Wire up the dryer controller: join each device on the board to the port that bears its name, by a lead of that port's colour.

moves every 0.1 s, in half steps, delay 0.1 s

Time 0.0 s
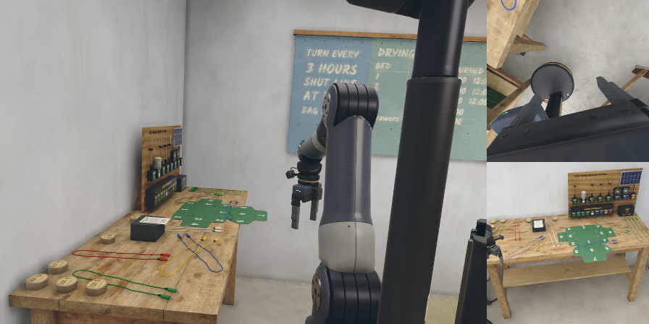C507 R554581492500600500565500576110e554491412

hold
B500499500
B501496501
B503492503
B504487505
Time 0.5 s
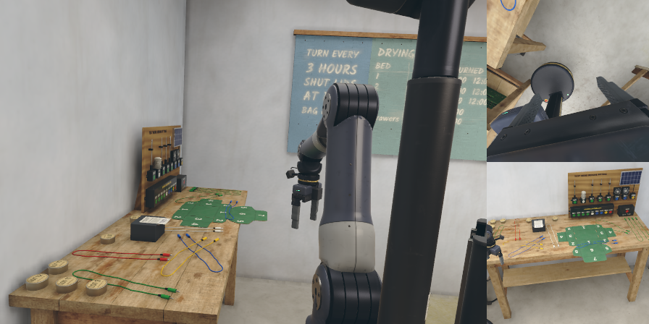C507 R554581492500600501565500576110e554491413

B505483506
B507479507
B508475508
B509471509
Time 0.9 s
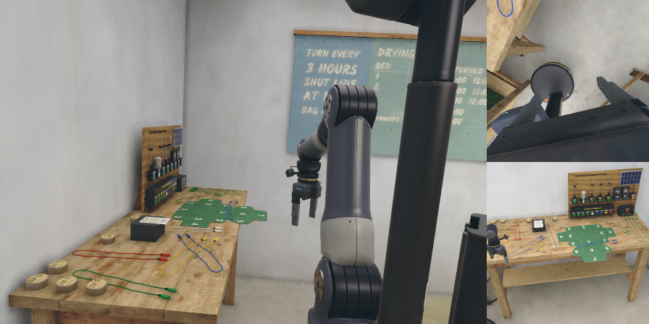C507 R555581500500600501563500578110e556491419

R502500501 B510468511
B512464512
B513460513
B514457514
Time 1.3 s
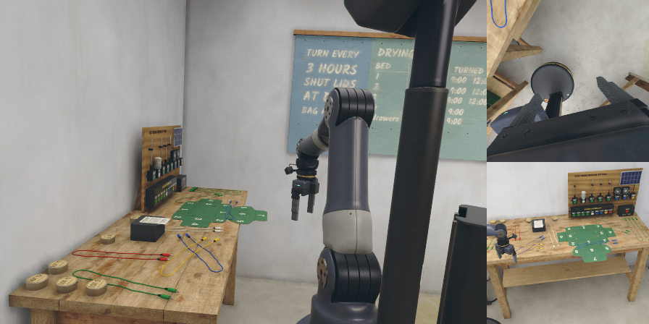C507 R557581514500600500560500580110e560491433

B515454516
B516451517
B517448517
B518445518
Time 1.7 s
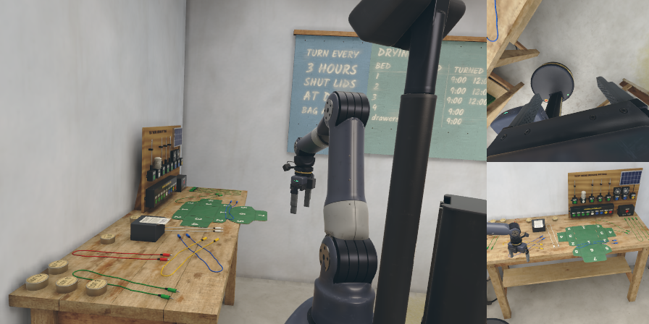C507 R558581534500600500556500583110e565491452

B519443519
B519441520
B520438521
B521436522
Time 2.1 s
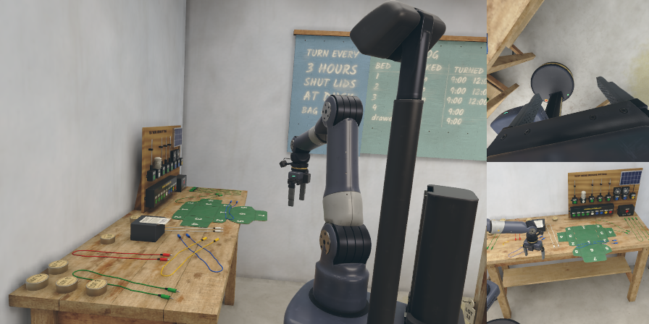C507 R559581559500600500551500586110e571491477

B522435522
B522433522
B523431523
B523430523
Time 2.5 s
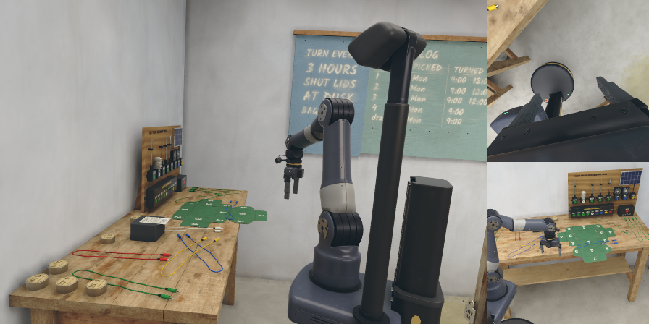C507 R557581587500600500545500589110e575491506

B524430523
B523431523
B523430524
B523430524
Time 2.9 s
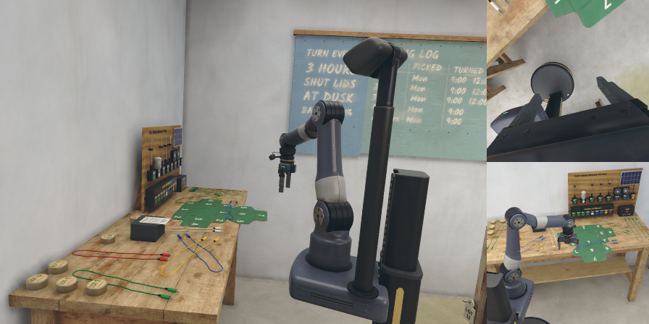C507 R554581617500600500539500592110e577491537

B524431523
B524430523
B523430524
B522432523
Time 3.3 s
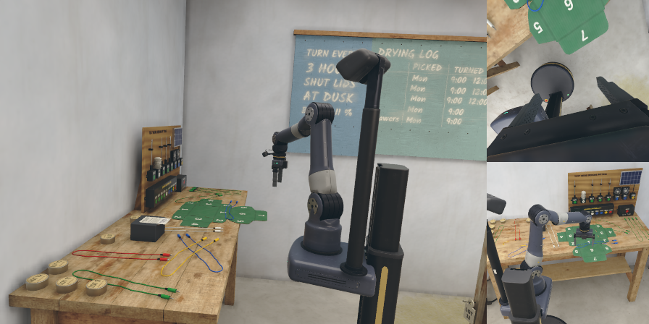C507 R549581642500600500533500594110e577491568

B522434522
B522435522
B521437521
B520437521
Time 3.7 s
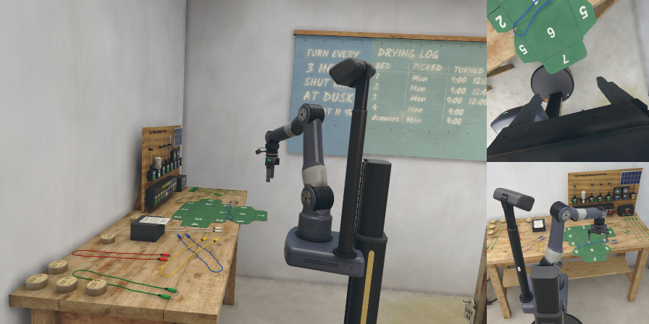C507 R540581673500600500525500597110e575491597

B520440520
B519444519
B518445519
B517448517
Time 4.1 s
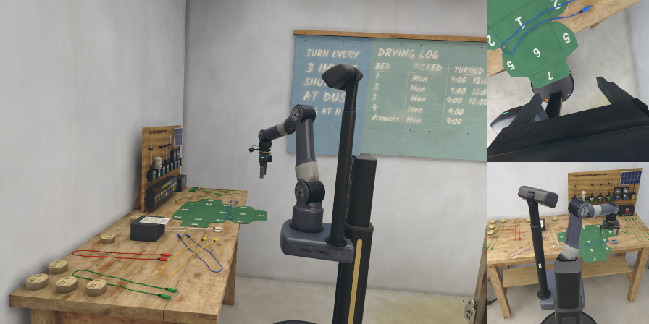C507 R532581697500600500519500598110e571491624

B516451516
B515455515
B514457515
B512461513
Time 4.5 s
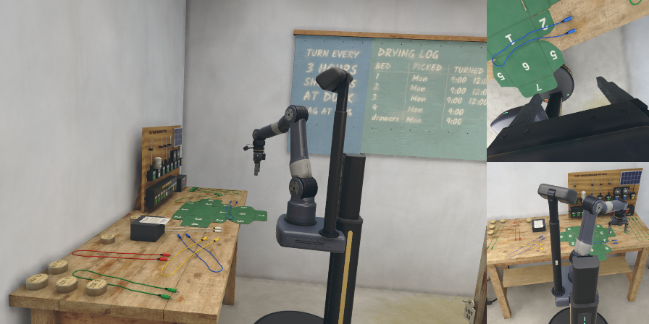C507 R525581716500600500514500599110e567491646

B511465512
B510468511
B509472509
B508476508
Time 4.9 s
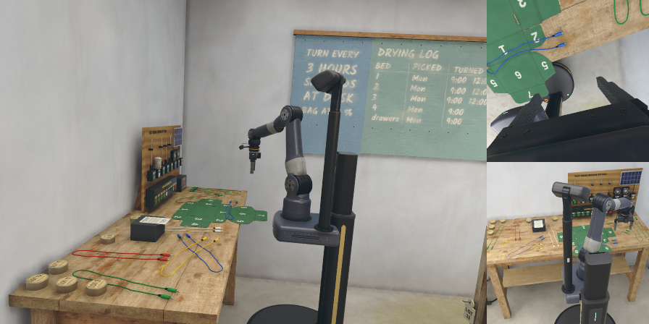C507 R519581729500600500511500599110e563491661

B506480507
B505483505
B504488504
B503492503
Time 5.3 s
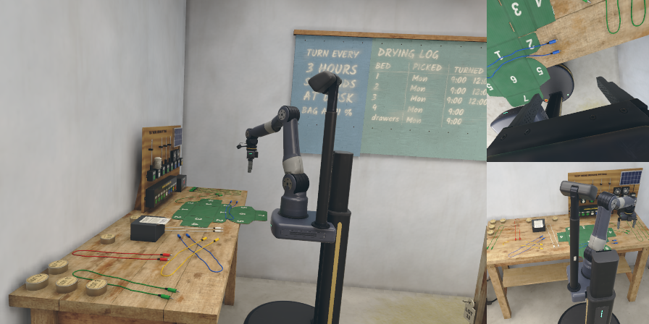C507 R515581736500600500509500600110e561491670

hold
hold
hold
hold
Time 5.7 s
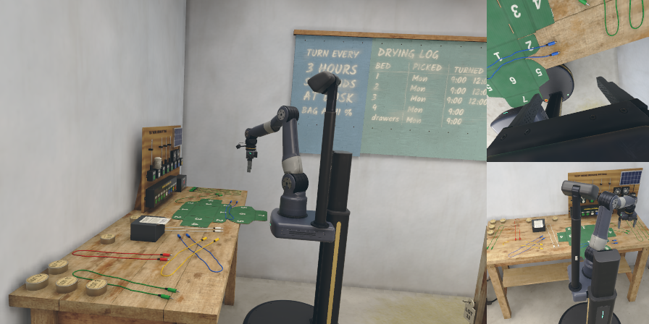C507 R514581737500600500509500600110e560491672

hold
R494504479499486502460
R489510454498472504460
R481516430498456508460
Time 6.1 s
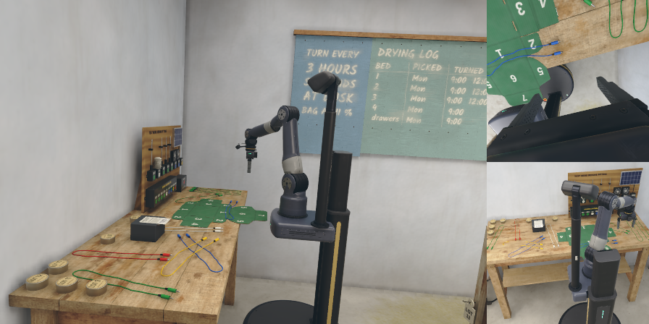C507 R513582734499600500501500600106e560491671

R477520415497446510460
R476520408496442509460
R475522405496440509460
R474522407495440511460
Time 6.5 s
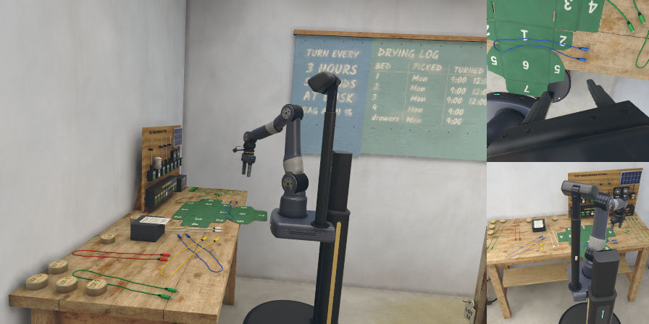C507 R508586715493600496461501592070e564489663

R475522405493440510460
R477522406492440507466
R477520406492440507500
R477520406490440506500
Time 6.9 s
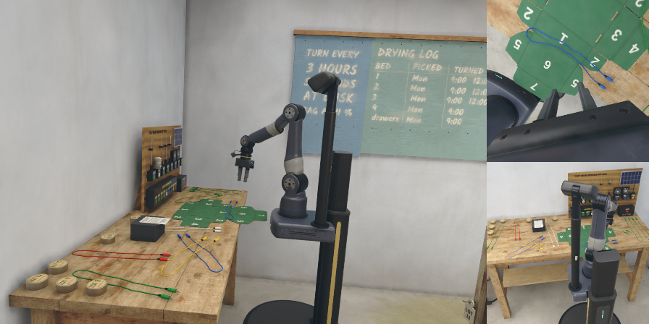C507 R502591694491599488424501565034e566489659

R478522405489440504500
R477522406489440504500
R478520407489442504500
R480520408489442504500
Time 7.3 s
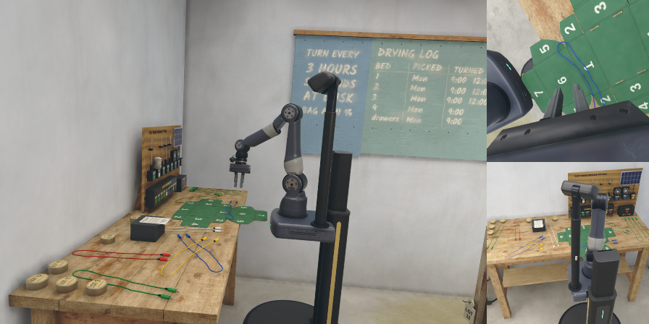C507 R497596673496597478403501524022e563489658

R478520407488440501500
R480520408487440498500
R480522408488440497500
R479522410490440497500
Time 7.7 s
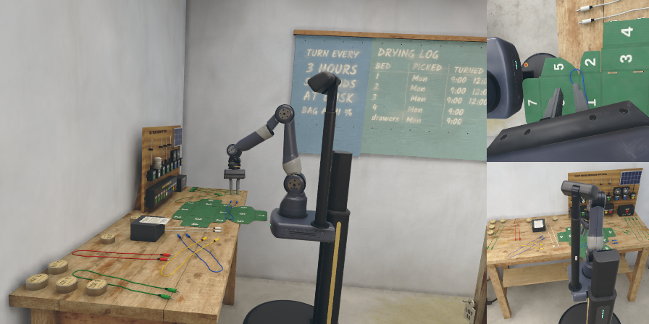C507 R493601653508595471402501478022e554491657

R479520410488440497500
R481520411489440495500
R481520411492442494500
R481520411492442494500
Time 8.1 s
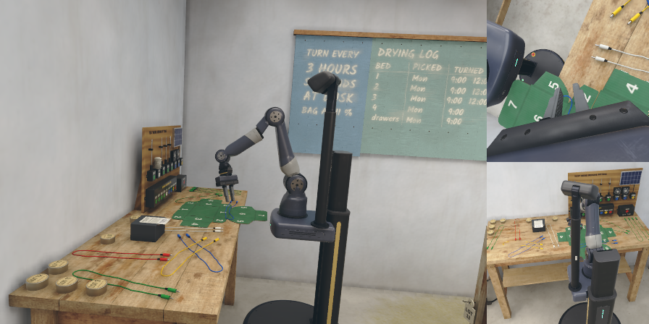C507 R488606632525593472423502436022e540495653

R481520415493442492500
R481520415494440490500
R481520415494440490500
R480522417495442493500
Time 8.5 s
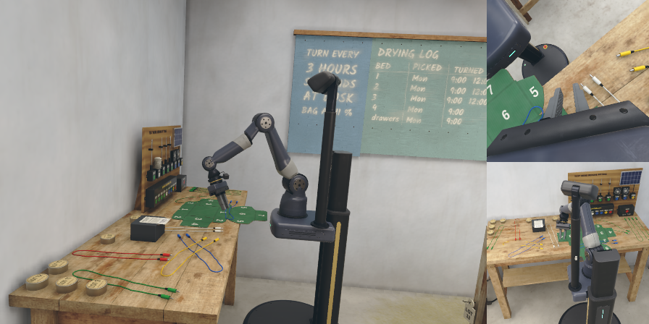C507 R484610613542589483459502409022e525503641

R479526425495448493500
R484528450496464494500
R490528475497480496500
R495518493
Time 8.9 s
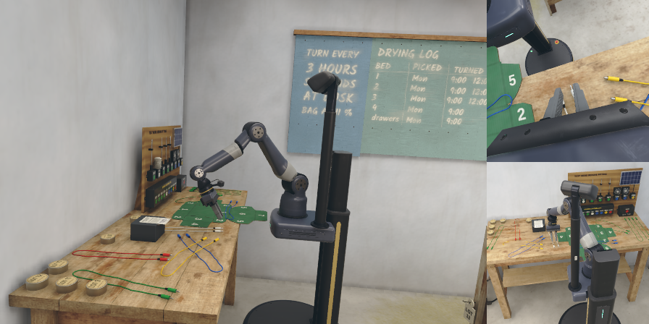C507 R480616599550587496490501400022e514515628

R497510501
R499504502
hold
R501498503
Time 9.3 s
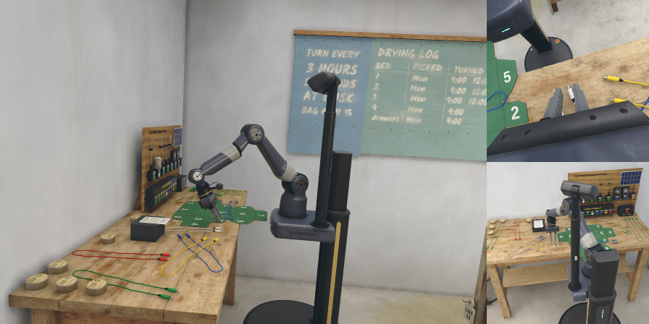C507 R478619598550586497493500400022e512517627

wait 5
R503498504
hold
R503498504
hold
hold
R486512502500492500500
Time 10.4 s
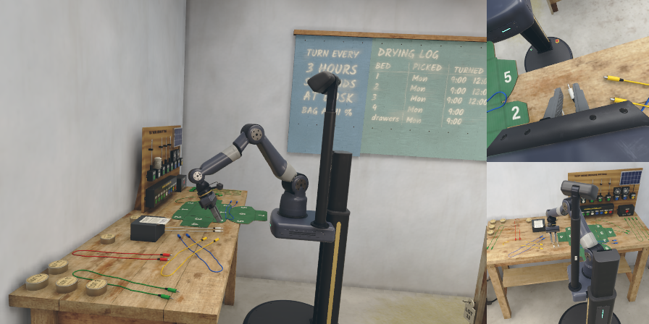C507 R479619599550587497493500400022e512517627

R472526502500486500500
R479544501500486500500
R495552502499488502500
R507542504
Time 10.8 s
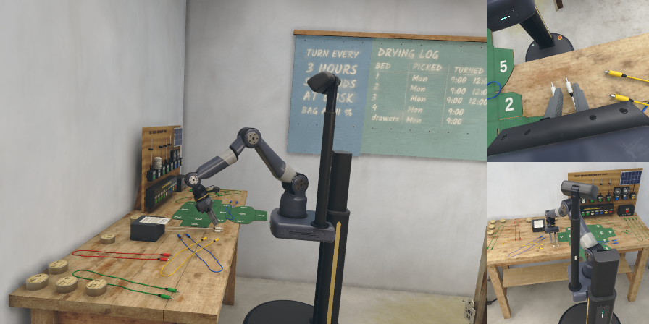C507 R475625599550586501501500400022e508523625

R513526504500498500500
R510512503
hold
hold
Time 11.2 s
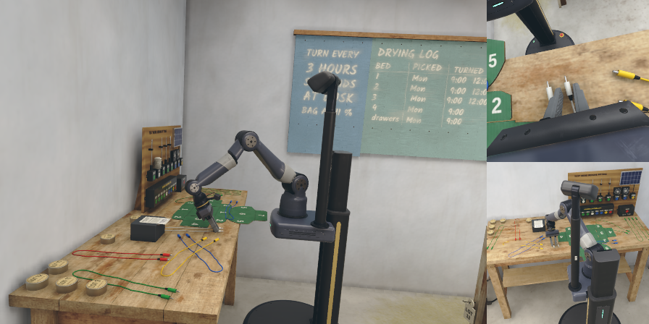C507 R476631599550586502504500400022e506526623

R502498501500500500478
hold
hold
hold
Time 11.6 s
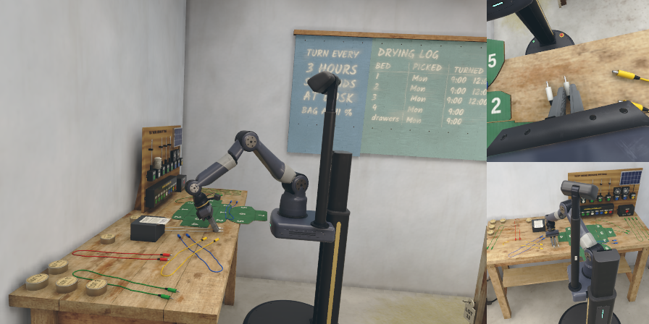C507 R476631599550586502504500400010e506526623

hold
hold
R508476502
R515450501499502502500
R518426504499508502500
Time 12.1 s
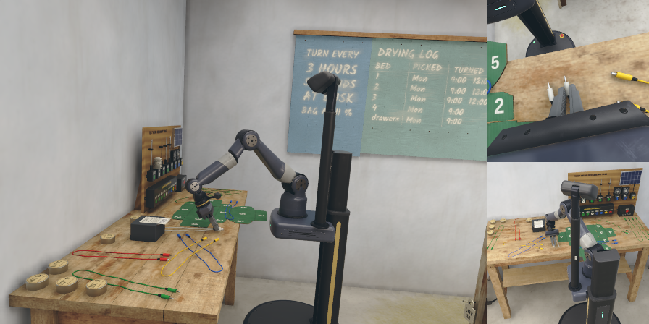C507 R477628599550586502504500400009e507524623

R514416513500518500500
R495434533500536500500
R476460553501552498500
R464484565501560498500
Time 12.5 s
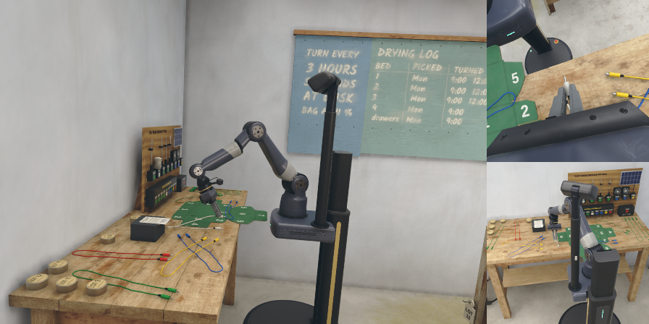C507 R477613603549587492483500401009e514514630

R460496565500560500500
R460500565500560500500
R458498564500560500500
R457498566499560502500
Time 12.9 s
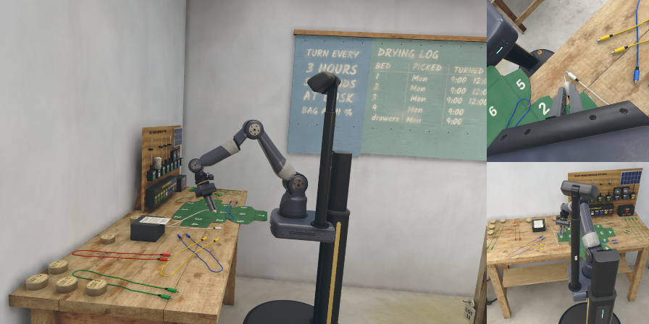C507 R468612618541586471441501419009e513512643

R457498566501560503500
R456500568502560501500
R454500567500560500500
R453500568500562500500
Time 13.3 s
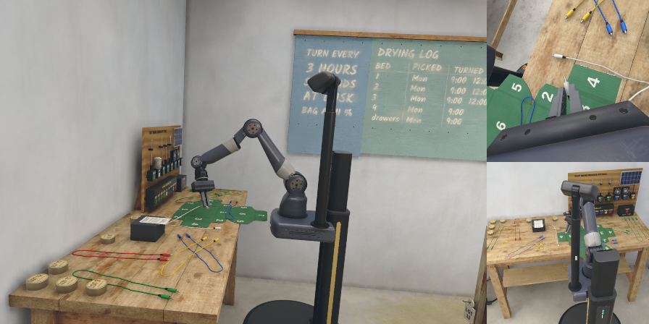C507 R458612633523587455411500455009e513511654

R456498568502560501500
R455498569502560501500
R454500571500560500500
R455500569500560500500
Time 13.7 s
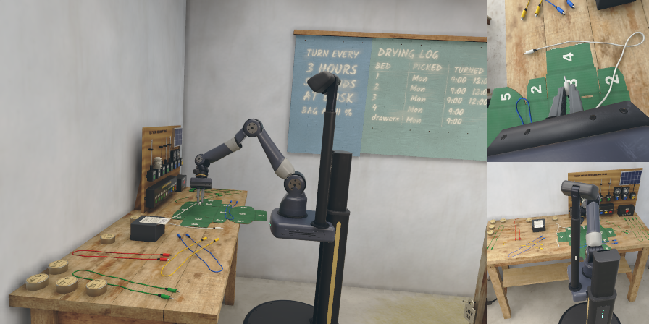C507 R449612646503587450400500494009e514511663

R454498571502560501500
R453498573501560503500
R455498574501560503500
R455500574500560500500
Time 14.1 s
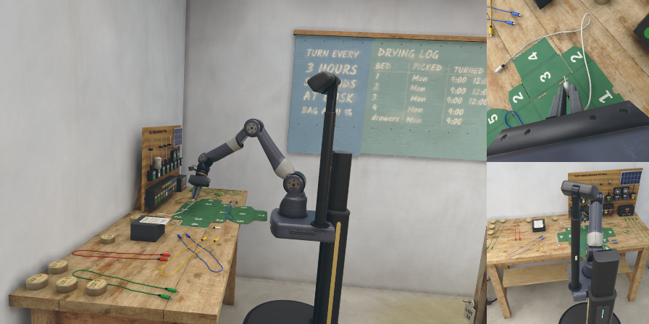C507 R437612664478587455411500545009e516511670

R454498576500560500500
R456498576502560501500
R456498576502562501500
R459498576500560500500
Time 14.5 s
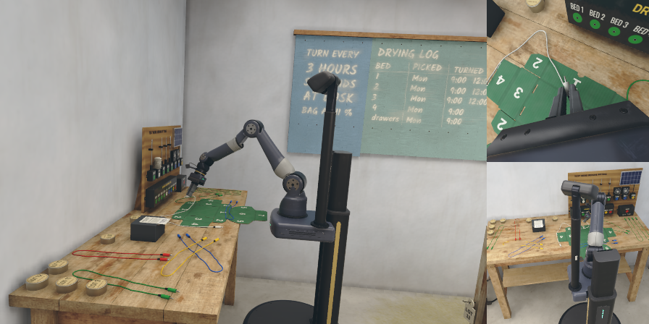C507 R427612681460587470440500580009e516512674

R458498577500562500500
R459500576502560501500
R456504576502560501500
R454520567500552500500
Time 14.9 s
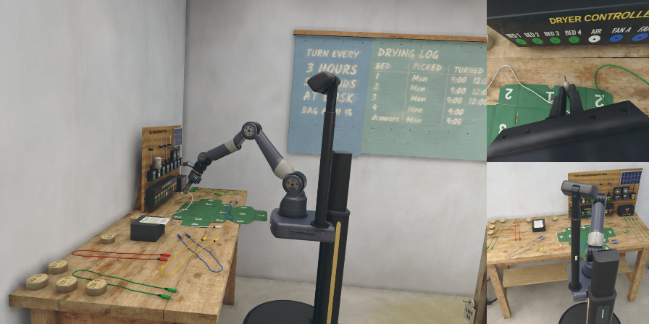C507 R417613698451587491482500598009e513515676

R450534551500540500500
R453530528502522501500
R463514508
R476502499
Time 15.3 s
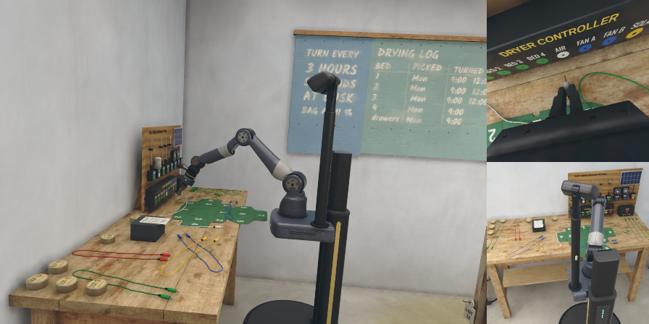C507 R407619708450587503507500600009e505524679

R489500499
R496498500
hold
R500498500
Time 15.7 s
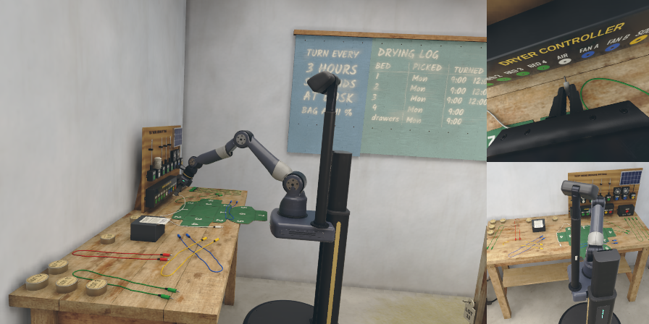C507 R404619708450587504507500600009e503527679

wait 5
R503498499
hold
hold
R494494508499502502500
R485492517
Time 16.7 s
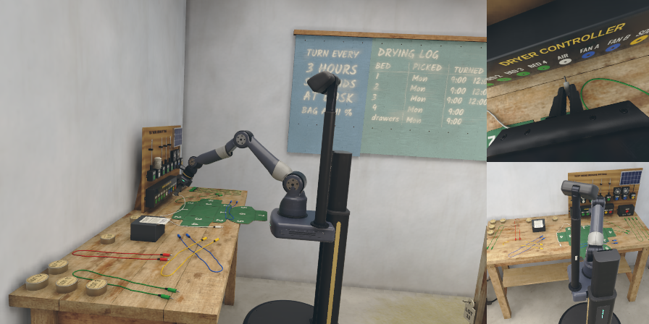C507 R404619708450587504507500600009e503527679

R480494515
R478498505
R480498499
R485498499
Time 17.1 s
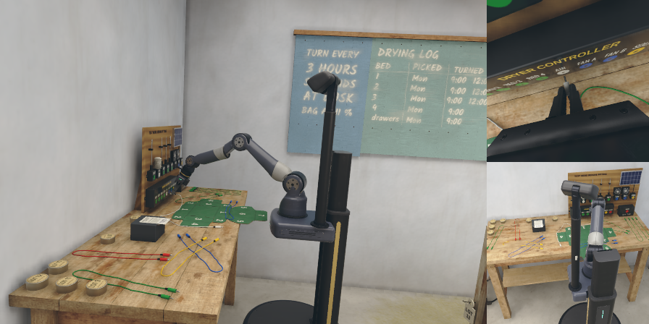C507 R399618710450586504507500600009e501531680

R484496501
R481498502
R477498502
R477498502
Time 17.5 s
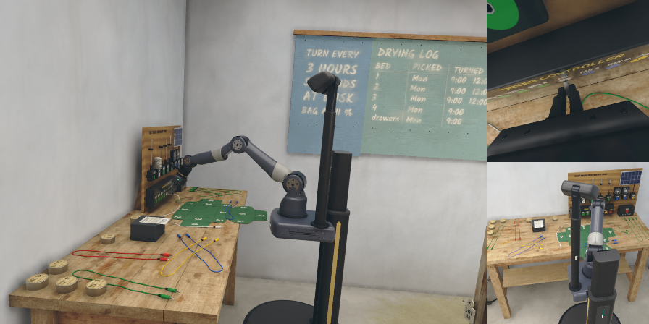C507 R395618711450587503507500600009e498535680

R479498501
R479498501
hold
hold
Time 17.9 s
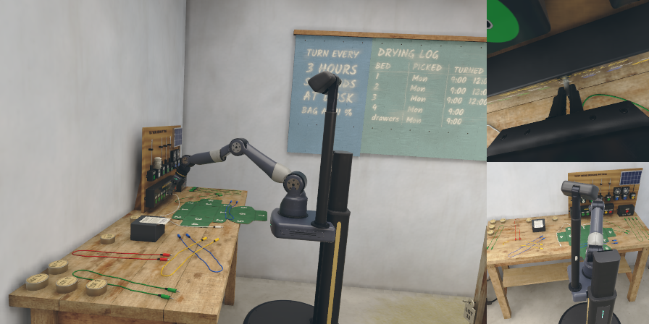C507 R394618711452588503507500600009e497539681

hold
R493496501
R502496501
R504498500
hold
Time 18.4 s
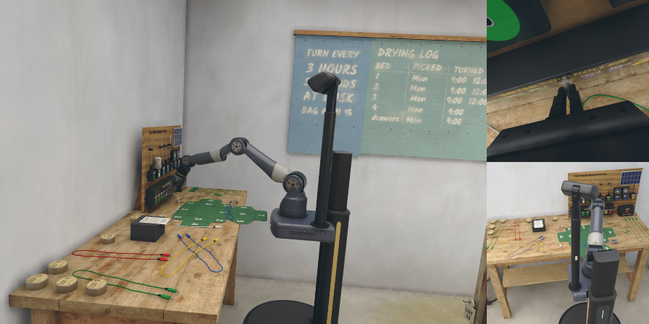C507 R394618711451587504507500600009e497537681

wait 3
R504498500
hold
hold
R507498499500500500513
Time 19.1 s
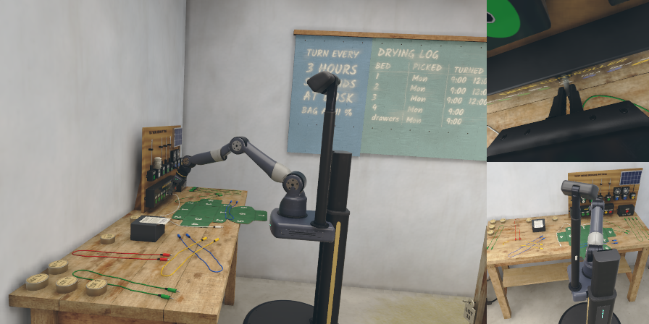C507 R394618711449586504507500600009e498536681

hold
hold
hold
hold
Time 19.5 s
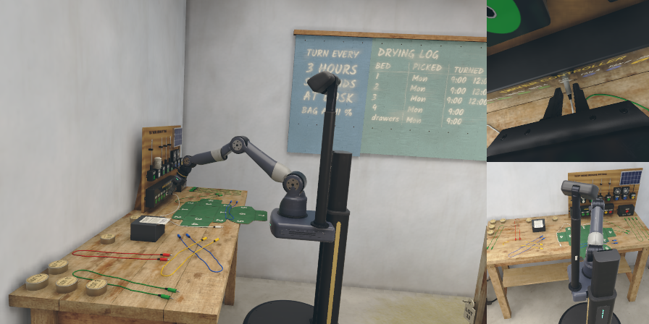C507 R395618711449586504507500600022e498535680

R500498500
R507486499
R518468500
R533456487500490500500
R547456463500472500500
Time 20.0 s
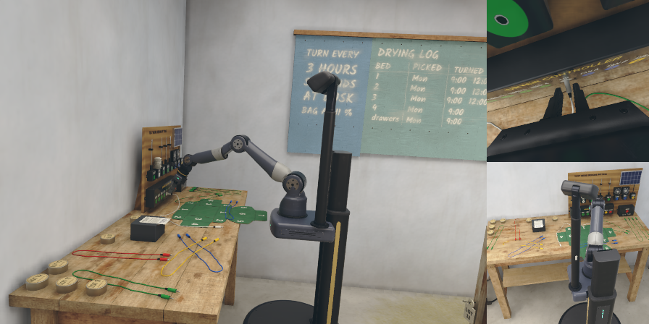C507 R396615710449586504507500600022e500533680

R555468442500456500500
R555486433500446500500
R553496428498442499500
R551500427498440499500
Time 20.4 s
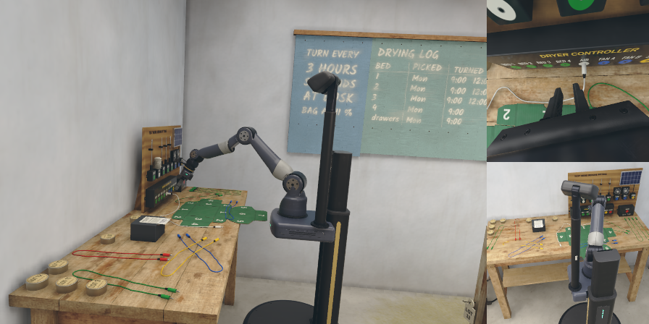C507 R407609699450586489477500597022e508521678

R552500425500438500500
R554502426500438500500
R556500427498438499500
R554500431498440499500
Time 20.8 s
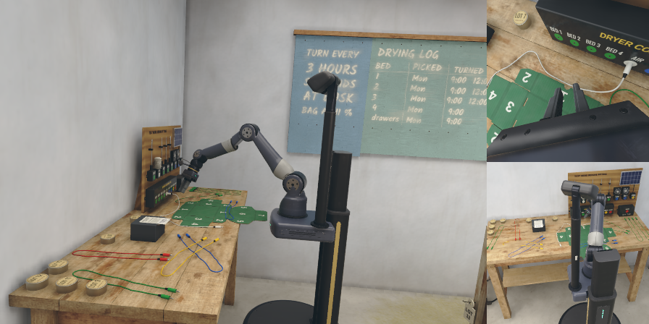C507 R418609683461586468436500577022e511517676

R556502431500440500500
R556502431500440500500
R556500431500440500500
R557500432500440500500
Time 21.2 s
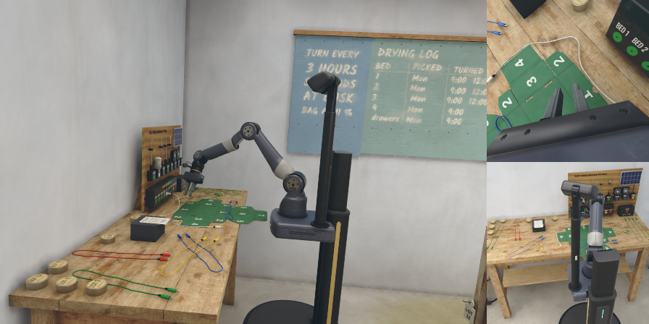C507 R429609668479586454409500541022e511515672

R557500434500440500500
R556500436501440498500
R557500437501440498500
R557500437498440499500
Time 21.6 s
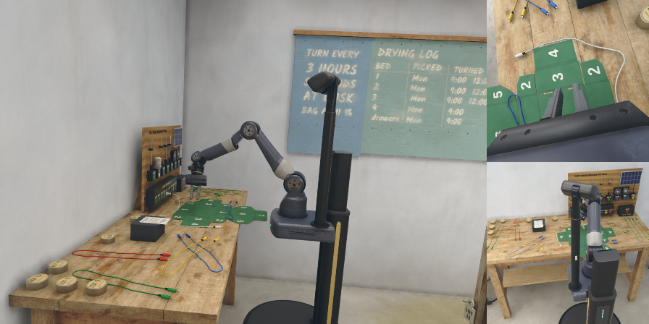C507 R441610652502587450400500496022e511514666

R557500439498440499500
R556502440500440500500
R557502439500440500500
R554500440500442500500
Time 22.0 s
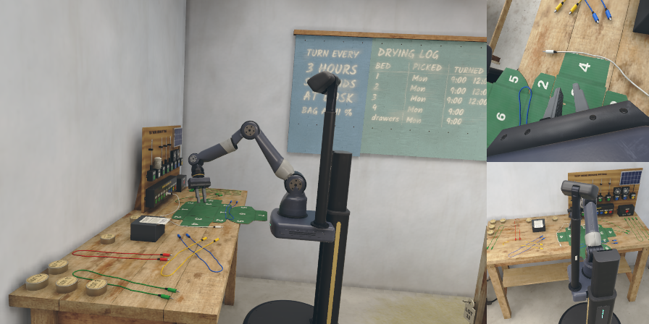C507 R454610638525587456413500451022e511514658

R553500441500440500500
R555500442500440500500
R554500444500440500500
R551500445500440500500
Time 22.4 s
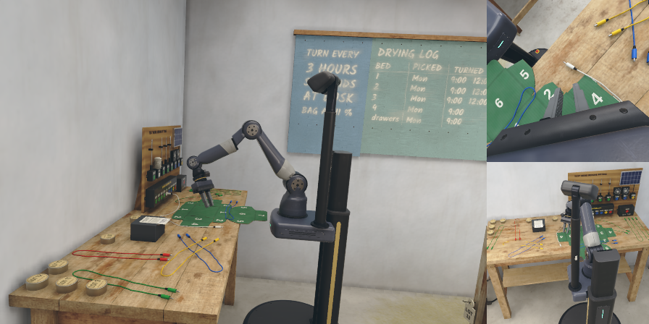C507 R465611625541587472444500417022e512513647

R549502446498442499500
R546506447498444499500
R536512458500454500500
R519518474500472500500
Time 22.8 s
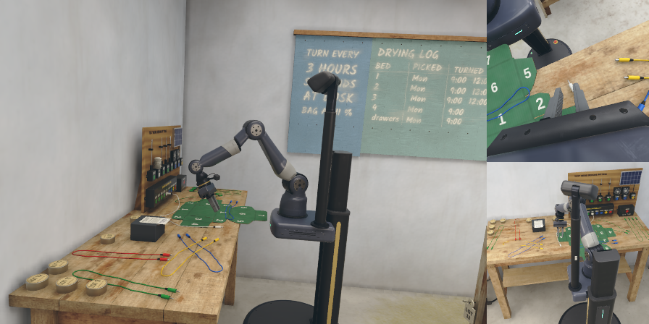C507 R475612612549587493485500401022e514513636

R507520490500488500500
R500514500500496500500
R499508502
hold
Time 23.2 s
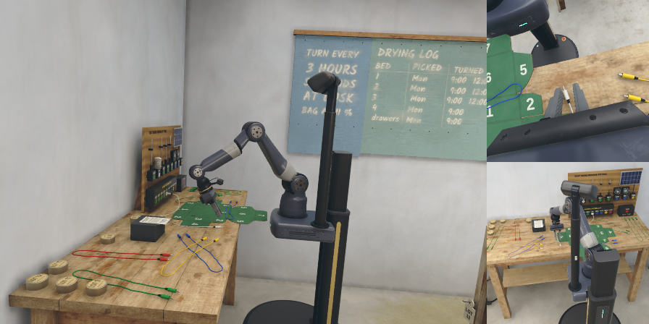C507 R478616608550587500500501400022e513515631

hold
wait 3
R500498504
hold
hold
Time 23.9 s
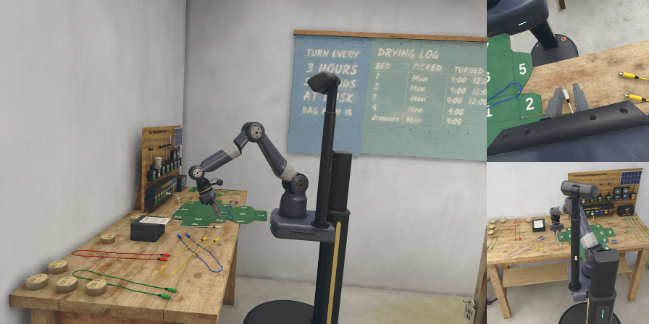C507 R477616608550587500499500400022e513515631

hold
R504490502
R506480501
R509476500
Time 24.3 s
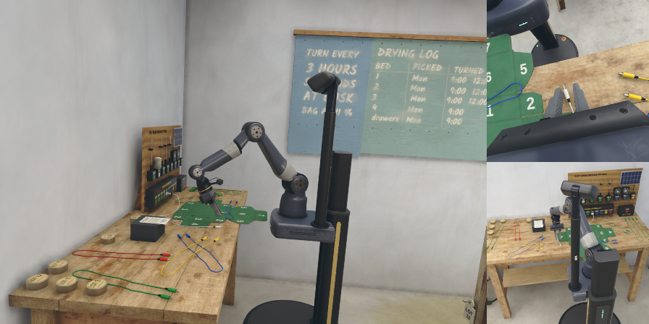C507 R477615609550587500499500400022e513515631

R509478500
R506486501
hold
hold
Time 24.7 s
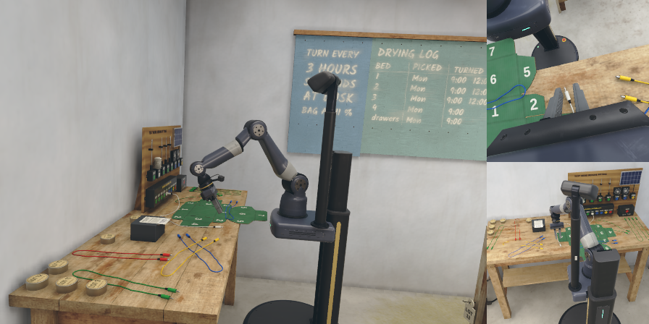C507 R479611608550587500499500400022e515512632

B500499500
B498491500
B496478500
B495469500
B495471500
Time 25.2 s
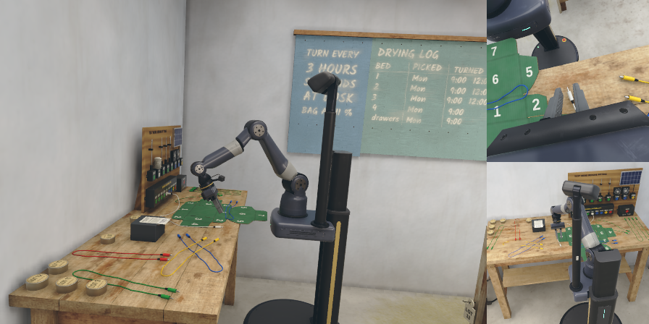C507 R480612612550587500499501400022e517512636

B497485500
hold
hold
hold
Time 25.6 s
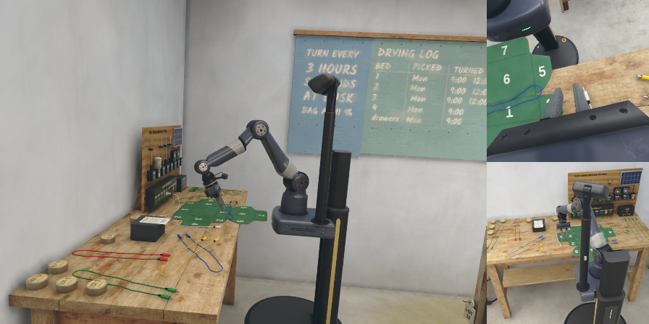C507 R482611621550587500499500400022e519512644

hold
hold
hold
R500498487500496500500
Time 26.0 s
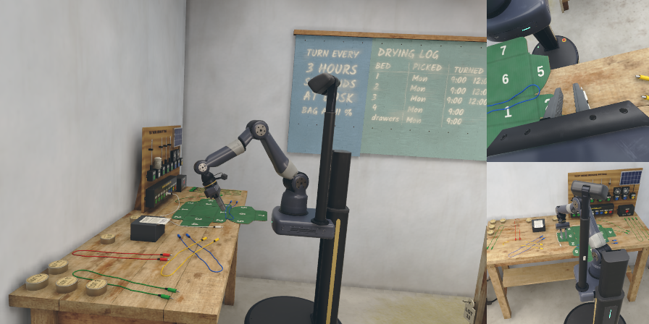C507 R482611620550587500499500400022e518512644

R499500470500492500500
R497508461500488500500
R495514460498488499500
R494516475
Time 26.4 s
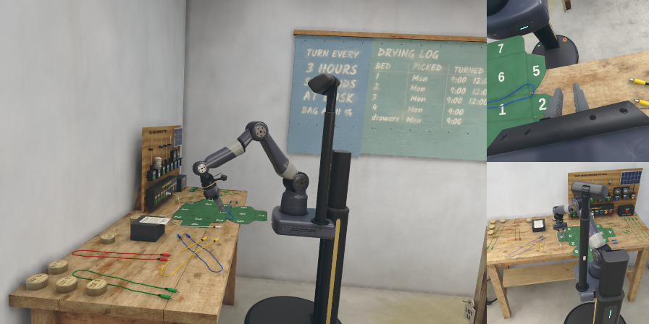C507 R481612614550586503505501400022e517515640

R495516496499498502500
R498512504
R499508502
hold
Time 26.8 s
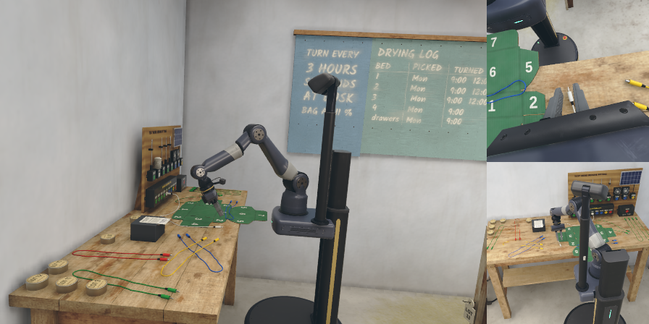C507 R480616611550587504508500400022e515518637

hold
R503498504
hold
hold
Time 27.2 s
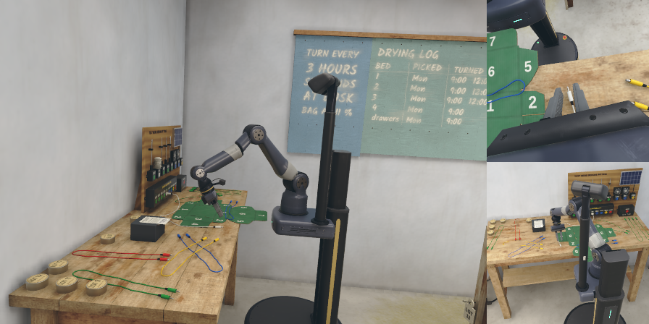C507 R480616611550587504508500400022e515518637

hold
R482514505
R465532508
R471552508
R489562508
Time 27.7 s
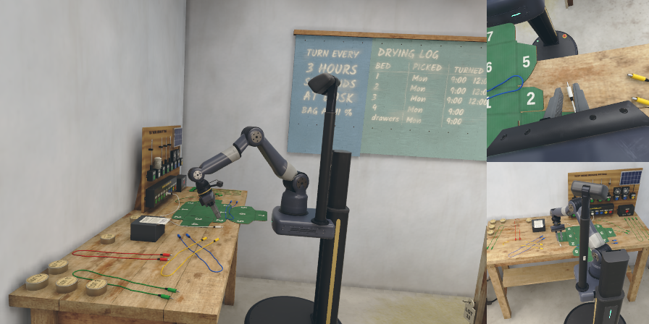C507 R476620612550587504508500400022e512522637

R504552506500500500500
R513532504
R513514502
hold
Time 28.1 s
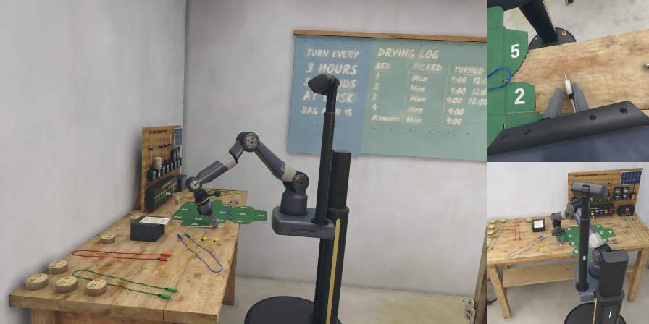C507 R475631613550586504508500400022e507527636

hold
hold
R501498503500500500478
hold
hold
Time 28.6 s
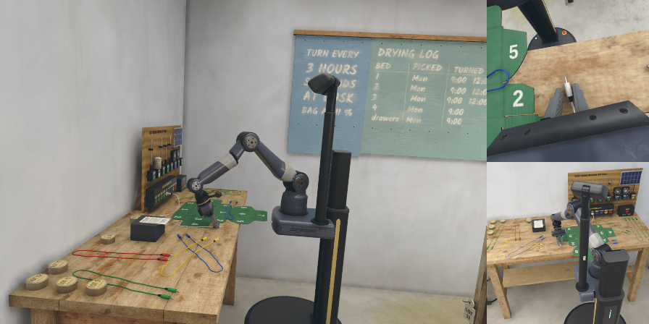C507 R476632613550586504508500400017e508527636

hold
hold
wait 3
R507474499
R515446496
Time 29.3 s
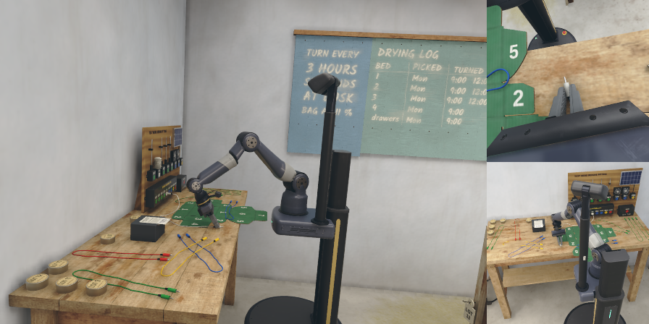C507 R476632613550586504508500400010e507527636

R519420498499508502500
R513408504500520500500
R492422521500538500500
R470444534500554500500
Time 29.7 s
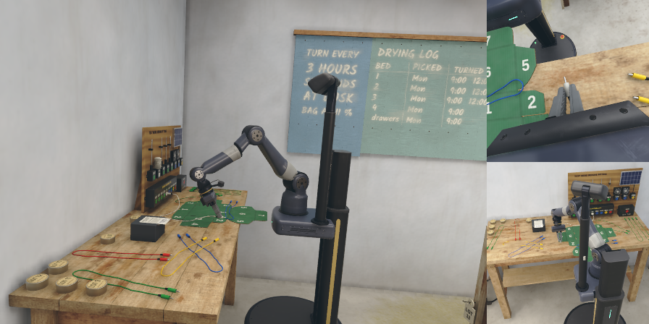C507 R478616612549587501501500400010e515518639

R457464543499562497500
R452476543498564499500
R451482545500564500500
R451482545502564501500
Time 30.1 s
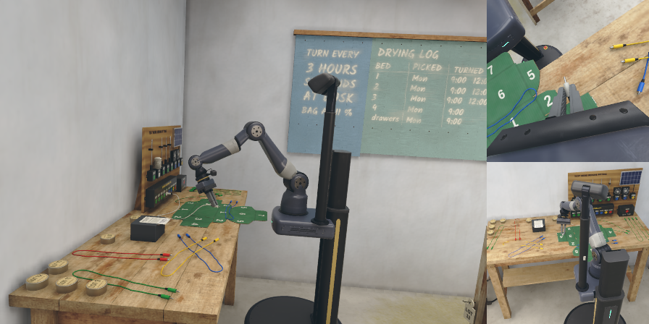C507 R469607621545586478457500410010e515514650

R449482544500564500500
R449482544500562500500
R447482545501562503500
R446482547501562503500
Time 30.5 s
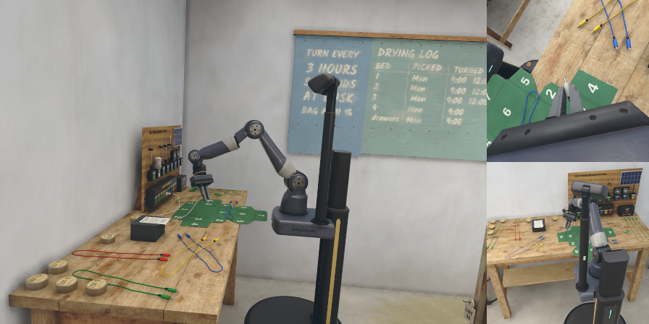C507 R458604631530586460420501440010e515512660

R447482550500564500500
R447482550500564500500
R447482550500562500500
R447482550500564500500
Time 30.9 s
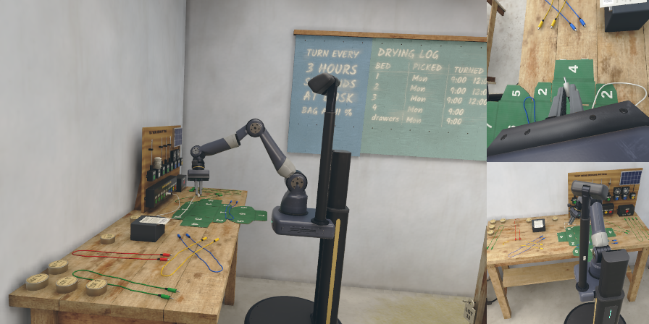C507 R446600641508587451401500485010e517510667

R446482552501564503500
R448482552501562503500
R447482554500562500500
R447482554500564500500
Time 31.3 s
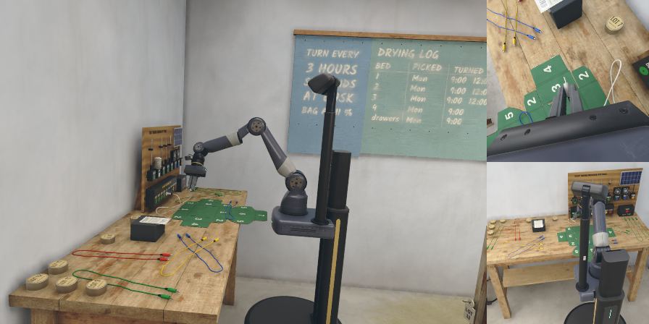C507 R434596653483587453406500533010e520508671

R448482557502564501500
R448480557502564501500
R448480557500564500500
R450482556500564500500
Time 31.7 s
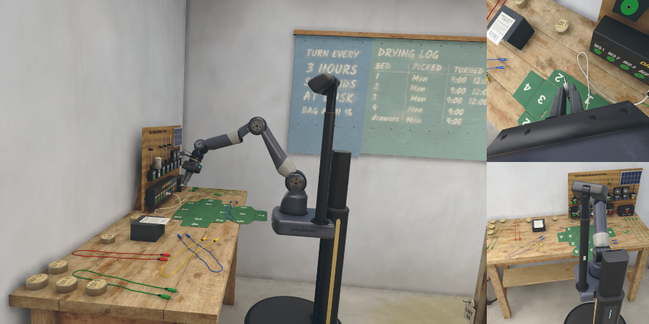C507 R421592665463587466432500573010e520508673

R450482558502564501500
R451482559502564501500
R450482558500562500500
R450482553499558502500
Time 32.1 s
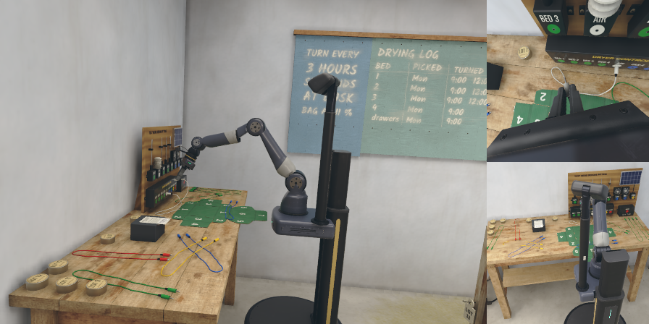C507 R410589678452587488475500597010e518510673

R454488540499544502500
R462492524500524500500
R474496512502510501500
R489498504
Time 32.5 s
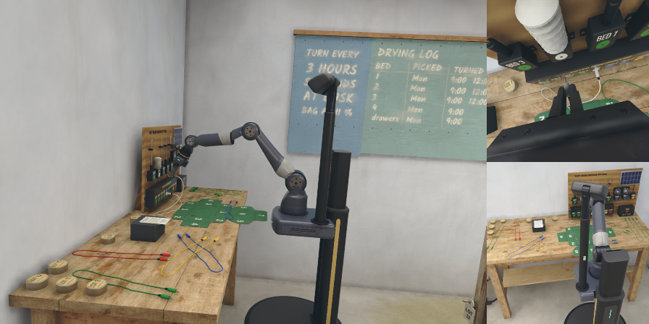C507 R400586687450587503507500600010e511516674

R497498501
hold
R500498500
hold
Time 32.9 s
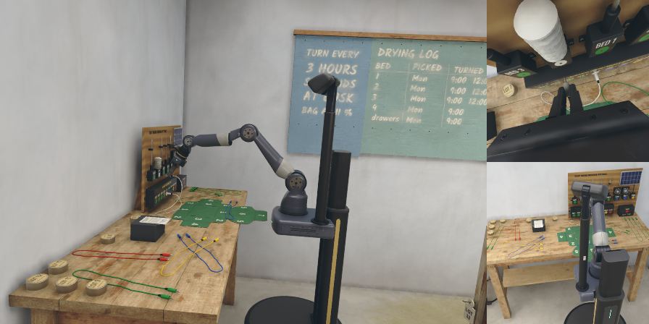C507 R398586688450586504508500600010e510518674

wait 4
R503498499
hold
hold
hold
R490496502
R480496504500502500500
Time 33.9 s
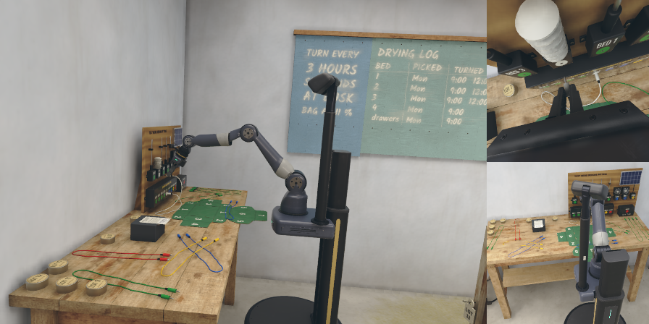C507 R397586687450586504508500600010e510518673

R476498504
R479496503499500502500
R484496501499500502500
R486498502
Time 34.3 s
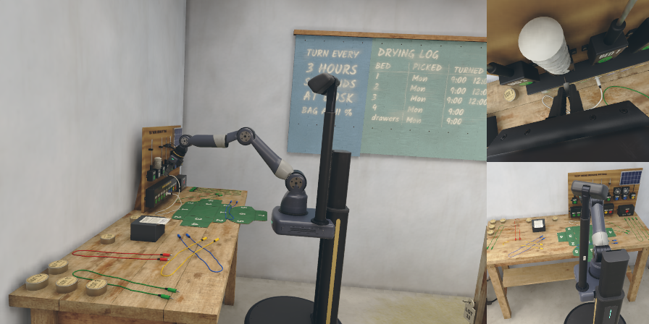C507 R392586688450586504509500600010e505523674

R484500501
R481498502
R477496502
R474496503
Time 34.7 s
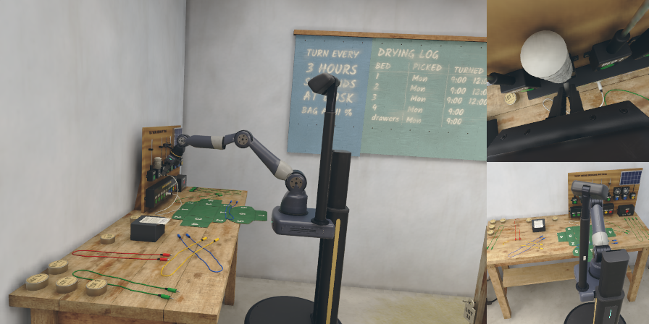C507 R389586688450587504509500600010e502528674

R474498503
R479498501
R481496502
hold
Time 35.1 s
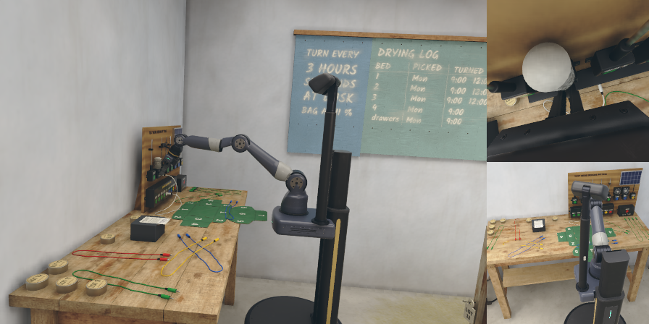C507 R387586688452588504509500600010e499533675

hold
hold
R495496502
R504496500
hold
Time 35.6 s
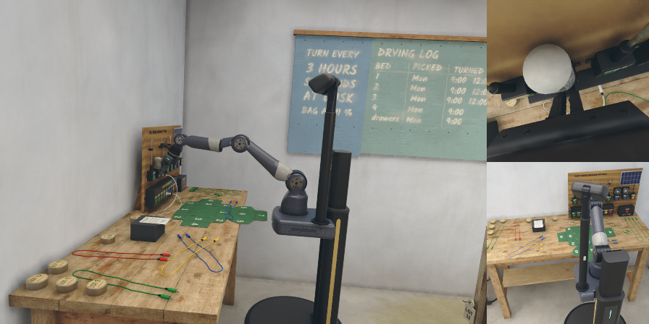C507 R386586688451587504509500600010e499532675

R504496500
hold
hold
R504498500500500500512
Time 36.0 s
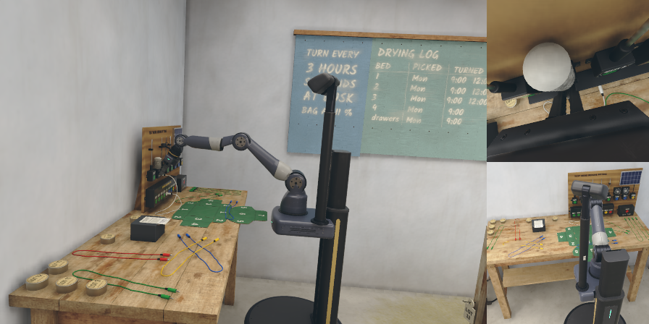C507 R386586688450586504509500600010e500530674

hold
hold
R502498501
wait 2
R511490501
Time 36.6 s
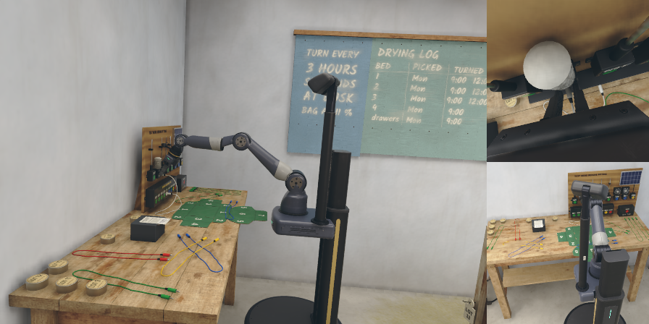C507 R387586688450586504509500600022e500530674

R525476499
R546472487499502502500
R568484466500508500500
R570500443500512500500
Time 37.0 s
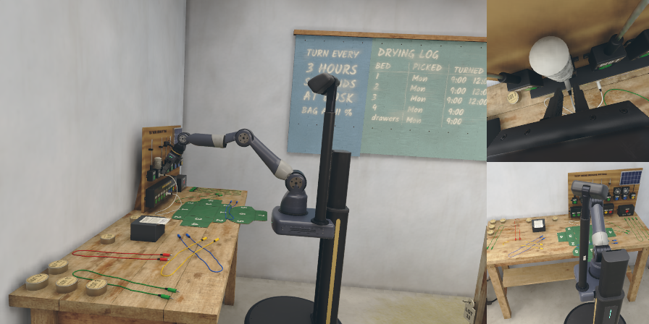C507 R392582687449586504509500600022e506523673

R556514423500516500500
R542522414501520498500
R537524411501522498500
R536522408500522500500
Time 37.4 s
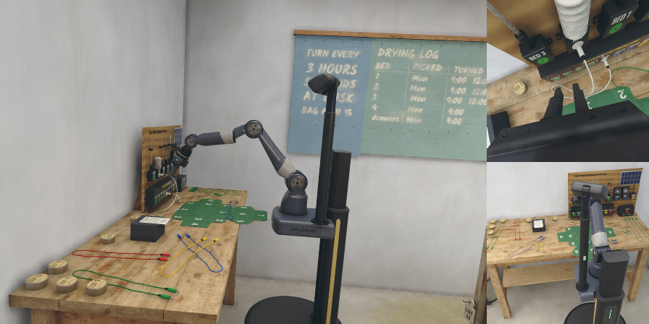C507 R404584672451586511521500598022e515512665

R538522409500522500500
R538524409498520499500
R536522413498520499500
R534522412500522500500
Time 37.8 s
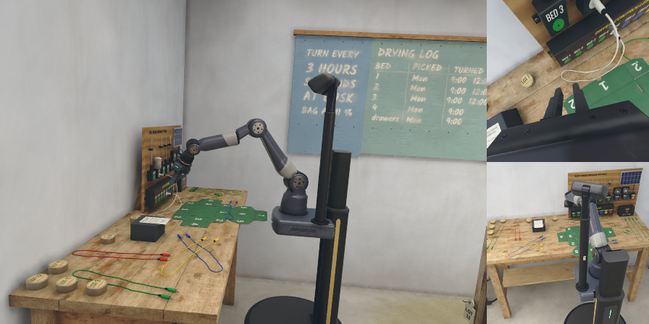C507 R411590651453586519537500593022e518510654

R538524409500522500500
R537524411500520500500
R537522411498520499500
R535522410498522499500
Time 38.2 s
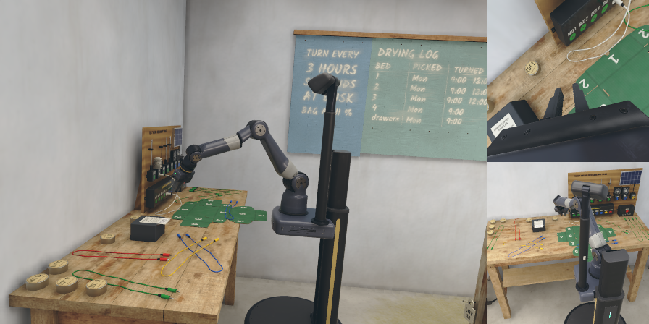C507 R419595631457586526551500586022e518513643

R535522410500522500500
R537524411500520500500
R538524409499520502500
R538522409499522502500
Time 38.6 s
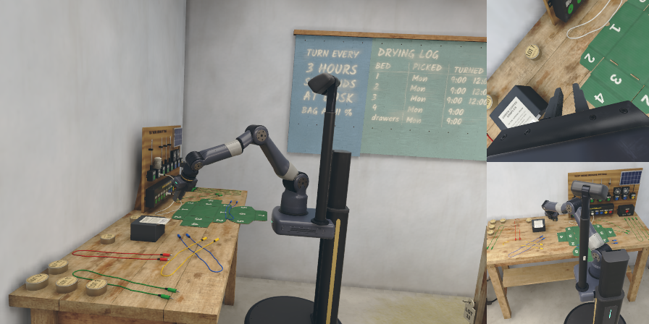C507 R426601610462586533565500576022e517519630

R536522408500522500500
R535522410498520499500
R537524411498520499500
R537524411500520500500
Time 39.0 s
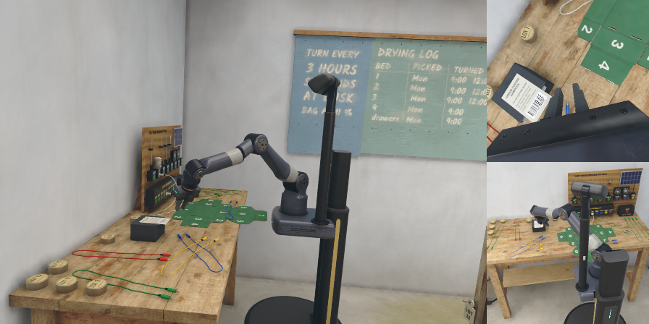C507 R434606589467586538576500565022e517530617

R533526414500520500500
R523526434500516500500
R508528466500510500500
R499524488
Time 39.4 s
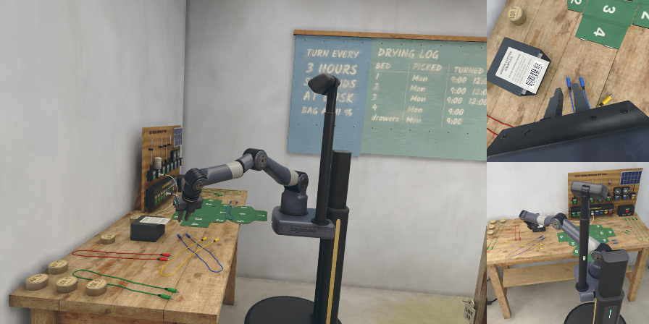C507 R440612571474586543585500553022e516547605

R496514500
R496504503
R498500504
hold
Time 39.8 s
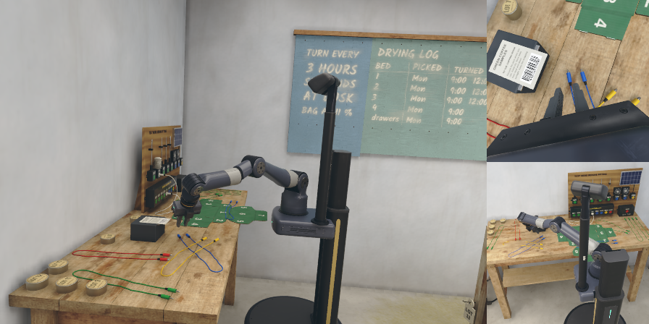C507 R439616569475586543586500551022e515553603

hold
hold
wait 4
R498518513500506500500
R494540522500510500500
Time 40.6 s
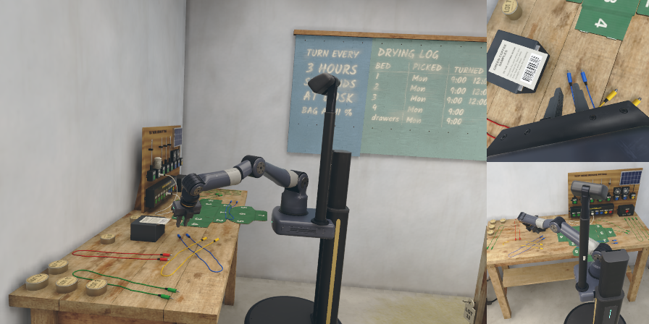C507 R439616570474587543586500551022e515553603

R490556529500510500500
R490558531499508502500
R491548527
R494528517
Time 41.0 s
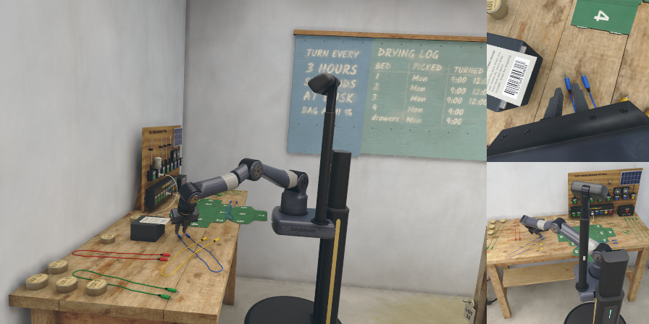C507 R437628575477586545589500545022e512557604

R498512508
R501502503498500499500
hold
hold
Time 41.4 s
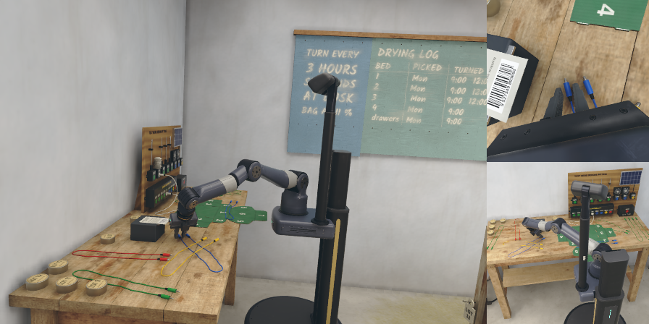C507 R436632577478587545589500545022e511558605

R502496501500500500478
hold
hold
hold
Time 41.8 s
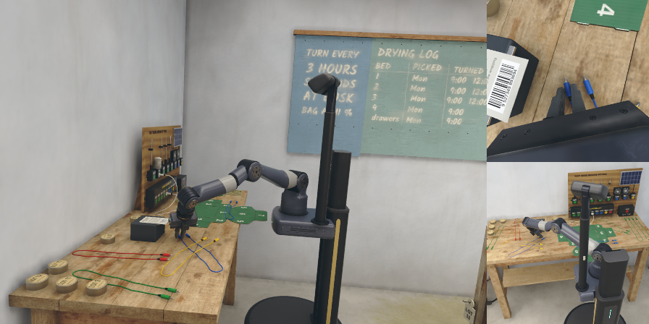C507 R436632577478587545590500545011e511558605

hold
hold
R512478495
R520452485
R531426477
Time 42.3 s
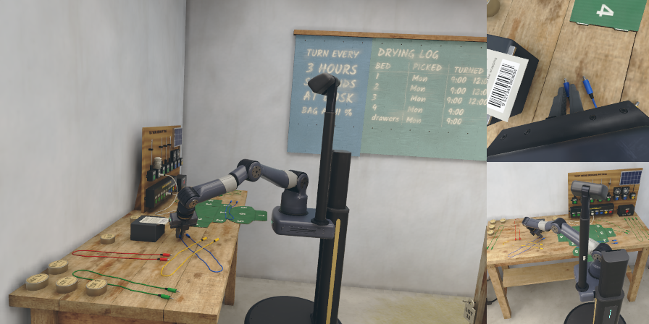C507 R437630577478587545590500545009e511557605

R535414484500498500500
R523422522500490500500
R508440566500484500500
R496462594500482500500
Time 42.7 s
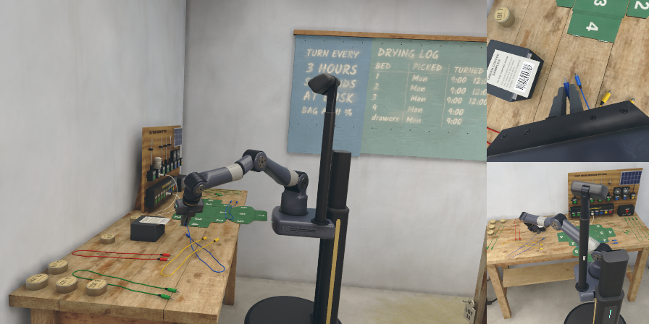C507 R442614575476587544588500548009e516543607

R490478602500480500500
R486486607500480500500
R486488607500480500500
R486488602500480500500
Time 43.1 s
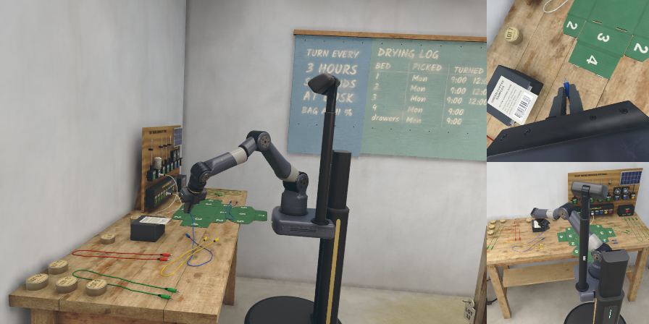C507 R440608597470587539580500560009e520523621

R485488604500480500500
R485488604500480500500
R487486605500480500500
R487486605500480500500
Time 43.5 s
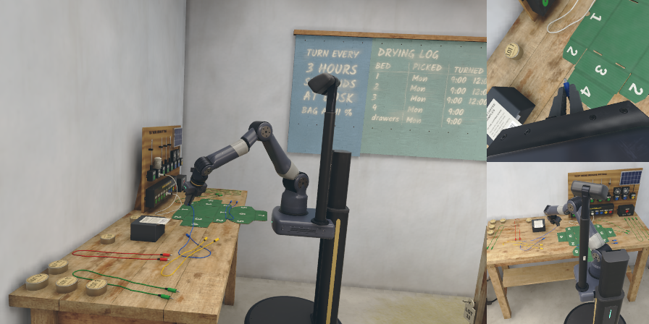C507 R436606619464587534569501572009e523512635

R486488602500480500500
R485488604502480501500
R485486604502482501500
R487486605500482500500
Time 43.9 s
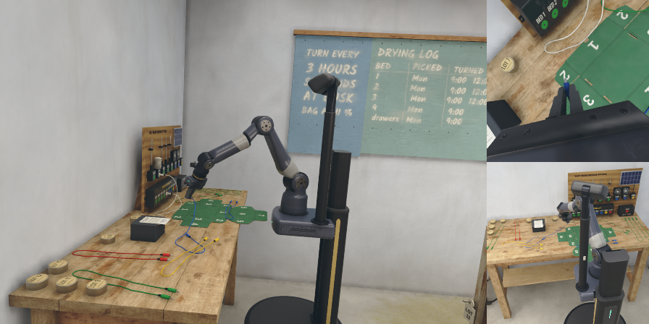C507 R433603642459587528557500582009e525506648

R486488602500480500500
R486488602500480500500
R487488605500480500500
R487486605500480500500
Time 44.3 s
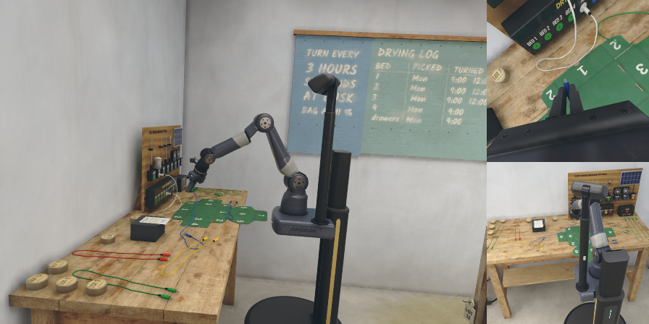C507 R430601665455587522544500590009e527503659

R485486604500480500500
R485486604502480501500
R486488602502478501500
R487486600502478501500
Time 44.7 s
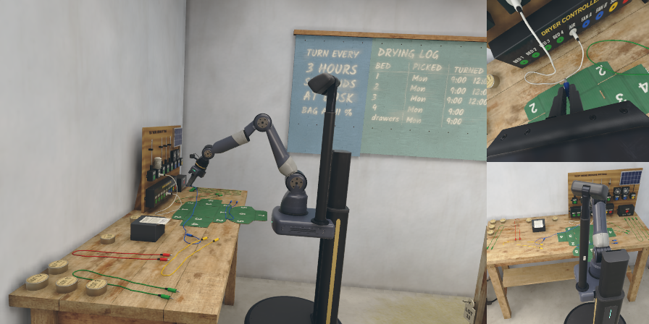C507 R426598688452587515530500595009e527503671

R486490602500480500500
R481500598500482500500
R472514593502482501500
R461544566502486501500
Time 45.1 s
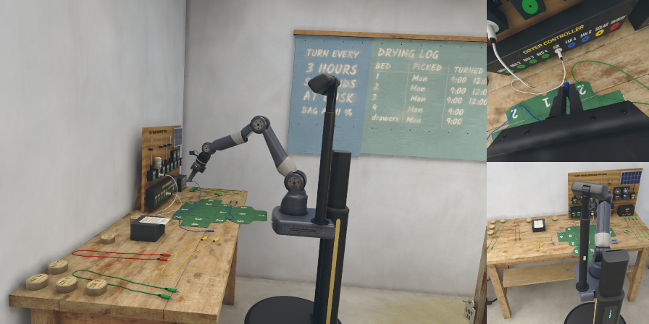C507 R423597711451587507515501599009e524507682

R451572536
R446582514500498500500
R446578505
R453554501
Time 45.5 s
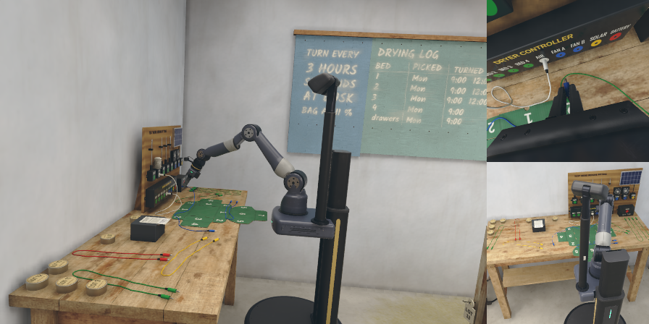C507 R413611721451587504509500600009e512520690

R462526501
R475506501
R489500499
R496498498
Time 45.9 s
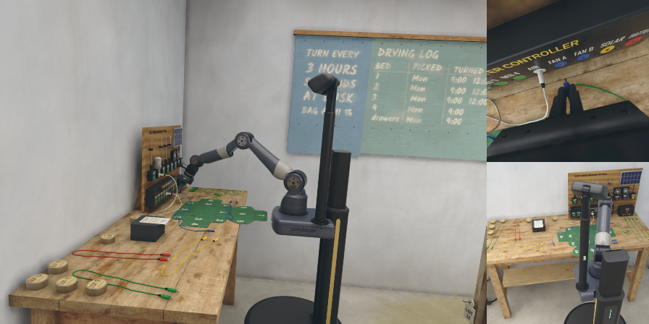C507 R404619721450587504509500600009e504530692

hold
R500498500
hold
R502498501
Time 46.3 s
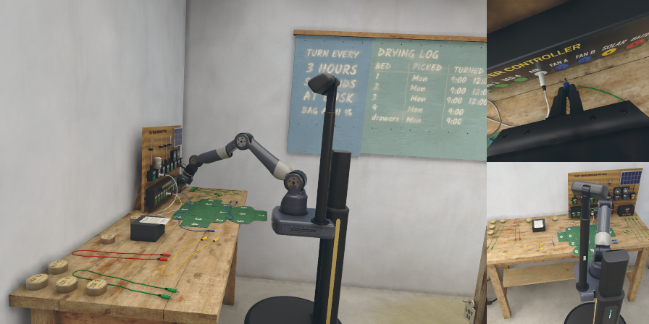C507 R403619721450587504509500600009e504531692

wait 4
R503498499
hold
R501498498
hold
hold
R493498501
R483496503500498500500
R480496504501498498500
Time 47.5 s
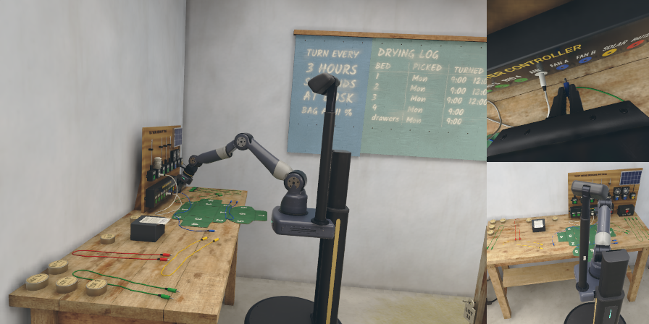C507 R402619721450587504509500600009e503532691

R483498503
R484498501
R487498500
R487498500
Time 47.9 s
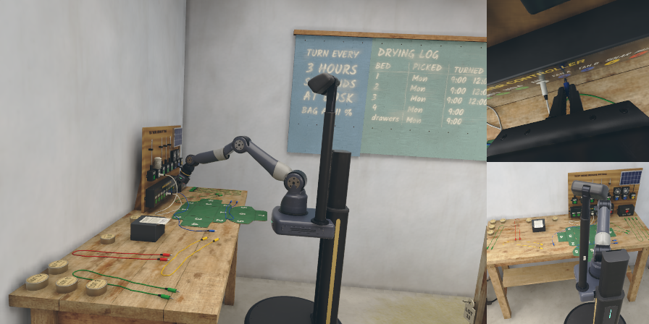C507 R398618722451587504508500600009e501536692

R486496502
R481496502
R477496502
R478496500
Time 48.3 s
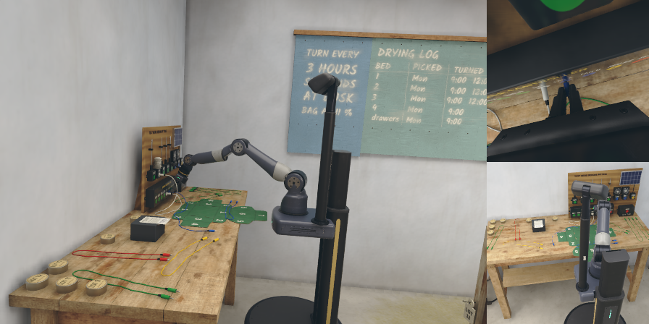C507 R395619722452588504508500600009e499540692

R479498501
R479498503
hold
R481496502
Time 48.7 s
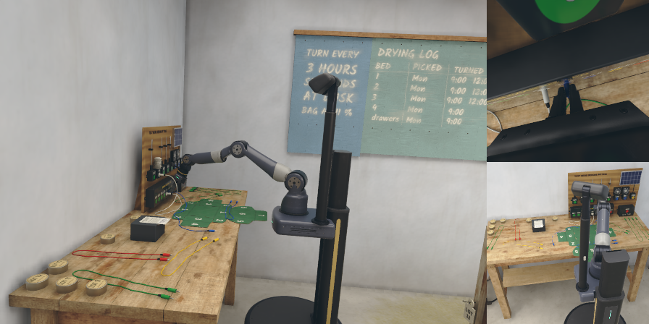C507 R394619722454589503508500600010e498543692

hold
R484496501
R493496501
R503496499
R504496500
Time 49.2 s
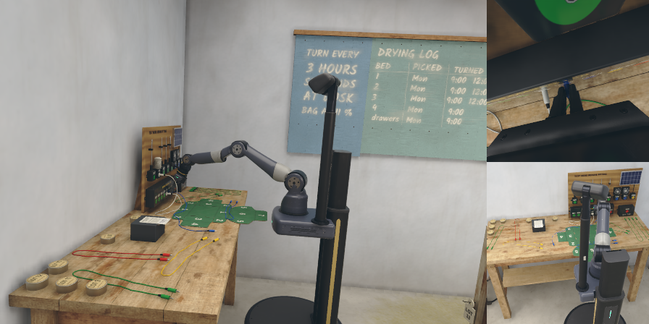C507 R394619722453588504508500600009e498542692

hold
R504496500
hold
R504496500500500500513
hold
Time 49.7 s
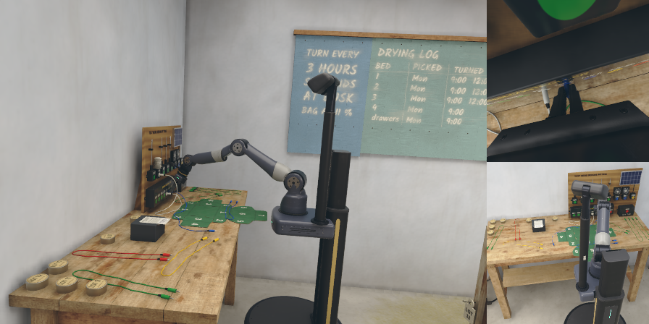C507 R394619722451587504508500600009e499540692

hold
R503500499
hold
hold
R504494500
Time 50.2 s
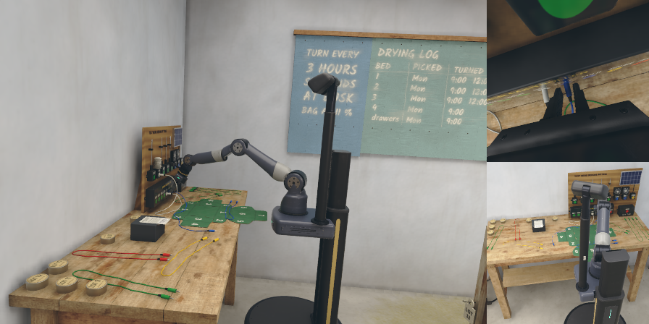C507 R394618722451587504508500600022e499540692

R512476499
R523452498
R539428497
R551414496
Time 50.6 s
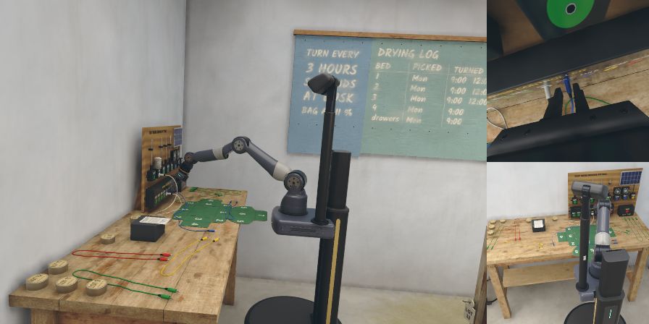C507 R397613722451587504508500600022e501535691

R557408492500496500500
R558412482500488500500
R559438453498470499500
R557466428498452499500
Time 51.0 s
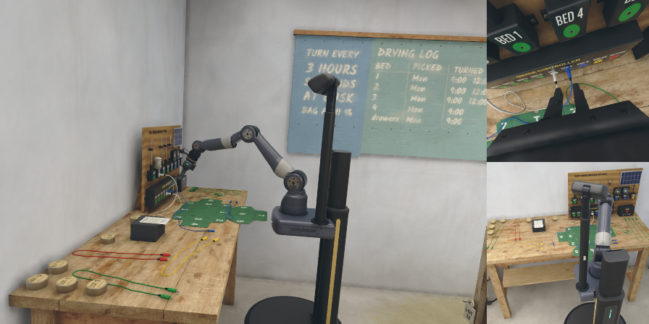C507 R408594720451587502504500600022e513518689

R550490415500440500500
R544508410500436500500
R541516411500436500500
R543516412498438499500
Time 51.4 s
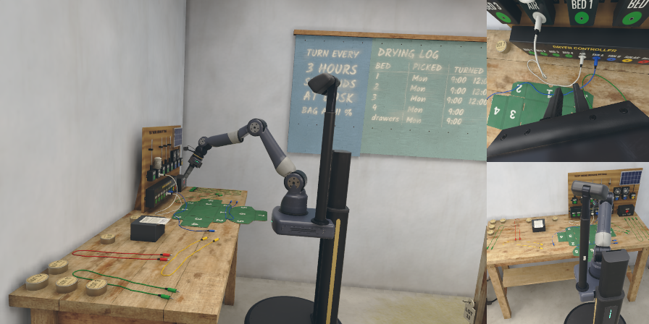C507 R419591702454587482463500593022e521510685

R543514412498438499500
R543516412500436500500
R545514413500434500500
R547514414498436499500
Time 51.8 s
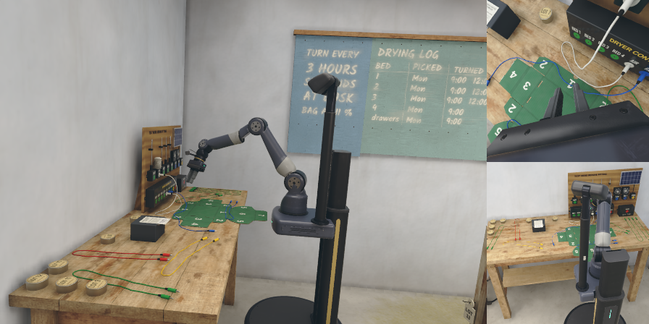C507 R428595682468587463424500565022e521509681

R545516417498438499500
R547516418500436500500
R547514418500436500500
R546514420498438499500
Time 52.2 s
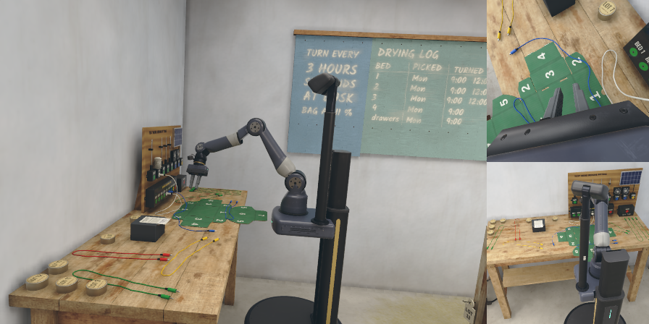C507 R438598663489587452402500521022e519510676

R546514420498438499500
R547514421500438500500
R547514423500438500500
R546514424498436499500
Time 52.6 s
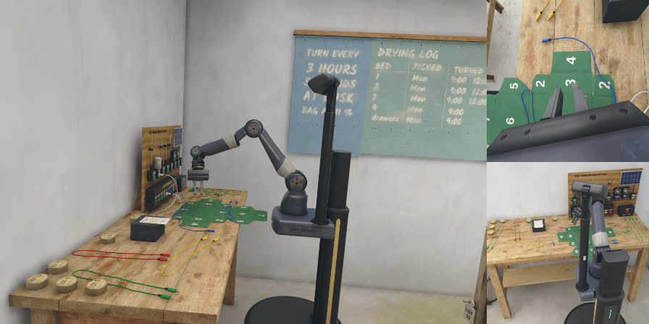C507 R447602645513587453403500474022e515512668

R546514424498436499500
R543514425500438500500
R543514425500438500500
R542516427500438500500
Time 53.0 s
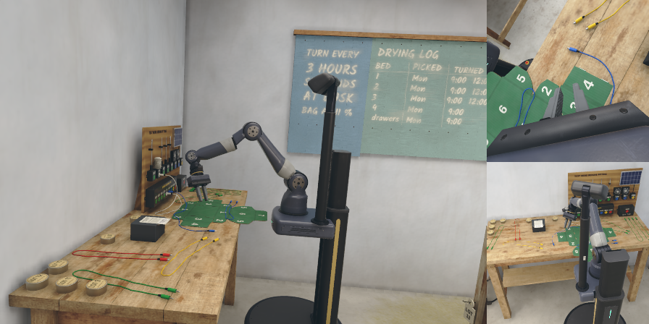C507 R457605628534587464427500431022e512515657

R541514429498438499500
R541514429498438499500
R540516431500440500500
R536518435500444500500
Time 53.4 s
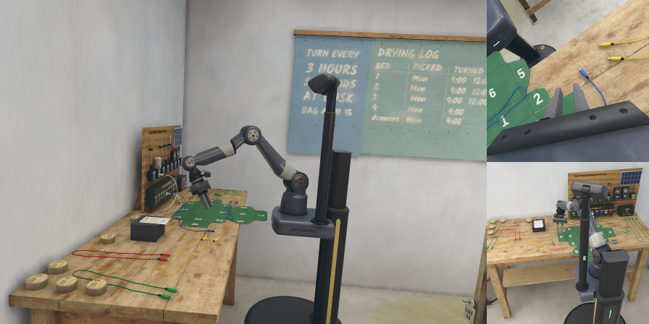C507 R464609613546587481462500407022e510520643

R523524453498458499500
R510526476497476501500
R502520492499490502500
R499512497
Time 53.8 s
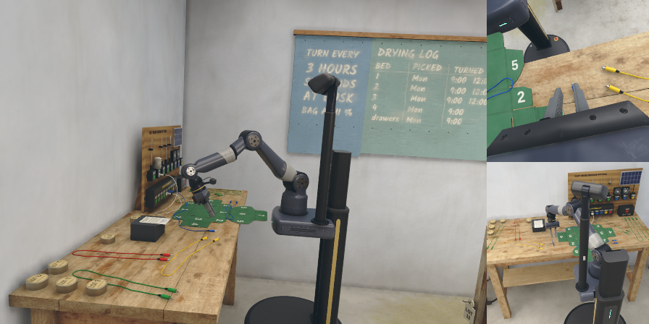C507 R470615601550587500500500400022e510526633

R499506502500500500500
hold
hold
hold
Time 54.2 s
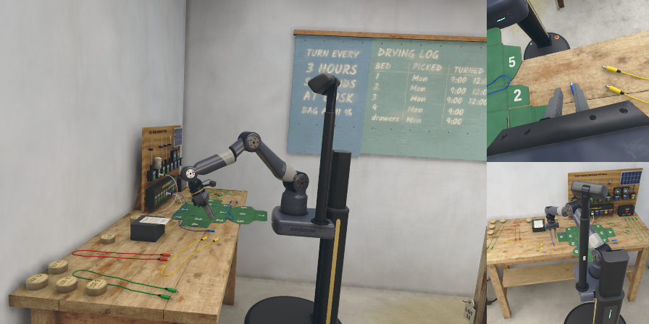C507 R470616600550587501501500400022e509527632

hold
hold
R503498504
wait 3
R486514497500498500500
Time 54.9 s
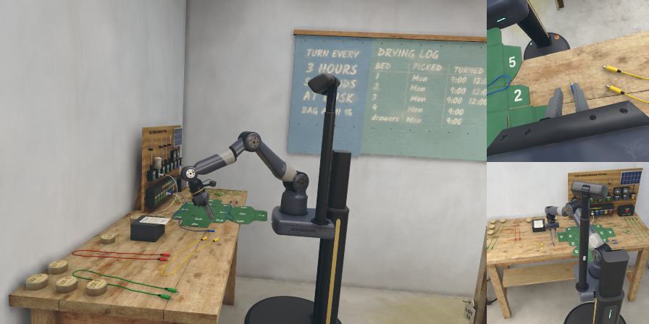C507 R470616600550587501501500400022e509527632

R472534493500494500500
R485554495
R510562498
R520550501499498502500
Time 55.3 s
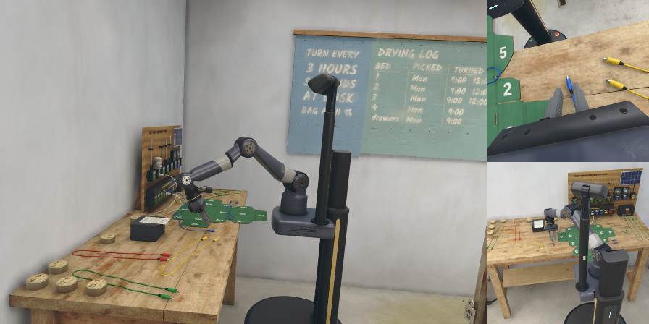C507 R467626599550586502503500400022e505534630

R517530502
R510514503
hold
hold
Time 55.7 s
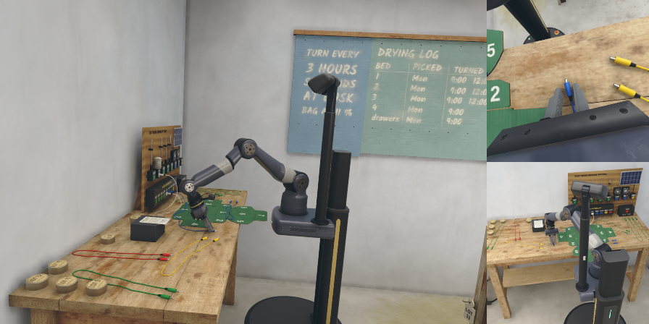C507 R469632599550587502504500400022e505535629

hold
R502498501500500500478
hold
hold
hold
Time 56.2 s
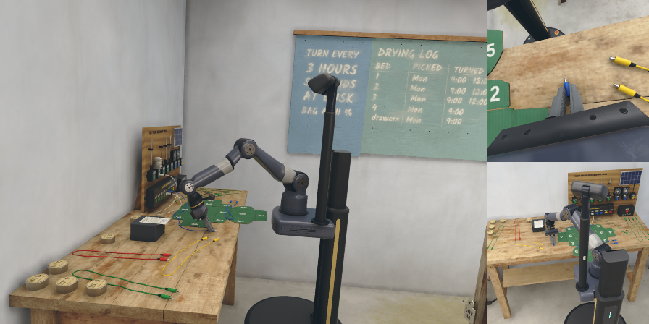C507 R469632599550587502504500400010e505535629

R501498503
hold
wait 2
R509476500
R515452496
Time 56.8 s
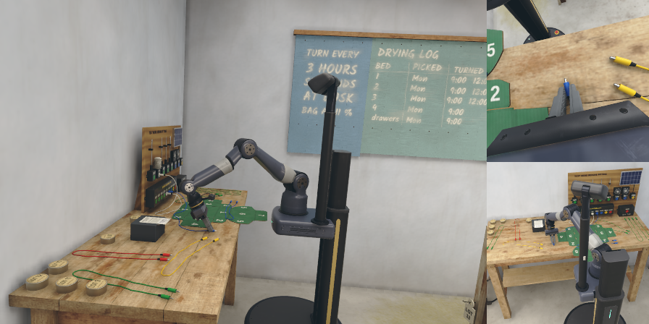C507 R469631599550587502504500400009e505535629

R522430495
R527418495
R522426495
R515450496
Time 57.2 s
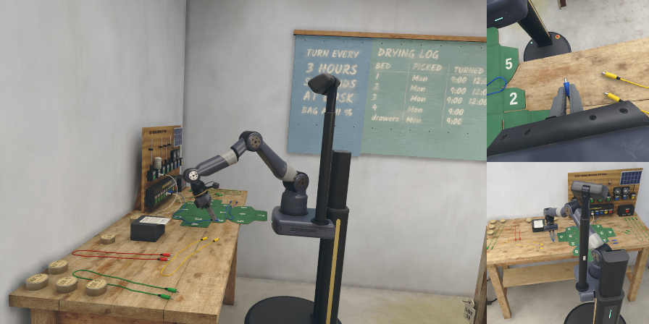C507 R474616598549587502504500400009e511526631

R507474499
hold
hold
hold
B500497500
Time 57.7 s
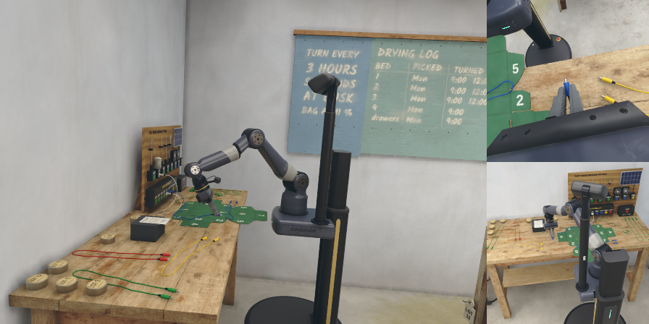C507 R475611597550587502504500400009e514523631

B500488500
B500475500
B500462500
B500452500
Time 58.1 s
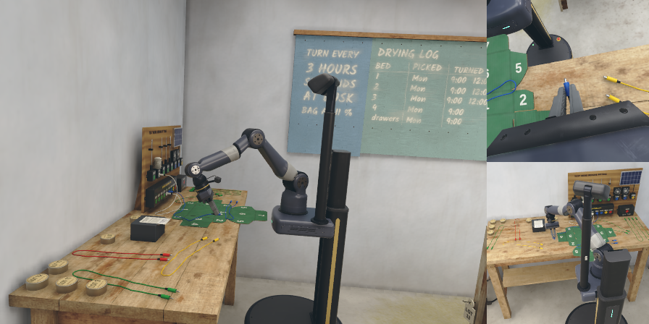C507 R475612602550587503504501400009e514523636

B500445499
B500441499
B500438500
B500438500
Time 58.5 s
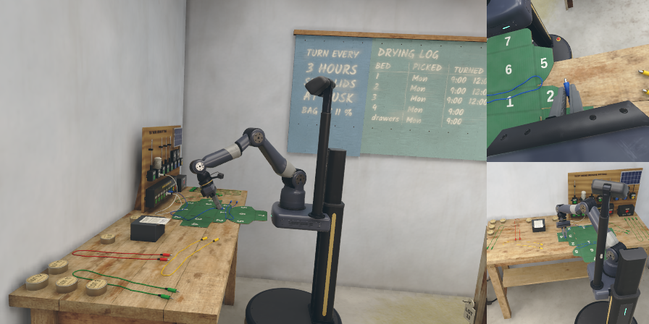C507 R477611626550587502504500400009e516523660

B500442500
B500450500
B500459500
B500470499
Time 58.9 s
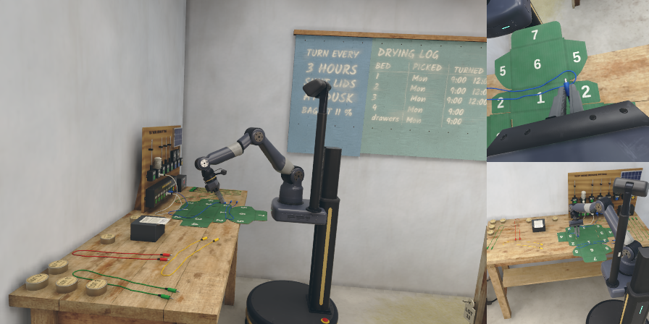C507 R479611652550587502504500400009e518523686

B500482499
hold
hold
hold
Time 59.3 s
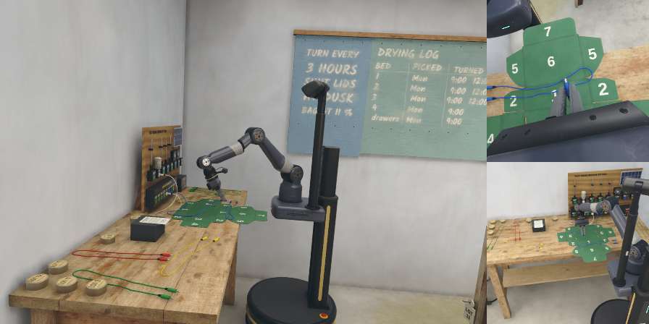C507 R480611661550587502504500400009e518523695

hold
B501499500
hold
B502499500
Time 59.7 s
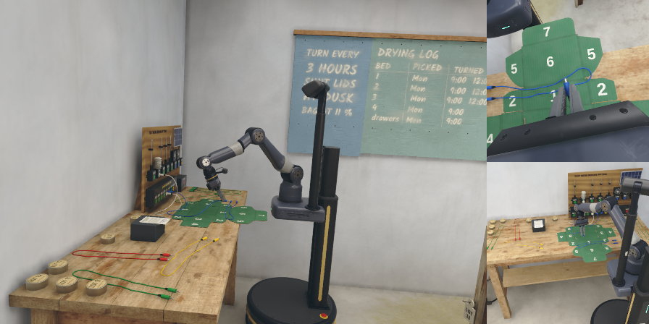C507 R479611660550587502504500400009e518523694

hold
B502499500
B502499500
B503499500
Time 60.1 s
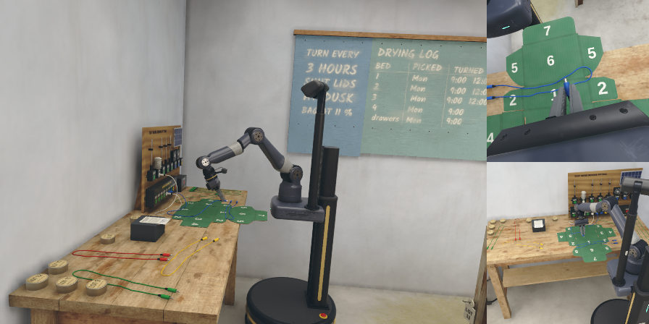C507 R479611661550587502504500400009e517523695

B503498500
B503498500
B503498500
B503499500
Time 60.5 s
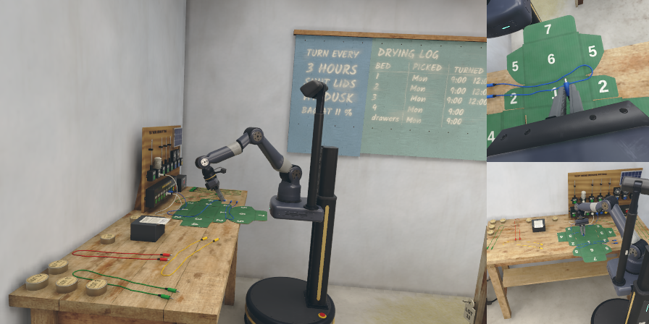C507 R477611662550587502504500400009e516523696

B504498500
B504498500
B504498500
B504498500
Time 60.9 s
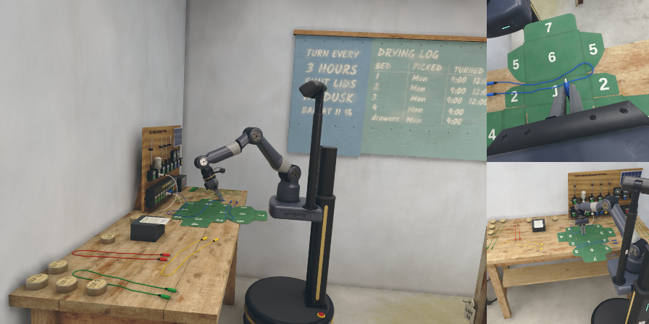C507 R476611663550587502504500400009e515523697

B505498500
B505498500
B505498500
B505497500
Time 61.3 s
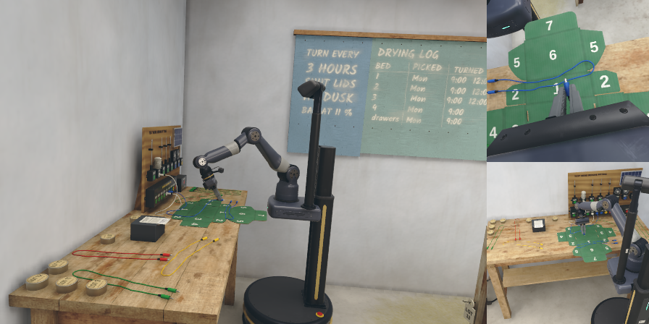C507 R474611664550587502504500400009e513523698

B505497500
B505498500
B504498500
B504498500
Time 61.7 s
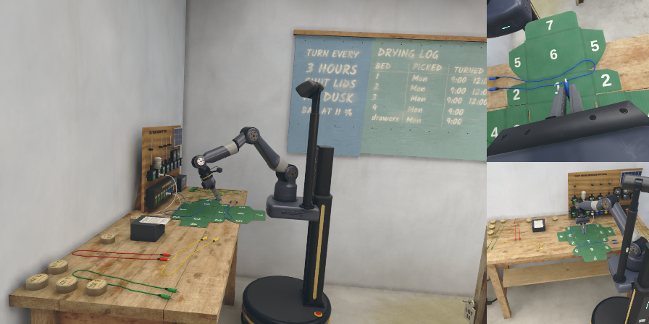C507 R472611665550587502504500400009e511523699

B505497500
B505497500
B505498500
B504498500
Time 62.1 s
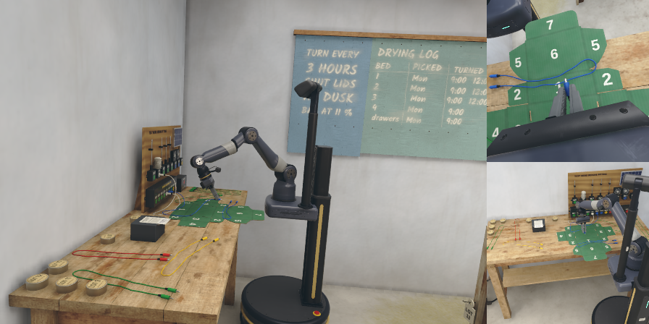C507 R470611666550587502504500400009e509523700

B504498500
B504498500
B504498500
B504498500
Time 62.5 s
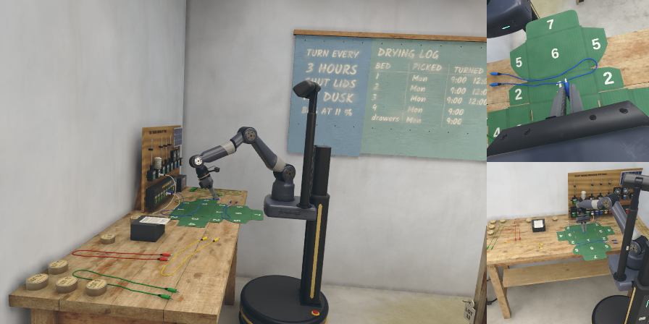C507 R468611667550587502504500400009e507523701

B503498500
B503499500
B503499500
B503499500
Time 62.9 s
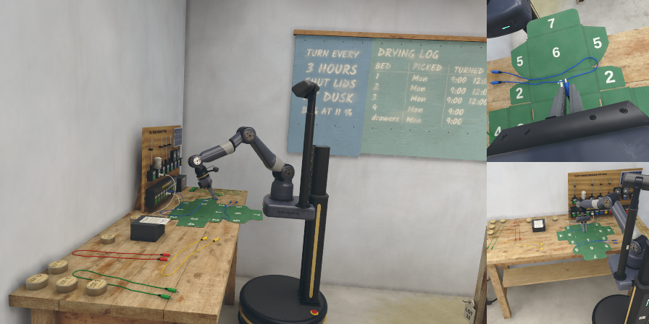C507 R467611668550587502504500400009e505523702

B502499500
B502499500
hold
B501499500
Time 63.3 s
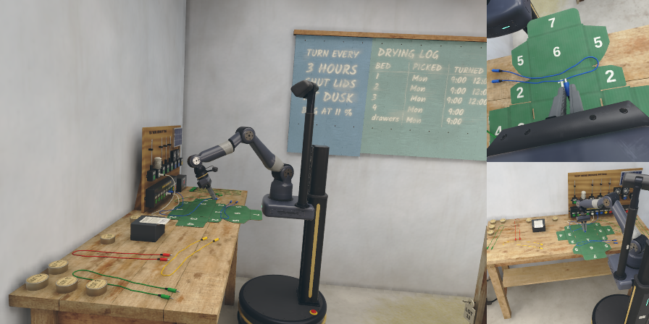C507 R466611669550587502504500400009e504523703

hold
B501499500
hold
hold
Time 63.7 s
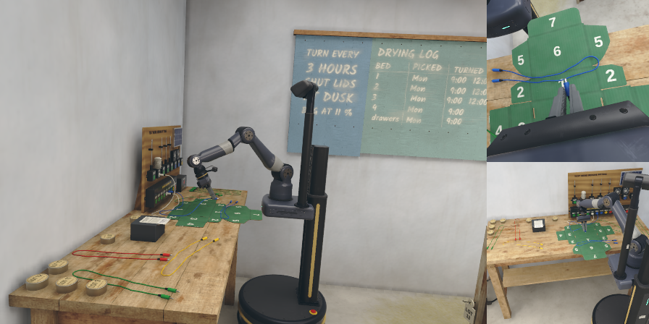C507 R465611669550587502504500400009e504523703

hold
R496494518500514500500
R488490539500532500500
R479484557500548500500
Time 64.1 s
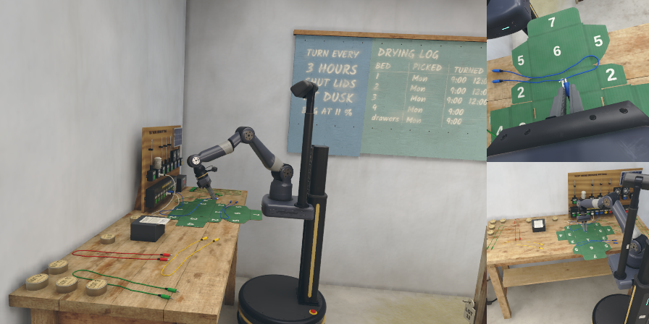C507 R465611670550587500500501400009e504522704

R474482567500556500500
R470482575499562502500
R469482574500564500500
R469482574500562500500
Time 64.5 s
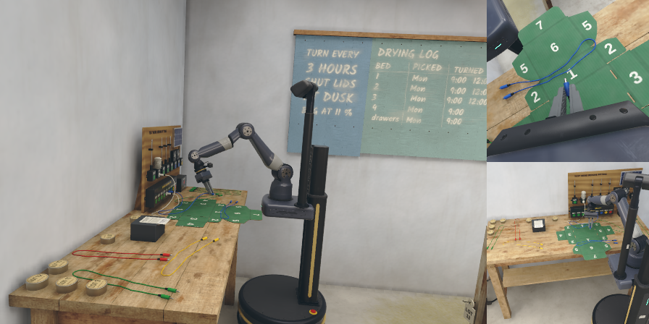C507 R459608684546587480460500409009e504516717

R468482575502562501500
R468480575502564501500
R466482575500562500500
R465482576500562500500
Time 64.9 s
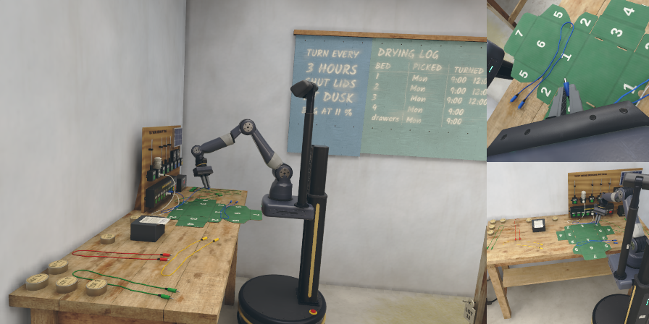C507 R452604699533587463425500434009e507511730

R464482578500562500500
R464482578502562501500
R464482578502562501500
R465482581502564501500
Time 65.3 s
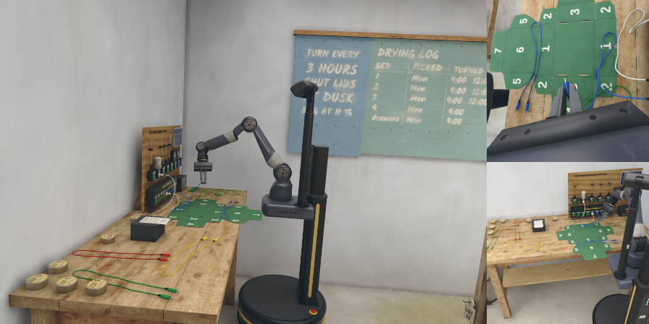C507 R443600718510587451402500482009e511507740

R465482581499564502500
R465482581499562502500
R464482583502562501500
R463480584502564501500
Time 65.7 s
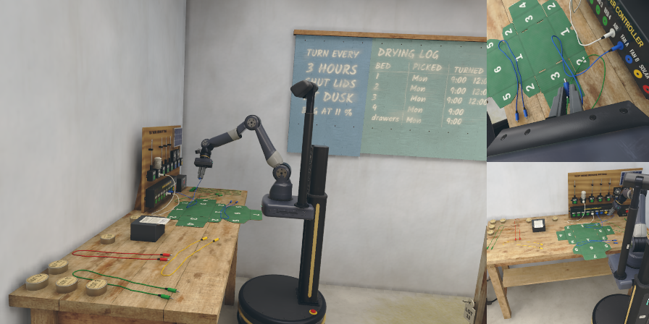C507 R435597736485586452405500530009e516504747

R463482584500564500500
R466482584500562500500
R465480585502564501500
R467482586502562501500
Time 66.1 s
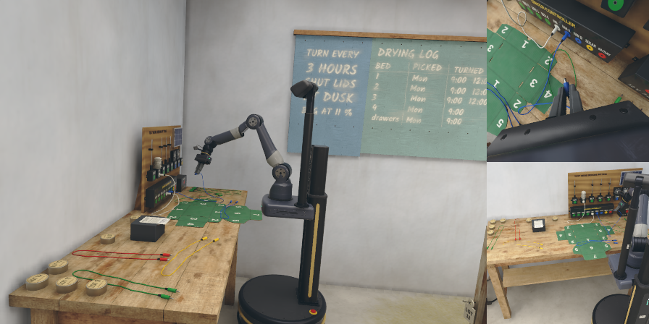C507 R427593755465587465430501571009e520503752

R468482589502564501500
R469482587500564500500
R467482586500562500500
R454482585502560501500
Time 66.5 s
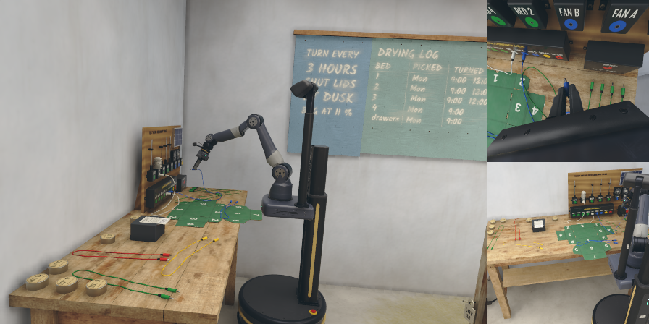C507 R420589774452587485471500596009e520503754

R446486574502552501500
R447490545500532500500
R456496517500512500500
R471498504
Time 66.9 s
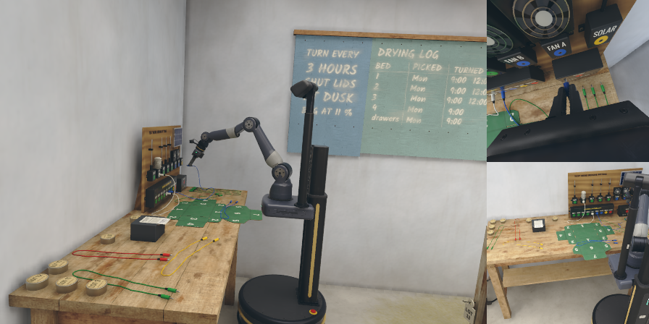C507 R409586790451587503507500600009e513509757

R487498500
R496498500
R498498499
hold
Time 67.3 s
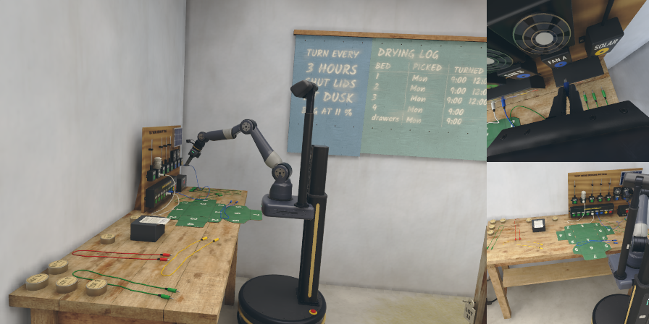C507 R404586790451587504508500600009e510512758

hold
hold
hold
hold
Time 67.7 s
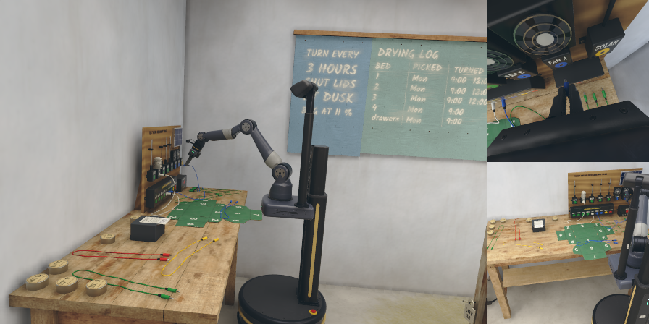C507 R404586790451587504508500600009e510512758

hold
hold
hold
hold
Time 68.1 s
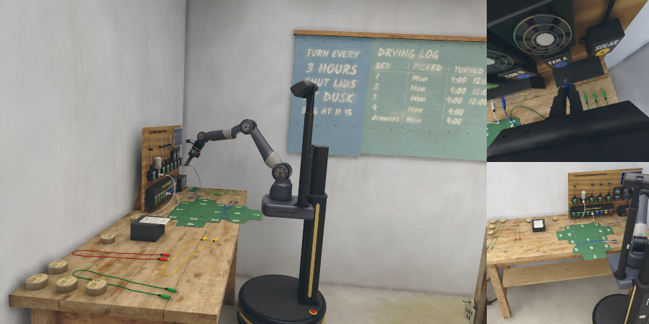C507 R404586790451587504508500600009e510512758

hold
hold
hold
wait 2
R491498500501500503500
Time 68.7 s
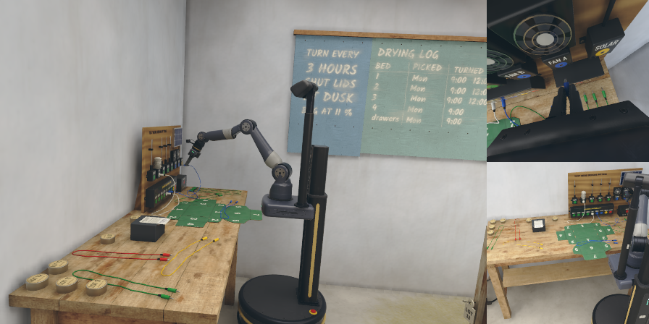C507 R404586790450587504508500600009e510512758

R479496501500500504500
R476496504500500504500
R479498503500500504500
R483496503
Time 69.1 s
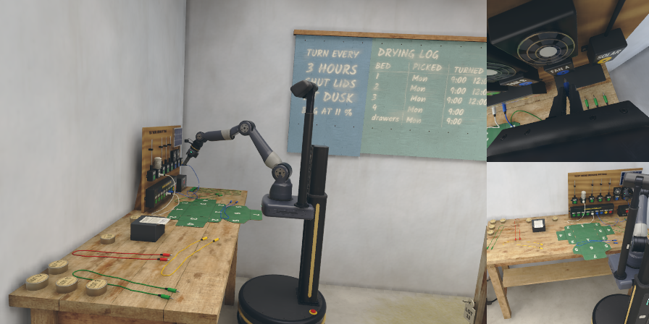C507 R400586791448585504508500600009e507514758

R486496502
R488498501
R487498500
R481498502
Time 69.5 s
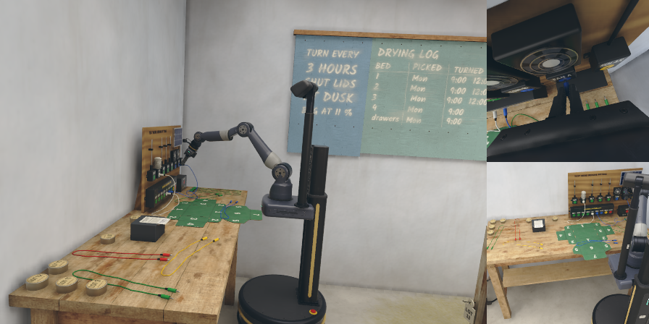C507 R396585791448585504508500600010e505517759

R476498504
R474498503
R479498503
R480498504
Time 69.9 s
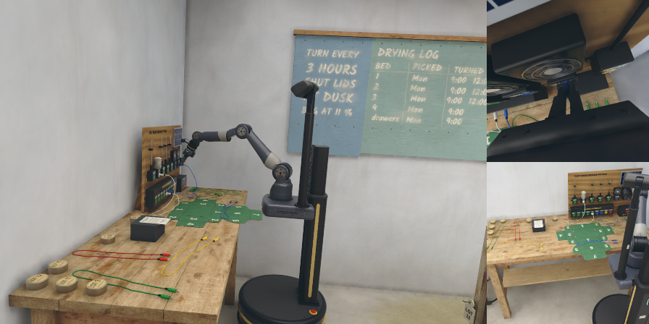C507 R394586791450586504508500600010e502520760

R483498503501500507500
hold
hold
R496498503
R504498502
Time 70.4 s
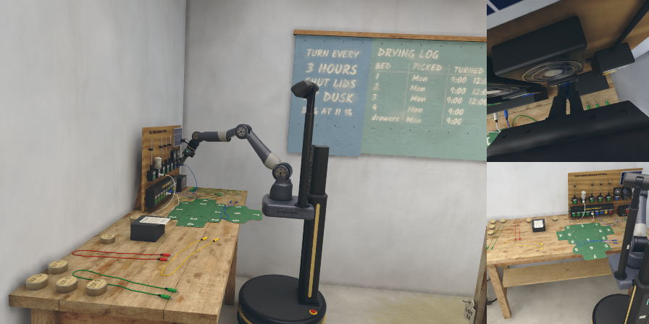C507 R394586791449586504508500600010e502520760

R506498501
hold
hold
R505498503500500500512
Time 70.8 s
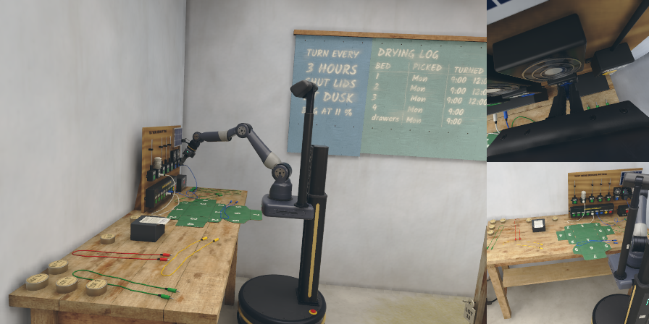C507 R394586791447585504508500600010e503518759

hold
hold
R503496499
hold
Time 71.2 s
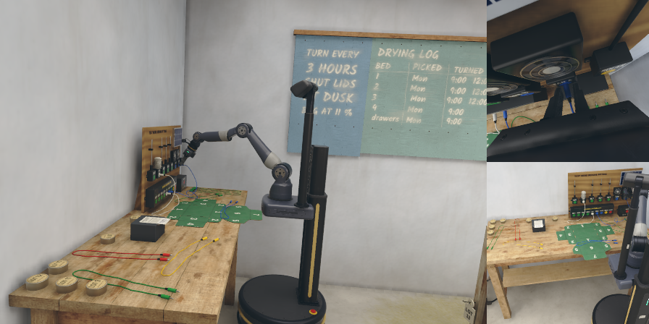C507 R395586791447585504508500600022e504518759

hold
R504496500
R519484498
R538472496500502500500
R563480493500518500500
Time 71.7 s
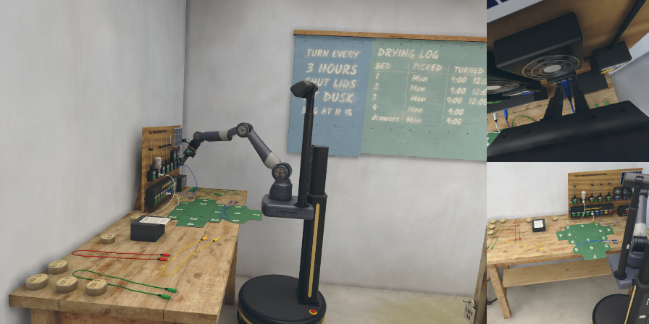C507 R396584791447585504508500600022e505517759

R581498488500534500500
R577514484501548498500
R563524484499558497500
R554528484498562499500
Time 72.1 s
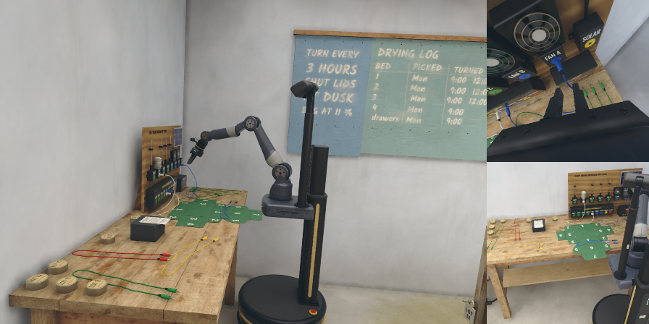C507 R411583788450585516531500595022e516506753

R553528483500564500500
R553528483501562498500
R553526483499562497500
R553526483498562499500
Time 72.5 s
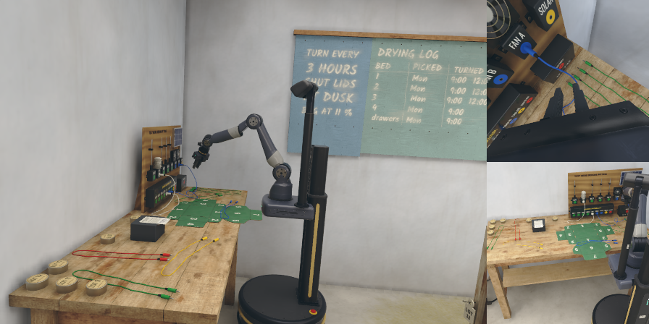C507 R422590785463585537571500571022e519503747

R555528482500564500500
R556528481500564500500
R555528478498564499500
R555528478498562499500
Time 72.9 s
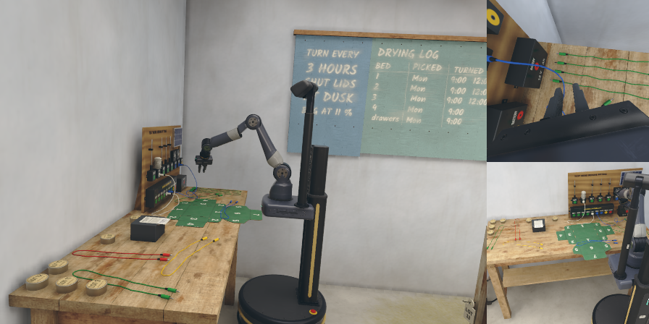C507 R434596780484586549595500531022e517504742

R554528480500562500500
R555528478499562502500
R554528475499562502500
R554526475498562499500
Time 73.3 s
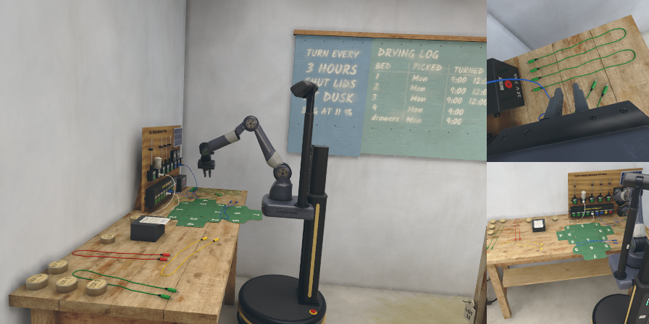C507 R445603775508586550599500484022e513506740

R554528475498560499500
R552532476500560500500
R547534481500556500500
R531536491499538502500
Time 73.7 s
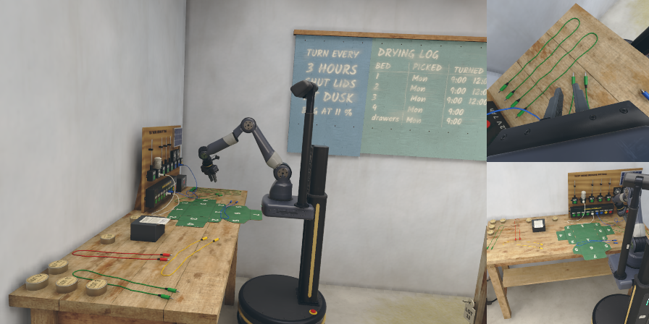C507 R457609769530586541581500441022e509509740

R514534503499522502500
R504524506
R500512504
hold
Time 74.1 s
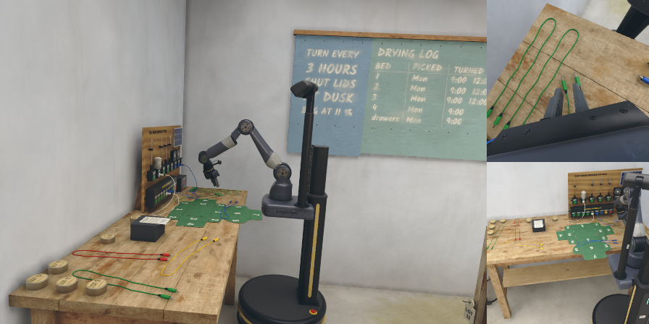C507 R461616769537587534567500426022e506512742

R501500503
hold
hold
hold
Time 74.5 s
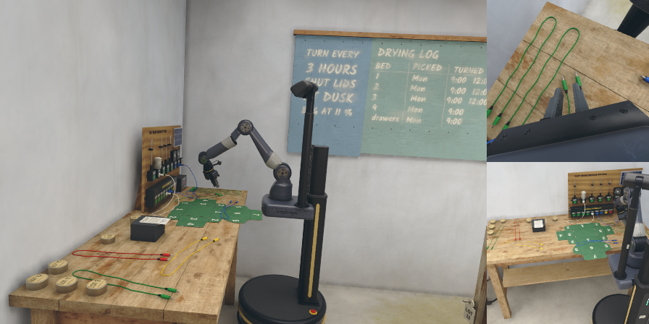C507 R461617769537587534567500426022e505513742

R490516506
R480536513498502499500
R495552520
R515558523
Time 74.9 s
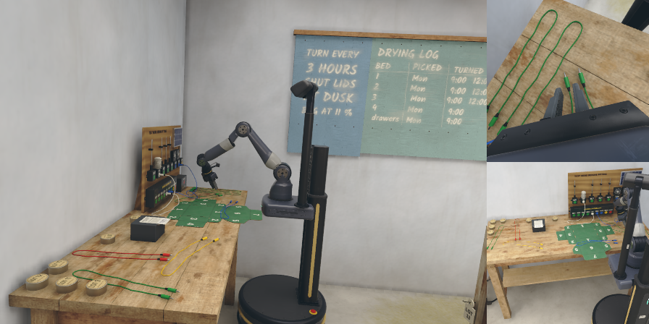C507 R458622771537587533567499426022e502516743

R522548519
R514530513
R508514506
hold
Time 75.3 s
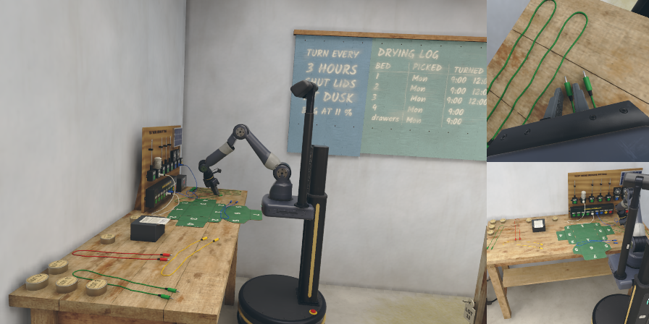C507 R461631774538587533567499426022e498520746

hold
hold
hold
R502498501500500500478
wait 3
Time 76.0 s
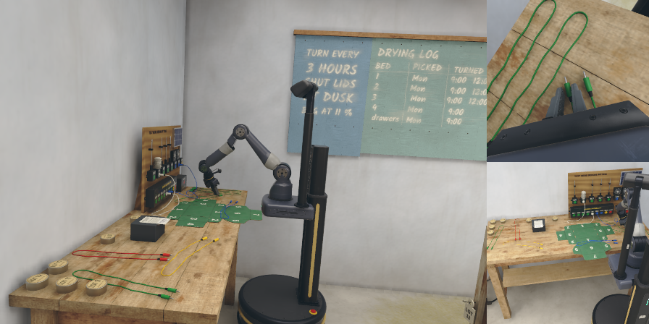C507 R462632775538587533567499426012e498520746

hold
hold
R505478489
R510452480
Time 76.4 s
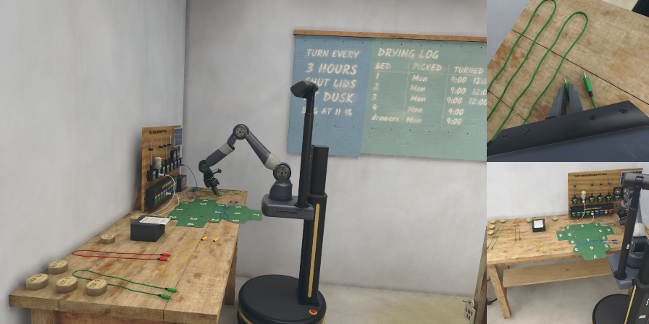C507 R462632774538587533567499426009e498520746

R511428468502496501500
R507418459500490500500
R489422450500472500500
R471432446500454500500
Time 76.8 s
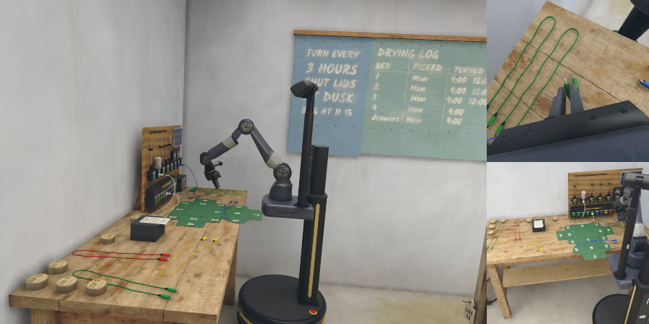C507 R462616767535587536572500430009e506512741

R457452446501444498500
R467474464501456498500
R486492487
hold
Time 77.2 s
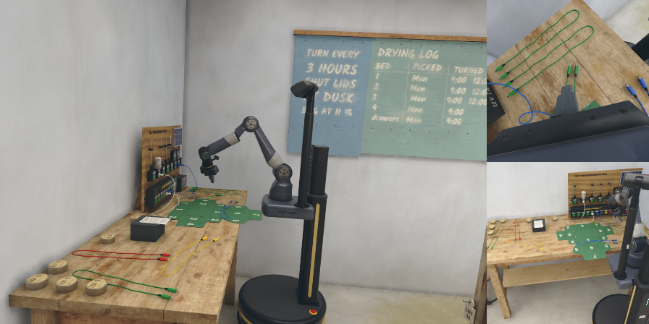C507 R455607757521586546591500458000e512507733

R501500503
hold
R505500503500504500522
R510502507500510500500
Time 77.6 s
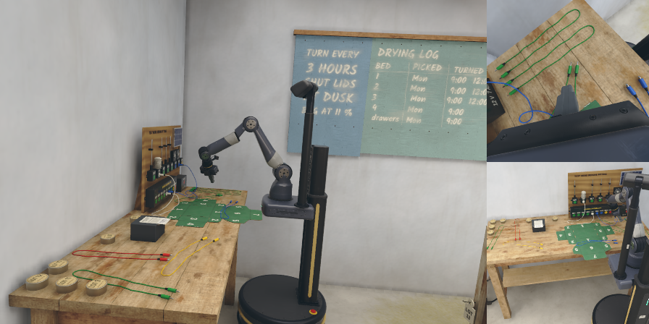C507 R455607757521586546591500458000e512507733

R514506511500518500500
R520508514500528500500
R523510518499534502500
R524510519499534502500
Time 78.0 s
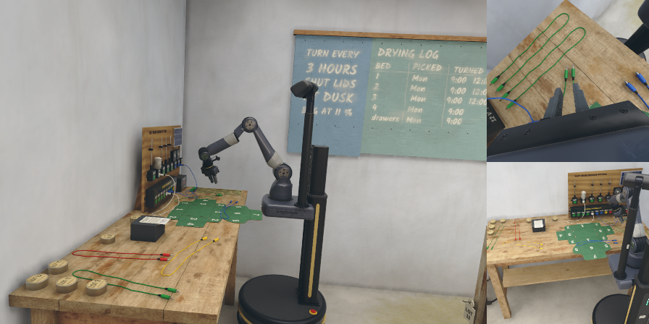C507 R458609759529586541582500443022e510508735

R524512519500534500500
R523516520500534500500
R517520520500526500500
R509526518500516500500
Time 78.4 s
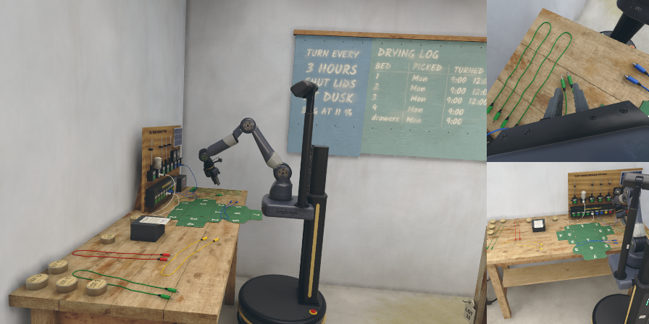C507 R463612764538587533565500424022e509510739

R500524513
R498516508
R500508504
hold
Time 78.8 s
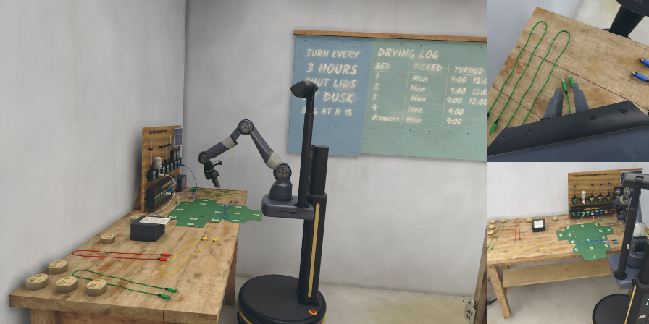C507 R463617766540586531562500421022e506512741

R502500501
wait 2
R488516505
R477536511500498500500
R491552518500496500500
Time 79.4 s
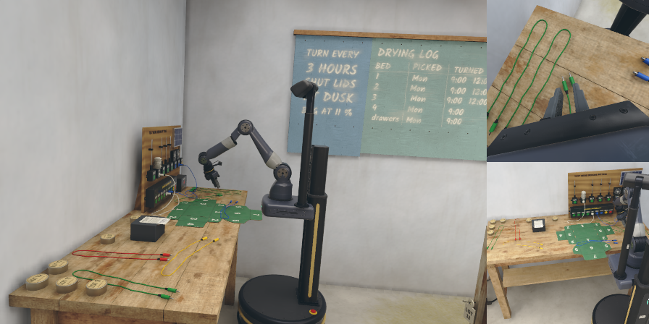C507 R462618766539587531562500421022e504514742

R514558522
R520548519
R516530512
R509512504
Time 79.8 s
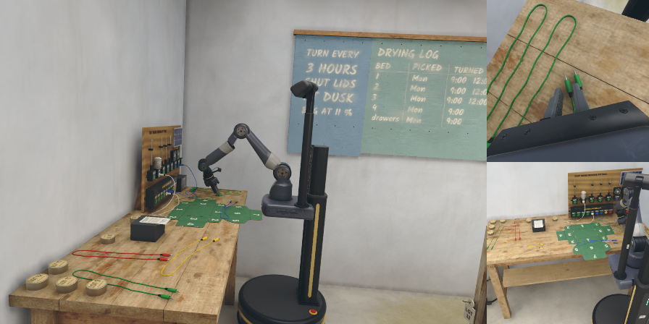C507 R462630770539586532563500422022e499519744

R508508502
hold
hold
hold
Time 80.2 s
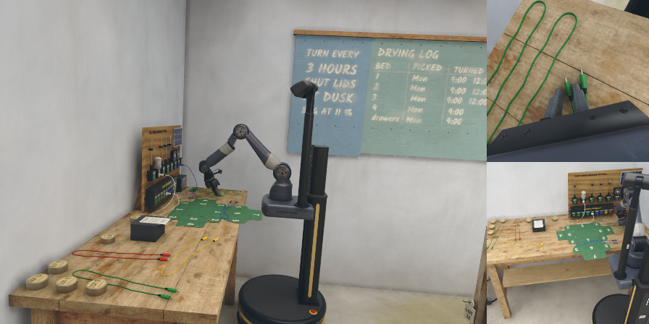C507 R463632771539587532563500422022e499520745

R502498501500500500478
hold
hold
hold
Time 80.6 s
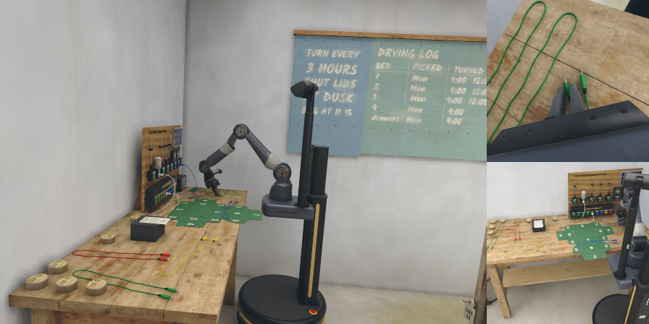C507 R463632771539586532563500422011e499520745

hold
hold
R504476491
R510452480
R510430469499496502500
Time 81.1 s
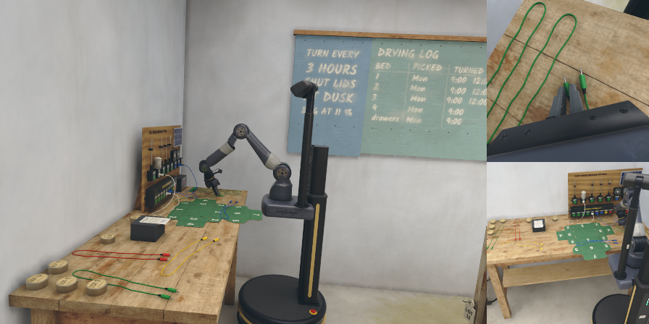C507 R463631771539586532563500422010e500518744

R508418461500490500500
R490420453500474500500
R467434448500456500500
R453452450500444500500
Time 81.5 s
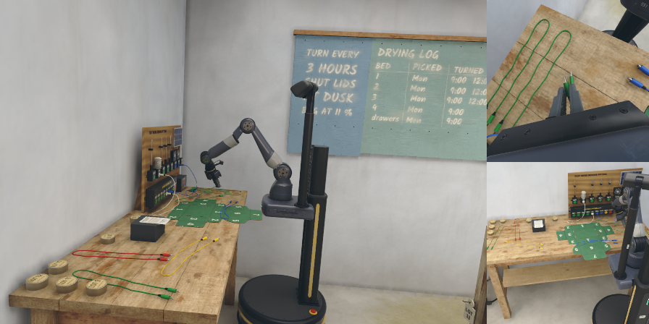C507 R463614762535587536571500429010e509509738

R446466456500440500500
R444474459500440500500
R443476457500438500500
R444478455500440500500
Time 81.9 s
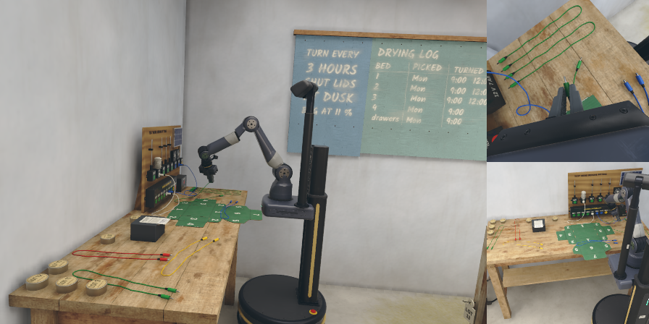C507 R452605751516587547594500467010e512507731

R442478454500440500500
R442476454498440499500
R444476455497440501500
R444476455499440502500
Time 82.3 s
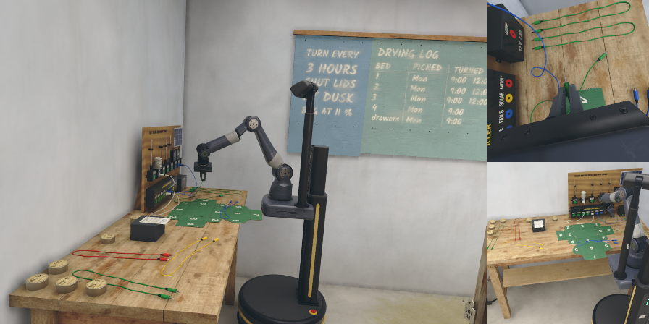C507 R438600741494587550599499513010e514506726

R445478453500440500500
R444478450500438500500
R443476448499438502500
R445476449497440501500
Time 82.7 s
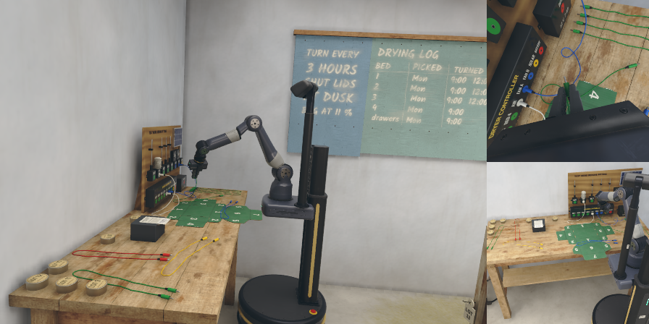C507 R425595730472587542583499556010e515505724

R445476449498438499500
R447478450500438500500
R447476450499440502500
R447476450499442502500
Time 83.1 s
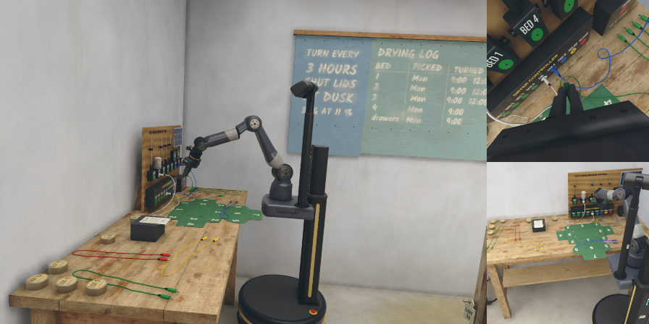C507 R413591719457587524548500588010e514506723

R445478453500444500500
R450484469500460500500
R460490485499478502500
R478496496
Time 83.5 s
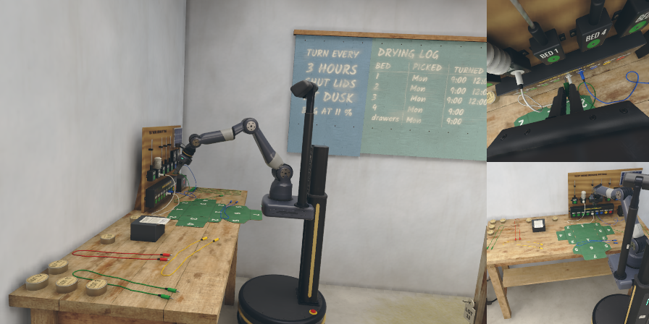C507 R401586709451587506512500599010e509510723

R488498501500498500500
hold
R499498502
hold
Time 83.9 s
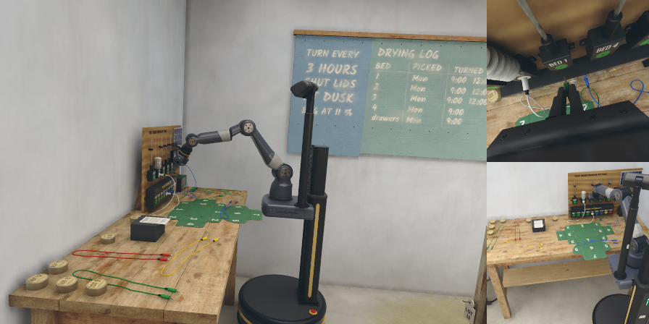C507 R397586708450587504508500600010e506513723

hold
hold
R495498502
R488498503499500497500
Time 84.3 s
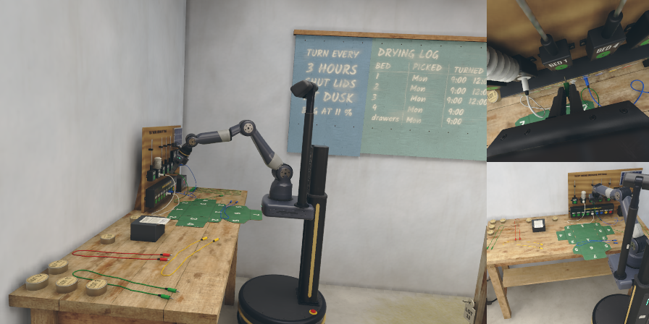C507 R396586708450587504508500600010e506513723

R486498502
R486496502
R486496502500500500500
R488496503
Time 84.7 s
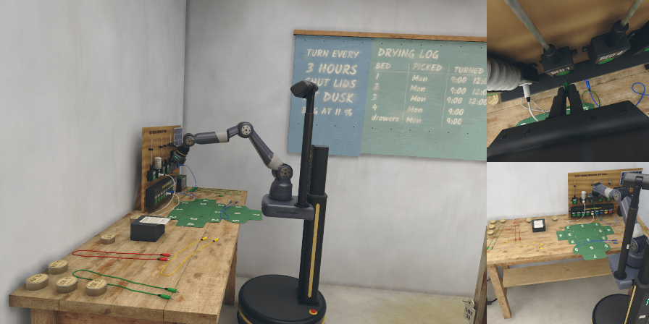C507 R393586708452587504508500600010e503516723

R486498502
R480498504
R476500504
R474500503
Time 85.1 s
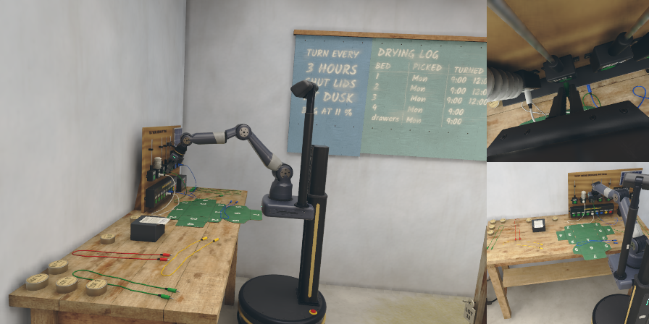C507 R390586709453588504508500600010e500519723

R473500505
R476500504
R479498503
hold
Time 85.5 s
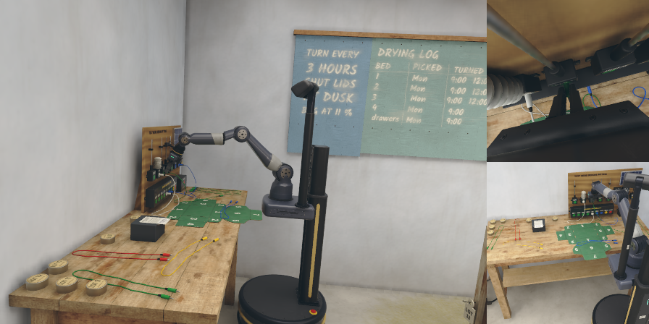C507 R388586709454589504508500600010e497523722

hold
hold
R493498501
R504498502
R506498501
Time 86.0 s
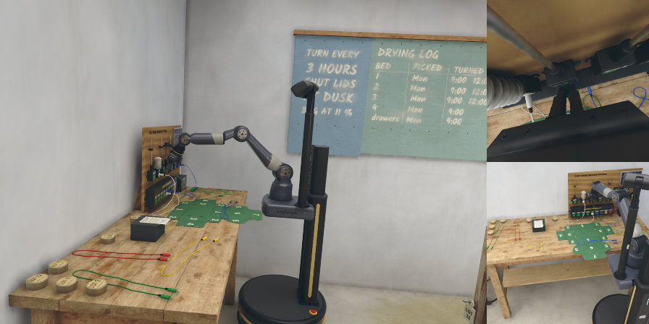C507 R388586709453588504508500600010e497522722

hold
hold
R504498502500500500512
hold
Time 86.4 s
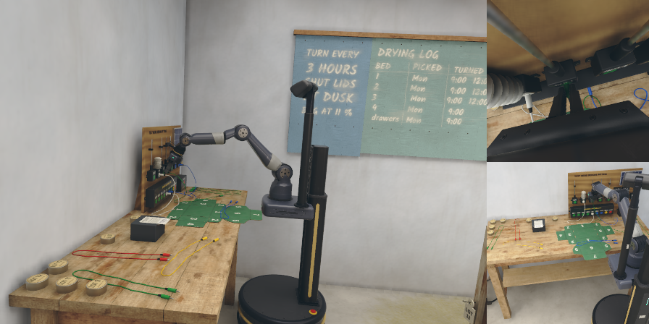C507 R388586709452588504508500600010e499520723

hold
R504496502
hold
hold
R504496502
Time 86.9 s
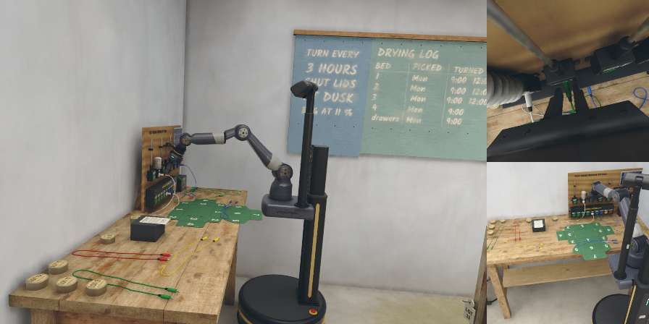C507 R388586709452588504508500600022e499520723

R518482500
R535470501500504500500
R560480514500518500500
R580500528500534500500
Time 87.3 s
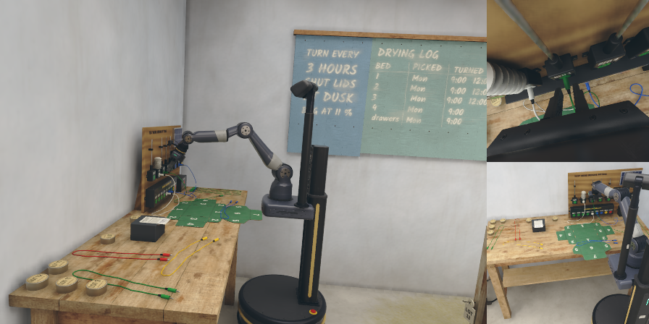C507 R392583708452588504509500600022e502517723

R578512540500548500500
R568520547500556500500
R562524550500560500500
R561524552500562500500
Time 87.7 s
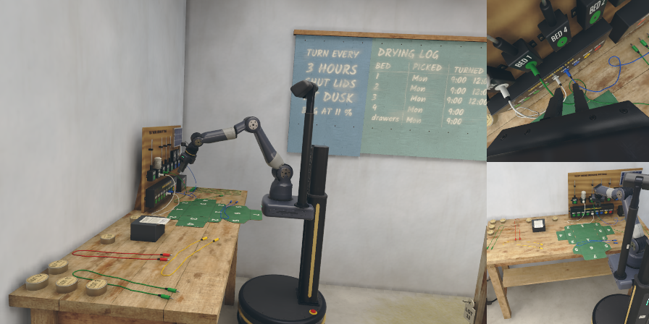C507 R409586717457587522546500589022e513508723

R560524549500560500500
R560524549502560501500
R562524550502562501500
R563524549500562500500
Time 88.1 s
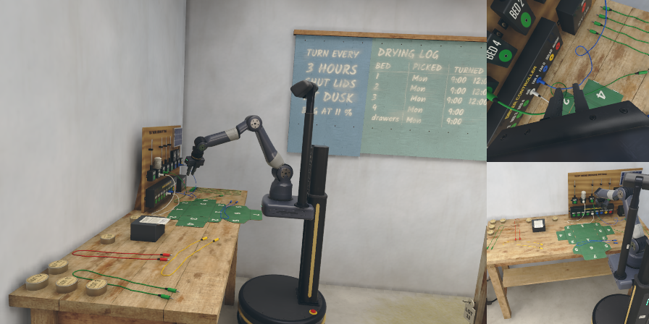C507 R423591728471587540581500559022e515506723

R564524547501560498500
R562524546501560498500
R564526547500562500500
R565524545500562500500
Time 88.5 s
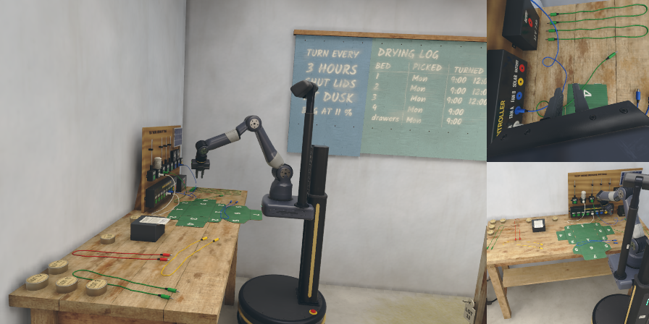C507 R436597738492587548599500516022e515506725

R564524542500560500500
R564524542500560500500
R564524542501560498500
R563524540501560498500
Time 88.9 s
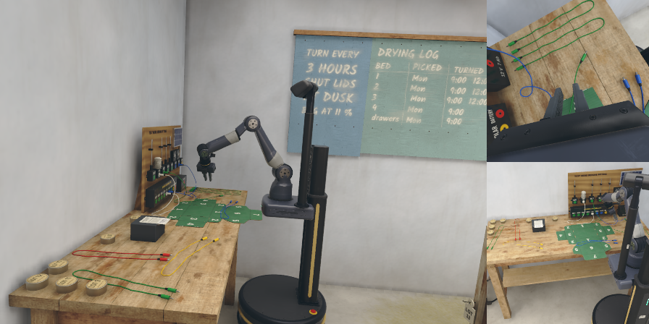C507 R450603747514587547595500470022e513506728

R561524539500560500500
R561524539502560501500
R559528538500558500500
R551532536500552500500
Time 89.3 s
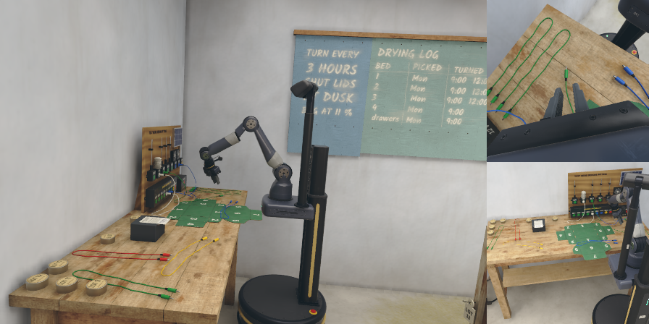C507 R464609756534587536572500430022e512507734

R532532529501534498500
R515532520501516498500
R504522511500506500500
R499512506
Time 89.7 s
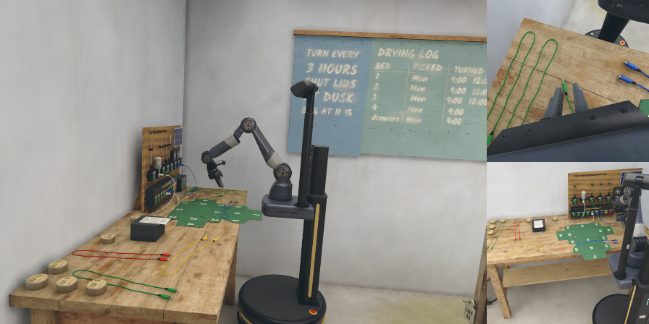C507 R469616761542586527555500416022e509509740

hold
hold
R502500501
hold
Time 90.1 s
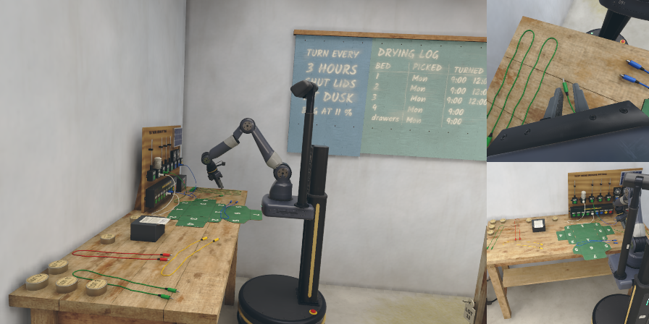C507 R469617762542587527554500416022e508510741

hold
hold
R487516505
R476534508500502500500
R492552516
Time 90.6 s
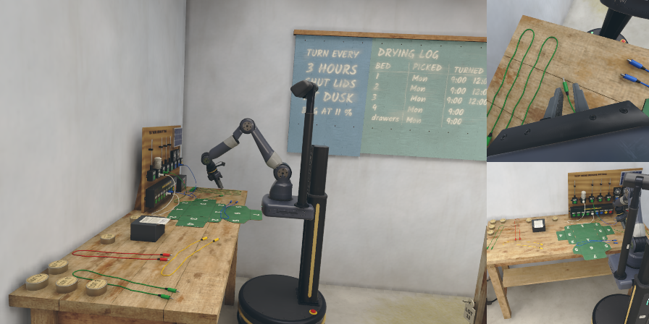C507 R468618762542587527554500416022e507511741

R513560520
R522548515
R517530511
R509514504
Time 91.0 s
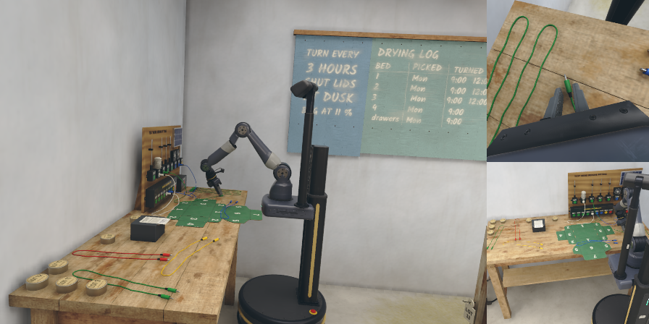C507 R468630765543586527554500416022e501517743

R504504502
hold
hold
R502498501500502500478
hold
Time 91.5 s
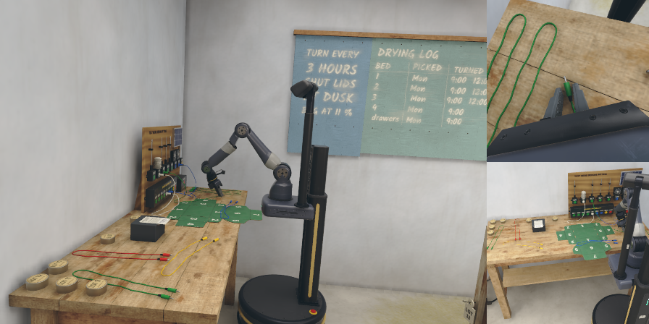C507 R469632766542586527554500416022e501517744

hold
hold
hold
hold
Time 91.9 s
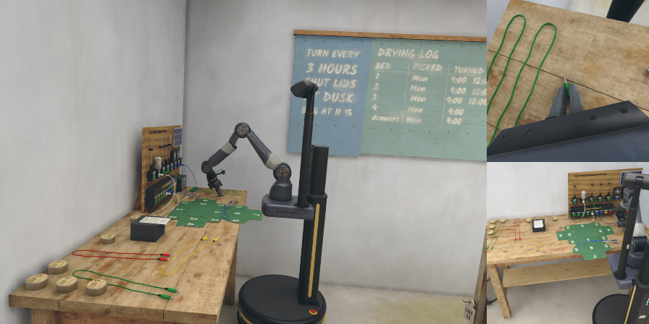C507 R469632766543586527553500415010e501518744

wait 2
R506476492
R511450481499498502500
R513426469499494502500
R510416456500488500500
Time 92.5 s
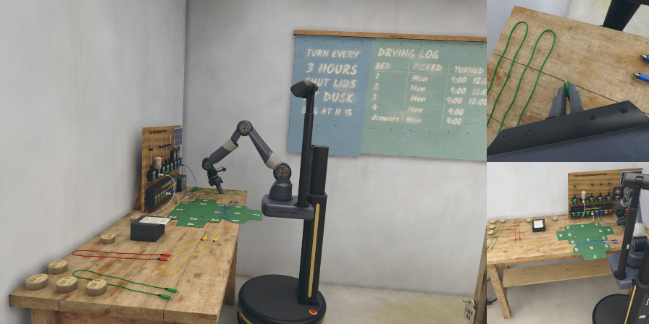C507 R471625763542587527554500416010e504514742

R491428440501470498500
R473446427501452498500
R460466423500442500500
R454478422500438500500
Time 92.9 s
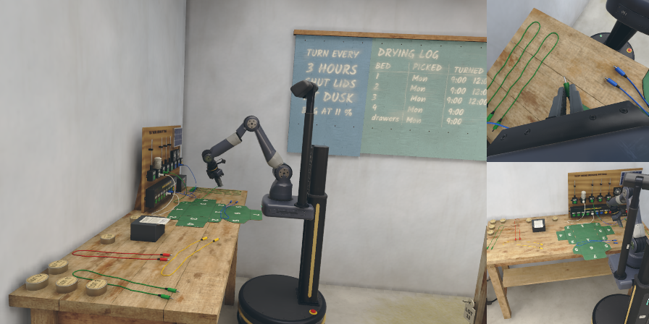C507 R467610749533586538575500434009e513506733

R451484423498438499500
R450486420498438499500
R451486423499438502500
R452484421499438502500
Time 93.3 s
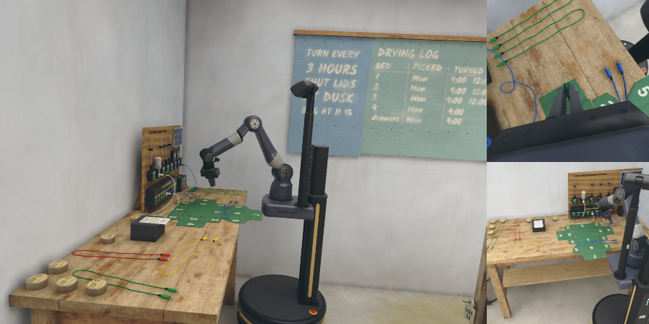C507 R456607731512586549597500476010e515506722

R451482418500436500500
R449484417500436500500
R451484418497438501500
R451484418497438501500
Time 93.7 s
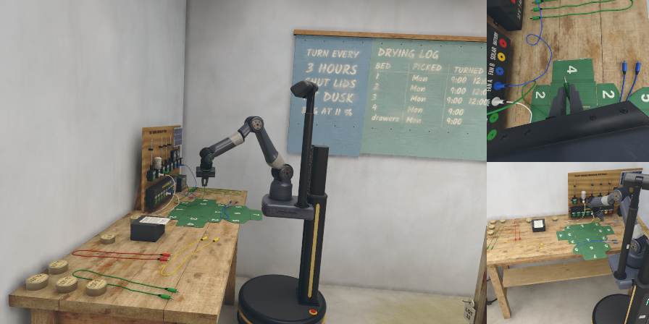C507 R444603713488586549597500524010e517507714

R450484416500436500500
R451484414500438500500
R451484414497438501500
R453482415497436501500
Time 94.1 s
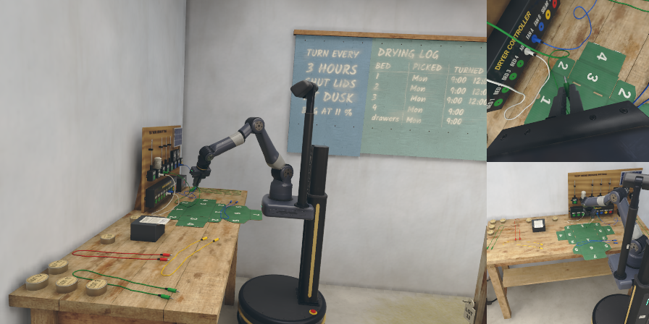C507 R433600693467587538575500567010e517508709

R455482414500436500500
R454486411500438500500
R449494413497438501500
R446508420497442501500
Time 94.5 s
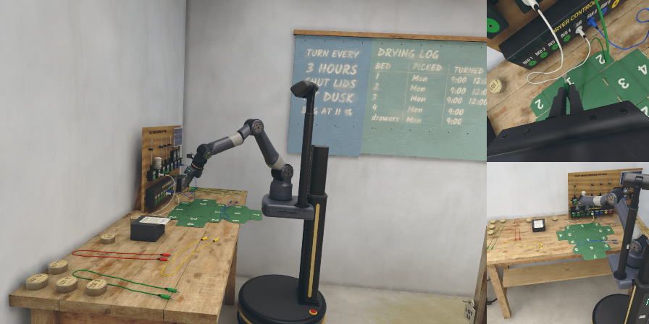C507 R423597676455587521540499591010e516511704

R443538448500458500500
R440570473500476500500
R441586493
R445582504497498501500
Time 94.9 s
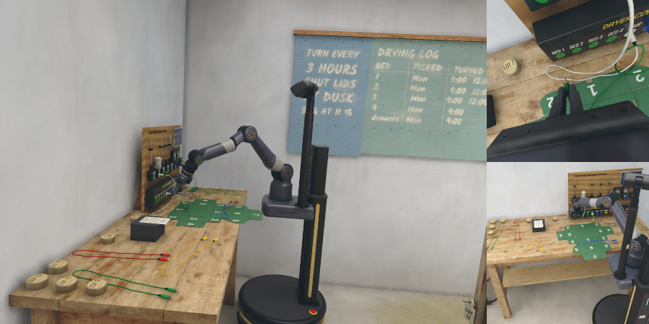C507 R409608663451587505508499600010e507521700

R452554508
R461528508
R476508504
R488502505
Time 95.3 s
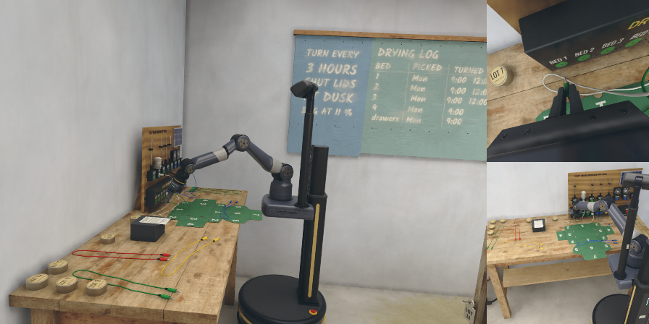C507 R399619664451587504508500600010e498534698

R496498505
R498498504
hold
hold
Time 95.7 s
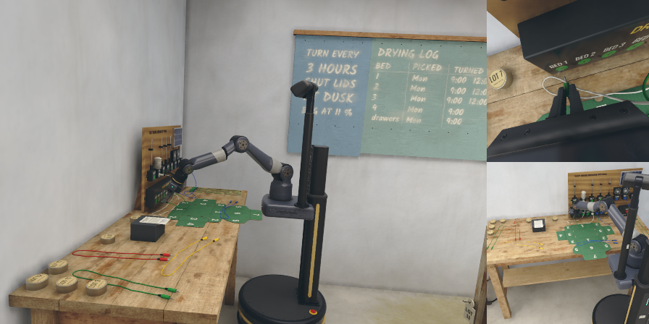C507 R397619664450587504508500600010e496536698

hold
R490498502501500494500
R479498501500498487500
R481498502499498488500
R488496501
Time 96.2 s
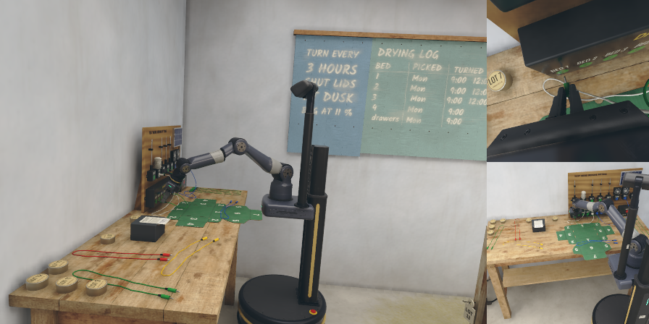C507 R395619664455589504508500600010e494541698

R492496503
R494498504
R496498503
hold
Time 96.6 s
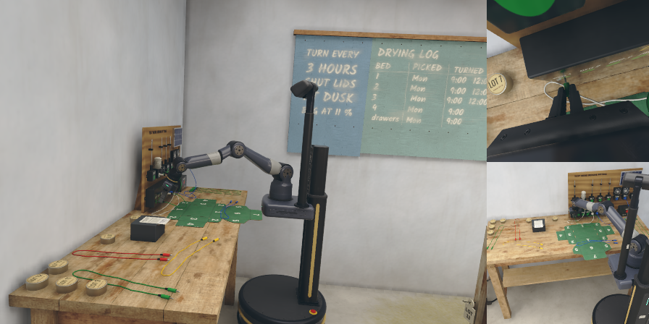C507 R392619664457590503507500600010e492544699

hold
R495498502
R486498502
R479498503
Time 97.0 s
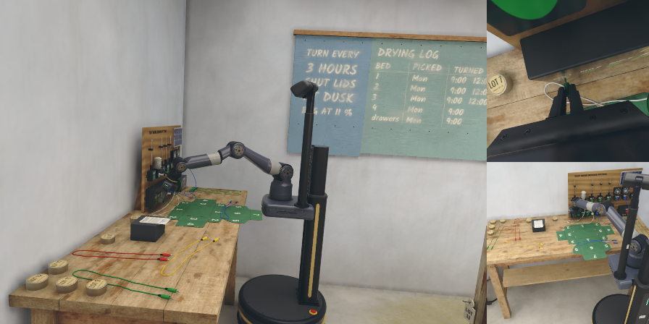C507 R392619664457590503507500600010e491545698

R476498504
R479498503
R479498503
hold
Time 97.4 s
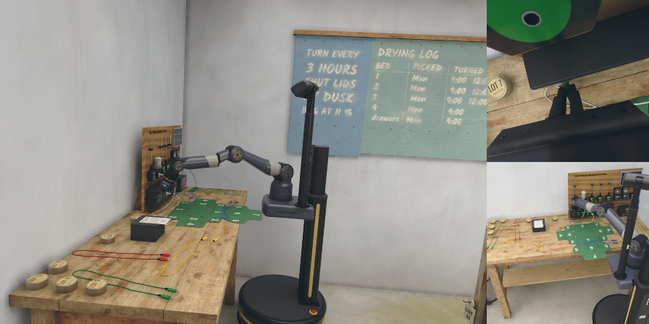C507 R390619664459591504507499600010e489551698

hold
hold
R493498501
R504498502
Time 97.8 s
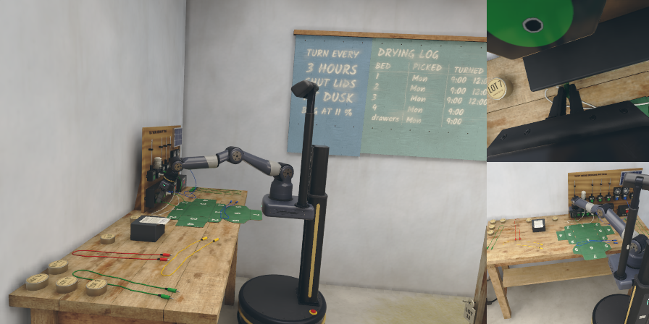C507 R389619664459591504507499600010e489553698

hold
R504496502
hold
hold
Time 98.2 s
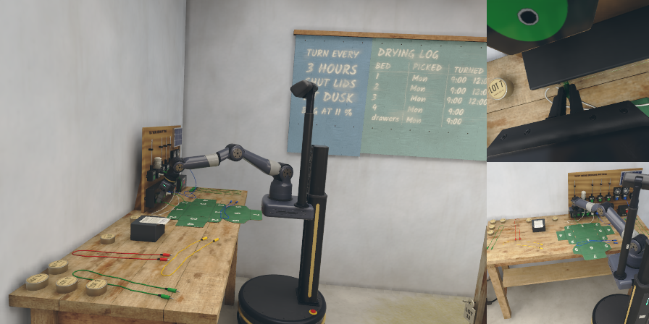C507 R389619664457590503507500600010e490549699

R504496502499500502512
hold
hold
hold
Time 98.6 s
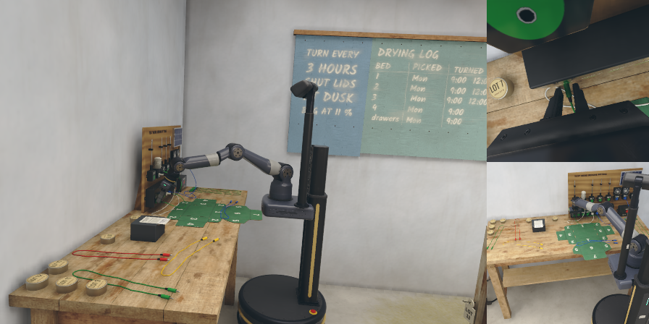C507 R389619664456590503507500600022e490548699

hold
hold
R506486501
R515464501
R529438501
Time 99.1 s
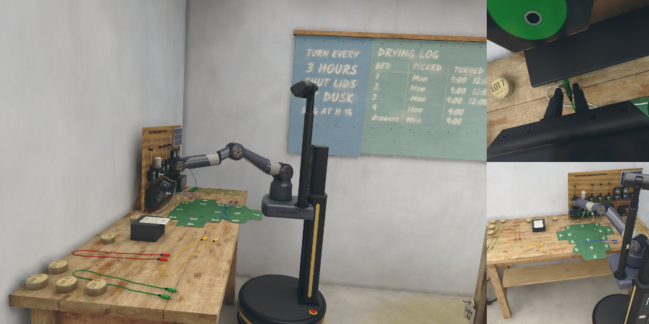C507 R390617664456590503507500600022e491547699

R540418500
R548406501500502500500
R556408505501504498500
R566424515500514500500
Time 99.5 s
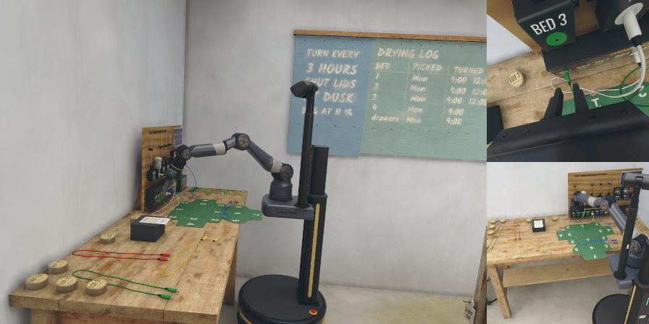C507 R399599664456590503508500600022e498532700

R581448530502530501500
R589478546502542501500
R593504556502550501500
R593520561502554501500
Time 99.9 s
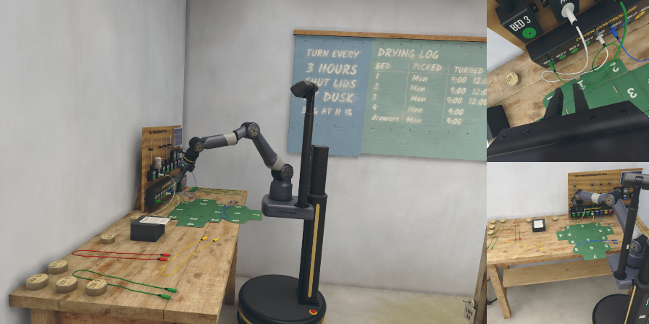C507 R417590671457589514532500595022e511516703

R593524561502556501500
R593526561502556501500
R594526559502554501500
R597526561502556501500
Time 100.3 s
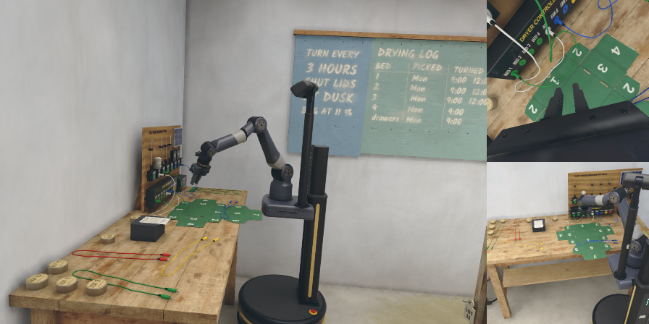C507 R437596684466589531568500573022e520507706

R595522560502556501500
R596524558502556501500
R595524557502554501500
R595524557503554499500
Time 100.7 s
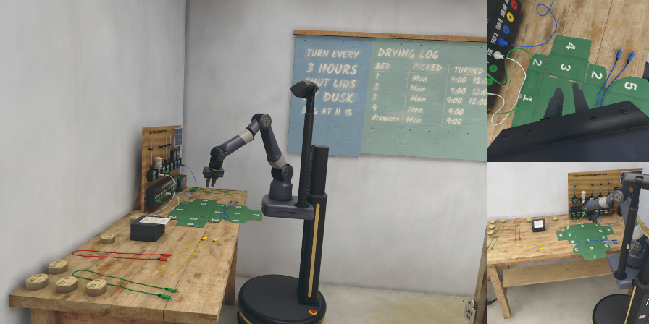C507 R458601696481588544592500539022e527502709

R597524556503556499500
R597524556503556499500
R595524555500556500500
R592526554500554500500
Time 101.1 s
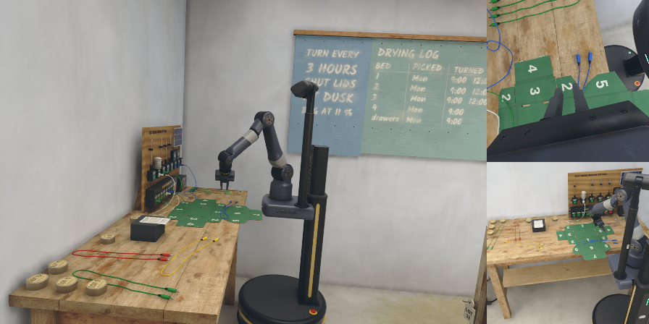C507 R479607708501587549600500498022e531499713

R588530552503550499500
R567534546503536499500
R534536535501520498500
R511528523
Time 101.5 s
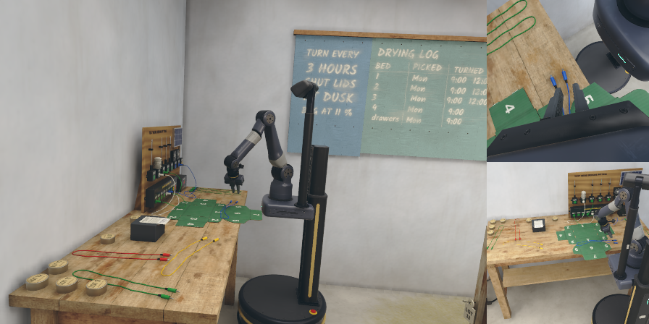C507 R496614718516587547594500467022e533497717

R503518512500502500500
R501508507
hold
R499500502
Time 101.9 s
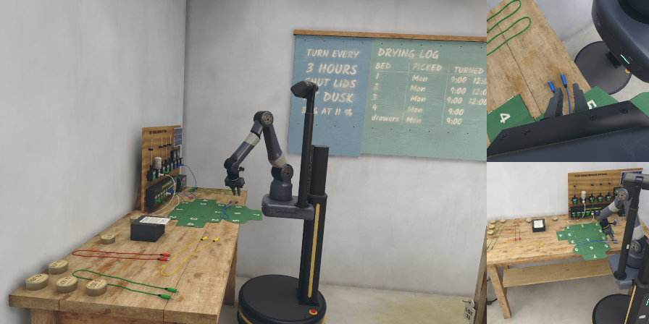C507 R496618721518586547594500465022e530498717

hold
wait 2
R497514512500494500500
R491532522498488499500
R497548530
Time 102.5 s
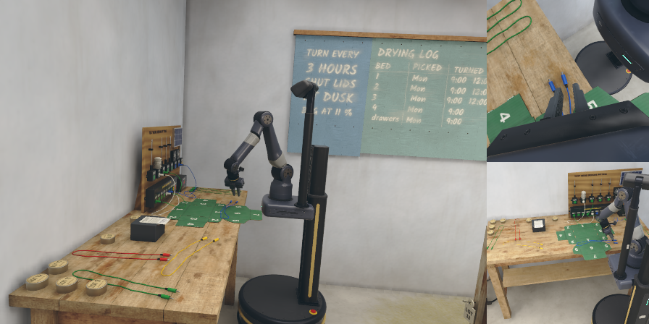C507 R496619721517586548594500467022e529499716

R506556534
R508548529
R506530519
R505514509
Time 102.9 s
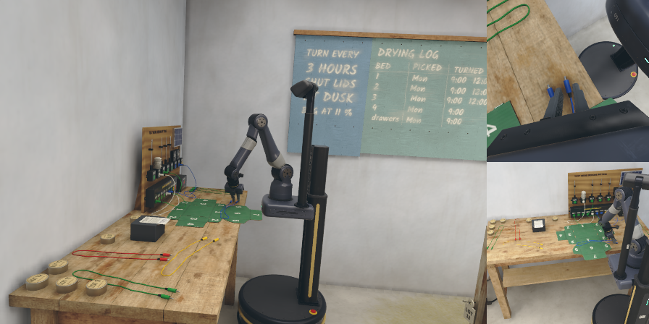C507 R496630728516587547595499470022e522503715

hold
hold
hold
R501498503500498500478
hold
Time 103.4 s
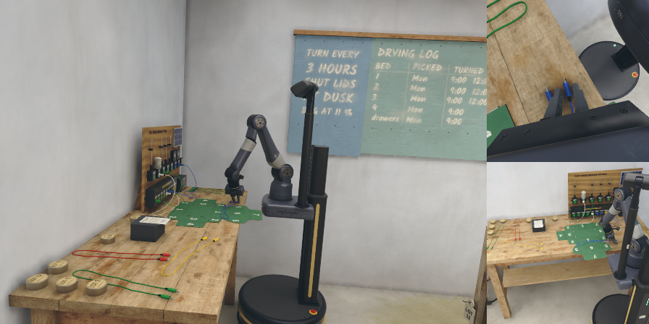C507 R496632729515587547595500470022e520504715

hold
hold
hold
hold
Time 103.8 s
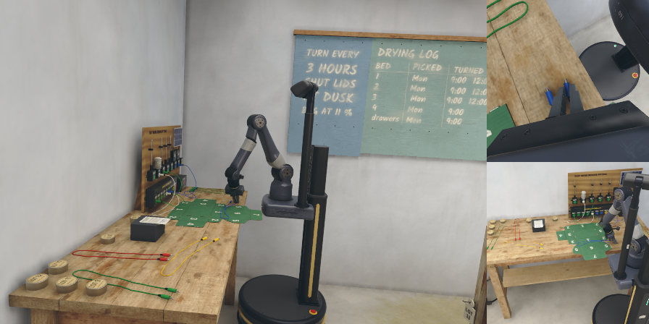C507 R496632729515587548596500471010e520504715

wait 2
R501478489
R498454477
R482438469500488500500
R459432471500474500500
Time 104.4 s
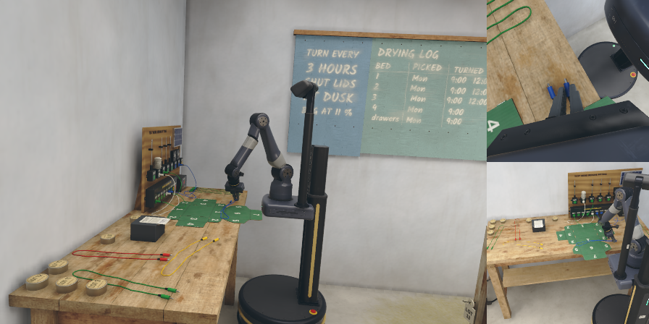C507 R495625725514587548596500472010e524502716

R428452487500458500500
R403478506500444500500
R393494515500438500500
R392498516499436502500
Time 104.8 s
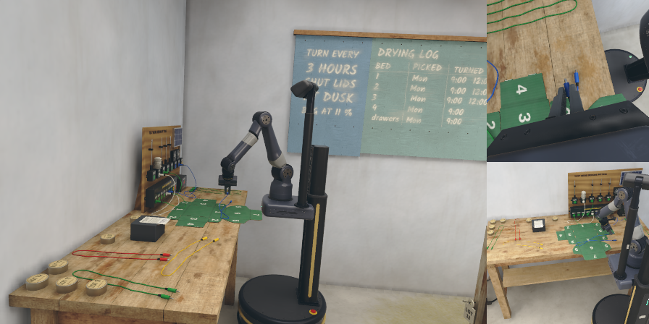C507 R478617723497587550600499507010e528499717

R392500516499436502500
R392500516499436502500
R393500515499436502500
R393500515499434502500
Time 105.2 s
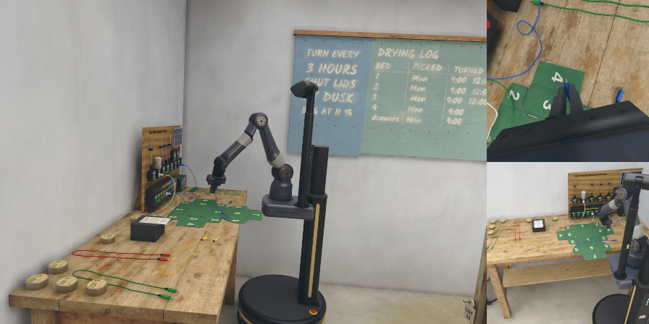C507 R457616726477587544588499547010e523501720

R395500514499436502500
R394500513499436502500
R399500511499438502500
R401500512499438502500
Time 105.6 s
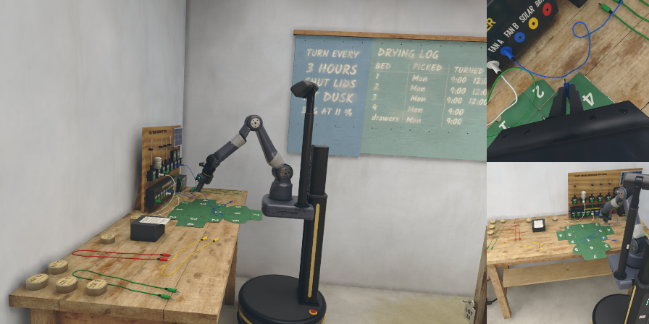C507 R431617730457587525551500586010e516505725

R404502511499442502500
R408506511499446502500
R425508508500462500500
R446508507500484500500
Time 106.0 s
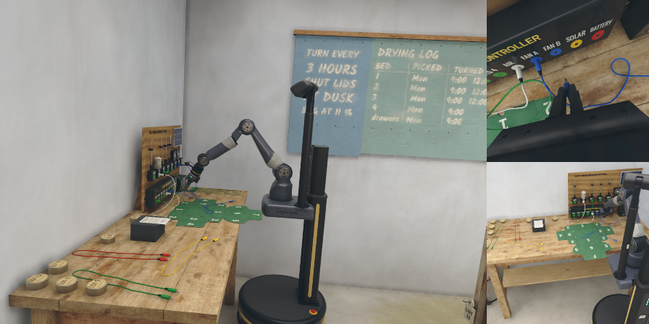C507 R410618732451587506512500599010e506512732

R468504502
R484502501
R495498502
R499498502
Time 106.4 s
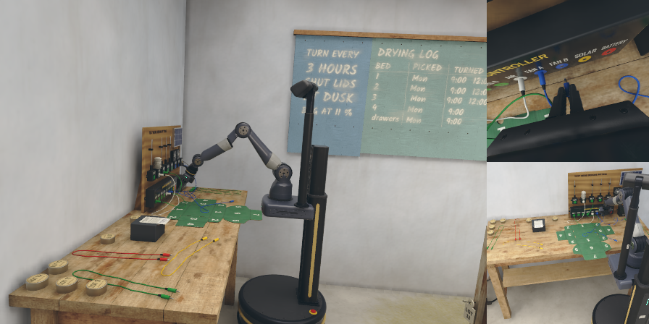C507 R403619732451587504508500600010e501517733

R499498502
hold
hold
R493498501
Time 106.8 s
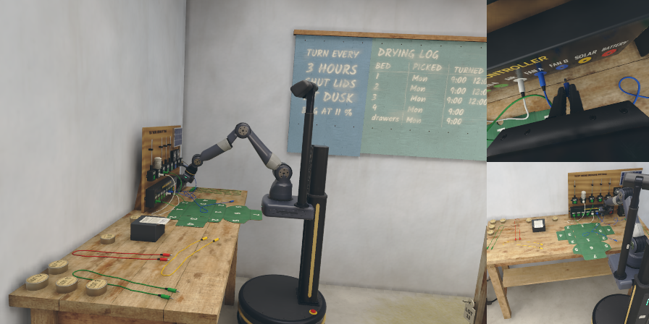C507 R403619733451587504508500600010e500517733

R483496503
R480496504499498497500
R483496503
R485498504
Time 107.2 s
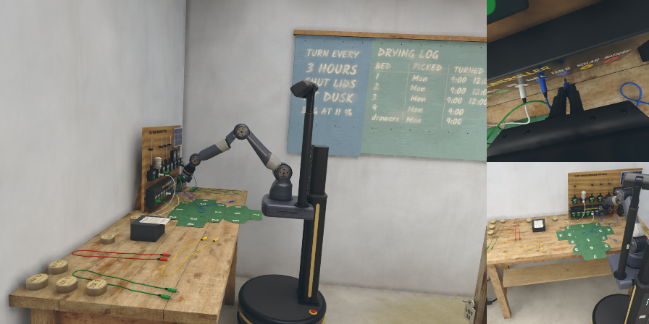C507 R399619733452587504507500600010e499519733

R488498503
R486498502
R486498502
R481498502
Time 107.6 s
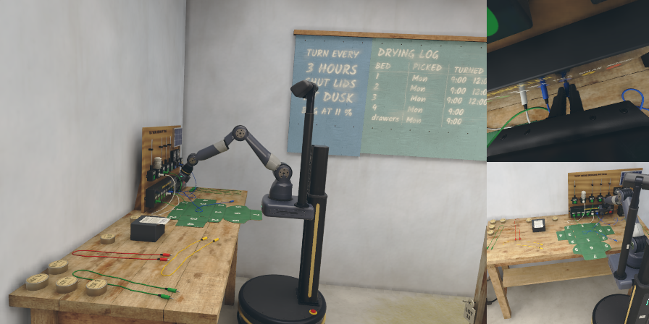C507 R396618733452588503507500600010e497522734

R474498503
R474498503
R476498504
R479498503
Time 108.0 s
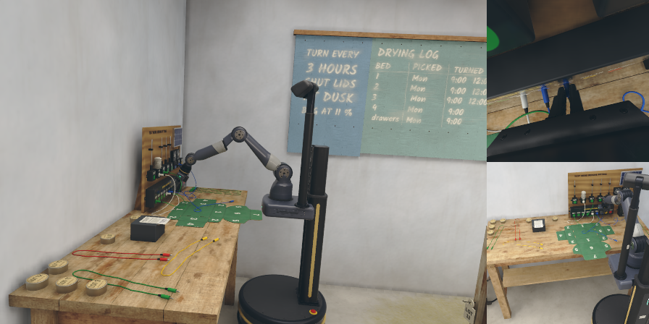C507 R395619733454589503507500600010e495524734

hold
hold
R493498501
R504498502
R505498503
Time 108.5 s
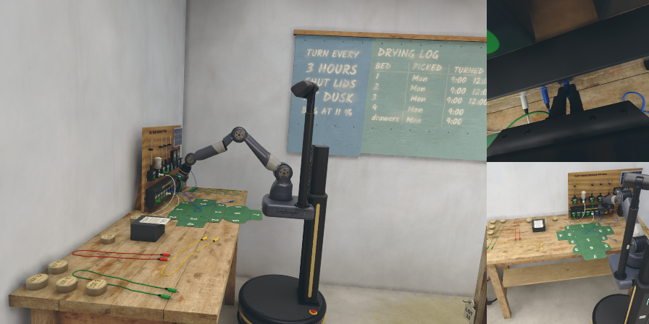C507 R394619733453588503508500600010e495524734

hold
hold
R504498502500500500512
hold
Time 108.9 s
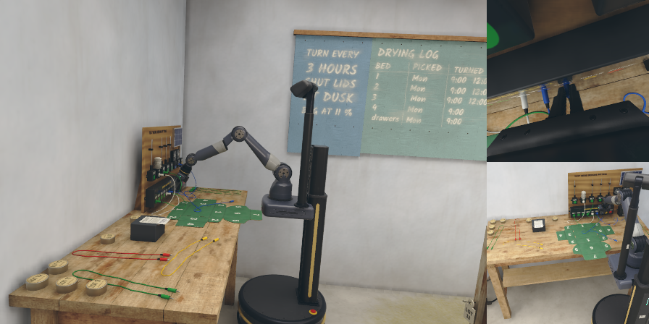C507 R394619733452587503507500600010e495523734

hold
hold
hold
hold
R507486499
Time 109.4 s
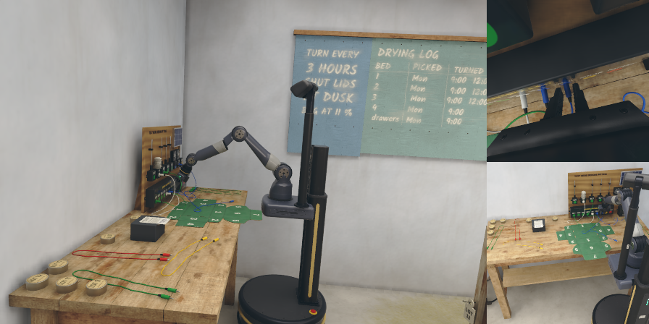C507 R395619734452588503507500600022e496523734

R518466500
R530440499
R543422499
R553412497500502500500
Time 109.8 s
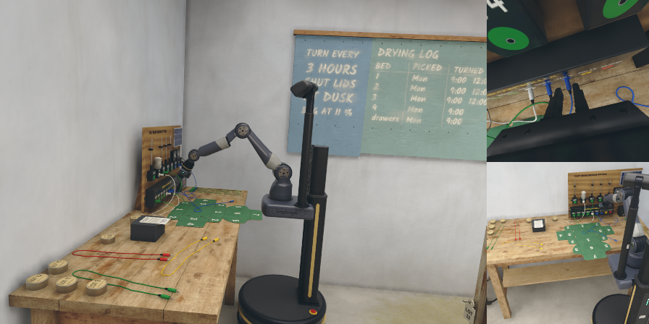C507 R399609733452587503507500600022e500518734

R559410498500506500500
R569428496500516500500
R586454493500532500500
R595484488500546500500
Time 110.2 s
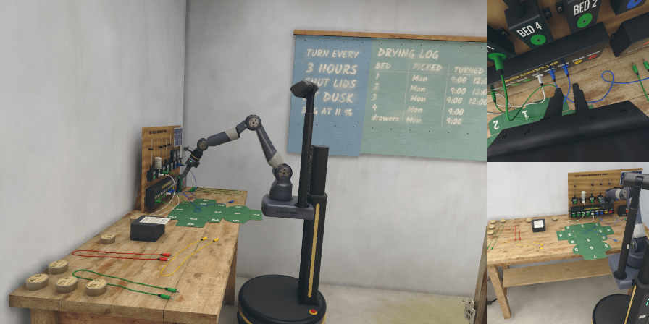C507 R413593732452587508517500599022e515505733

R597510487503556499500
R597528487503562499500
R597532487500564500500
R596530487500562500500
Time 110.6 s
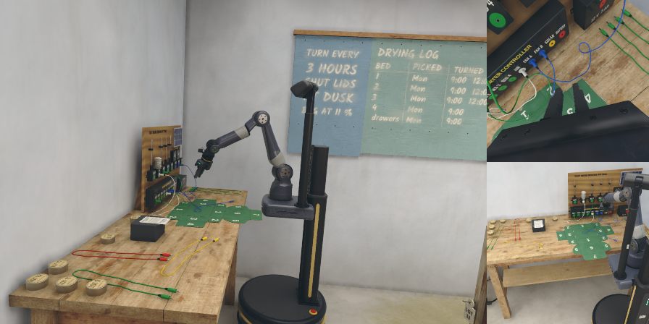C507 R434595728459587528556499583022e527498728

R596530485500562500500
R598532486500562500500
R600532486500564500500
R599530484500564500500
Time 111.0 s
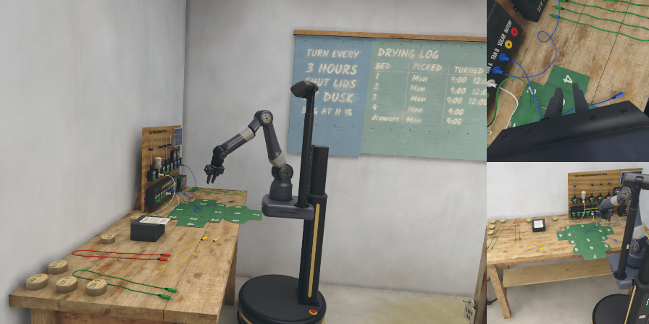C507 R455602725476587544587500549022e531497723

R600530482500562500500
R600532482500562500500
R596534485500560500500
R579534489500550500500
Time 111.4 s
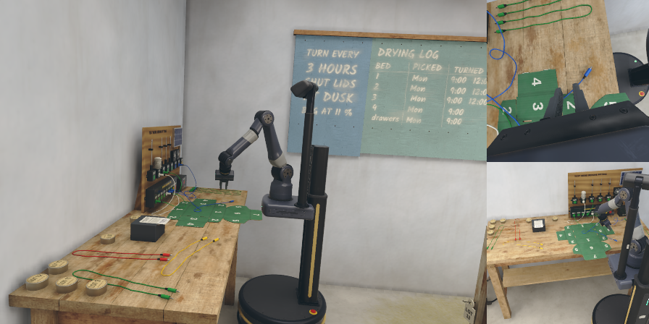C507 R477609720498586550600500504022e531498718

R549532499498530499500
R525526508498516499500
R509516509
R502508505
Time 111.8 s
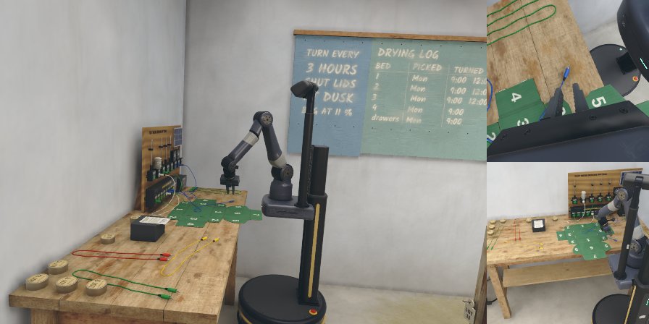C507 R486615720508586550599500484022e530499716

hold
R499500502
hold
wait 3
R499500506500508500500
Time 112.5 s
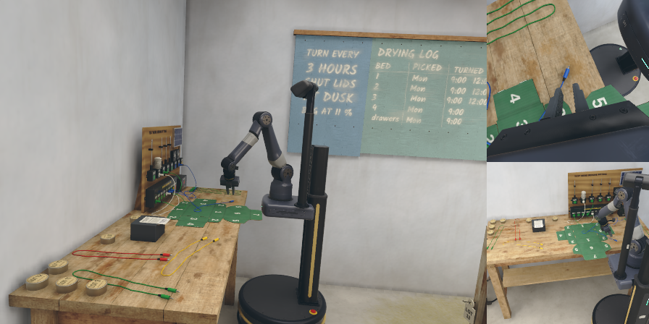C507 R487616720508587549599500483022e529499716

R497502510500518500500
R496504513500526500500
R495504515500532500500
R492502516500536500500
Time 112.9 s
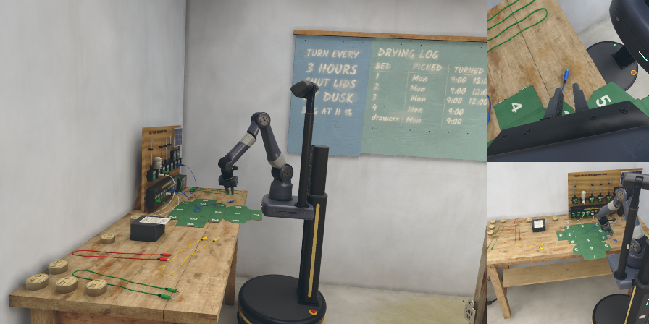C507 R486617723516586548595500469022e526500717

R491502518500536500500
R491504518500536500500
R494506517500536500500
R498514519500536500500
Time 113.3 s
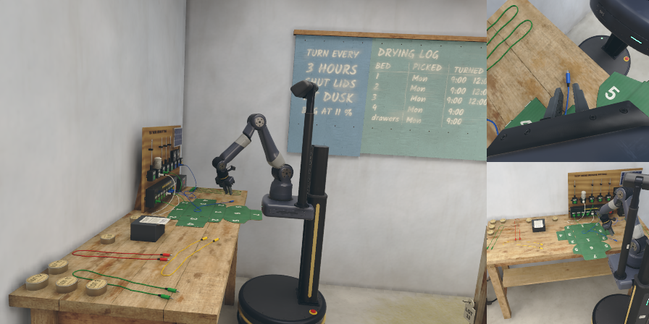C507 R484618726529586541582500443022e520503720

R502526523499532502500
R514546527500520500500
R524558527
R523550522
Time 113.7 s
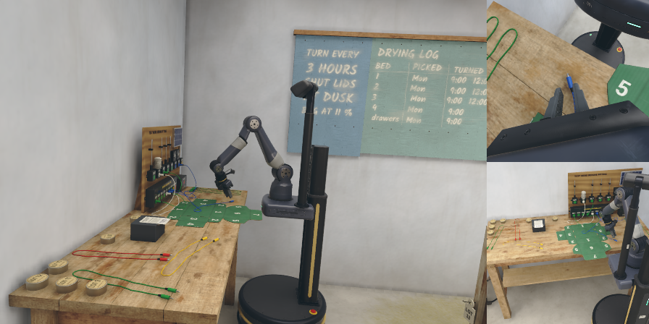C507 R485626731536586535570500428022e514506723

R515530514
R507512508
R503504504
hold
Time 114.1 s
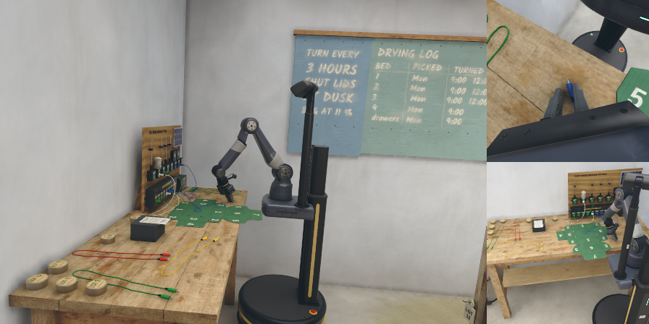C507 R488632734536586535570500429022e511509723

hold
R502500501499500502478
hold
R502500501500500500500
hold
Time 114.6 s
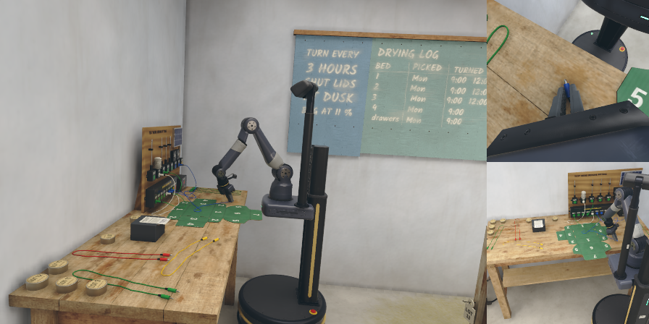C507 R488632734535587535570500429010e511509723

hold
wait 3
R506480492
R509456482
R509432473500498500500
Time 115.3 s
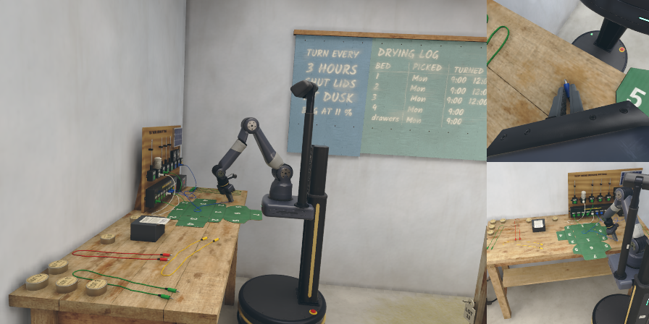C507 R488631733536587535570500429010e512508723

R502418472500492500500
R478418491500474500500
R451430514500456500500
R435452533501446498500
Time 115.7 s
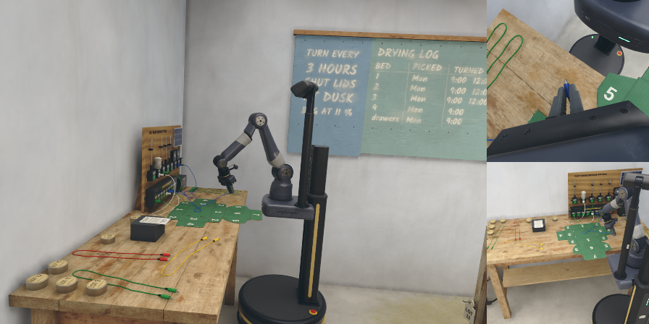C507 R487614728531587538577500436010e523501723

R426468542501442498500
R422476546500440500500
R424478545499440502500
R423476545499440502500
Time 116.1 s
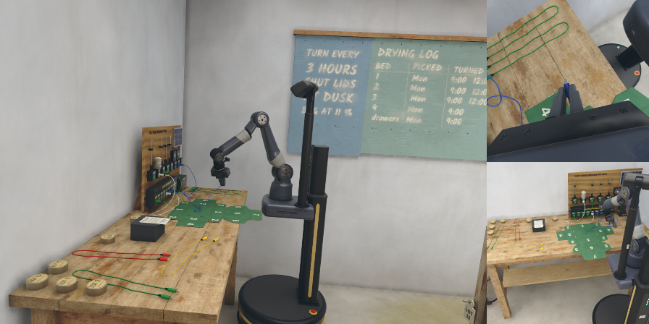C507 R471606736514587548596499474010e525499725

R424476541499440502500
R424476541500440500500
R423476540502440501500
R423478540499440502500
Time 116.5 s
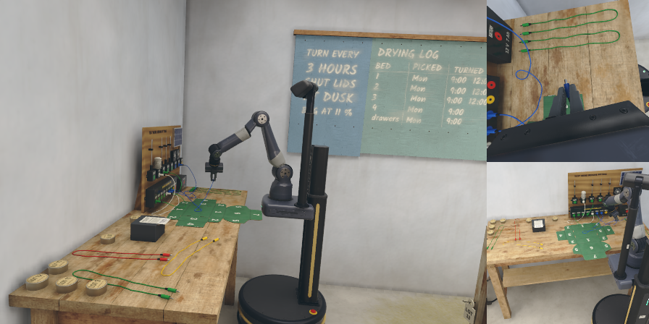C507 R454601746491587549598499519010e526498729

R423476538499440502500
R426476537499440502500
R427476536500440500500
R426476537500440500500
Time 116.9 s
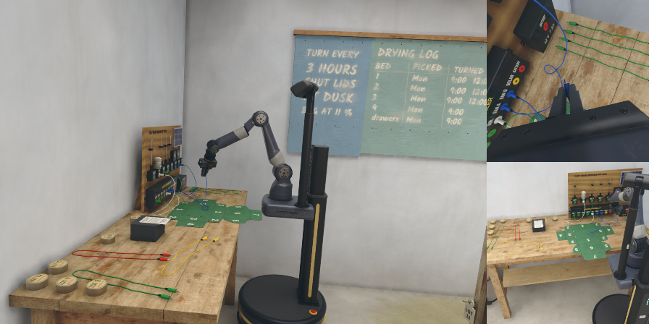C507 R437596754470587540580500560010e526498734

R427476536500440500500
R427476536499440502500
R427476536499440502500
R428476534502442501500
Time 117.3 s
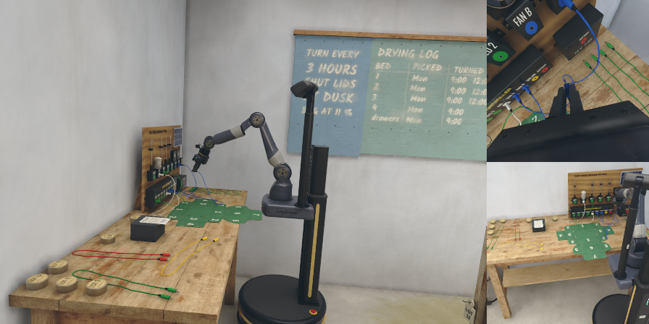C507 R420591762456587522545500589010e522501741

R430478530502446501500
R444486519500464500500
R459492511500484500500
R476496504
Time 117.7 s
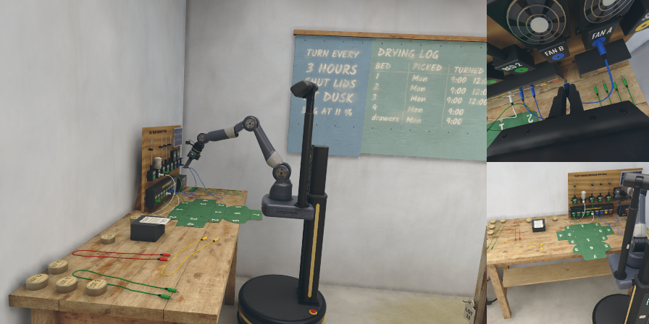C507 R405587769451587505510500599010e513507748

R490498502
R498498499
R500498500
hold
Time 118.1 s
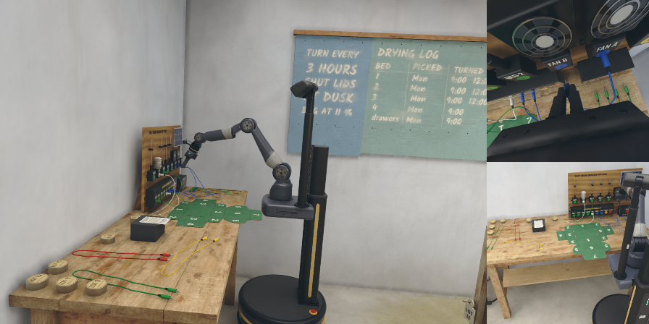C507 R401586770451587504508500600010e510510749

hold
hold
R493496501
R481496502500498496500
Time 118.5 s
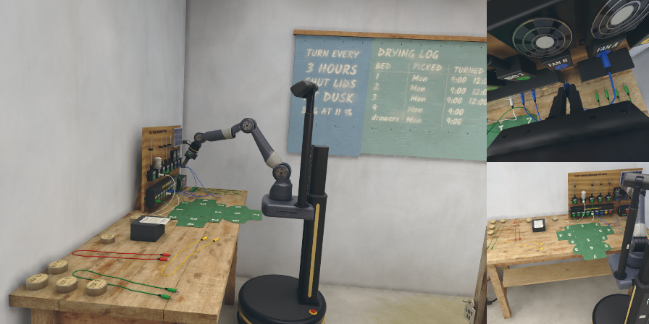C507 R401586770451587504508500600010e510510749

R477496502499498493500
R481498502500500496500
R486498502
R488496503
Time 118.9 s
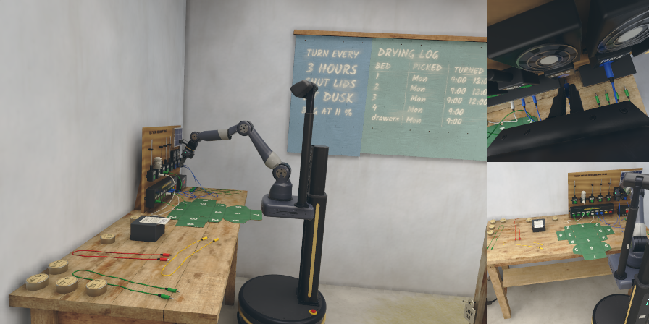C507 R396586770454589504508500600010e505514750

R486498502
R486498502
R483500503
R478500505
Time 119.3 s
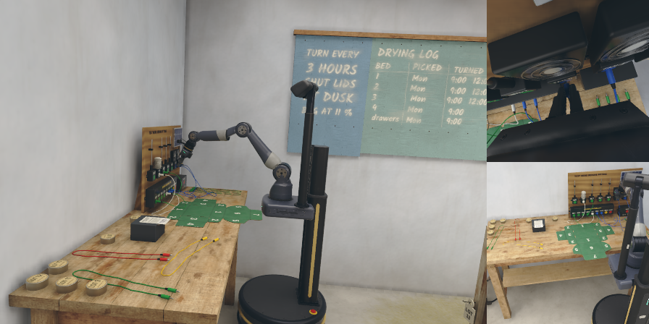C507 R394586770455589503507500600010e502517750

R476500504
R480498504
R479498503
hold
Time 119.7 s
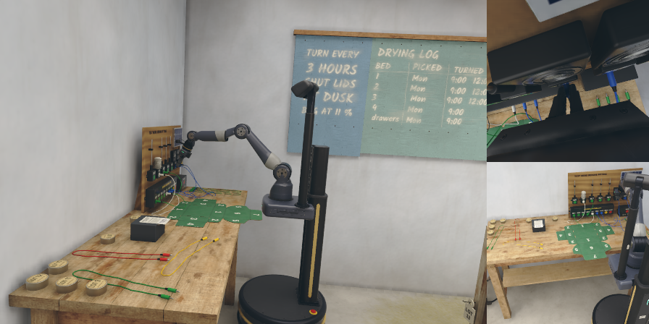C507 R393586770456590503507500600010e500520751

R480498504
hold
R485498504
R494496504
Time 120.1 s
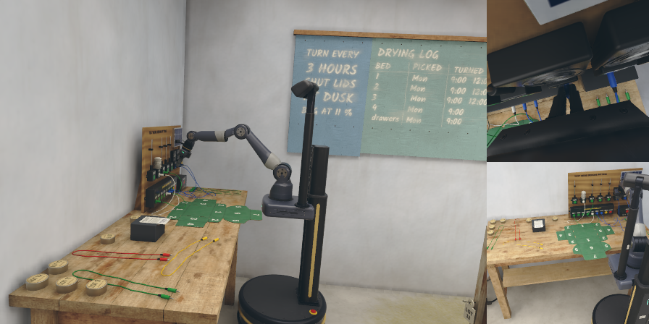C507 R392586770456590503508500600010e499520751

R504496502
R505496503
hold
hold
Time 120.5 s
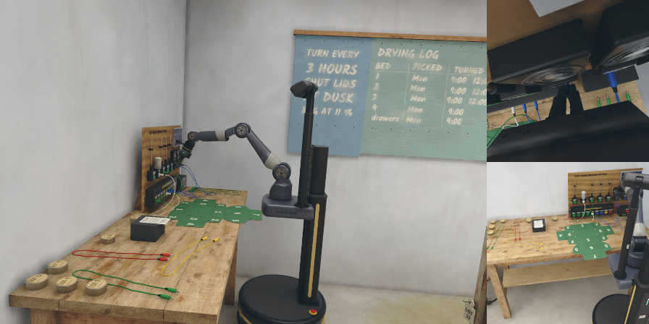C507 R392586770454589503507500600010e501518750

R504496502500500500512
hold
hold
hold
hold
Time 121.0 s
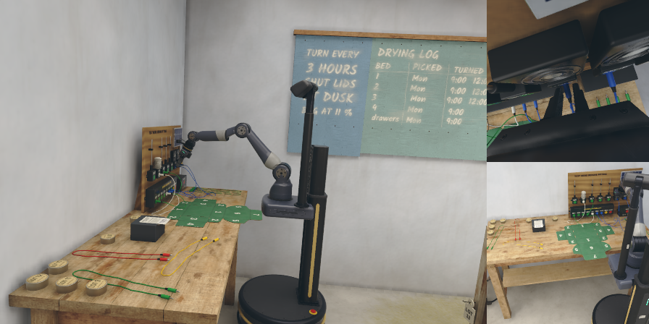C507 R393586771454589503507500600022e501518750

hold
R504496500
R521484499
R539472501
R565482512
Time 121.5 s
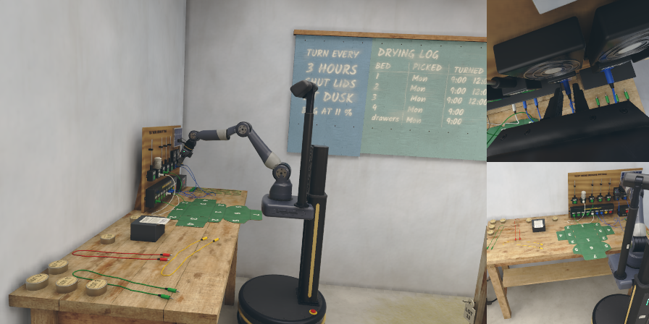C507 R395584770454589503507500600022e503516750

R587504527499500502500
R589526546
R578540558501500503500
R572546562501500503500
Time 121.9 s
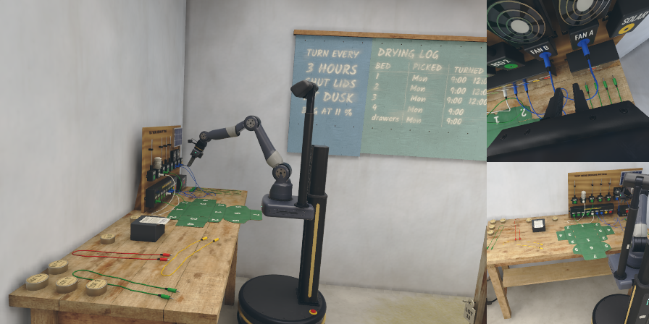C507 R413586778453588503507500600022e516506751

R573546565501500503500
R570552563
R560560560499498502500
R525572545499498502500
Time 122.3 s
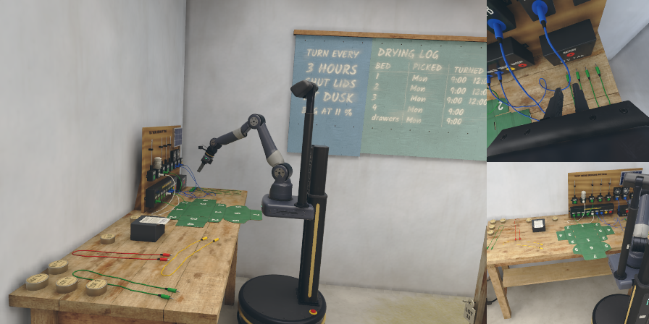C507 R428598792451587504507500600022e522503757

R490582529
R476572513
R478548505
R487526500
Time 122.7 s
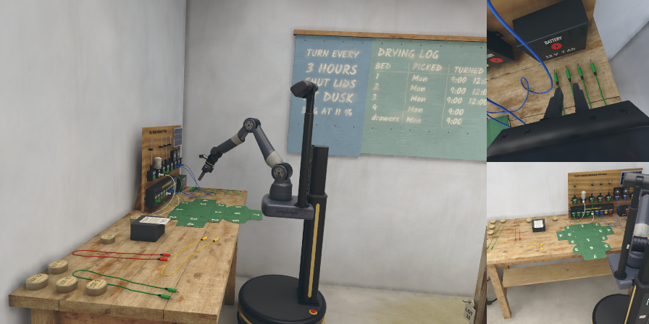C507 R426614797451587503506500600022e515509763

R494512499
R498504499
hold
hold
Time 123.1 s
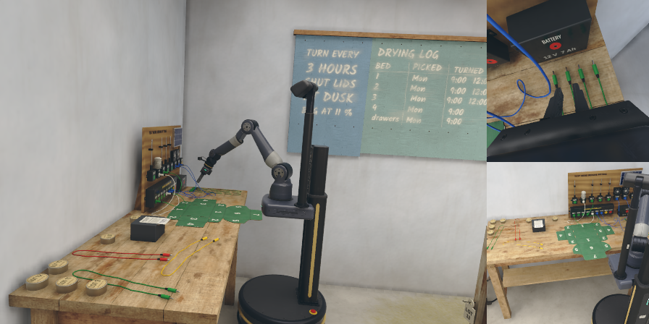C507 R425617797450587503507500600022e512512765

hold
hold
hold
R501498498
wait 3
R490518502502502501500
R476540504
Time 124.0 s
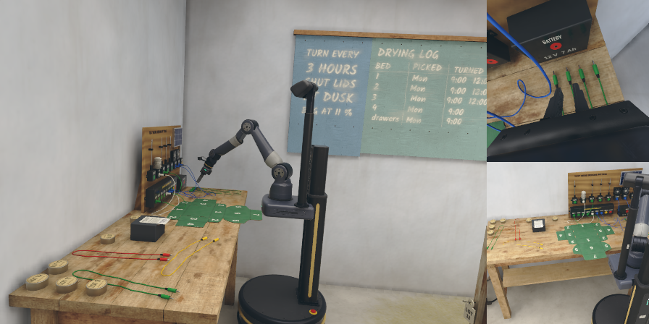C507 R424617797450587503507500600022e512512764

R467556504500502500500
R463560502
R472548502
R483530503
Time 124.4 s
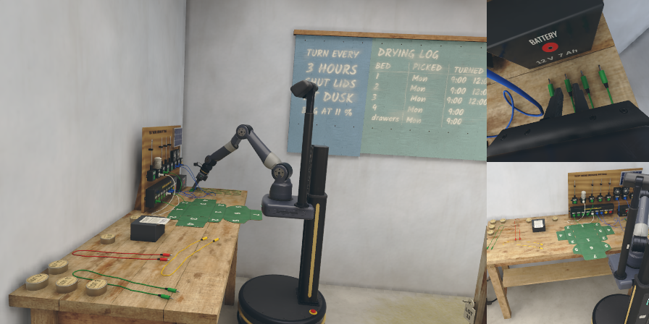C507 R417629798451587504508500600022e504521767

R493510501
R500502500
hold
hold
R503500499499500502478
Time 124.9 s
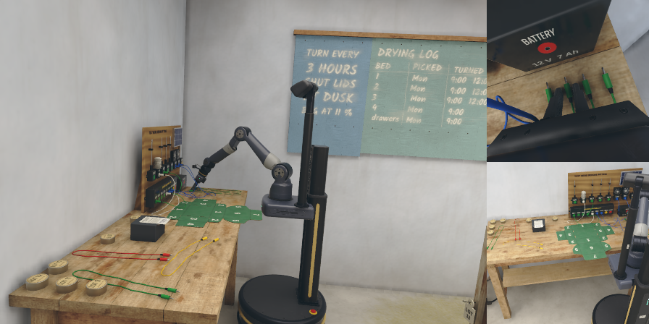C507 R415632798450587504508500600022e501524768

hold
R502500501
hold
hold
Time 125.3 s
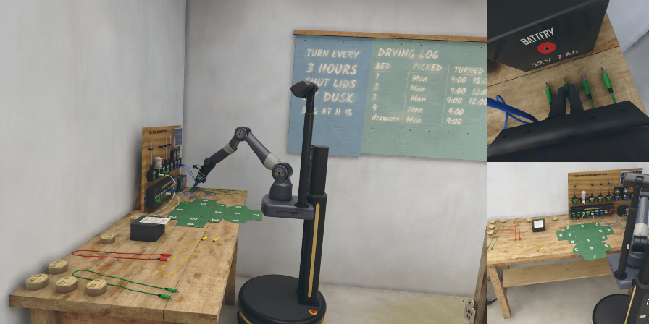C507 R415632798450586504508500600010e502524768

hold
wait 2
R514480498
R528456498
R541430498
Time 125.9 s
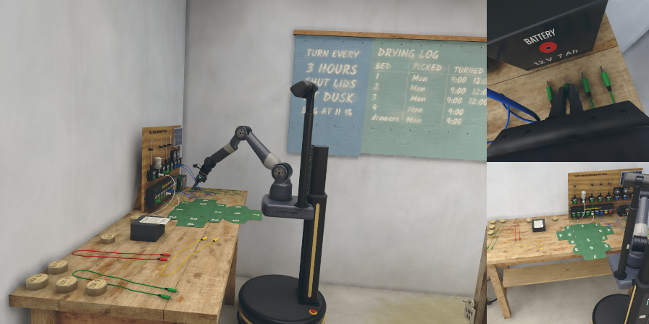C507 R417629798450586504508500600009e503523767

R549416495
R553406492
R551408487
R535418468
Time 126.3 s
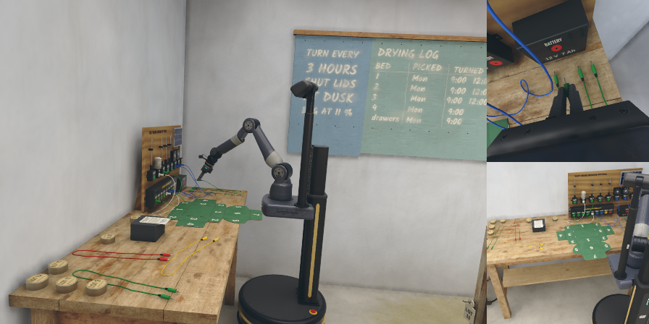C507 R427611797449586504508500600009e515510763

R518428444
R496448422
R478466409
R468478402
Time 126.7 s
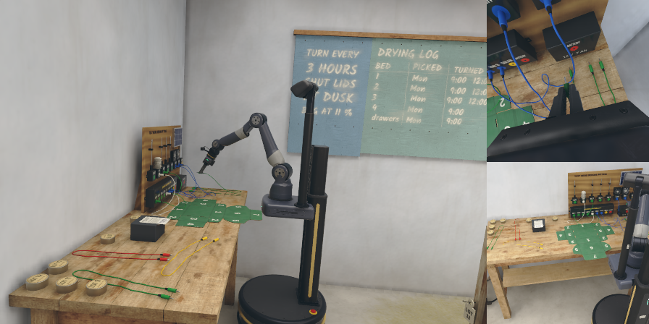C507 R429597783450586504508500600009e525501754

R465480403500500500500
R465480403
R467480404
R467480404
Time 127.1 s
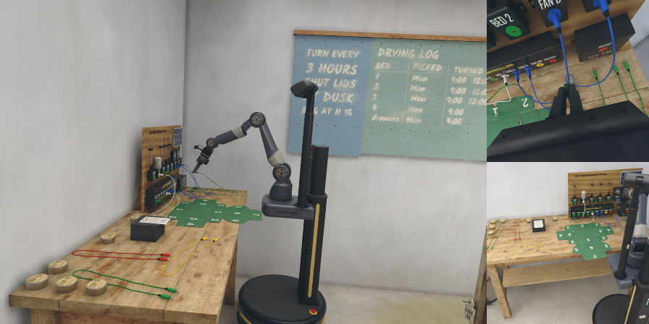C507 R421593761450586505508500600009e523500746

R467480404
R467480404
R465480407
R454482417
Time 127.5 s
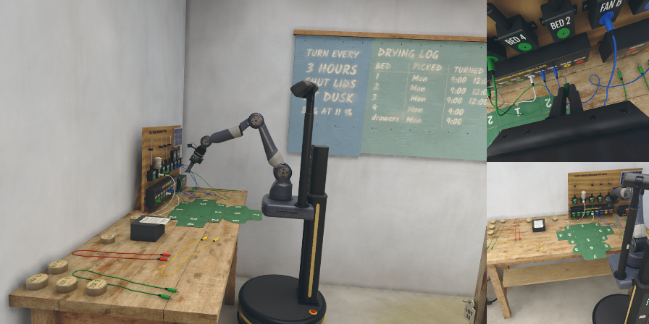C507 R413588740450587504508500600009e520501738

R444484433
R448492466
R457496492
R474498503
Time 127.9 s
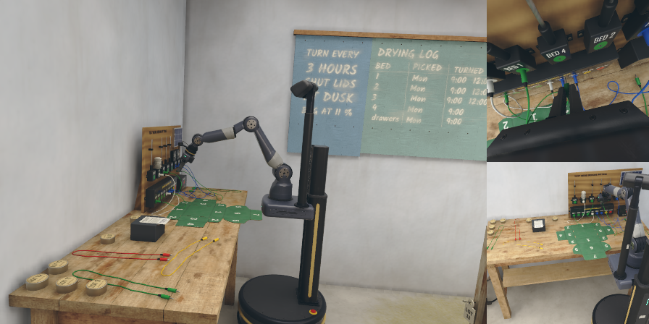C507 R401586728450587504508500600009e512507732

R488498503
R496496503
R499498502
hold
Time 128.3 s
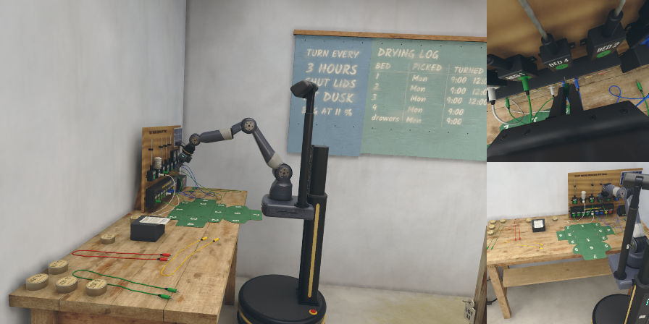C507 R398586728450586504508500600009e509510732

hold
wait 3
R503496504
hold
hold
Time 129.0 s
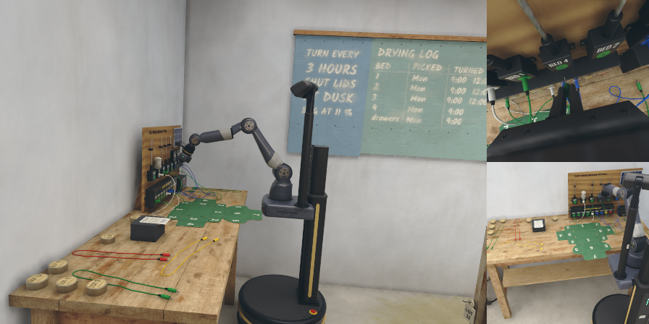C507 R398586729450586504508500600009e509510732

hold
R495498502
R488498503
R485496504501500498500
R485496504
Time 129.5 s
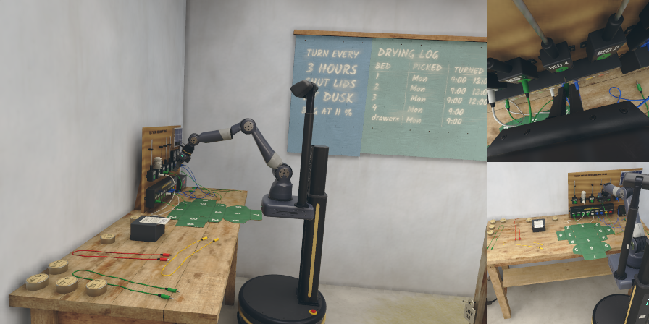C507 R396586729450586504508500600009e507511732

R486498502
R488496503
R486498502
R480498504
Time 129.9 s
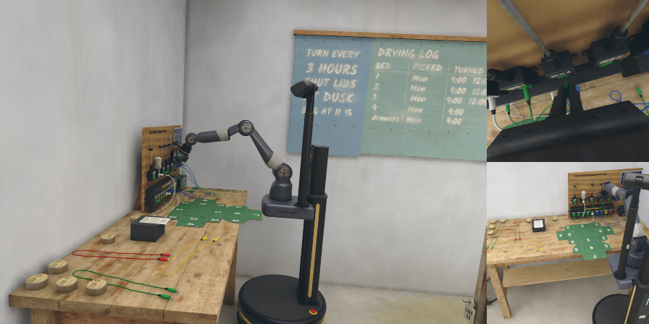C507 R393586729451587504508499600009e504513732

R475498506
R477498506
R475496506
R477496506
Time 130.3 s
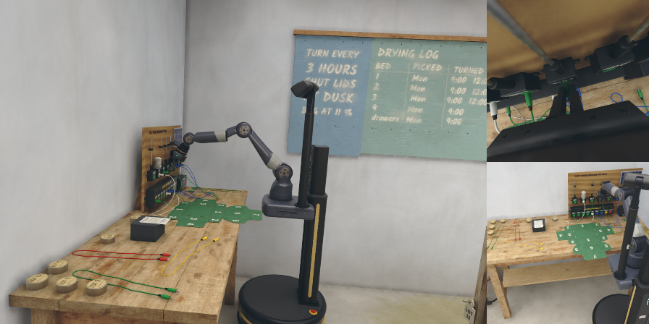C507 R390586729452588504508500600009e501517732

hold
hold
R494496504
R505496504
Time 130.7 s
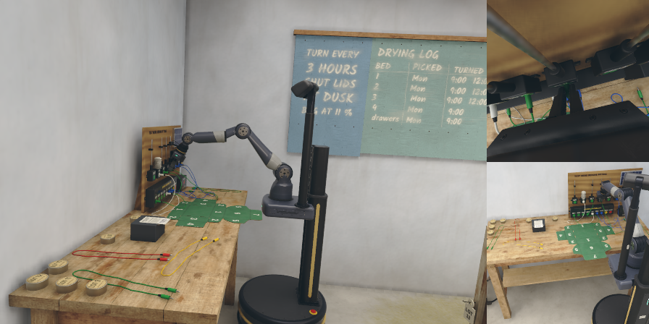C507 R389586729453588504508500600009e500518732

R507496504
hold
hold
R505496504500500500513
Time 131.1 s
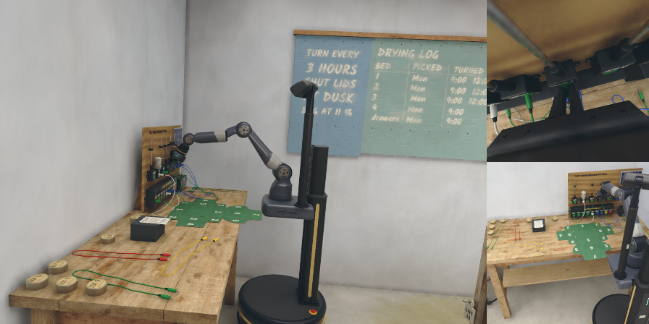C507 R389586729451587504508500600009e501516732

hold
hold
R504498502
hold
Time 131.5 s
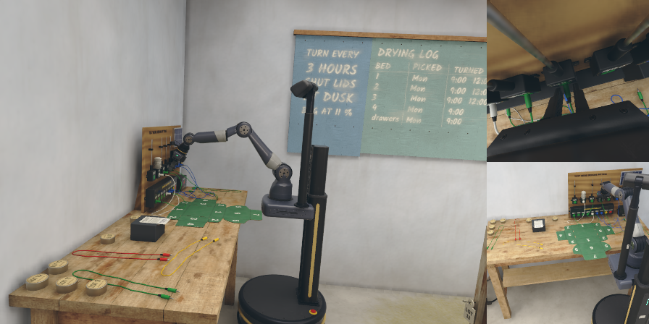C507 R390586730451587504508500600022e502516732

hold
R506494501
R520482501
R537472502
R559480520
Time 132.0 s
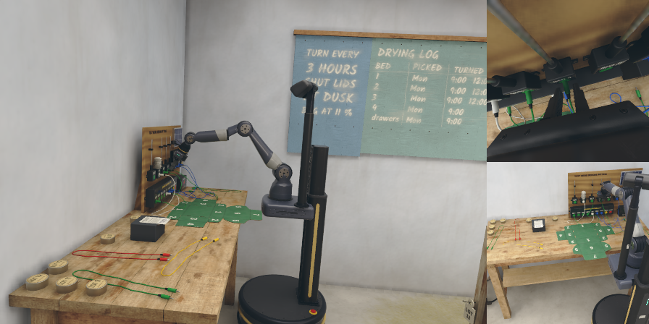C507 R392583730451587504508500600022e503514732

R574500545
R571516568
R562526583500498500500
R554530586
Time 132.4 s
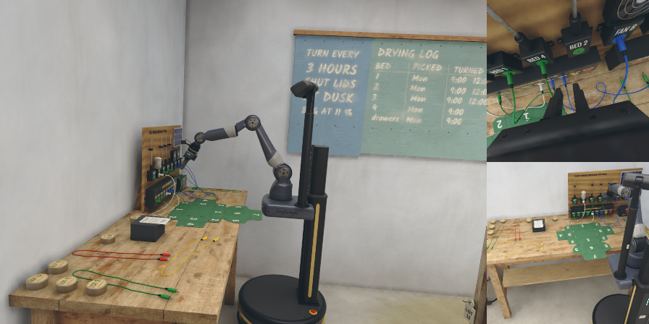C507 R407584740450587504508500600022e515505736

R553530588
R553528588500498500500
R553528588
R553530588
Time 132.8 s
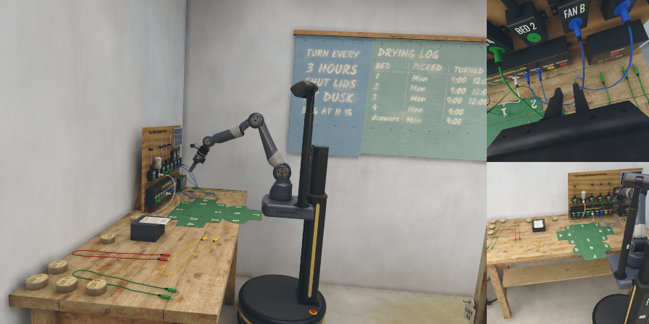C507 R418591760450587503506500600022e521501743

R551532587500498500500
R547536587
R537544580
R510562556
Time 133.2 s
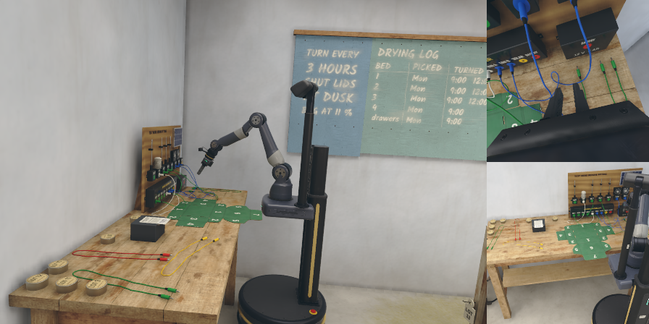C507 R429599779450586502505500600022e524500751

R483576534
R472566515
R476546504
R487524500
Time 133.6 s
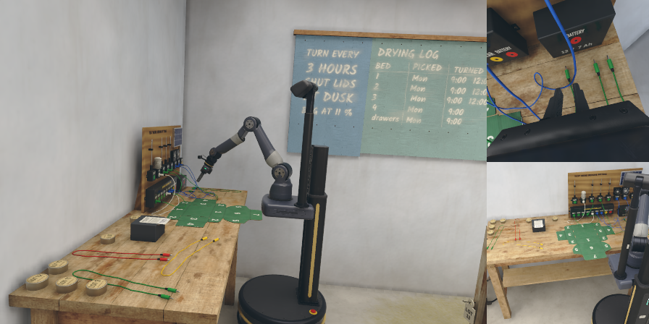C507 R425614786450587502505500600022e516507758

R494510499
R498504499
hold
hold
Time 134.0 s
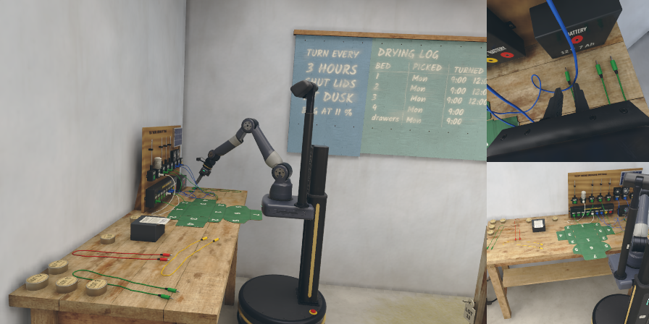C507 R424617786450587503505500600022e512510759

hold
R519502498500502500500
R530512497500506500500
R510532498
R479550501500502500500
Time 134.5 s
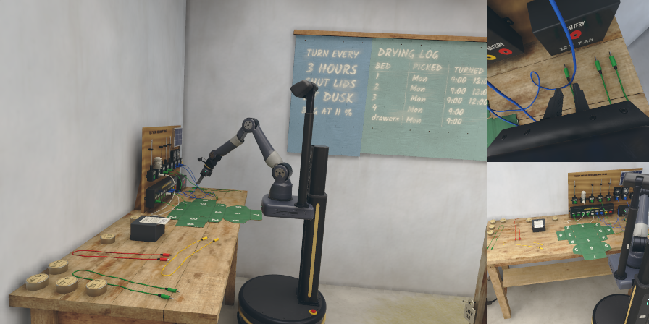C507 R427618785450587504507500600022e514509759

R462548504
R462534504
R468520502
R472514502
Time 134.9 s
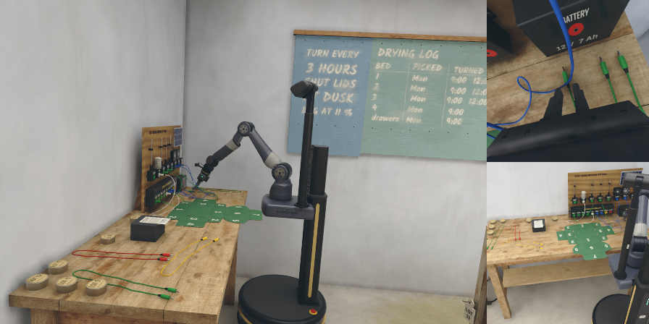C507 R420627786450587504508500600022e505517761

R479514501
R488516501
R496510500
hold
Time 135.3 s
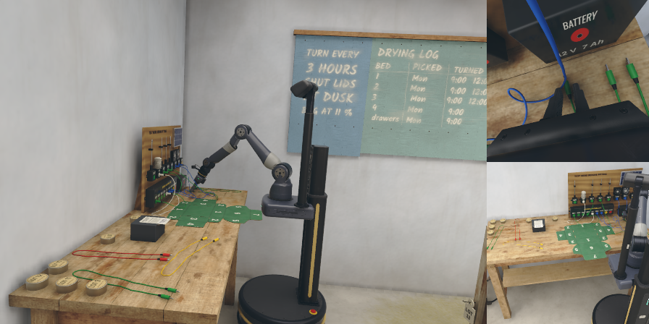C507 R415631786450587504508500600022e501521761

hold
hold
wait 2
R501498498
hold
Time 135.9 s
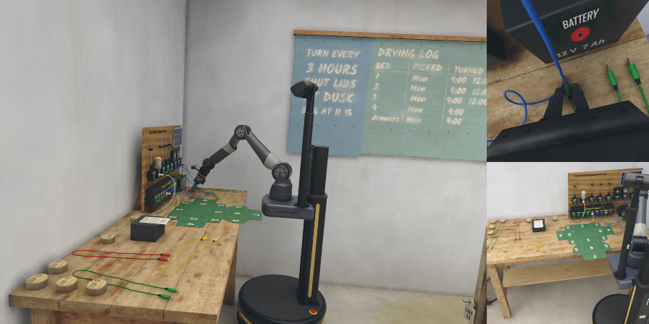C507 R415632786450587504508500600022e501521761

hold
R502500501
hold
R502500501500500500478
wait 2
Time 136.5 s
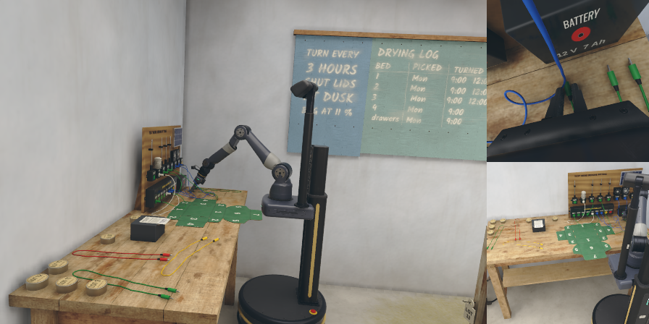C507 R415632786450587504508500600014e501522761

hold
hold
hold
hold
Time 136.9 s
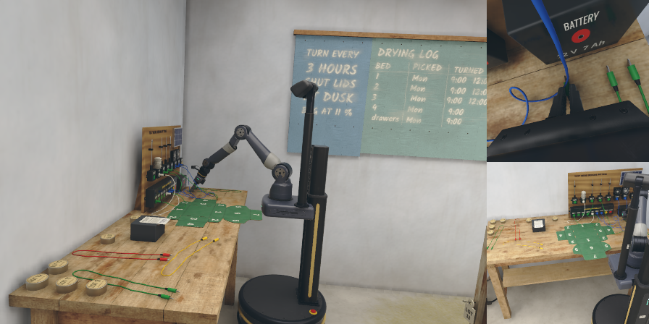C507 R415631786450586504508500600010e501521761

hold
R514482498
R528460498
R539432497
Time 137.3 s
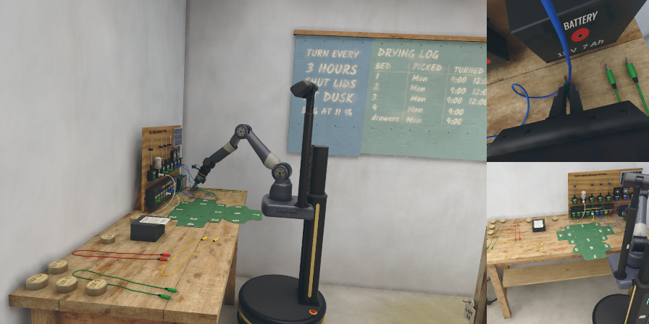C507 R417629786450587504508500600009e502520761

R551416496
R554410495
R548412488
R538422463
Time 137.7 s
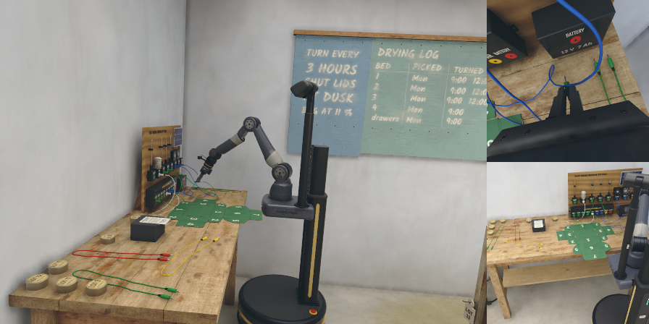C507 R427611785450586504508500600009e515508757

R527438435
R508462415
R494480403
R486492400
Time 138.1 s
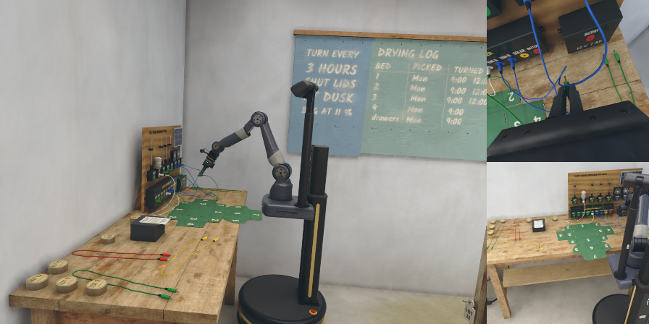C507 R431599769450587504508500600009e526499749

R486492397
R486492397
R486492397
R487494398
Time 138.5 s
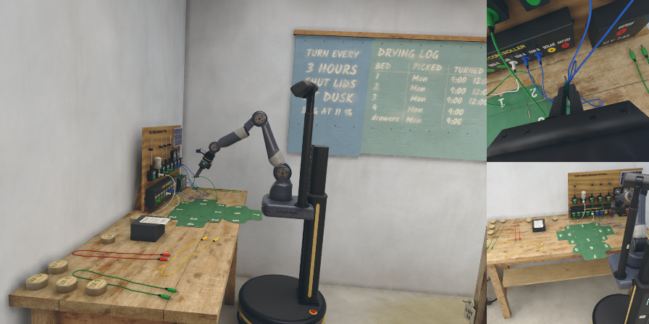C507 R427598747450586505508499600009e526498740

R487494398
R486492400
R486492400
R485492399
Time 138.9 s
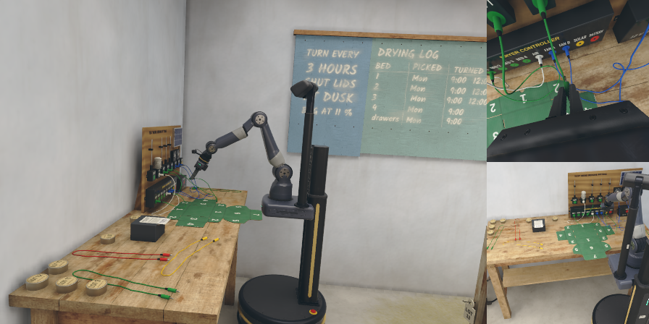C507 R424596724450587504508500600009e524499732

R484496401
R479508405
R471526419
R458552449
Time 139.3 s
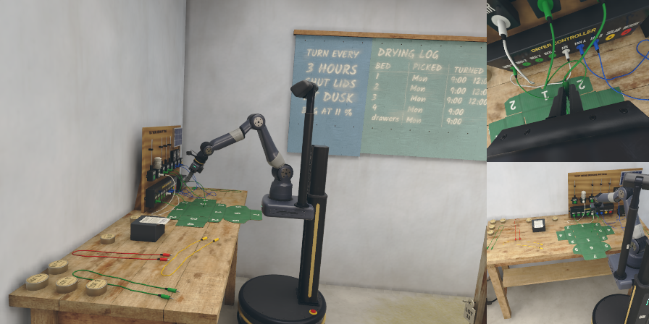C507 R419598702450587504508500600009e520503722

R451574478
R448580497
R451572505
R454548507
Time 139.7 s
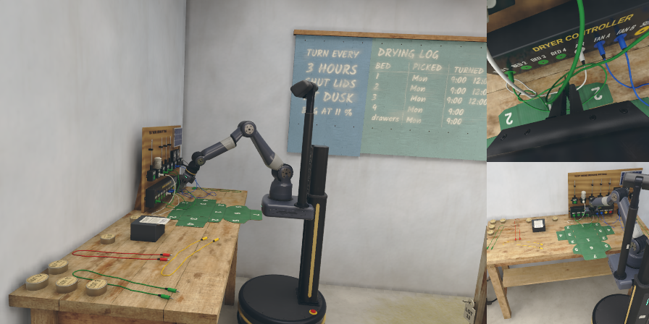C507 R408614697451587504508500600009e506514717

R463522507
R478506505
R490500502
R496496503
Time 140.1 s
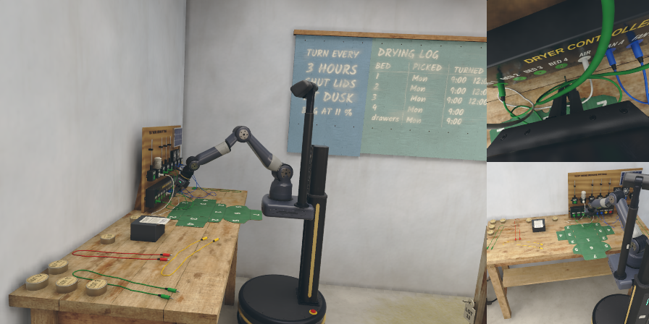C507 R400619698450587504508500600009e499522716

R499496502
hold
R502498501
hold
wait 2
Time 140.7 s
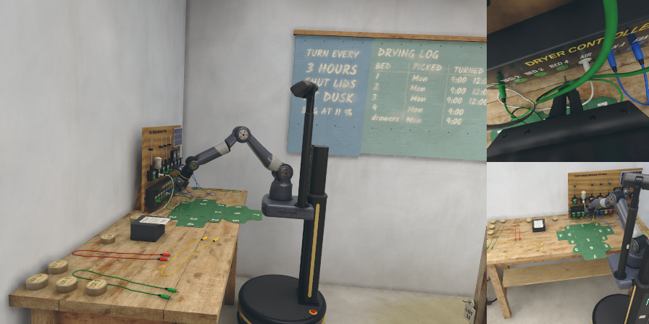C507 R400619698450587504508500600009e499523716

hold
R503496504
hold
R501498503
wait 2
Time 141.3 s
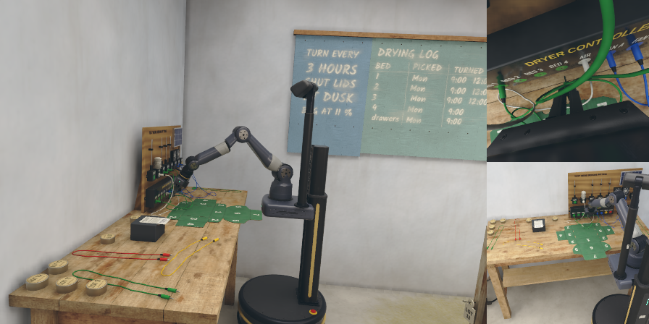C507 R400619698450587504508500600009e499523716

R496498503501500507500
R490498502501500516500
R488498501501500516500
R490498502500500513500
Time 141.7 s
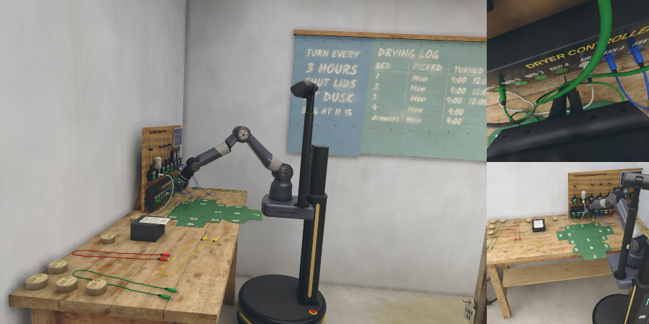C507 R398619698444583505508500600009e499523716

R492498503500500509500
R492498503
R490498502
R492498503
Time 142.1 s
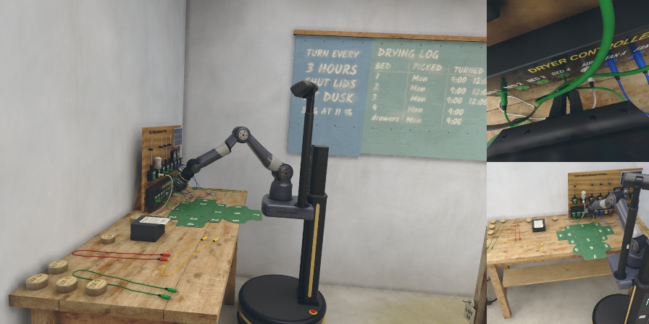C507 R396619699440580505508500600009e498523715

hold
hold
hold
R492498503
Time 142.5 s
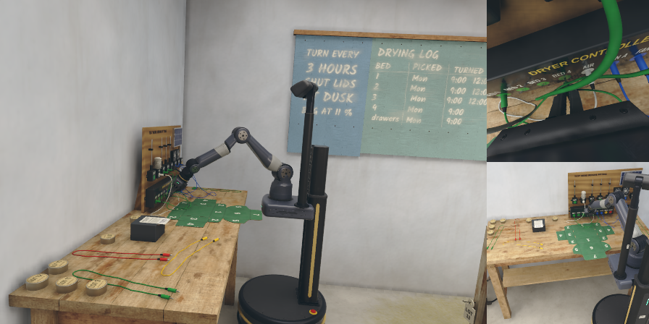C507 R395619699440580505508500600009e498524715

R486498502
R480498504
R473498505
R474498503
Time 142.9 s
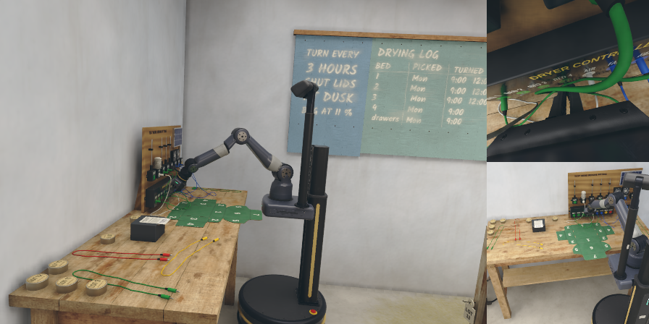C507 R393619699441581505508500600009e497525715

R479498503
hold
hold
R492498503
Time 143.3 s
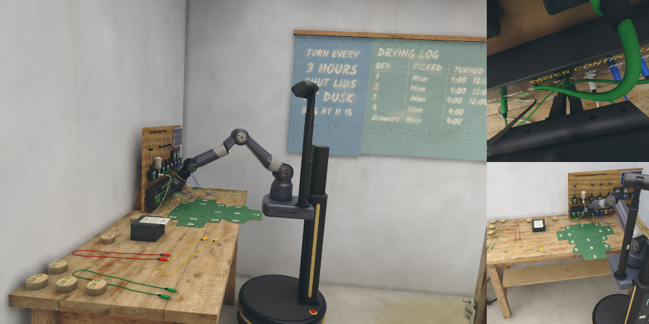C507 R392619699442581505508499600009e496527715

R504498502
R506498501
R505498503
hold
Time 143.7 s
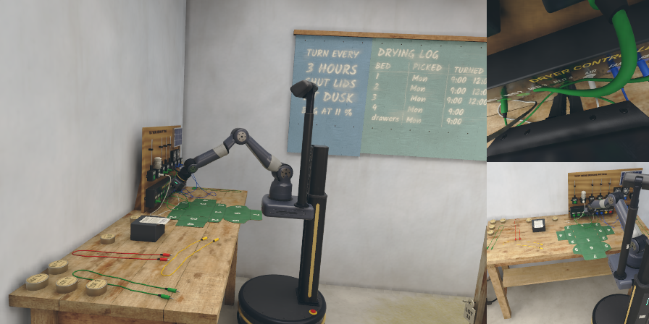C507 R392619699440580505508500600009e496526716

hold
R505498503500500500513
hold
hold
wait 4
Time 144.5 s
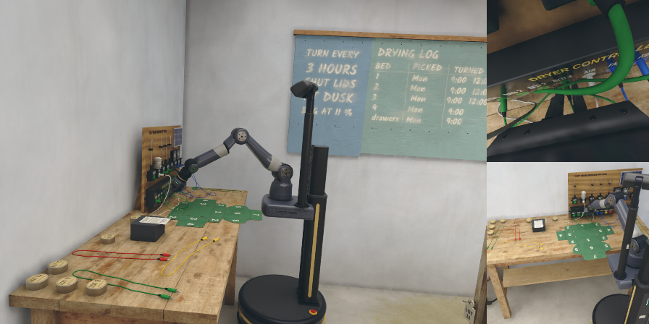C507 R393619699440580505508500600022e497525716

hold
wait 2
R508486502
R522468500
R538444499
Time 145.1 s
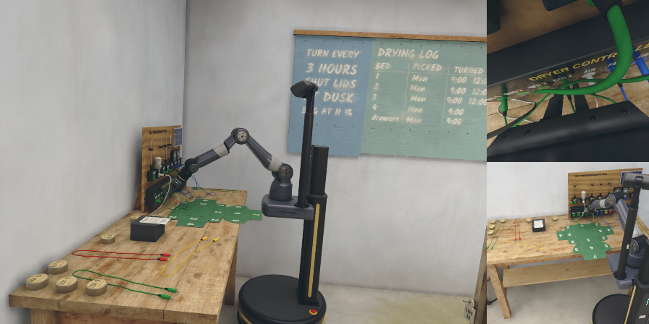C507 R393618699440580505508500600022e497525716

R555426498
R563416498
R565414498
R556426499
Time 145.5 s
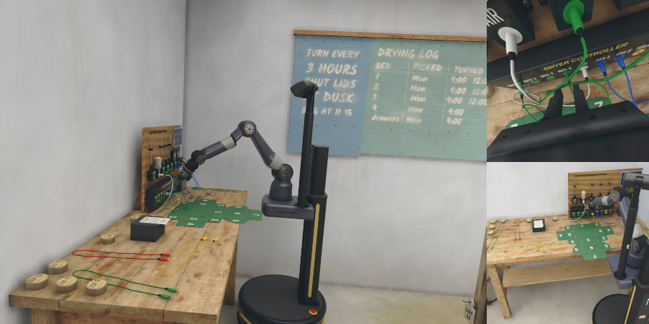C507 R404603698440580505508500600022e509512717

R543446499
R526466502
R513484502
hold
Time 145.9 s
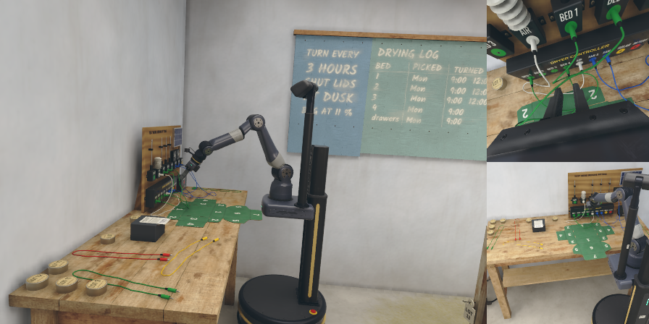C507 R413591697440580505508500600022e519504719

hold
hold
hold
B497500500
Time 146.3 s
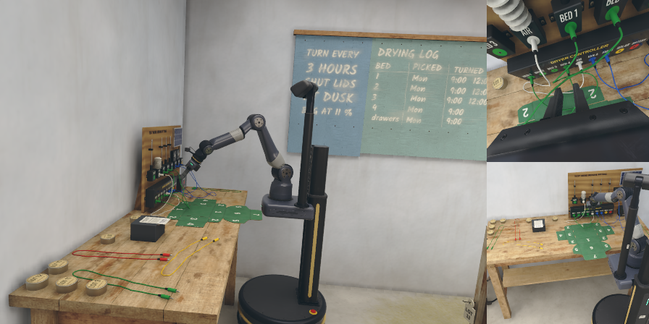C507 R413591697440580505508500600022e520504719

B487500500
B473500500
B466500500
B472500500
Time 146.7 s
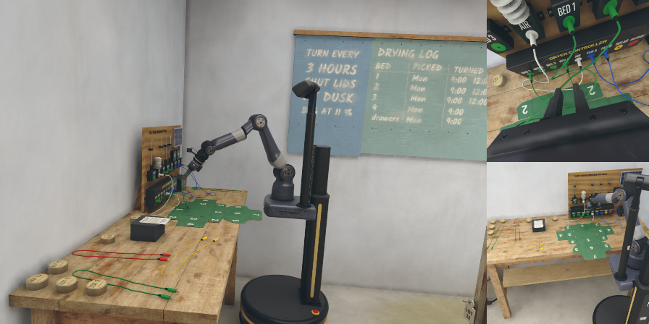C507 R419591697440580505508500600022e526503719

R496502503 B486501500
B497504500
B502510500
B501517500
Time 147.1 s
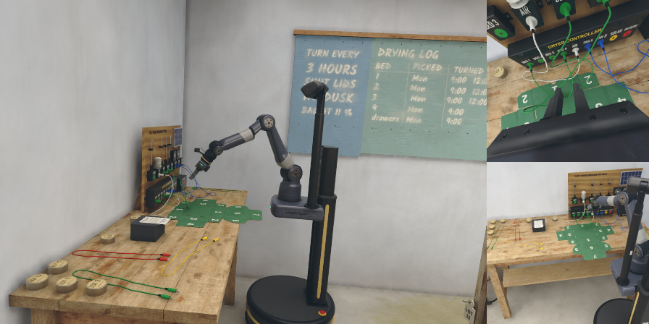C507 R427590696440580505508500600022e533504718

B500525500
B499532501
B500539501
B500545500
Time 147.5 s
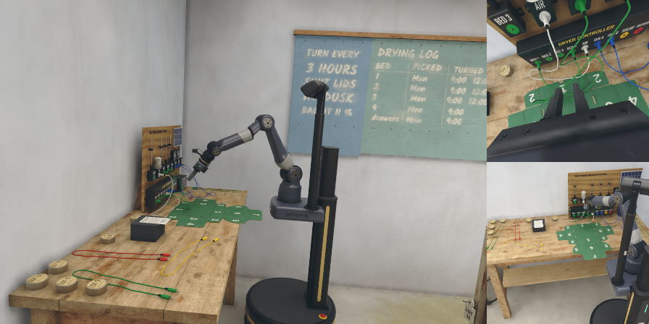C507 R426591687440580505508500600022e532504707

B500550500
B500555500
B500560500
B500564501
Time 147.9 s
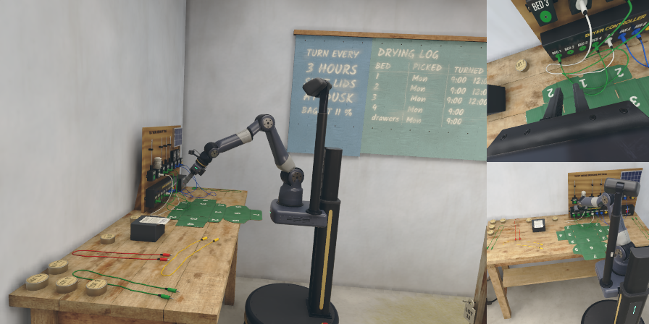C507 R424591663440580505508500600022e530504686

B500566501
B500569500
B500571500
B500571501
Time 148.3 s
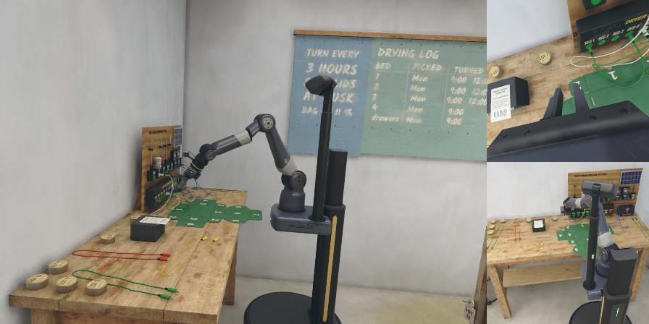C507 R422591634440580505508500600022e528504656

B500570501
B500569500
B500567500
B500565500
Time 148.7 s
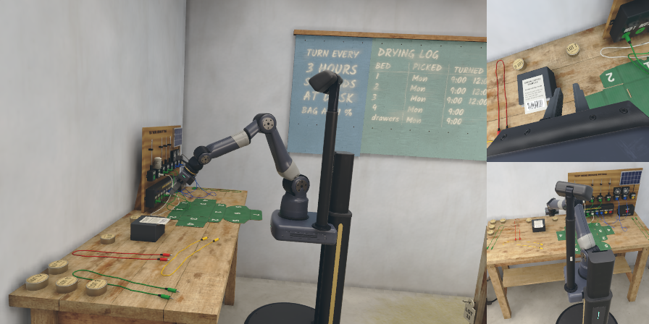C507 R420591602440580505507500600022e526504625

B499561501
B499557501
B500553500
B501546500
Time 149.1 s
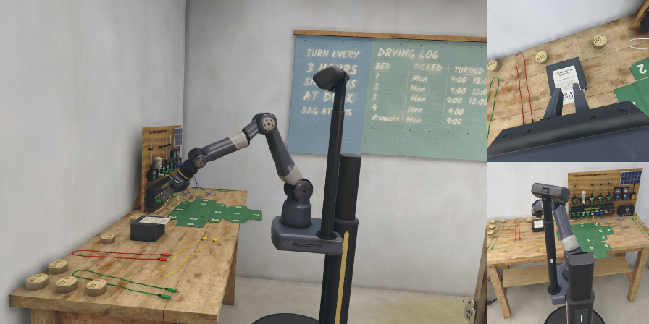C507 R418591575440580504507500600022e524504598

B500541500
B500534500
B500527500
B500520501
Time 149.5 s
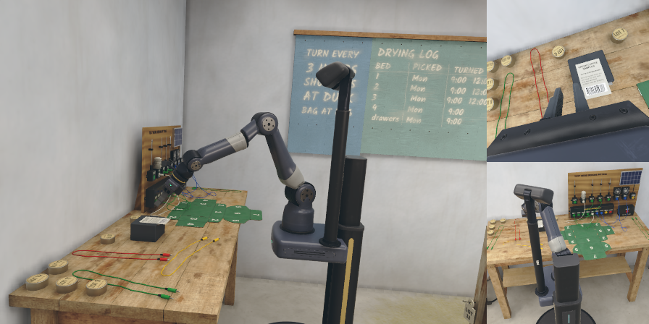C507 R416591556440580505507500600022e523504579

B500513500
hold
B506507500
B516516500
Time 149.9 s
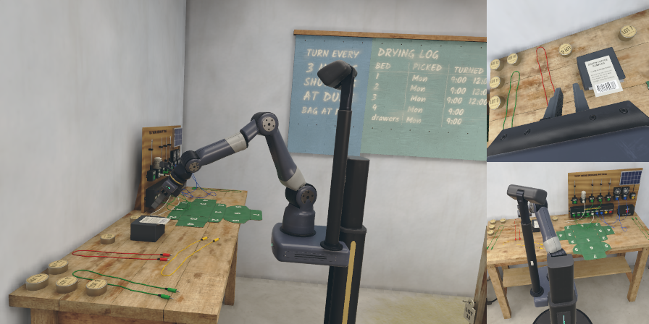C507 R416591550440580505507500600022e522504573

B526526500
B531531500
B529529500
B520520499
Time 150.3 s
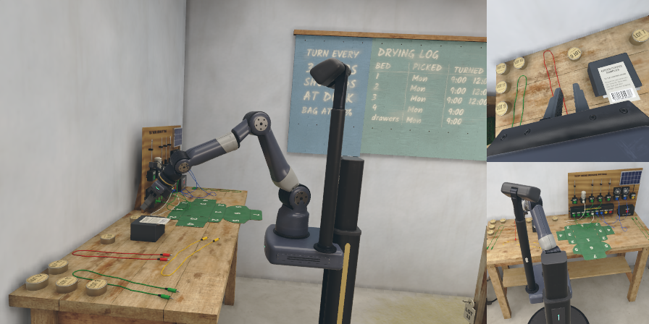C507 R405591541440580504507500600022e511504564

B509509499
hold
hold
hold
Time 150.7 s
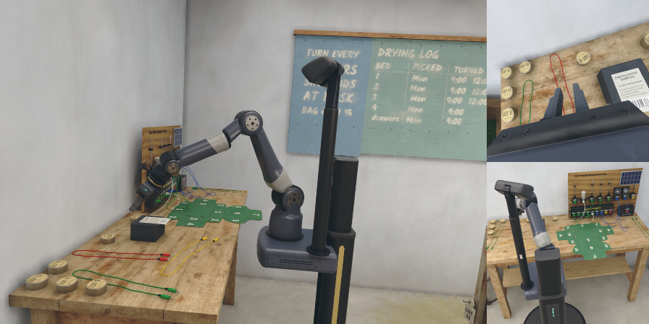C507 R400591536440580505507500600022e506503559

hold
hold
hold
R505500498500486500500
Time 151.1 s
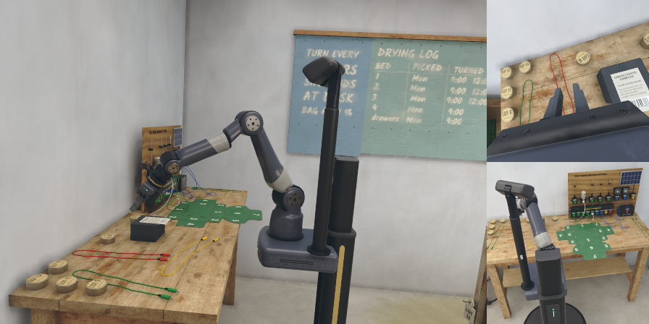C507 R400591536440580505507500600022e506504559

R510504494500470500500
R516508490501456498500
R520512485501446498500
R521512484499442497500
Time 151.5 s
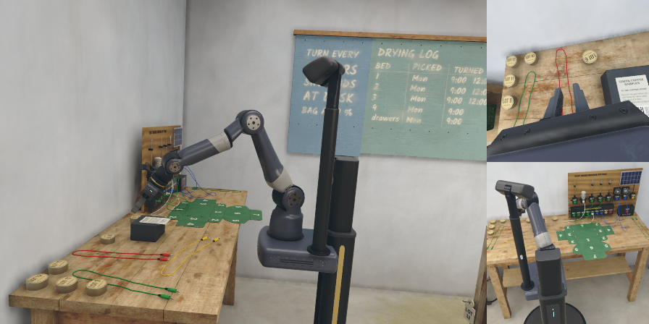C507 R401592535441580493487499599022e507503561

R521512484499440497500
R523512485501440498500
R525512485501438498500
R525512485501438498500
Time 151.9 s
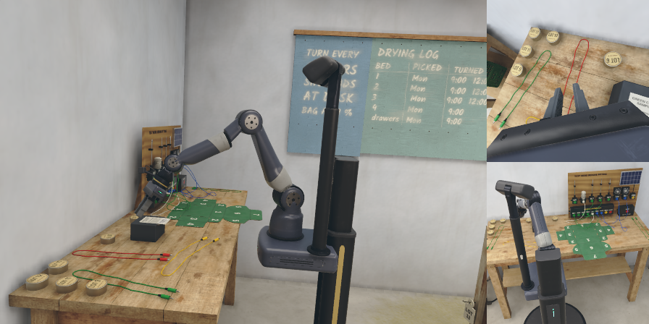C507 R406595531451582469446500584022e505503565

R525512485501438498500
R525512485503440499500
R526512488502438501500
R528512489500438500500
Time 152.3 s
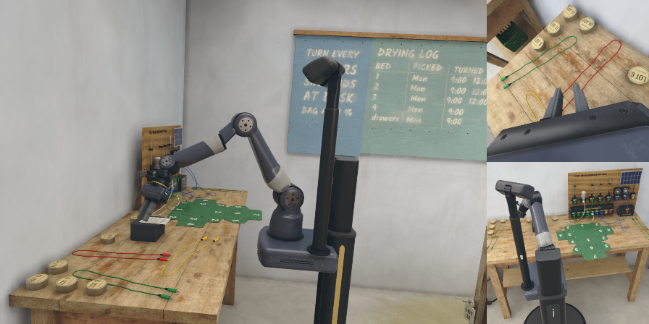C507 R411598528471583452414500551022e500506567

R529512492501438498500
R529512492503438499500
R529512492503438499500
R526512493502440501500
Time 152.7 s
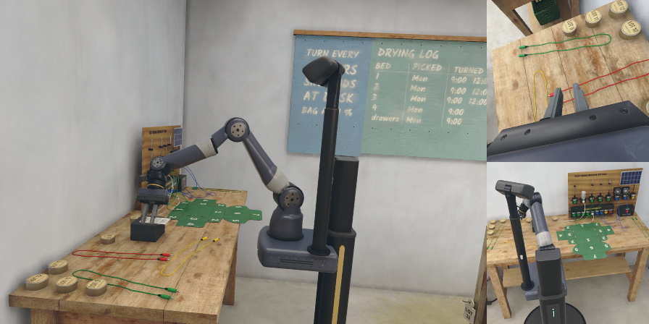C507 R417601525497583445400500506022e493512568

R527512495502440501500
R527512495502440501500
R527512495502440501500
R526512497502440501500
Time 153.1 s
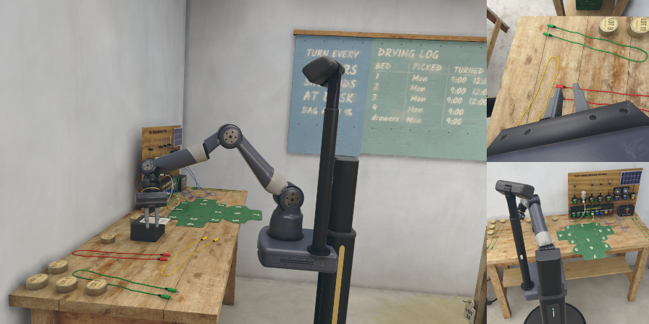C507 R421604524518584449406500466022e486519565

R525512499502440501500
R525512499502440501500
R523512498501440503500
R522512500501440503500
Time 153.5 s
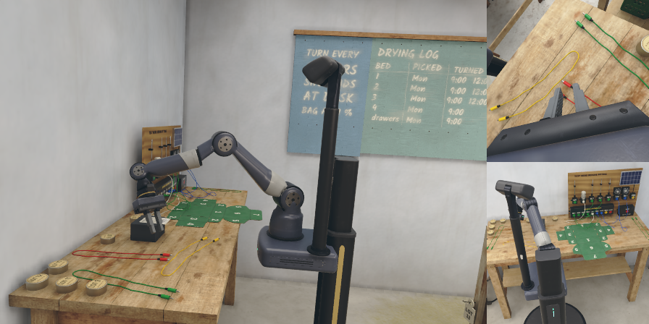C507 R427607523540585467436500423022e481526560

R522514500501440503500
R520516501501442503500
R517516502501446503500
R511522501500458500500
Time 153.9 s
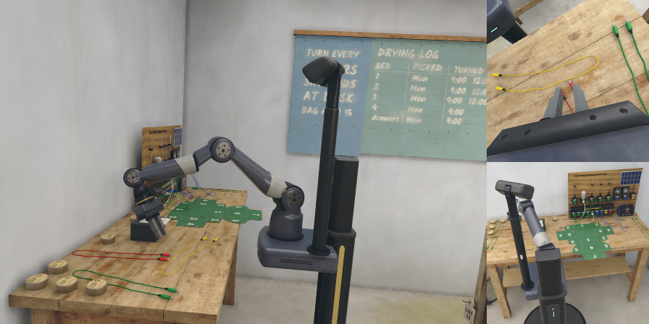C507 R432611522549586488476500403022e479531553

R504524502500476500500
R498520504500490500500
R498510504
R501504503
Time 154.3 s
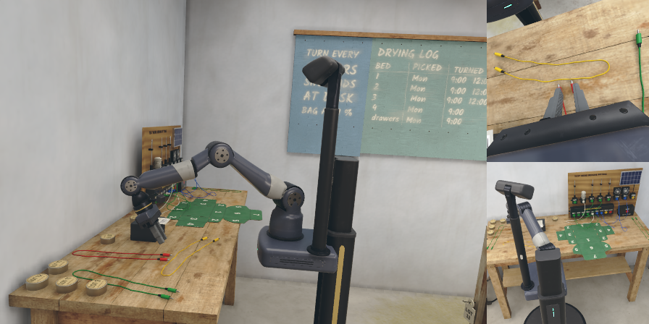C507 R432616522550586499498500400022e478535549

hold
hold
hold
R502500501
hold
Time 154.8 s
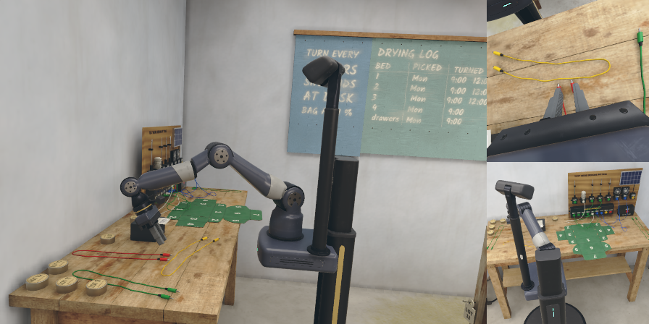C507 R432616522550586499498500400022e478536549

R499500502
R490514497
R478532494
R492550494499502502500
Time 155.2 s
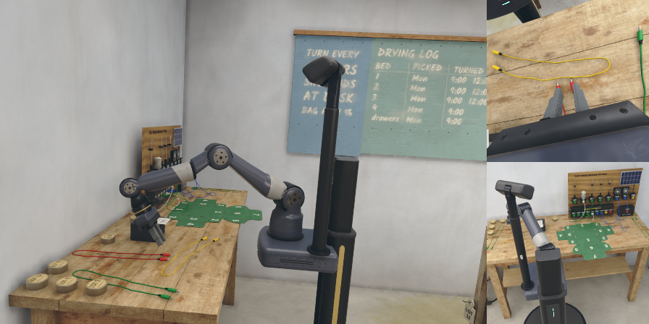C507 R431618522550586499498500400022e477538549

R515562496
R525550499
R520532501
R511514501
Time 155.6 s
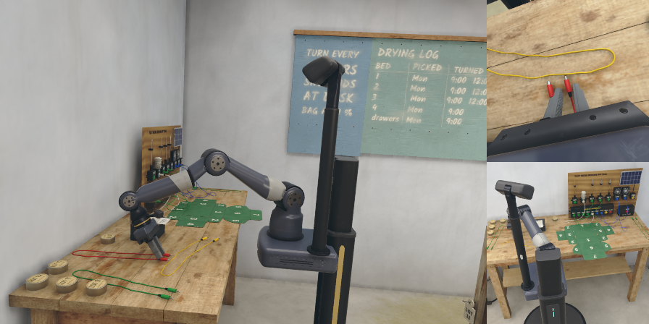C507 R432630521550587498497500400022e475542547

hold
hold
R502498501500500500478
hold
hold
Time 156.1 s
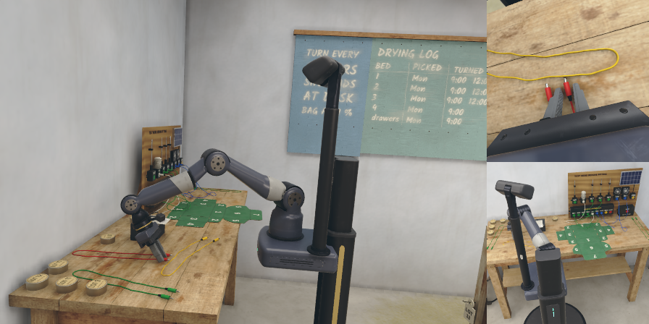C507 R433632520550587498497500400022e475542547

hold
hold
hold
hold
hold
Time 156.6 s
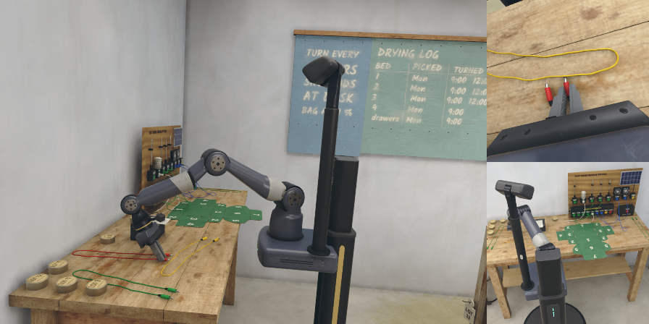C507 R433632520550587498497500400009e475542547

R508478502
R515452501
R523428498
R526416497
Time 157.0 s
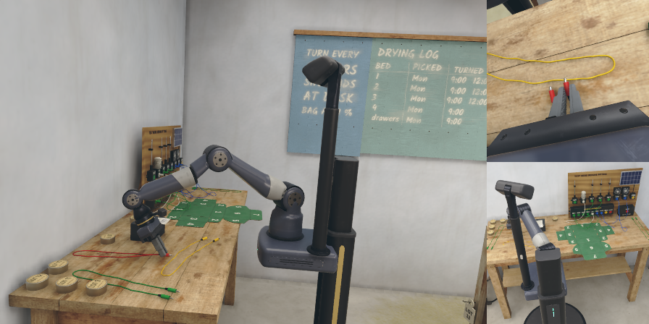C507 R435625520550587498497500400009e477539548

R523426498
R515448501
R508474502
hold
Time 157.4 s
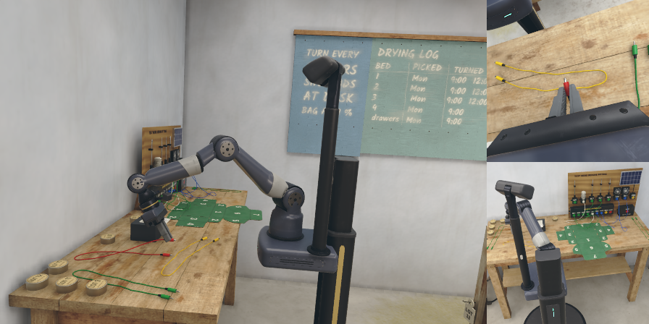C507 R439612519550587498497500400009e483529549

hold
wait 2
B499499500
B493493500
B483482500
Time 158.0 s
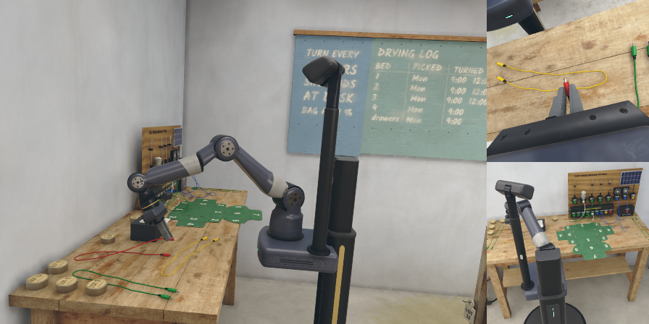C507 R439612519550587498497500400009e483528549

B473473500
B469468500
B472471500
B481480500
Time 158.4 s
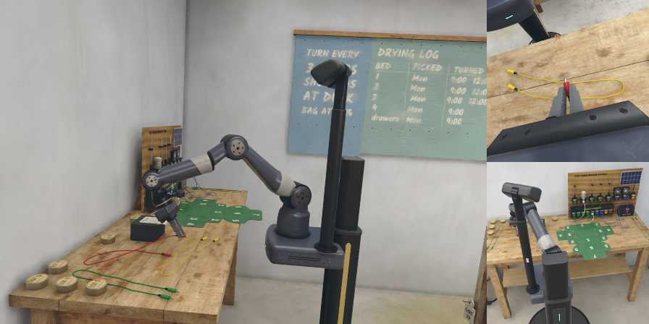C507 R450611530550587498497500400009e494528559

B492491500
B499495500
B501491500
R503498504 B500482500
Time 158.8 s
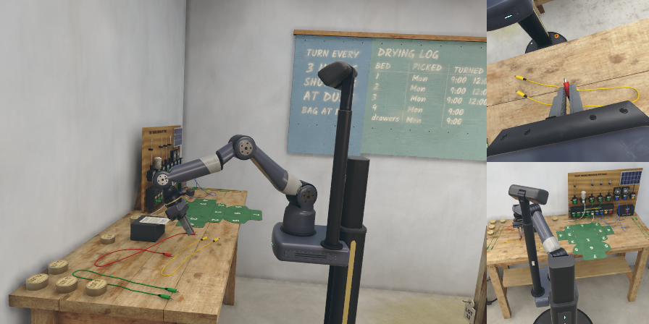C507 R455612535550587498497500400009e500528564

B500473500
B499466500
B499460501
B500454501
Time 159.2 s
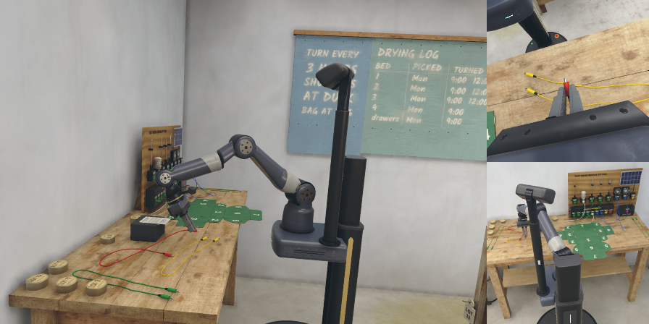C507 R456612543550587498497500400009e501528575

B500449501
B500443501
B499439501
B499436501
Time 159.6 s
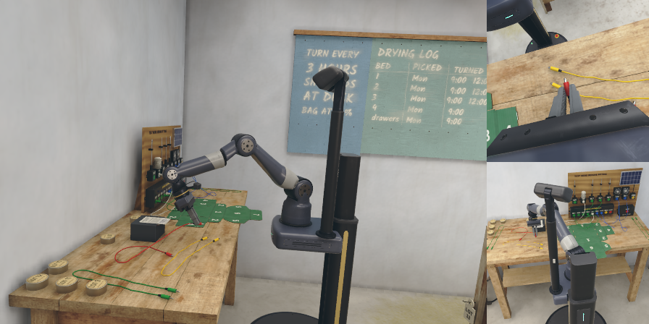C507 R458612567550587499497500400009e502528597

B500433501
B500432501
B500431501
B499430501
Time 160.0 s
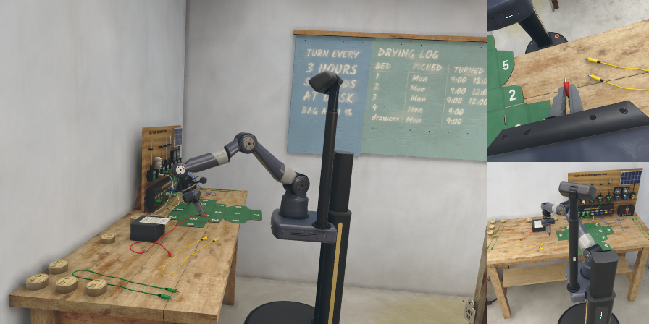C507 R461612597550587499497500400009e505528626

B499429501
B499431501
B500434501
B500438501
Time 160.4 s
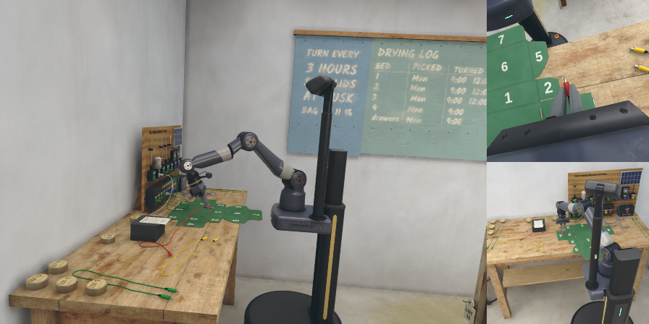C507 R463612627550587499498500400009e507528657

B500441501
B500444501
B500449500
B499456500
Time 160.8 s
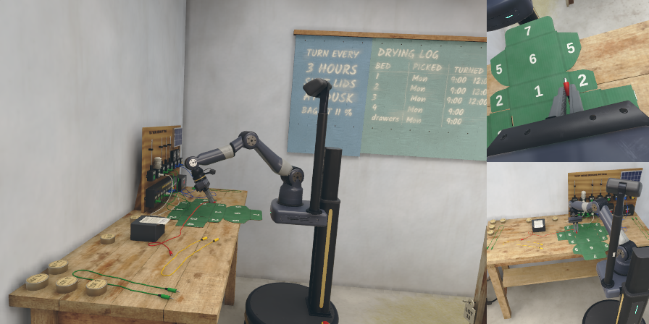C507 R465612653550587499498500400009e509528683

B499462501
B500468501
B500476500
B500484500
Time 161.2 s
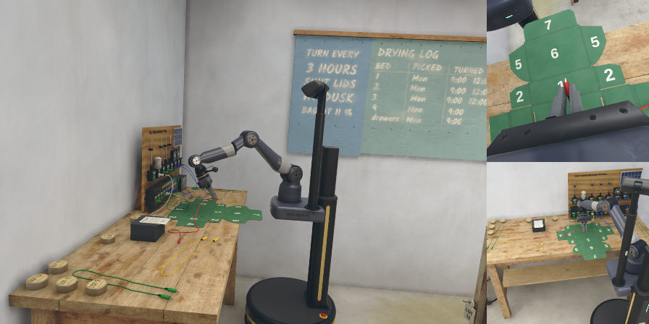C507 R467612670550587499498500400009e510528700

B500491500
hold
hold
hold
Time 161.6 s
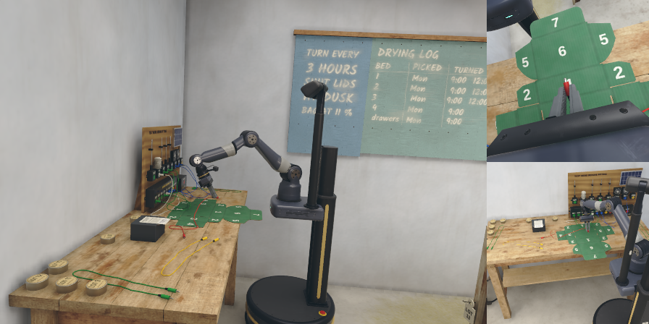C507 R467612675550587499498500400009e511528705

hold
hold
R497496521500514500500
R491492540500532500500
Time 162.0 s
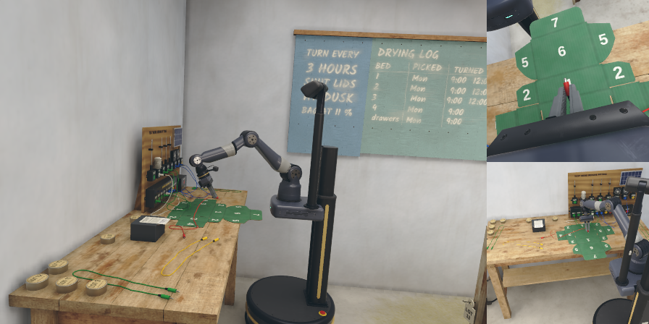C507 R467612675550587499497500400009e511528705

R485490562499548502500
R482488574499558502500
R479488579500562500500
R477488580500564500500
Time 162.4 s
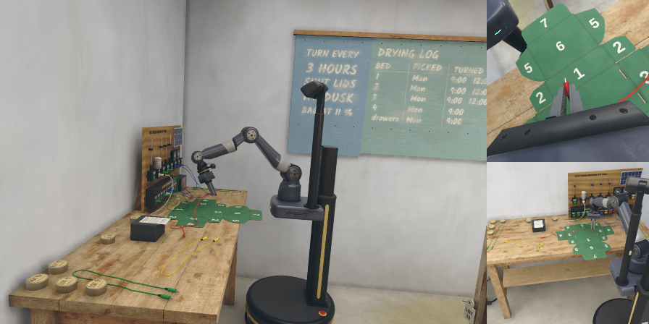C507 R463610689545587480460500409009e511523716

R477488580500564500500
R477488580500562500500
R476488582500562500500
R475488583502562501500
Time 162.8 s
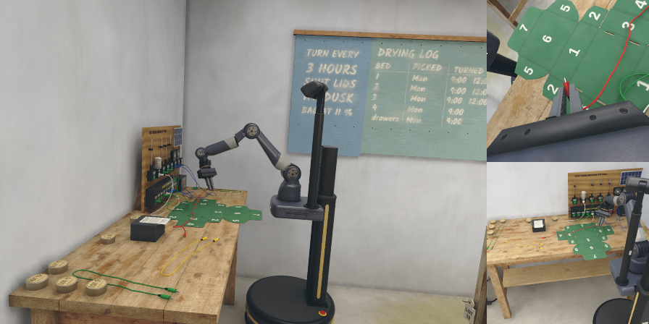C507 R457608707531587461421500438009e514517730

R475488583502562501500
R473488583500562500500
R473488587500564500500
R474490585502564501500
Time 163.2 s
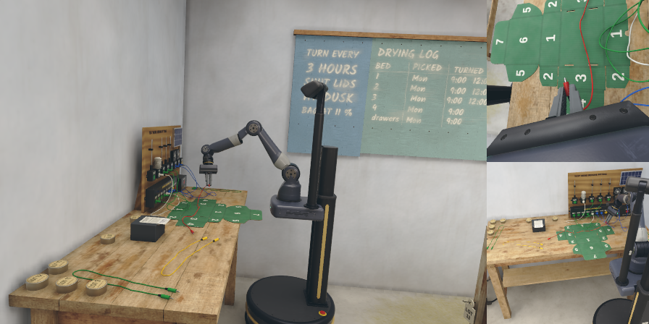C507 R451605725509587451402500482009e518513741

R473490587502564501500
R473488587502562501500
R473488587500562500500
R472488589500564500500
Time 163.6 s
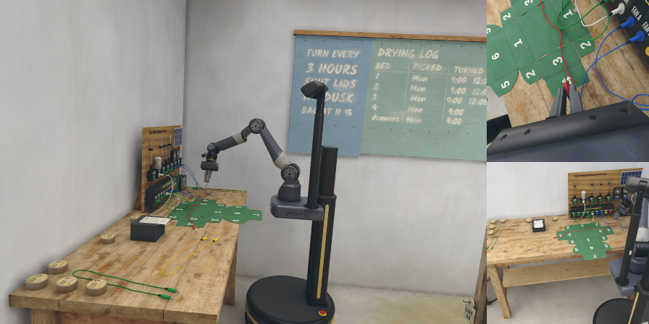C507 R445603745485587453405500530009e524510749

R473490592502564501500
R474490590502562501500
R476488591502562501500
R475488592502564501500
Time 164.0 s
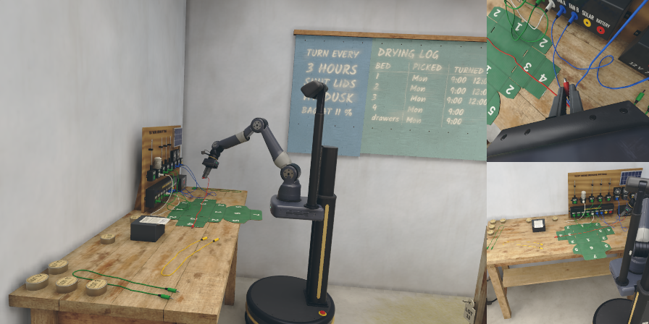C507 R439601765465587465430500572009e527508755

R477488593502564501500
R477488593502562501500
R475492592500562500500
R473500592500562500500
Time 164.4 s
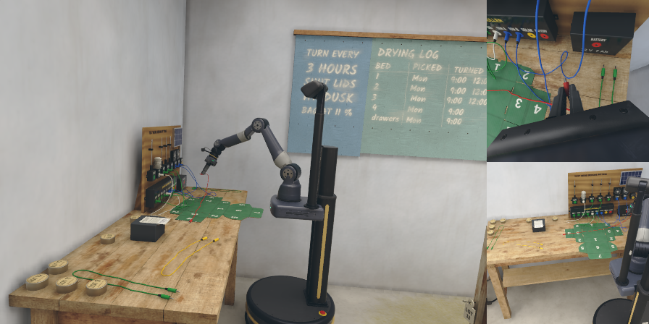C507 R433599786452587486472500596009e529508759

R465526576502552501500
R453554560502540501500
R446576534500522500500
R447578512
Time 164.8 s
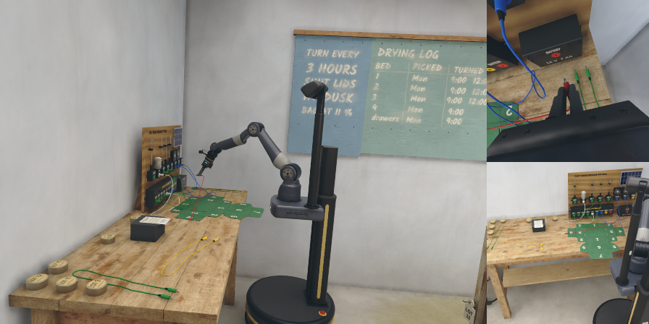C507 R424607801451587504507500600009e522516763

R452554503
R460526500
R476508499
R488500501
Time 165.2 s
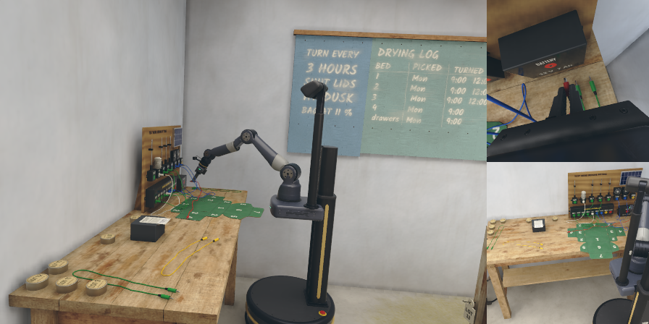C507 R414618803451587504508500600009e512528766

R496496500
R498498499
hold
hold
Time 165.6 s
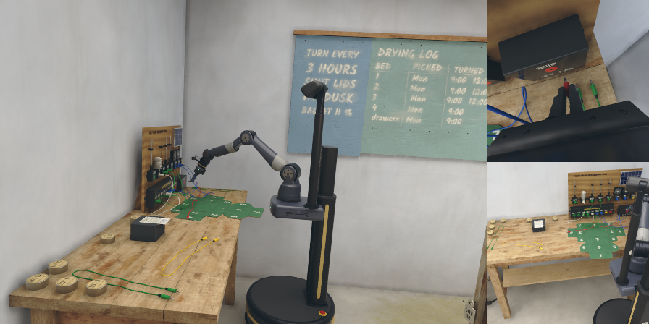C507 R413618803451587504508500600009e511530766

hold
hold
hold
R502498496
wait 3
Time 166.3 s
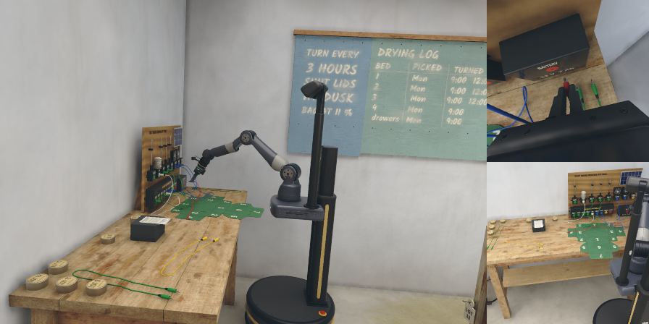C507 R413618802451587504508500600009e511530766

R499500488
R495502478501502498500
R491502473
R486502478
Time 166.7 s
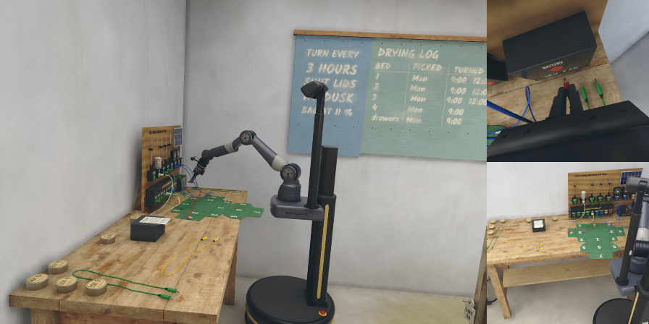C507 R412618799451587505508499600009e510530765

R481500489498500499500
R481498498
R484498501
R486498502
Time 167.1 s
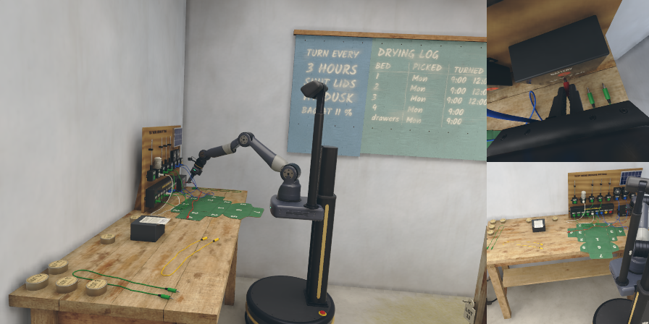C507 R408619797452588504508500600009e508533764

R486498502
R486496502
R480496499
R475498501
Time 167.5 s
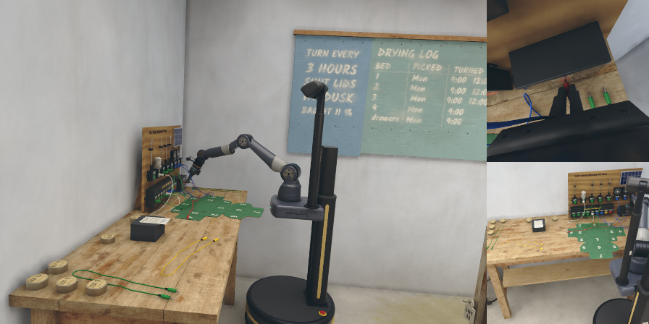C507 R405619797453588504509500600009e506536764

R475498501
R475496501
hold
hold
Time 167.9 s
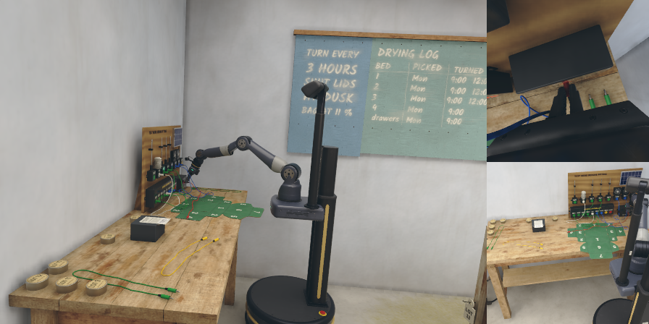C507 R404619798455589503508500600009e504540764

hold
R494496499
R503496499
R505496498
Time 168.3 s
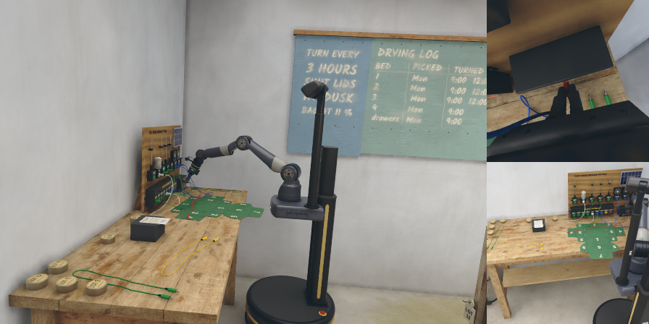C507 R404619798453588504508500600009e505539764

hold
hold
R504496497500500500526
hold
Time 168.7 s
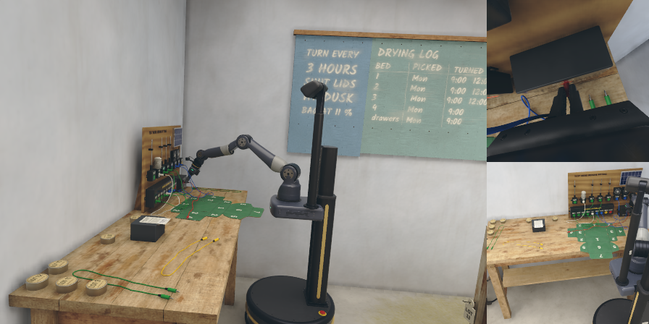C507 R404619798452588504508500600009e505537764

hold
hold
hold
hold
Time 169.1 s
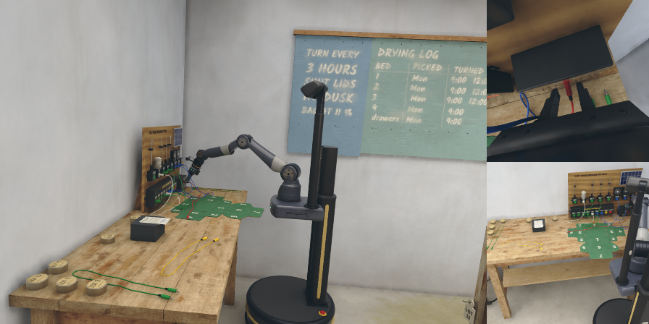C507 R404618797452588504508500600035e505537764

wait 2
R504496500
R512478499
R523454498
R537430498
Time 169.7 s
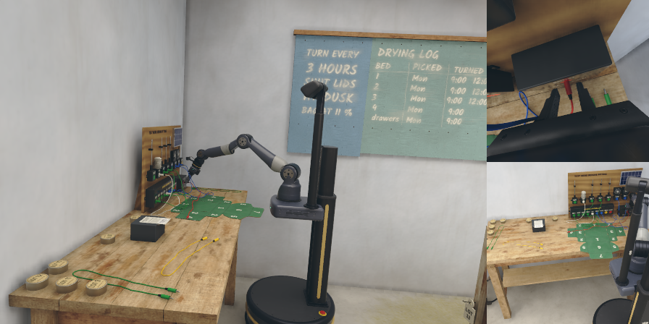C507 R405617797452588504508500600035e506535764

R548416497500498500500
R560414491501492498500
R567426486505482494500
R571456477510466489500
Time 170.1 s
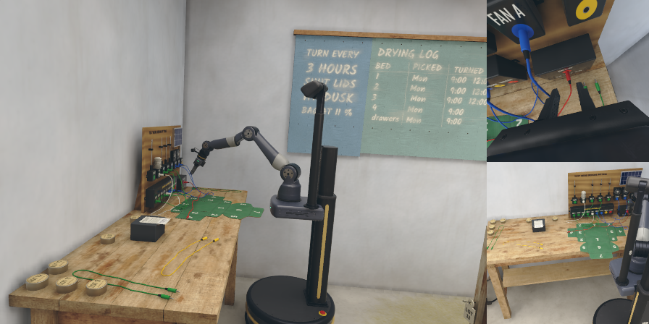C507 R415600796452588503506499600035e516521761

R574486472512452484500
R570510470514444480500
R566524470516444481500
R564528469515444483500
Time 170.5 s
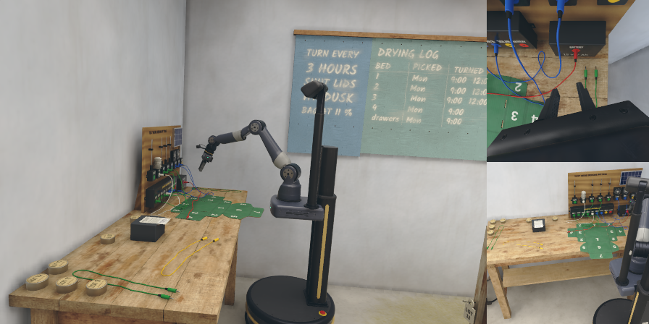C507 R430595791462592497473491596035e525512758

R563528471515444483500
R562528473516444481500
R562528473514442480500
R562528473514442480500
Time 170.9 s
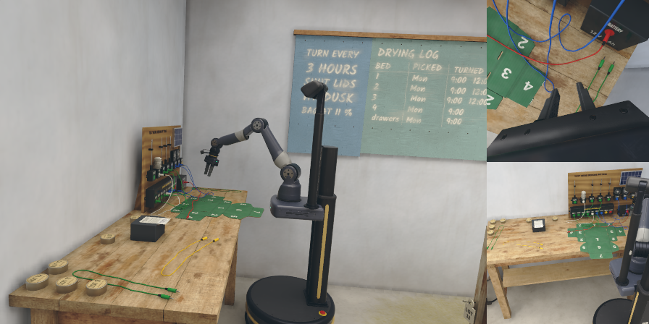C507 R444602784476597495434487574035e528508756

R561528474516444481500
R561530474515444483500
R561532476515444483500
R554544480514452485500
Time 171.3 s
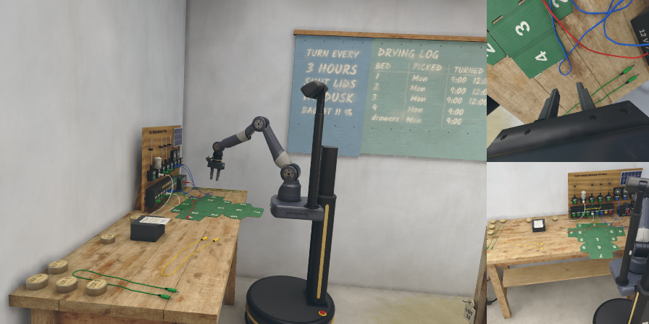C507 R457609778492600500407492537035e530506752

R545556484511460486500
R526552493506478492500
R507542499
R502528501500500500500
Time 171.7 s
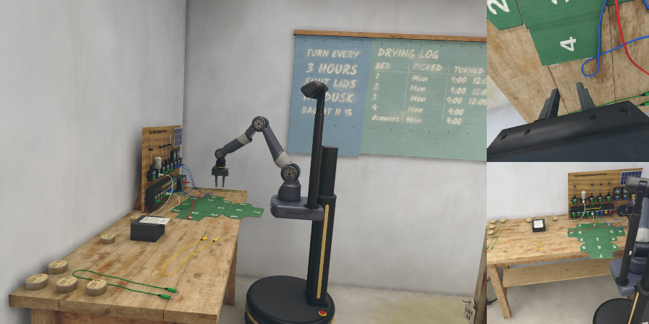C507 R466620774500600507400500509035e528507750

R502516501
hold
R502500501
hold
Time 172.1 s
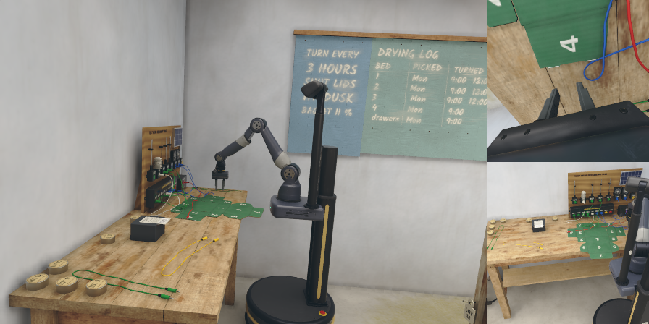C507 R466624775501600507400500508035e526509751

hold
R502516496
R501534494
R499540488
R497536483
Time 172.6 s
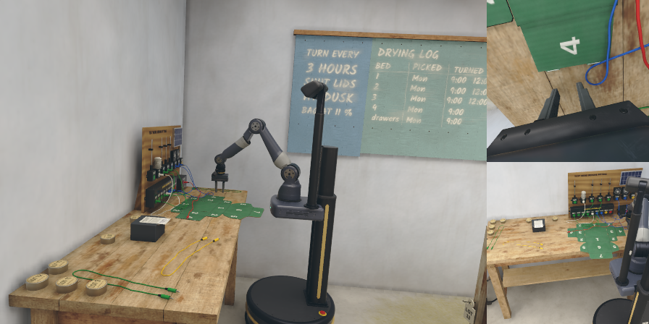C507 R466629774501600507400500508035e524510751

R493522468
R487506454
R486500446
R486500446
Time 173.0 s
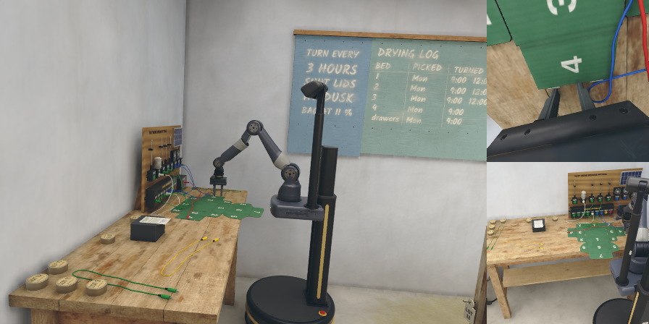C507 R463633766501600507400500509035e520513748

R485498448
R485498448
R485500448
R486498451
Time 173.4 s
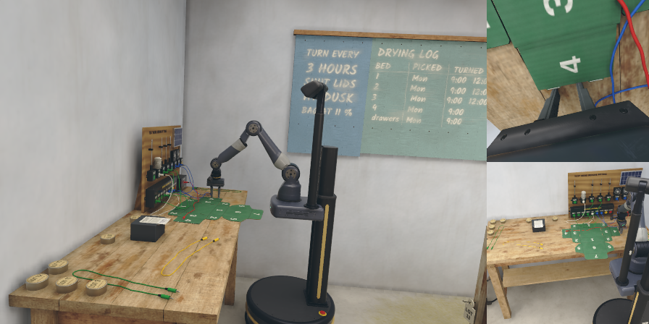C507 R460633754501600507400500509035e518513742

R487490458
R491480469
R495468487
R500464500
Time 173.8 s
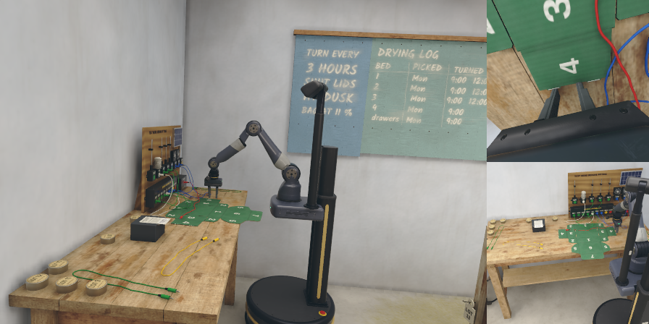C507 R457630746501600507400500509035e518513737

R502474505
R502484505
hold
hold
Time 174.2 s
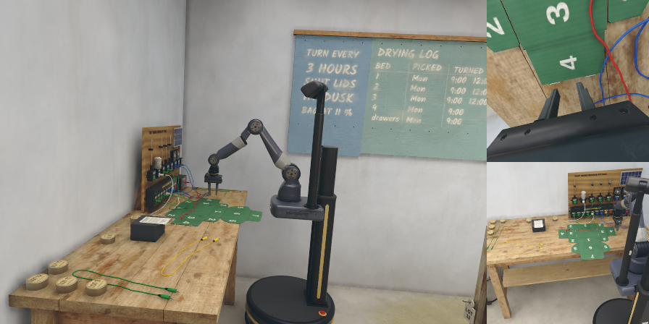C507 R457625747500600507400500509035e520511737

R502498501
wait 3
R487510514
R475524524
R476536522
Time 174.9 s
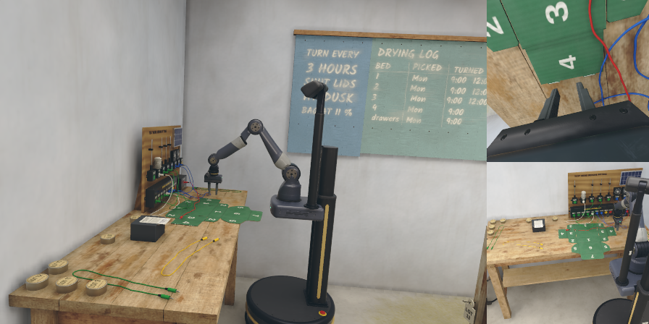C507 R456626748500600507400500508035e519512738

R482536509
R491522487
R496504467
R500488464
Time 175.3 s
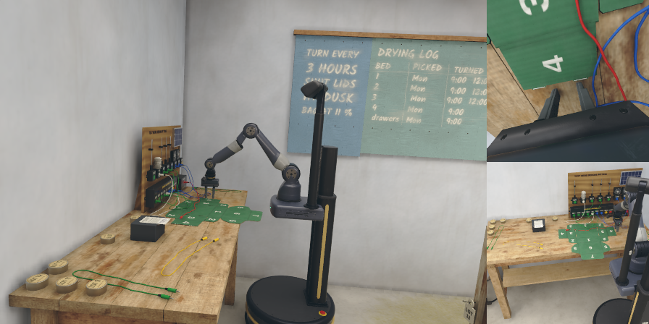C507 R451633749501600507400500509035e514517739

R500476473
R502464487500498500500
R502460501
R502474505
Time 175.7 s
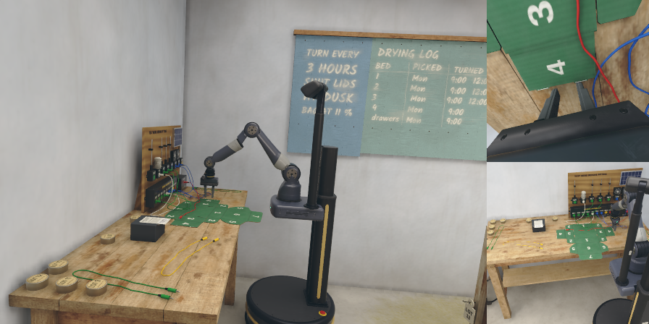C507 R451629743501600507400500508035e516515736

R501490503
hold
hold
hold
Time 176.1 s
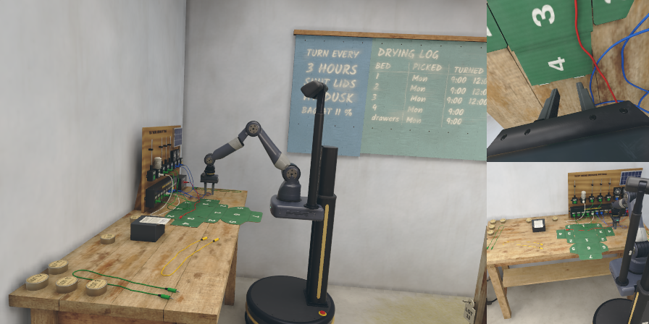C507 R451625744501600507400500508035e517514736

hold
hold
R503500504
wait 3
R501476498500500500487
R499452493
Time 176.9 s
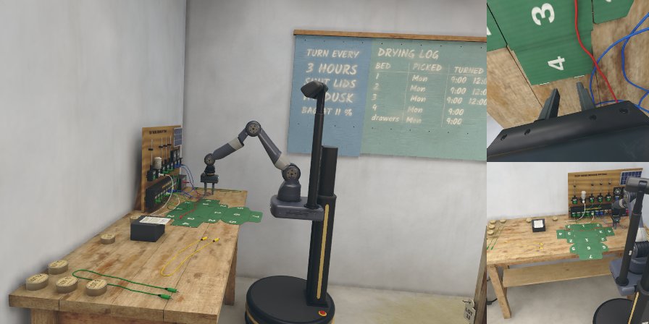C507 R451625744501600507400500508035e517514736

R494440471495502502500
R487440445488502501500
R479452421484504501500
R473470405480504504500
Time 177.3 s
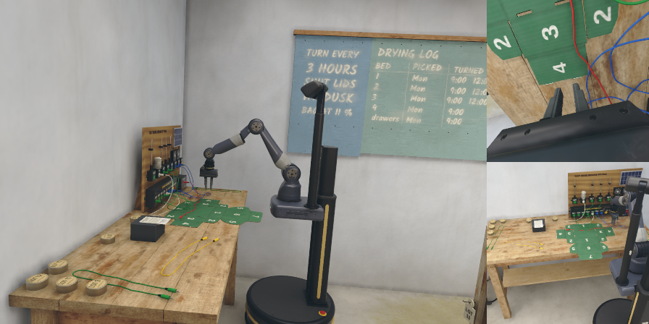C507 R449614738500600503400500509022e521510734

R471482399479504503500
R471484399479504503500
R472484402479504503500
R472482402479504503500
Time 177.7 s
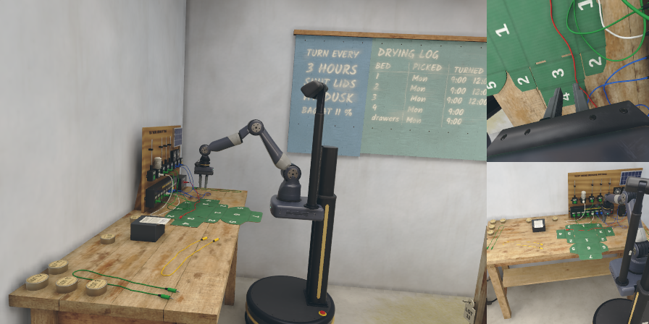C507 R442609716498599488401499512022e519512728

R470482401479504503500
R470482401479504503500
R472482402479504503500
R473482405479506503500
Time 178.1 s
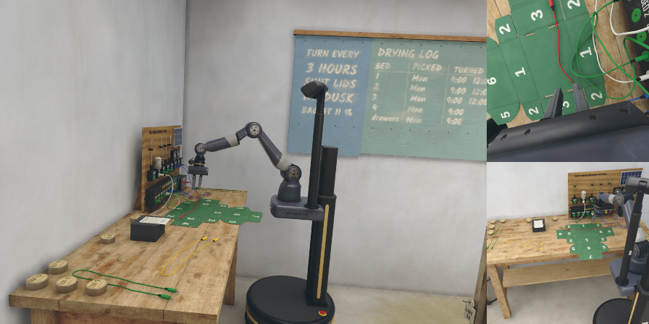C507 R435605694495596473401499515022e516516722

R470480401478506505500
R470482401478504505500
R473498405480502504500
R475516410485502504500
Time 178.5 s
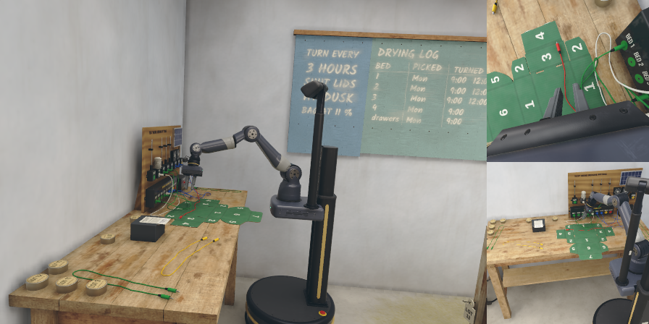C507 R429602674492591460402500518022e512522716

R481542424490502502500
R488560443
R493556463497502501500
R497538479
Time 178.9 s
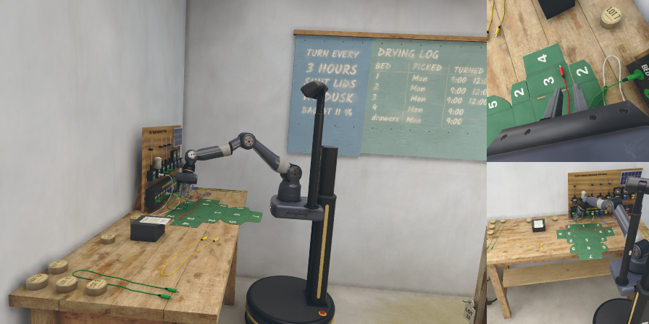C507 R423610654491587452402500520022e506533708

R501520489
R502510496
R501502498
hold
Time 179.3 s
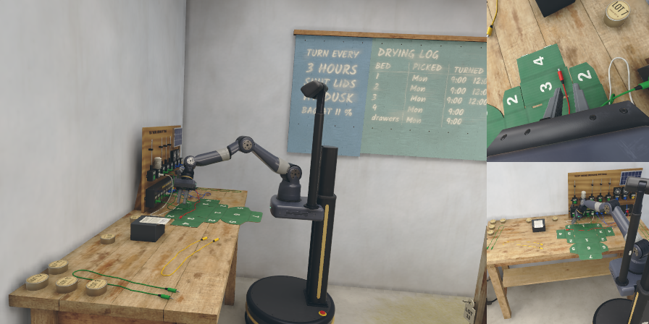C507 R423616651490587451402500520022e504537706

hold
R503498504
hold
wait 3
R512502490500496500500
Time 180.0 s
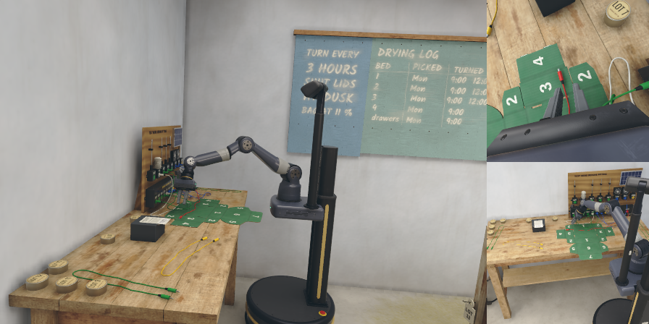C507 R423617651490587451402500521022e504537706

R521512479500494500500
R517530470
R507544468500498500500
R501548470
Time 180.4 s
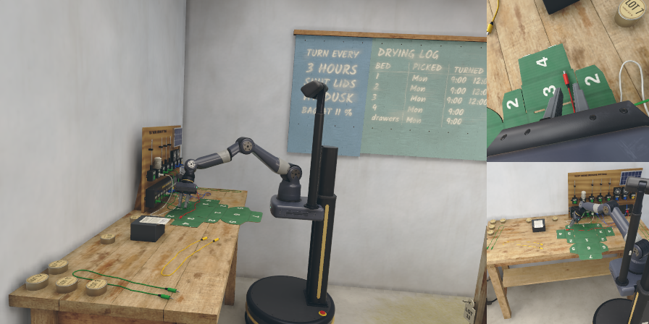C507 R425622645491587451402500518022e505538703

R501542476
R499530484
R500518491
R502508496
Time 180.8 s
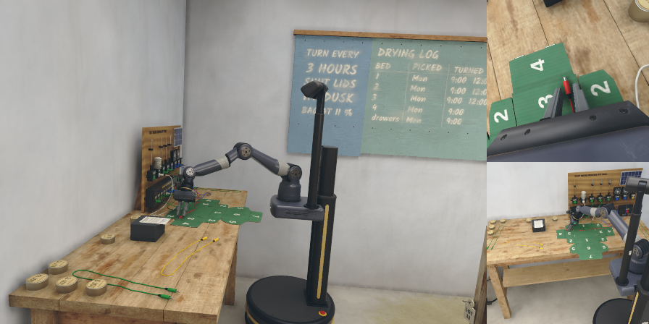C507 R425630640492587451401500517022e502546700

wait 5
R501496503
hold
R501496503
hold
hold
R502498501499500502478
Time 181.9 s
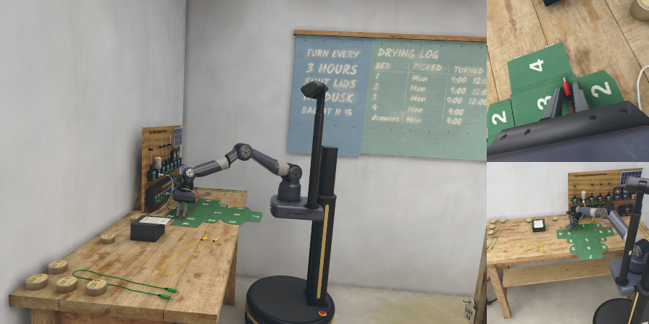C507 R425631640491587451402500517022e502547699

hold
hold
hold
hold
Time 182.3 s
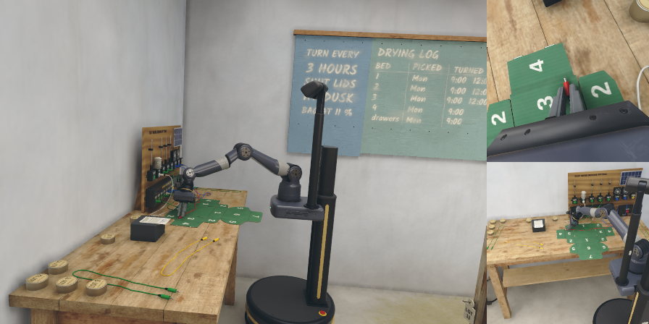C507 R425631640491587451402499517010e502547699

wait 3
R505476513
R507452528
R508426542
R510416552
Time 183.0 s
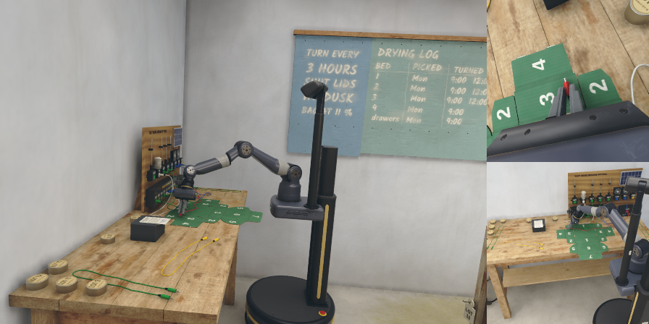C507 R425626642491586451402499517010e503542701

R510408561501502498500
R511416565501508498500
R506430579500518500500
R502448592500530500500
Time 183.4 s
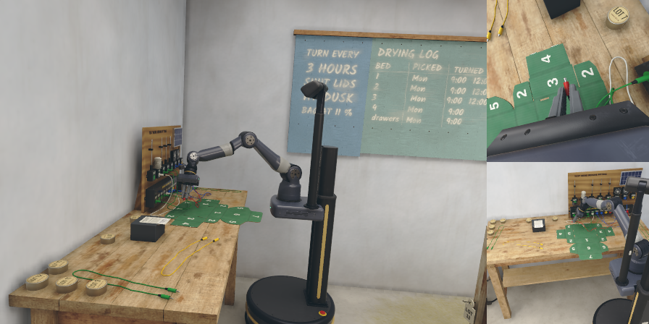C507 R427608655490587451402500520010e509528709

R497470603500538500500
R496484609500546500500
R495490611500548500500
R495490611500548500500
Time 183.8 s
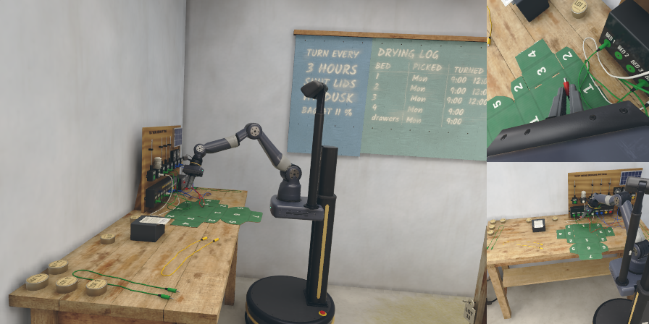C507 R426600677476586455412500547010e517516719

R494492613502548501500
R498492610503548499500
R498490610500548500500
R497490612500548500500
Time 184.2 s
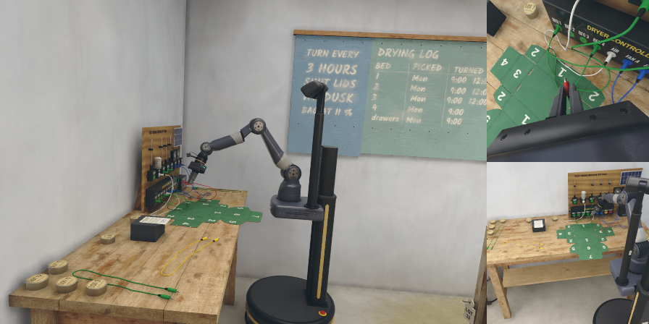C507 R425598701462587467435500576010e523509727

R496490614502548501500
R497492612502548501500
R498492610500548500500
R498494610500548500500
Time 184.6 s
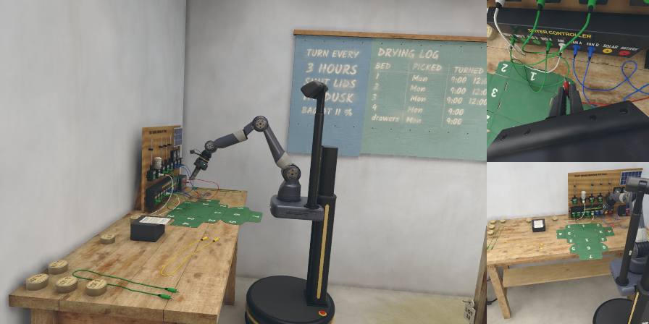C507 R424597726452586483466500594010e527505734

R491502609500546500500
R484516601503544499500
R469546572503530499500
R457572539500516500500
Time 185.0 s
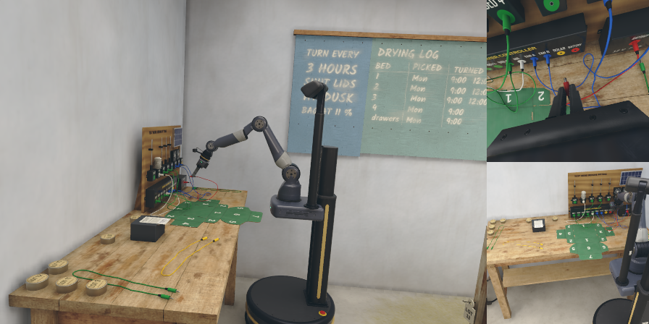C507 R423597747450587498497500600010e526507740

R449584518
R447580508
R454552504
R462526501
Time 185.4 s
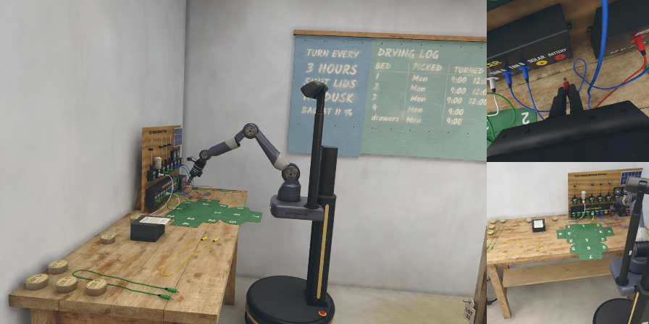C507 R411615756451587504508500600010e512520743

R476506499
R488500501
R497496501
R499498502
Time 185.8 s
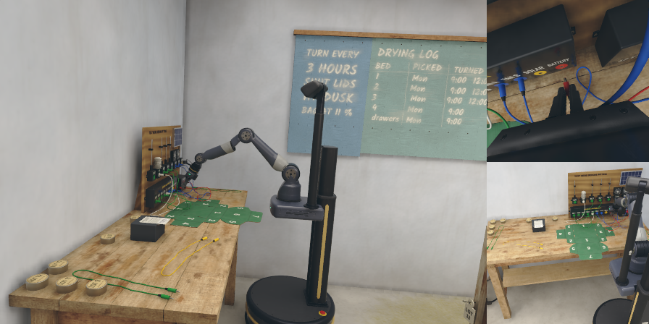C507 R405619756450587504508500600010e507525743

hold
hold
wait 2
R501498498
R501500498
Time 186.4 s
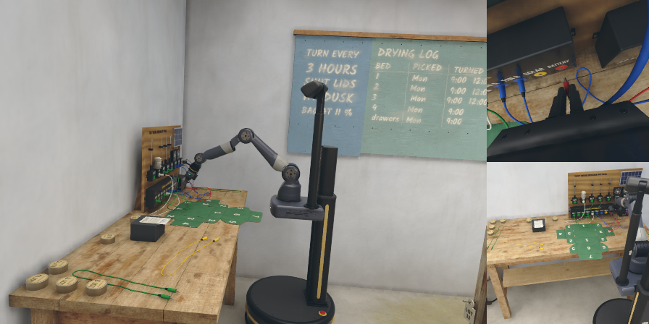C507 R405618756450587504508500600010e507526743

R503500499
hold
hold
hold
R493498501
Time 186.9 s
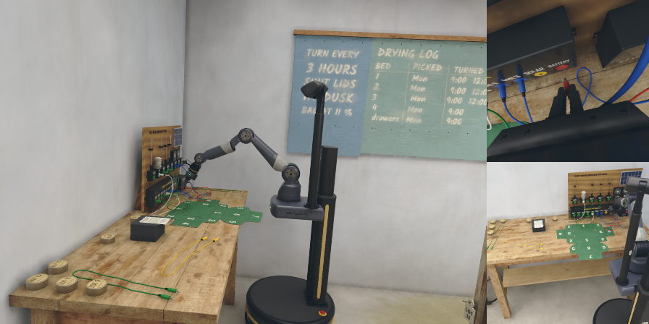C507 R405619756450587504508500600010e507526743

R486496502
R484496501
R486496502
R488496503
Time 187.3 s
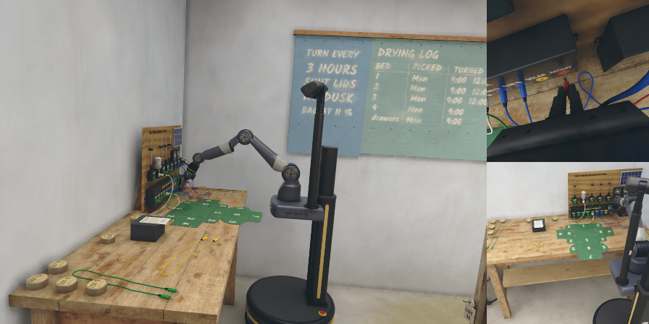C507 R401618756450587504508500600010e506528743

R488498503
R486498502
R484498501
R481498502
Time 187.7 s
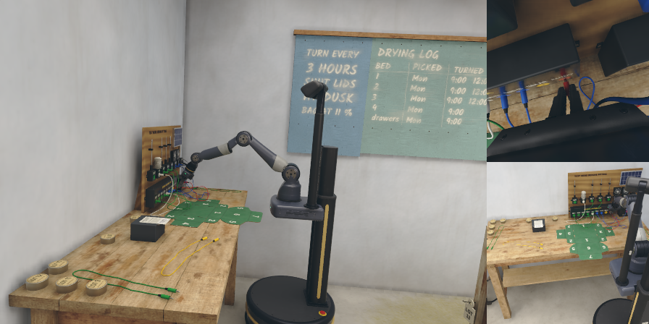C507 R399618756451587504508500600010e504531743

R477498502
R474496503
R474496503
hold
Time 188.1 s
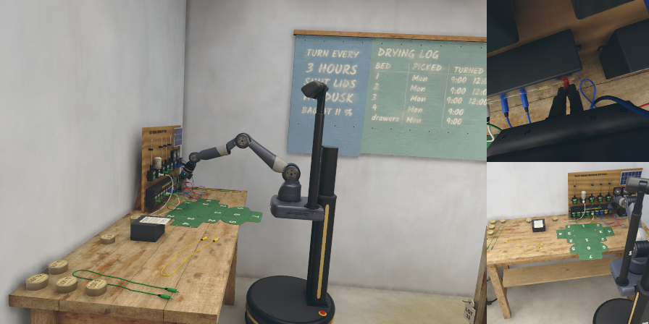C507 R397619756453588504508500600010e502534743

hold
hold
R495496502
R504496502
R506496501
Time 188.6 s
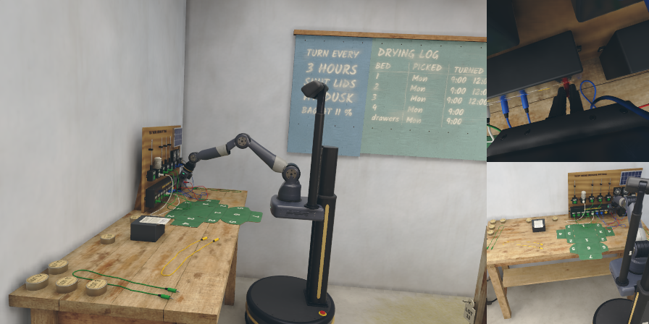C507 R396619756452588504508500600010e502534743

hold
hold
R504496500500500500512
hold
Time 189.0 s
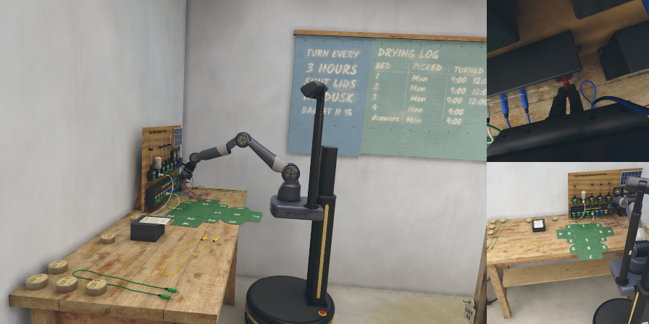C507 R396619756450587504508500600010e503532743

hold
hold
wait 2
R504496502
R513476500
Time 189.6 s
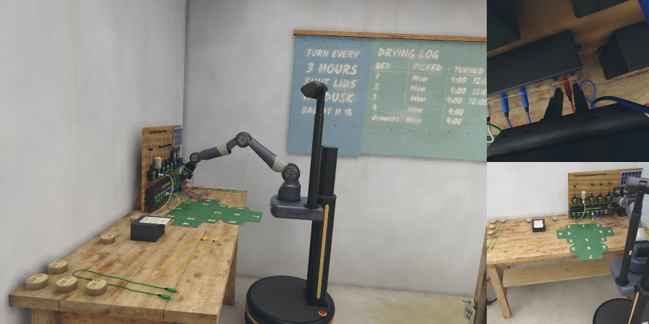C507 R397618756450587504508500600022e503532743

R523452498
R538430499
R550416498
R555406498
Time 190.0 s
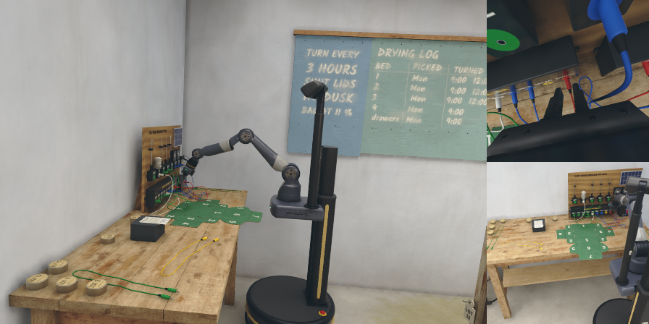C507 R401609756450587504508500600022e508524743

R553410497
R541432498
R530452499
R515476501
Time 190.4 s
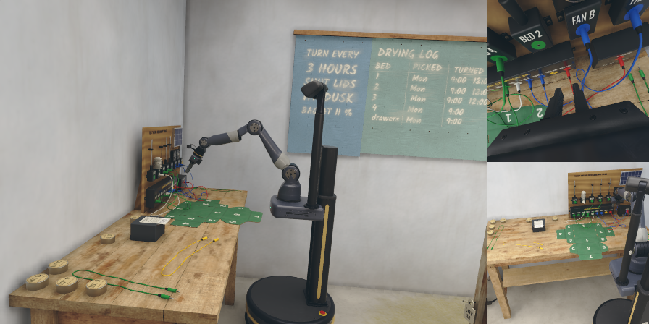C507 R412591755450587504508500600022e521511741

R504490500
hold
hold
hold
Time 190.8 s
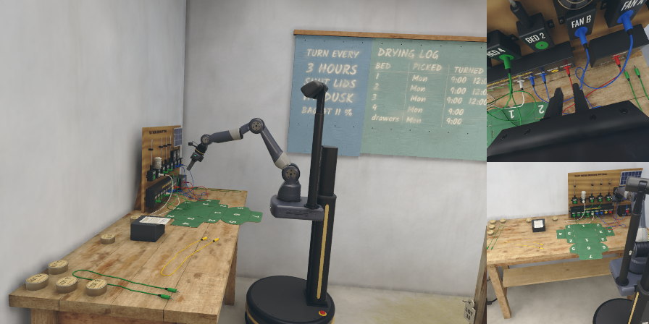C507 R414588755450587504508500600022e523509741

B500504500
B500511500
B500518500
B501526500
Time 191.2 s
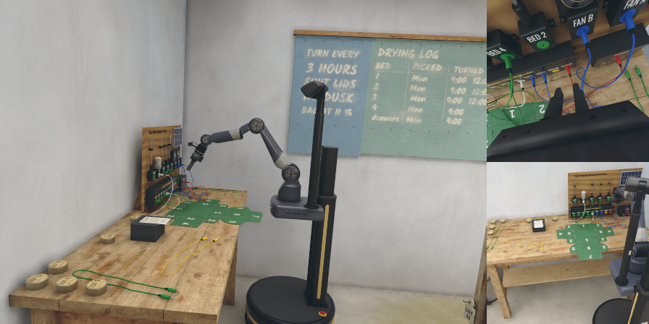C507 R414588753450587504508500600022e522509739

B501533500
B501539500
B500545501
B500551501
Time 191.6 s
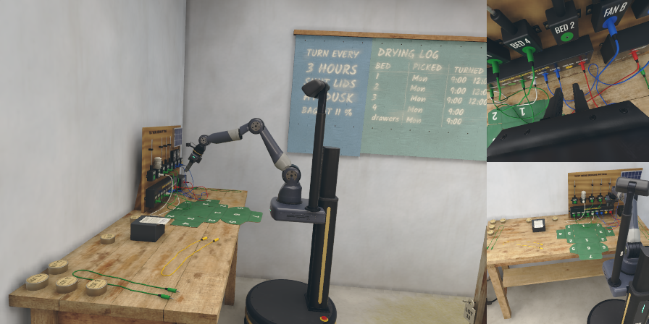C507 R412588739451587504508500600022e521509725

B501556500
B501561500
B501563501
B501566501
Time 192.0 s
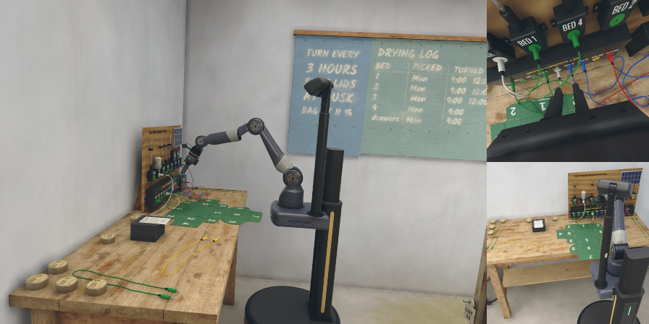C507 R410588714451587504508500600022e519509701

B501568500
B501569500
B501571501
B501570501
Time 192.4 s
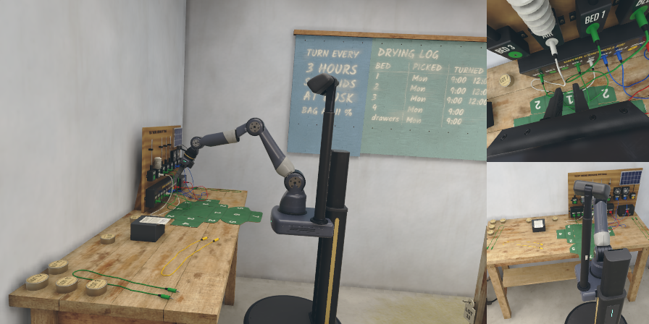C507 R408588684450587504508500600022e517509671

B502569500
B502566500
B501564501
B500561501
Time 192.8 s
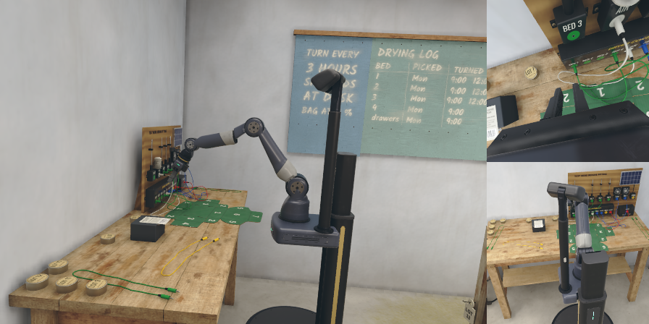C507 R406588653450587504507500600022e515509640

B501556500
B501551500
B501546500
B501540500
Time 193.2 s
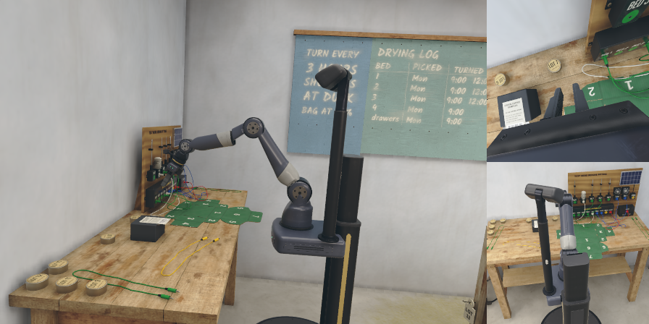C507 R404588628450587504507500600022e513509615

R504498502 B500532500
B500526501
B500519501
B501512500
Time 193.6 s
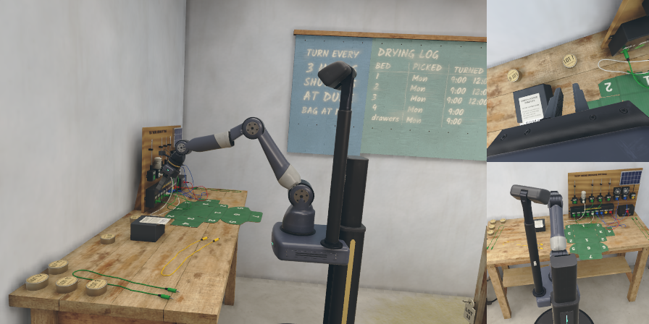C507 R403588614451587504507500600022e512509600

B502505499
B509506500
B521513500
B533522500
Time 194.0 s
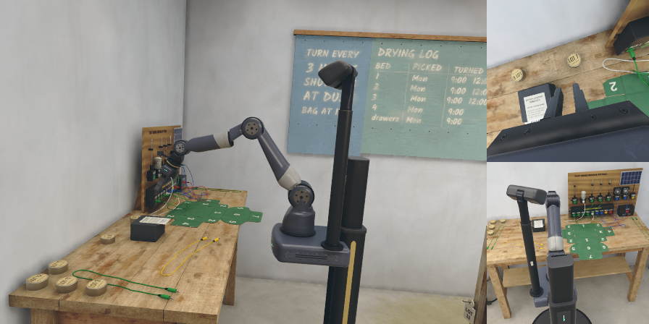C507 R402587610450587503507500600022e510509596

B540527500
B539527500
B532522500
B521514500
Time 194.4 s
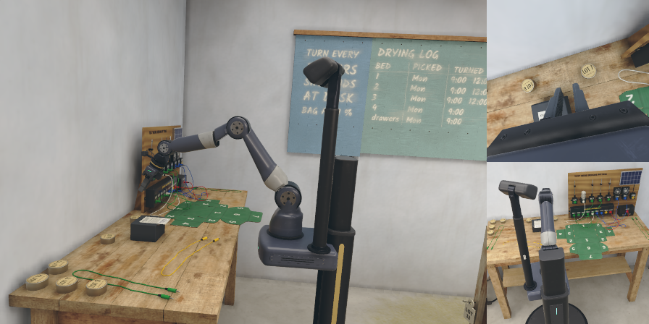C507 R385588599451587504507500600022e494509586

hold
hold
hold
hold
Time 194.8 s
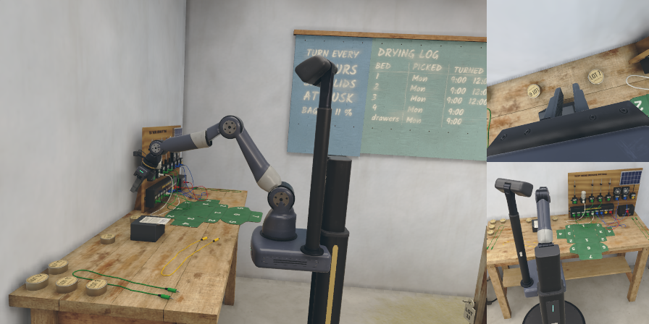C507 R380587596450587504507500600022e489509583

hold
hold
hold
R512502479500486500500
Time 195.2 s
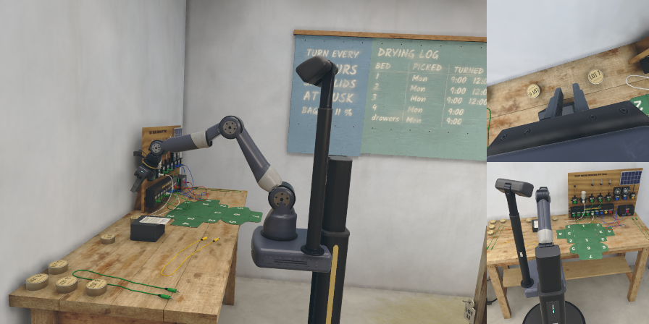C507 R380588596451587504507500600022e489509583

R525506454500472500500
R537510429500458500500
R546512411499446502500
R549516404500442500500
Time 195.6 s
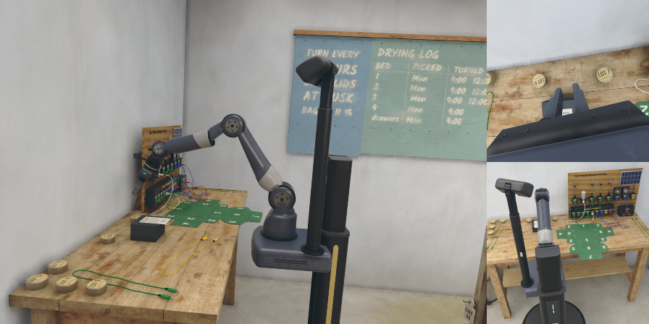C507 R384589587451587494488500599022e491507581

R550516402500440500500
R552516403498440499500
R554514404498440499500
R553514406498440499500
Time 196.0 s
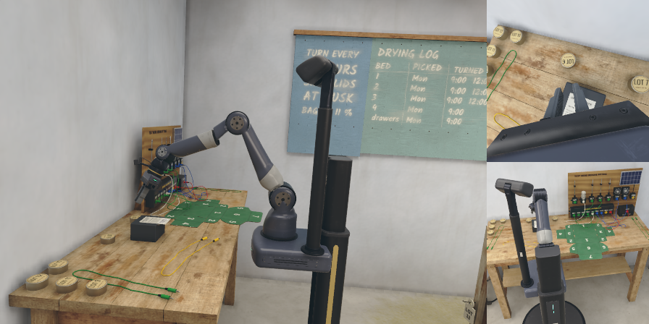C507 R394593565458587473446500584022e495504577

R553516406498440499500
R555516406500440500500
R554516408500440500500
R554516408498440499500
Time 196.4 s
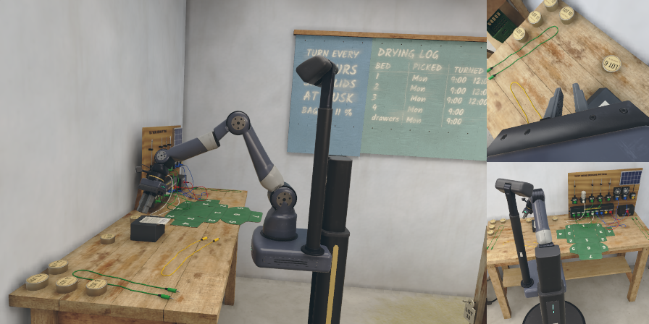C507 R406597544474587458414500552022e495504572

R555516411498442499500
R555514411500442500500
R555514411500440500500
R554514413498440499500
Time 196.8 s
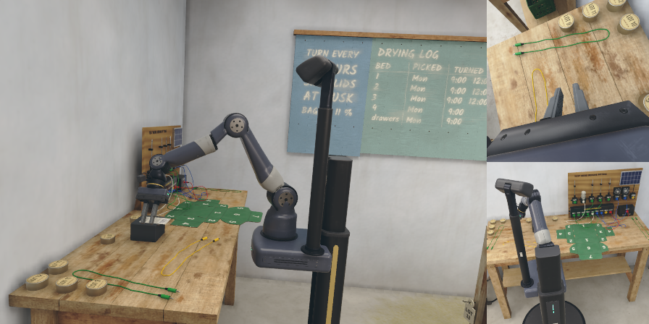C507 R417601523496587451400500509022e492507565

R555516414498442499500
R555516414497442501500
R552514416497442501500
R552514416500440500500
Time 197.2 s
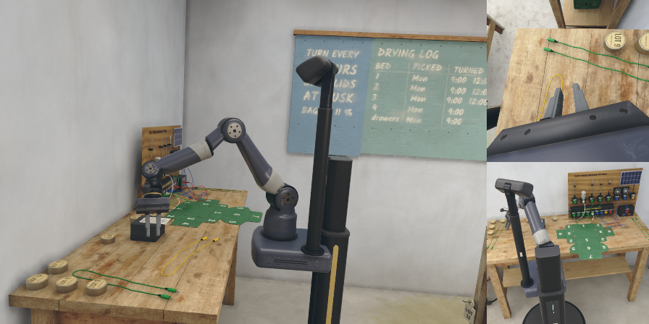C507 R429605503518587453407500464022e488512555

R554516417500442500500
R554516417498442499500
R550514420500442500500
R547516421500444500500
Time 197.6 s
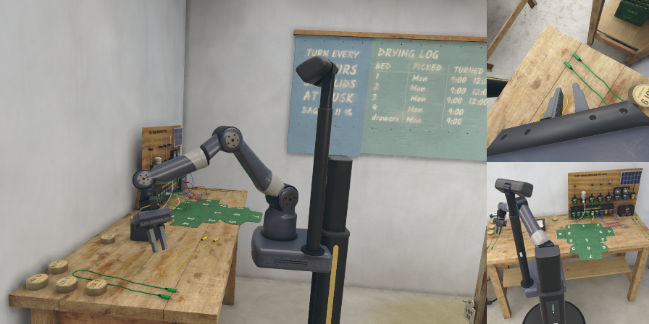C507 R440608484537587466432500426022e486521541

R541520429498450499500
R527524449498464499500
R510524474500482500500
R503518490
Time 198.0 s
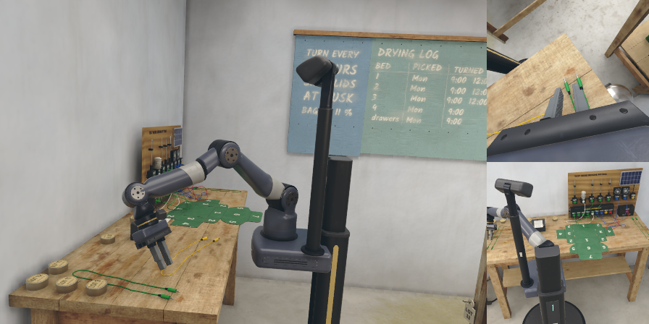C507 R448613468547587482464500407022e484533527

R499510497
R500504500
hold
hold
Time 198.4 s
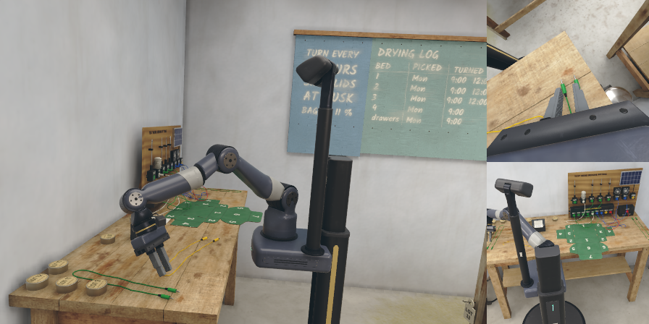C507 R448616467547587483466501406022e484536526

R501498503
hold
R501498503500498500500
hold
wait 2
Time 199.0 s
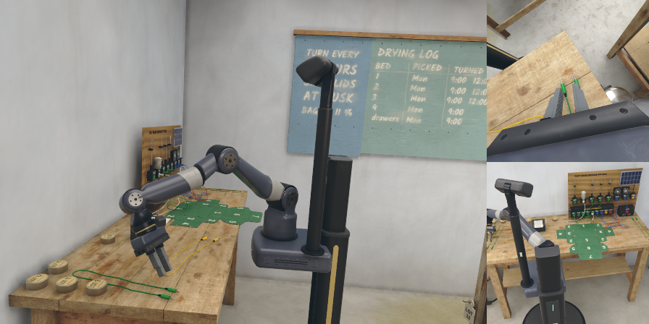C507 R448616467548586484467501406022e483536526

hold
hold
R503498504
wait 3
R486514491500498500500
R476532481499496502500
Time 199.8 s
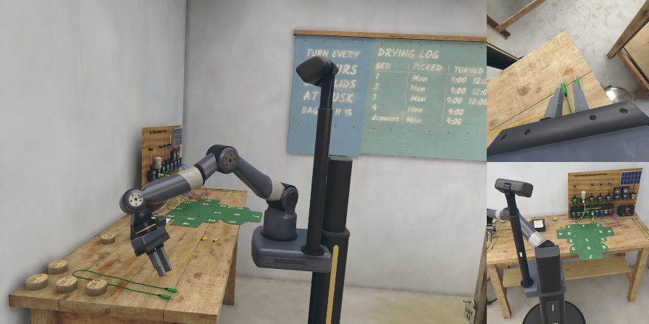C507 R448616467548586484467501406022e484536526

R494554481500496500500
R517562484
R523552489
R520532496
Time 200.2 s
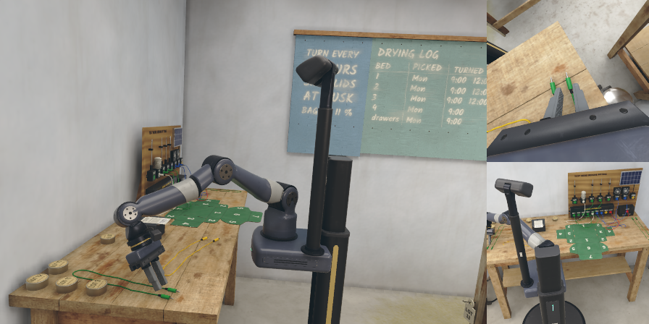C507 R447627463548586485469501405022e481546522

R512514499
hold
hold
hold
R501498503497500501478
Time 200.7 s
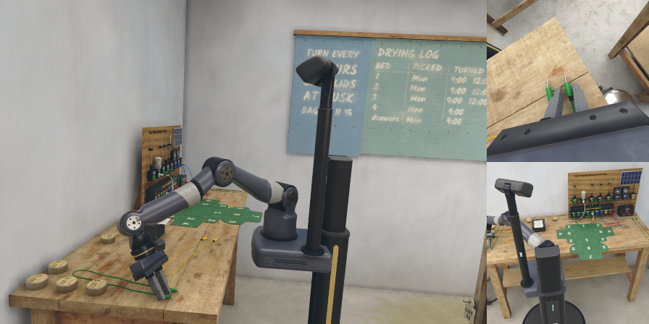C507 R449632462548587485469501405022e481547521

hold
R501496503500500500500
hold
hold
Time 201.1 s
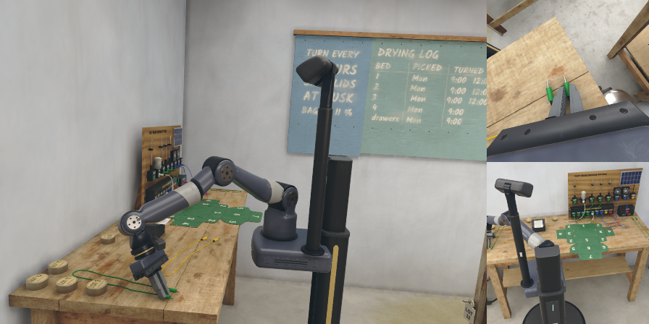C507 R449632462548586484469500405010e481546521

hold
R509476504
R516450508
R523426516500502500500
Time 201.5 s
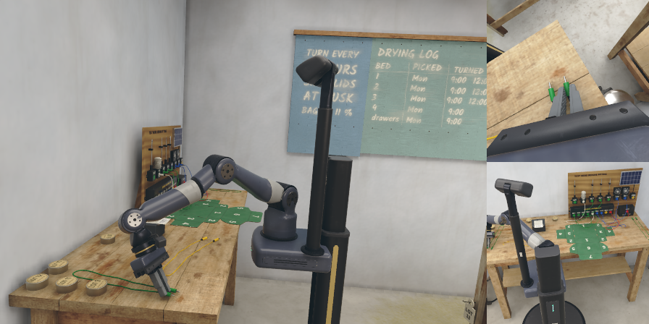C507 R450628462548586484469500405010e482545521

R524414529500506500500
R515424556500518500500
R503448581500528500500
R492470594500536500500
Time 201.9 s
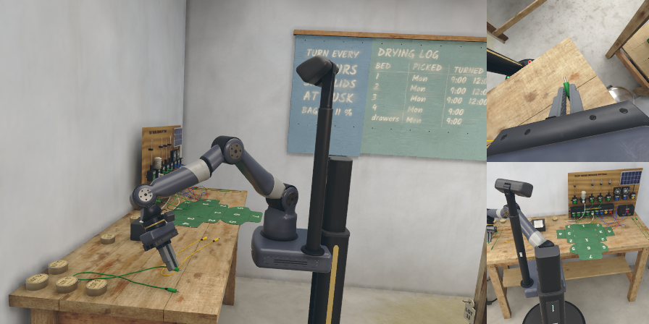C507 R453613471546587479460500408010e488528528

R487484600500538500500
R484490601501538498500
R484492601503540499500
R484492601502540501500
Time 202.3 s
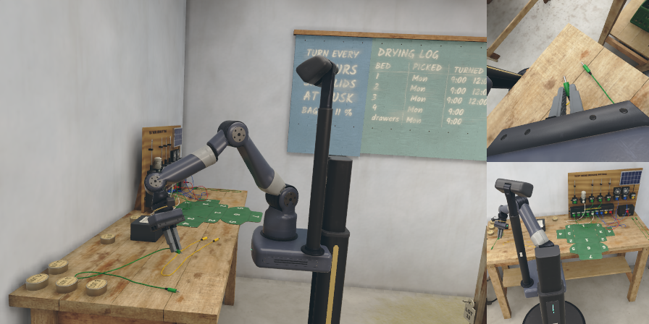C507 R450609493538586467435500424010e491514544

R483490603500538500500
R484490601500538500500
R482490600502538501500
R481490602502540501500
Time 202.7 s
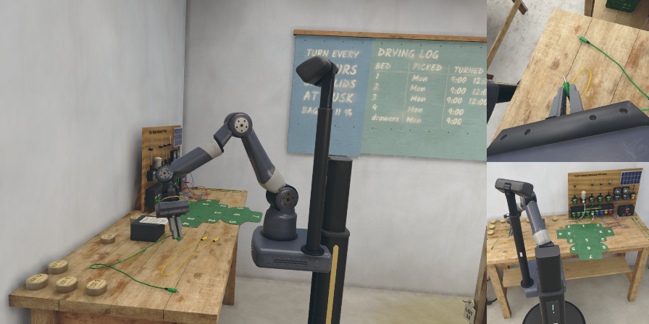C507 R446607515526586457415500447010e495506558

R481492602500540500500
R483492603500538500500
R483492603500538500500
R483490603502540501500
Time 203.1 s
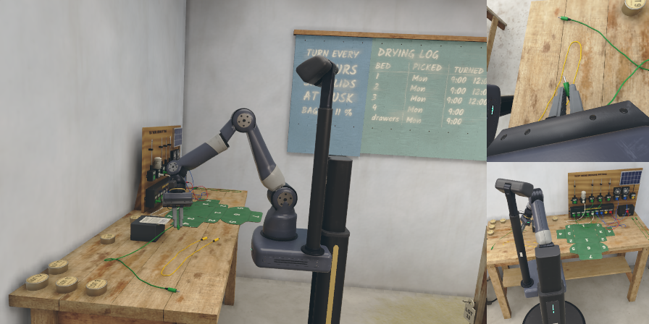C507 R442606538512586451403500475010e500501570

R481490602503540499500
R481490602501538498500
R480492604500538500500
R481492602502540501500
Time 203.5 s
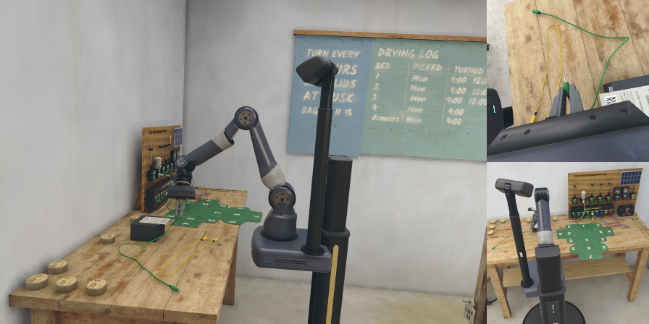C507 R438604561498586449400501505010e504499580

R481492602502540501500
R480492604500540500500
R480492604500538500500
R482492605502538501500
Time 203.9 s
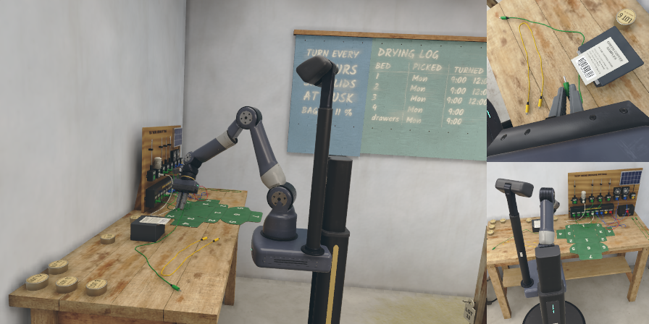C507 R434602584482586452407500535010e507498589

R482490605502540501500
R481490607500540500500
R481492607500540500500
R481492607503540499500
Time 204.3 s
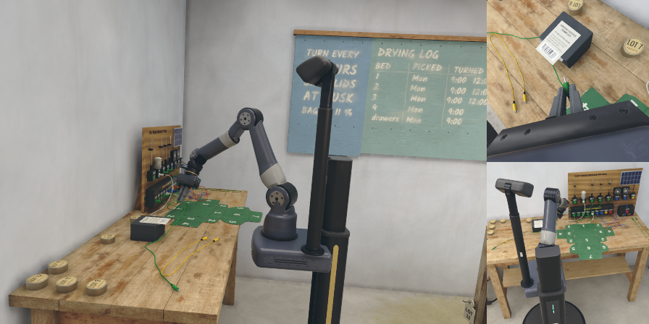C507 R430600608469586460421500562010e508500596

R481492607503540499500
R481492607500540500500
R483492608500538500500
R483490608502540501500
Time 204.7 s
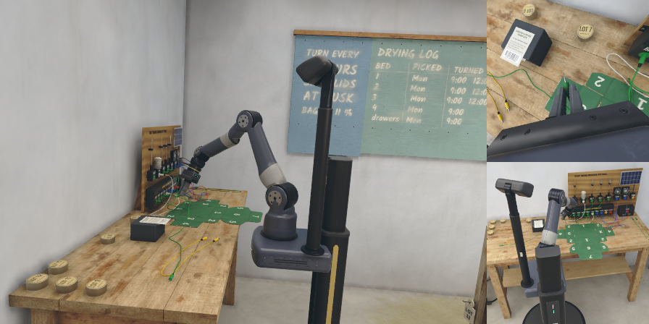C507 R426599632459586471444501583010e507502604

R484490606502540501500
R484490606502540501500
R485490608502540501500
R484492610500540500500
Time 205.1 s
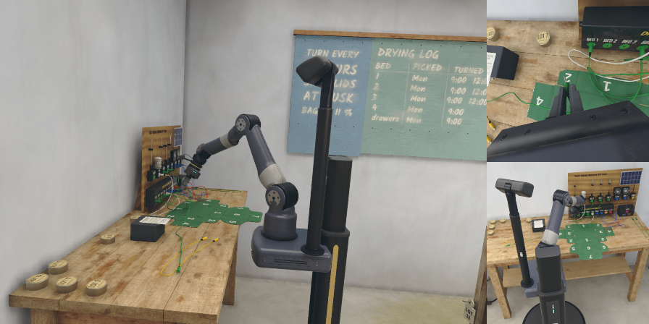C507 R423597653453587483467500594010e506506612

R483494608500538500500
R479504603502538501500
R471520592502536501500
R460548563502522501500
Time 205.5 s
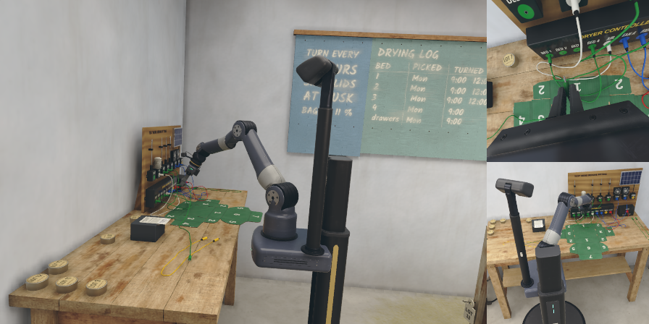C507 R419596677450587498497501600010e502514621

R452574534502510501500
R447584512502504501500
R447578503
R453552501
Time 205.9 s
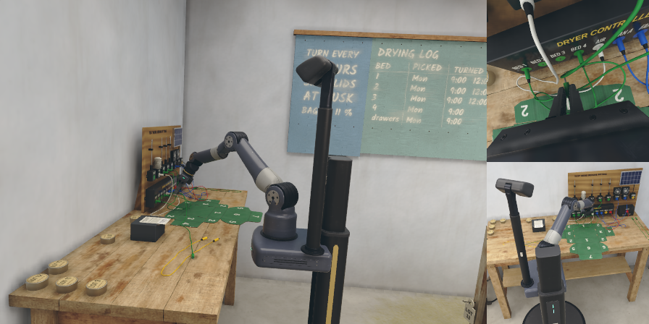C507 R407613687450587504508500600010e493528629

R460524500500500500500
R476504499
R490500497
R496496498
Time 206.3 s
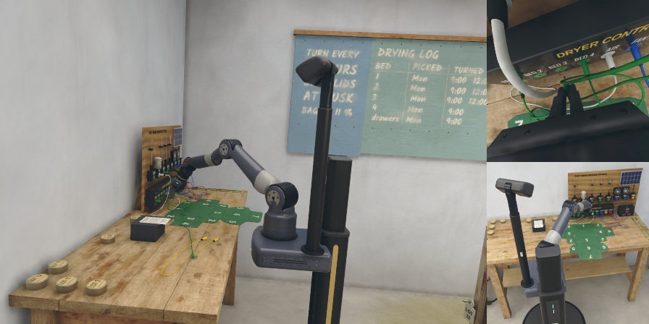C507 R400618688450587504508500600010e487537631

R498498499
hold
R501498498
hold
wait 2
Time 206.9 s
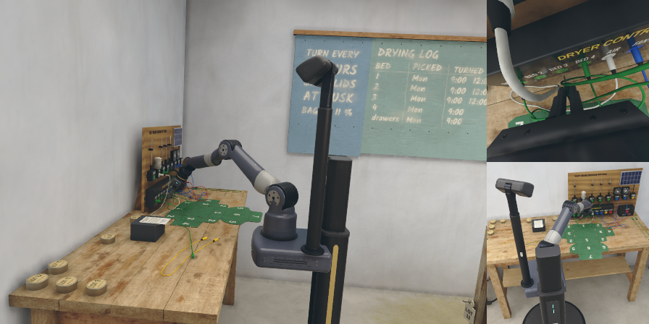C507 R399618688450587504508500600010e486538631

hold
hold
R502498496
hold
R502498496
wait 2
R494498499
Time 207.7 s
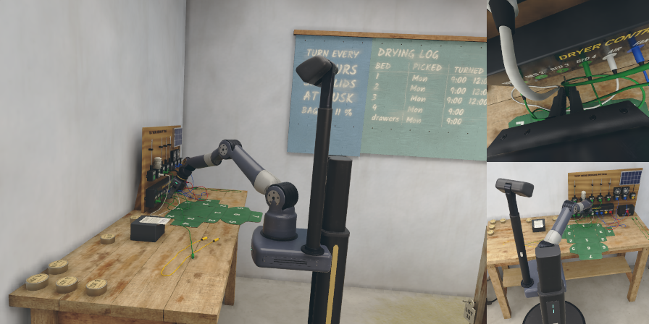C507 R399618687450587504508500600010e486538630

R487500498
R487500500
R488498501
R485496499
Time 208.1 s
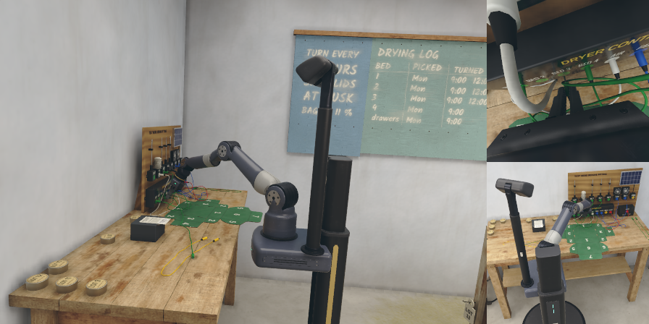C507 R397619687450587504508500600010e485540631

R480498499
R476498499
R473498500501502503500
R473498500
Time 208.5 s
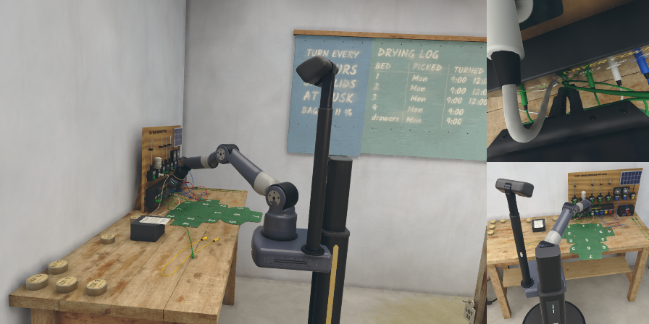C507 R394619688451587503508500600010e483544631

R472496502
hold
hold
hold
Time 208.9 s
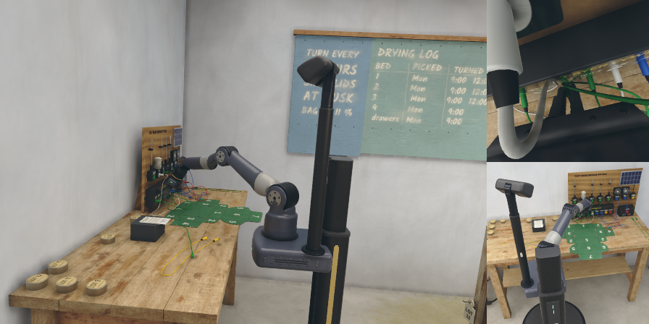C507 R393619688452587503508501600010e482546631

hold
hold
hold
hold
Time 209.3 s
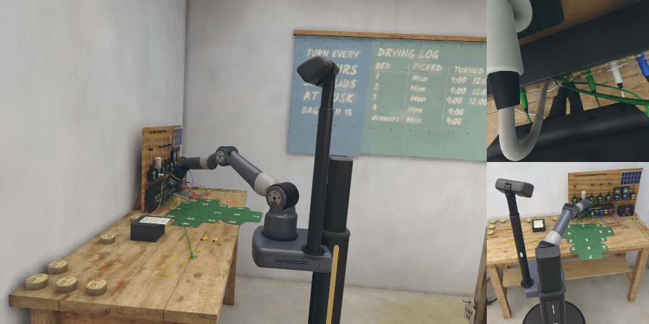C507 R393619688452587503508501600010e482546631

hold
hold
R476496499504502502500
R475496501503502499500
R470496501
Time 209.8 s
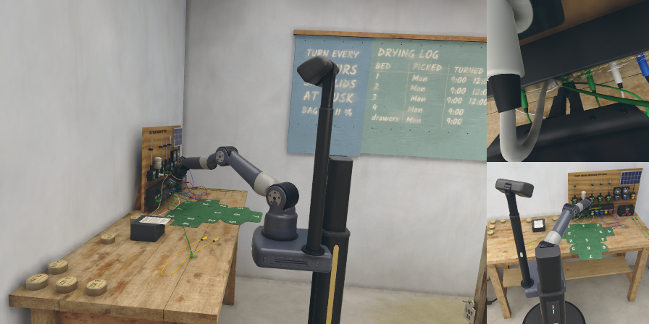C507 R393619688453588504508501600010e482547631

R469496500
R470496501
R470496501
hold
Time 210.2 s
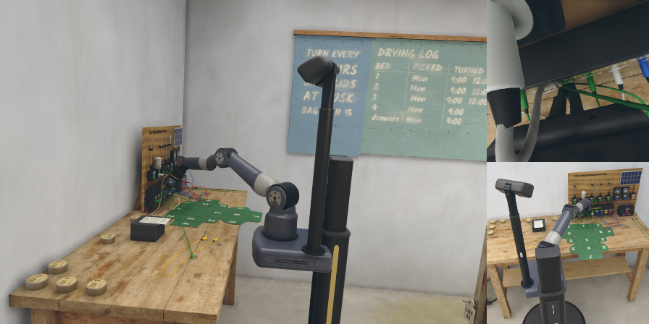C507 R392619688453588503508501600010e481549631

hold
R479496501
R489496499
R496496498
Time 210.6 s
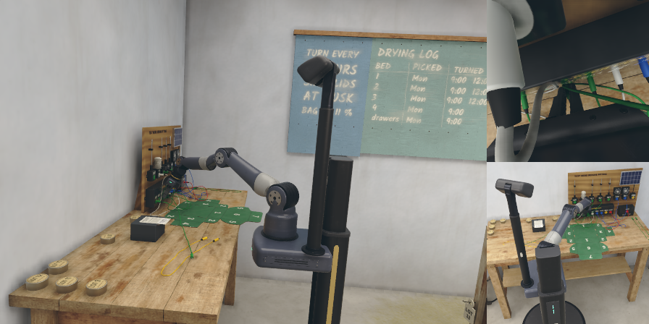C507 R392619688453588503508501600010e481548631

R501496498
R501496498
R501496498
hold
hold
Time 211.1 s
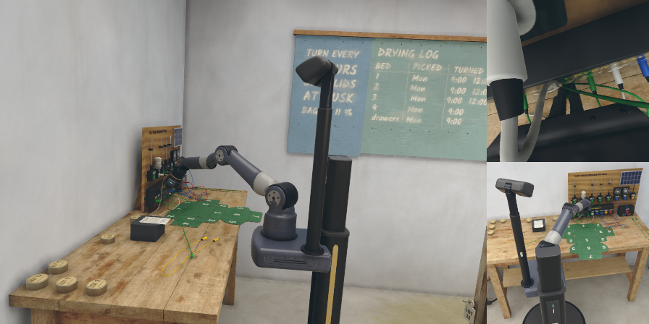C507 R392619688452588504509500600010e482545631

R501496498500500500510
R503496499500500500508
hold
hold
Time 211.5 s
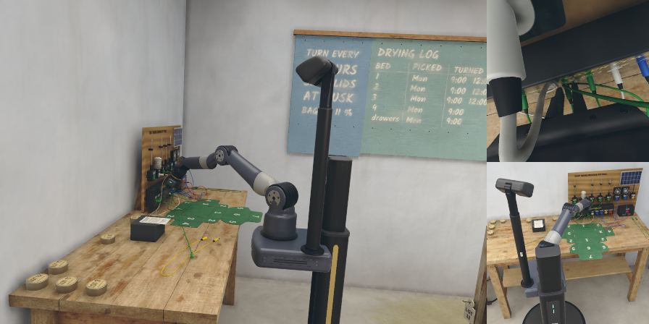C507 R392619688452588504509500600018e482545631

R504498497
R510498498
R511500496
hold
R503498499
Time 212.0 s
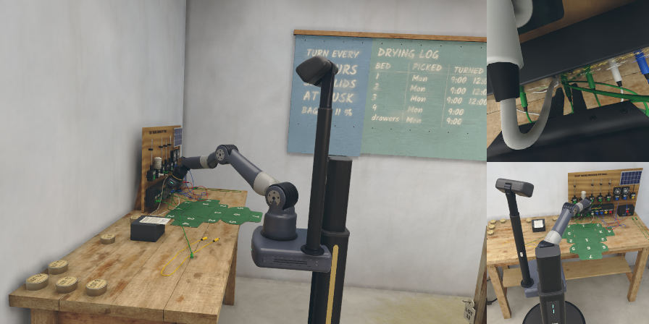C507 R394619688452588504509500600018e483544631

hold
hold
R504498497500500500482
hold
hold
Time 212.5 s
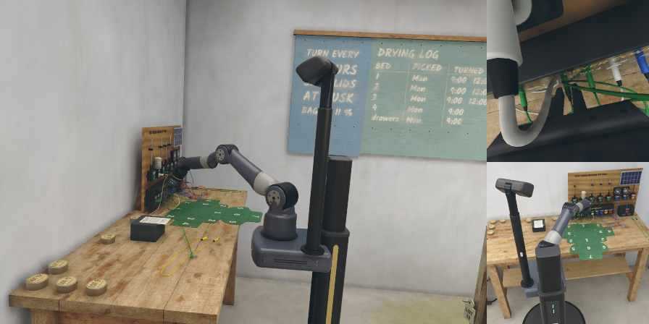C507 R394619688452588504509500600016e483544631

hold
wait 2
R500498500501500498500
R498496499500498496500
R490498502
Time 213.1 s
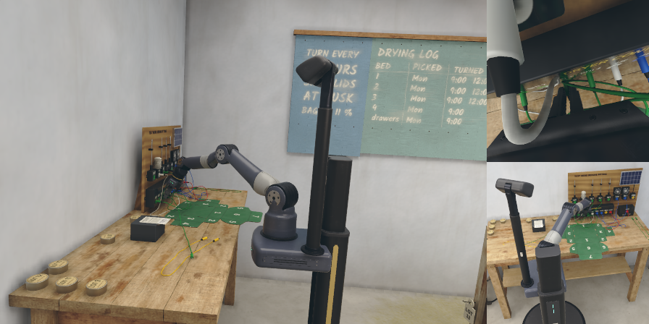C507 R394619687453588504509500600010e483544631

R479498501
R475498501
R475498501
R475498501
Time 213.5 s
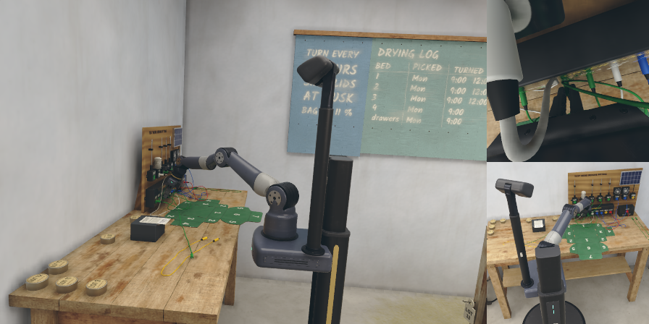C507 R394619688456590503508501600010e481548631

hold
hold
R472496502
R468496502
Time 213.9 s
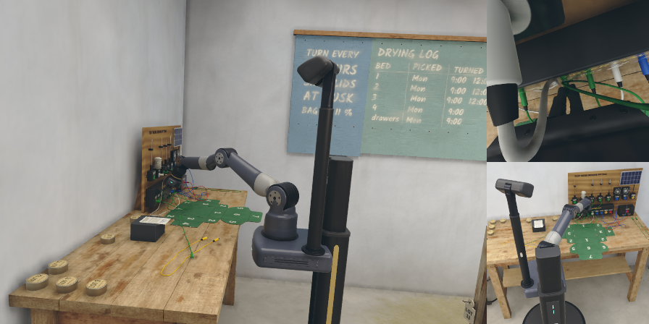C507 R394619688456590502508501600010e481549631

hold
R470496501505502504500
R475496501
hold
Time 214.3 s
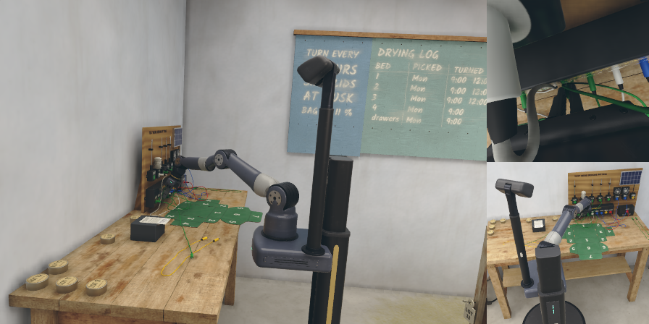C507 R393619688456590502508502600010e480551632

R478496500
R489496499
R503496499
R517496497
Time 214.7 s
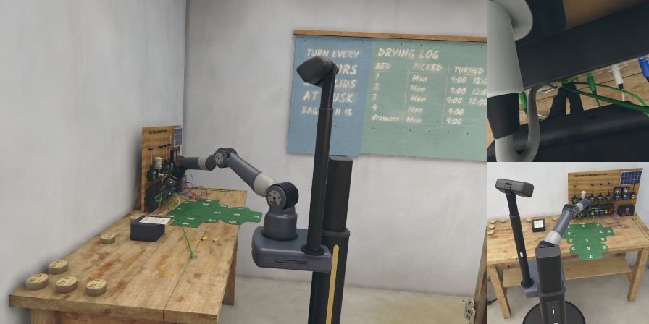C507 R393619688455589503508501600010e481549631

R530496497
R543496494501500503500
R543498494501500507500
R524512496499500506500
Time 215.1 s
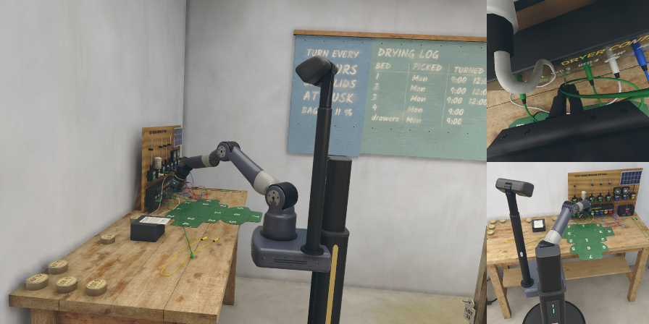C507 R398619687452588505509499600010e484540630

R507524499498500504500
R488516501
R479500501
R485488499502500501500
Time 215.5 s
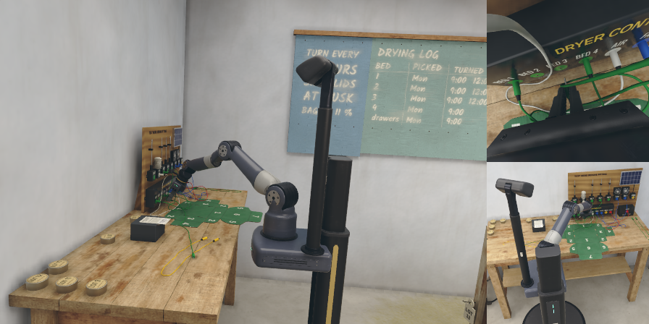C507 R399622687450587504509500600010e486539631

R496480498
R501480498
R503486499
R502492501
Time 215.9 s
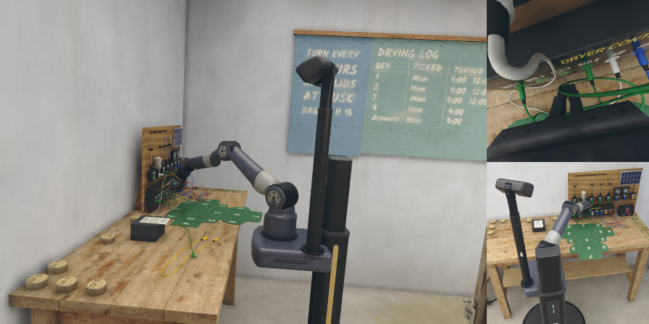C507 R397619687450587505508500600010e485540630

hold
hold
hold
R498496499499500493500
R496496500498500486500
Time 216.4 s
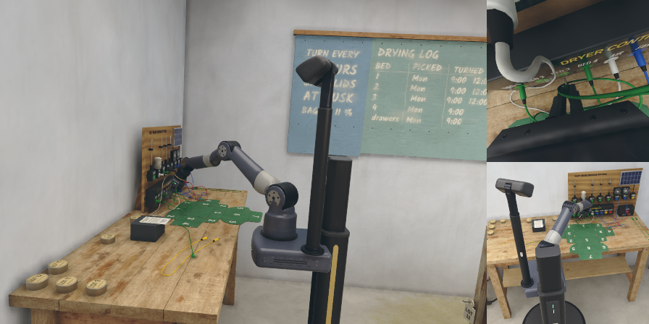C507 R397619687450587505509500600010e485539630

R493498501
R491498500
R492498498
R494498499
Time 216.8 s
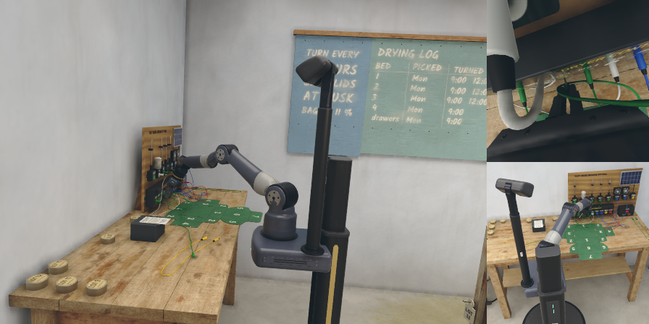C507 R395619688456590504509500600010e483544631

R494496499500500500500
hold
hold
hold
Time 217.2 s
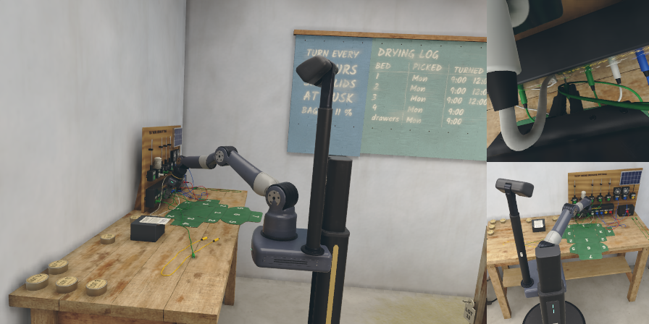C507 R395619687457590503508501600010e482546631

R499494502
hold
R492494503
R486494502
R479494503
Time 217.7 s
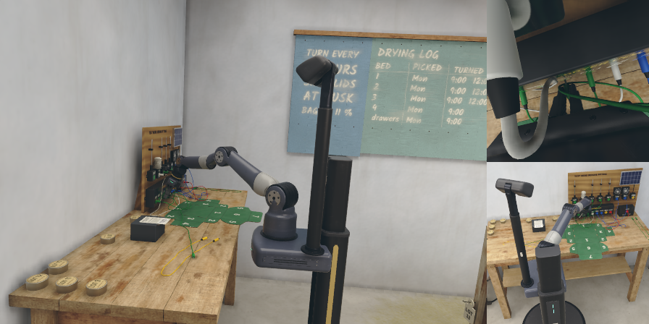C507 R394619688457590503508501600010e481547631

R474494503
R473494505
R473494505
hold
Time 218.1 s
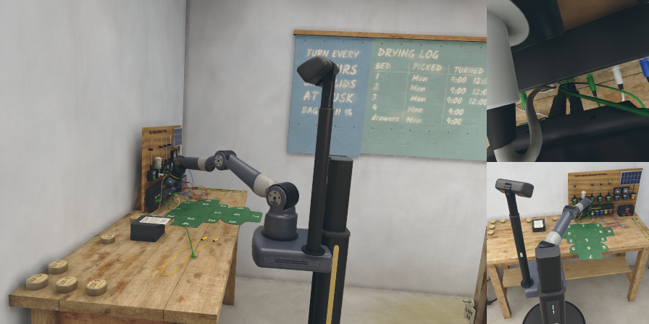C507 R393619688457590501508502600010e480552632

hold
hold
R471494504505502507500
R467494504506502510500
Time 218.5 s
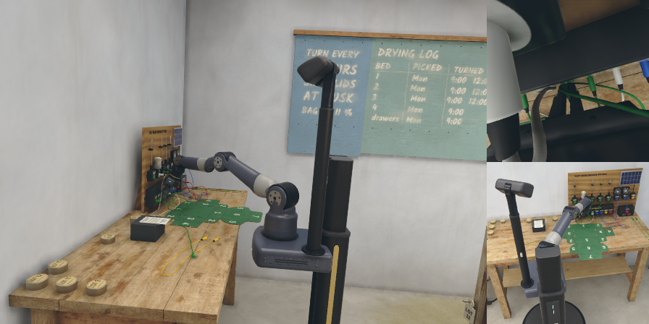C507 R392619688459591501508502600010e479554632

hold
hold
R479494503
R488494503
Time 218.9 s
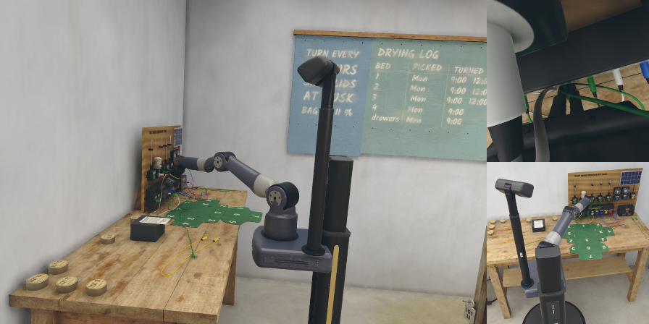C507 R392619688458591502508502600010e479554632

R495494502
R502494501
hold
R500494500
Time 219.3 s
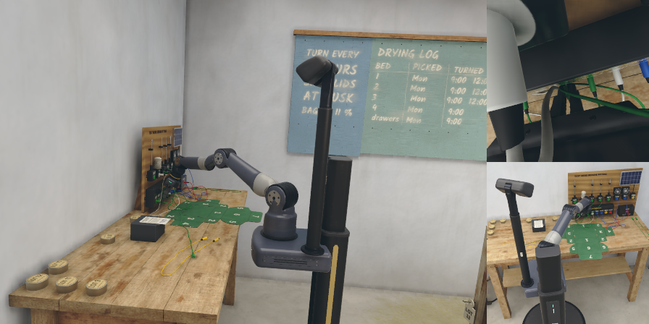C507 R392619688456590503508500600010e481549631

hold
hold
R502494501502500501510
R502494501502500501508
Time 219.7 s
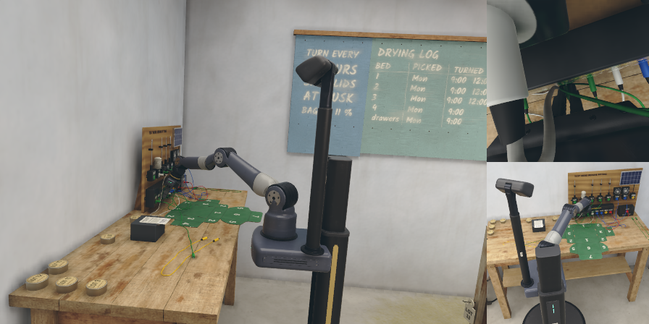C507 R392619688456589504508500600010e481548631

hold
hold
R504498497
R508498497
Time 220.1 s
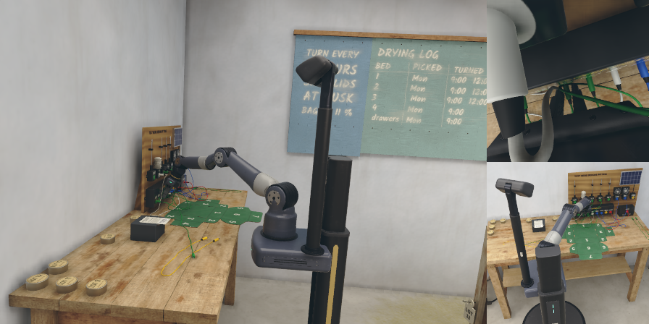C507 R392619688455589504508499600018e481548631

R510498498
hold
hold
hold
R503498499500500500482
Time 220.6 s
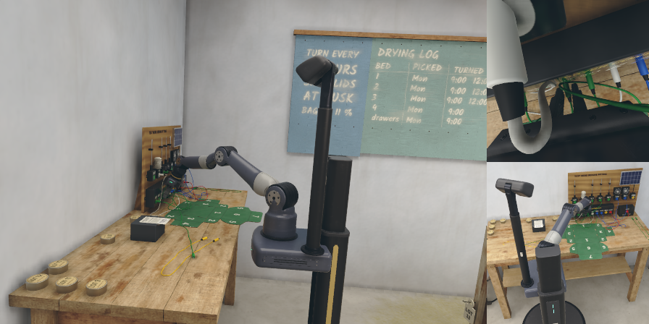C507 R393619688455589504508499600018e482546631

hold
R503498499
hold
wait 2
R500496500499500506500
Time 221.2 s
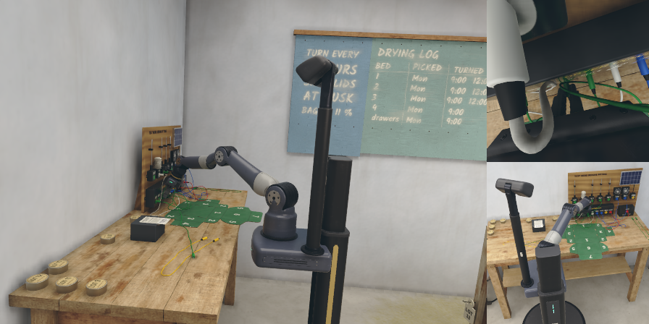C507 R393619688455589504508500600010e482546631

R497496501499500511500
R488494503
R479494503502502505500
R474494503
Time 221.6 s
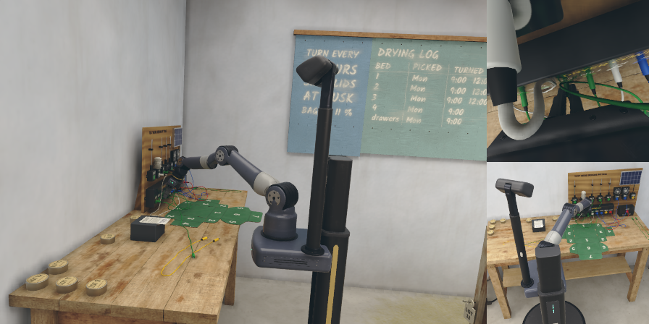C507 R393619688453588502507501600010e482546631

R471494504
hold
hold
hold
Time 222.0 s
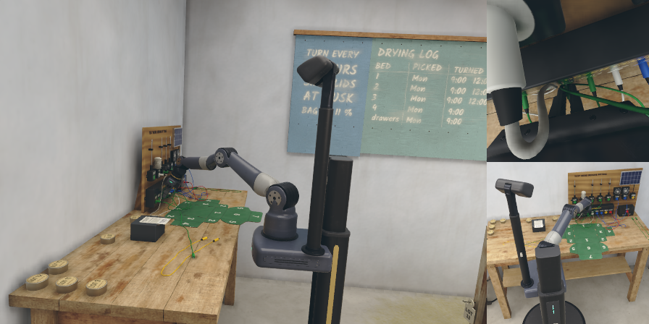C507 R392618688453588503508501600010e481548632

R476496504503502508500
R471496504504502511500
R471496504
R471496504
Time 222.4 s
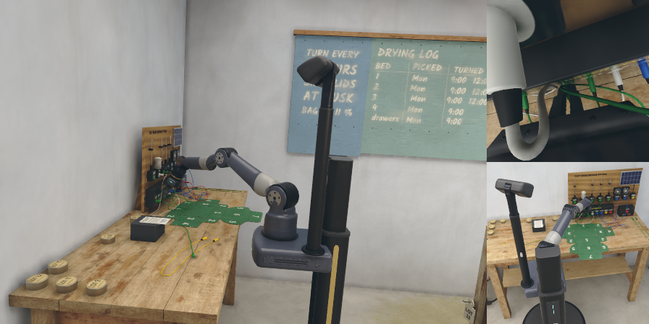C507 R392618688452588503508501600010e481548632

hold
hold
R480496504
R489496504
R496496503
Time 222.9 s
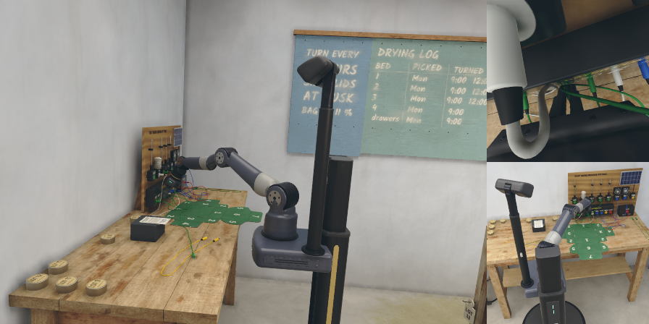C507 R392619688452587503508501600010e482548631

R502496501
hold
R500496500501502503500
hold
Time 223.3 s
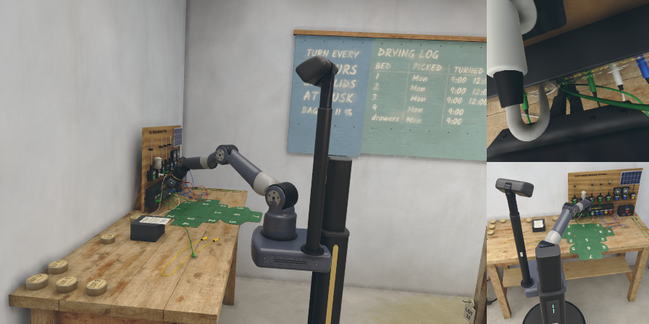C507 R392619688449586504508500600010e483544631

hold
R502496501502502501510
R502496501502502501508
hold
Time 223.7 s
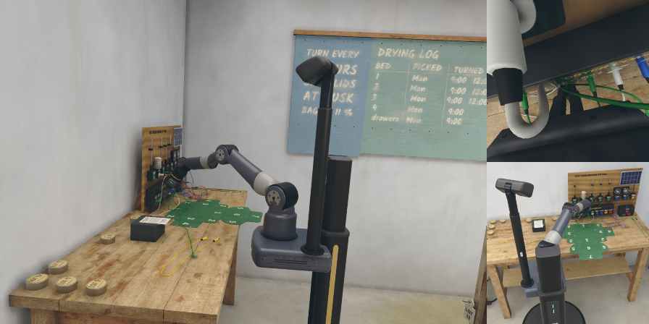C507 R392619688449586504509500600014e483544631

hold
R504498497
R510500498
R512500497
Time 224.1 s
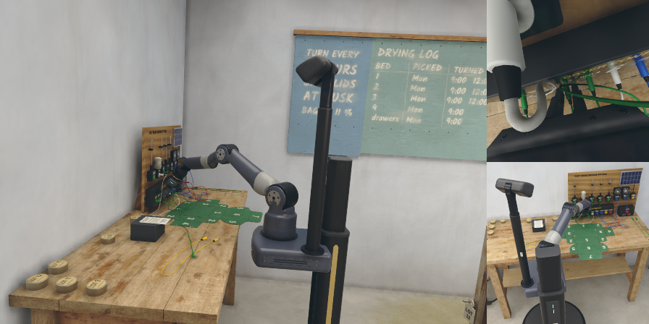C507 R392618688449586505509500600018e483543631

hold
hold
hold
R503498499500500500482
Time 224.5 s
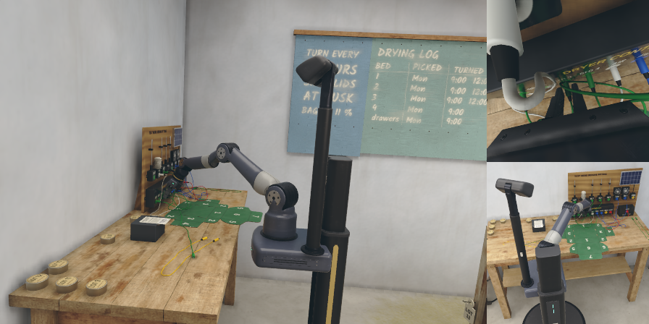C507 R394619688449586505509500600018e484542631

hold
hold
hold
hold
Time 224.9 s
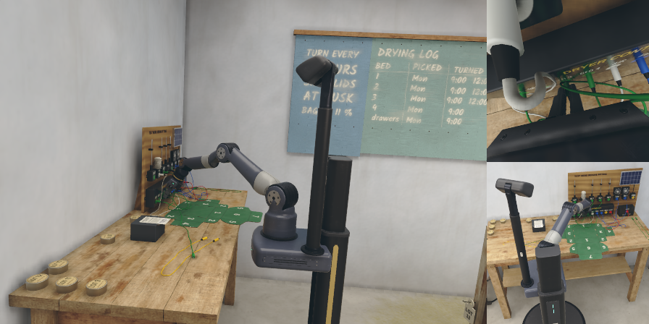C507 R394619688449586505509500600010e484542631

hold
R500498500500498504500
R497496501501498507500
R488496503
R479496503
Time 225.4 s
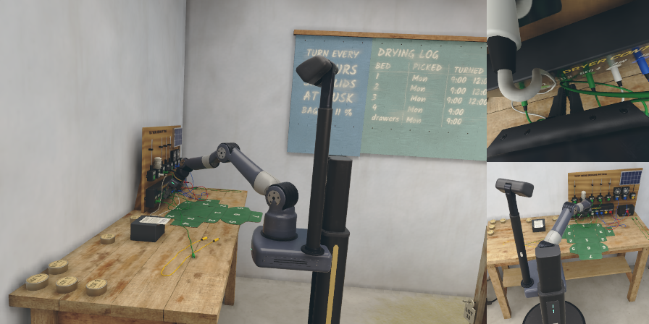C507 R394619688447585504508500600010e484542631

R474496503
R471496504
hold
hold
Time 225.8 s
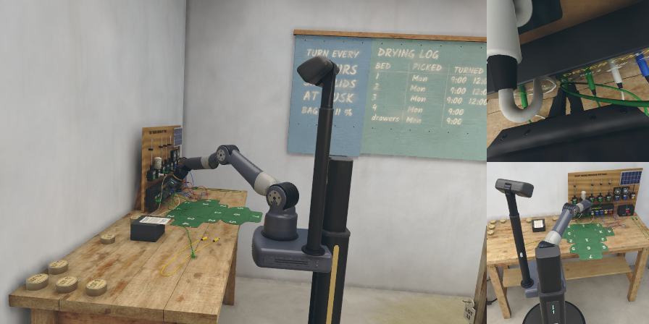C507 R393619688448586503508501600010e483545631

hold
R474496503502502505500
R471496504501502503500
hold
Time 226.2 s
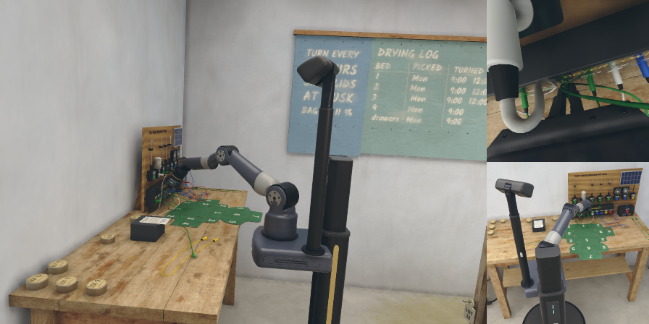C507 R392619688449586503508501600011e483546631

R476496504504502506500
hold
hold
R490496502
R504498502
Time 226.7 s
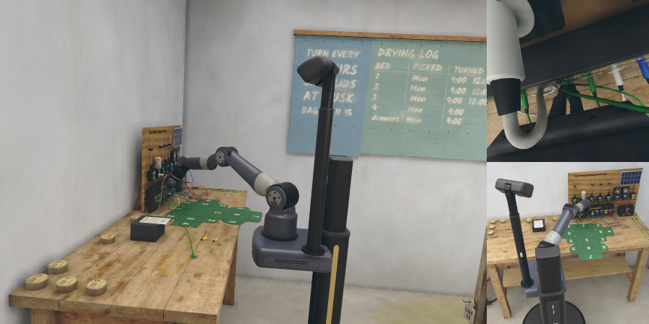C507 R392619688450587502507501600010e482547632

R518496500
R530496499500502500500
R544494497499500488500
R541492498500500482500
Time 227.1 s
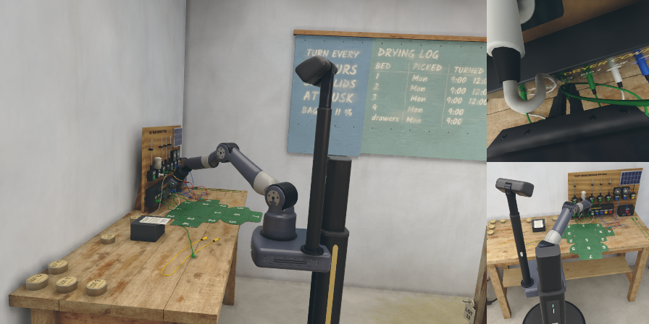C507 R394619688448585504508500600010e484541631

R521484497500500487500
R501474498
R487482500499500497500
R479498501
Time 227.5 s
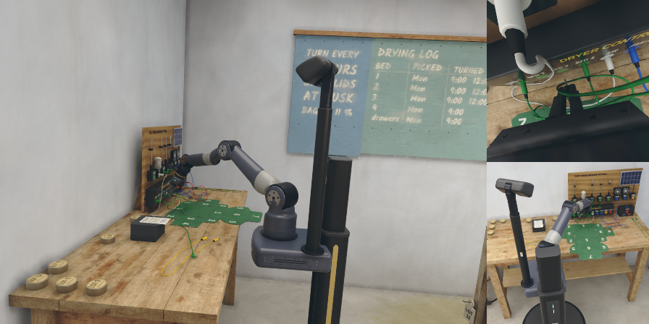C507 R399615688456590504508500600010e485539630

R485512499
R496514498
R501512498
R503508499
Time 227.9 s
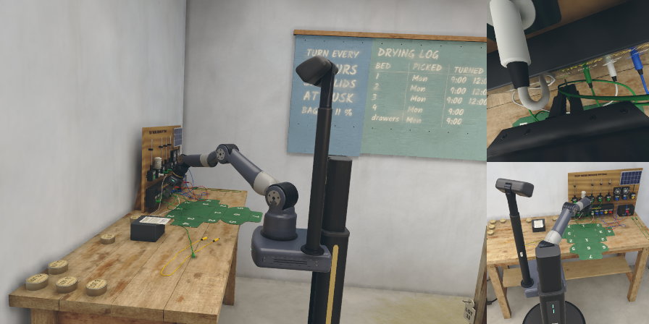C507 R396617688456590503508500600010e483543631

R503504499
hold
hold
R501498498
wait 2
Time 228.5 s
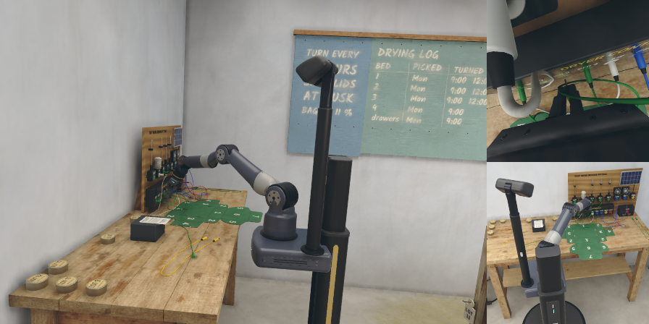C507 R396619688456590503508500600010e483544631

R499498497501500512500
R497498496502500519500
R499498497502500514500
R494498499
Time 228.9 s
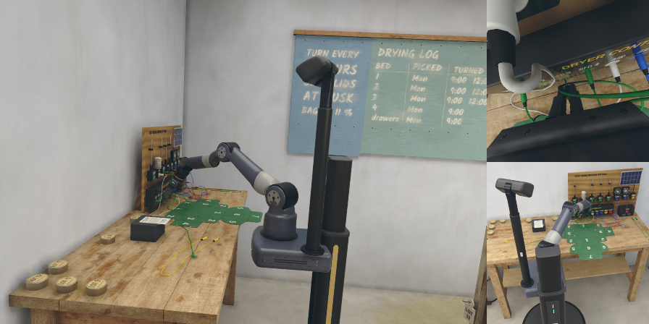C507 R396619687450587504508500600010e484541631

R491500500
R492500498
hold
R498498499
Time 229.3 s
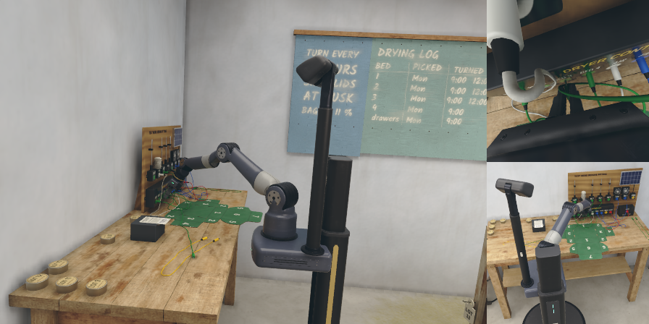C507 R394619688448585504508500600010e484542631

hold
hold
R494498499
R487498500
R478498500
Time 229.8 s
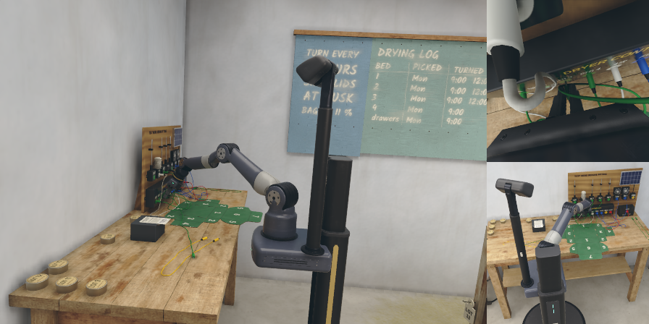C507 R393619688448586504508500600010e484543631

R475498501
R475498501
R472500502
hold
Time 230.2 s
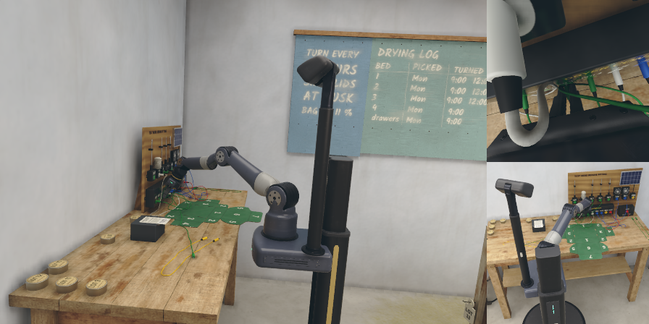C507 R392619688450587503508501600010e482547631

hold
R488498501
R502498501
R503498499
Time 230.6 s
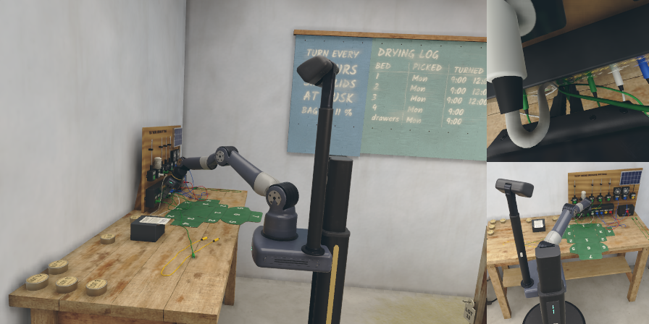C507 R392619688449586503508501600010e482546631

R503498499
R501498498
hold
R501498498500500500510
R501498498500500500508
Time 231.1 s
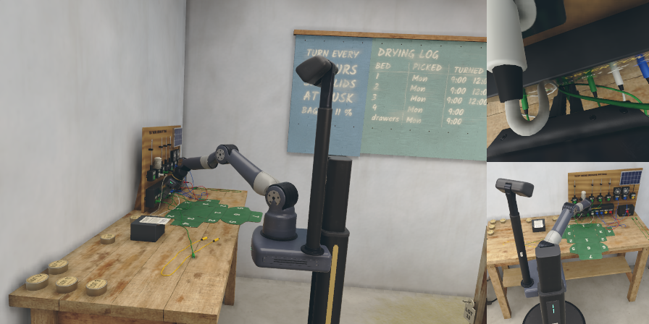C507 R392619688448585504508500600010e483544631

hold
hold
R502498496
R506498496
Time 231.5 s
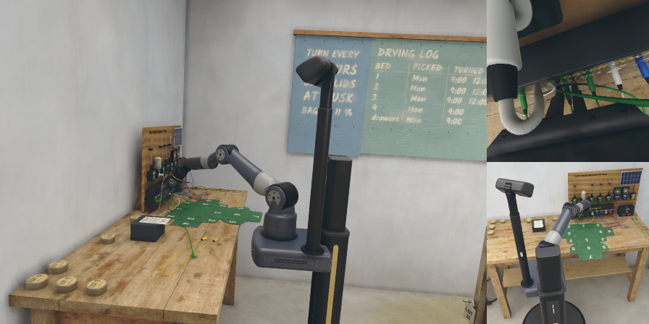C507 R392619688448586504508500600017e483544631

R511500496
R510500498
R507500499
hold
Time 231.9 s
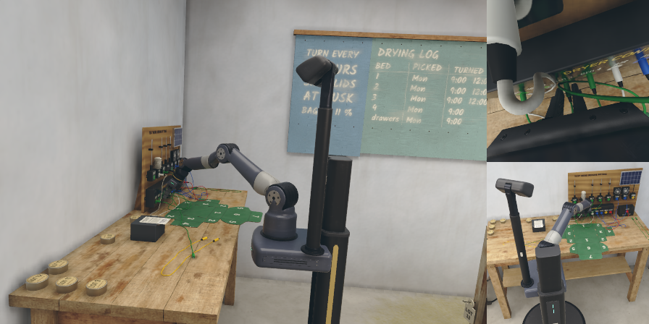C507 R393619688448585504508500600018e484543631

hold
R501498498500500500482
hold
hold
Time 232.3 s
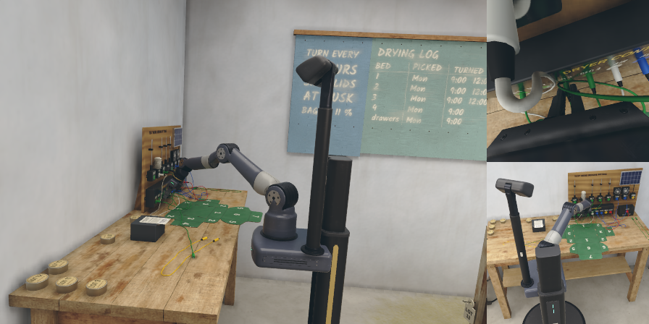C507 R393619688448586504508500600011e484543631

hold
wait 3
R498498499
R489500499
R479500501
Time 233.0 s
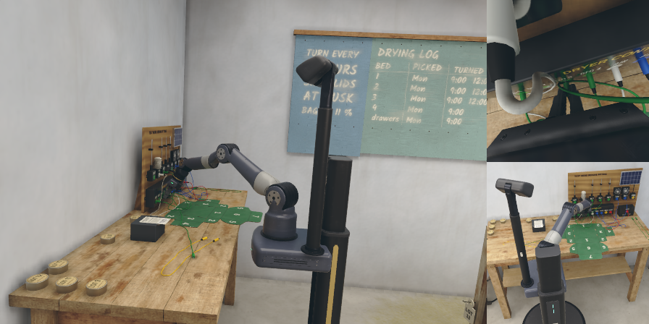C507 R393619688449586504508501600010e484543631

R475500501
R472500502
R472500502503502504500
hold
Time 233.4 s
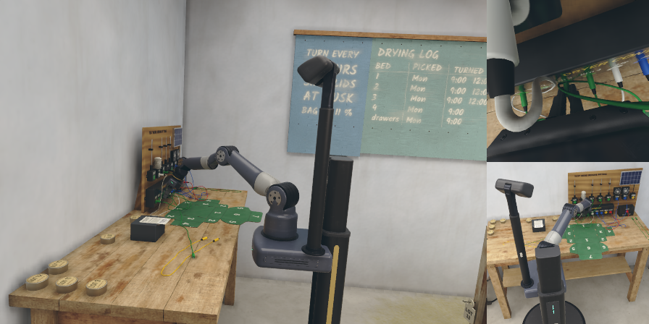C507 R393619688451587503508501600010e483546631

hold
hold
R470500501
R468500502
hold
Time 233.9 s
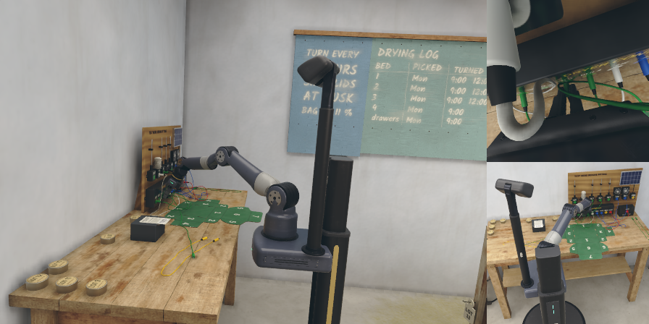C507 R393619688452588503508501600010e482547631

R470498501
hold
hold
R485498499
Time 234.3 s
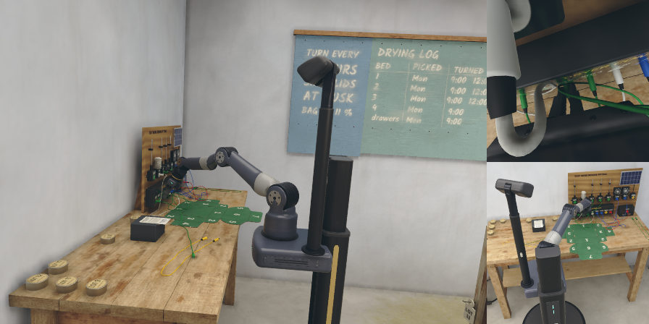C507 R393619688452588503508501600010e482548631

R498498499
R512496499
R526496497
R538496496
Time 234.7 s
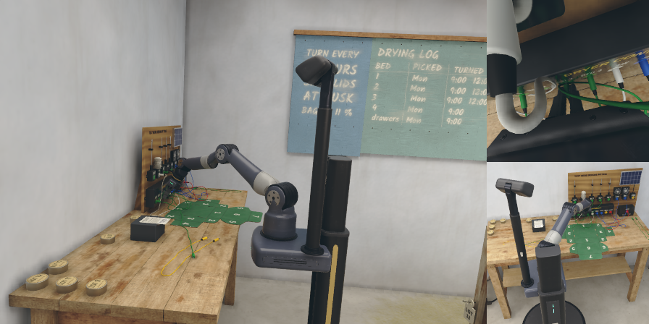C507 R393619688449586504508500600010e483543631

R545498495499500502500
R521510497
R499522497
R483516498
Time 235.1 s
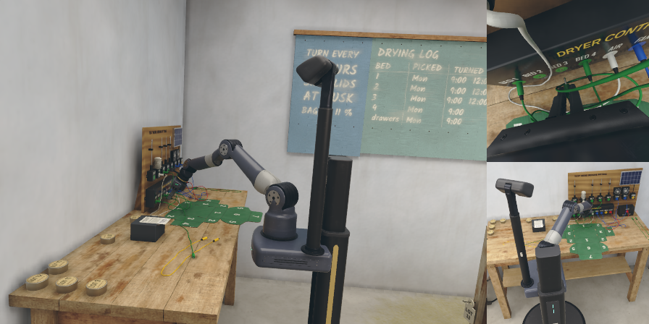C507 R399621687448585504509500600010e487538631

R479498501
R487486500
R498482499
R503480499
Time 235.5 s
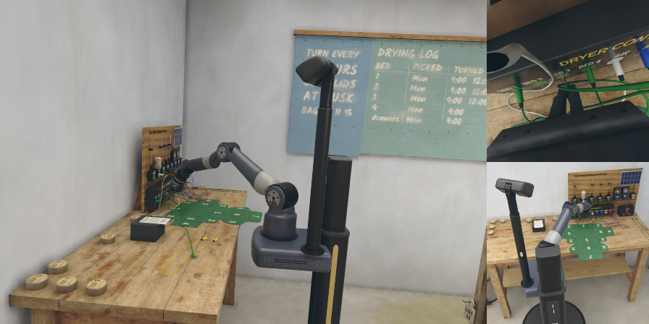C507 R395621687448585504509500600010e485541631

R503486499
hold
R501496498
hold
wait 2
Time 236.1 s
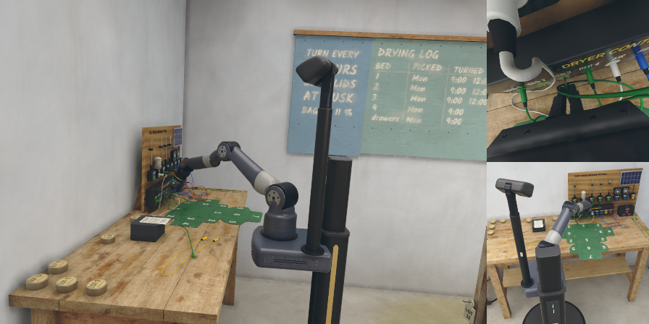C507 R395619687448585504509500600010e485540630

R506498501500500496500
R509498500501498494500
R501498498
R494498499501500498500
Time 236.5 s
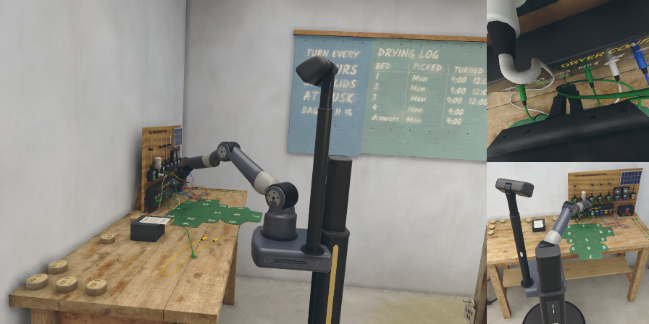C507 R396619687450587504508500600010e485540631

R491500500
R492498498
hold
hold
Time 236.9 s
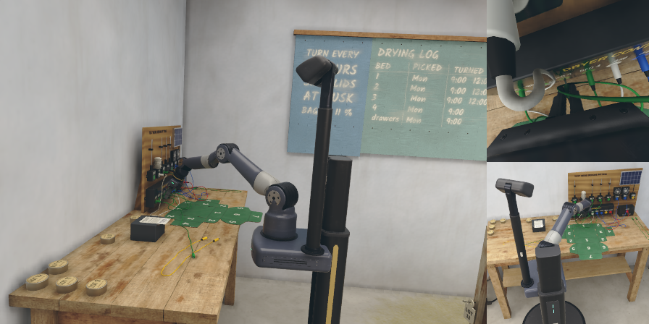C507 R395619687452587504508500600010e484543631

hold
R491494500
R484494501
R478494500
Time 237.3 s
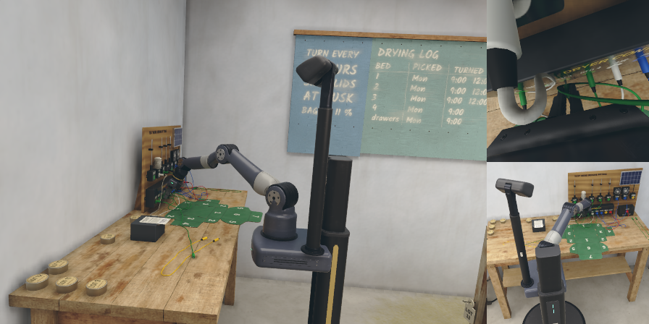C507 R394619688452587504508500600010e483544631

R475494501
R472494502
R479494503
hold
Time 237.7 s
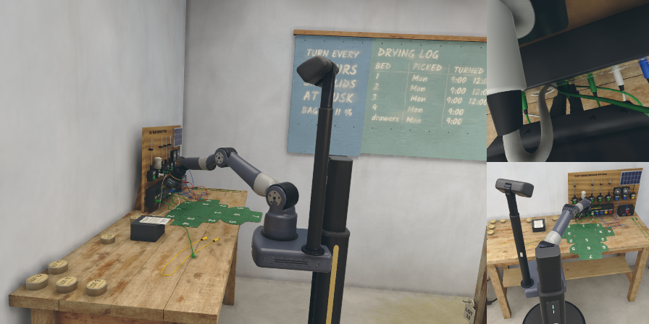C507 R392619688453588503508500600010e481548631

hold
R493494501
R504494500
R507494499
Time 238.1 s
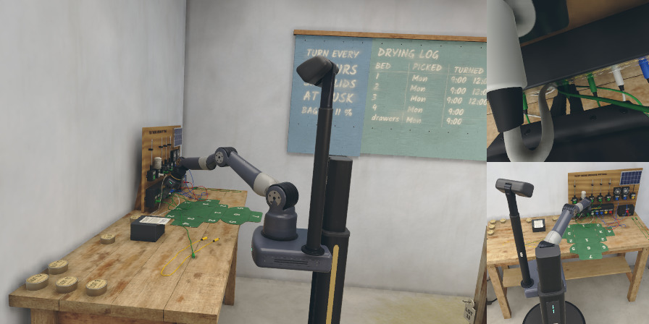C507 R392619688452588504508500600010e481547631

hold
hold
R504494497499500502512
hold
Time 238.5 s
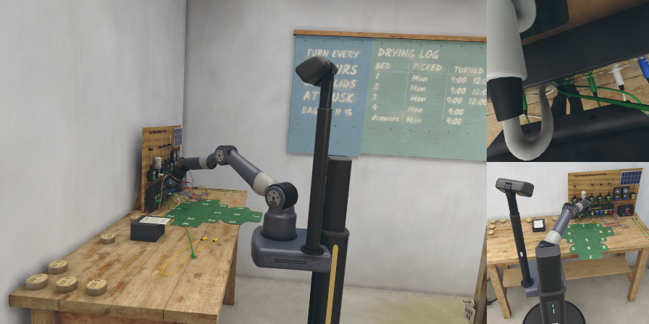C507 R392619688451587504508500600010e482545631

hold
hold
hold
hold
R504494500
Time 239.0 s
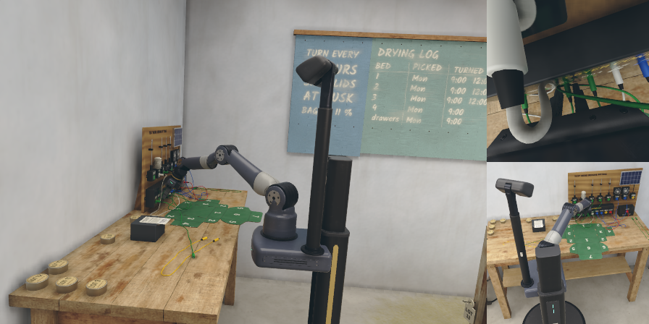C507 R392619688451587504508500600022e483545631

R513476500
R523452498
R538426494
R550412493
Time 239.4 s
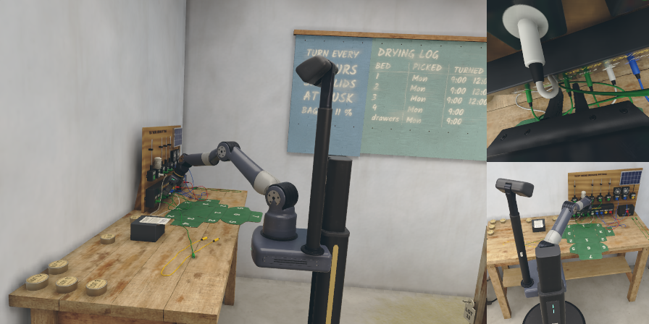C507 R396612687450587504508500600022e485540630

R556408490500498500500
R555414478500494500500
R548432448498486499500
R541456420499476497500
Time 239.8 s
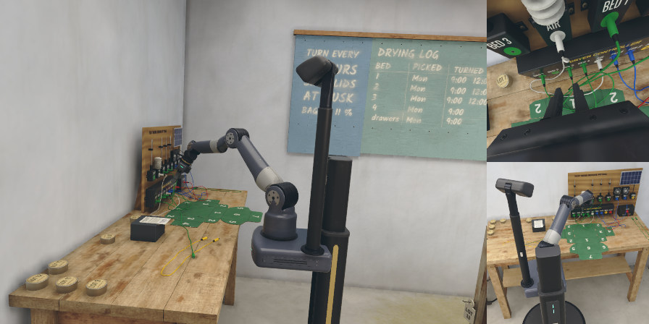C507 R407593684450587503505500600022e494523625

R531480400501470498500
R522498391500468500500
R519506387500466500500
R520506390500464500500
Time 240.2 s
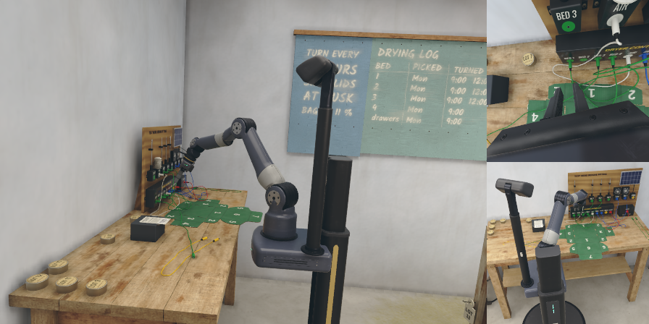C507 R413590661451587492482499598022e501511615

R520506390498466499500
R522508391498466499500
R521512392500466500500
R520514394500466500500
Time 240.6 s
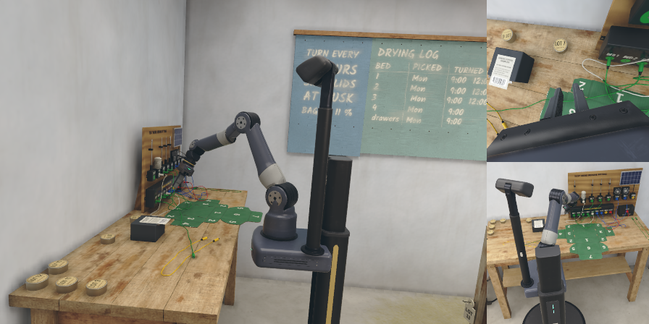C507 R417592637455587479457499590022e505504605

R521514392498466499500
R521516392498466499500
R521516392497466501500
R523516393497466501500
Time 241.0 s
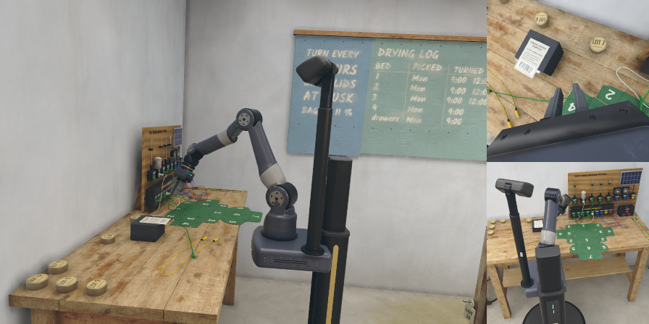C507 R421595613462587468435500576022e507500598

R522518395500468500500
R523520393500466500500
R522522395500466500500
R524524396498468499500
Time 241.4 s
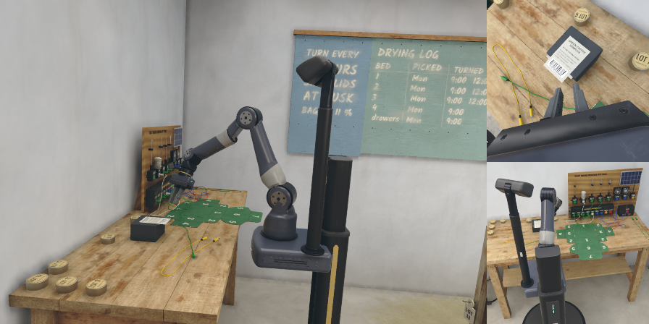C507 R426600589471587459418499557022e507499590

R523524398498468499500
R523526398500466500500
R521528397500466500500
R522528400498468499500
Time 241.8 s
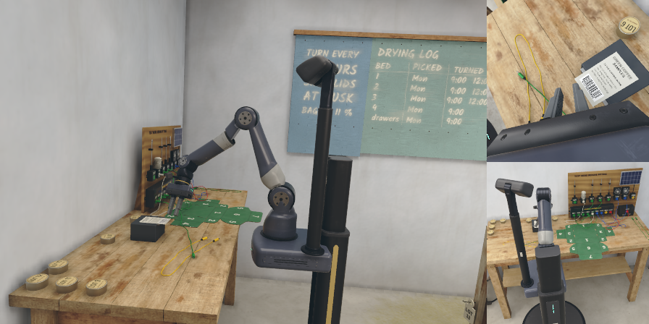C507 R430606566483587454406500535022e504499583

R521528401498470499500
R521528408499472502500
R514528431499480502500
R508526457498488499500
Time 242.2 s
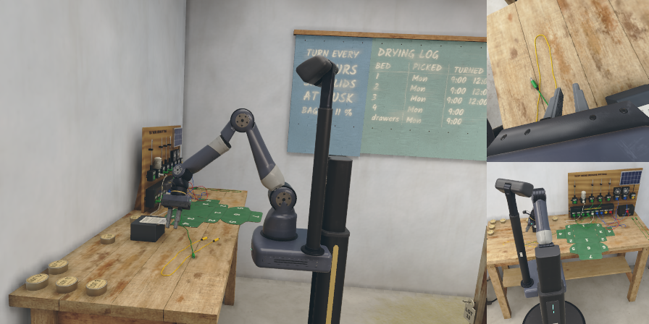C507 R434612545493587451401500513022e499501575

R503518479
R501510494
R500504500
hold
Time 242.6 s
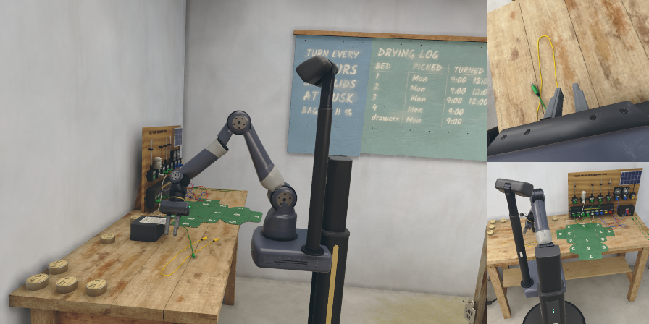C507 R434616540495587450400500510022e496504573

R502500501
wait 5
R501498503
hold
hold
hold
R523500502500492500500
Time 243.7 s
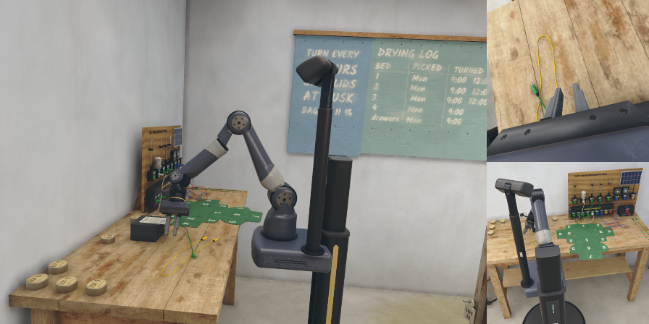C507 R434616541495587450400500510022e495504573

R547500500500482500500
R572500499499472502500
R583504498499468502500
R582516491500470500500
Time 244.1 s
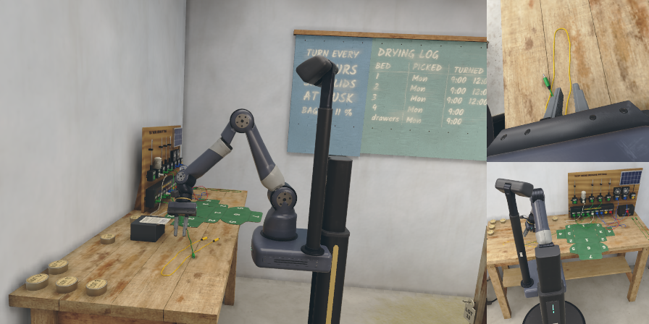C507 R446617540503586450400499494022e499502573

R569532482501474498500
R544550473501484498500
R520562468500494500500
R509552473
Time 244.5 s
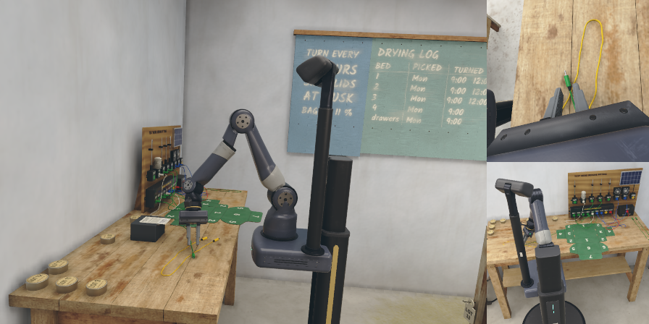C507 R458626535511587451402500478022e498502570

R506532483
R504514493
hold
hold
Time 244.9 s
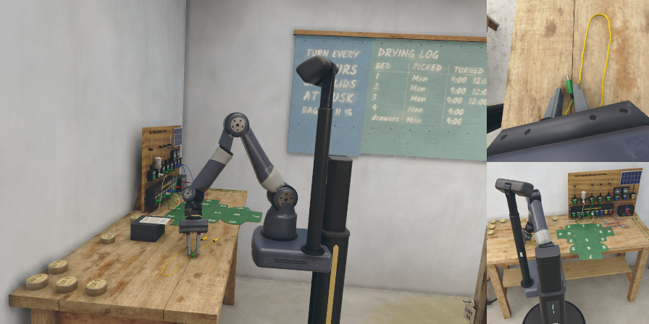C507 R459631532510587451402500478022e493506567

hold
hold
hold
hold
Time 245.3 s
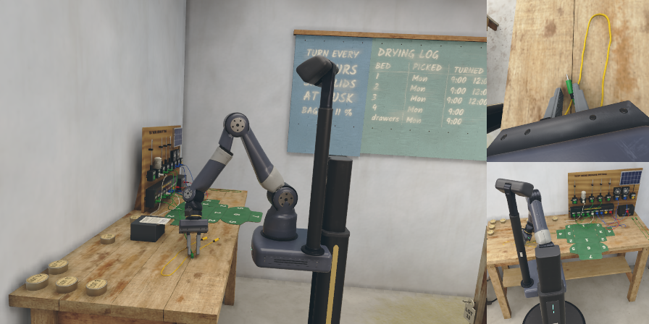C507 R459631532510587451402499479022e493506567

hold
R501504498500500500478
hold
R505504498
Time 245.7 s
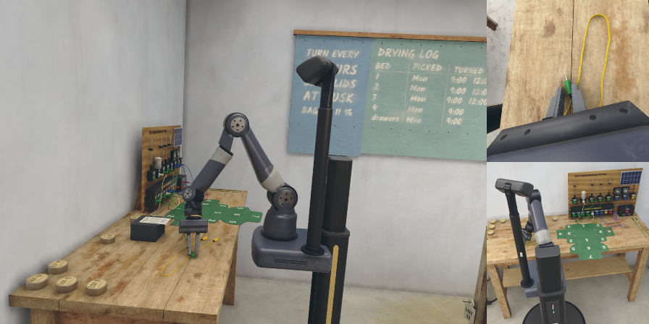C507 R458631532510587451402499479012e493506567

hold
hold
hold
R508484511
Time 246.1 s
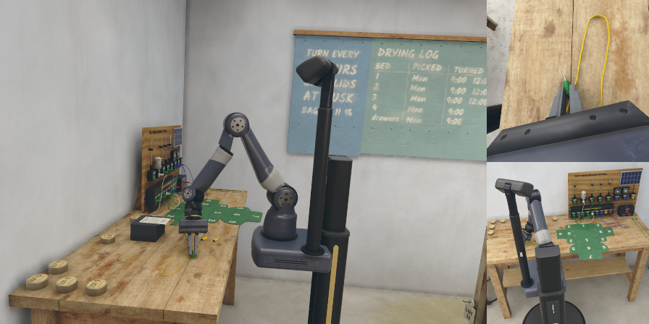C507 R458631532509587451402498479009e493506567

R510460525
R509436540501502498500
R505420554501506498500
R494426568500514500500
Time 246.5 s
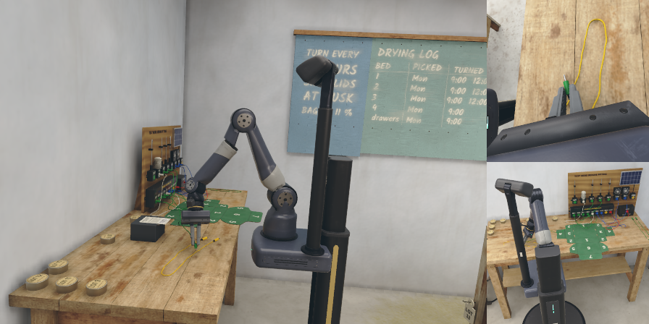C507 R460621538510587451402500480009e500501570

R479442579500522500500
R464458587498532499500
R456472590500538500500
R452478590500540500500
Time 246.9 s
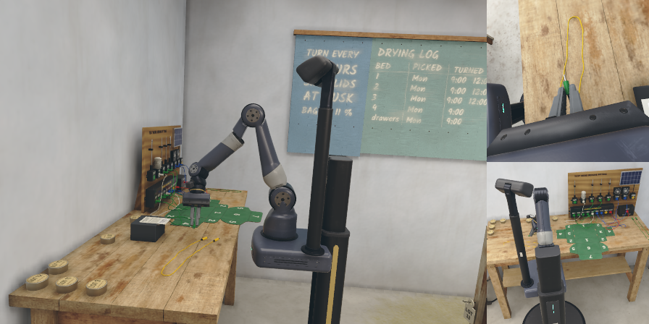C507 R454609556500586449400500500009e510496578

R451480592500540500500
R451480592502540501500
R451480592502542501500
R453480593500542500500
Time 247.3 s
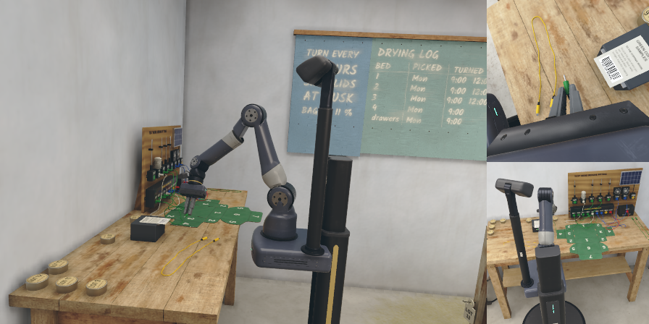C507 R443605577485586452405500530009e512496585

R451480596500542500500
R451480596502542501500
R452480594502542501500
R452480594500540500500
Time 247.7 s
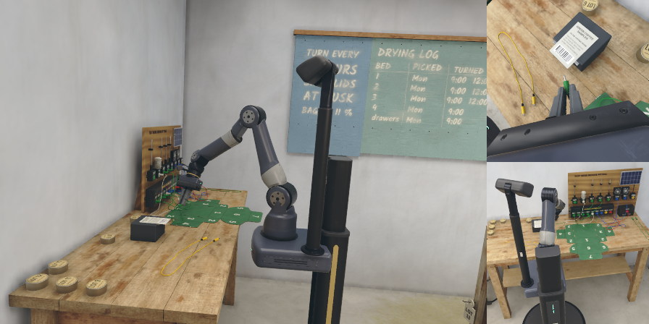C507 R433600598470586459419500559009e511497592

R452480594500540500500
R452480594502542501500
R454478595502542501500
R454478595500542500500
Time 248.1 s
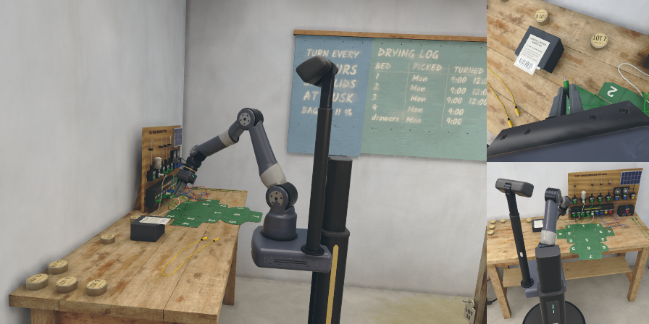C507 R422596619459587471441500581009e508500598

R454478598500542500500
R455480596502540501500
R456480594502540501500
R454478593502542501500
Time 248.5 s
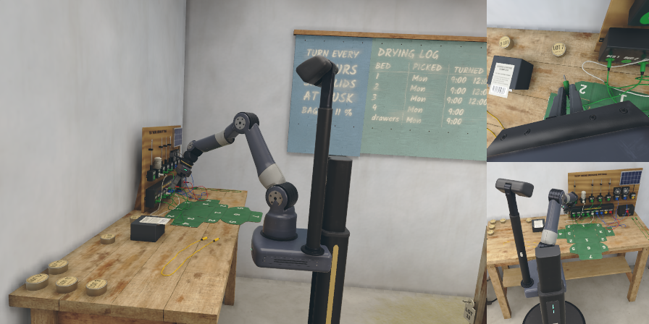C507 R412592641453587484469500595009e504504605

R455478596502542501500
R455480592502538501500
R455482583500534500500
R457488557500524500500
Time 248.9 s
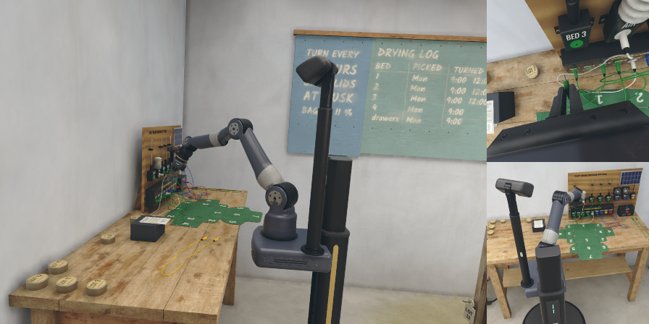C507 R402587662450587500499500600009e497512612

R464494529502514501500
R478496509
R491496500
R496496498
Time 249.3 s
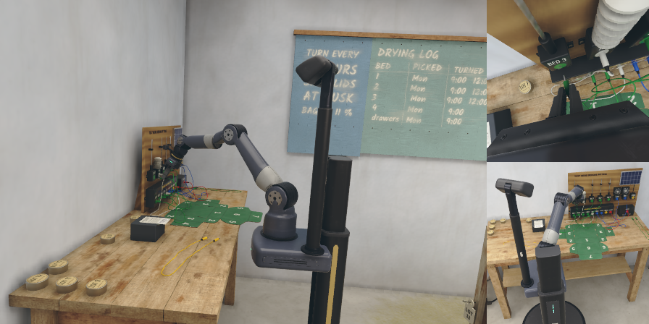C507 R395586668450587505509499600009e491519615

hold
hold
R501498498
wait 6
R504498497
hold
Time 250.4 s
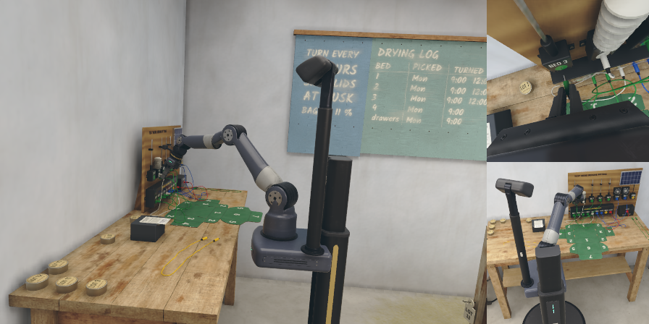C507 R394586668450587505508499600009e491519615

hold
hold
R491496500500500504500
R482494500498500508500
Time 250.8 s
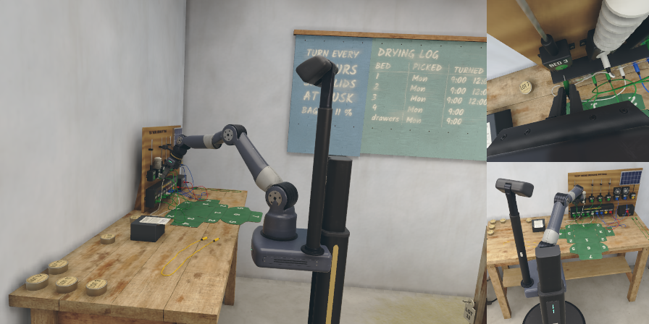C507 R394586668450586505508499600009e491519615

R483496498
R489498499501500503500
R491498500
R493496501
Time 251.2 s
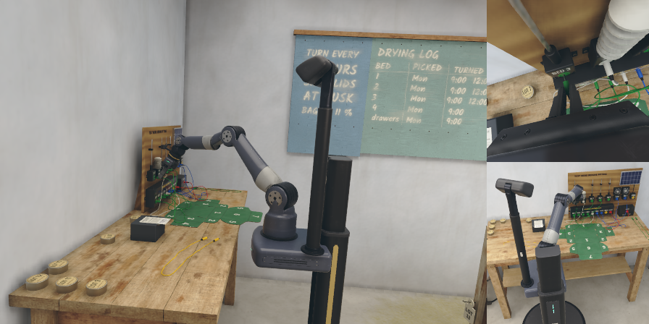C507 R391586668447585504508500600009e490521616

hold
R500498500
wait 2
R493498501
R487498500
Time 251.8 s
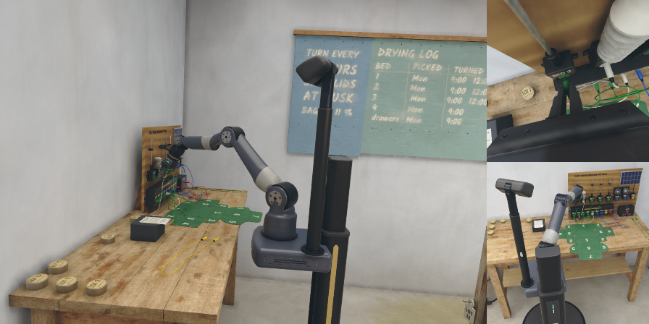C507 R390586668447585504508500600009e489522616

R479498501
R477498502
R477498502
R479498501
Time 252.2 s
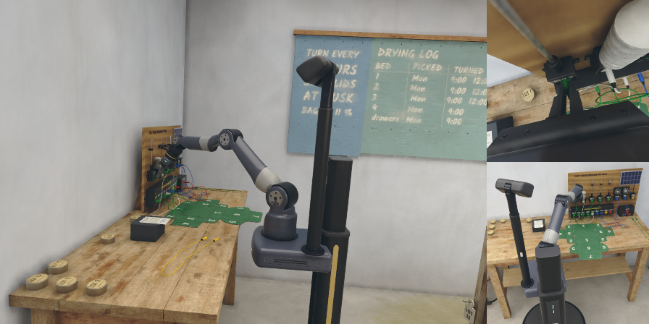C507 R387586668448586504508500600009e486525617

R479498503
hold
hold
hold
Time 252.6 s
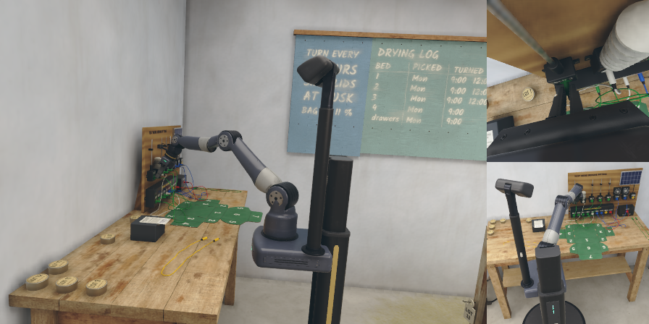C507 R387586668449586503508501600009e485526617

R493498501
R503498499
R505498498
hold
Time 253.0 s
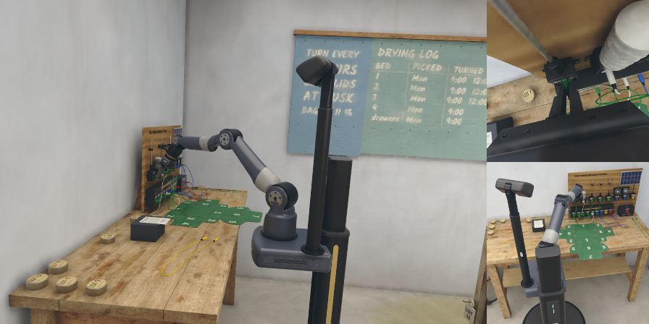C507 R387586668447585504508500600009e486524617

hold
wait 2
R504498500500500500513
hold
hold
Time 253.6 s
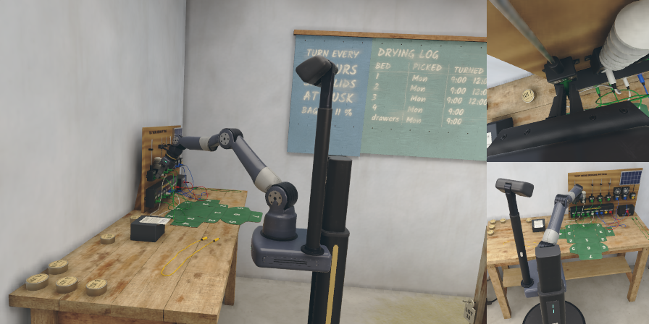C507 R387586668447585505508500600011e487524617

hold
hold
hold
R510490498
R526476497
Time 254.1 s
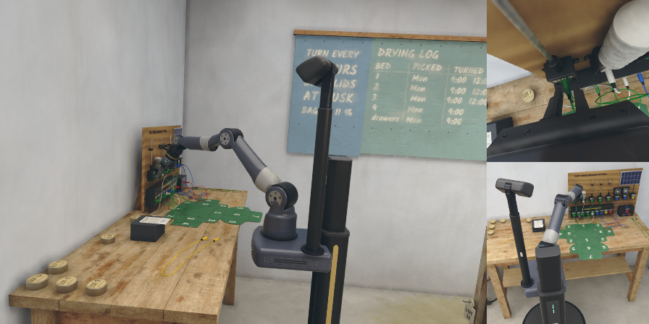C507 R387586668447585505508500600022e487523617

R547474485500506500500
R569488464500518500500
R574506445500530500500
R569516431501540498500
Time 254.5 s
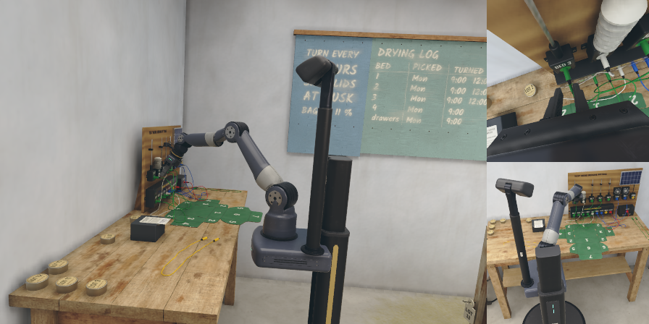C507 R397582664447585508515500599022e495513611

R564522424499544497500
R563524422499546497500
R565524422499548497500
R565524422498548499500
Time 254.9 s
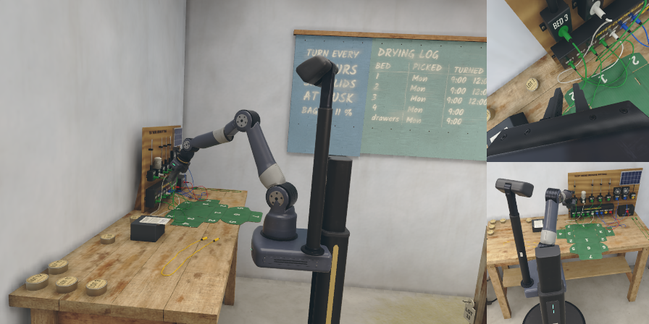C507 R410587649453585524545500589022e506501597

R562524423498548499500
R564524424498548499500
R564524424500548500500
R564524424500548500500
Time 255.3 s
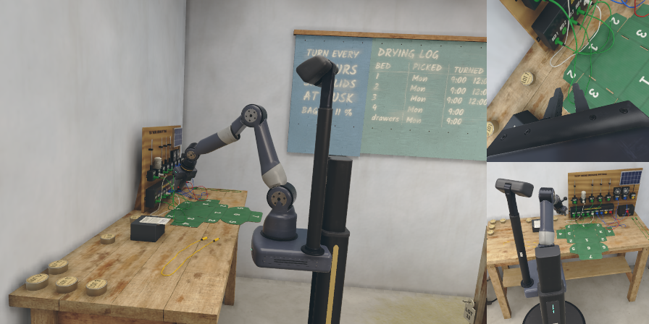C507 R424592631465585538574500568022e513496586

R562524423498546499500
R565524422498548499500
R565522422498548499500
R563524422498548499500
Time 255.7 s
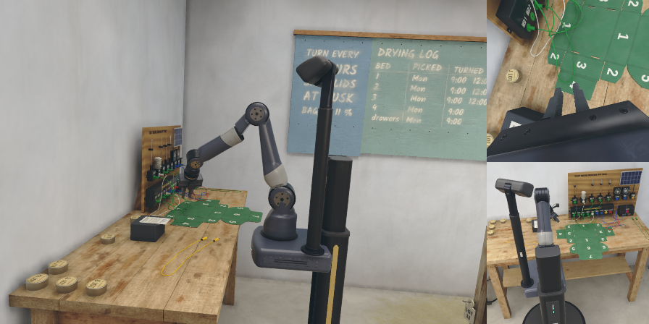C507 R438597614480585548593500538022e515494579

R563524422498548499500
R564524420498548499500
R564524420497548501500
R564526420497546501500
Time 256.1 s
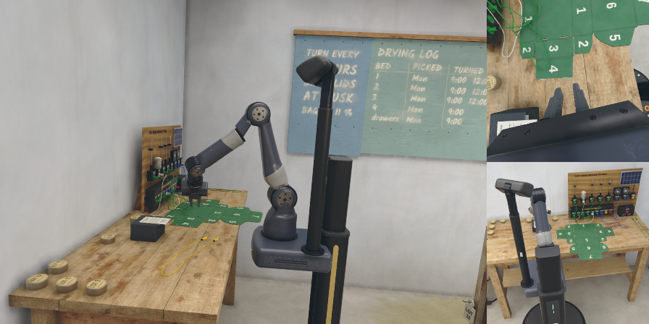C507 R451602596498586552600500503022e514494572

R564526418498548499500
R564524415498548499500
R562526419496546500500
R560530422496546500500
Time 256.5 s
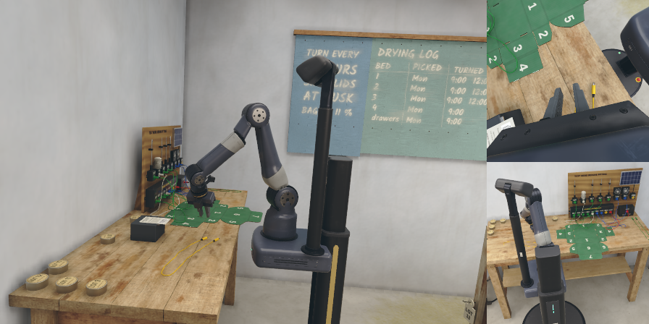C507 R465608577516586549595501468022e512496565

R546534442498538499500
R524534474498522499500
R509530495496510498500
R503518504
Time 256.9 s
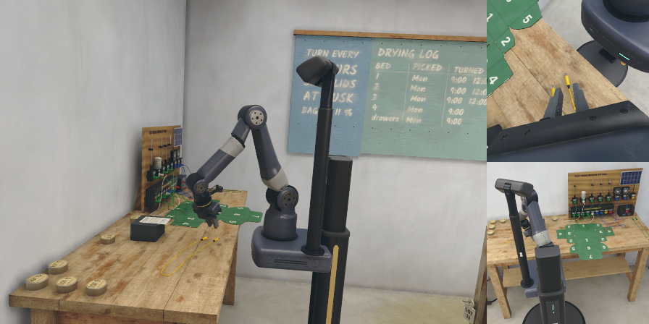C507 R475615565527586543584501445022e508498560

R500508504
hold
hold
R502500501
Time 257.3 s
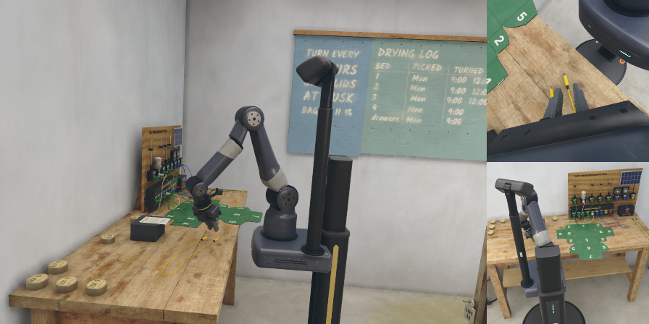C507 R475618566529586542583500444022e506499560

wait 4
R499500502
R498500504
hold
hold
hold
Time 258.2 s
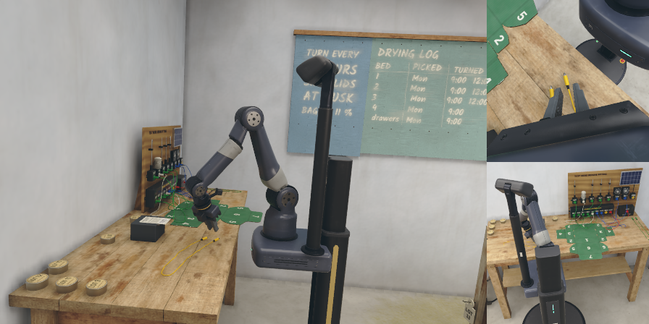C507 R474618566528586542583500444022e506499560

R502518510
R504538520
R507552526
R511554528
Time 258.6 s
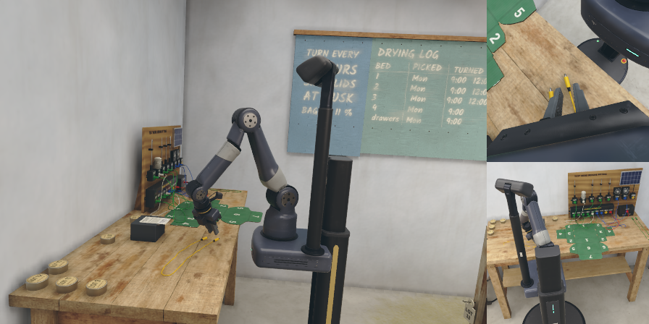C507 R475623569529586541583499444022e503501560

R512542521
R508526515499500502500
R505512507
hold
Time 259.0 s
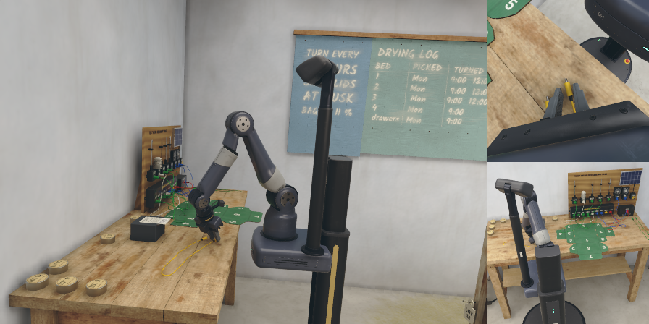C507 R477632573528586541583500444022e497505559

hold
R502500501500500500478
hold
hold
hold
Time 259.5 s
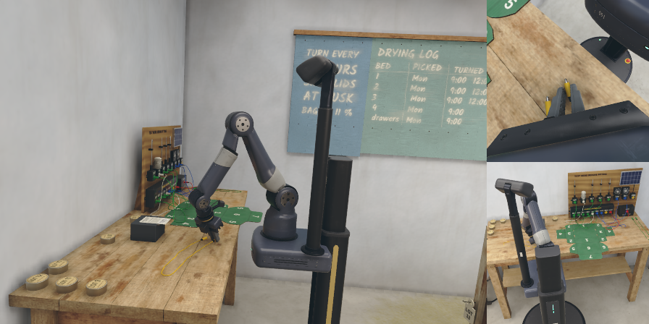C507 R477632573528587541583500444011e496505559

hold
hold
R503478490
R506454478
R507432468
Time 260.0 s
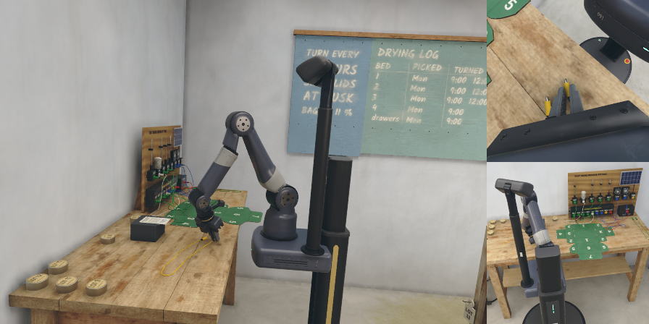C507 R477630572528586541583500444010e498504559

R509422462
R509434469
R507452477
R503476490
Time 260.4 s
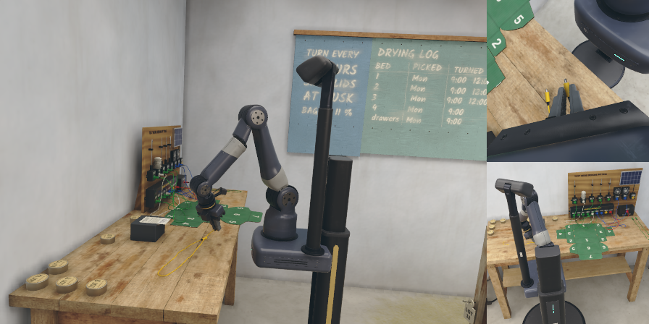C507 R479615564528587541583500444010e510497560

R501492498
hold
hold
B499499500
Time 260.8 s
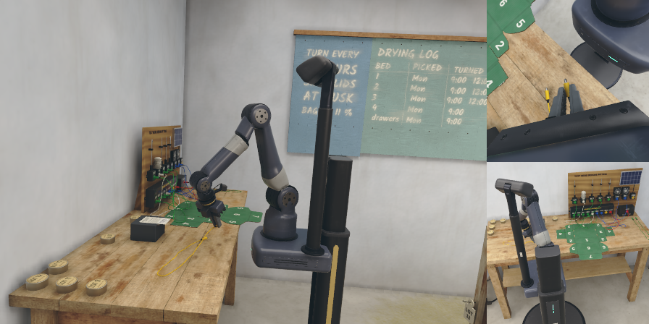C507 R479612562528587541583500444010e513496560

B491495500
B478488500
B466481499
B459477499
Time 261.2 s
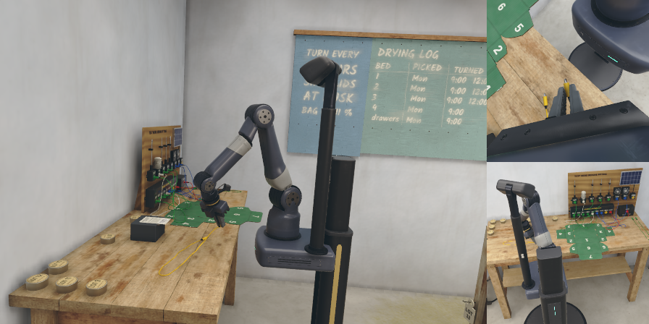C507 R485612565529586542583500444010e517496562

B460477499
B466481500
B479489500
B493496500
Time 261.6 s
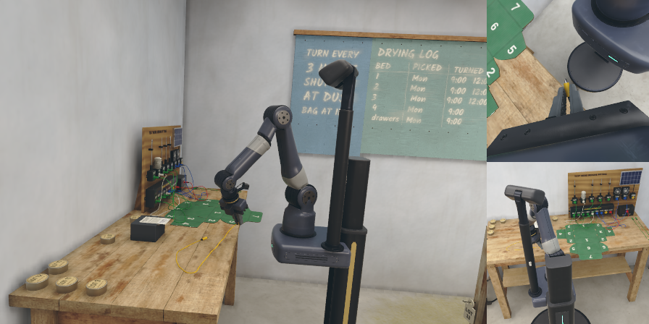C507 R503612574528587541583500444010e535496571

B501495500
B502488500
B500479500
B498472500
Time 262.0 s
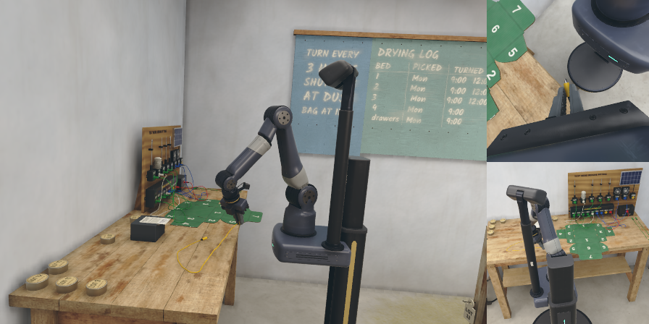C507 R502612578528586542583500444010e536496575

B498465500
B499459500
B499453501
B499448501
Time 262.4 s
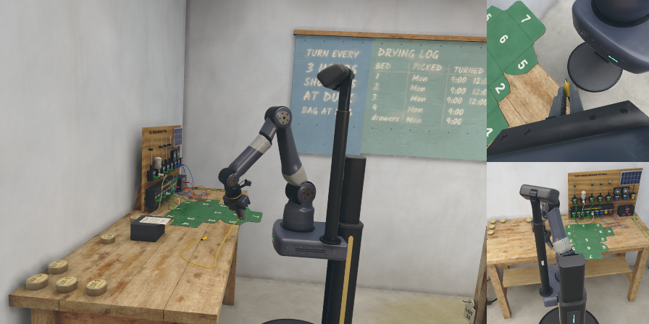C507 R504612594528587541583500444010e538496589

B498443500
B498439500
B498436501
B499433501
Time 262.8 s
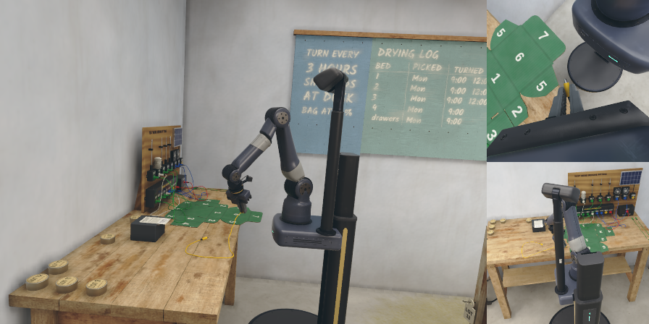C507 R506612620528587541583500444010e540496614

B498430500
B498429500
B498430501
B498430501
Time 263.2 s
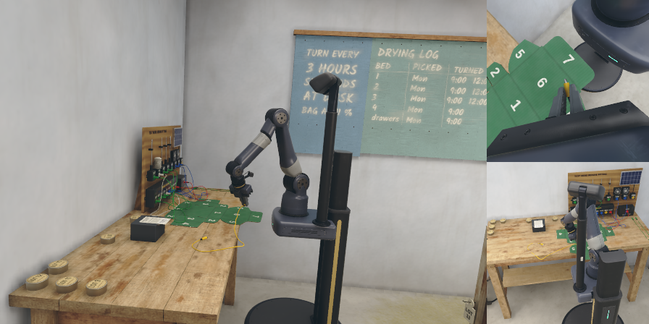C507 R509612651528587541583500444010e542496645

B498431500
B498433500
B499436501
B499440501
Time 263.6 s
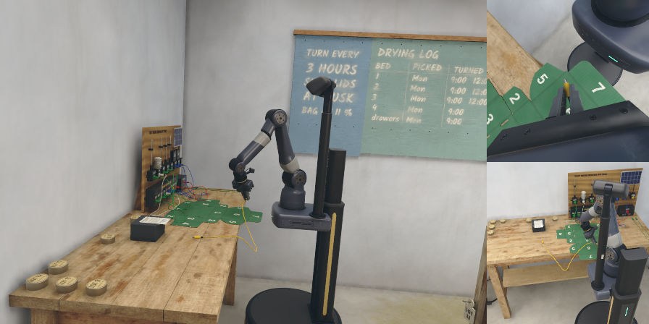C507 R511612681528587541583500444010e545496675

B499444500
B498449500
B498454501
B499461501
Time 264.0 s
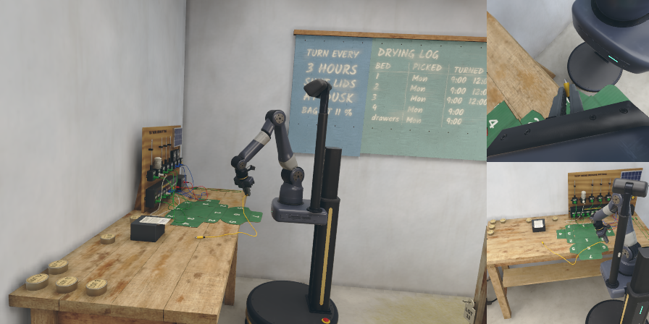C507 R513612705528587541583500444010e546496700

B500467500
B499474500
B499482500
B500489500
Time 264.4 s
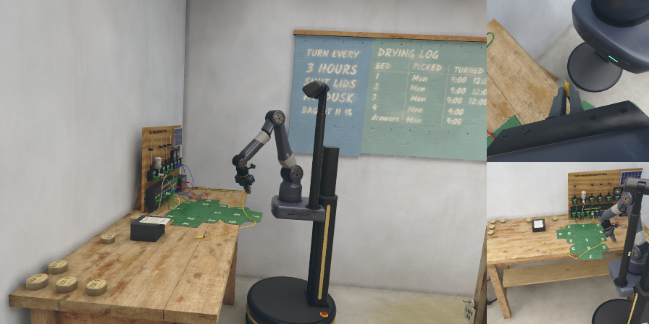C507 R514612718528587541583500444010e548496715

B501494500
B508492500
B519483500
B528473501
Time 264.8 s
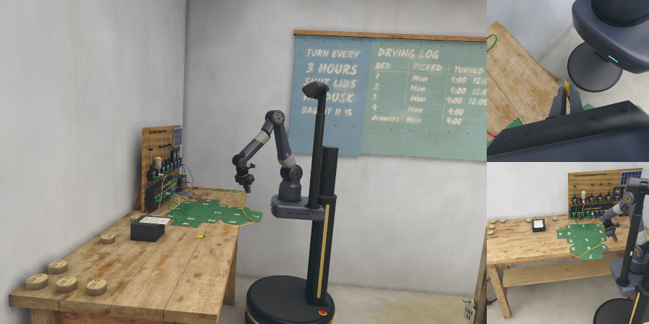C507 R513612721528587542583500445010e547496719

B531470501
B527474500
B518484500
hold
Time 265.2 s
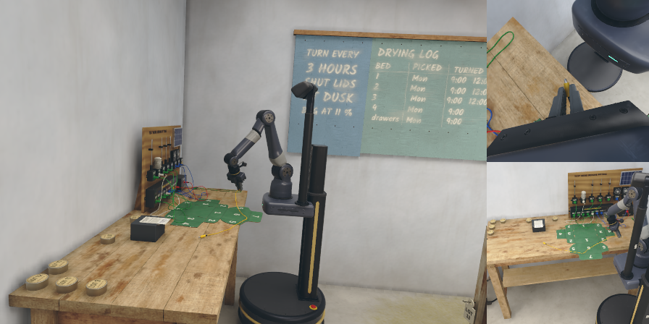C507 R501612733528587541583499444010e535496731

hold
hold
hold
hold
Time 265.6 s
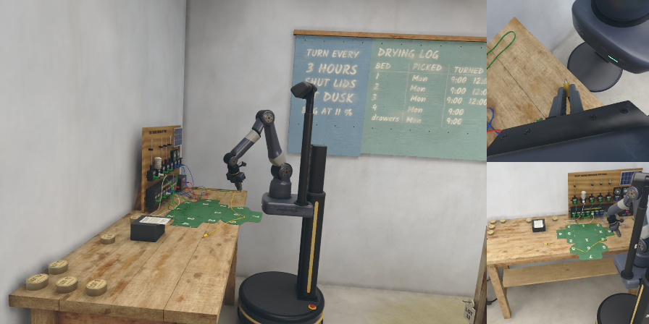C507 R500612734528587542583500445010e534496732

hold
hold
R482496505500486500500
R463490508500470500500
R443486512500454500500
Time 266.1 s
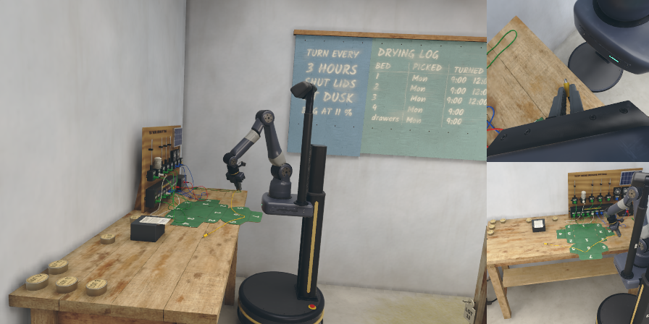C507 R498612735526587543586500448010e533496732

R427484513500444500500
R421482515500438500500
R420482514499438502500
R421482512499438502500
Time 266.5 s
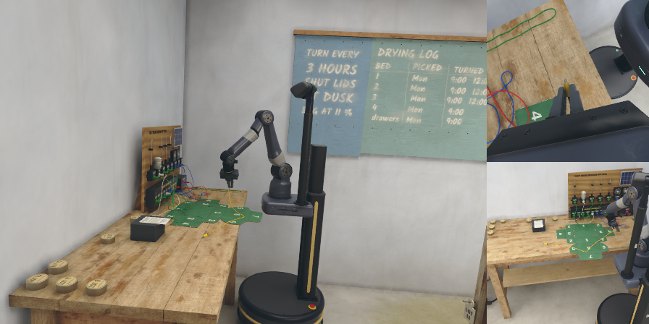C507 R483608737508586550599499486010e533497732

R421482511499438502500
R421480511499438502500
R420480508500438500500
R423482507500438500500
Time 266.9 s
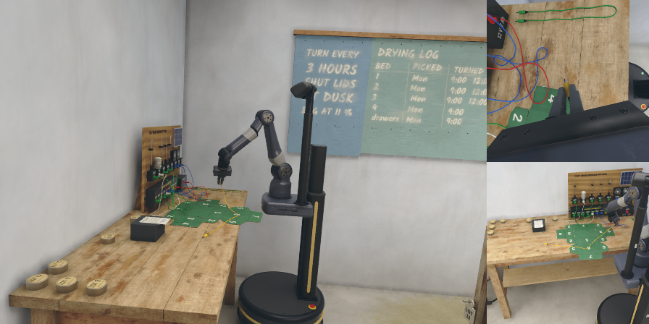C507 R465605740484587547595500533010e533496735

R423484507499438502500
R423482507499438502500
R423480507500438500500
R426482506500438500500
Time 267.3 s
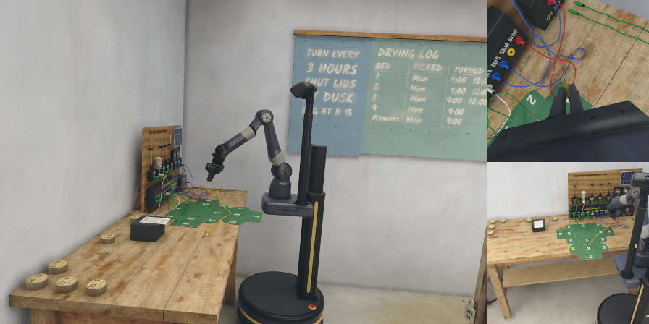C507 R448601741464587534569500572010e532496738

R426484506500438500500
R420494505499438502500
R416512504499440502500
R424542505500458500500
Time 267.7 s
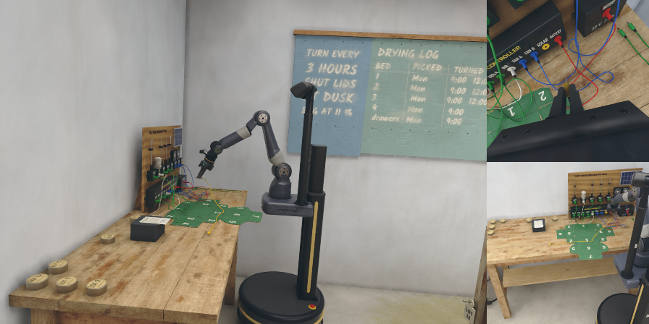C507 R430598743452587514529500596010e527498743

R433566505500478500500
R440582504
R447580503
R456552503
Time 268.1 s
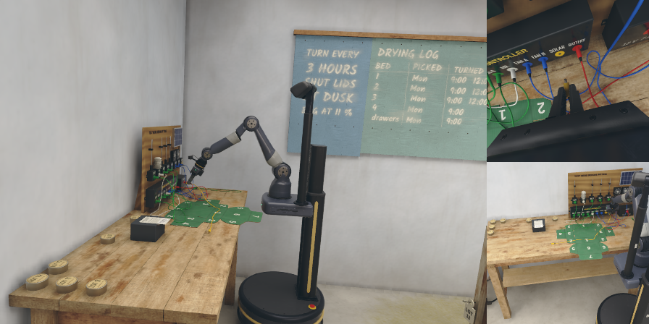C507 R414611744451587504509500600010e511508745

R462526504
R477508502
R488500501
hold
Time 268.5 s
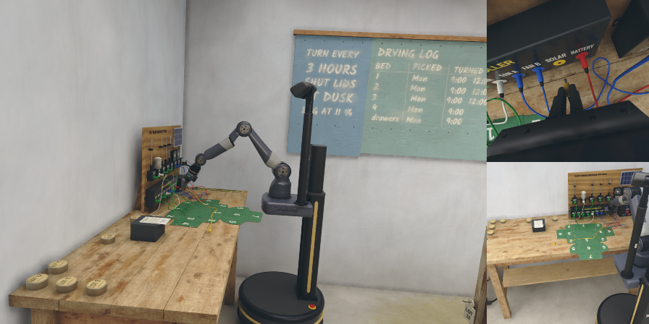C507 R406619744451587504509500600010e502516745

R500498500500498500500
hold
hold
R502498501
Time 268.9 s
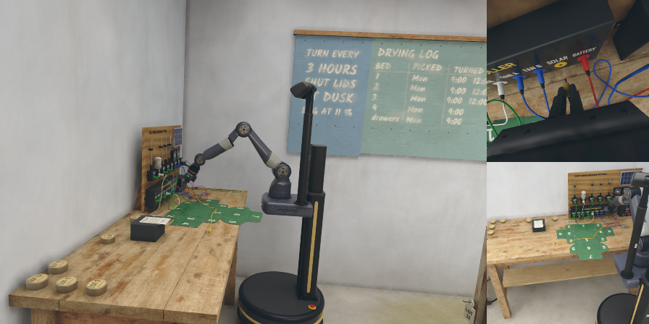C507 R405619744451587504508500600010e502516745

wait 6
R504496500
hold
R502498501
hold
R495498502
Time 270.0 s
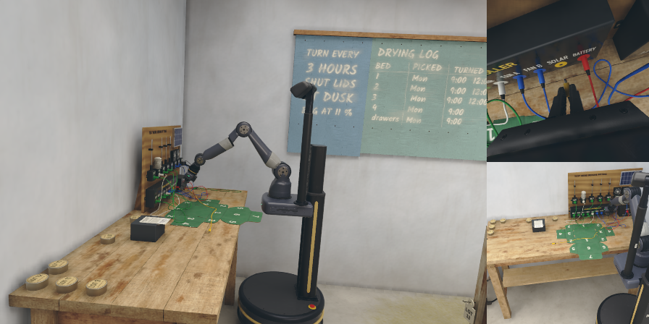C507 R405619744451587504508500600010e502516745

R486496502
R479496501501500498500
R477496502
R479494501
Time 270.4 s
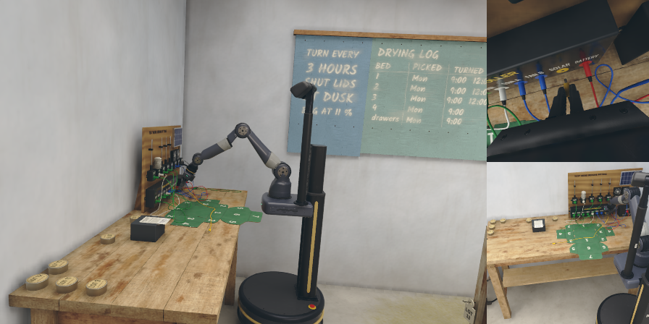C507 R401619744451587504508500600010e500518745

R486496502
R488498503
R486498502
R483496503
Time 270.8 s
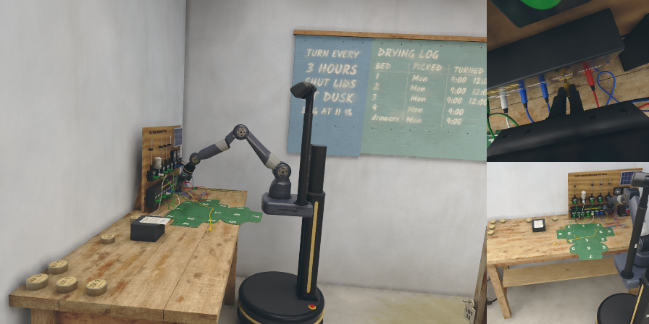C507 R398618745451587504508500600010e498520745

R479496503
R477498502
R474498503
hold
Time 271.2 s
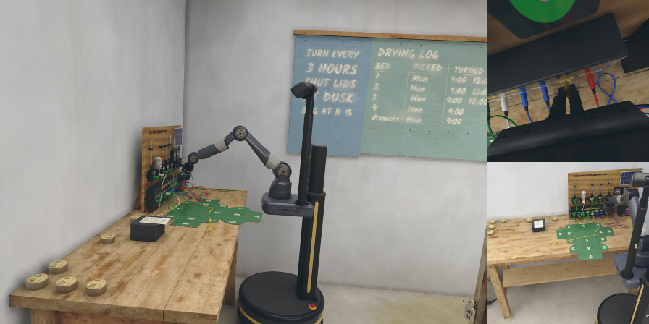C507 R396618745454589504508500600010e496523745

hold
R481496502
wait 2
R493496501
R504496502
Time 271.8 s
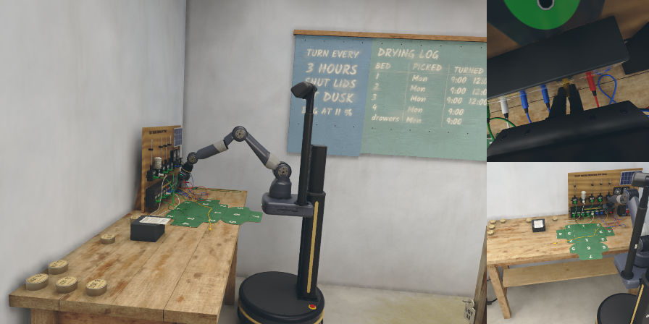C507 R395619745454589504508500600010e495523745

R504496500
hold
hold
R504496502500500500512
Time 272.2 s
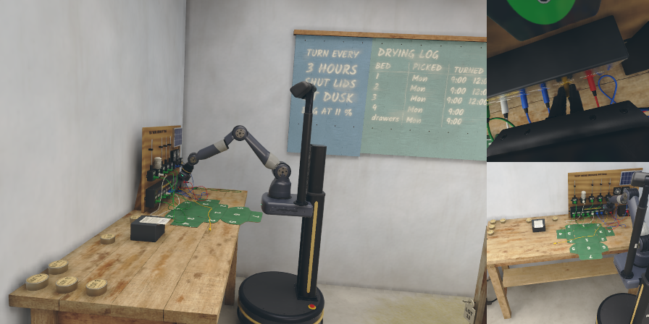C507 R395619745452587504508500600010e496522745

hold
hold
hold
hold
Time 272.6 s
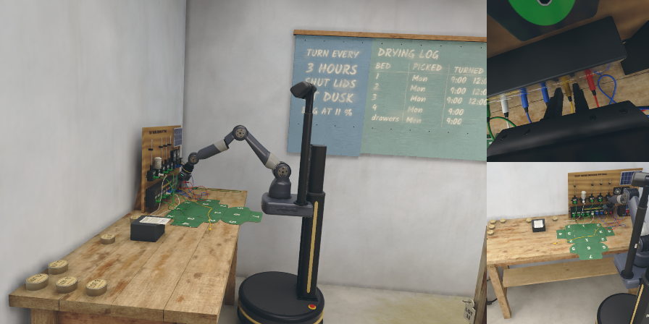C507 R396618745452587504508500600022e496522745

hold
R509486500
R518466500
R530444499
R541424498
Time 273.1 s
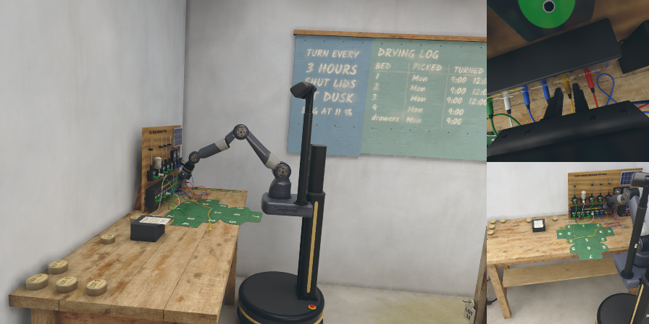C507 R397616745452587504508500600022e499519745

R549414495
R553410492500498500500
R556424476500492500500
R558444450500482500500
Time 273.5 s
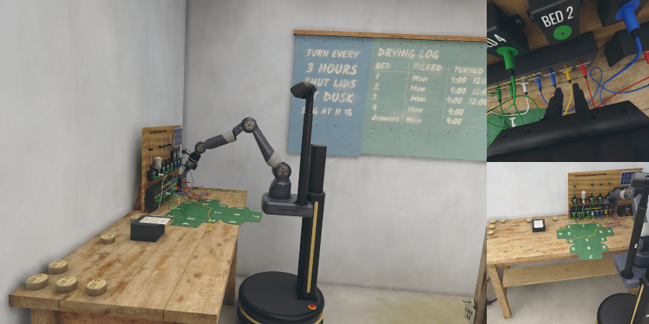C507 R407597743451587504507500600022e511507745

R556472427500474500500
R549496413498468499500
R544512406498464499500
R540518404500464500500
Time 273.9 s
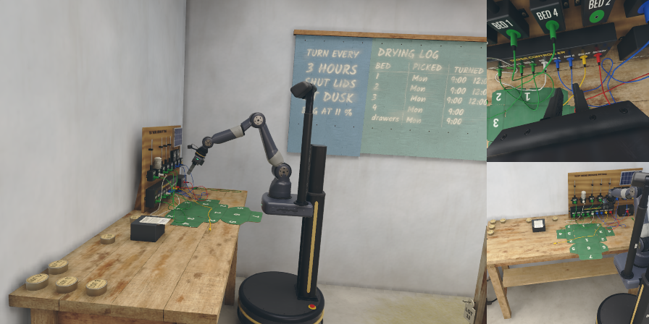C507 R419590728451587495489500599022e522500741

R542518405500464500500
R542518405498464499500
R542518405498464499500
R542516405498466499500
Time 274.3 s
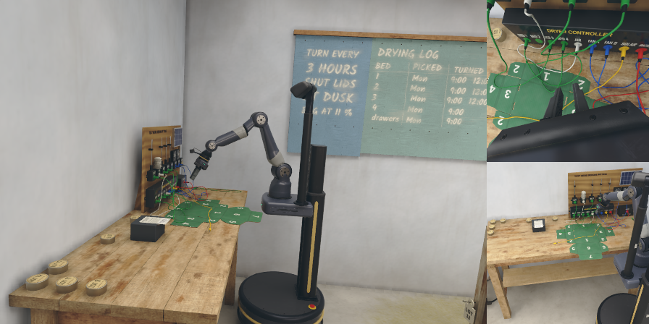C507 R427595706455587481462500592022e525500736

R544516406499464502500
R544518406499464502500
R543518407498464499500
R543516407498464499500
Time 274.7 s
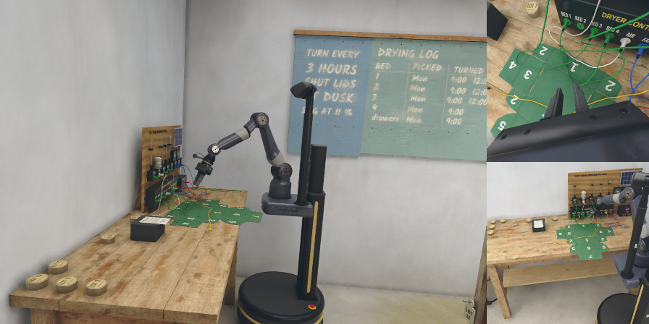C507 R436599685461587470438499579022e525501730

R546516407498464499500
R546516405498464499500
R544516406500464500500
R543516407499464502500
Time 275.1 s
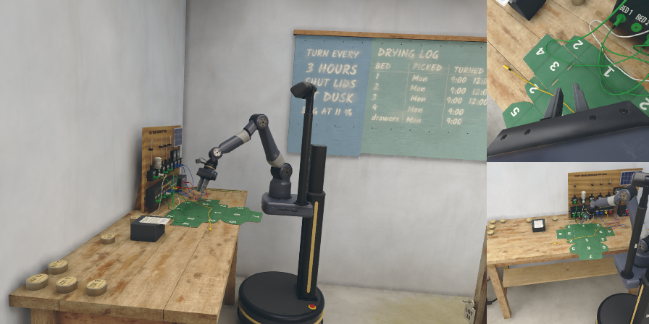C507 R446603664471587460419500559022e524504722

R545518408497464501500
R545516408498466499500
R545516408498466499500
R546516411500464500500
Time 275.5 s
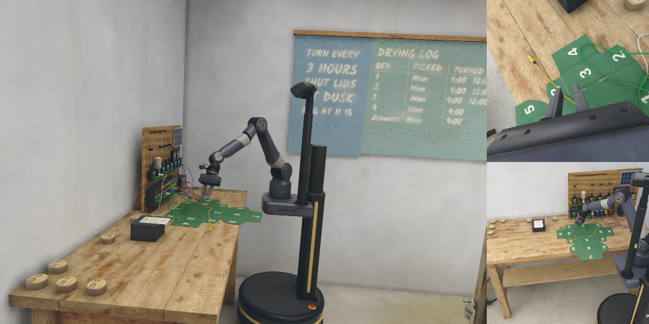C507 R455607642483587454406500535022e522509712

R543516412500466500500
R539518415498468499500
R532522429498474499500
R518522453497486501500
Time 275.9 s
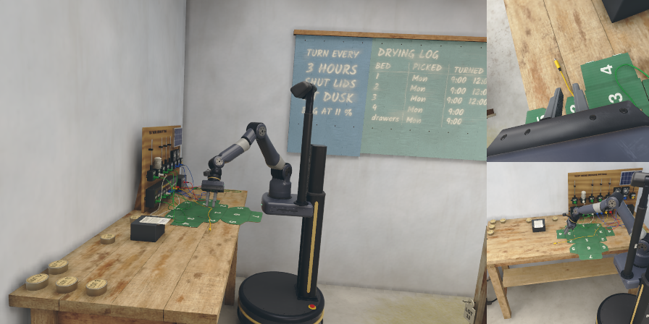C507 R464611622496587451400500510022e520517702

R508518475497494501500
R503512490
R501506498500500500500
R500502500
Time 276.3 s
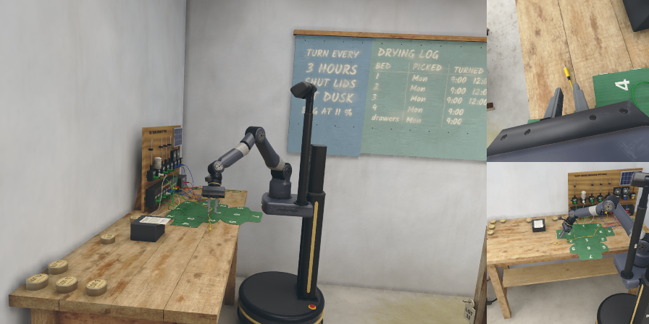C507 R467616614499587450400500502022e519522697

hold
hold
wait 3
R500498504
hold
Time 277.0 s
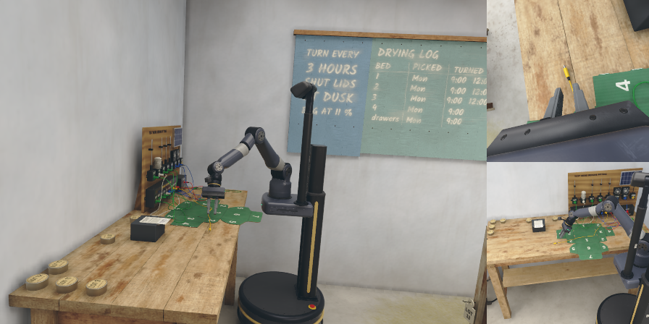C507 R467616614499587450400500503022e518522696

hold
hold
R502516492500496500500
R501538480500494500500
R499556470500494500500
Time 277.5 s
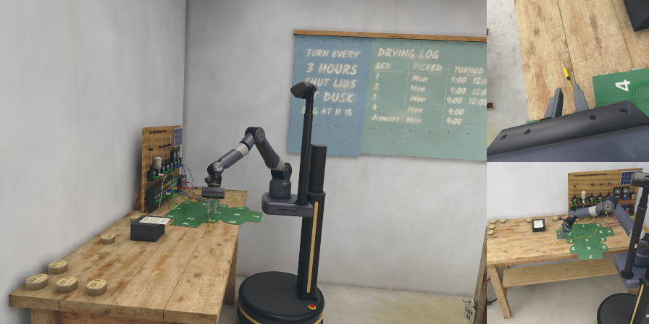C507 R466618614499587450400500501022e518523696

R500560469499494502500
R502548474
R503530484
R501510494
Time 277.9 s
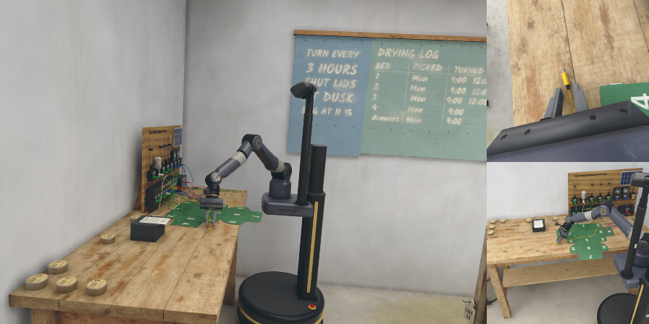C507 R466630607501587450400500497022e514533689

R500500500
hold
hold
R501498503500500500478
hold
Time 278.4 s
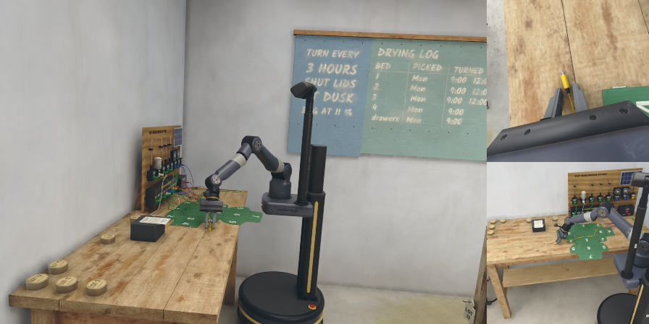C507 R466632606501587450400500498022e514535689

R502498501
hold
hold
hold
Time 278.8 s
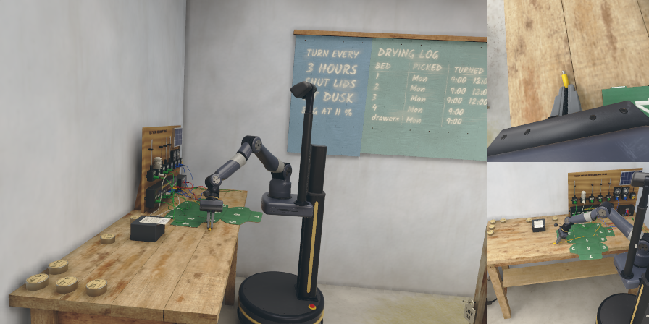C507 R466631606501587450400500498005e514535689

hold
hold
R502502501500500500517
hold
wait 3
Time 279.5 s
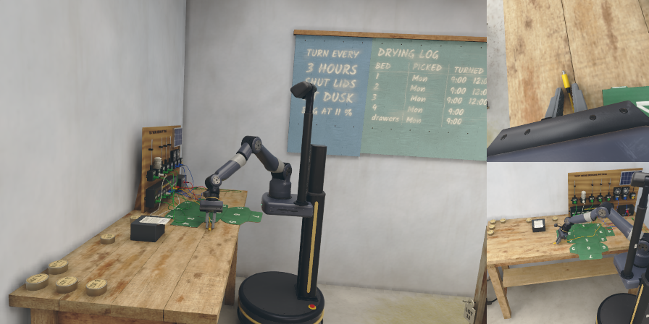C507 R466632606501587450400500498022e514535688

hold
hold
hold
R504476515
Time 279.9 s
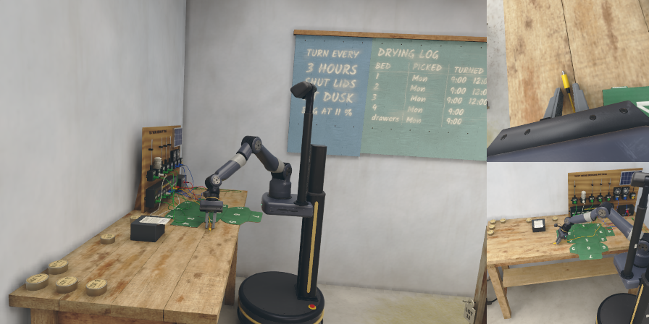C507 R466632606501587450400500498022e514535688

R505452527
R506430538
R508426544
R507444532
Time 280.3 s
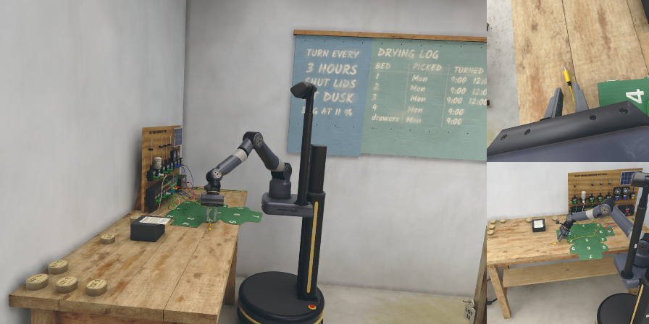C507 R467623611501587450400500498022e516527693

R504472515
R501494503
R501504498
R501504498
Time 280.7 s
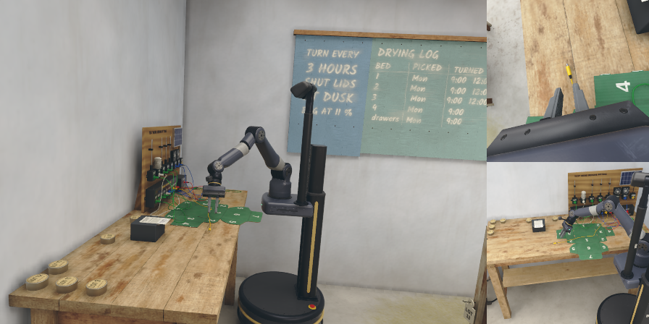C507 R467615615501587450400499498022e518521697

hold
hold
hold
R498518490
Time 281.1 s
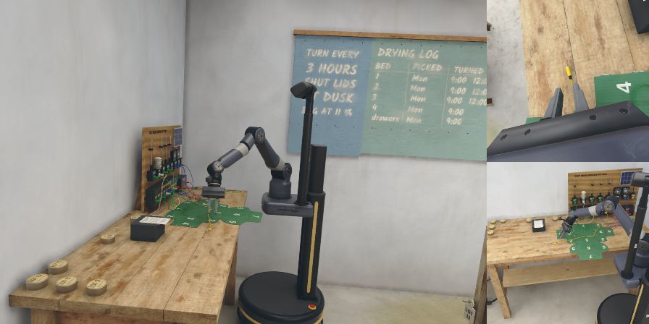C507 R467616615501587450400500498022e518522697

R494540479500502500500
R494556471
R496560467498502499500
R498548472498502499500
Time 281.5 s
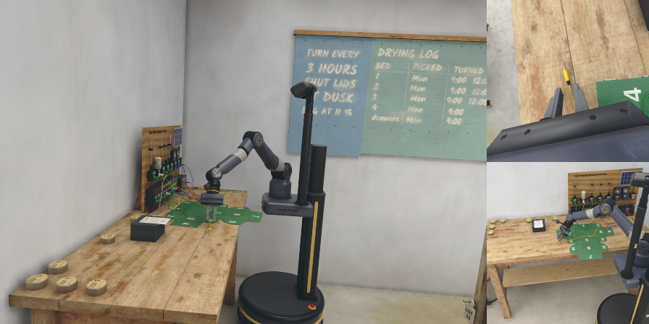C507 R466626609501587450400500499022e516528692

R501528485
R501510494
hold
R501498503
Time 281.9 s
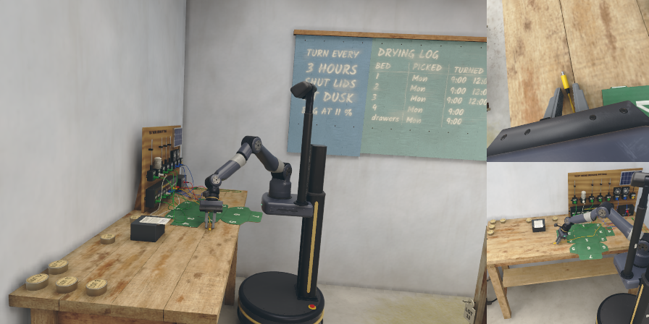C507 R466632606501587450400500499022e514535688

hold
R501498503500500500478
hold
hold
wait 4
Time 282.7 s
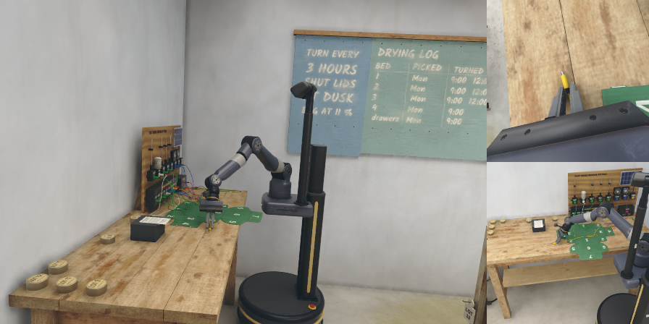C507 R466632606501587450400500499008e514535689

hold
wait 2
R502502501500500500517
hold
hold
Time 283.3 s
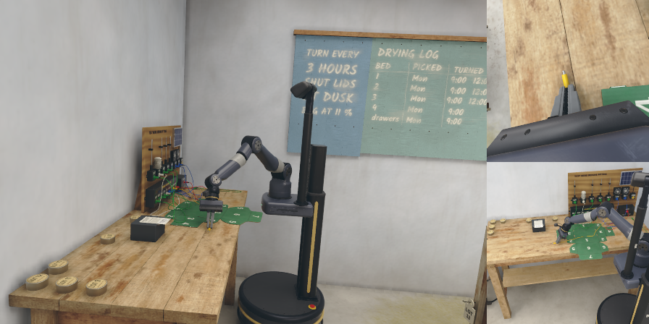C507 R466631606501586450400500499005e514535689

hold
hold
hold
hold
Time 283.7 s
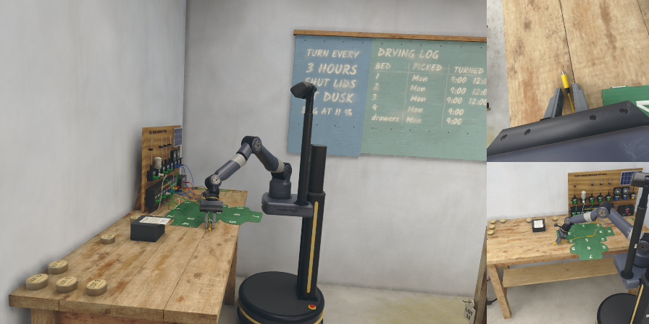C507 R466632606501587450400500499022e514535688

R502476514
R505454527
R506430538
R508424544
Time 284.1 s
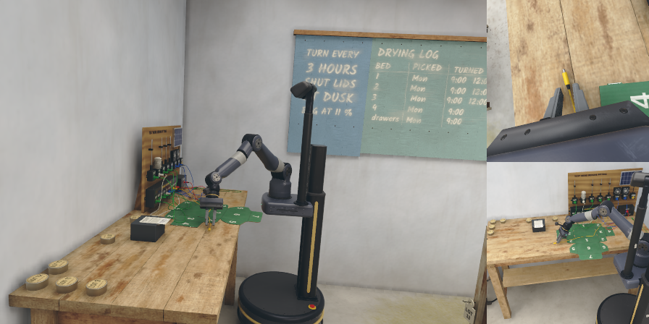C507 R466627609501586450400500499022e515531691

R507444532
R504472515
R501494503
R501502498
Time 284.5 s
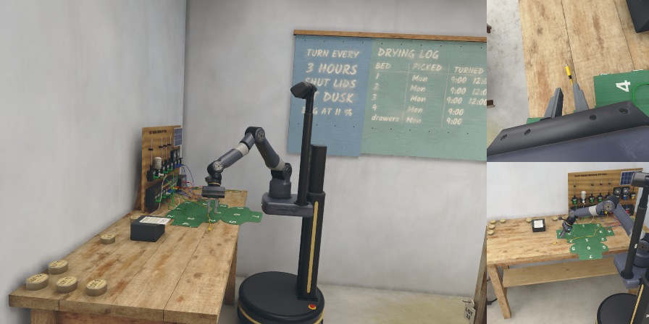C507 R467616615501586450400500499022e518522697

R501504498
hold
hold
hold
R500518491
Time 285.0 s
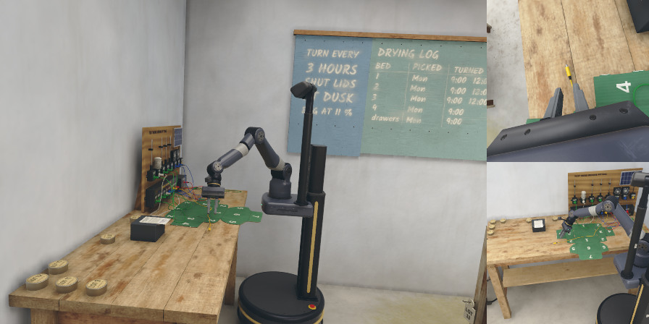C507 R467616614501587450400500499022e518522697

R496540480500502500500
R494556471
R496560467
R500548473
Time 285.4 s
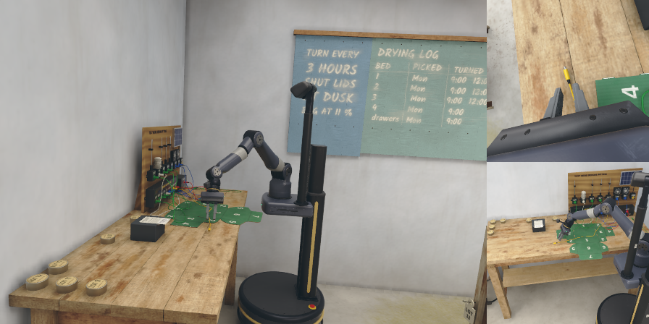C507 R466624610501587450400501500022e516529692

R502528483
R501510494499502502500
hold
R501498503
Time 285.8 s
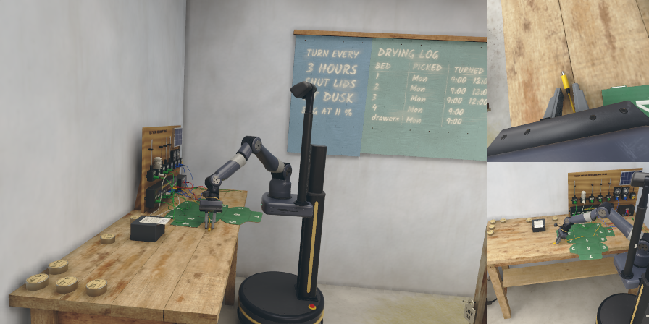C507 R466632606500587450400500500022e514535688

hold
R501498503500500500478
hold
hold
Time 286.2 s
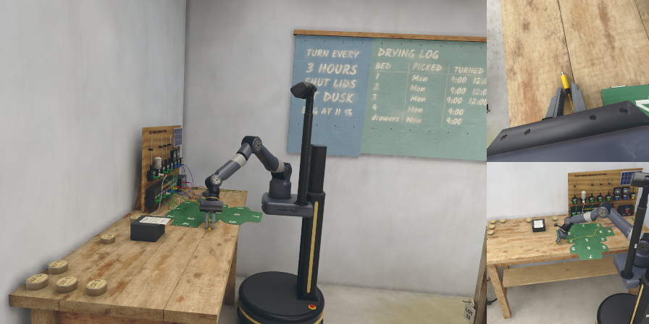C507 R466632606500587450400500501013e514535688

hold
hold
hold
hold
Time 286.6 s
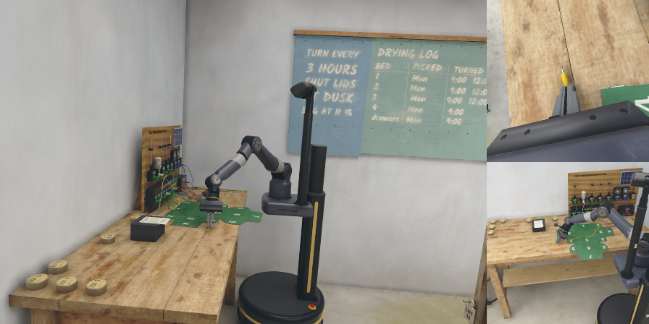C507 R465632606500587450400500501002e514535688

hold
R502500501500500500520
hold
hold
hold
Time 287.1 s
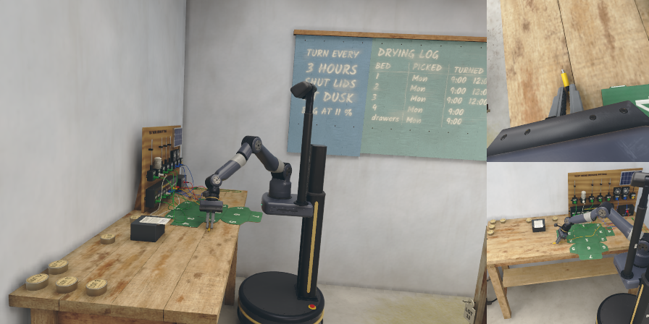C507 R466632606500587450400500501014e514535688

hold
hold
hold
hold
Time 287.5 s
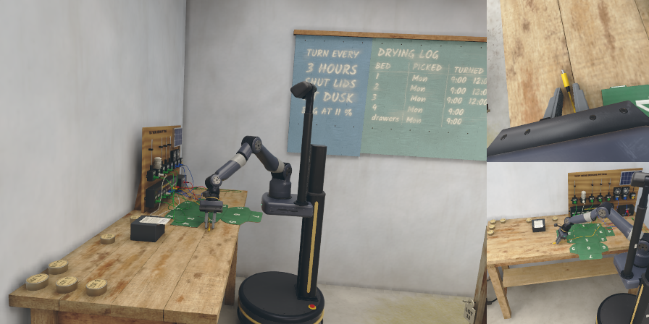C507 R466632606500587450400500501022e514535688

R502478514
R505454527
R506430538
R508424544
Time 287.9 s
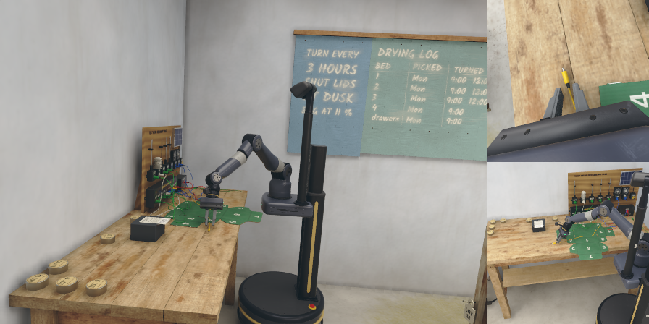C507 R466627608500587450400500501022e515531691

R506442534
R504474515
hold
R501502498
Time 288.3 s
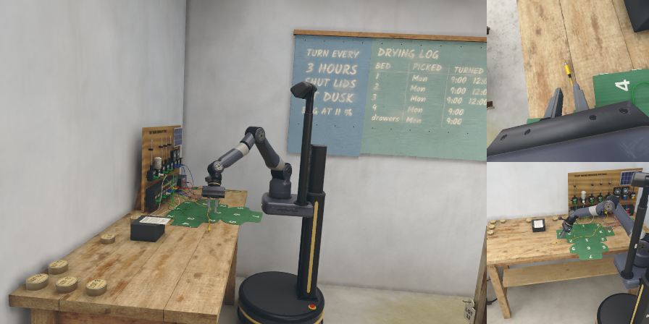C507 R467616615500587450400500501022e518522697

R501504498
hold
hold
hold
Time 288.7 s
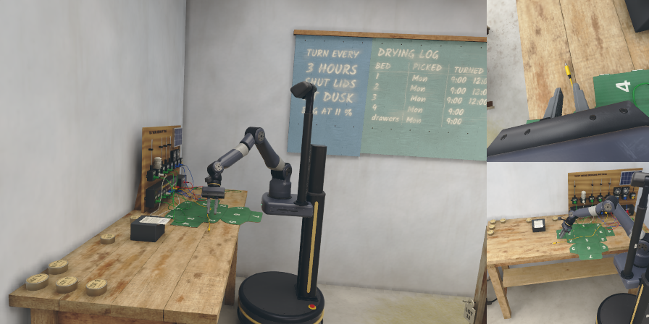C507 R467616614500587450400500501022e518522696

R496502485500496500500
R491512469
R494532462500496500500
R499548462
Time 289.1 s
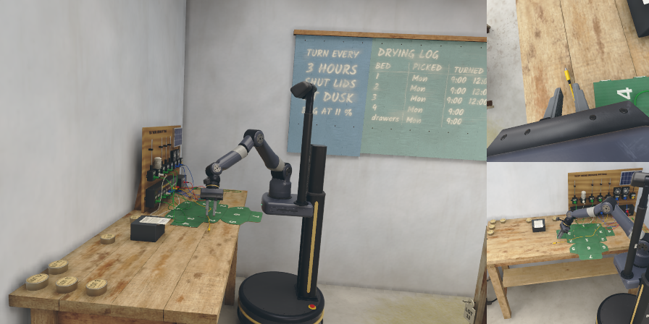C507 R465619610501587450400500499022e517526694

R501552465
R501548471
R501536480
R503522490
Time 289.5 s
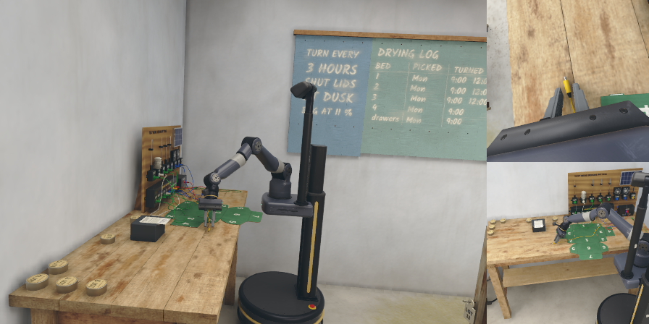C507 R465630602501587450400500498022e514536687

R502508496
hold
R502500501
hold
R502500501500500500478
hold
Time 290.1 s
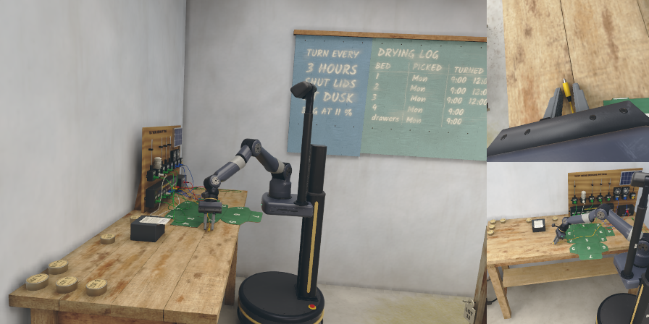C507 R465632601501587450400500498022e514539686

hold
hold
hold
hold
R505478513
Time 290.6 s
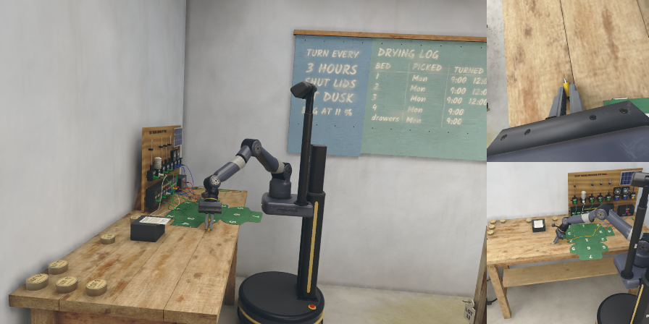C507 R465632601501587450400500498010e514539686

R505456527
R504432542
R504422555500502500500
R499424571500508500500
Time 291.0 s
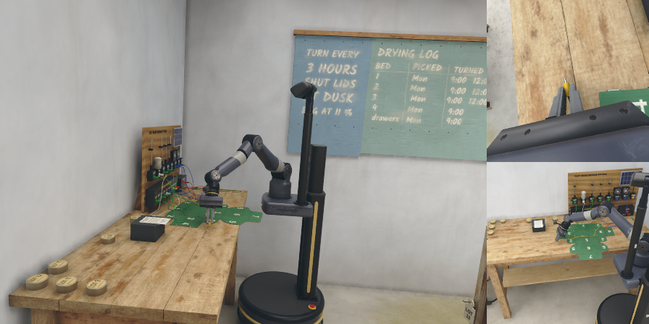C507 R466624606501587450400500498010e516531690

R491438582500512500500
R483458594501518498500
R476474600501522498500
R472484602500524500500
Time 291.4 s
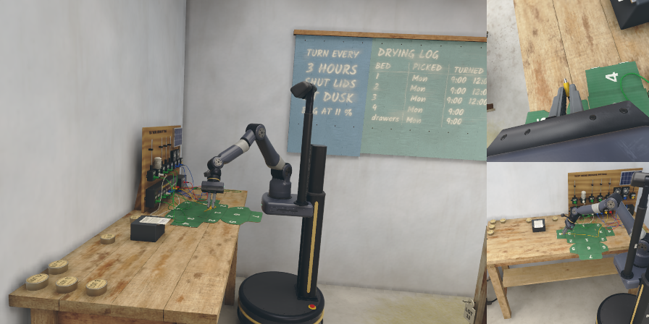C507 R464610623496586450400500507010e520516703

R472486602502526501500
R475486601502526501500
R474486603500524500500
R472486602500524500500
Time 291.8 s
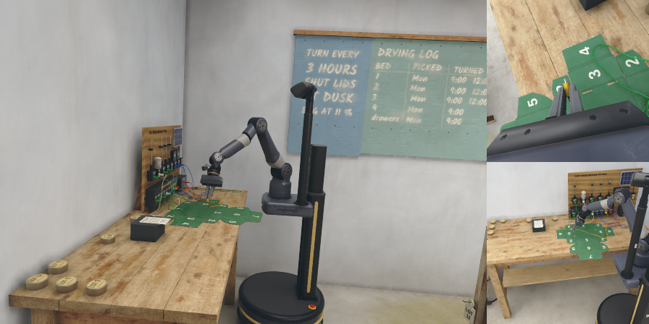C507 R458607646487587452404500526010e522507715

R472484602502526501500
R473484600502526501500
R473486600500524500500
R472486604500524500500
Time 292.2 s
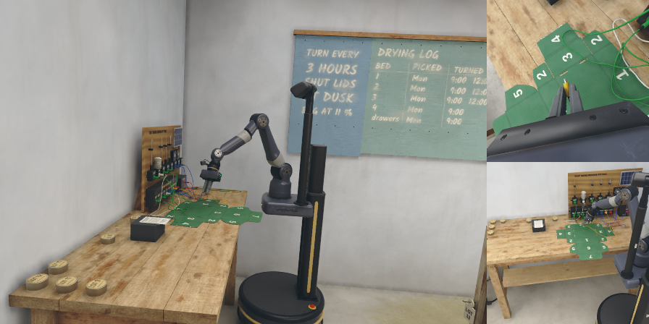C507 R452604668478587455410500544010e525502726

R474486603500526500500
R474486603500526500500
R474486603502526501500
R474486603502524501500
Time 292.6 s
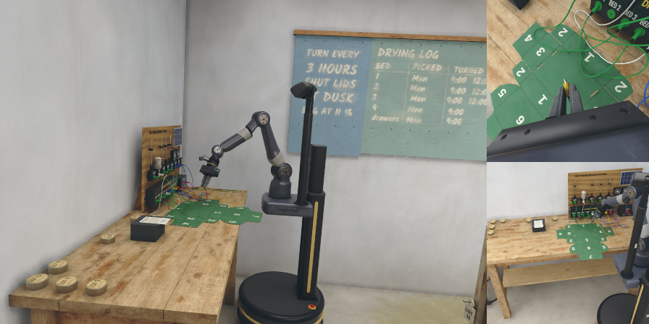C507 R446601691470586460420500561010e528498735

R474486603500524500500
R472486602500526500500
R473486600503526499500
R473486605503526499500
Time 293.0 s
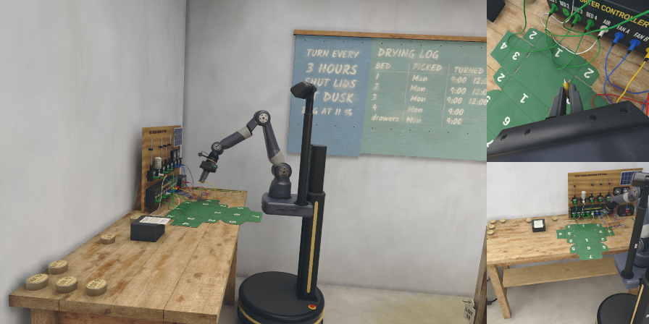C507 R440598714463586466433500574010e529497743

R473486605500524500500
R474486603499524502500
R475486601500526500500
R475486601502526501500
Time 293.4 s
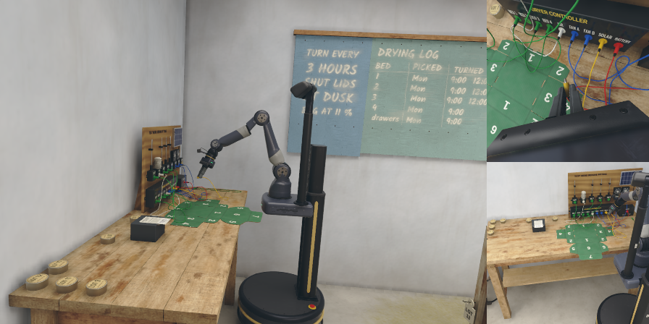C507 R434595737457586474449500586010e529497749

R472486602502524501500
R474486603500526500500
R474486603500526500500
R474486603502526501500
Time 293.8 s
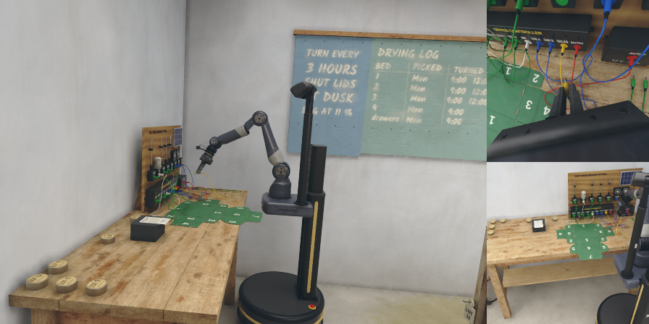C507 R428592759453587483466501594010e527498755

R476486604502526501500
R475484601500524500500
R474486603500524500500
R474486603502526501500
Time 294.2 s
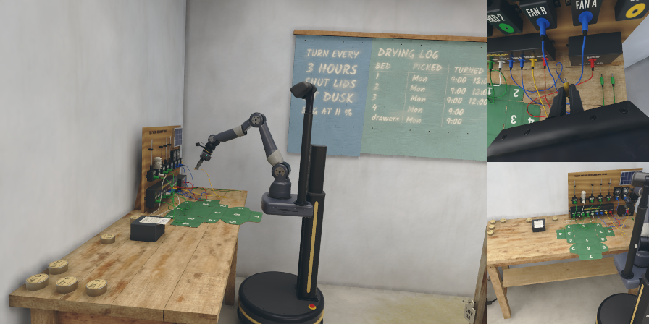C507 R422589782451587492485500599010e523501762

R473486600502526501500
R462486591500522500500
R450490576500518500500
R449494544
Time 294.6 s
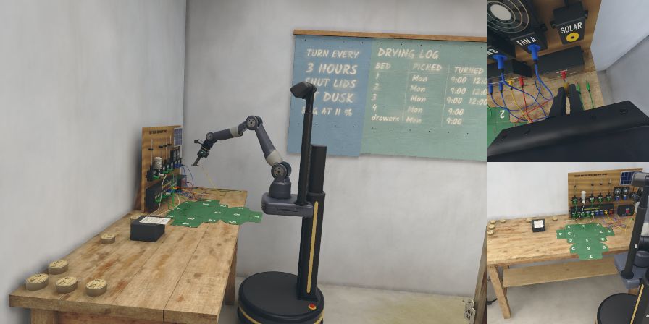C507 R415587804450587501503501600010e517506770

R459496516
R475496501
R487498498
R496498500
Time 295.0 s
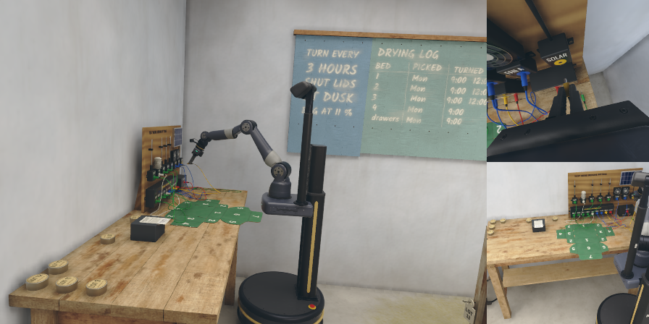C507 R406586811450587504507500600010e510513774

hold
R500498500
hold
hold
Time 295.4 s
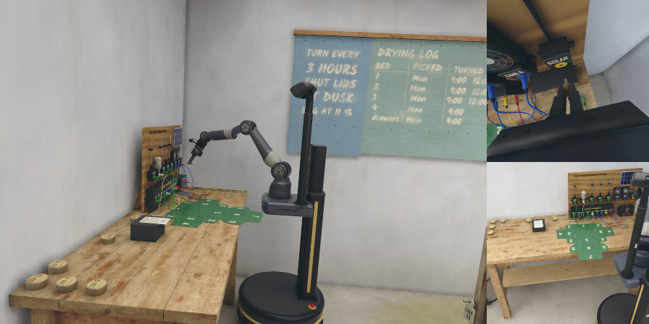C507 R405586811450587504507500600010e509514774

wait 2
R503498499
R504498497
hold
R504498497
hold
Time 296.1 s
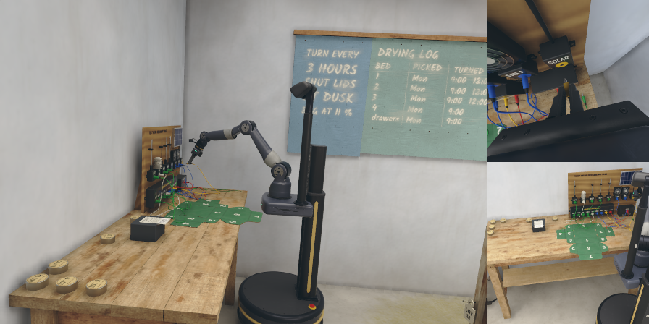C507 R405586810450587504507500600010e509514774

hold
hold
R490496502500502500500
R479496503
R477498502
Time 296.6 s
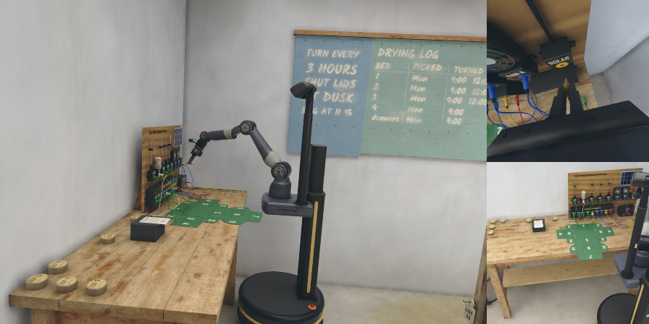C507 R405586810450587504508500600010e509514774

R479498503
R483496503
R488498501
R493498501
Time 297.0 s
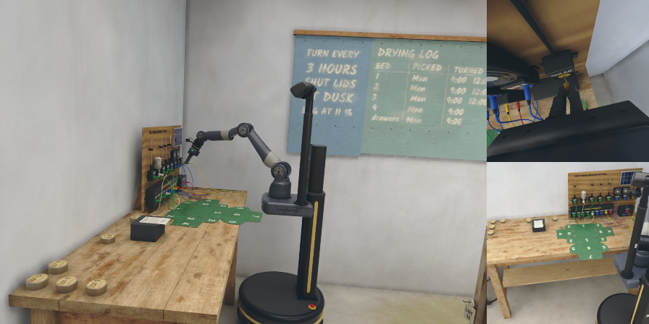C507 R399586811451587504508500600010e505518775

R493498501
hold
R498498499500500500500
hold
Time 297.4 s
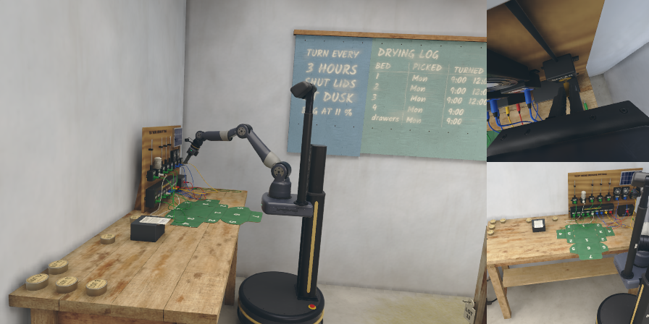C507 R398586811451587504508500600010e503520775

hold
R496498500
R488498501
R482498500
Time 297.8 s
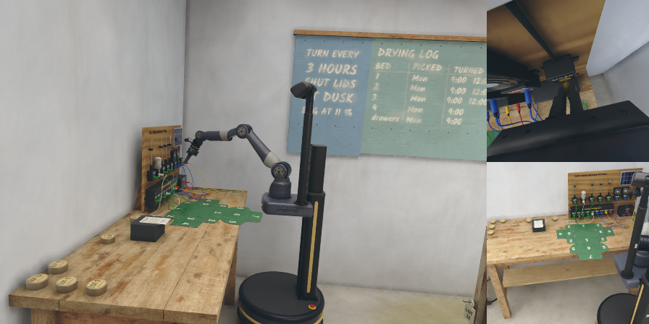C507 R398586811451587504508500600010e503520775

R477498502
R475498501
R477498502
R479498501
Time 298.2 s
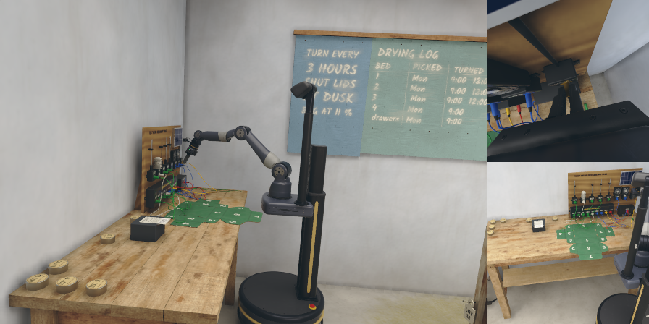C507 R396586811453588503508501600010e501524776

hold
R479498501
hold
R482498500
R493498501
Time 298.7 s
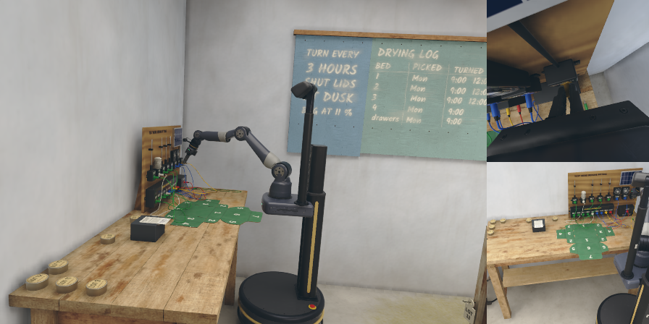C507 R396586811453588503508501600010e500524776

R504498500
R507498499
hold
hold
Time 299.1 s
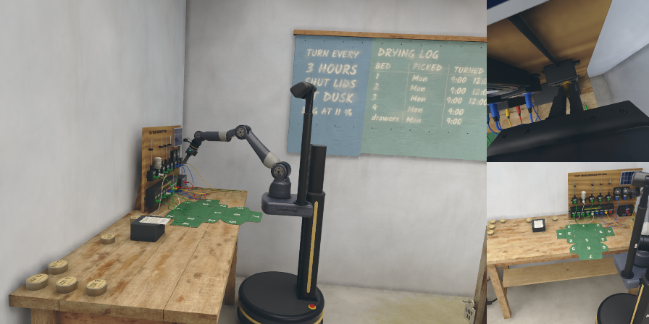C507 R396586811451587504508500600010e502522775

R505496498500500500512
hold
hold
hold
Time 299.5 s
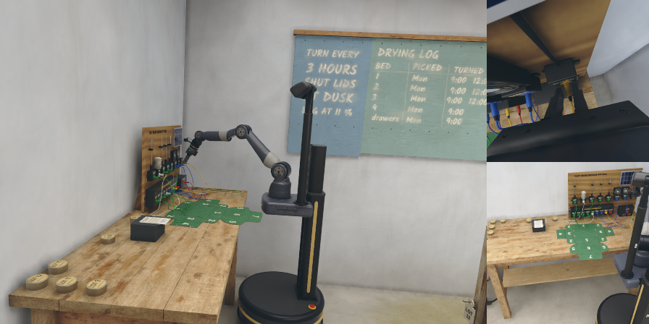C507 R396586811451587504508500600022e502521775

hold
hold
R504496500
R516484499
R532472498
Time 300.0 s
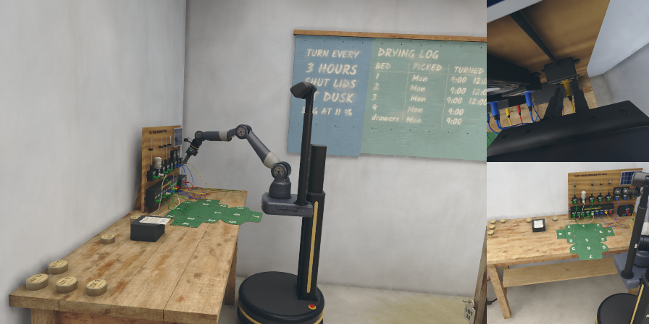C507 R397585811451587504508500600022e503521775

R561480498
R583502503500498500500
R590524506
R587542509500498500500
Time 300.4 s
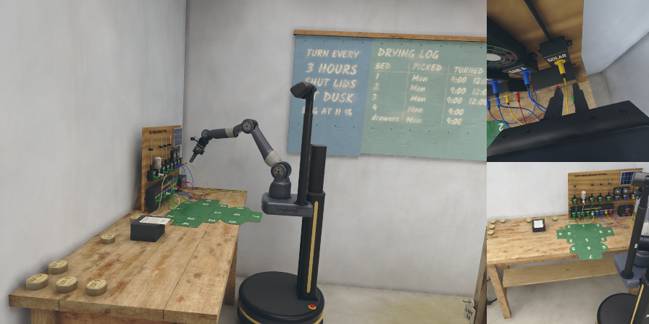C507 R411583811450587504507500600022e512511773

R584550514500496500500
R580554514
R567564513500498500500
R548572512500498500500
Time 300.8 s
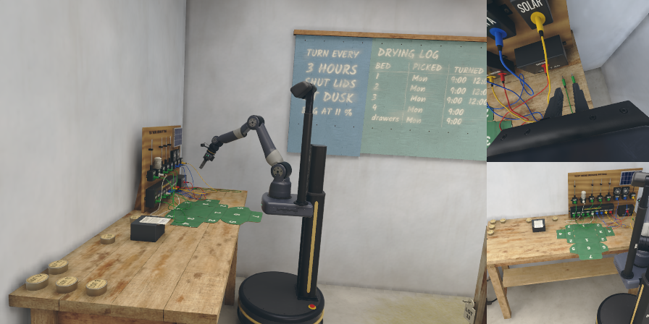C507 R428595814450587503506500600022e522505774

R515578510
R484576506
R473558500
R480536499
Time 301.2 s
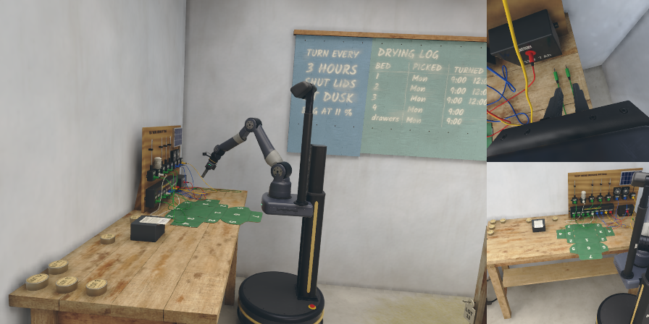C507 R430612816450587502505500600022e518509778

R491518500
R496510500
hold
R500500500
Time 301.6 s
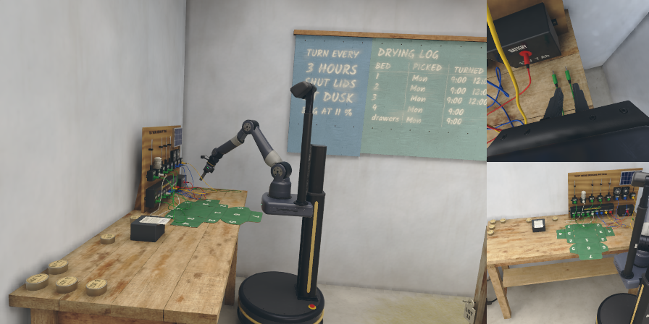C507 R427616816450587502505500600022e514513779

hold
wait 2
R490518502
R476540504
R465556503
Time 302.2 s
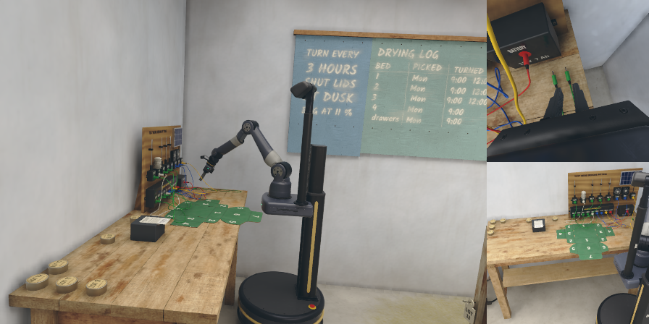C507 R426618816450587502505500600022e512514780

R462560501
R469548500
R482528500
R495512502
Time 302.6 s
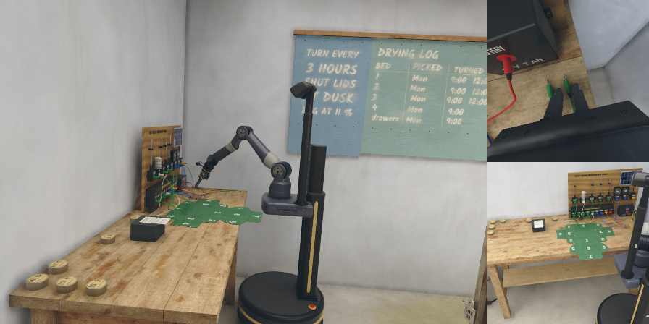C507 R418630817450587502505500600022e504524783

R500502500
hold
hold
R503498499500500500478
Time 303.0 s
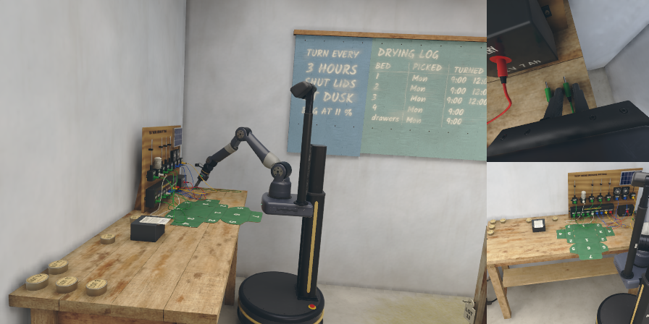C507 R417632817450587502505500600022e503525783

hold
hold
hold
hold
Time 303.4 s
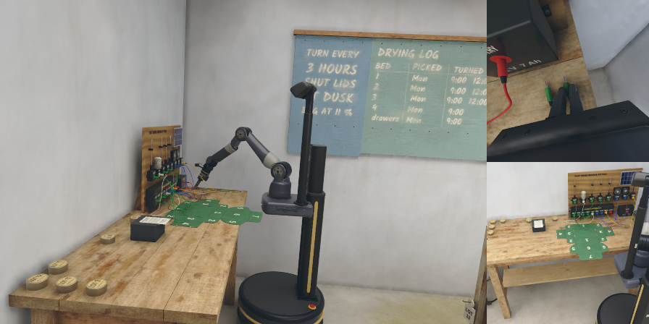C507 R417632817450587502505500600009e503525783

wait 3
R513478500
R527456500
R541432498
R548416497
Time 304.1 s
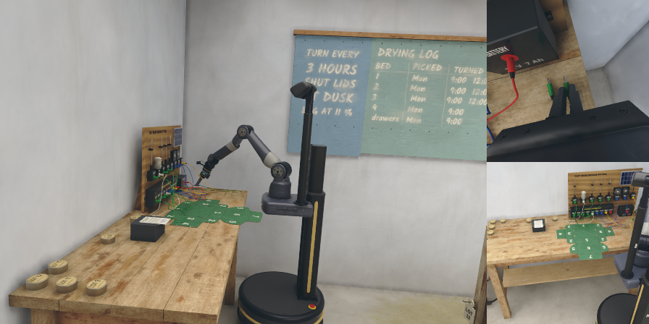C507 R421626817450587503505500600009e506522782

R552408494
R549412491
R536416471
R520426445
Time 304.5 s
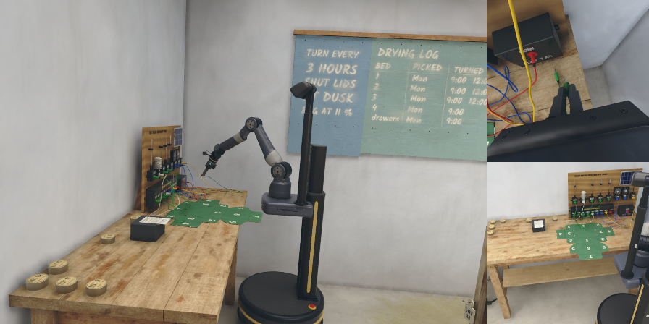C507 R431606815450586503505500600009e519508777

R496448422500502500500
R477468411
R467476404
R466480406
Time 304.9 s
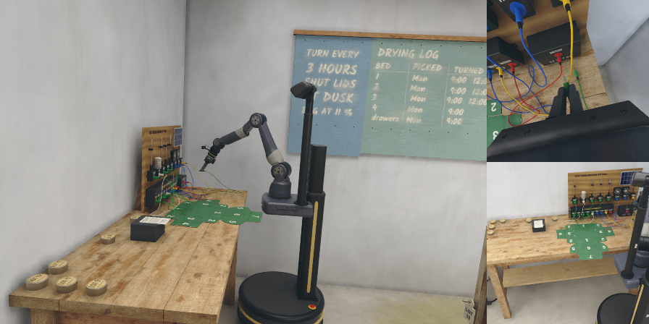C507 R429596797450587503506500600009e525501767

R466480406
R466480406500502500500
R467478404
R466478406
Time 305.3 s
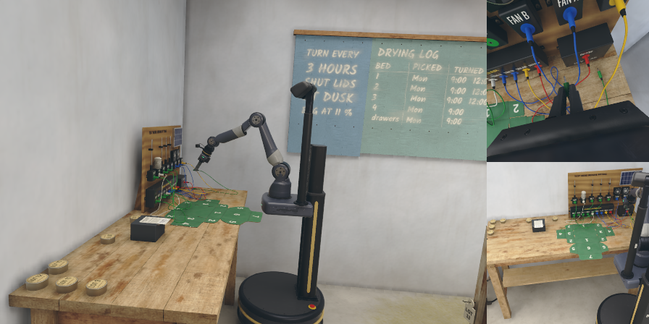C507 R421592776450587504507499600009e524500758

R466480406
R463480406
R454482417
R444486437499502502500
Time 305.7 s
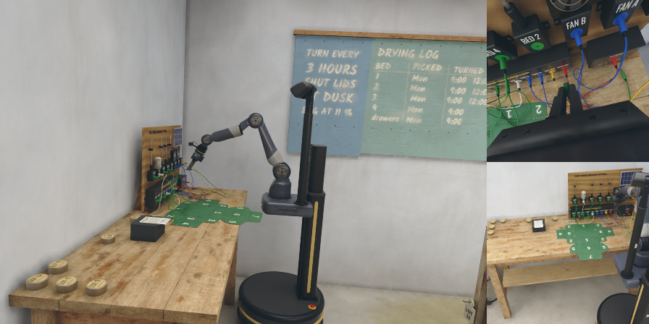C507 R413587755450587504507499600009e520501750

R446492465
R457496492
R474498503
R489498504
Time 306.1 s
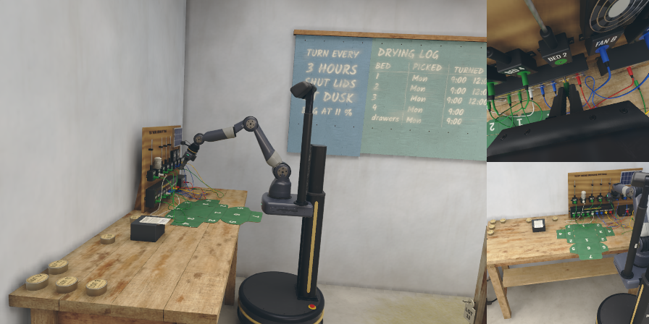C507 R401586749450587504508500600009e512507747

R496498503500500500500
hold
hold
hold
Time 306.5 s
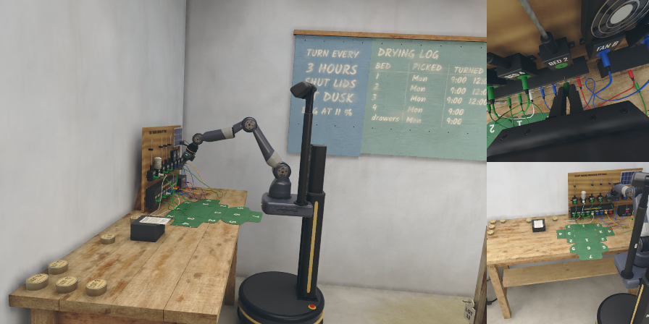C507 R400586749450587504508500600009e510508747

hold
hold
hold
R501498503
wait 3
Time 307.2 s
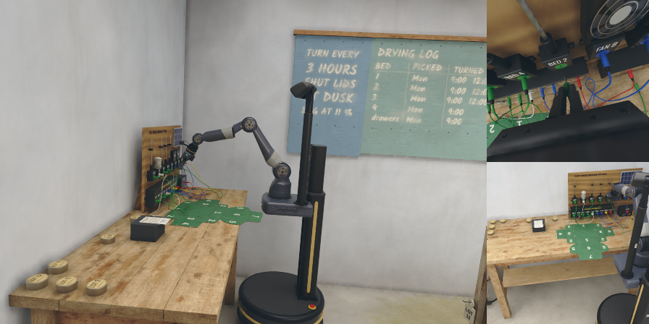C507 R400586749450587504508500600009e510508747

R495496502
R486496502499500497500
R483498503
R483498503
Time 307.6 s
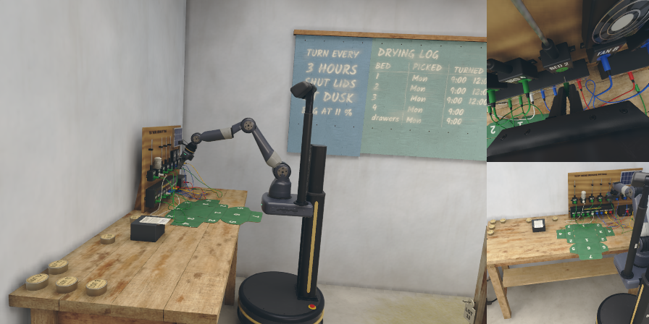C507 R398586749451587504508500600009e509509747

R488496503
R490498502
R492498503
R493498501
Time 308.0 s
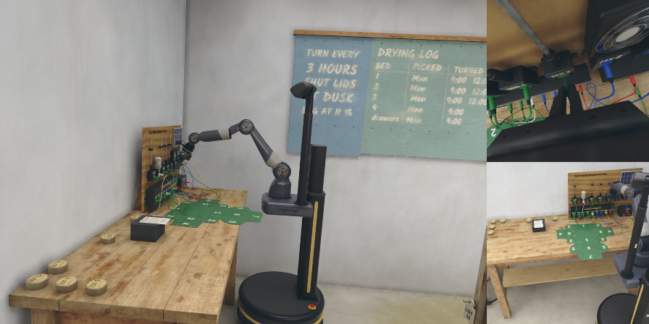C507 R395586750452587504508500600009e506512747

hold
R498498504
hold
hold
R494498504
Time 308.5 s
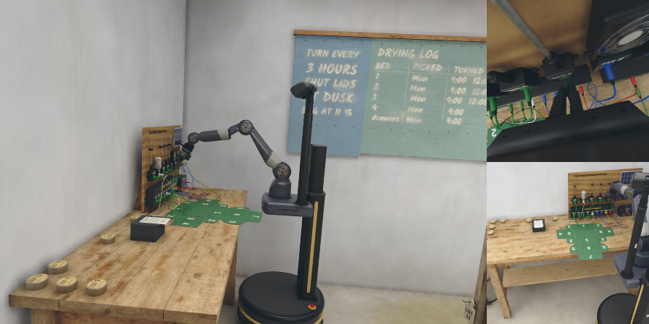C507 R394586749452587503508500600009e505513747

R485498504
R478498505
R475498506
R473496505
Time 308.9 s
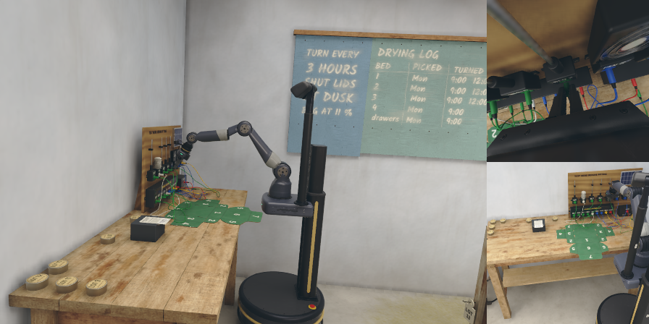C507 R392586750453588503508500600009e503515747

R478496505
hold
R479496506
hold
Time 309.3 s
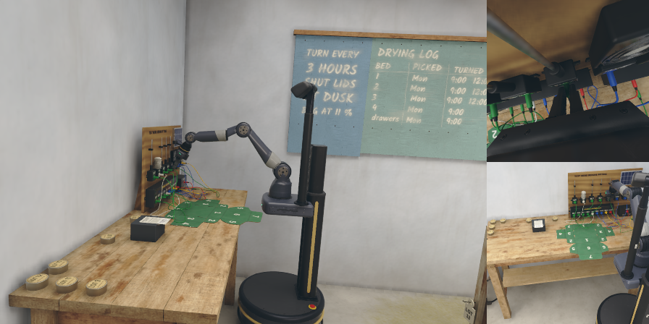C507 R391586750454589503508500600009e501517747

hold
R494496504
R505496504
R507496504
hold
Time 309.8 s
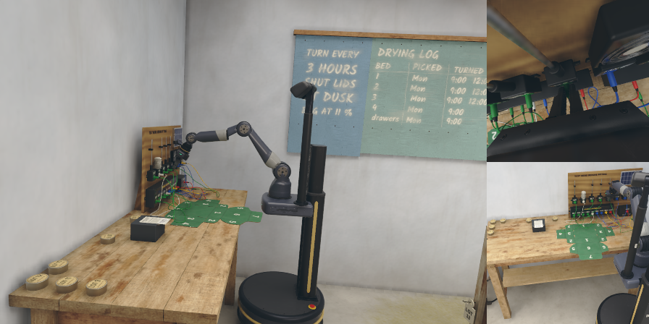C507 R391586750451587503508500600009e502515747

hold
R505496504500500500513
hold
hold
hold
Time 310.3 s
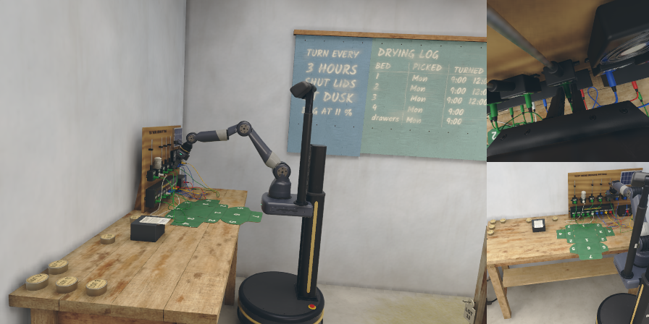C507 R391586750451587503508500600020e503515748

hold
hold
R504496500
R518484500
R537472502
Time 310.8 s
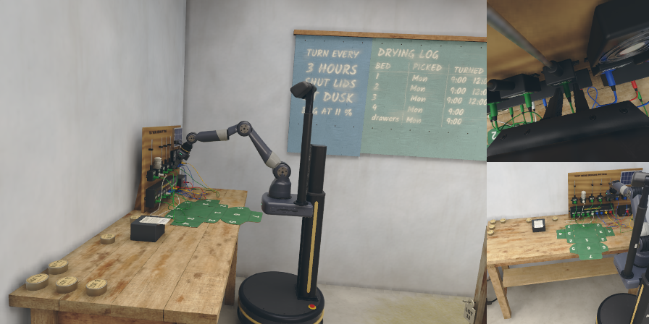C507 R391586750451587503508500600022e503515748

R561476516
R580496537
R575514561
R560524578500498500500
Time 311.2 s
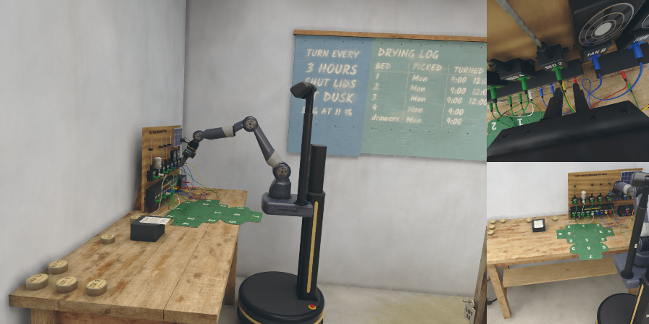C507 R401582752451587504508500600022e514506749

R554530586
R553530588
R554530586
R553528588500498500500
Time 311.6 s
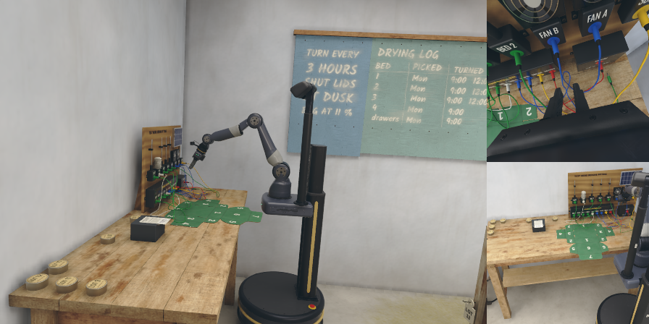C507 R416589772451587503507500600022e521501756

R551530587
R550532584
R548538584502498501500
R537546580
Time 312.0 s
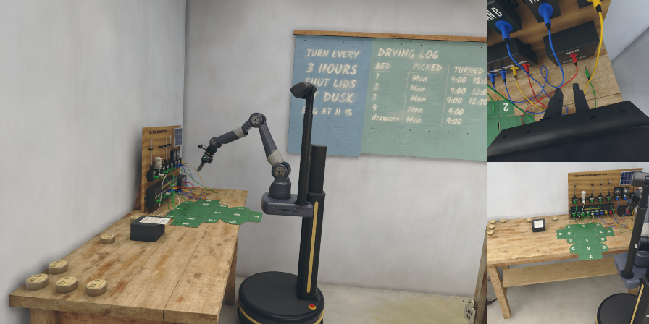C507 R427595791451587502506501600022e524501764

R507564559
R480574532
R474564512
R479544503
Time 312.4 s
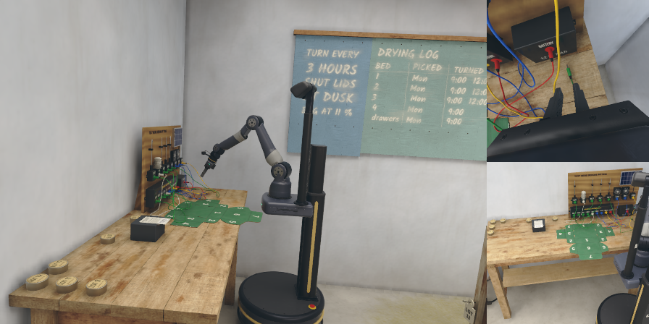C507 R429609804450587502505500600022e519506772

R487524500
R494512499
R498502499
hold
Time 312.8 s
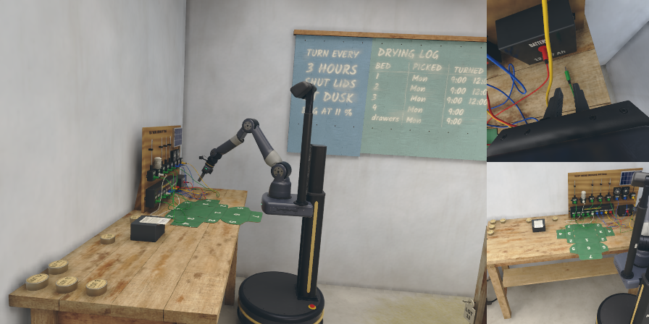C507 R426616804450587503505500600022e513510774

hold
R490518502
R476540504
R465558503
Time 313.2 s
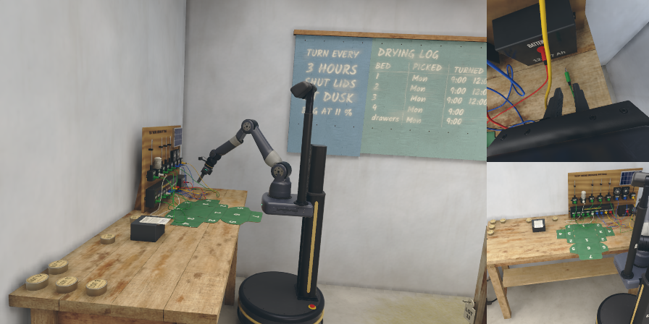C507 R424619805450587503505500600022e512512774

R462562501
R470548501
R482530500
R493512501
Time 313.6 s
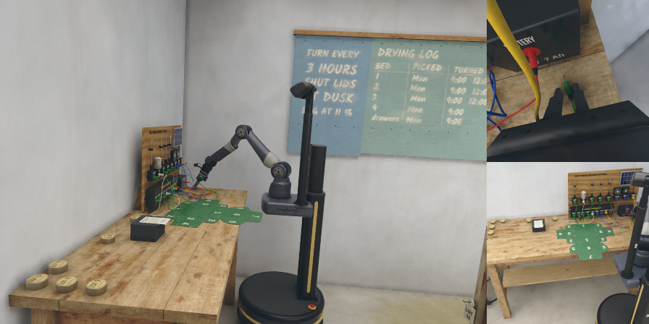C507 R416631805450587503505500600022e503522777

hold
hold
hold
hold
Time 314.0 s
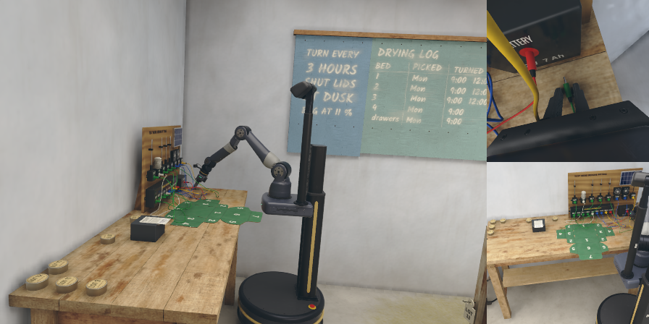C507 R416632805450587503505500600022e502523777

R503500499500500500478
hold
hold
hold
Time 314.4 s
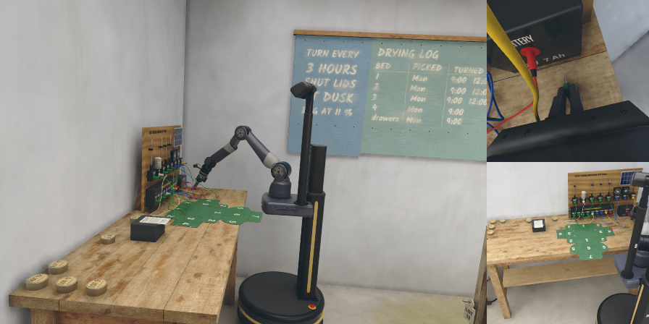C507 R416632805450587502505500600010e502523777

hold
hold
R513478500
R527452500
R541426498
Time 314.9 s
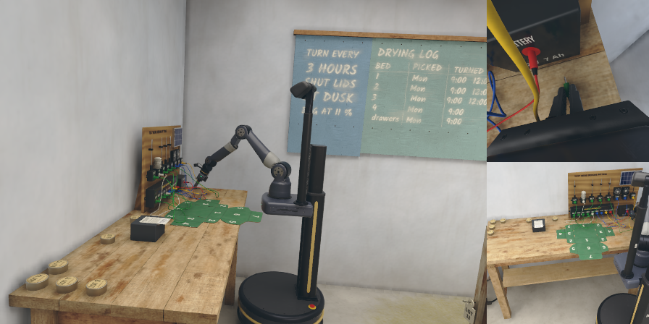C507 R418629805450587503505500600009e503522777

R553414497
R555406496
R553410488
R542422460
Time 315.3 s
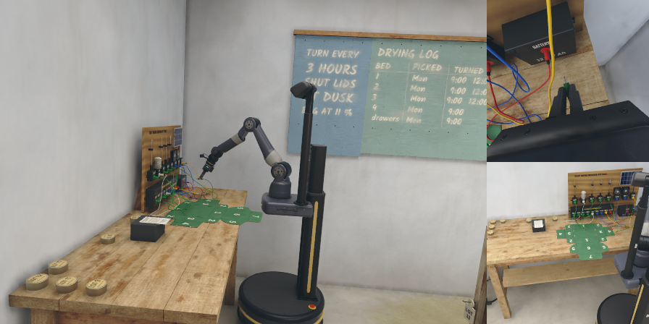C507 R428610804450587503505500600009e516508773

R527438431
R509464409
R494484397
R488494392
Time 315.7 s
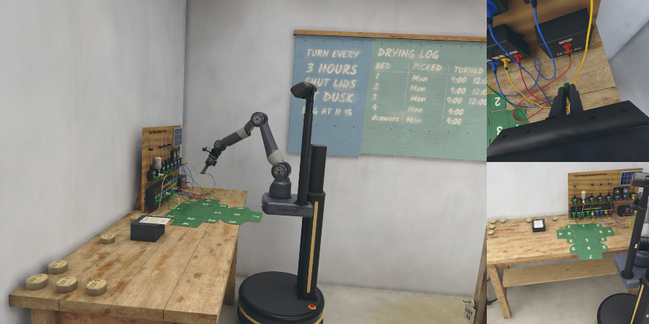C507 R433599788450587503505500600009e527499763

R487496394
R489496395
R489494395497502501500
R487494394
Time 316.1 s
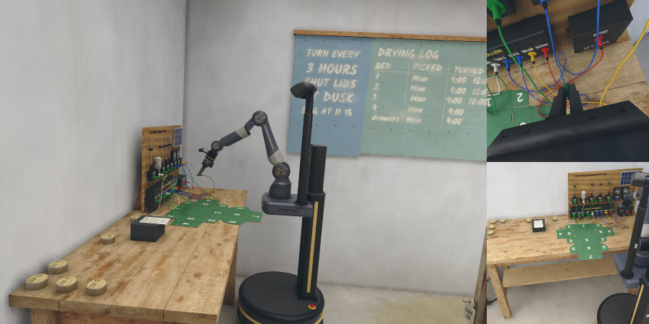C507 R429598764450587503505500600009e527498754

R487494394
R489496395500500500500
R489496395
R487496394
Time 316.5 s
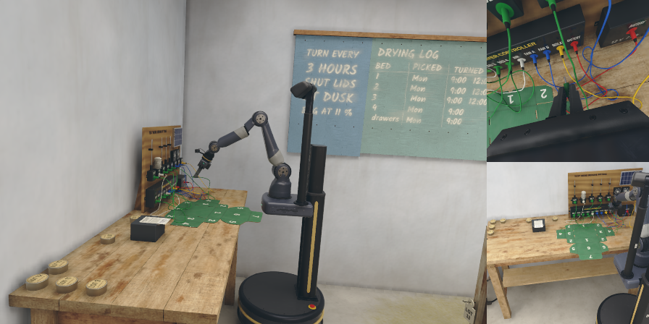C507 R426597740450587503506500600009e526498745

R487494394
R489494395500502500500
R489494395
R488494396
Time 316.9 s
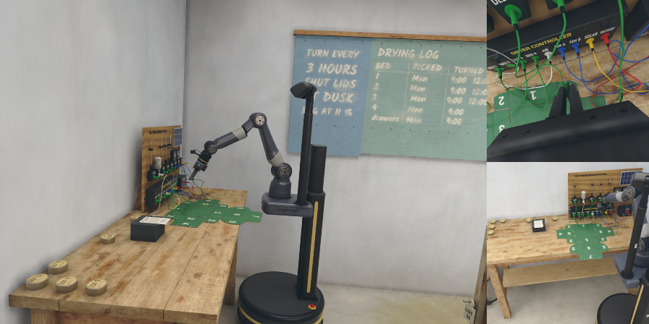C507 R423596716451587504507499600009e523501736

R488496396
R488496396
R488496396
R483502398499500502500
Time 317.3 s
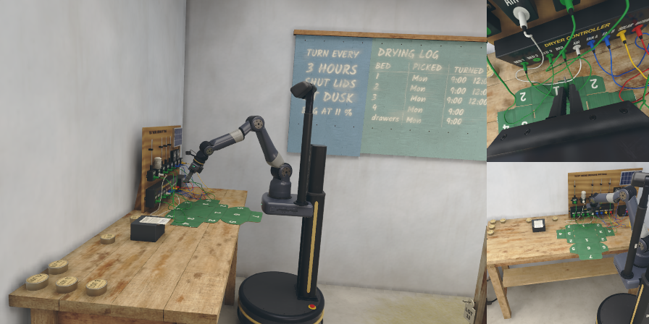C507 R420595693451587504507499600009e518506725

R475516405
R464546436
R452574470
R446586492
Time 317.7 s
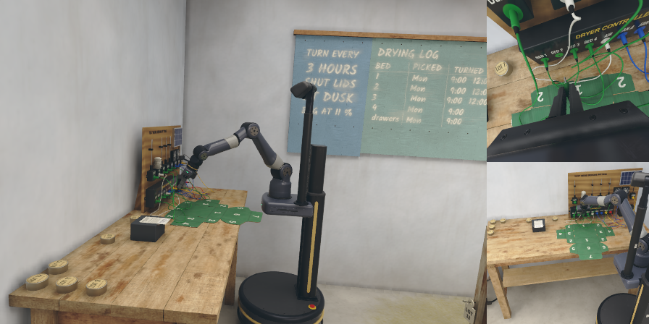C507 R413603675450587504508499600009e511516714

R447580503
R452554508
R459526507
R474506503
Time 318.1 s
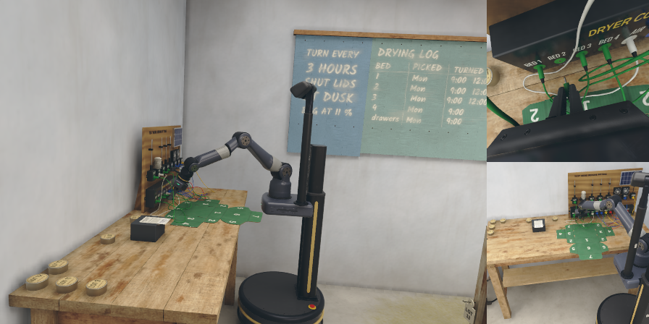C507 R401618675450587504507500600009e500531710

R488500503
R496496503500502500500
R498496504
hold
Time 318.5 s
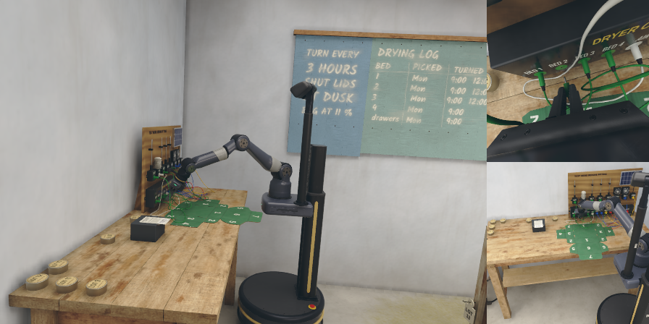C507 R399619675450587504508500600009e497535710

hold
hold
R495498502
R487498500498500499500
R486500502
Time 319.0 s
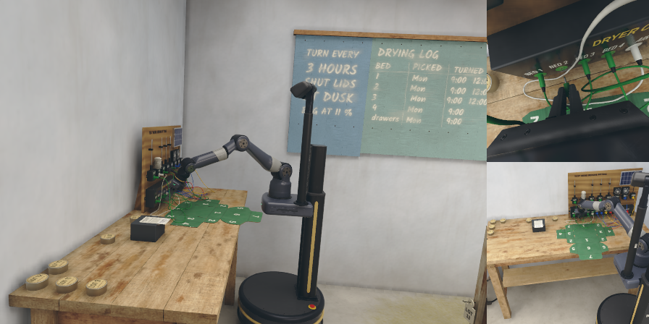C507 R398618675450587504508500600009e497535710

R488498503
R488496503
R488498503
R484498501
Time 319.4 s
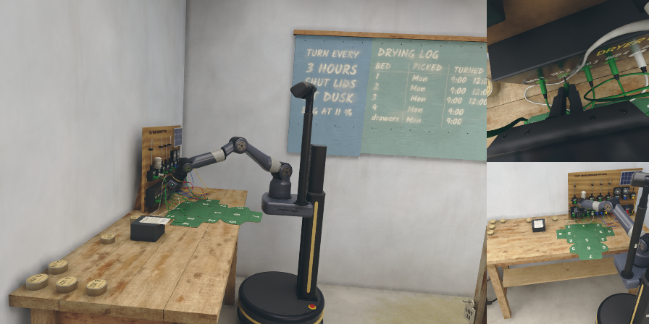C507 R394619676451587504508500600009e495539710

R480496504500500500500
R476496504
R473496505
R471498504
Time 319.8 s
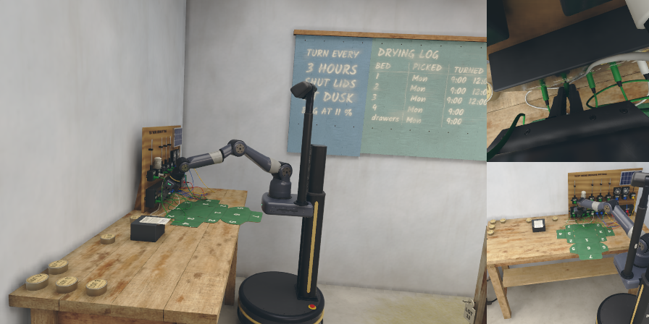C507 R391619676452588504508500600009e492544710

R476498504
hold
hold
hold
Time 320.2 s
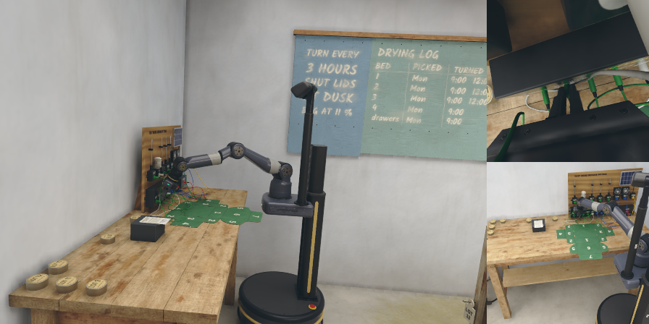C507 R390619676453588504508500600009e491547710

R495498502
R504498502
R505498503
R505498503
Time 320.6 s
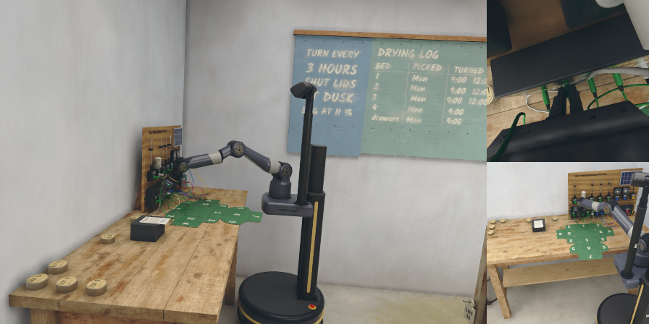C507 R390619676451587504508500600009e492545710

hold
hold
R505498503500500500531
hold
hold
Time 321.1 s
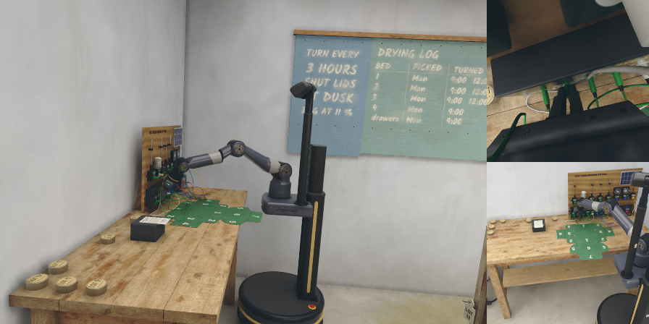C507 R390619676451587504508500600011e492544710

hold
hold
hold
hold
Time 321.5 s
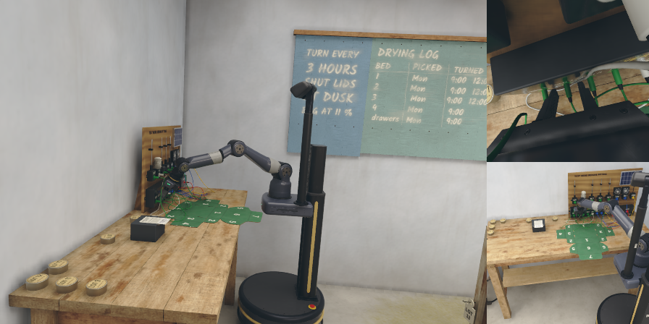C507 R390619676451587504508500600040e492543710

hold
R506488501
R515468501
R529446501
R540426500
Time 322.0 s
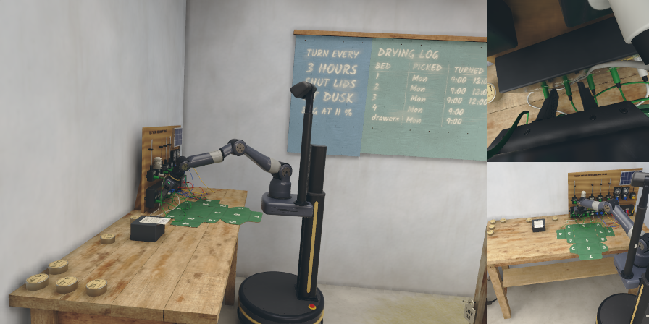C507 R391616676451587504508500600040e494541710

R551418500
R559418502
R568424506
R574434512
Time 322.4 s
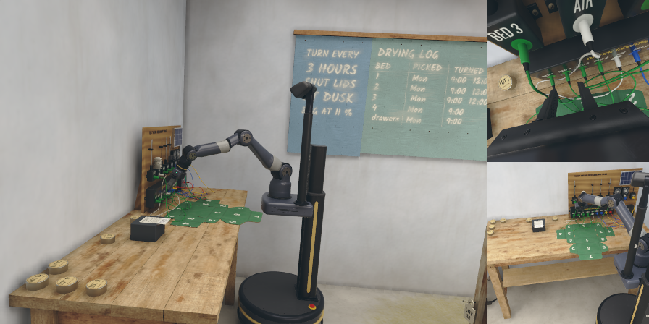C507 R402599675450587503508501600040e503525712

R582444515
R586450520
R588454521
R588456521
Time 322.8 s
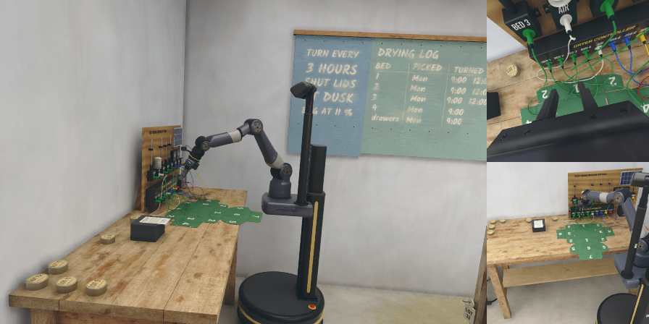C507 R417588677450587503508501600040e518509718

R588456521
R586456520
R574462518
R557472515
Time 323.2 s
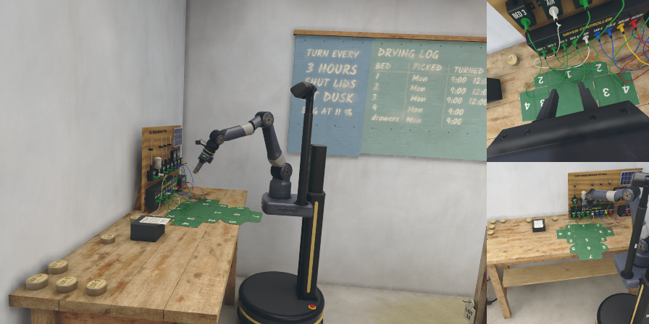C507 R438577682450587503508501600040e534498725

R538482509
R522488506
R509494504
R504496502
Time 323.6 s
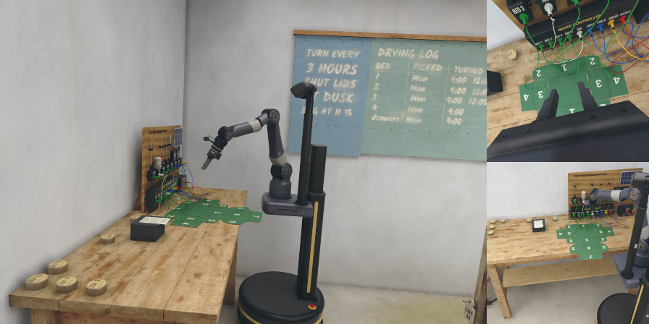C507 R447572684451587504508500600040e541494729

hold
R501498503
hold
hold
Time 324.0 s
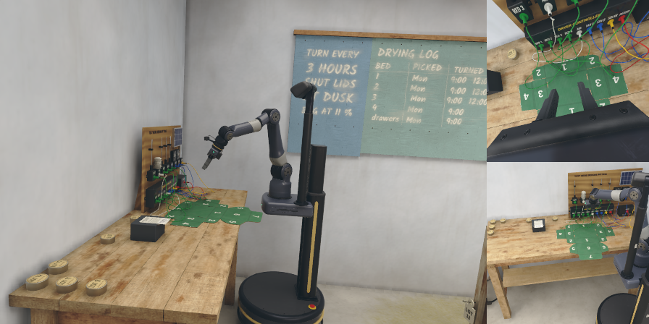C507 R448572684451587504508500600040e542494729

hold
hold
hold
hold
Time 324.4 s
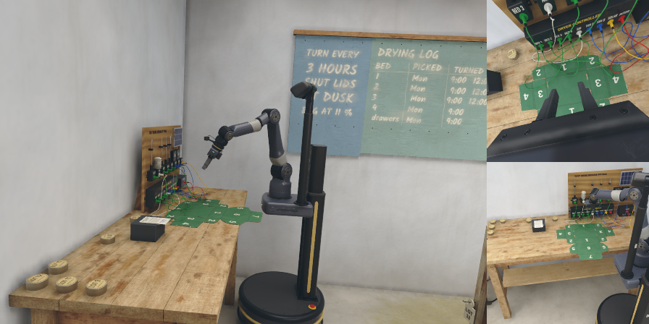C507 R447572684451587504508500600040e542494729

hold
hold
hold
hold
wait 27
done
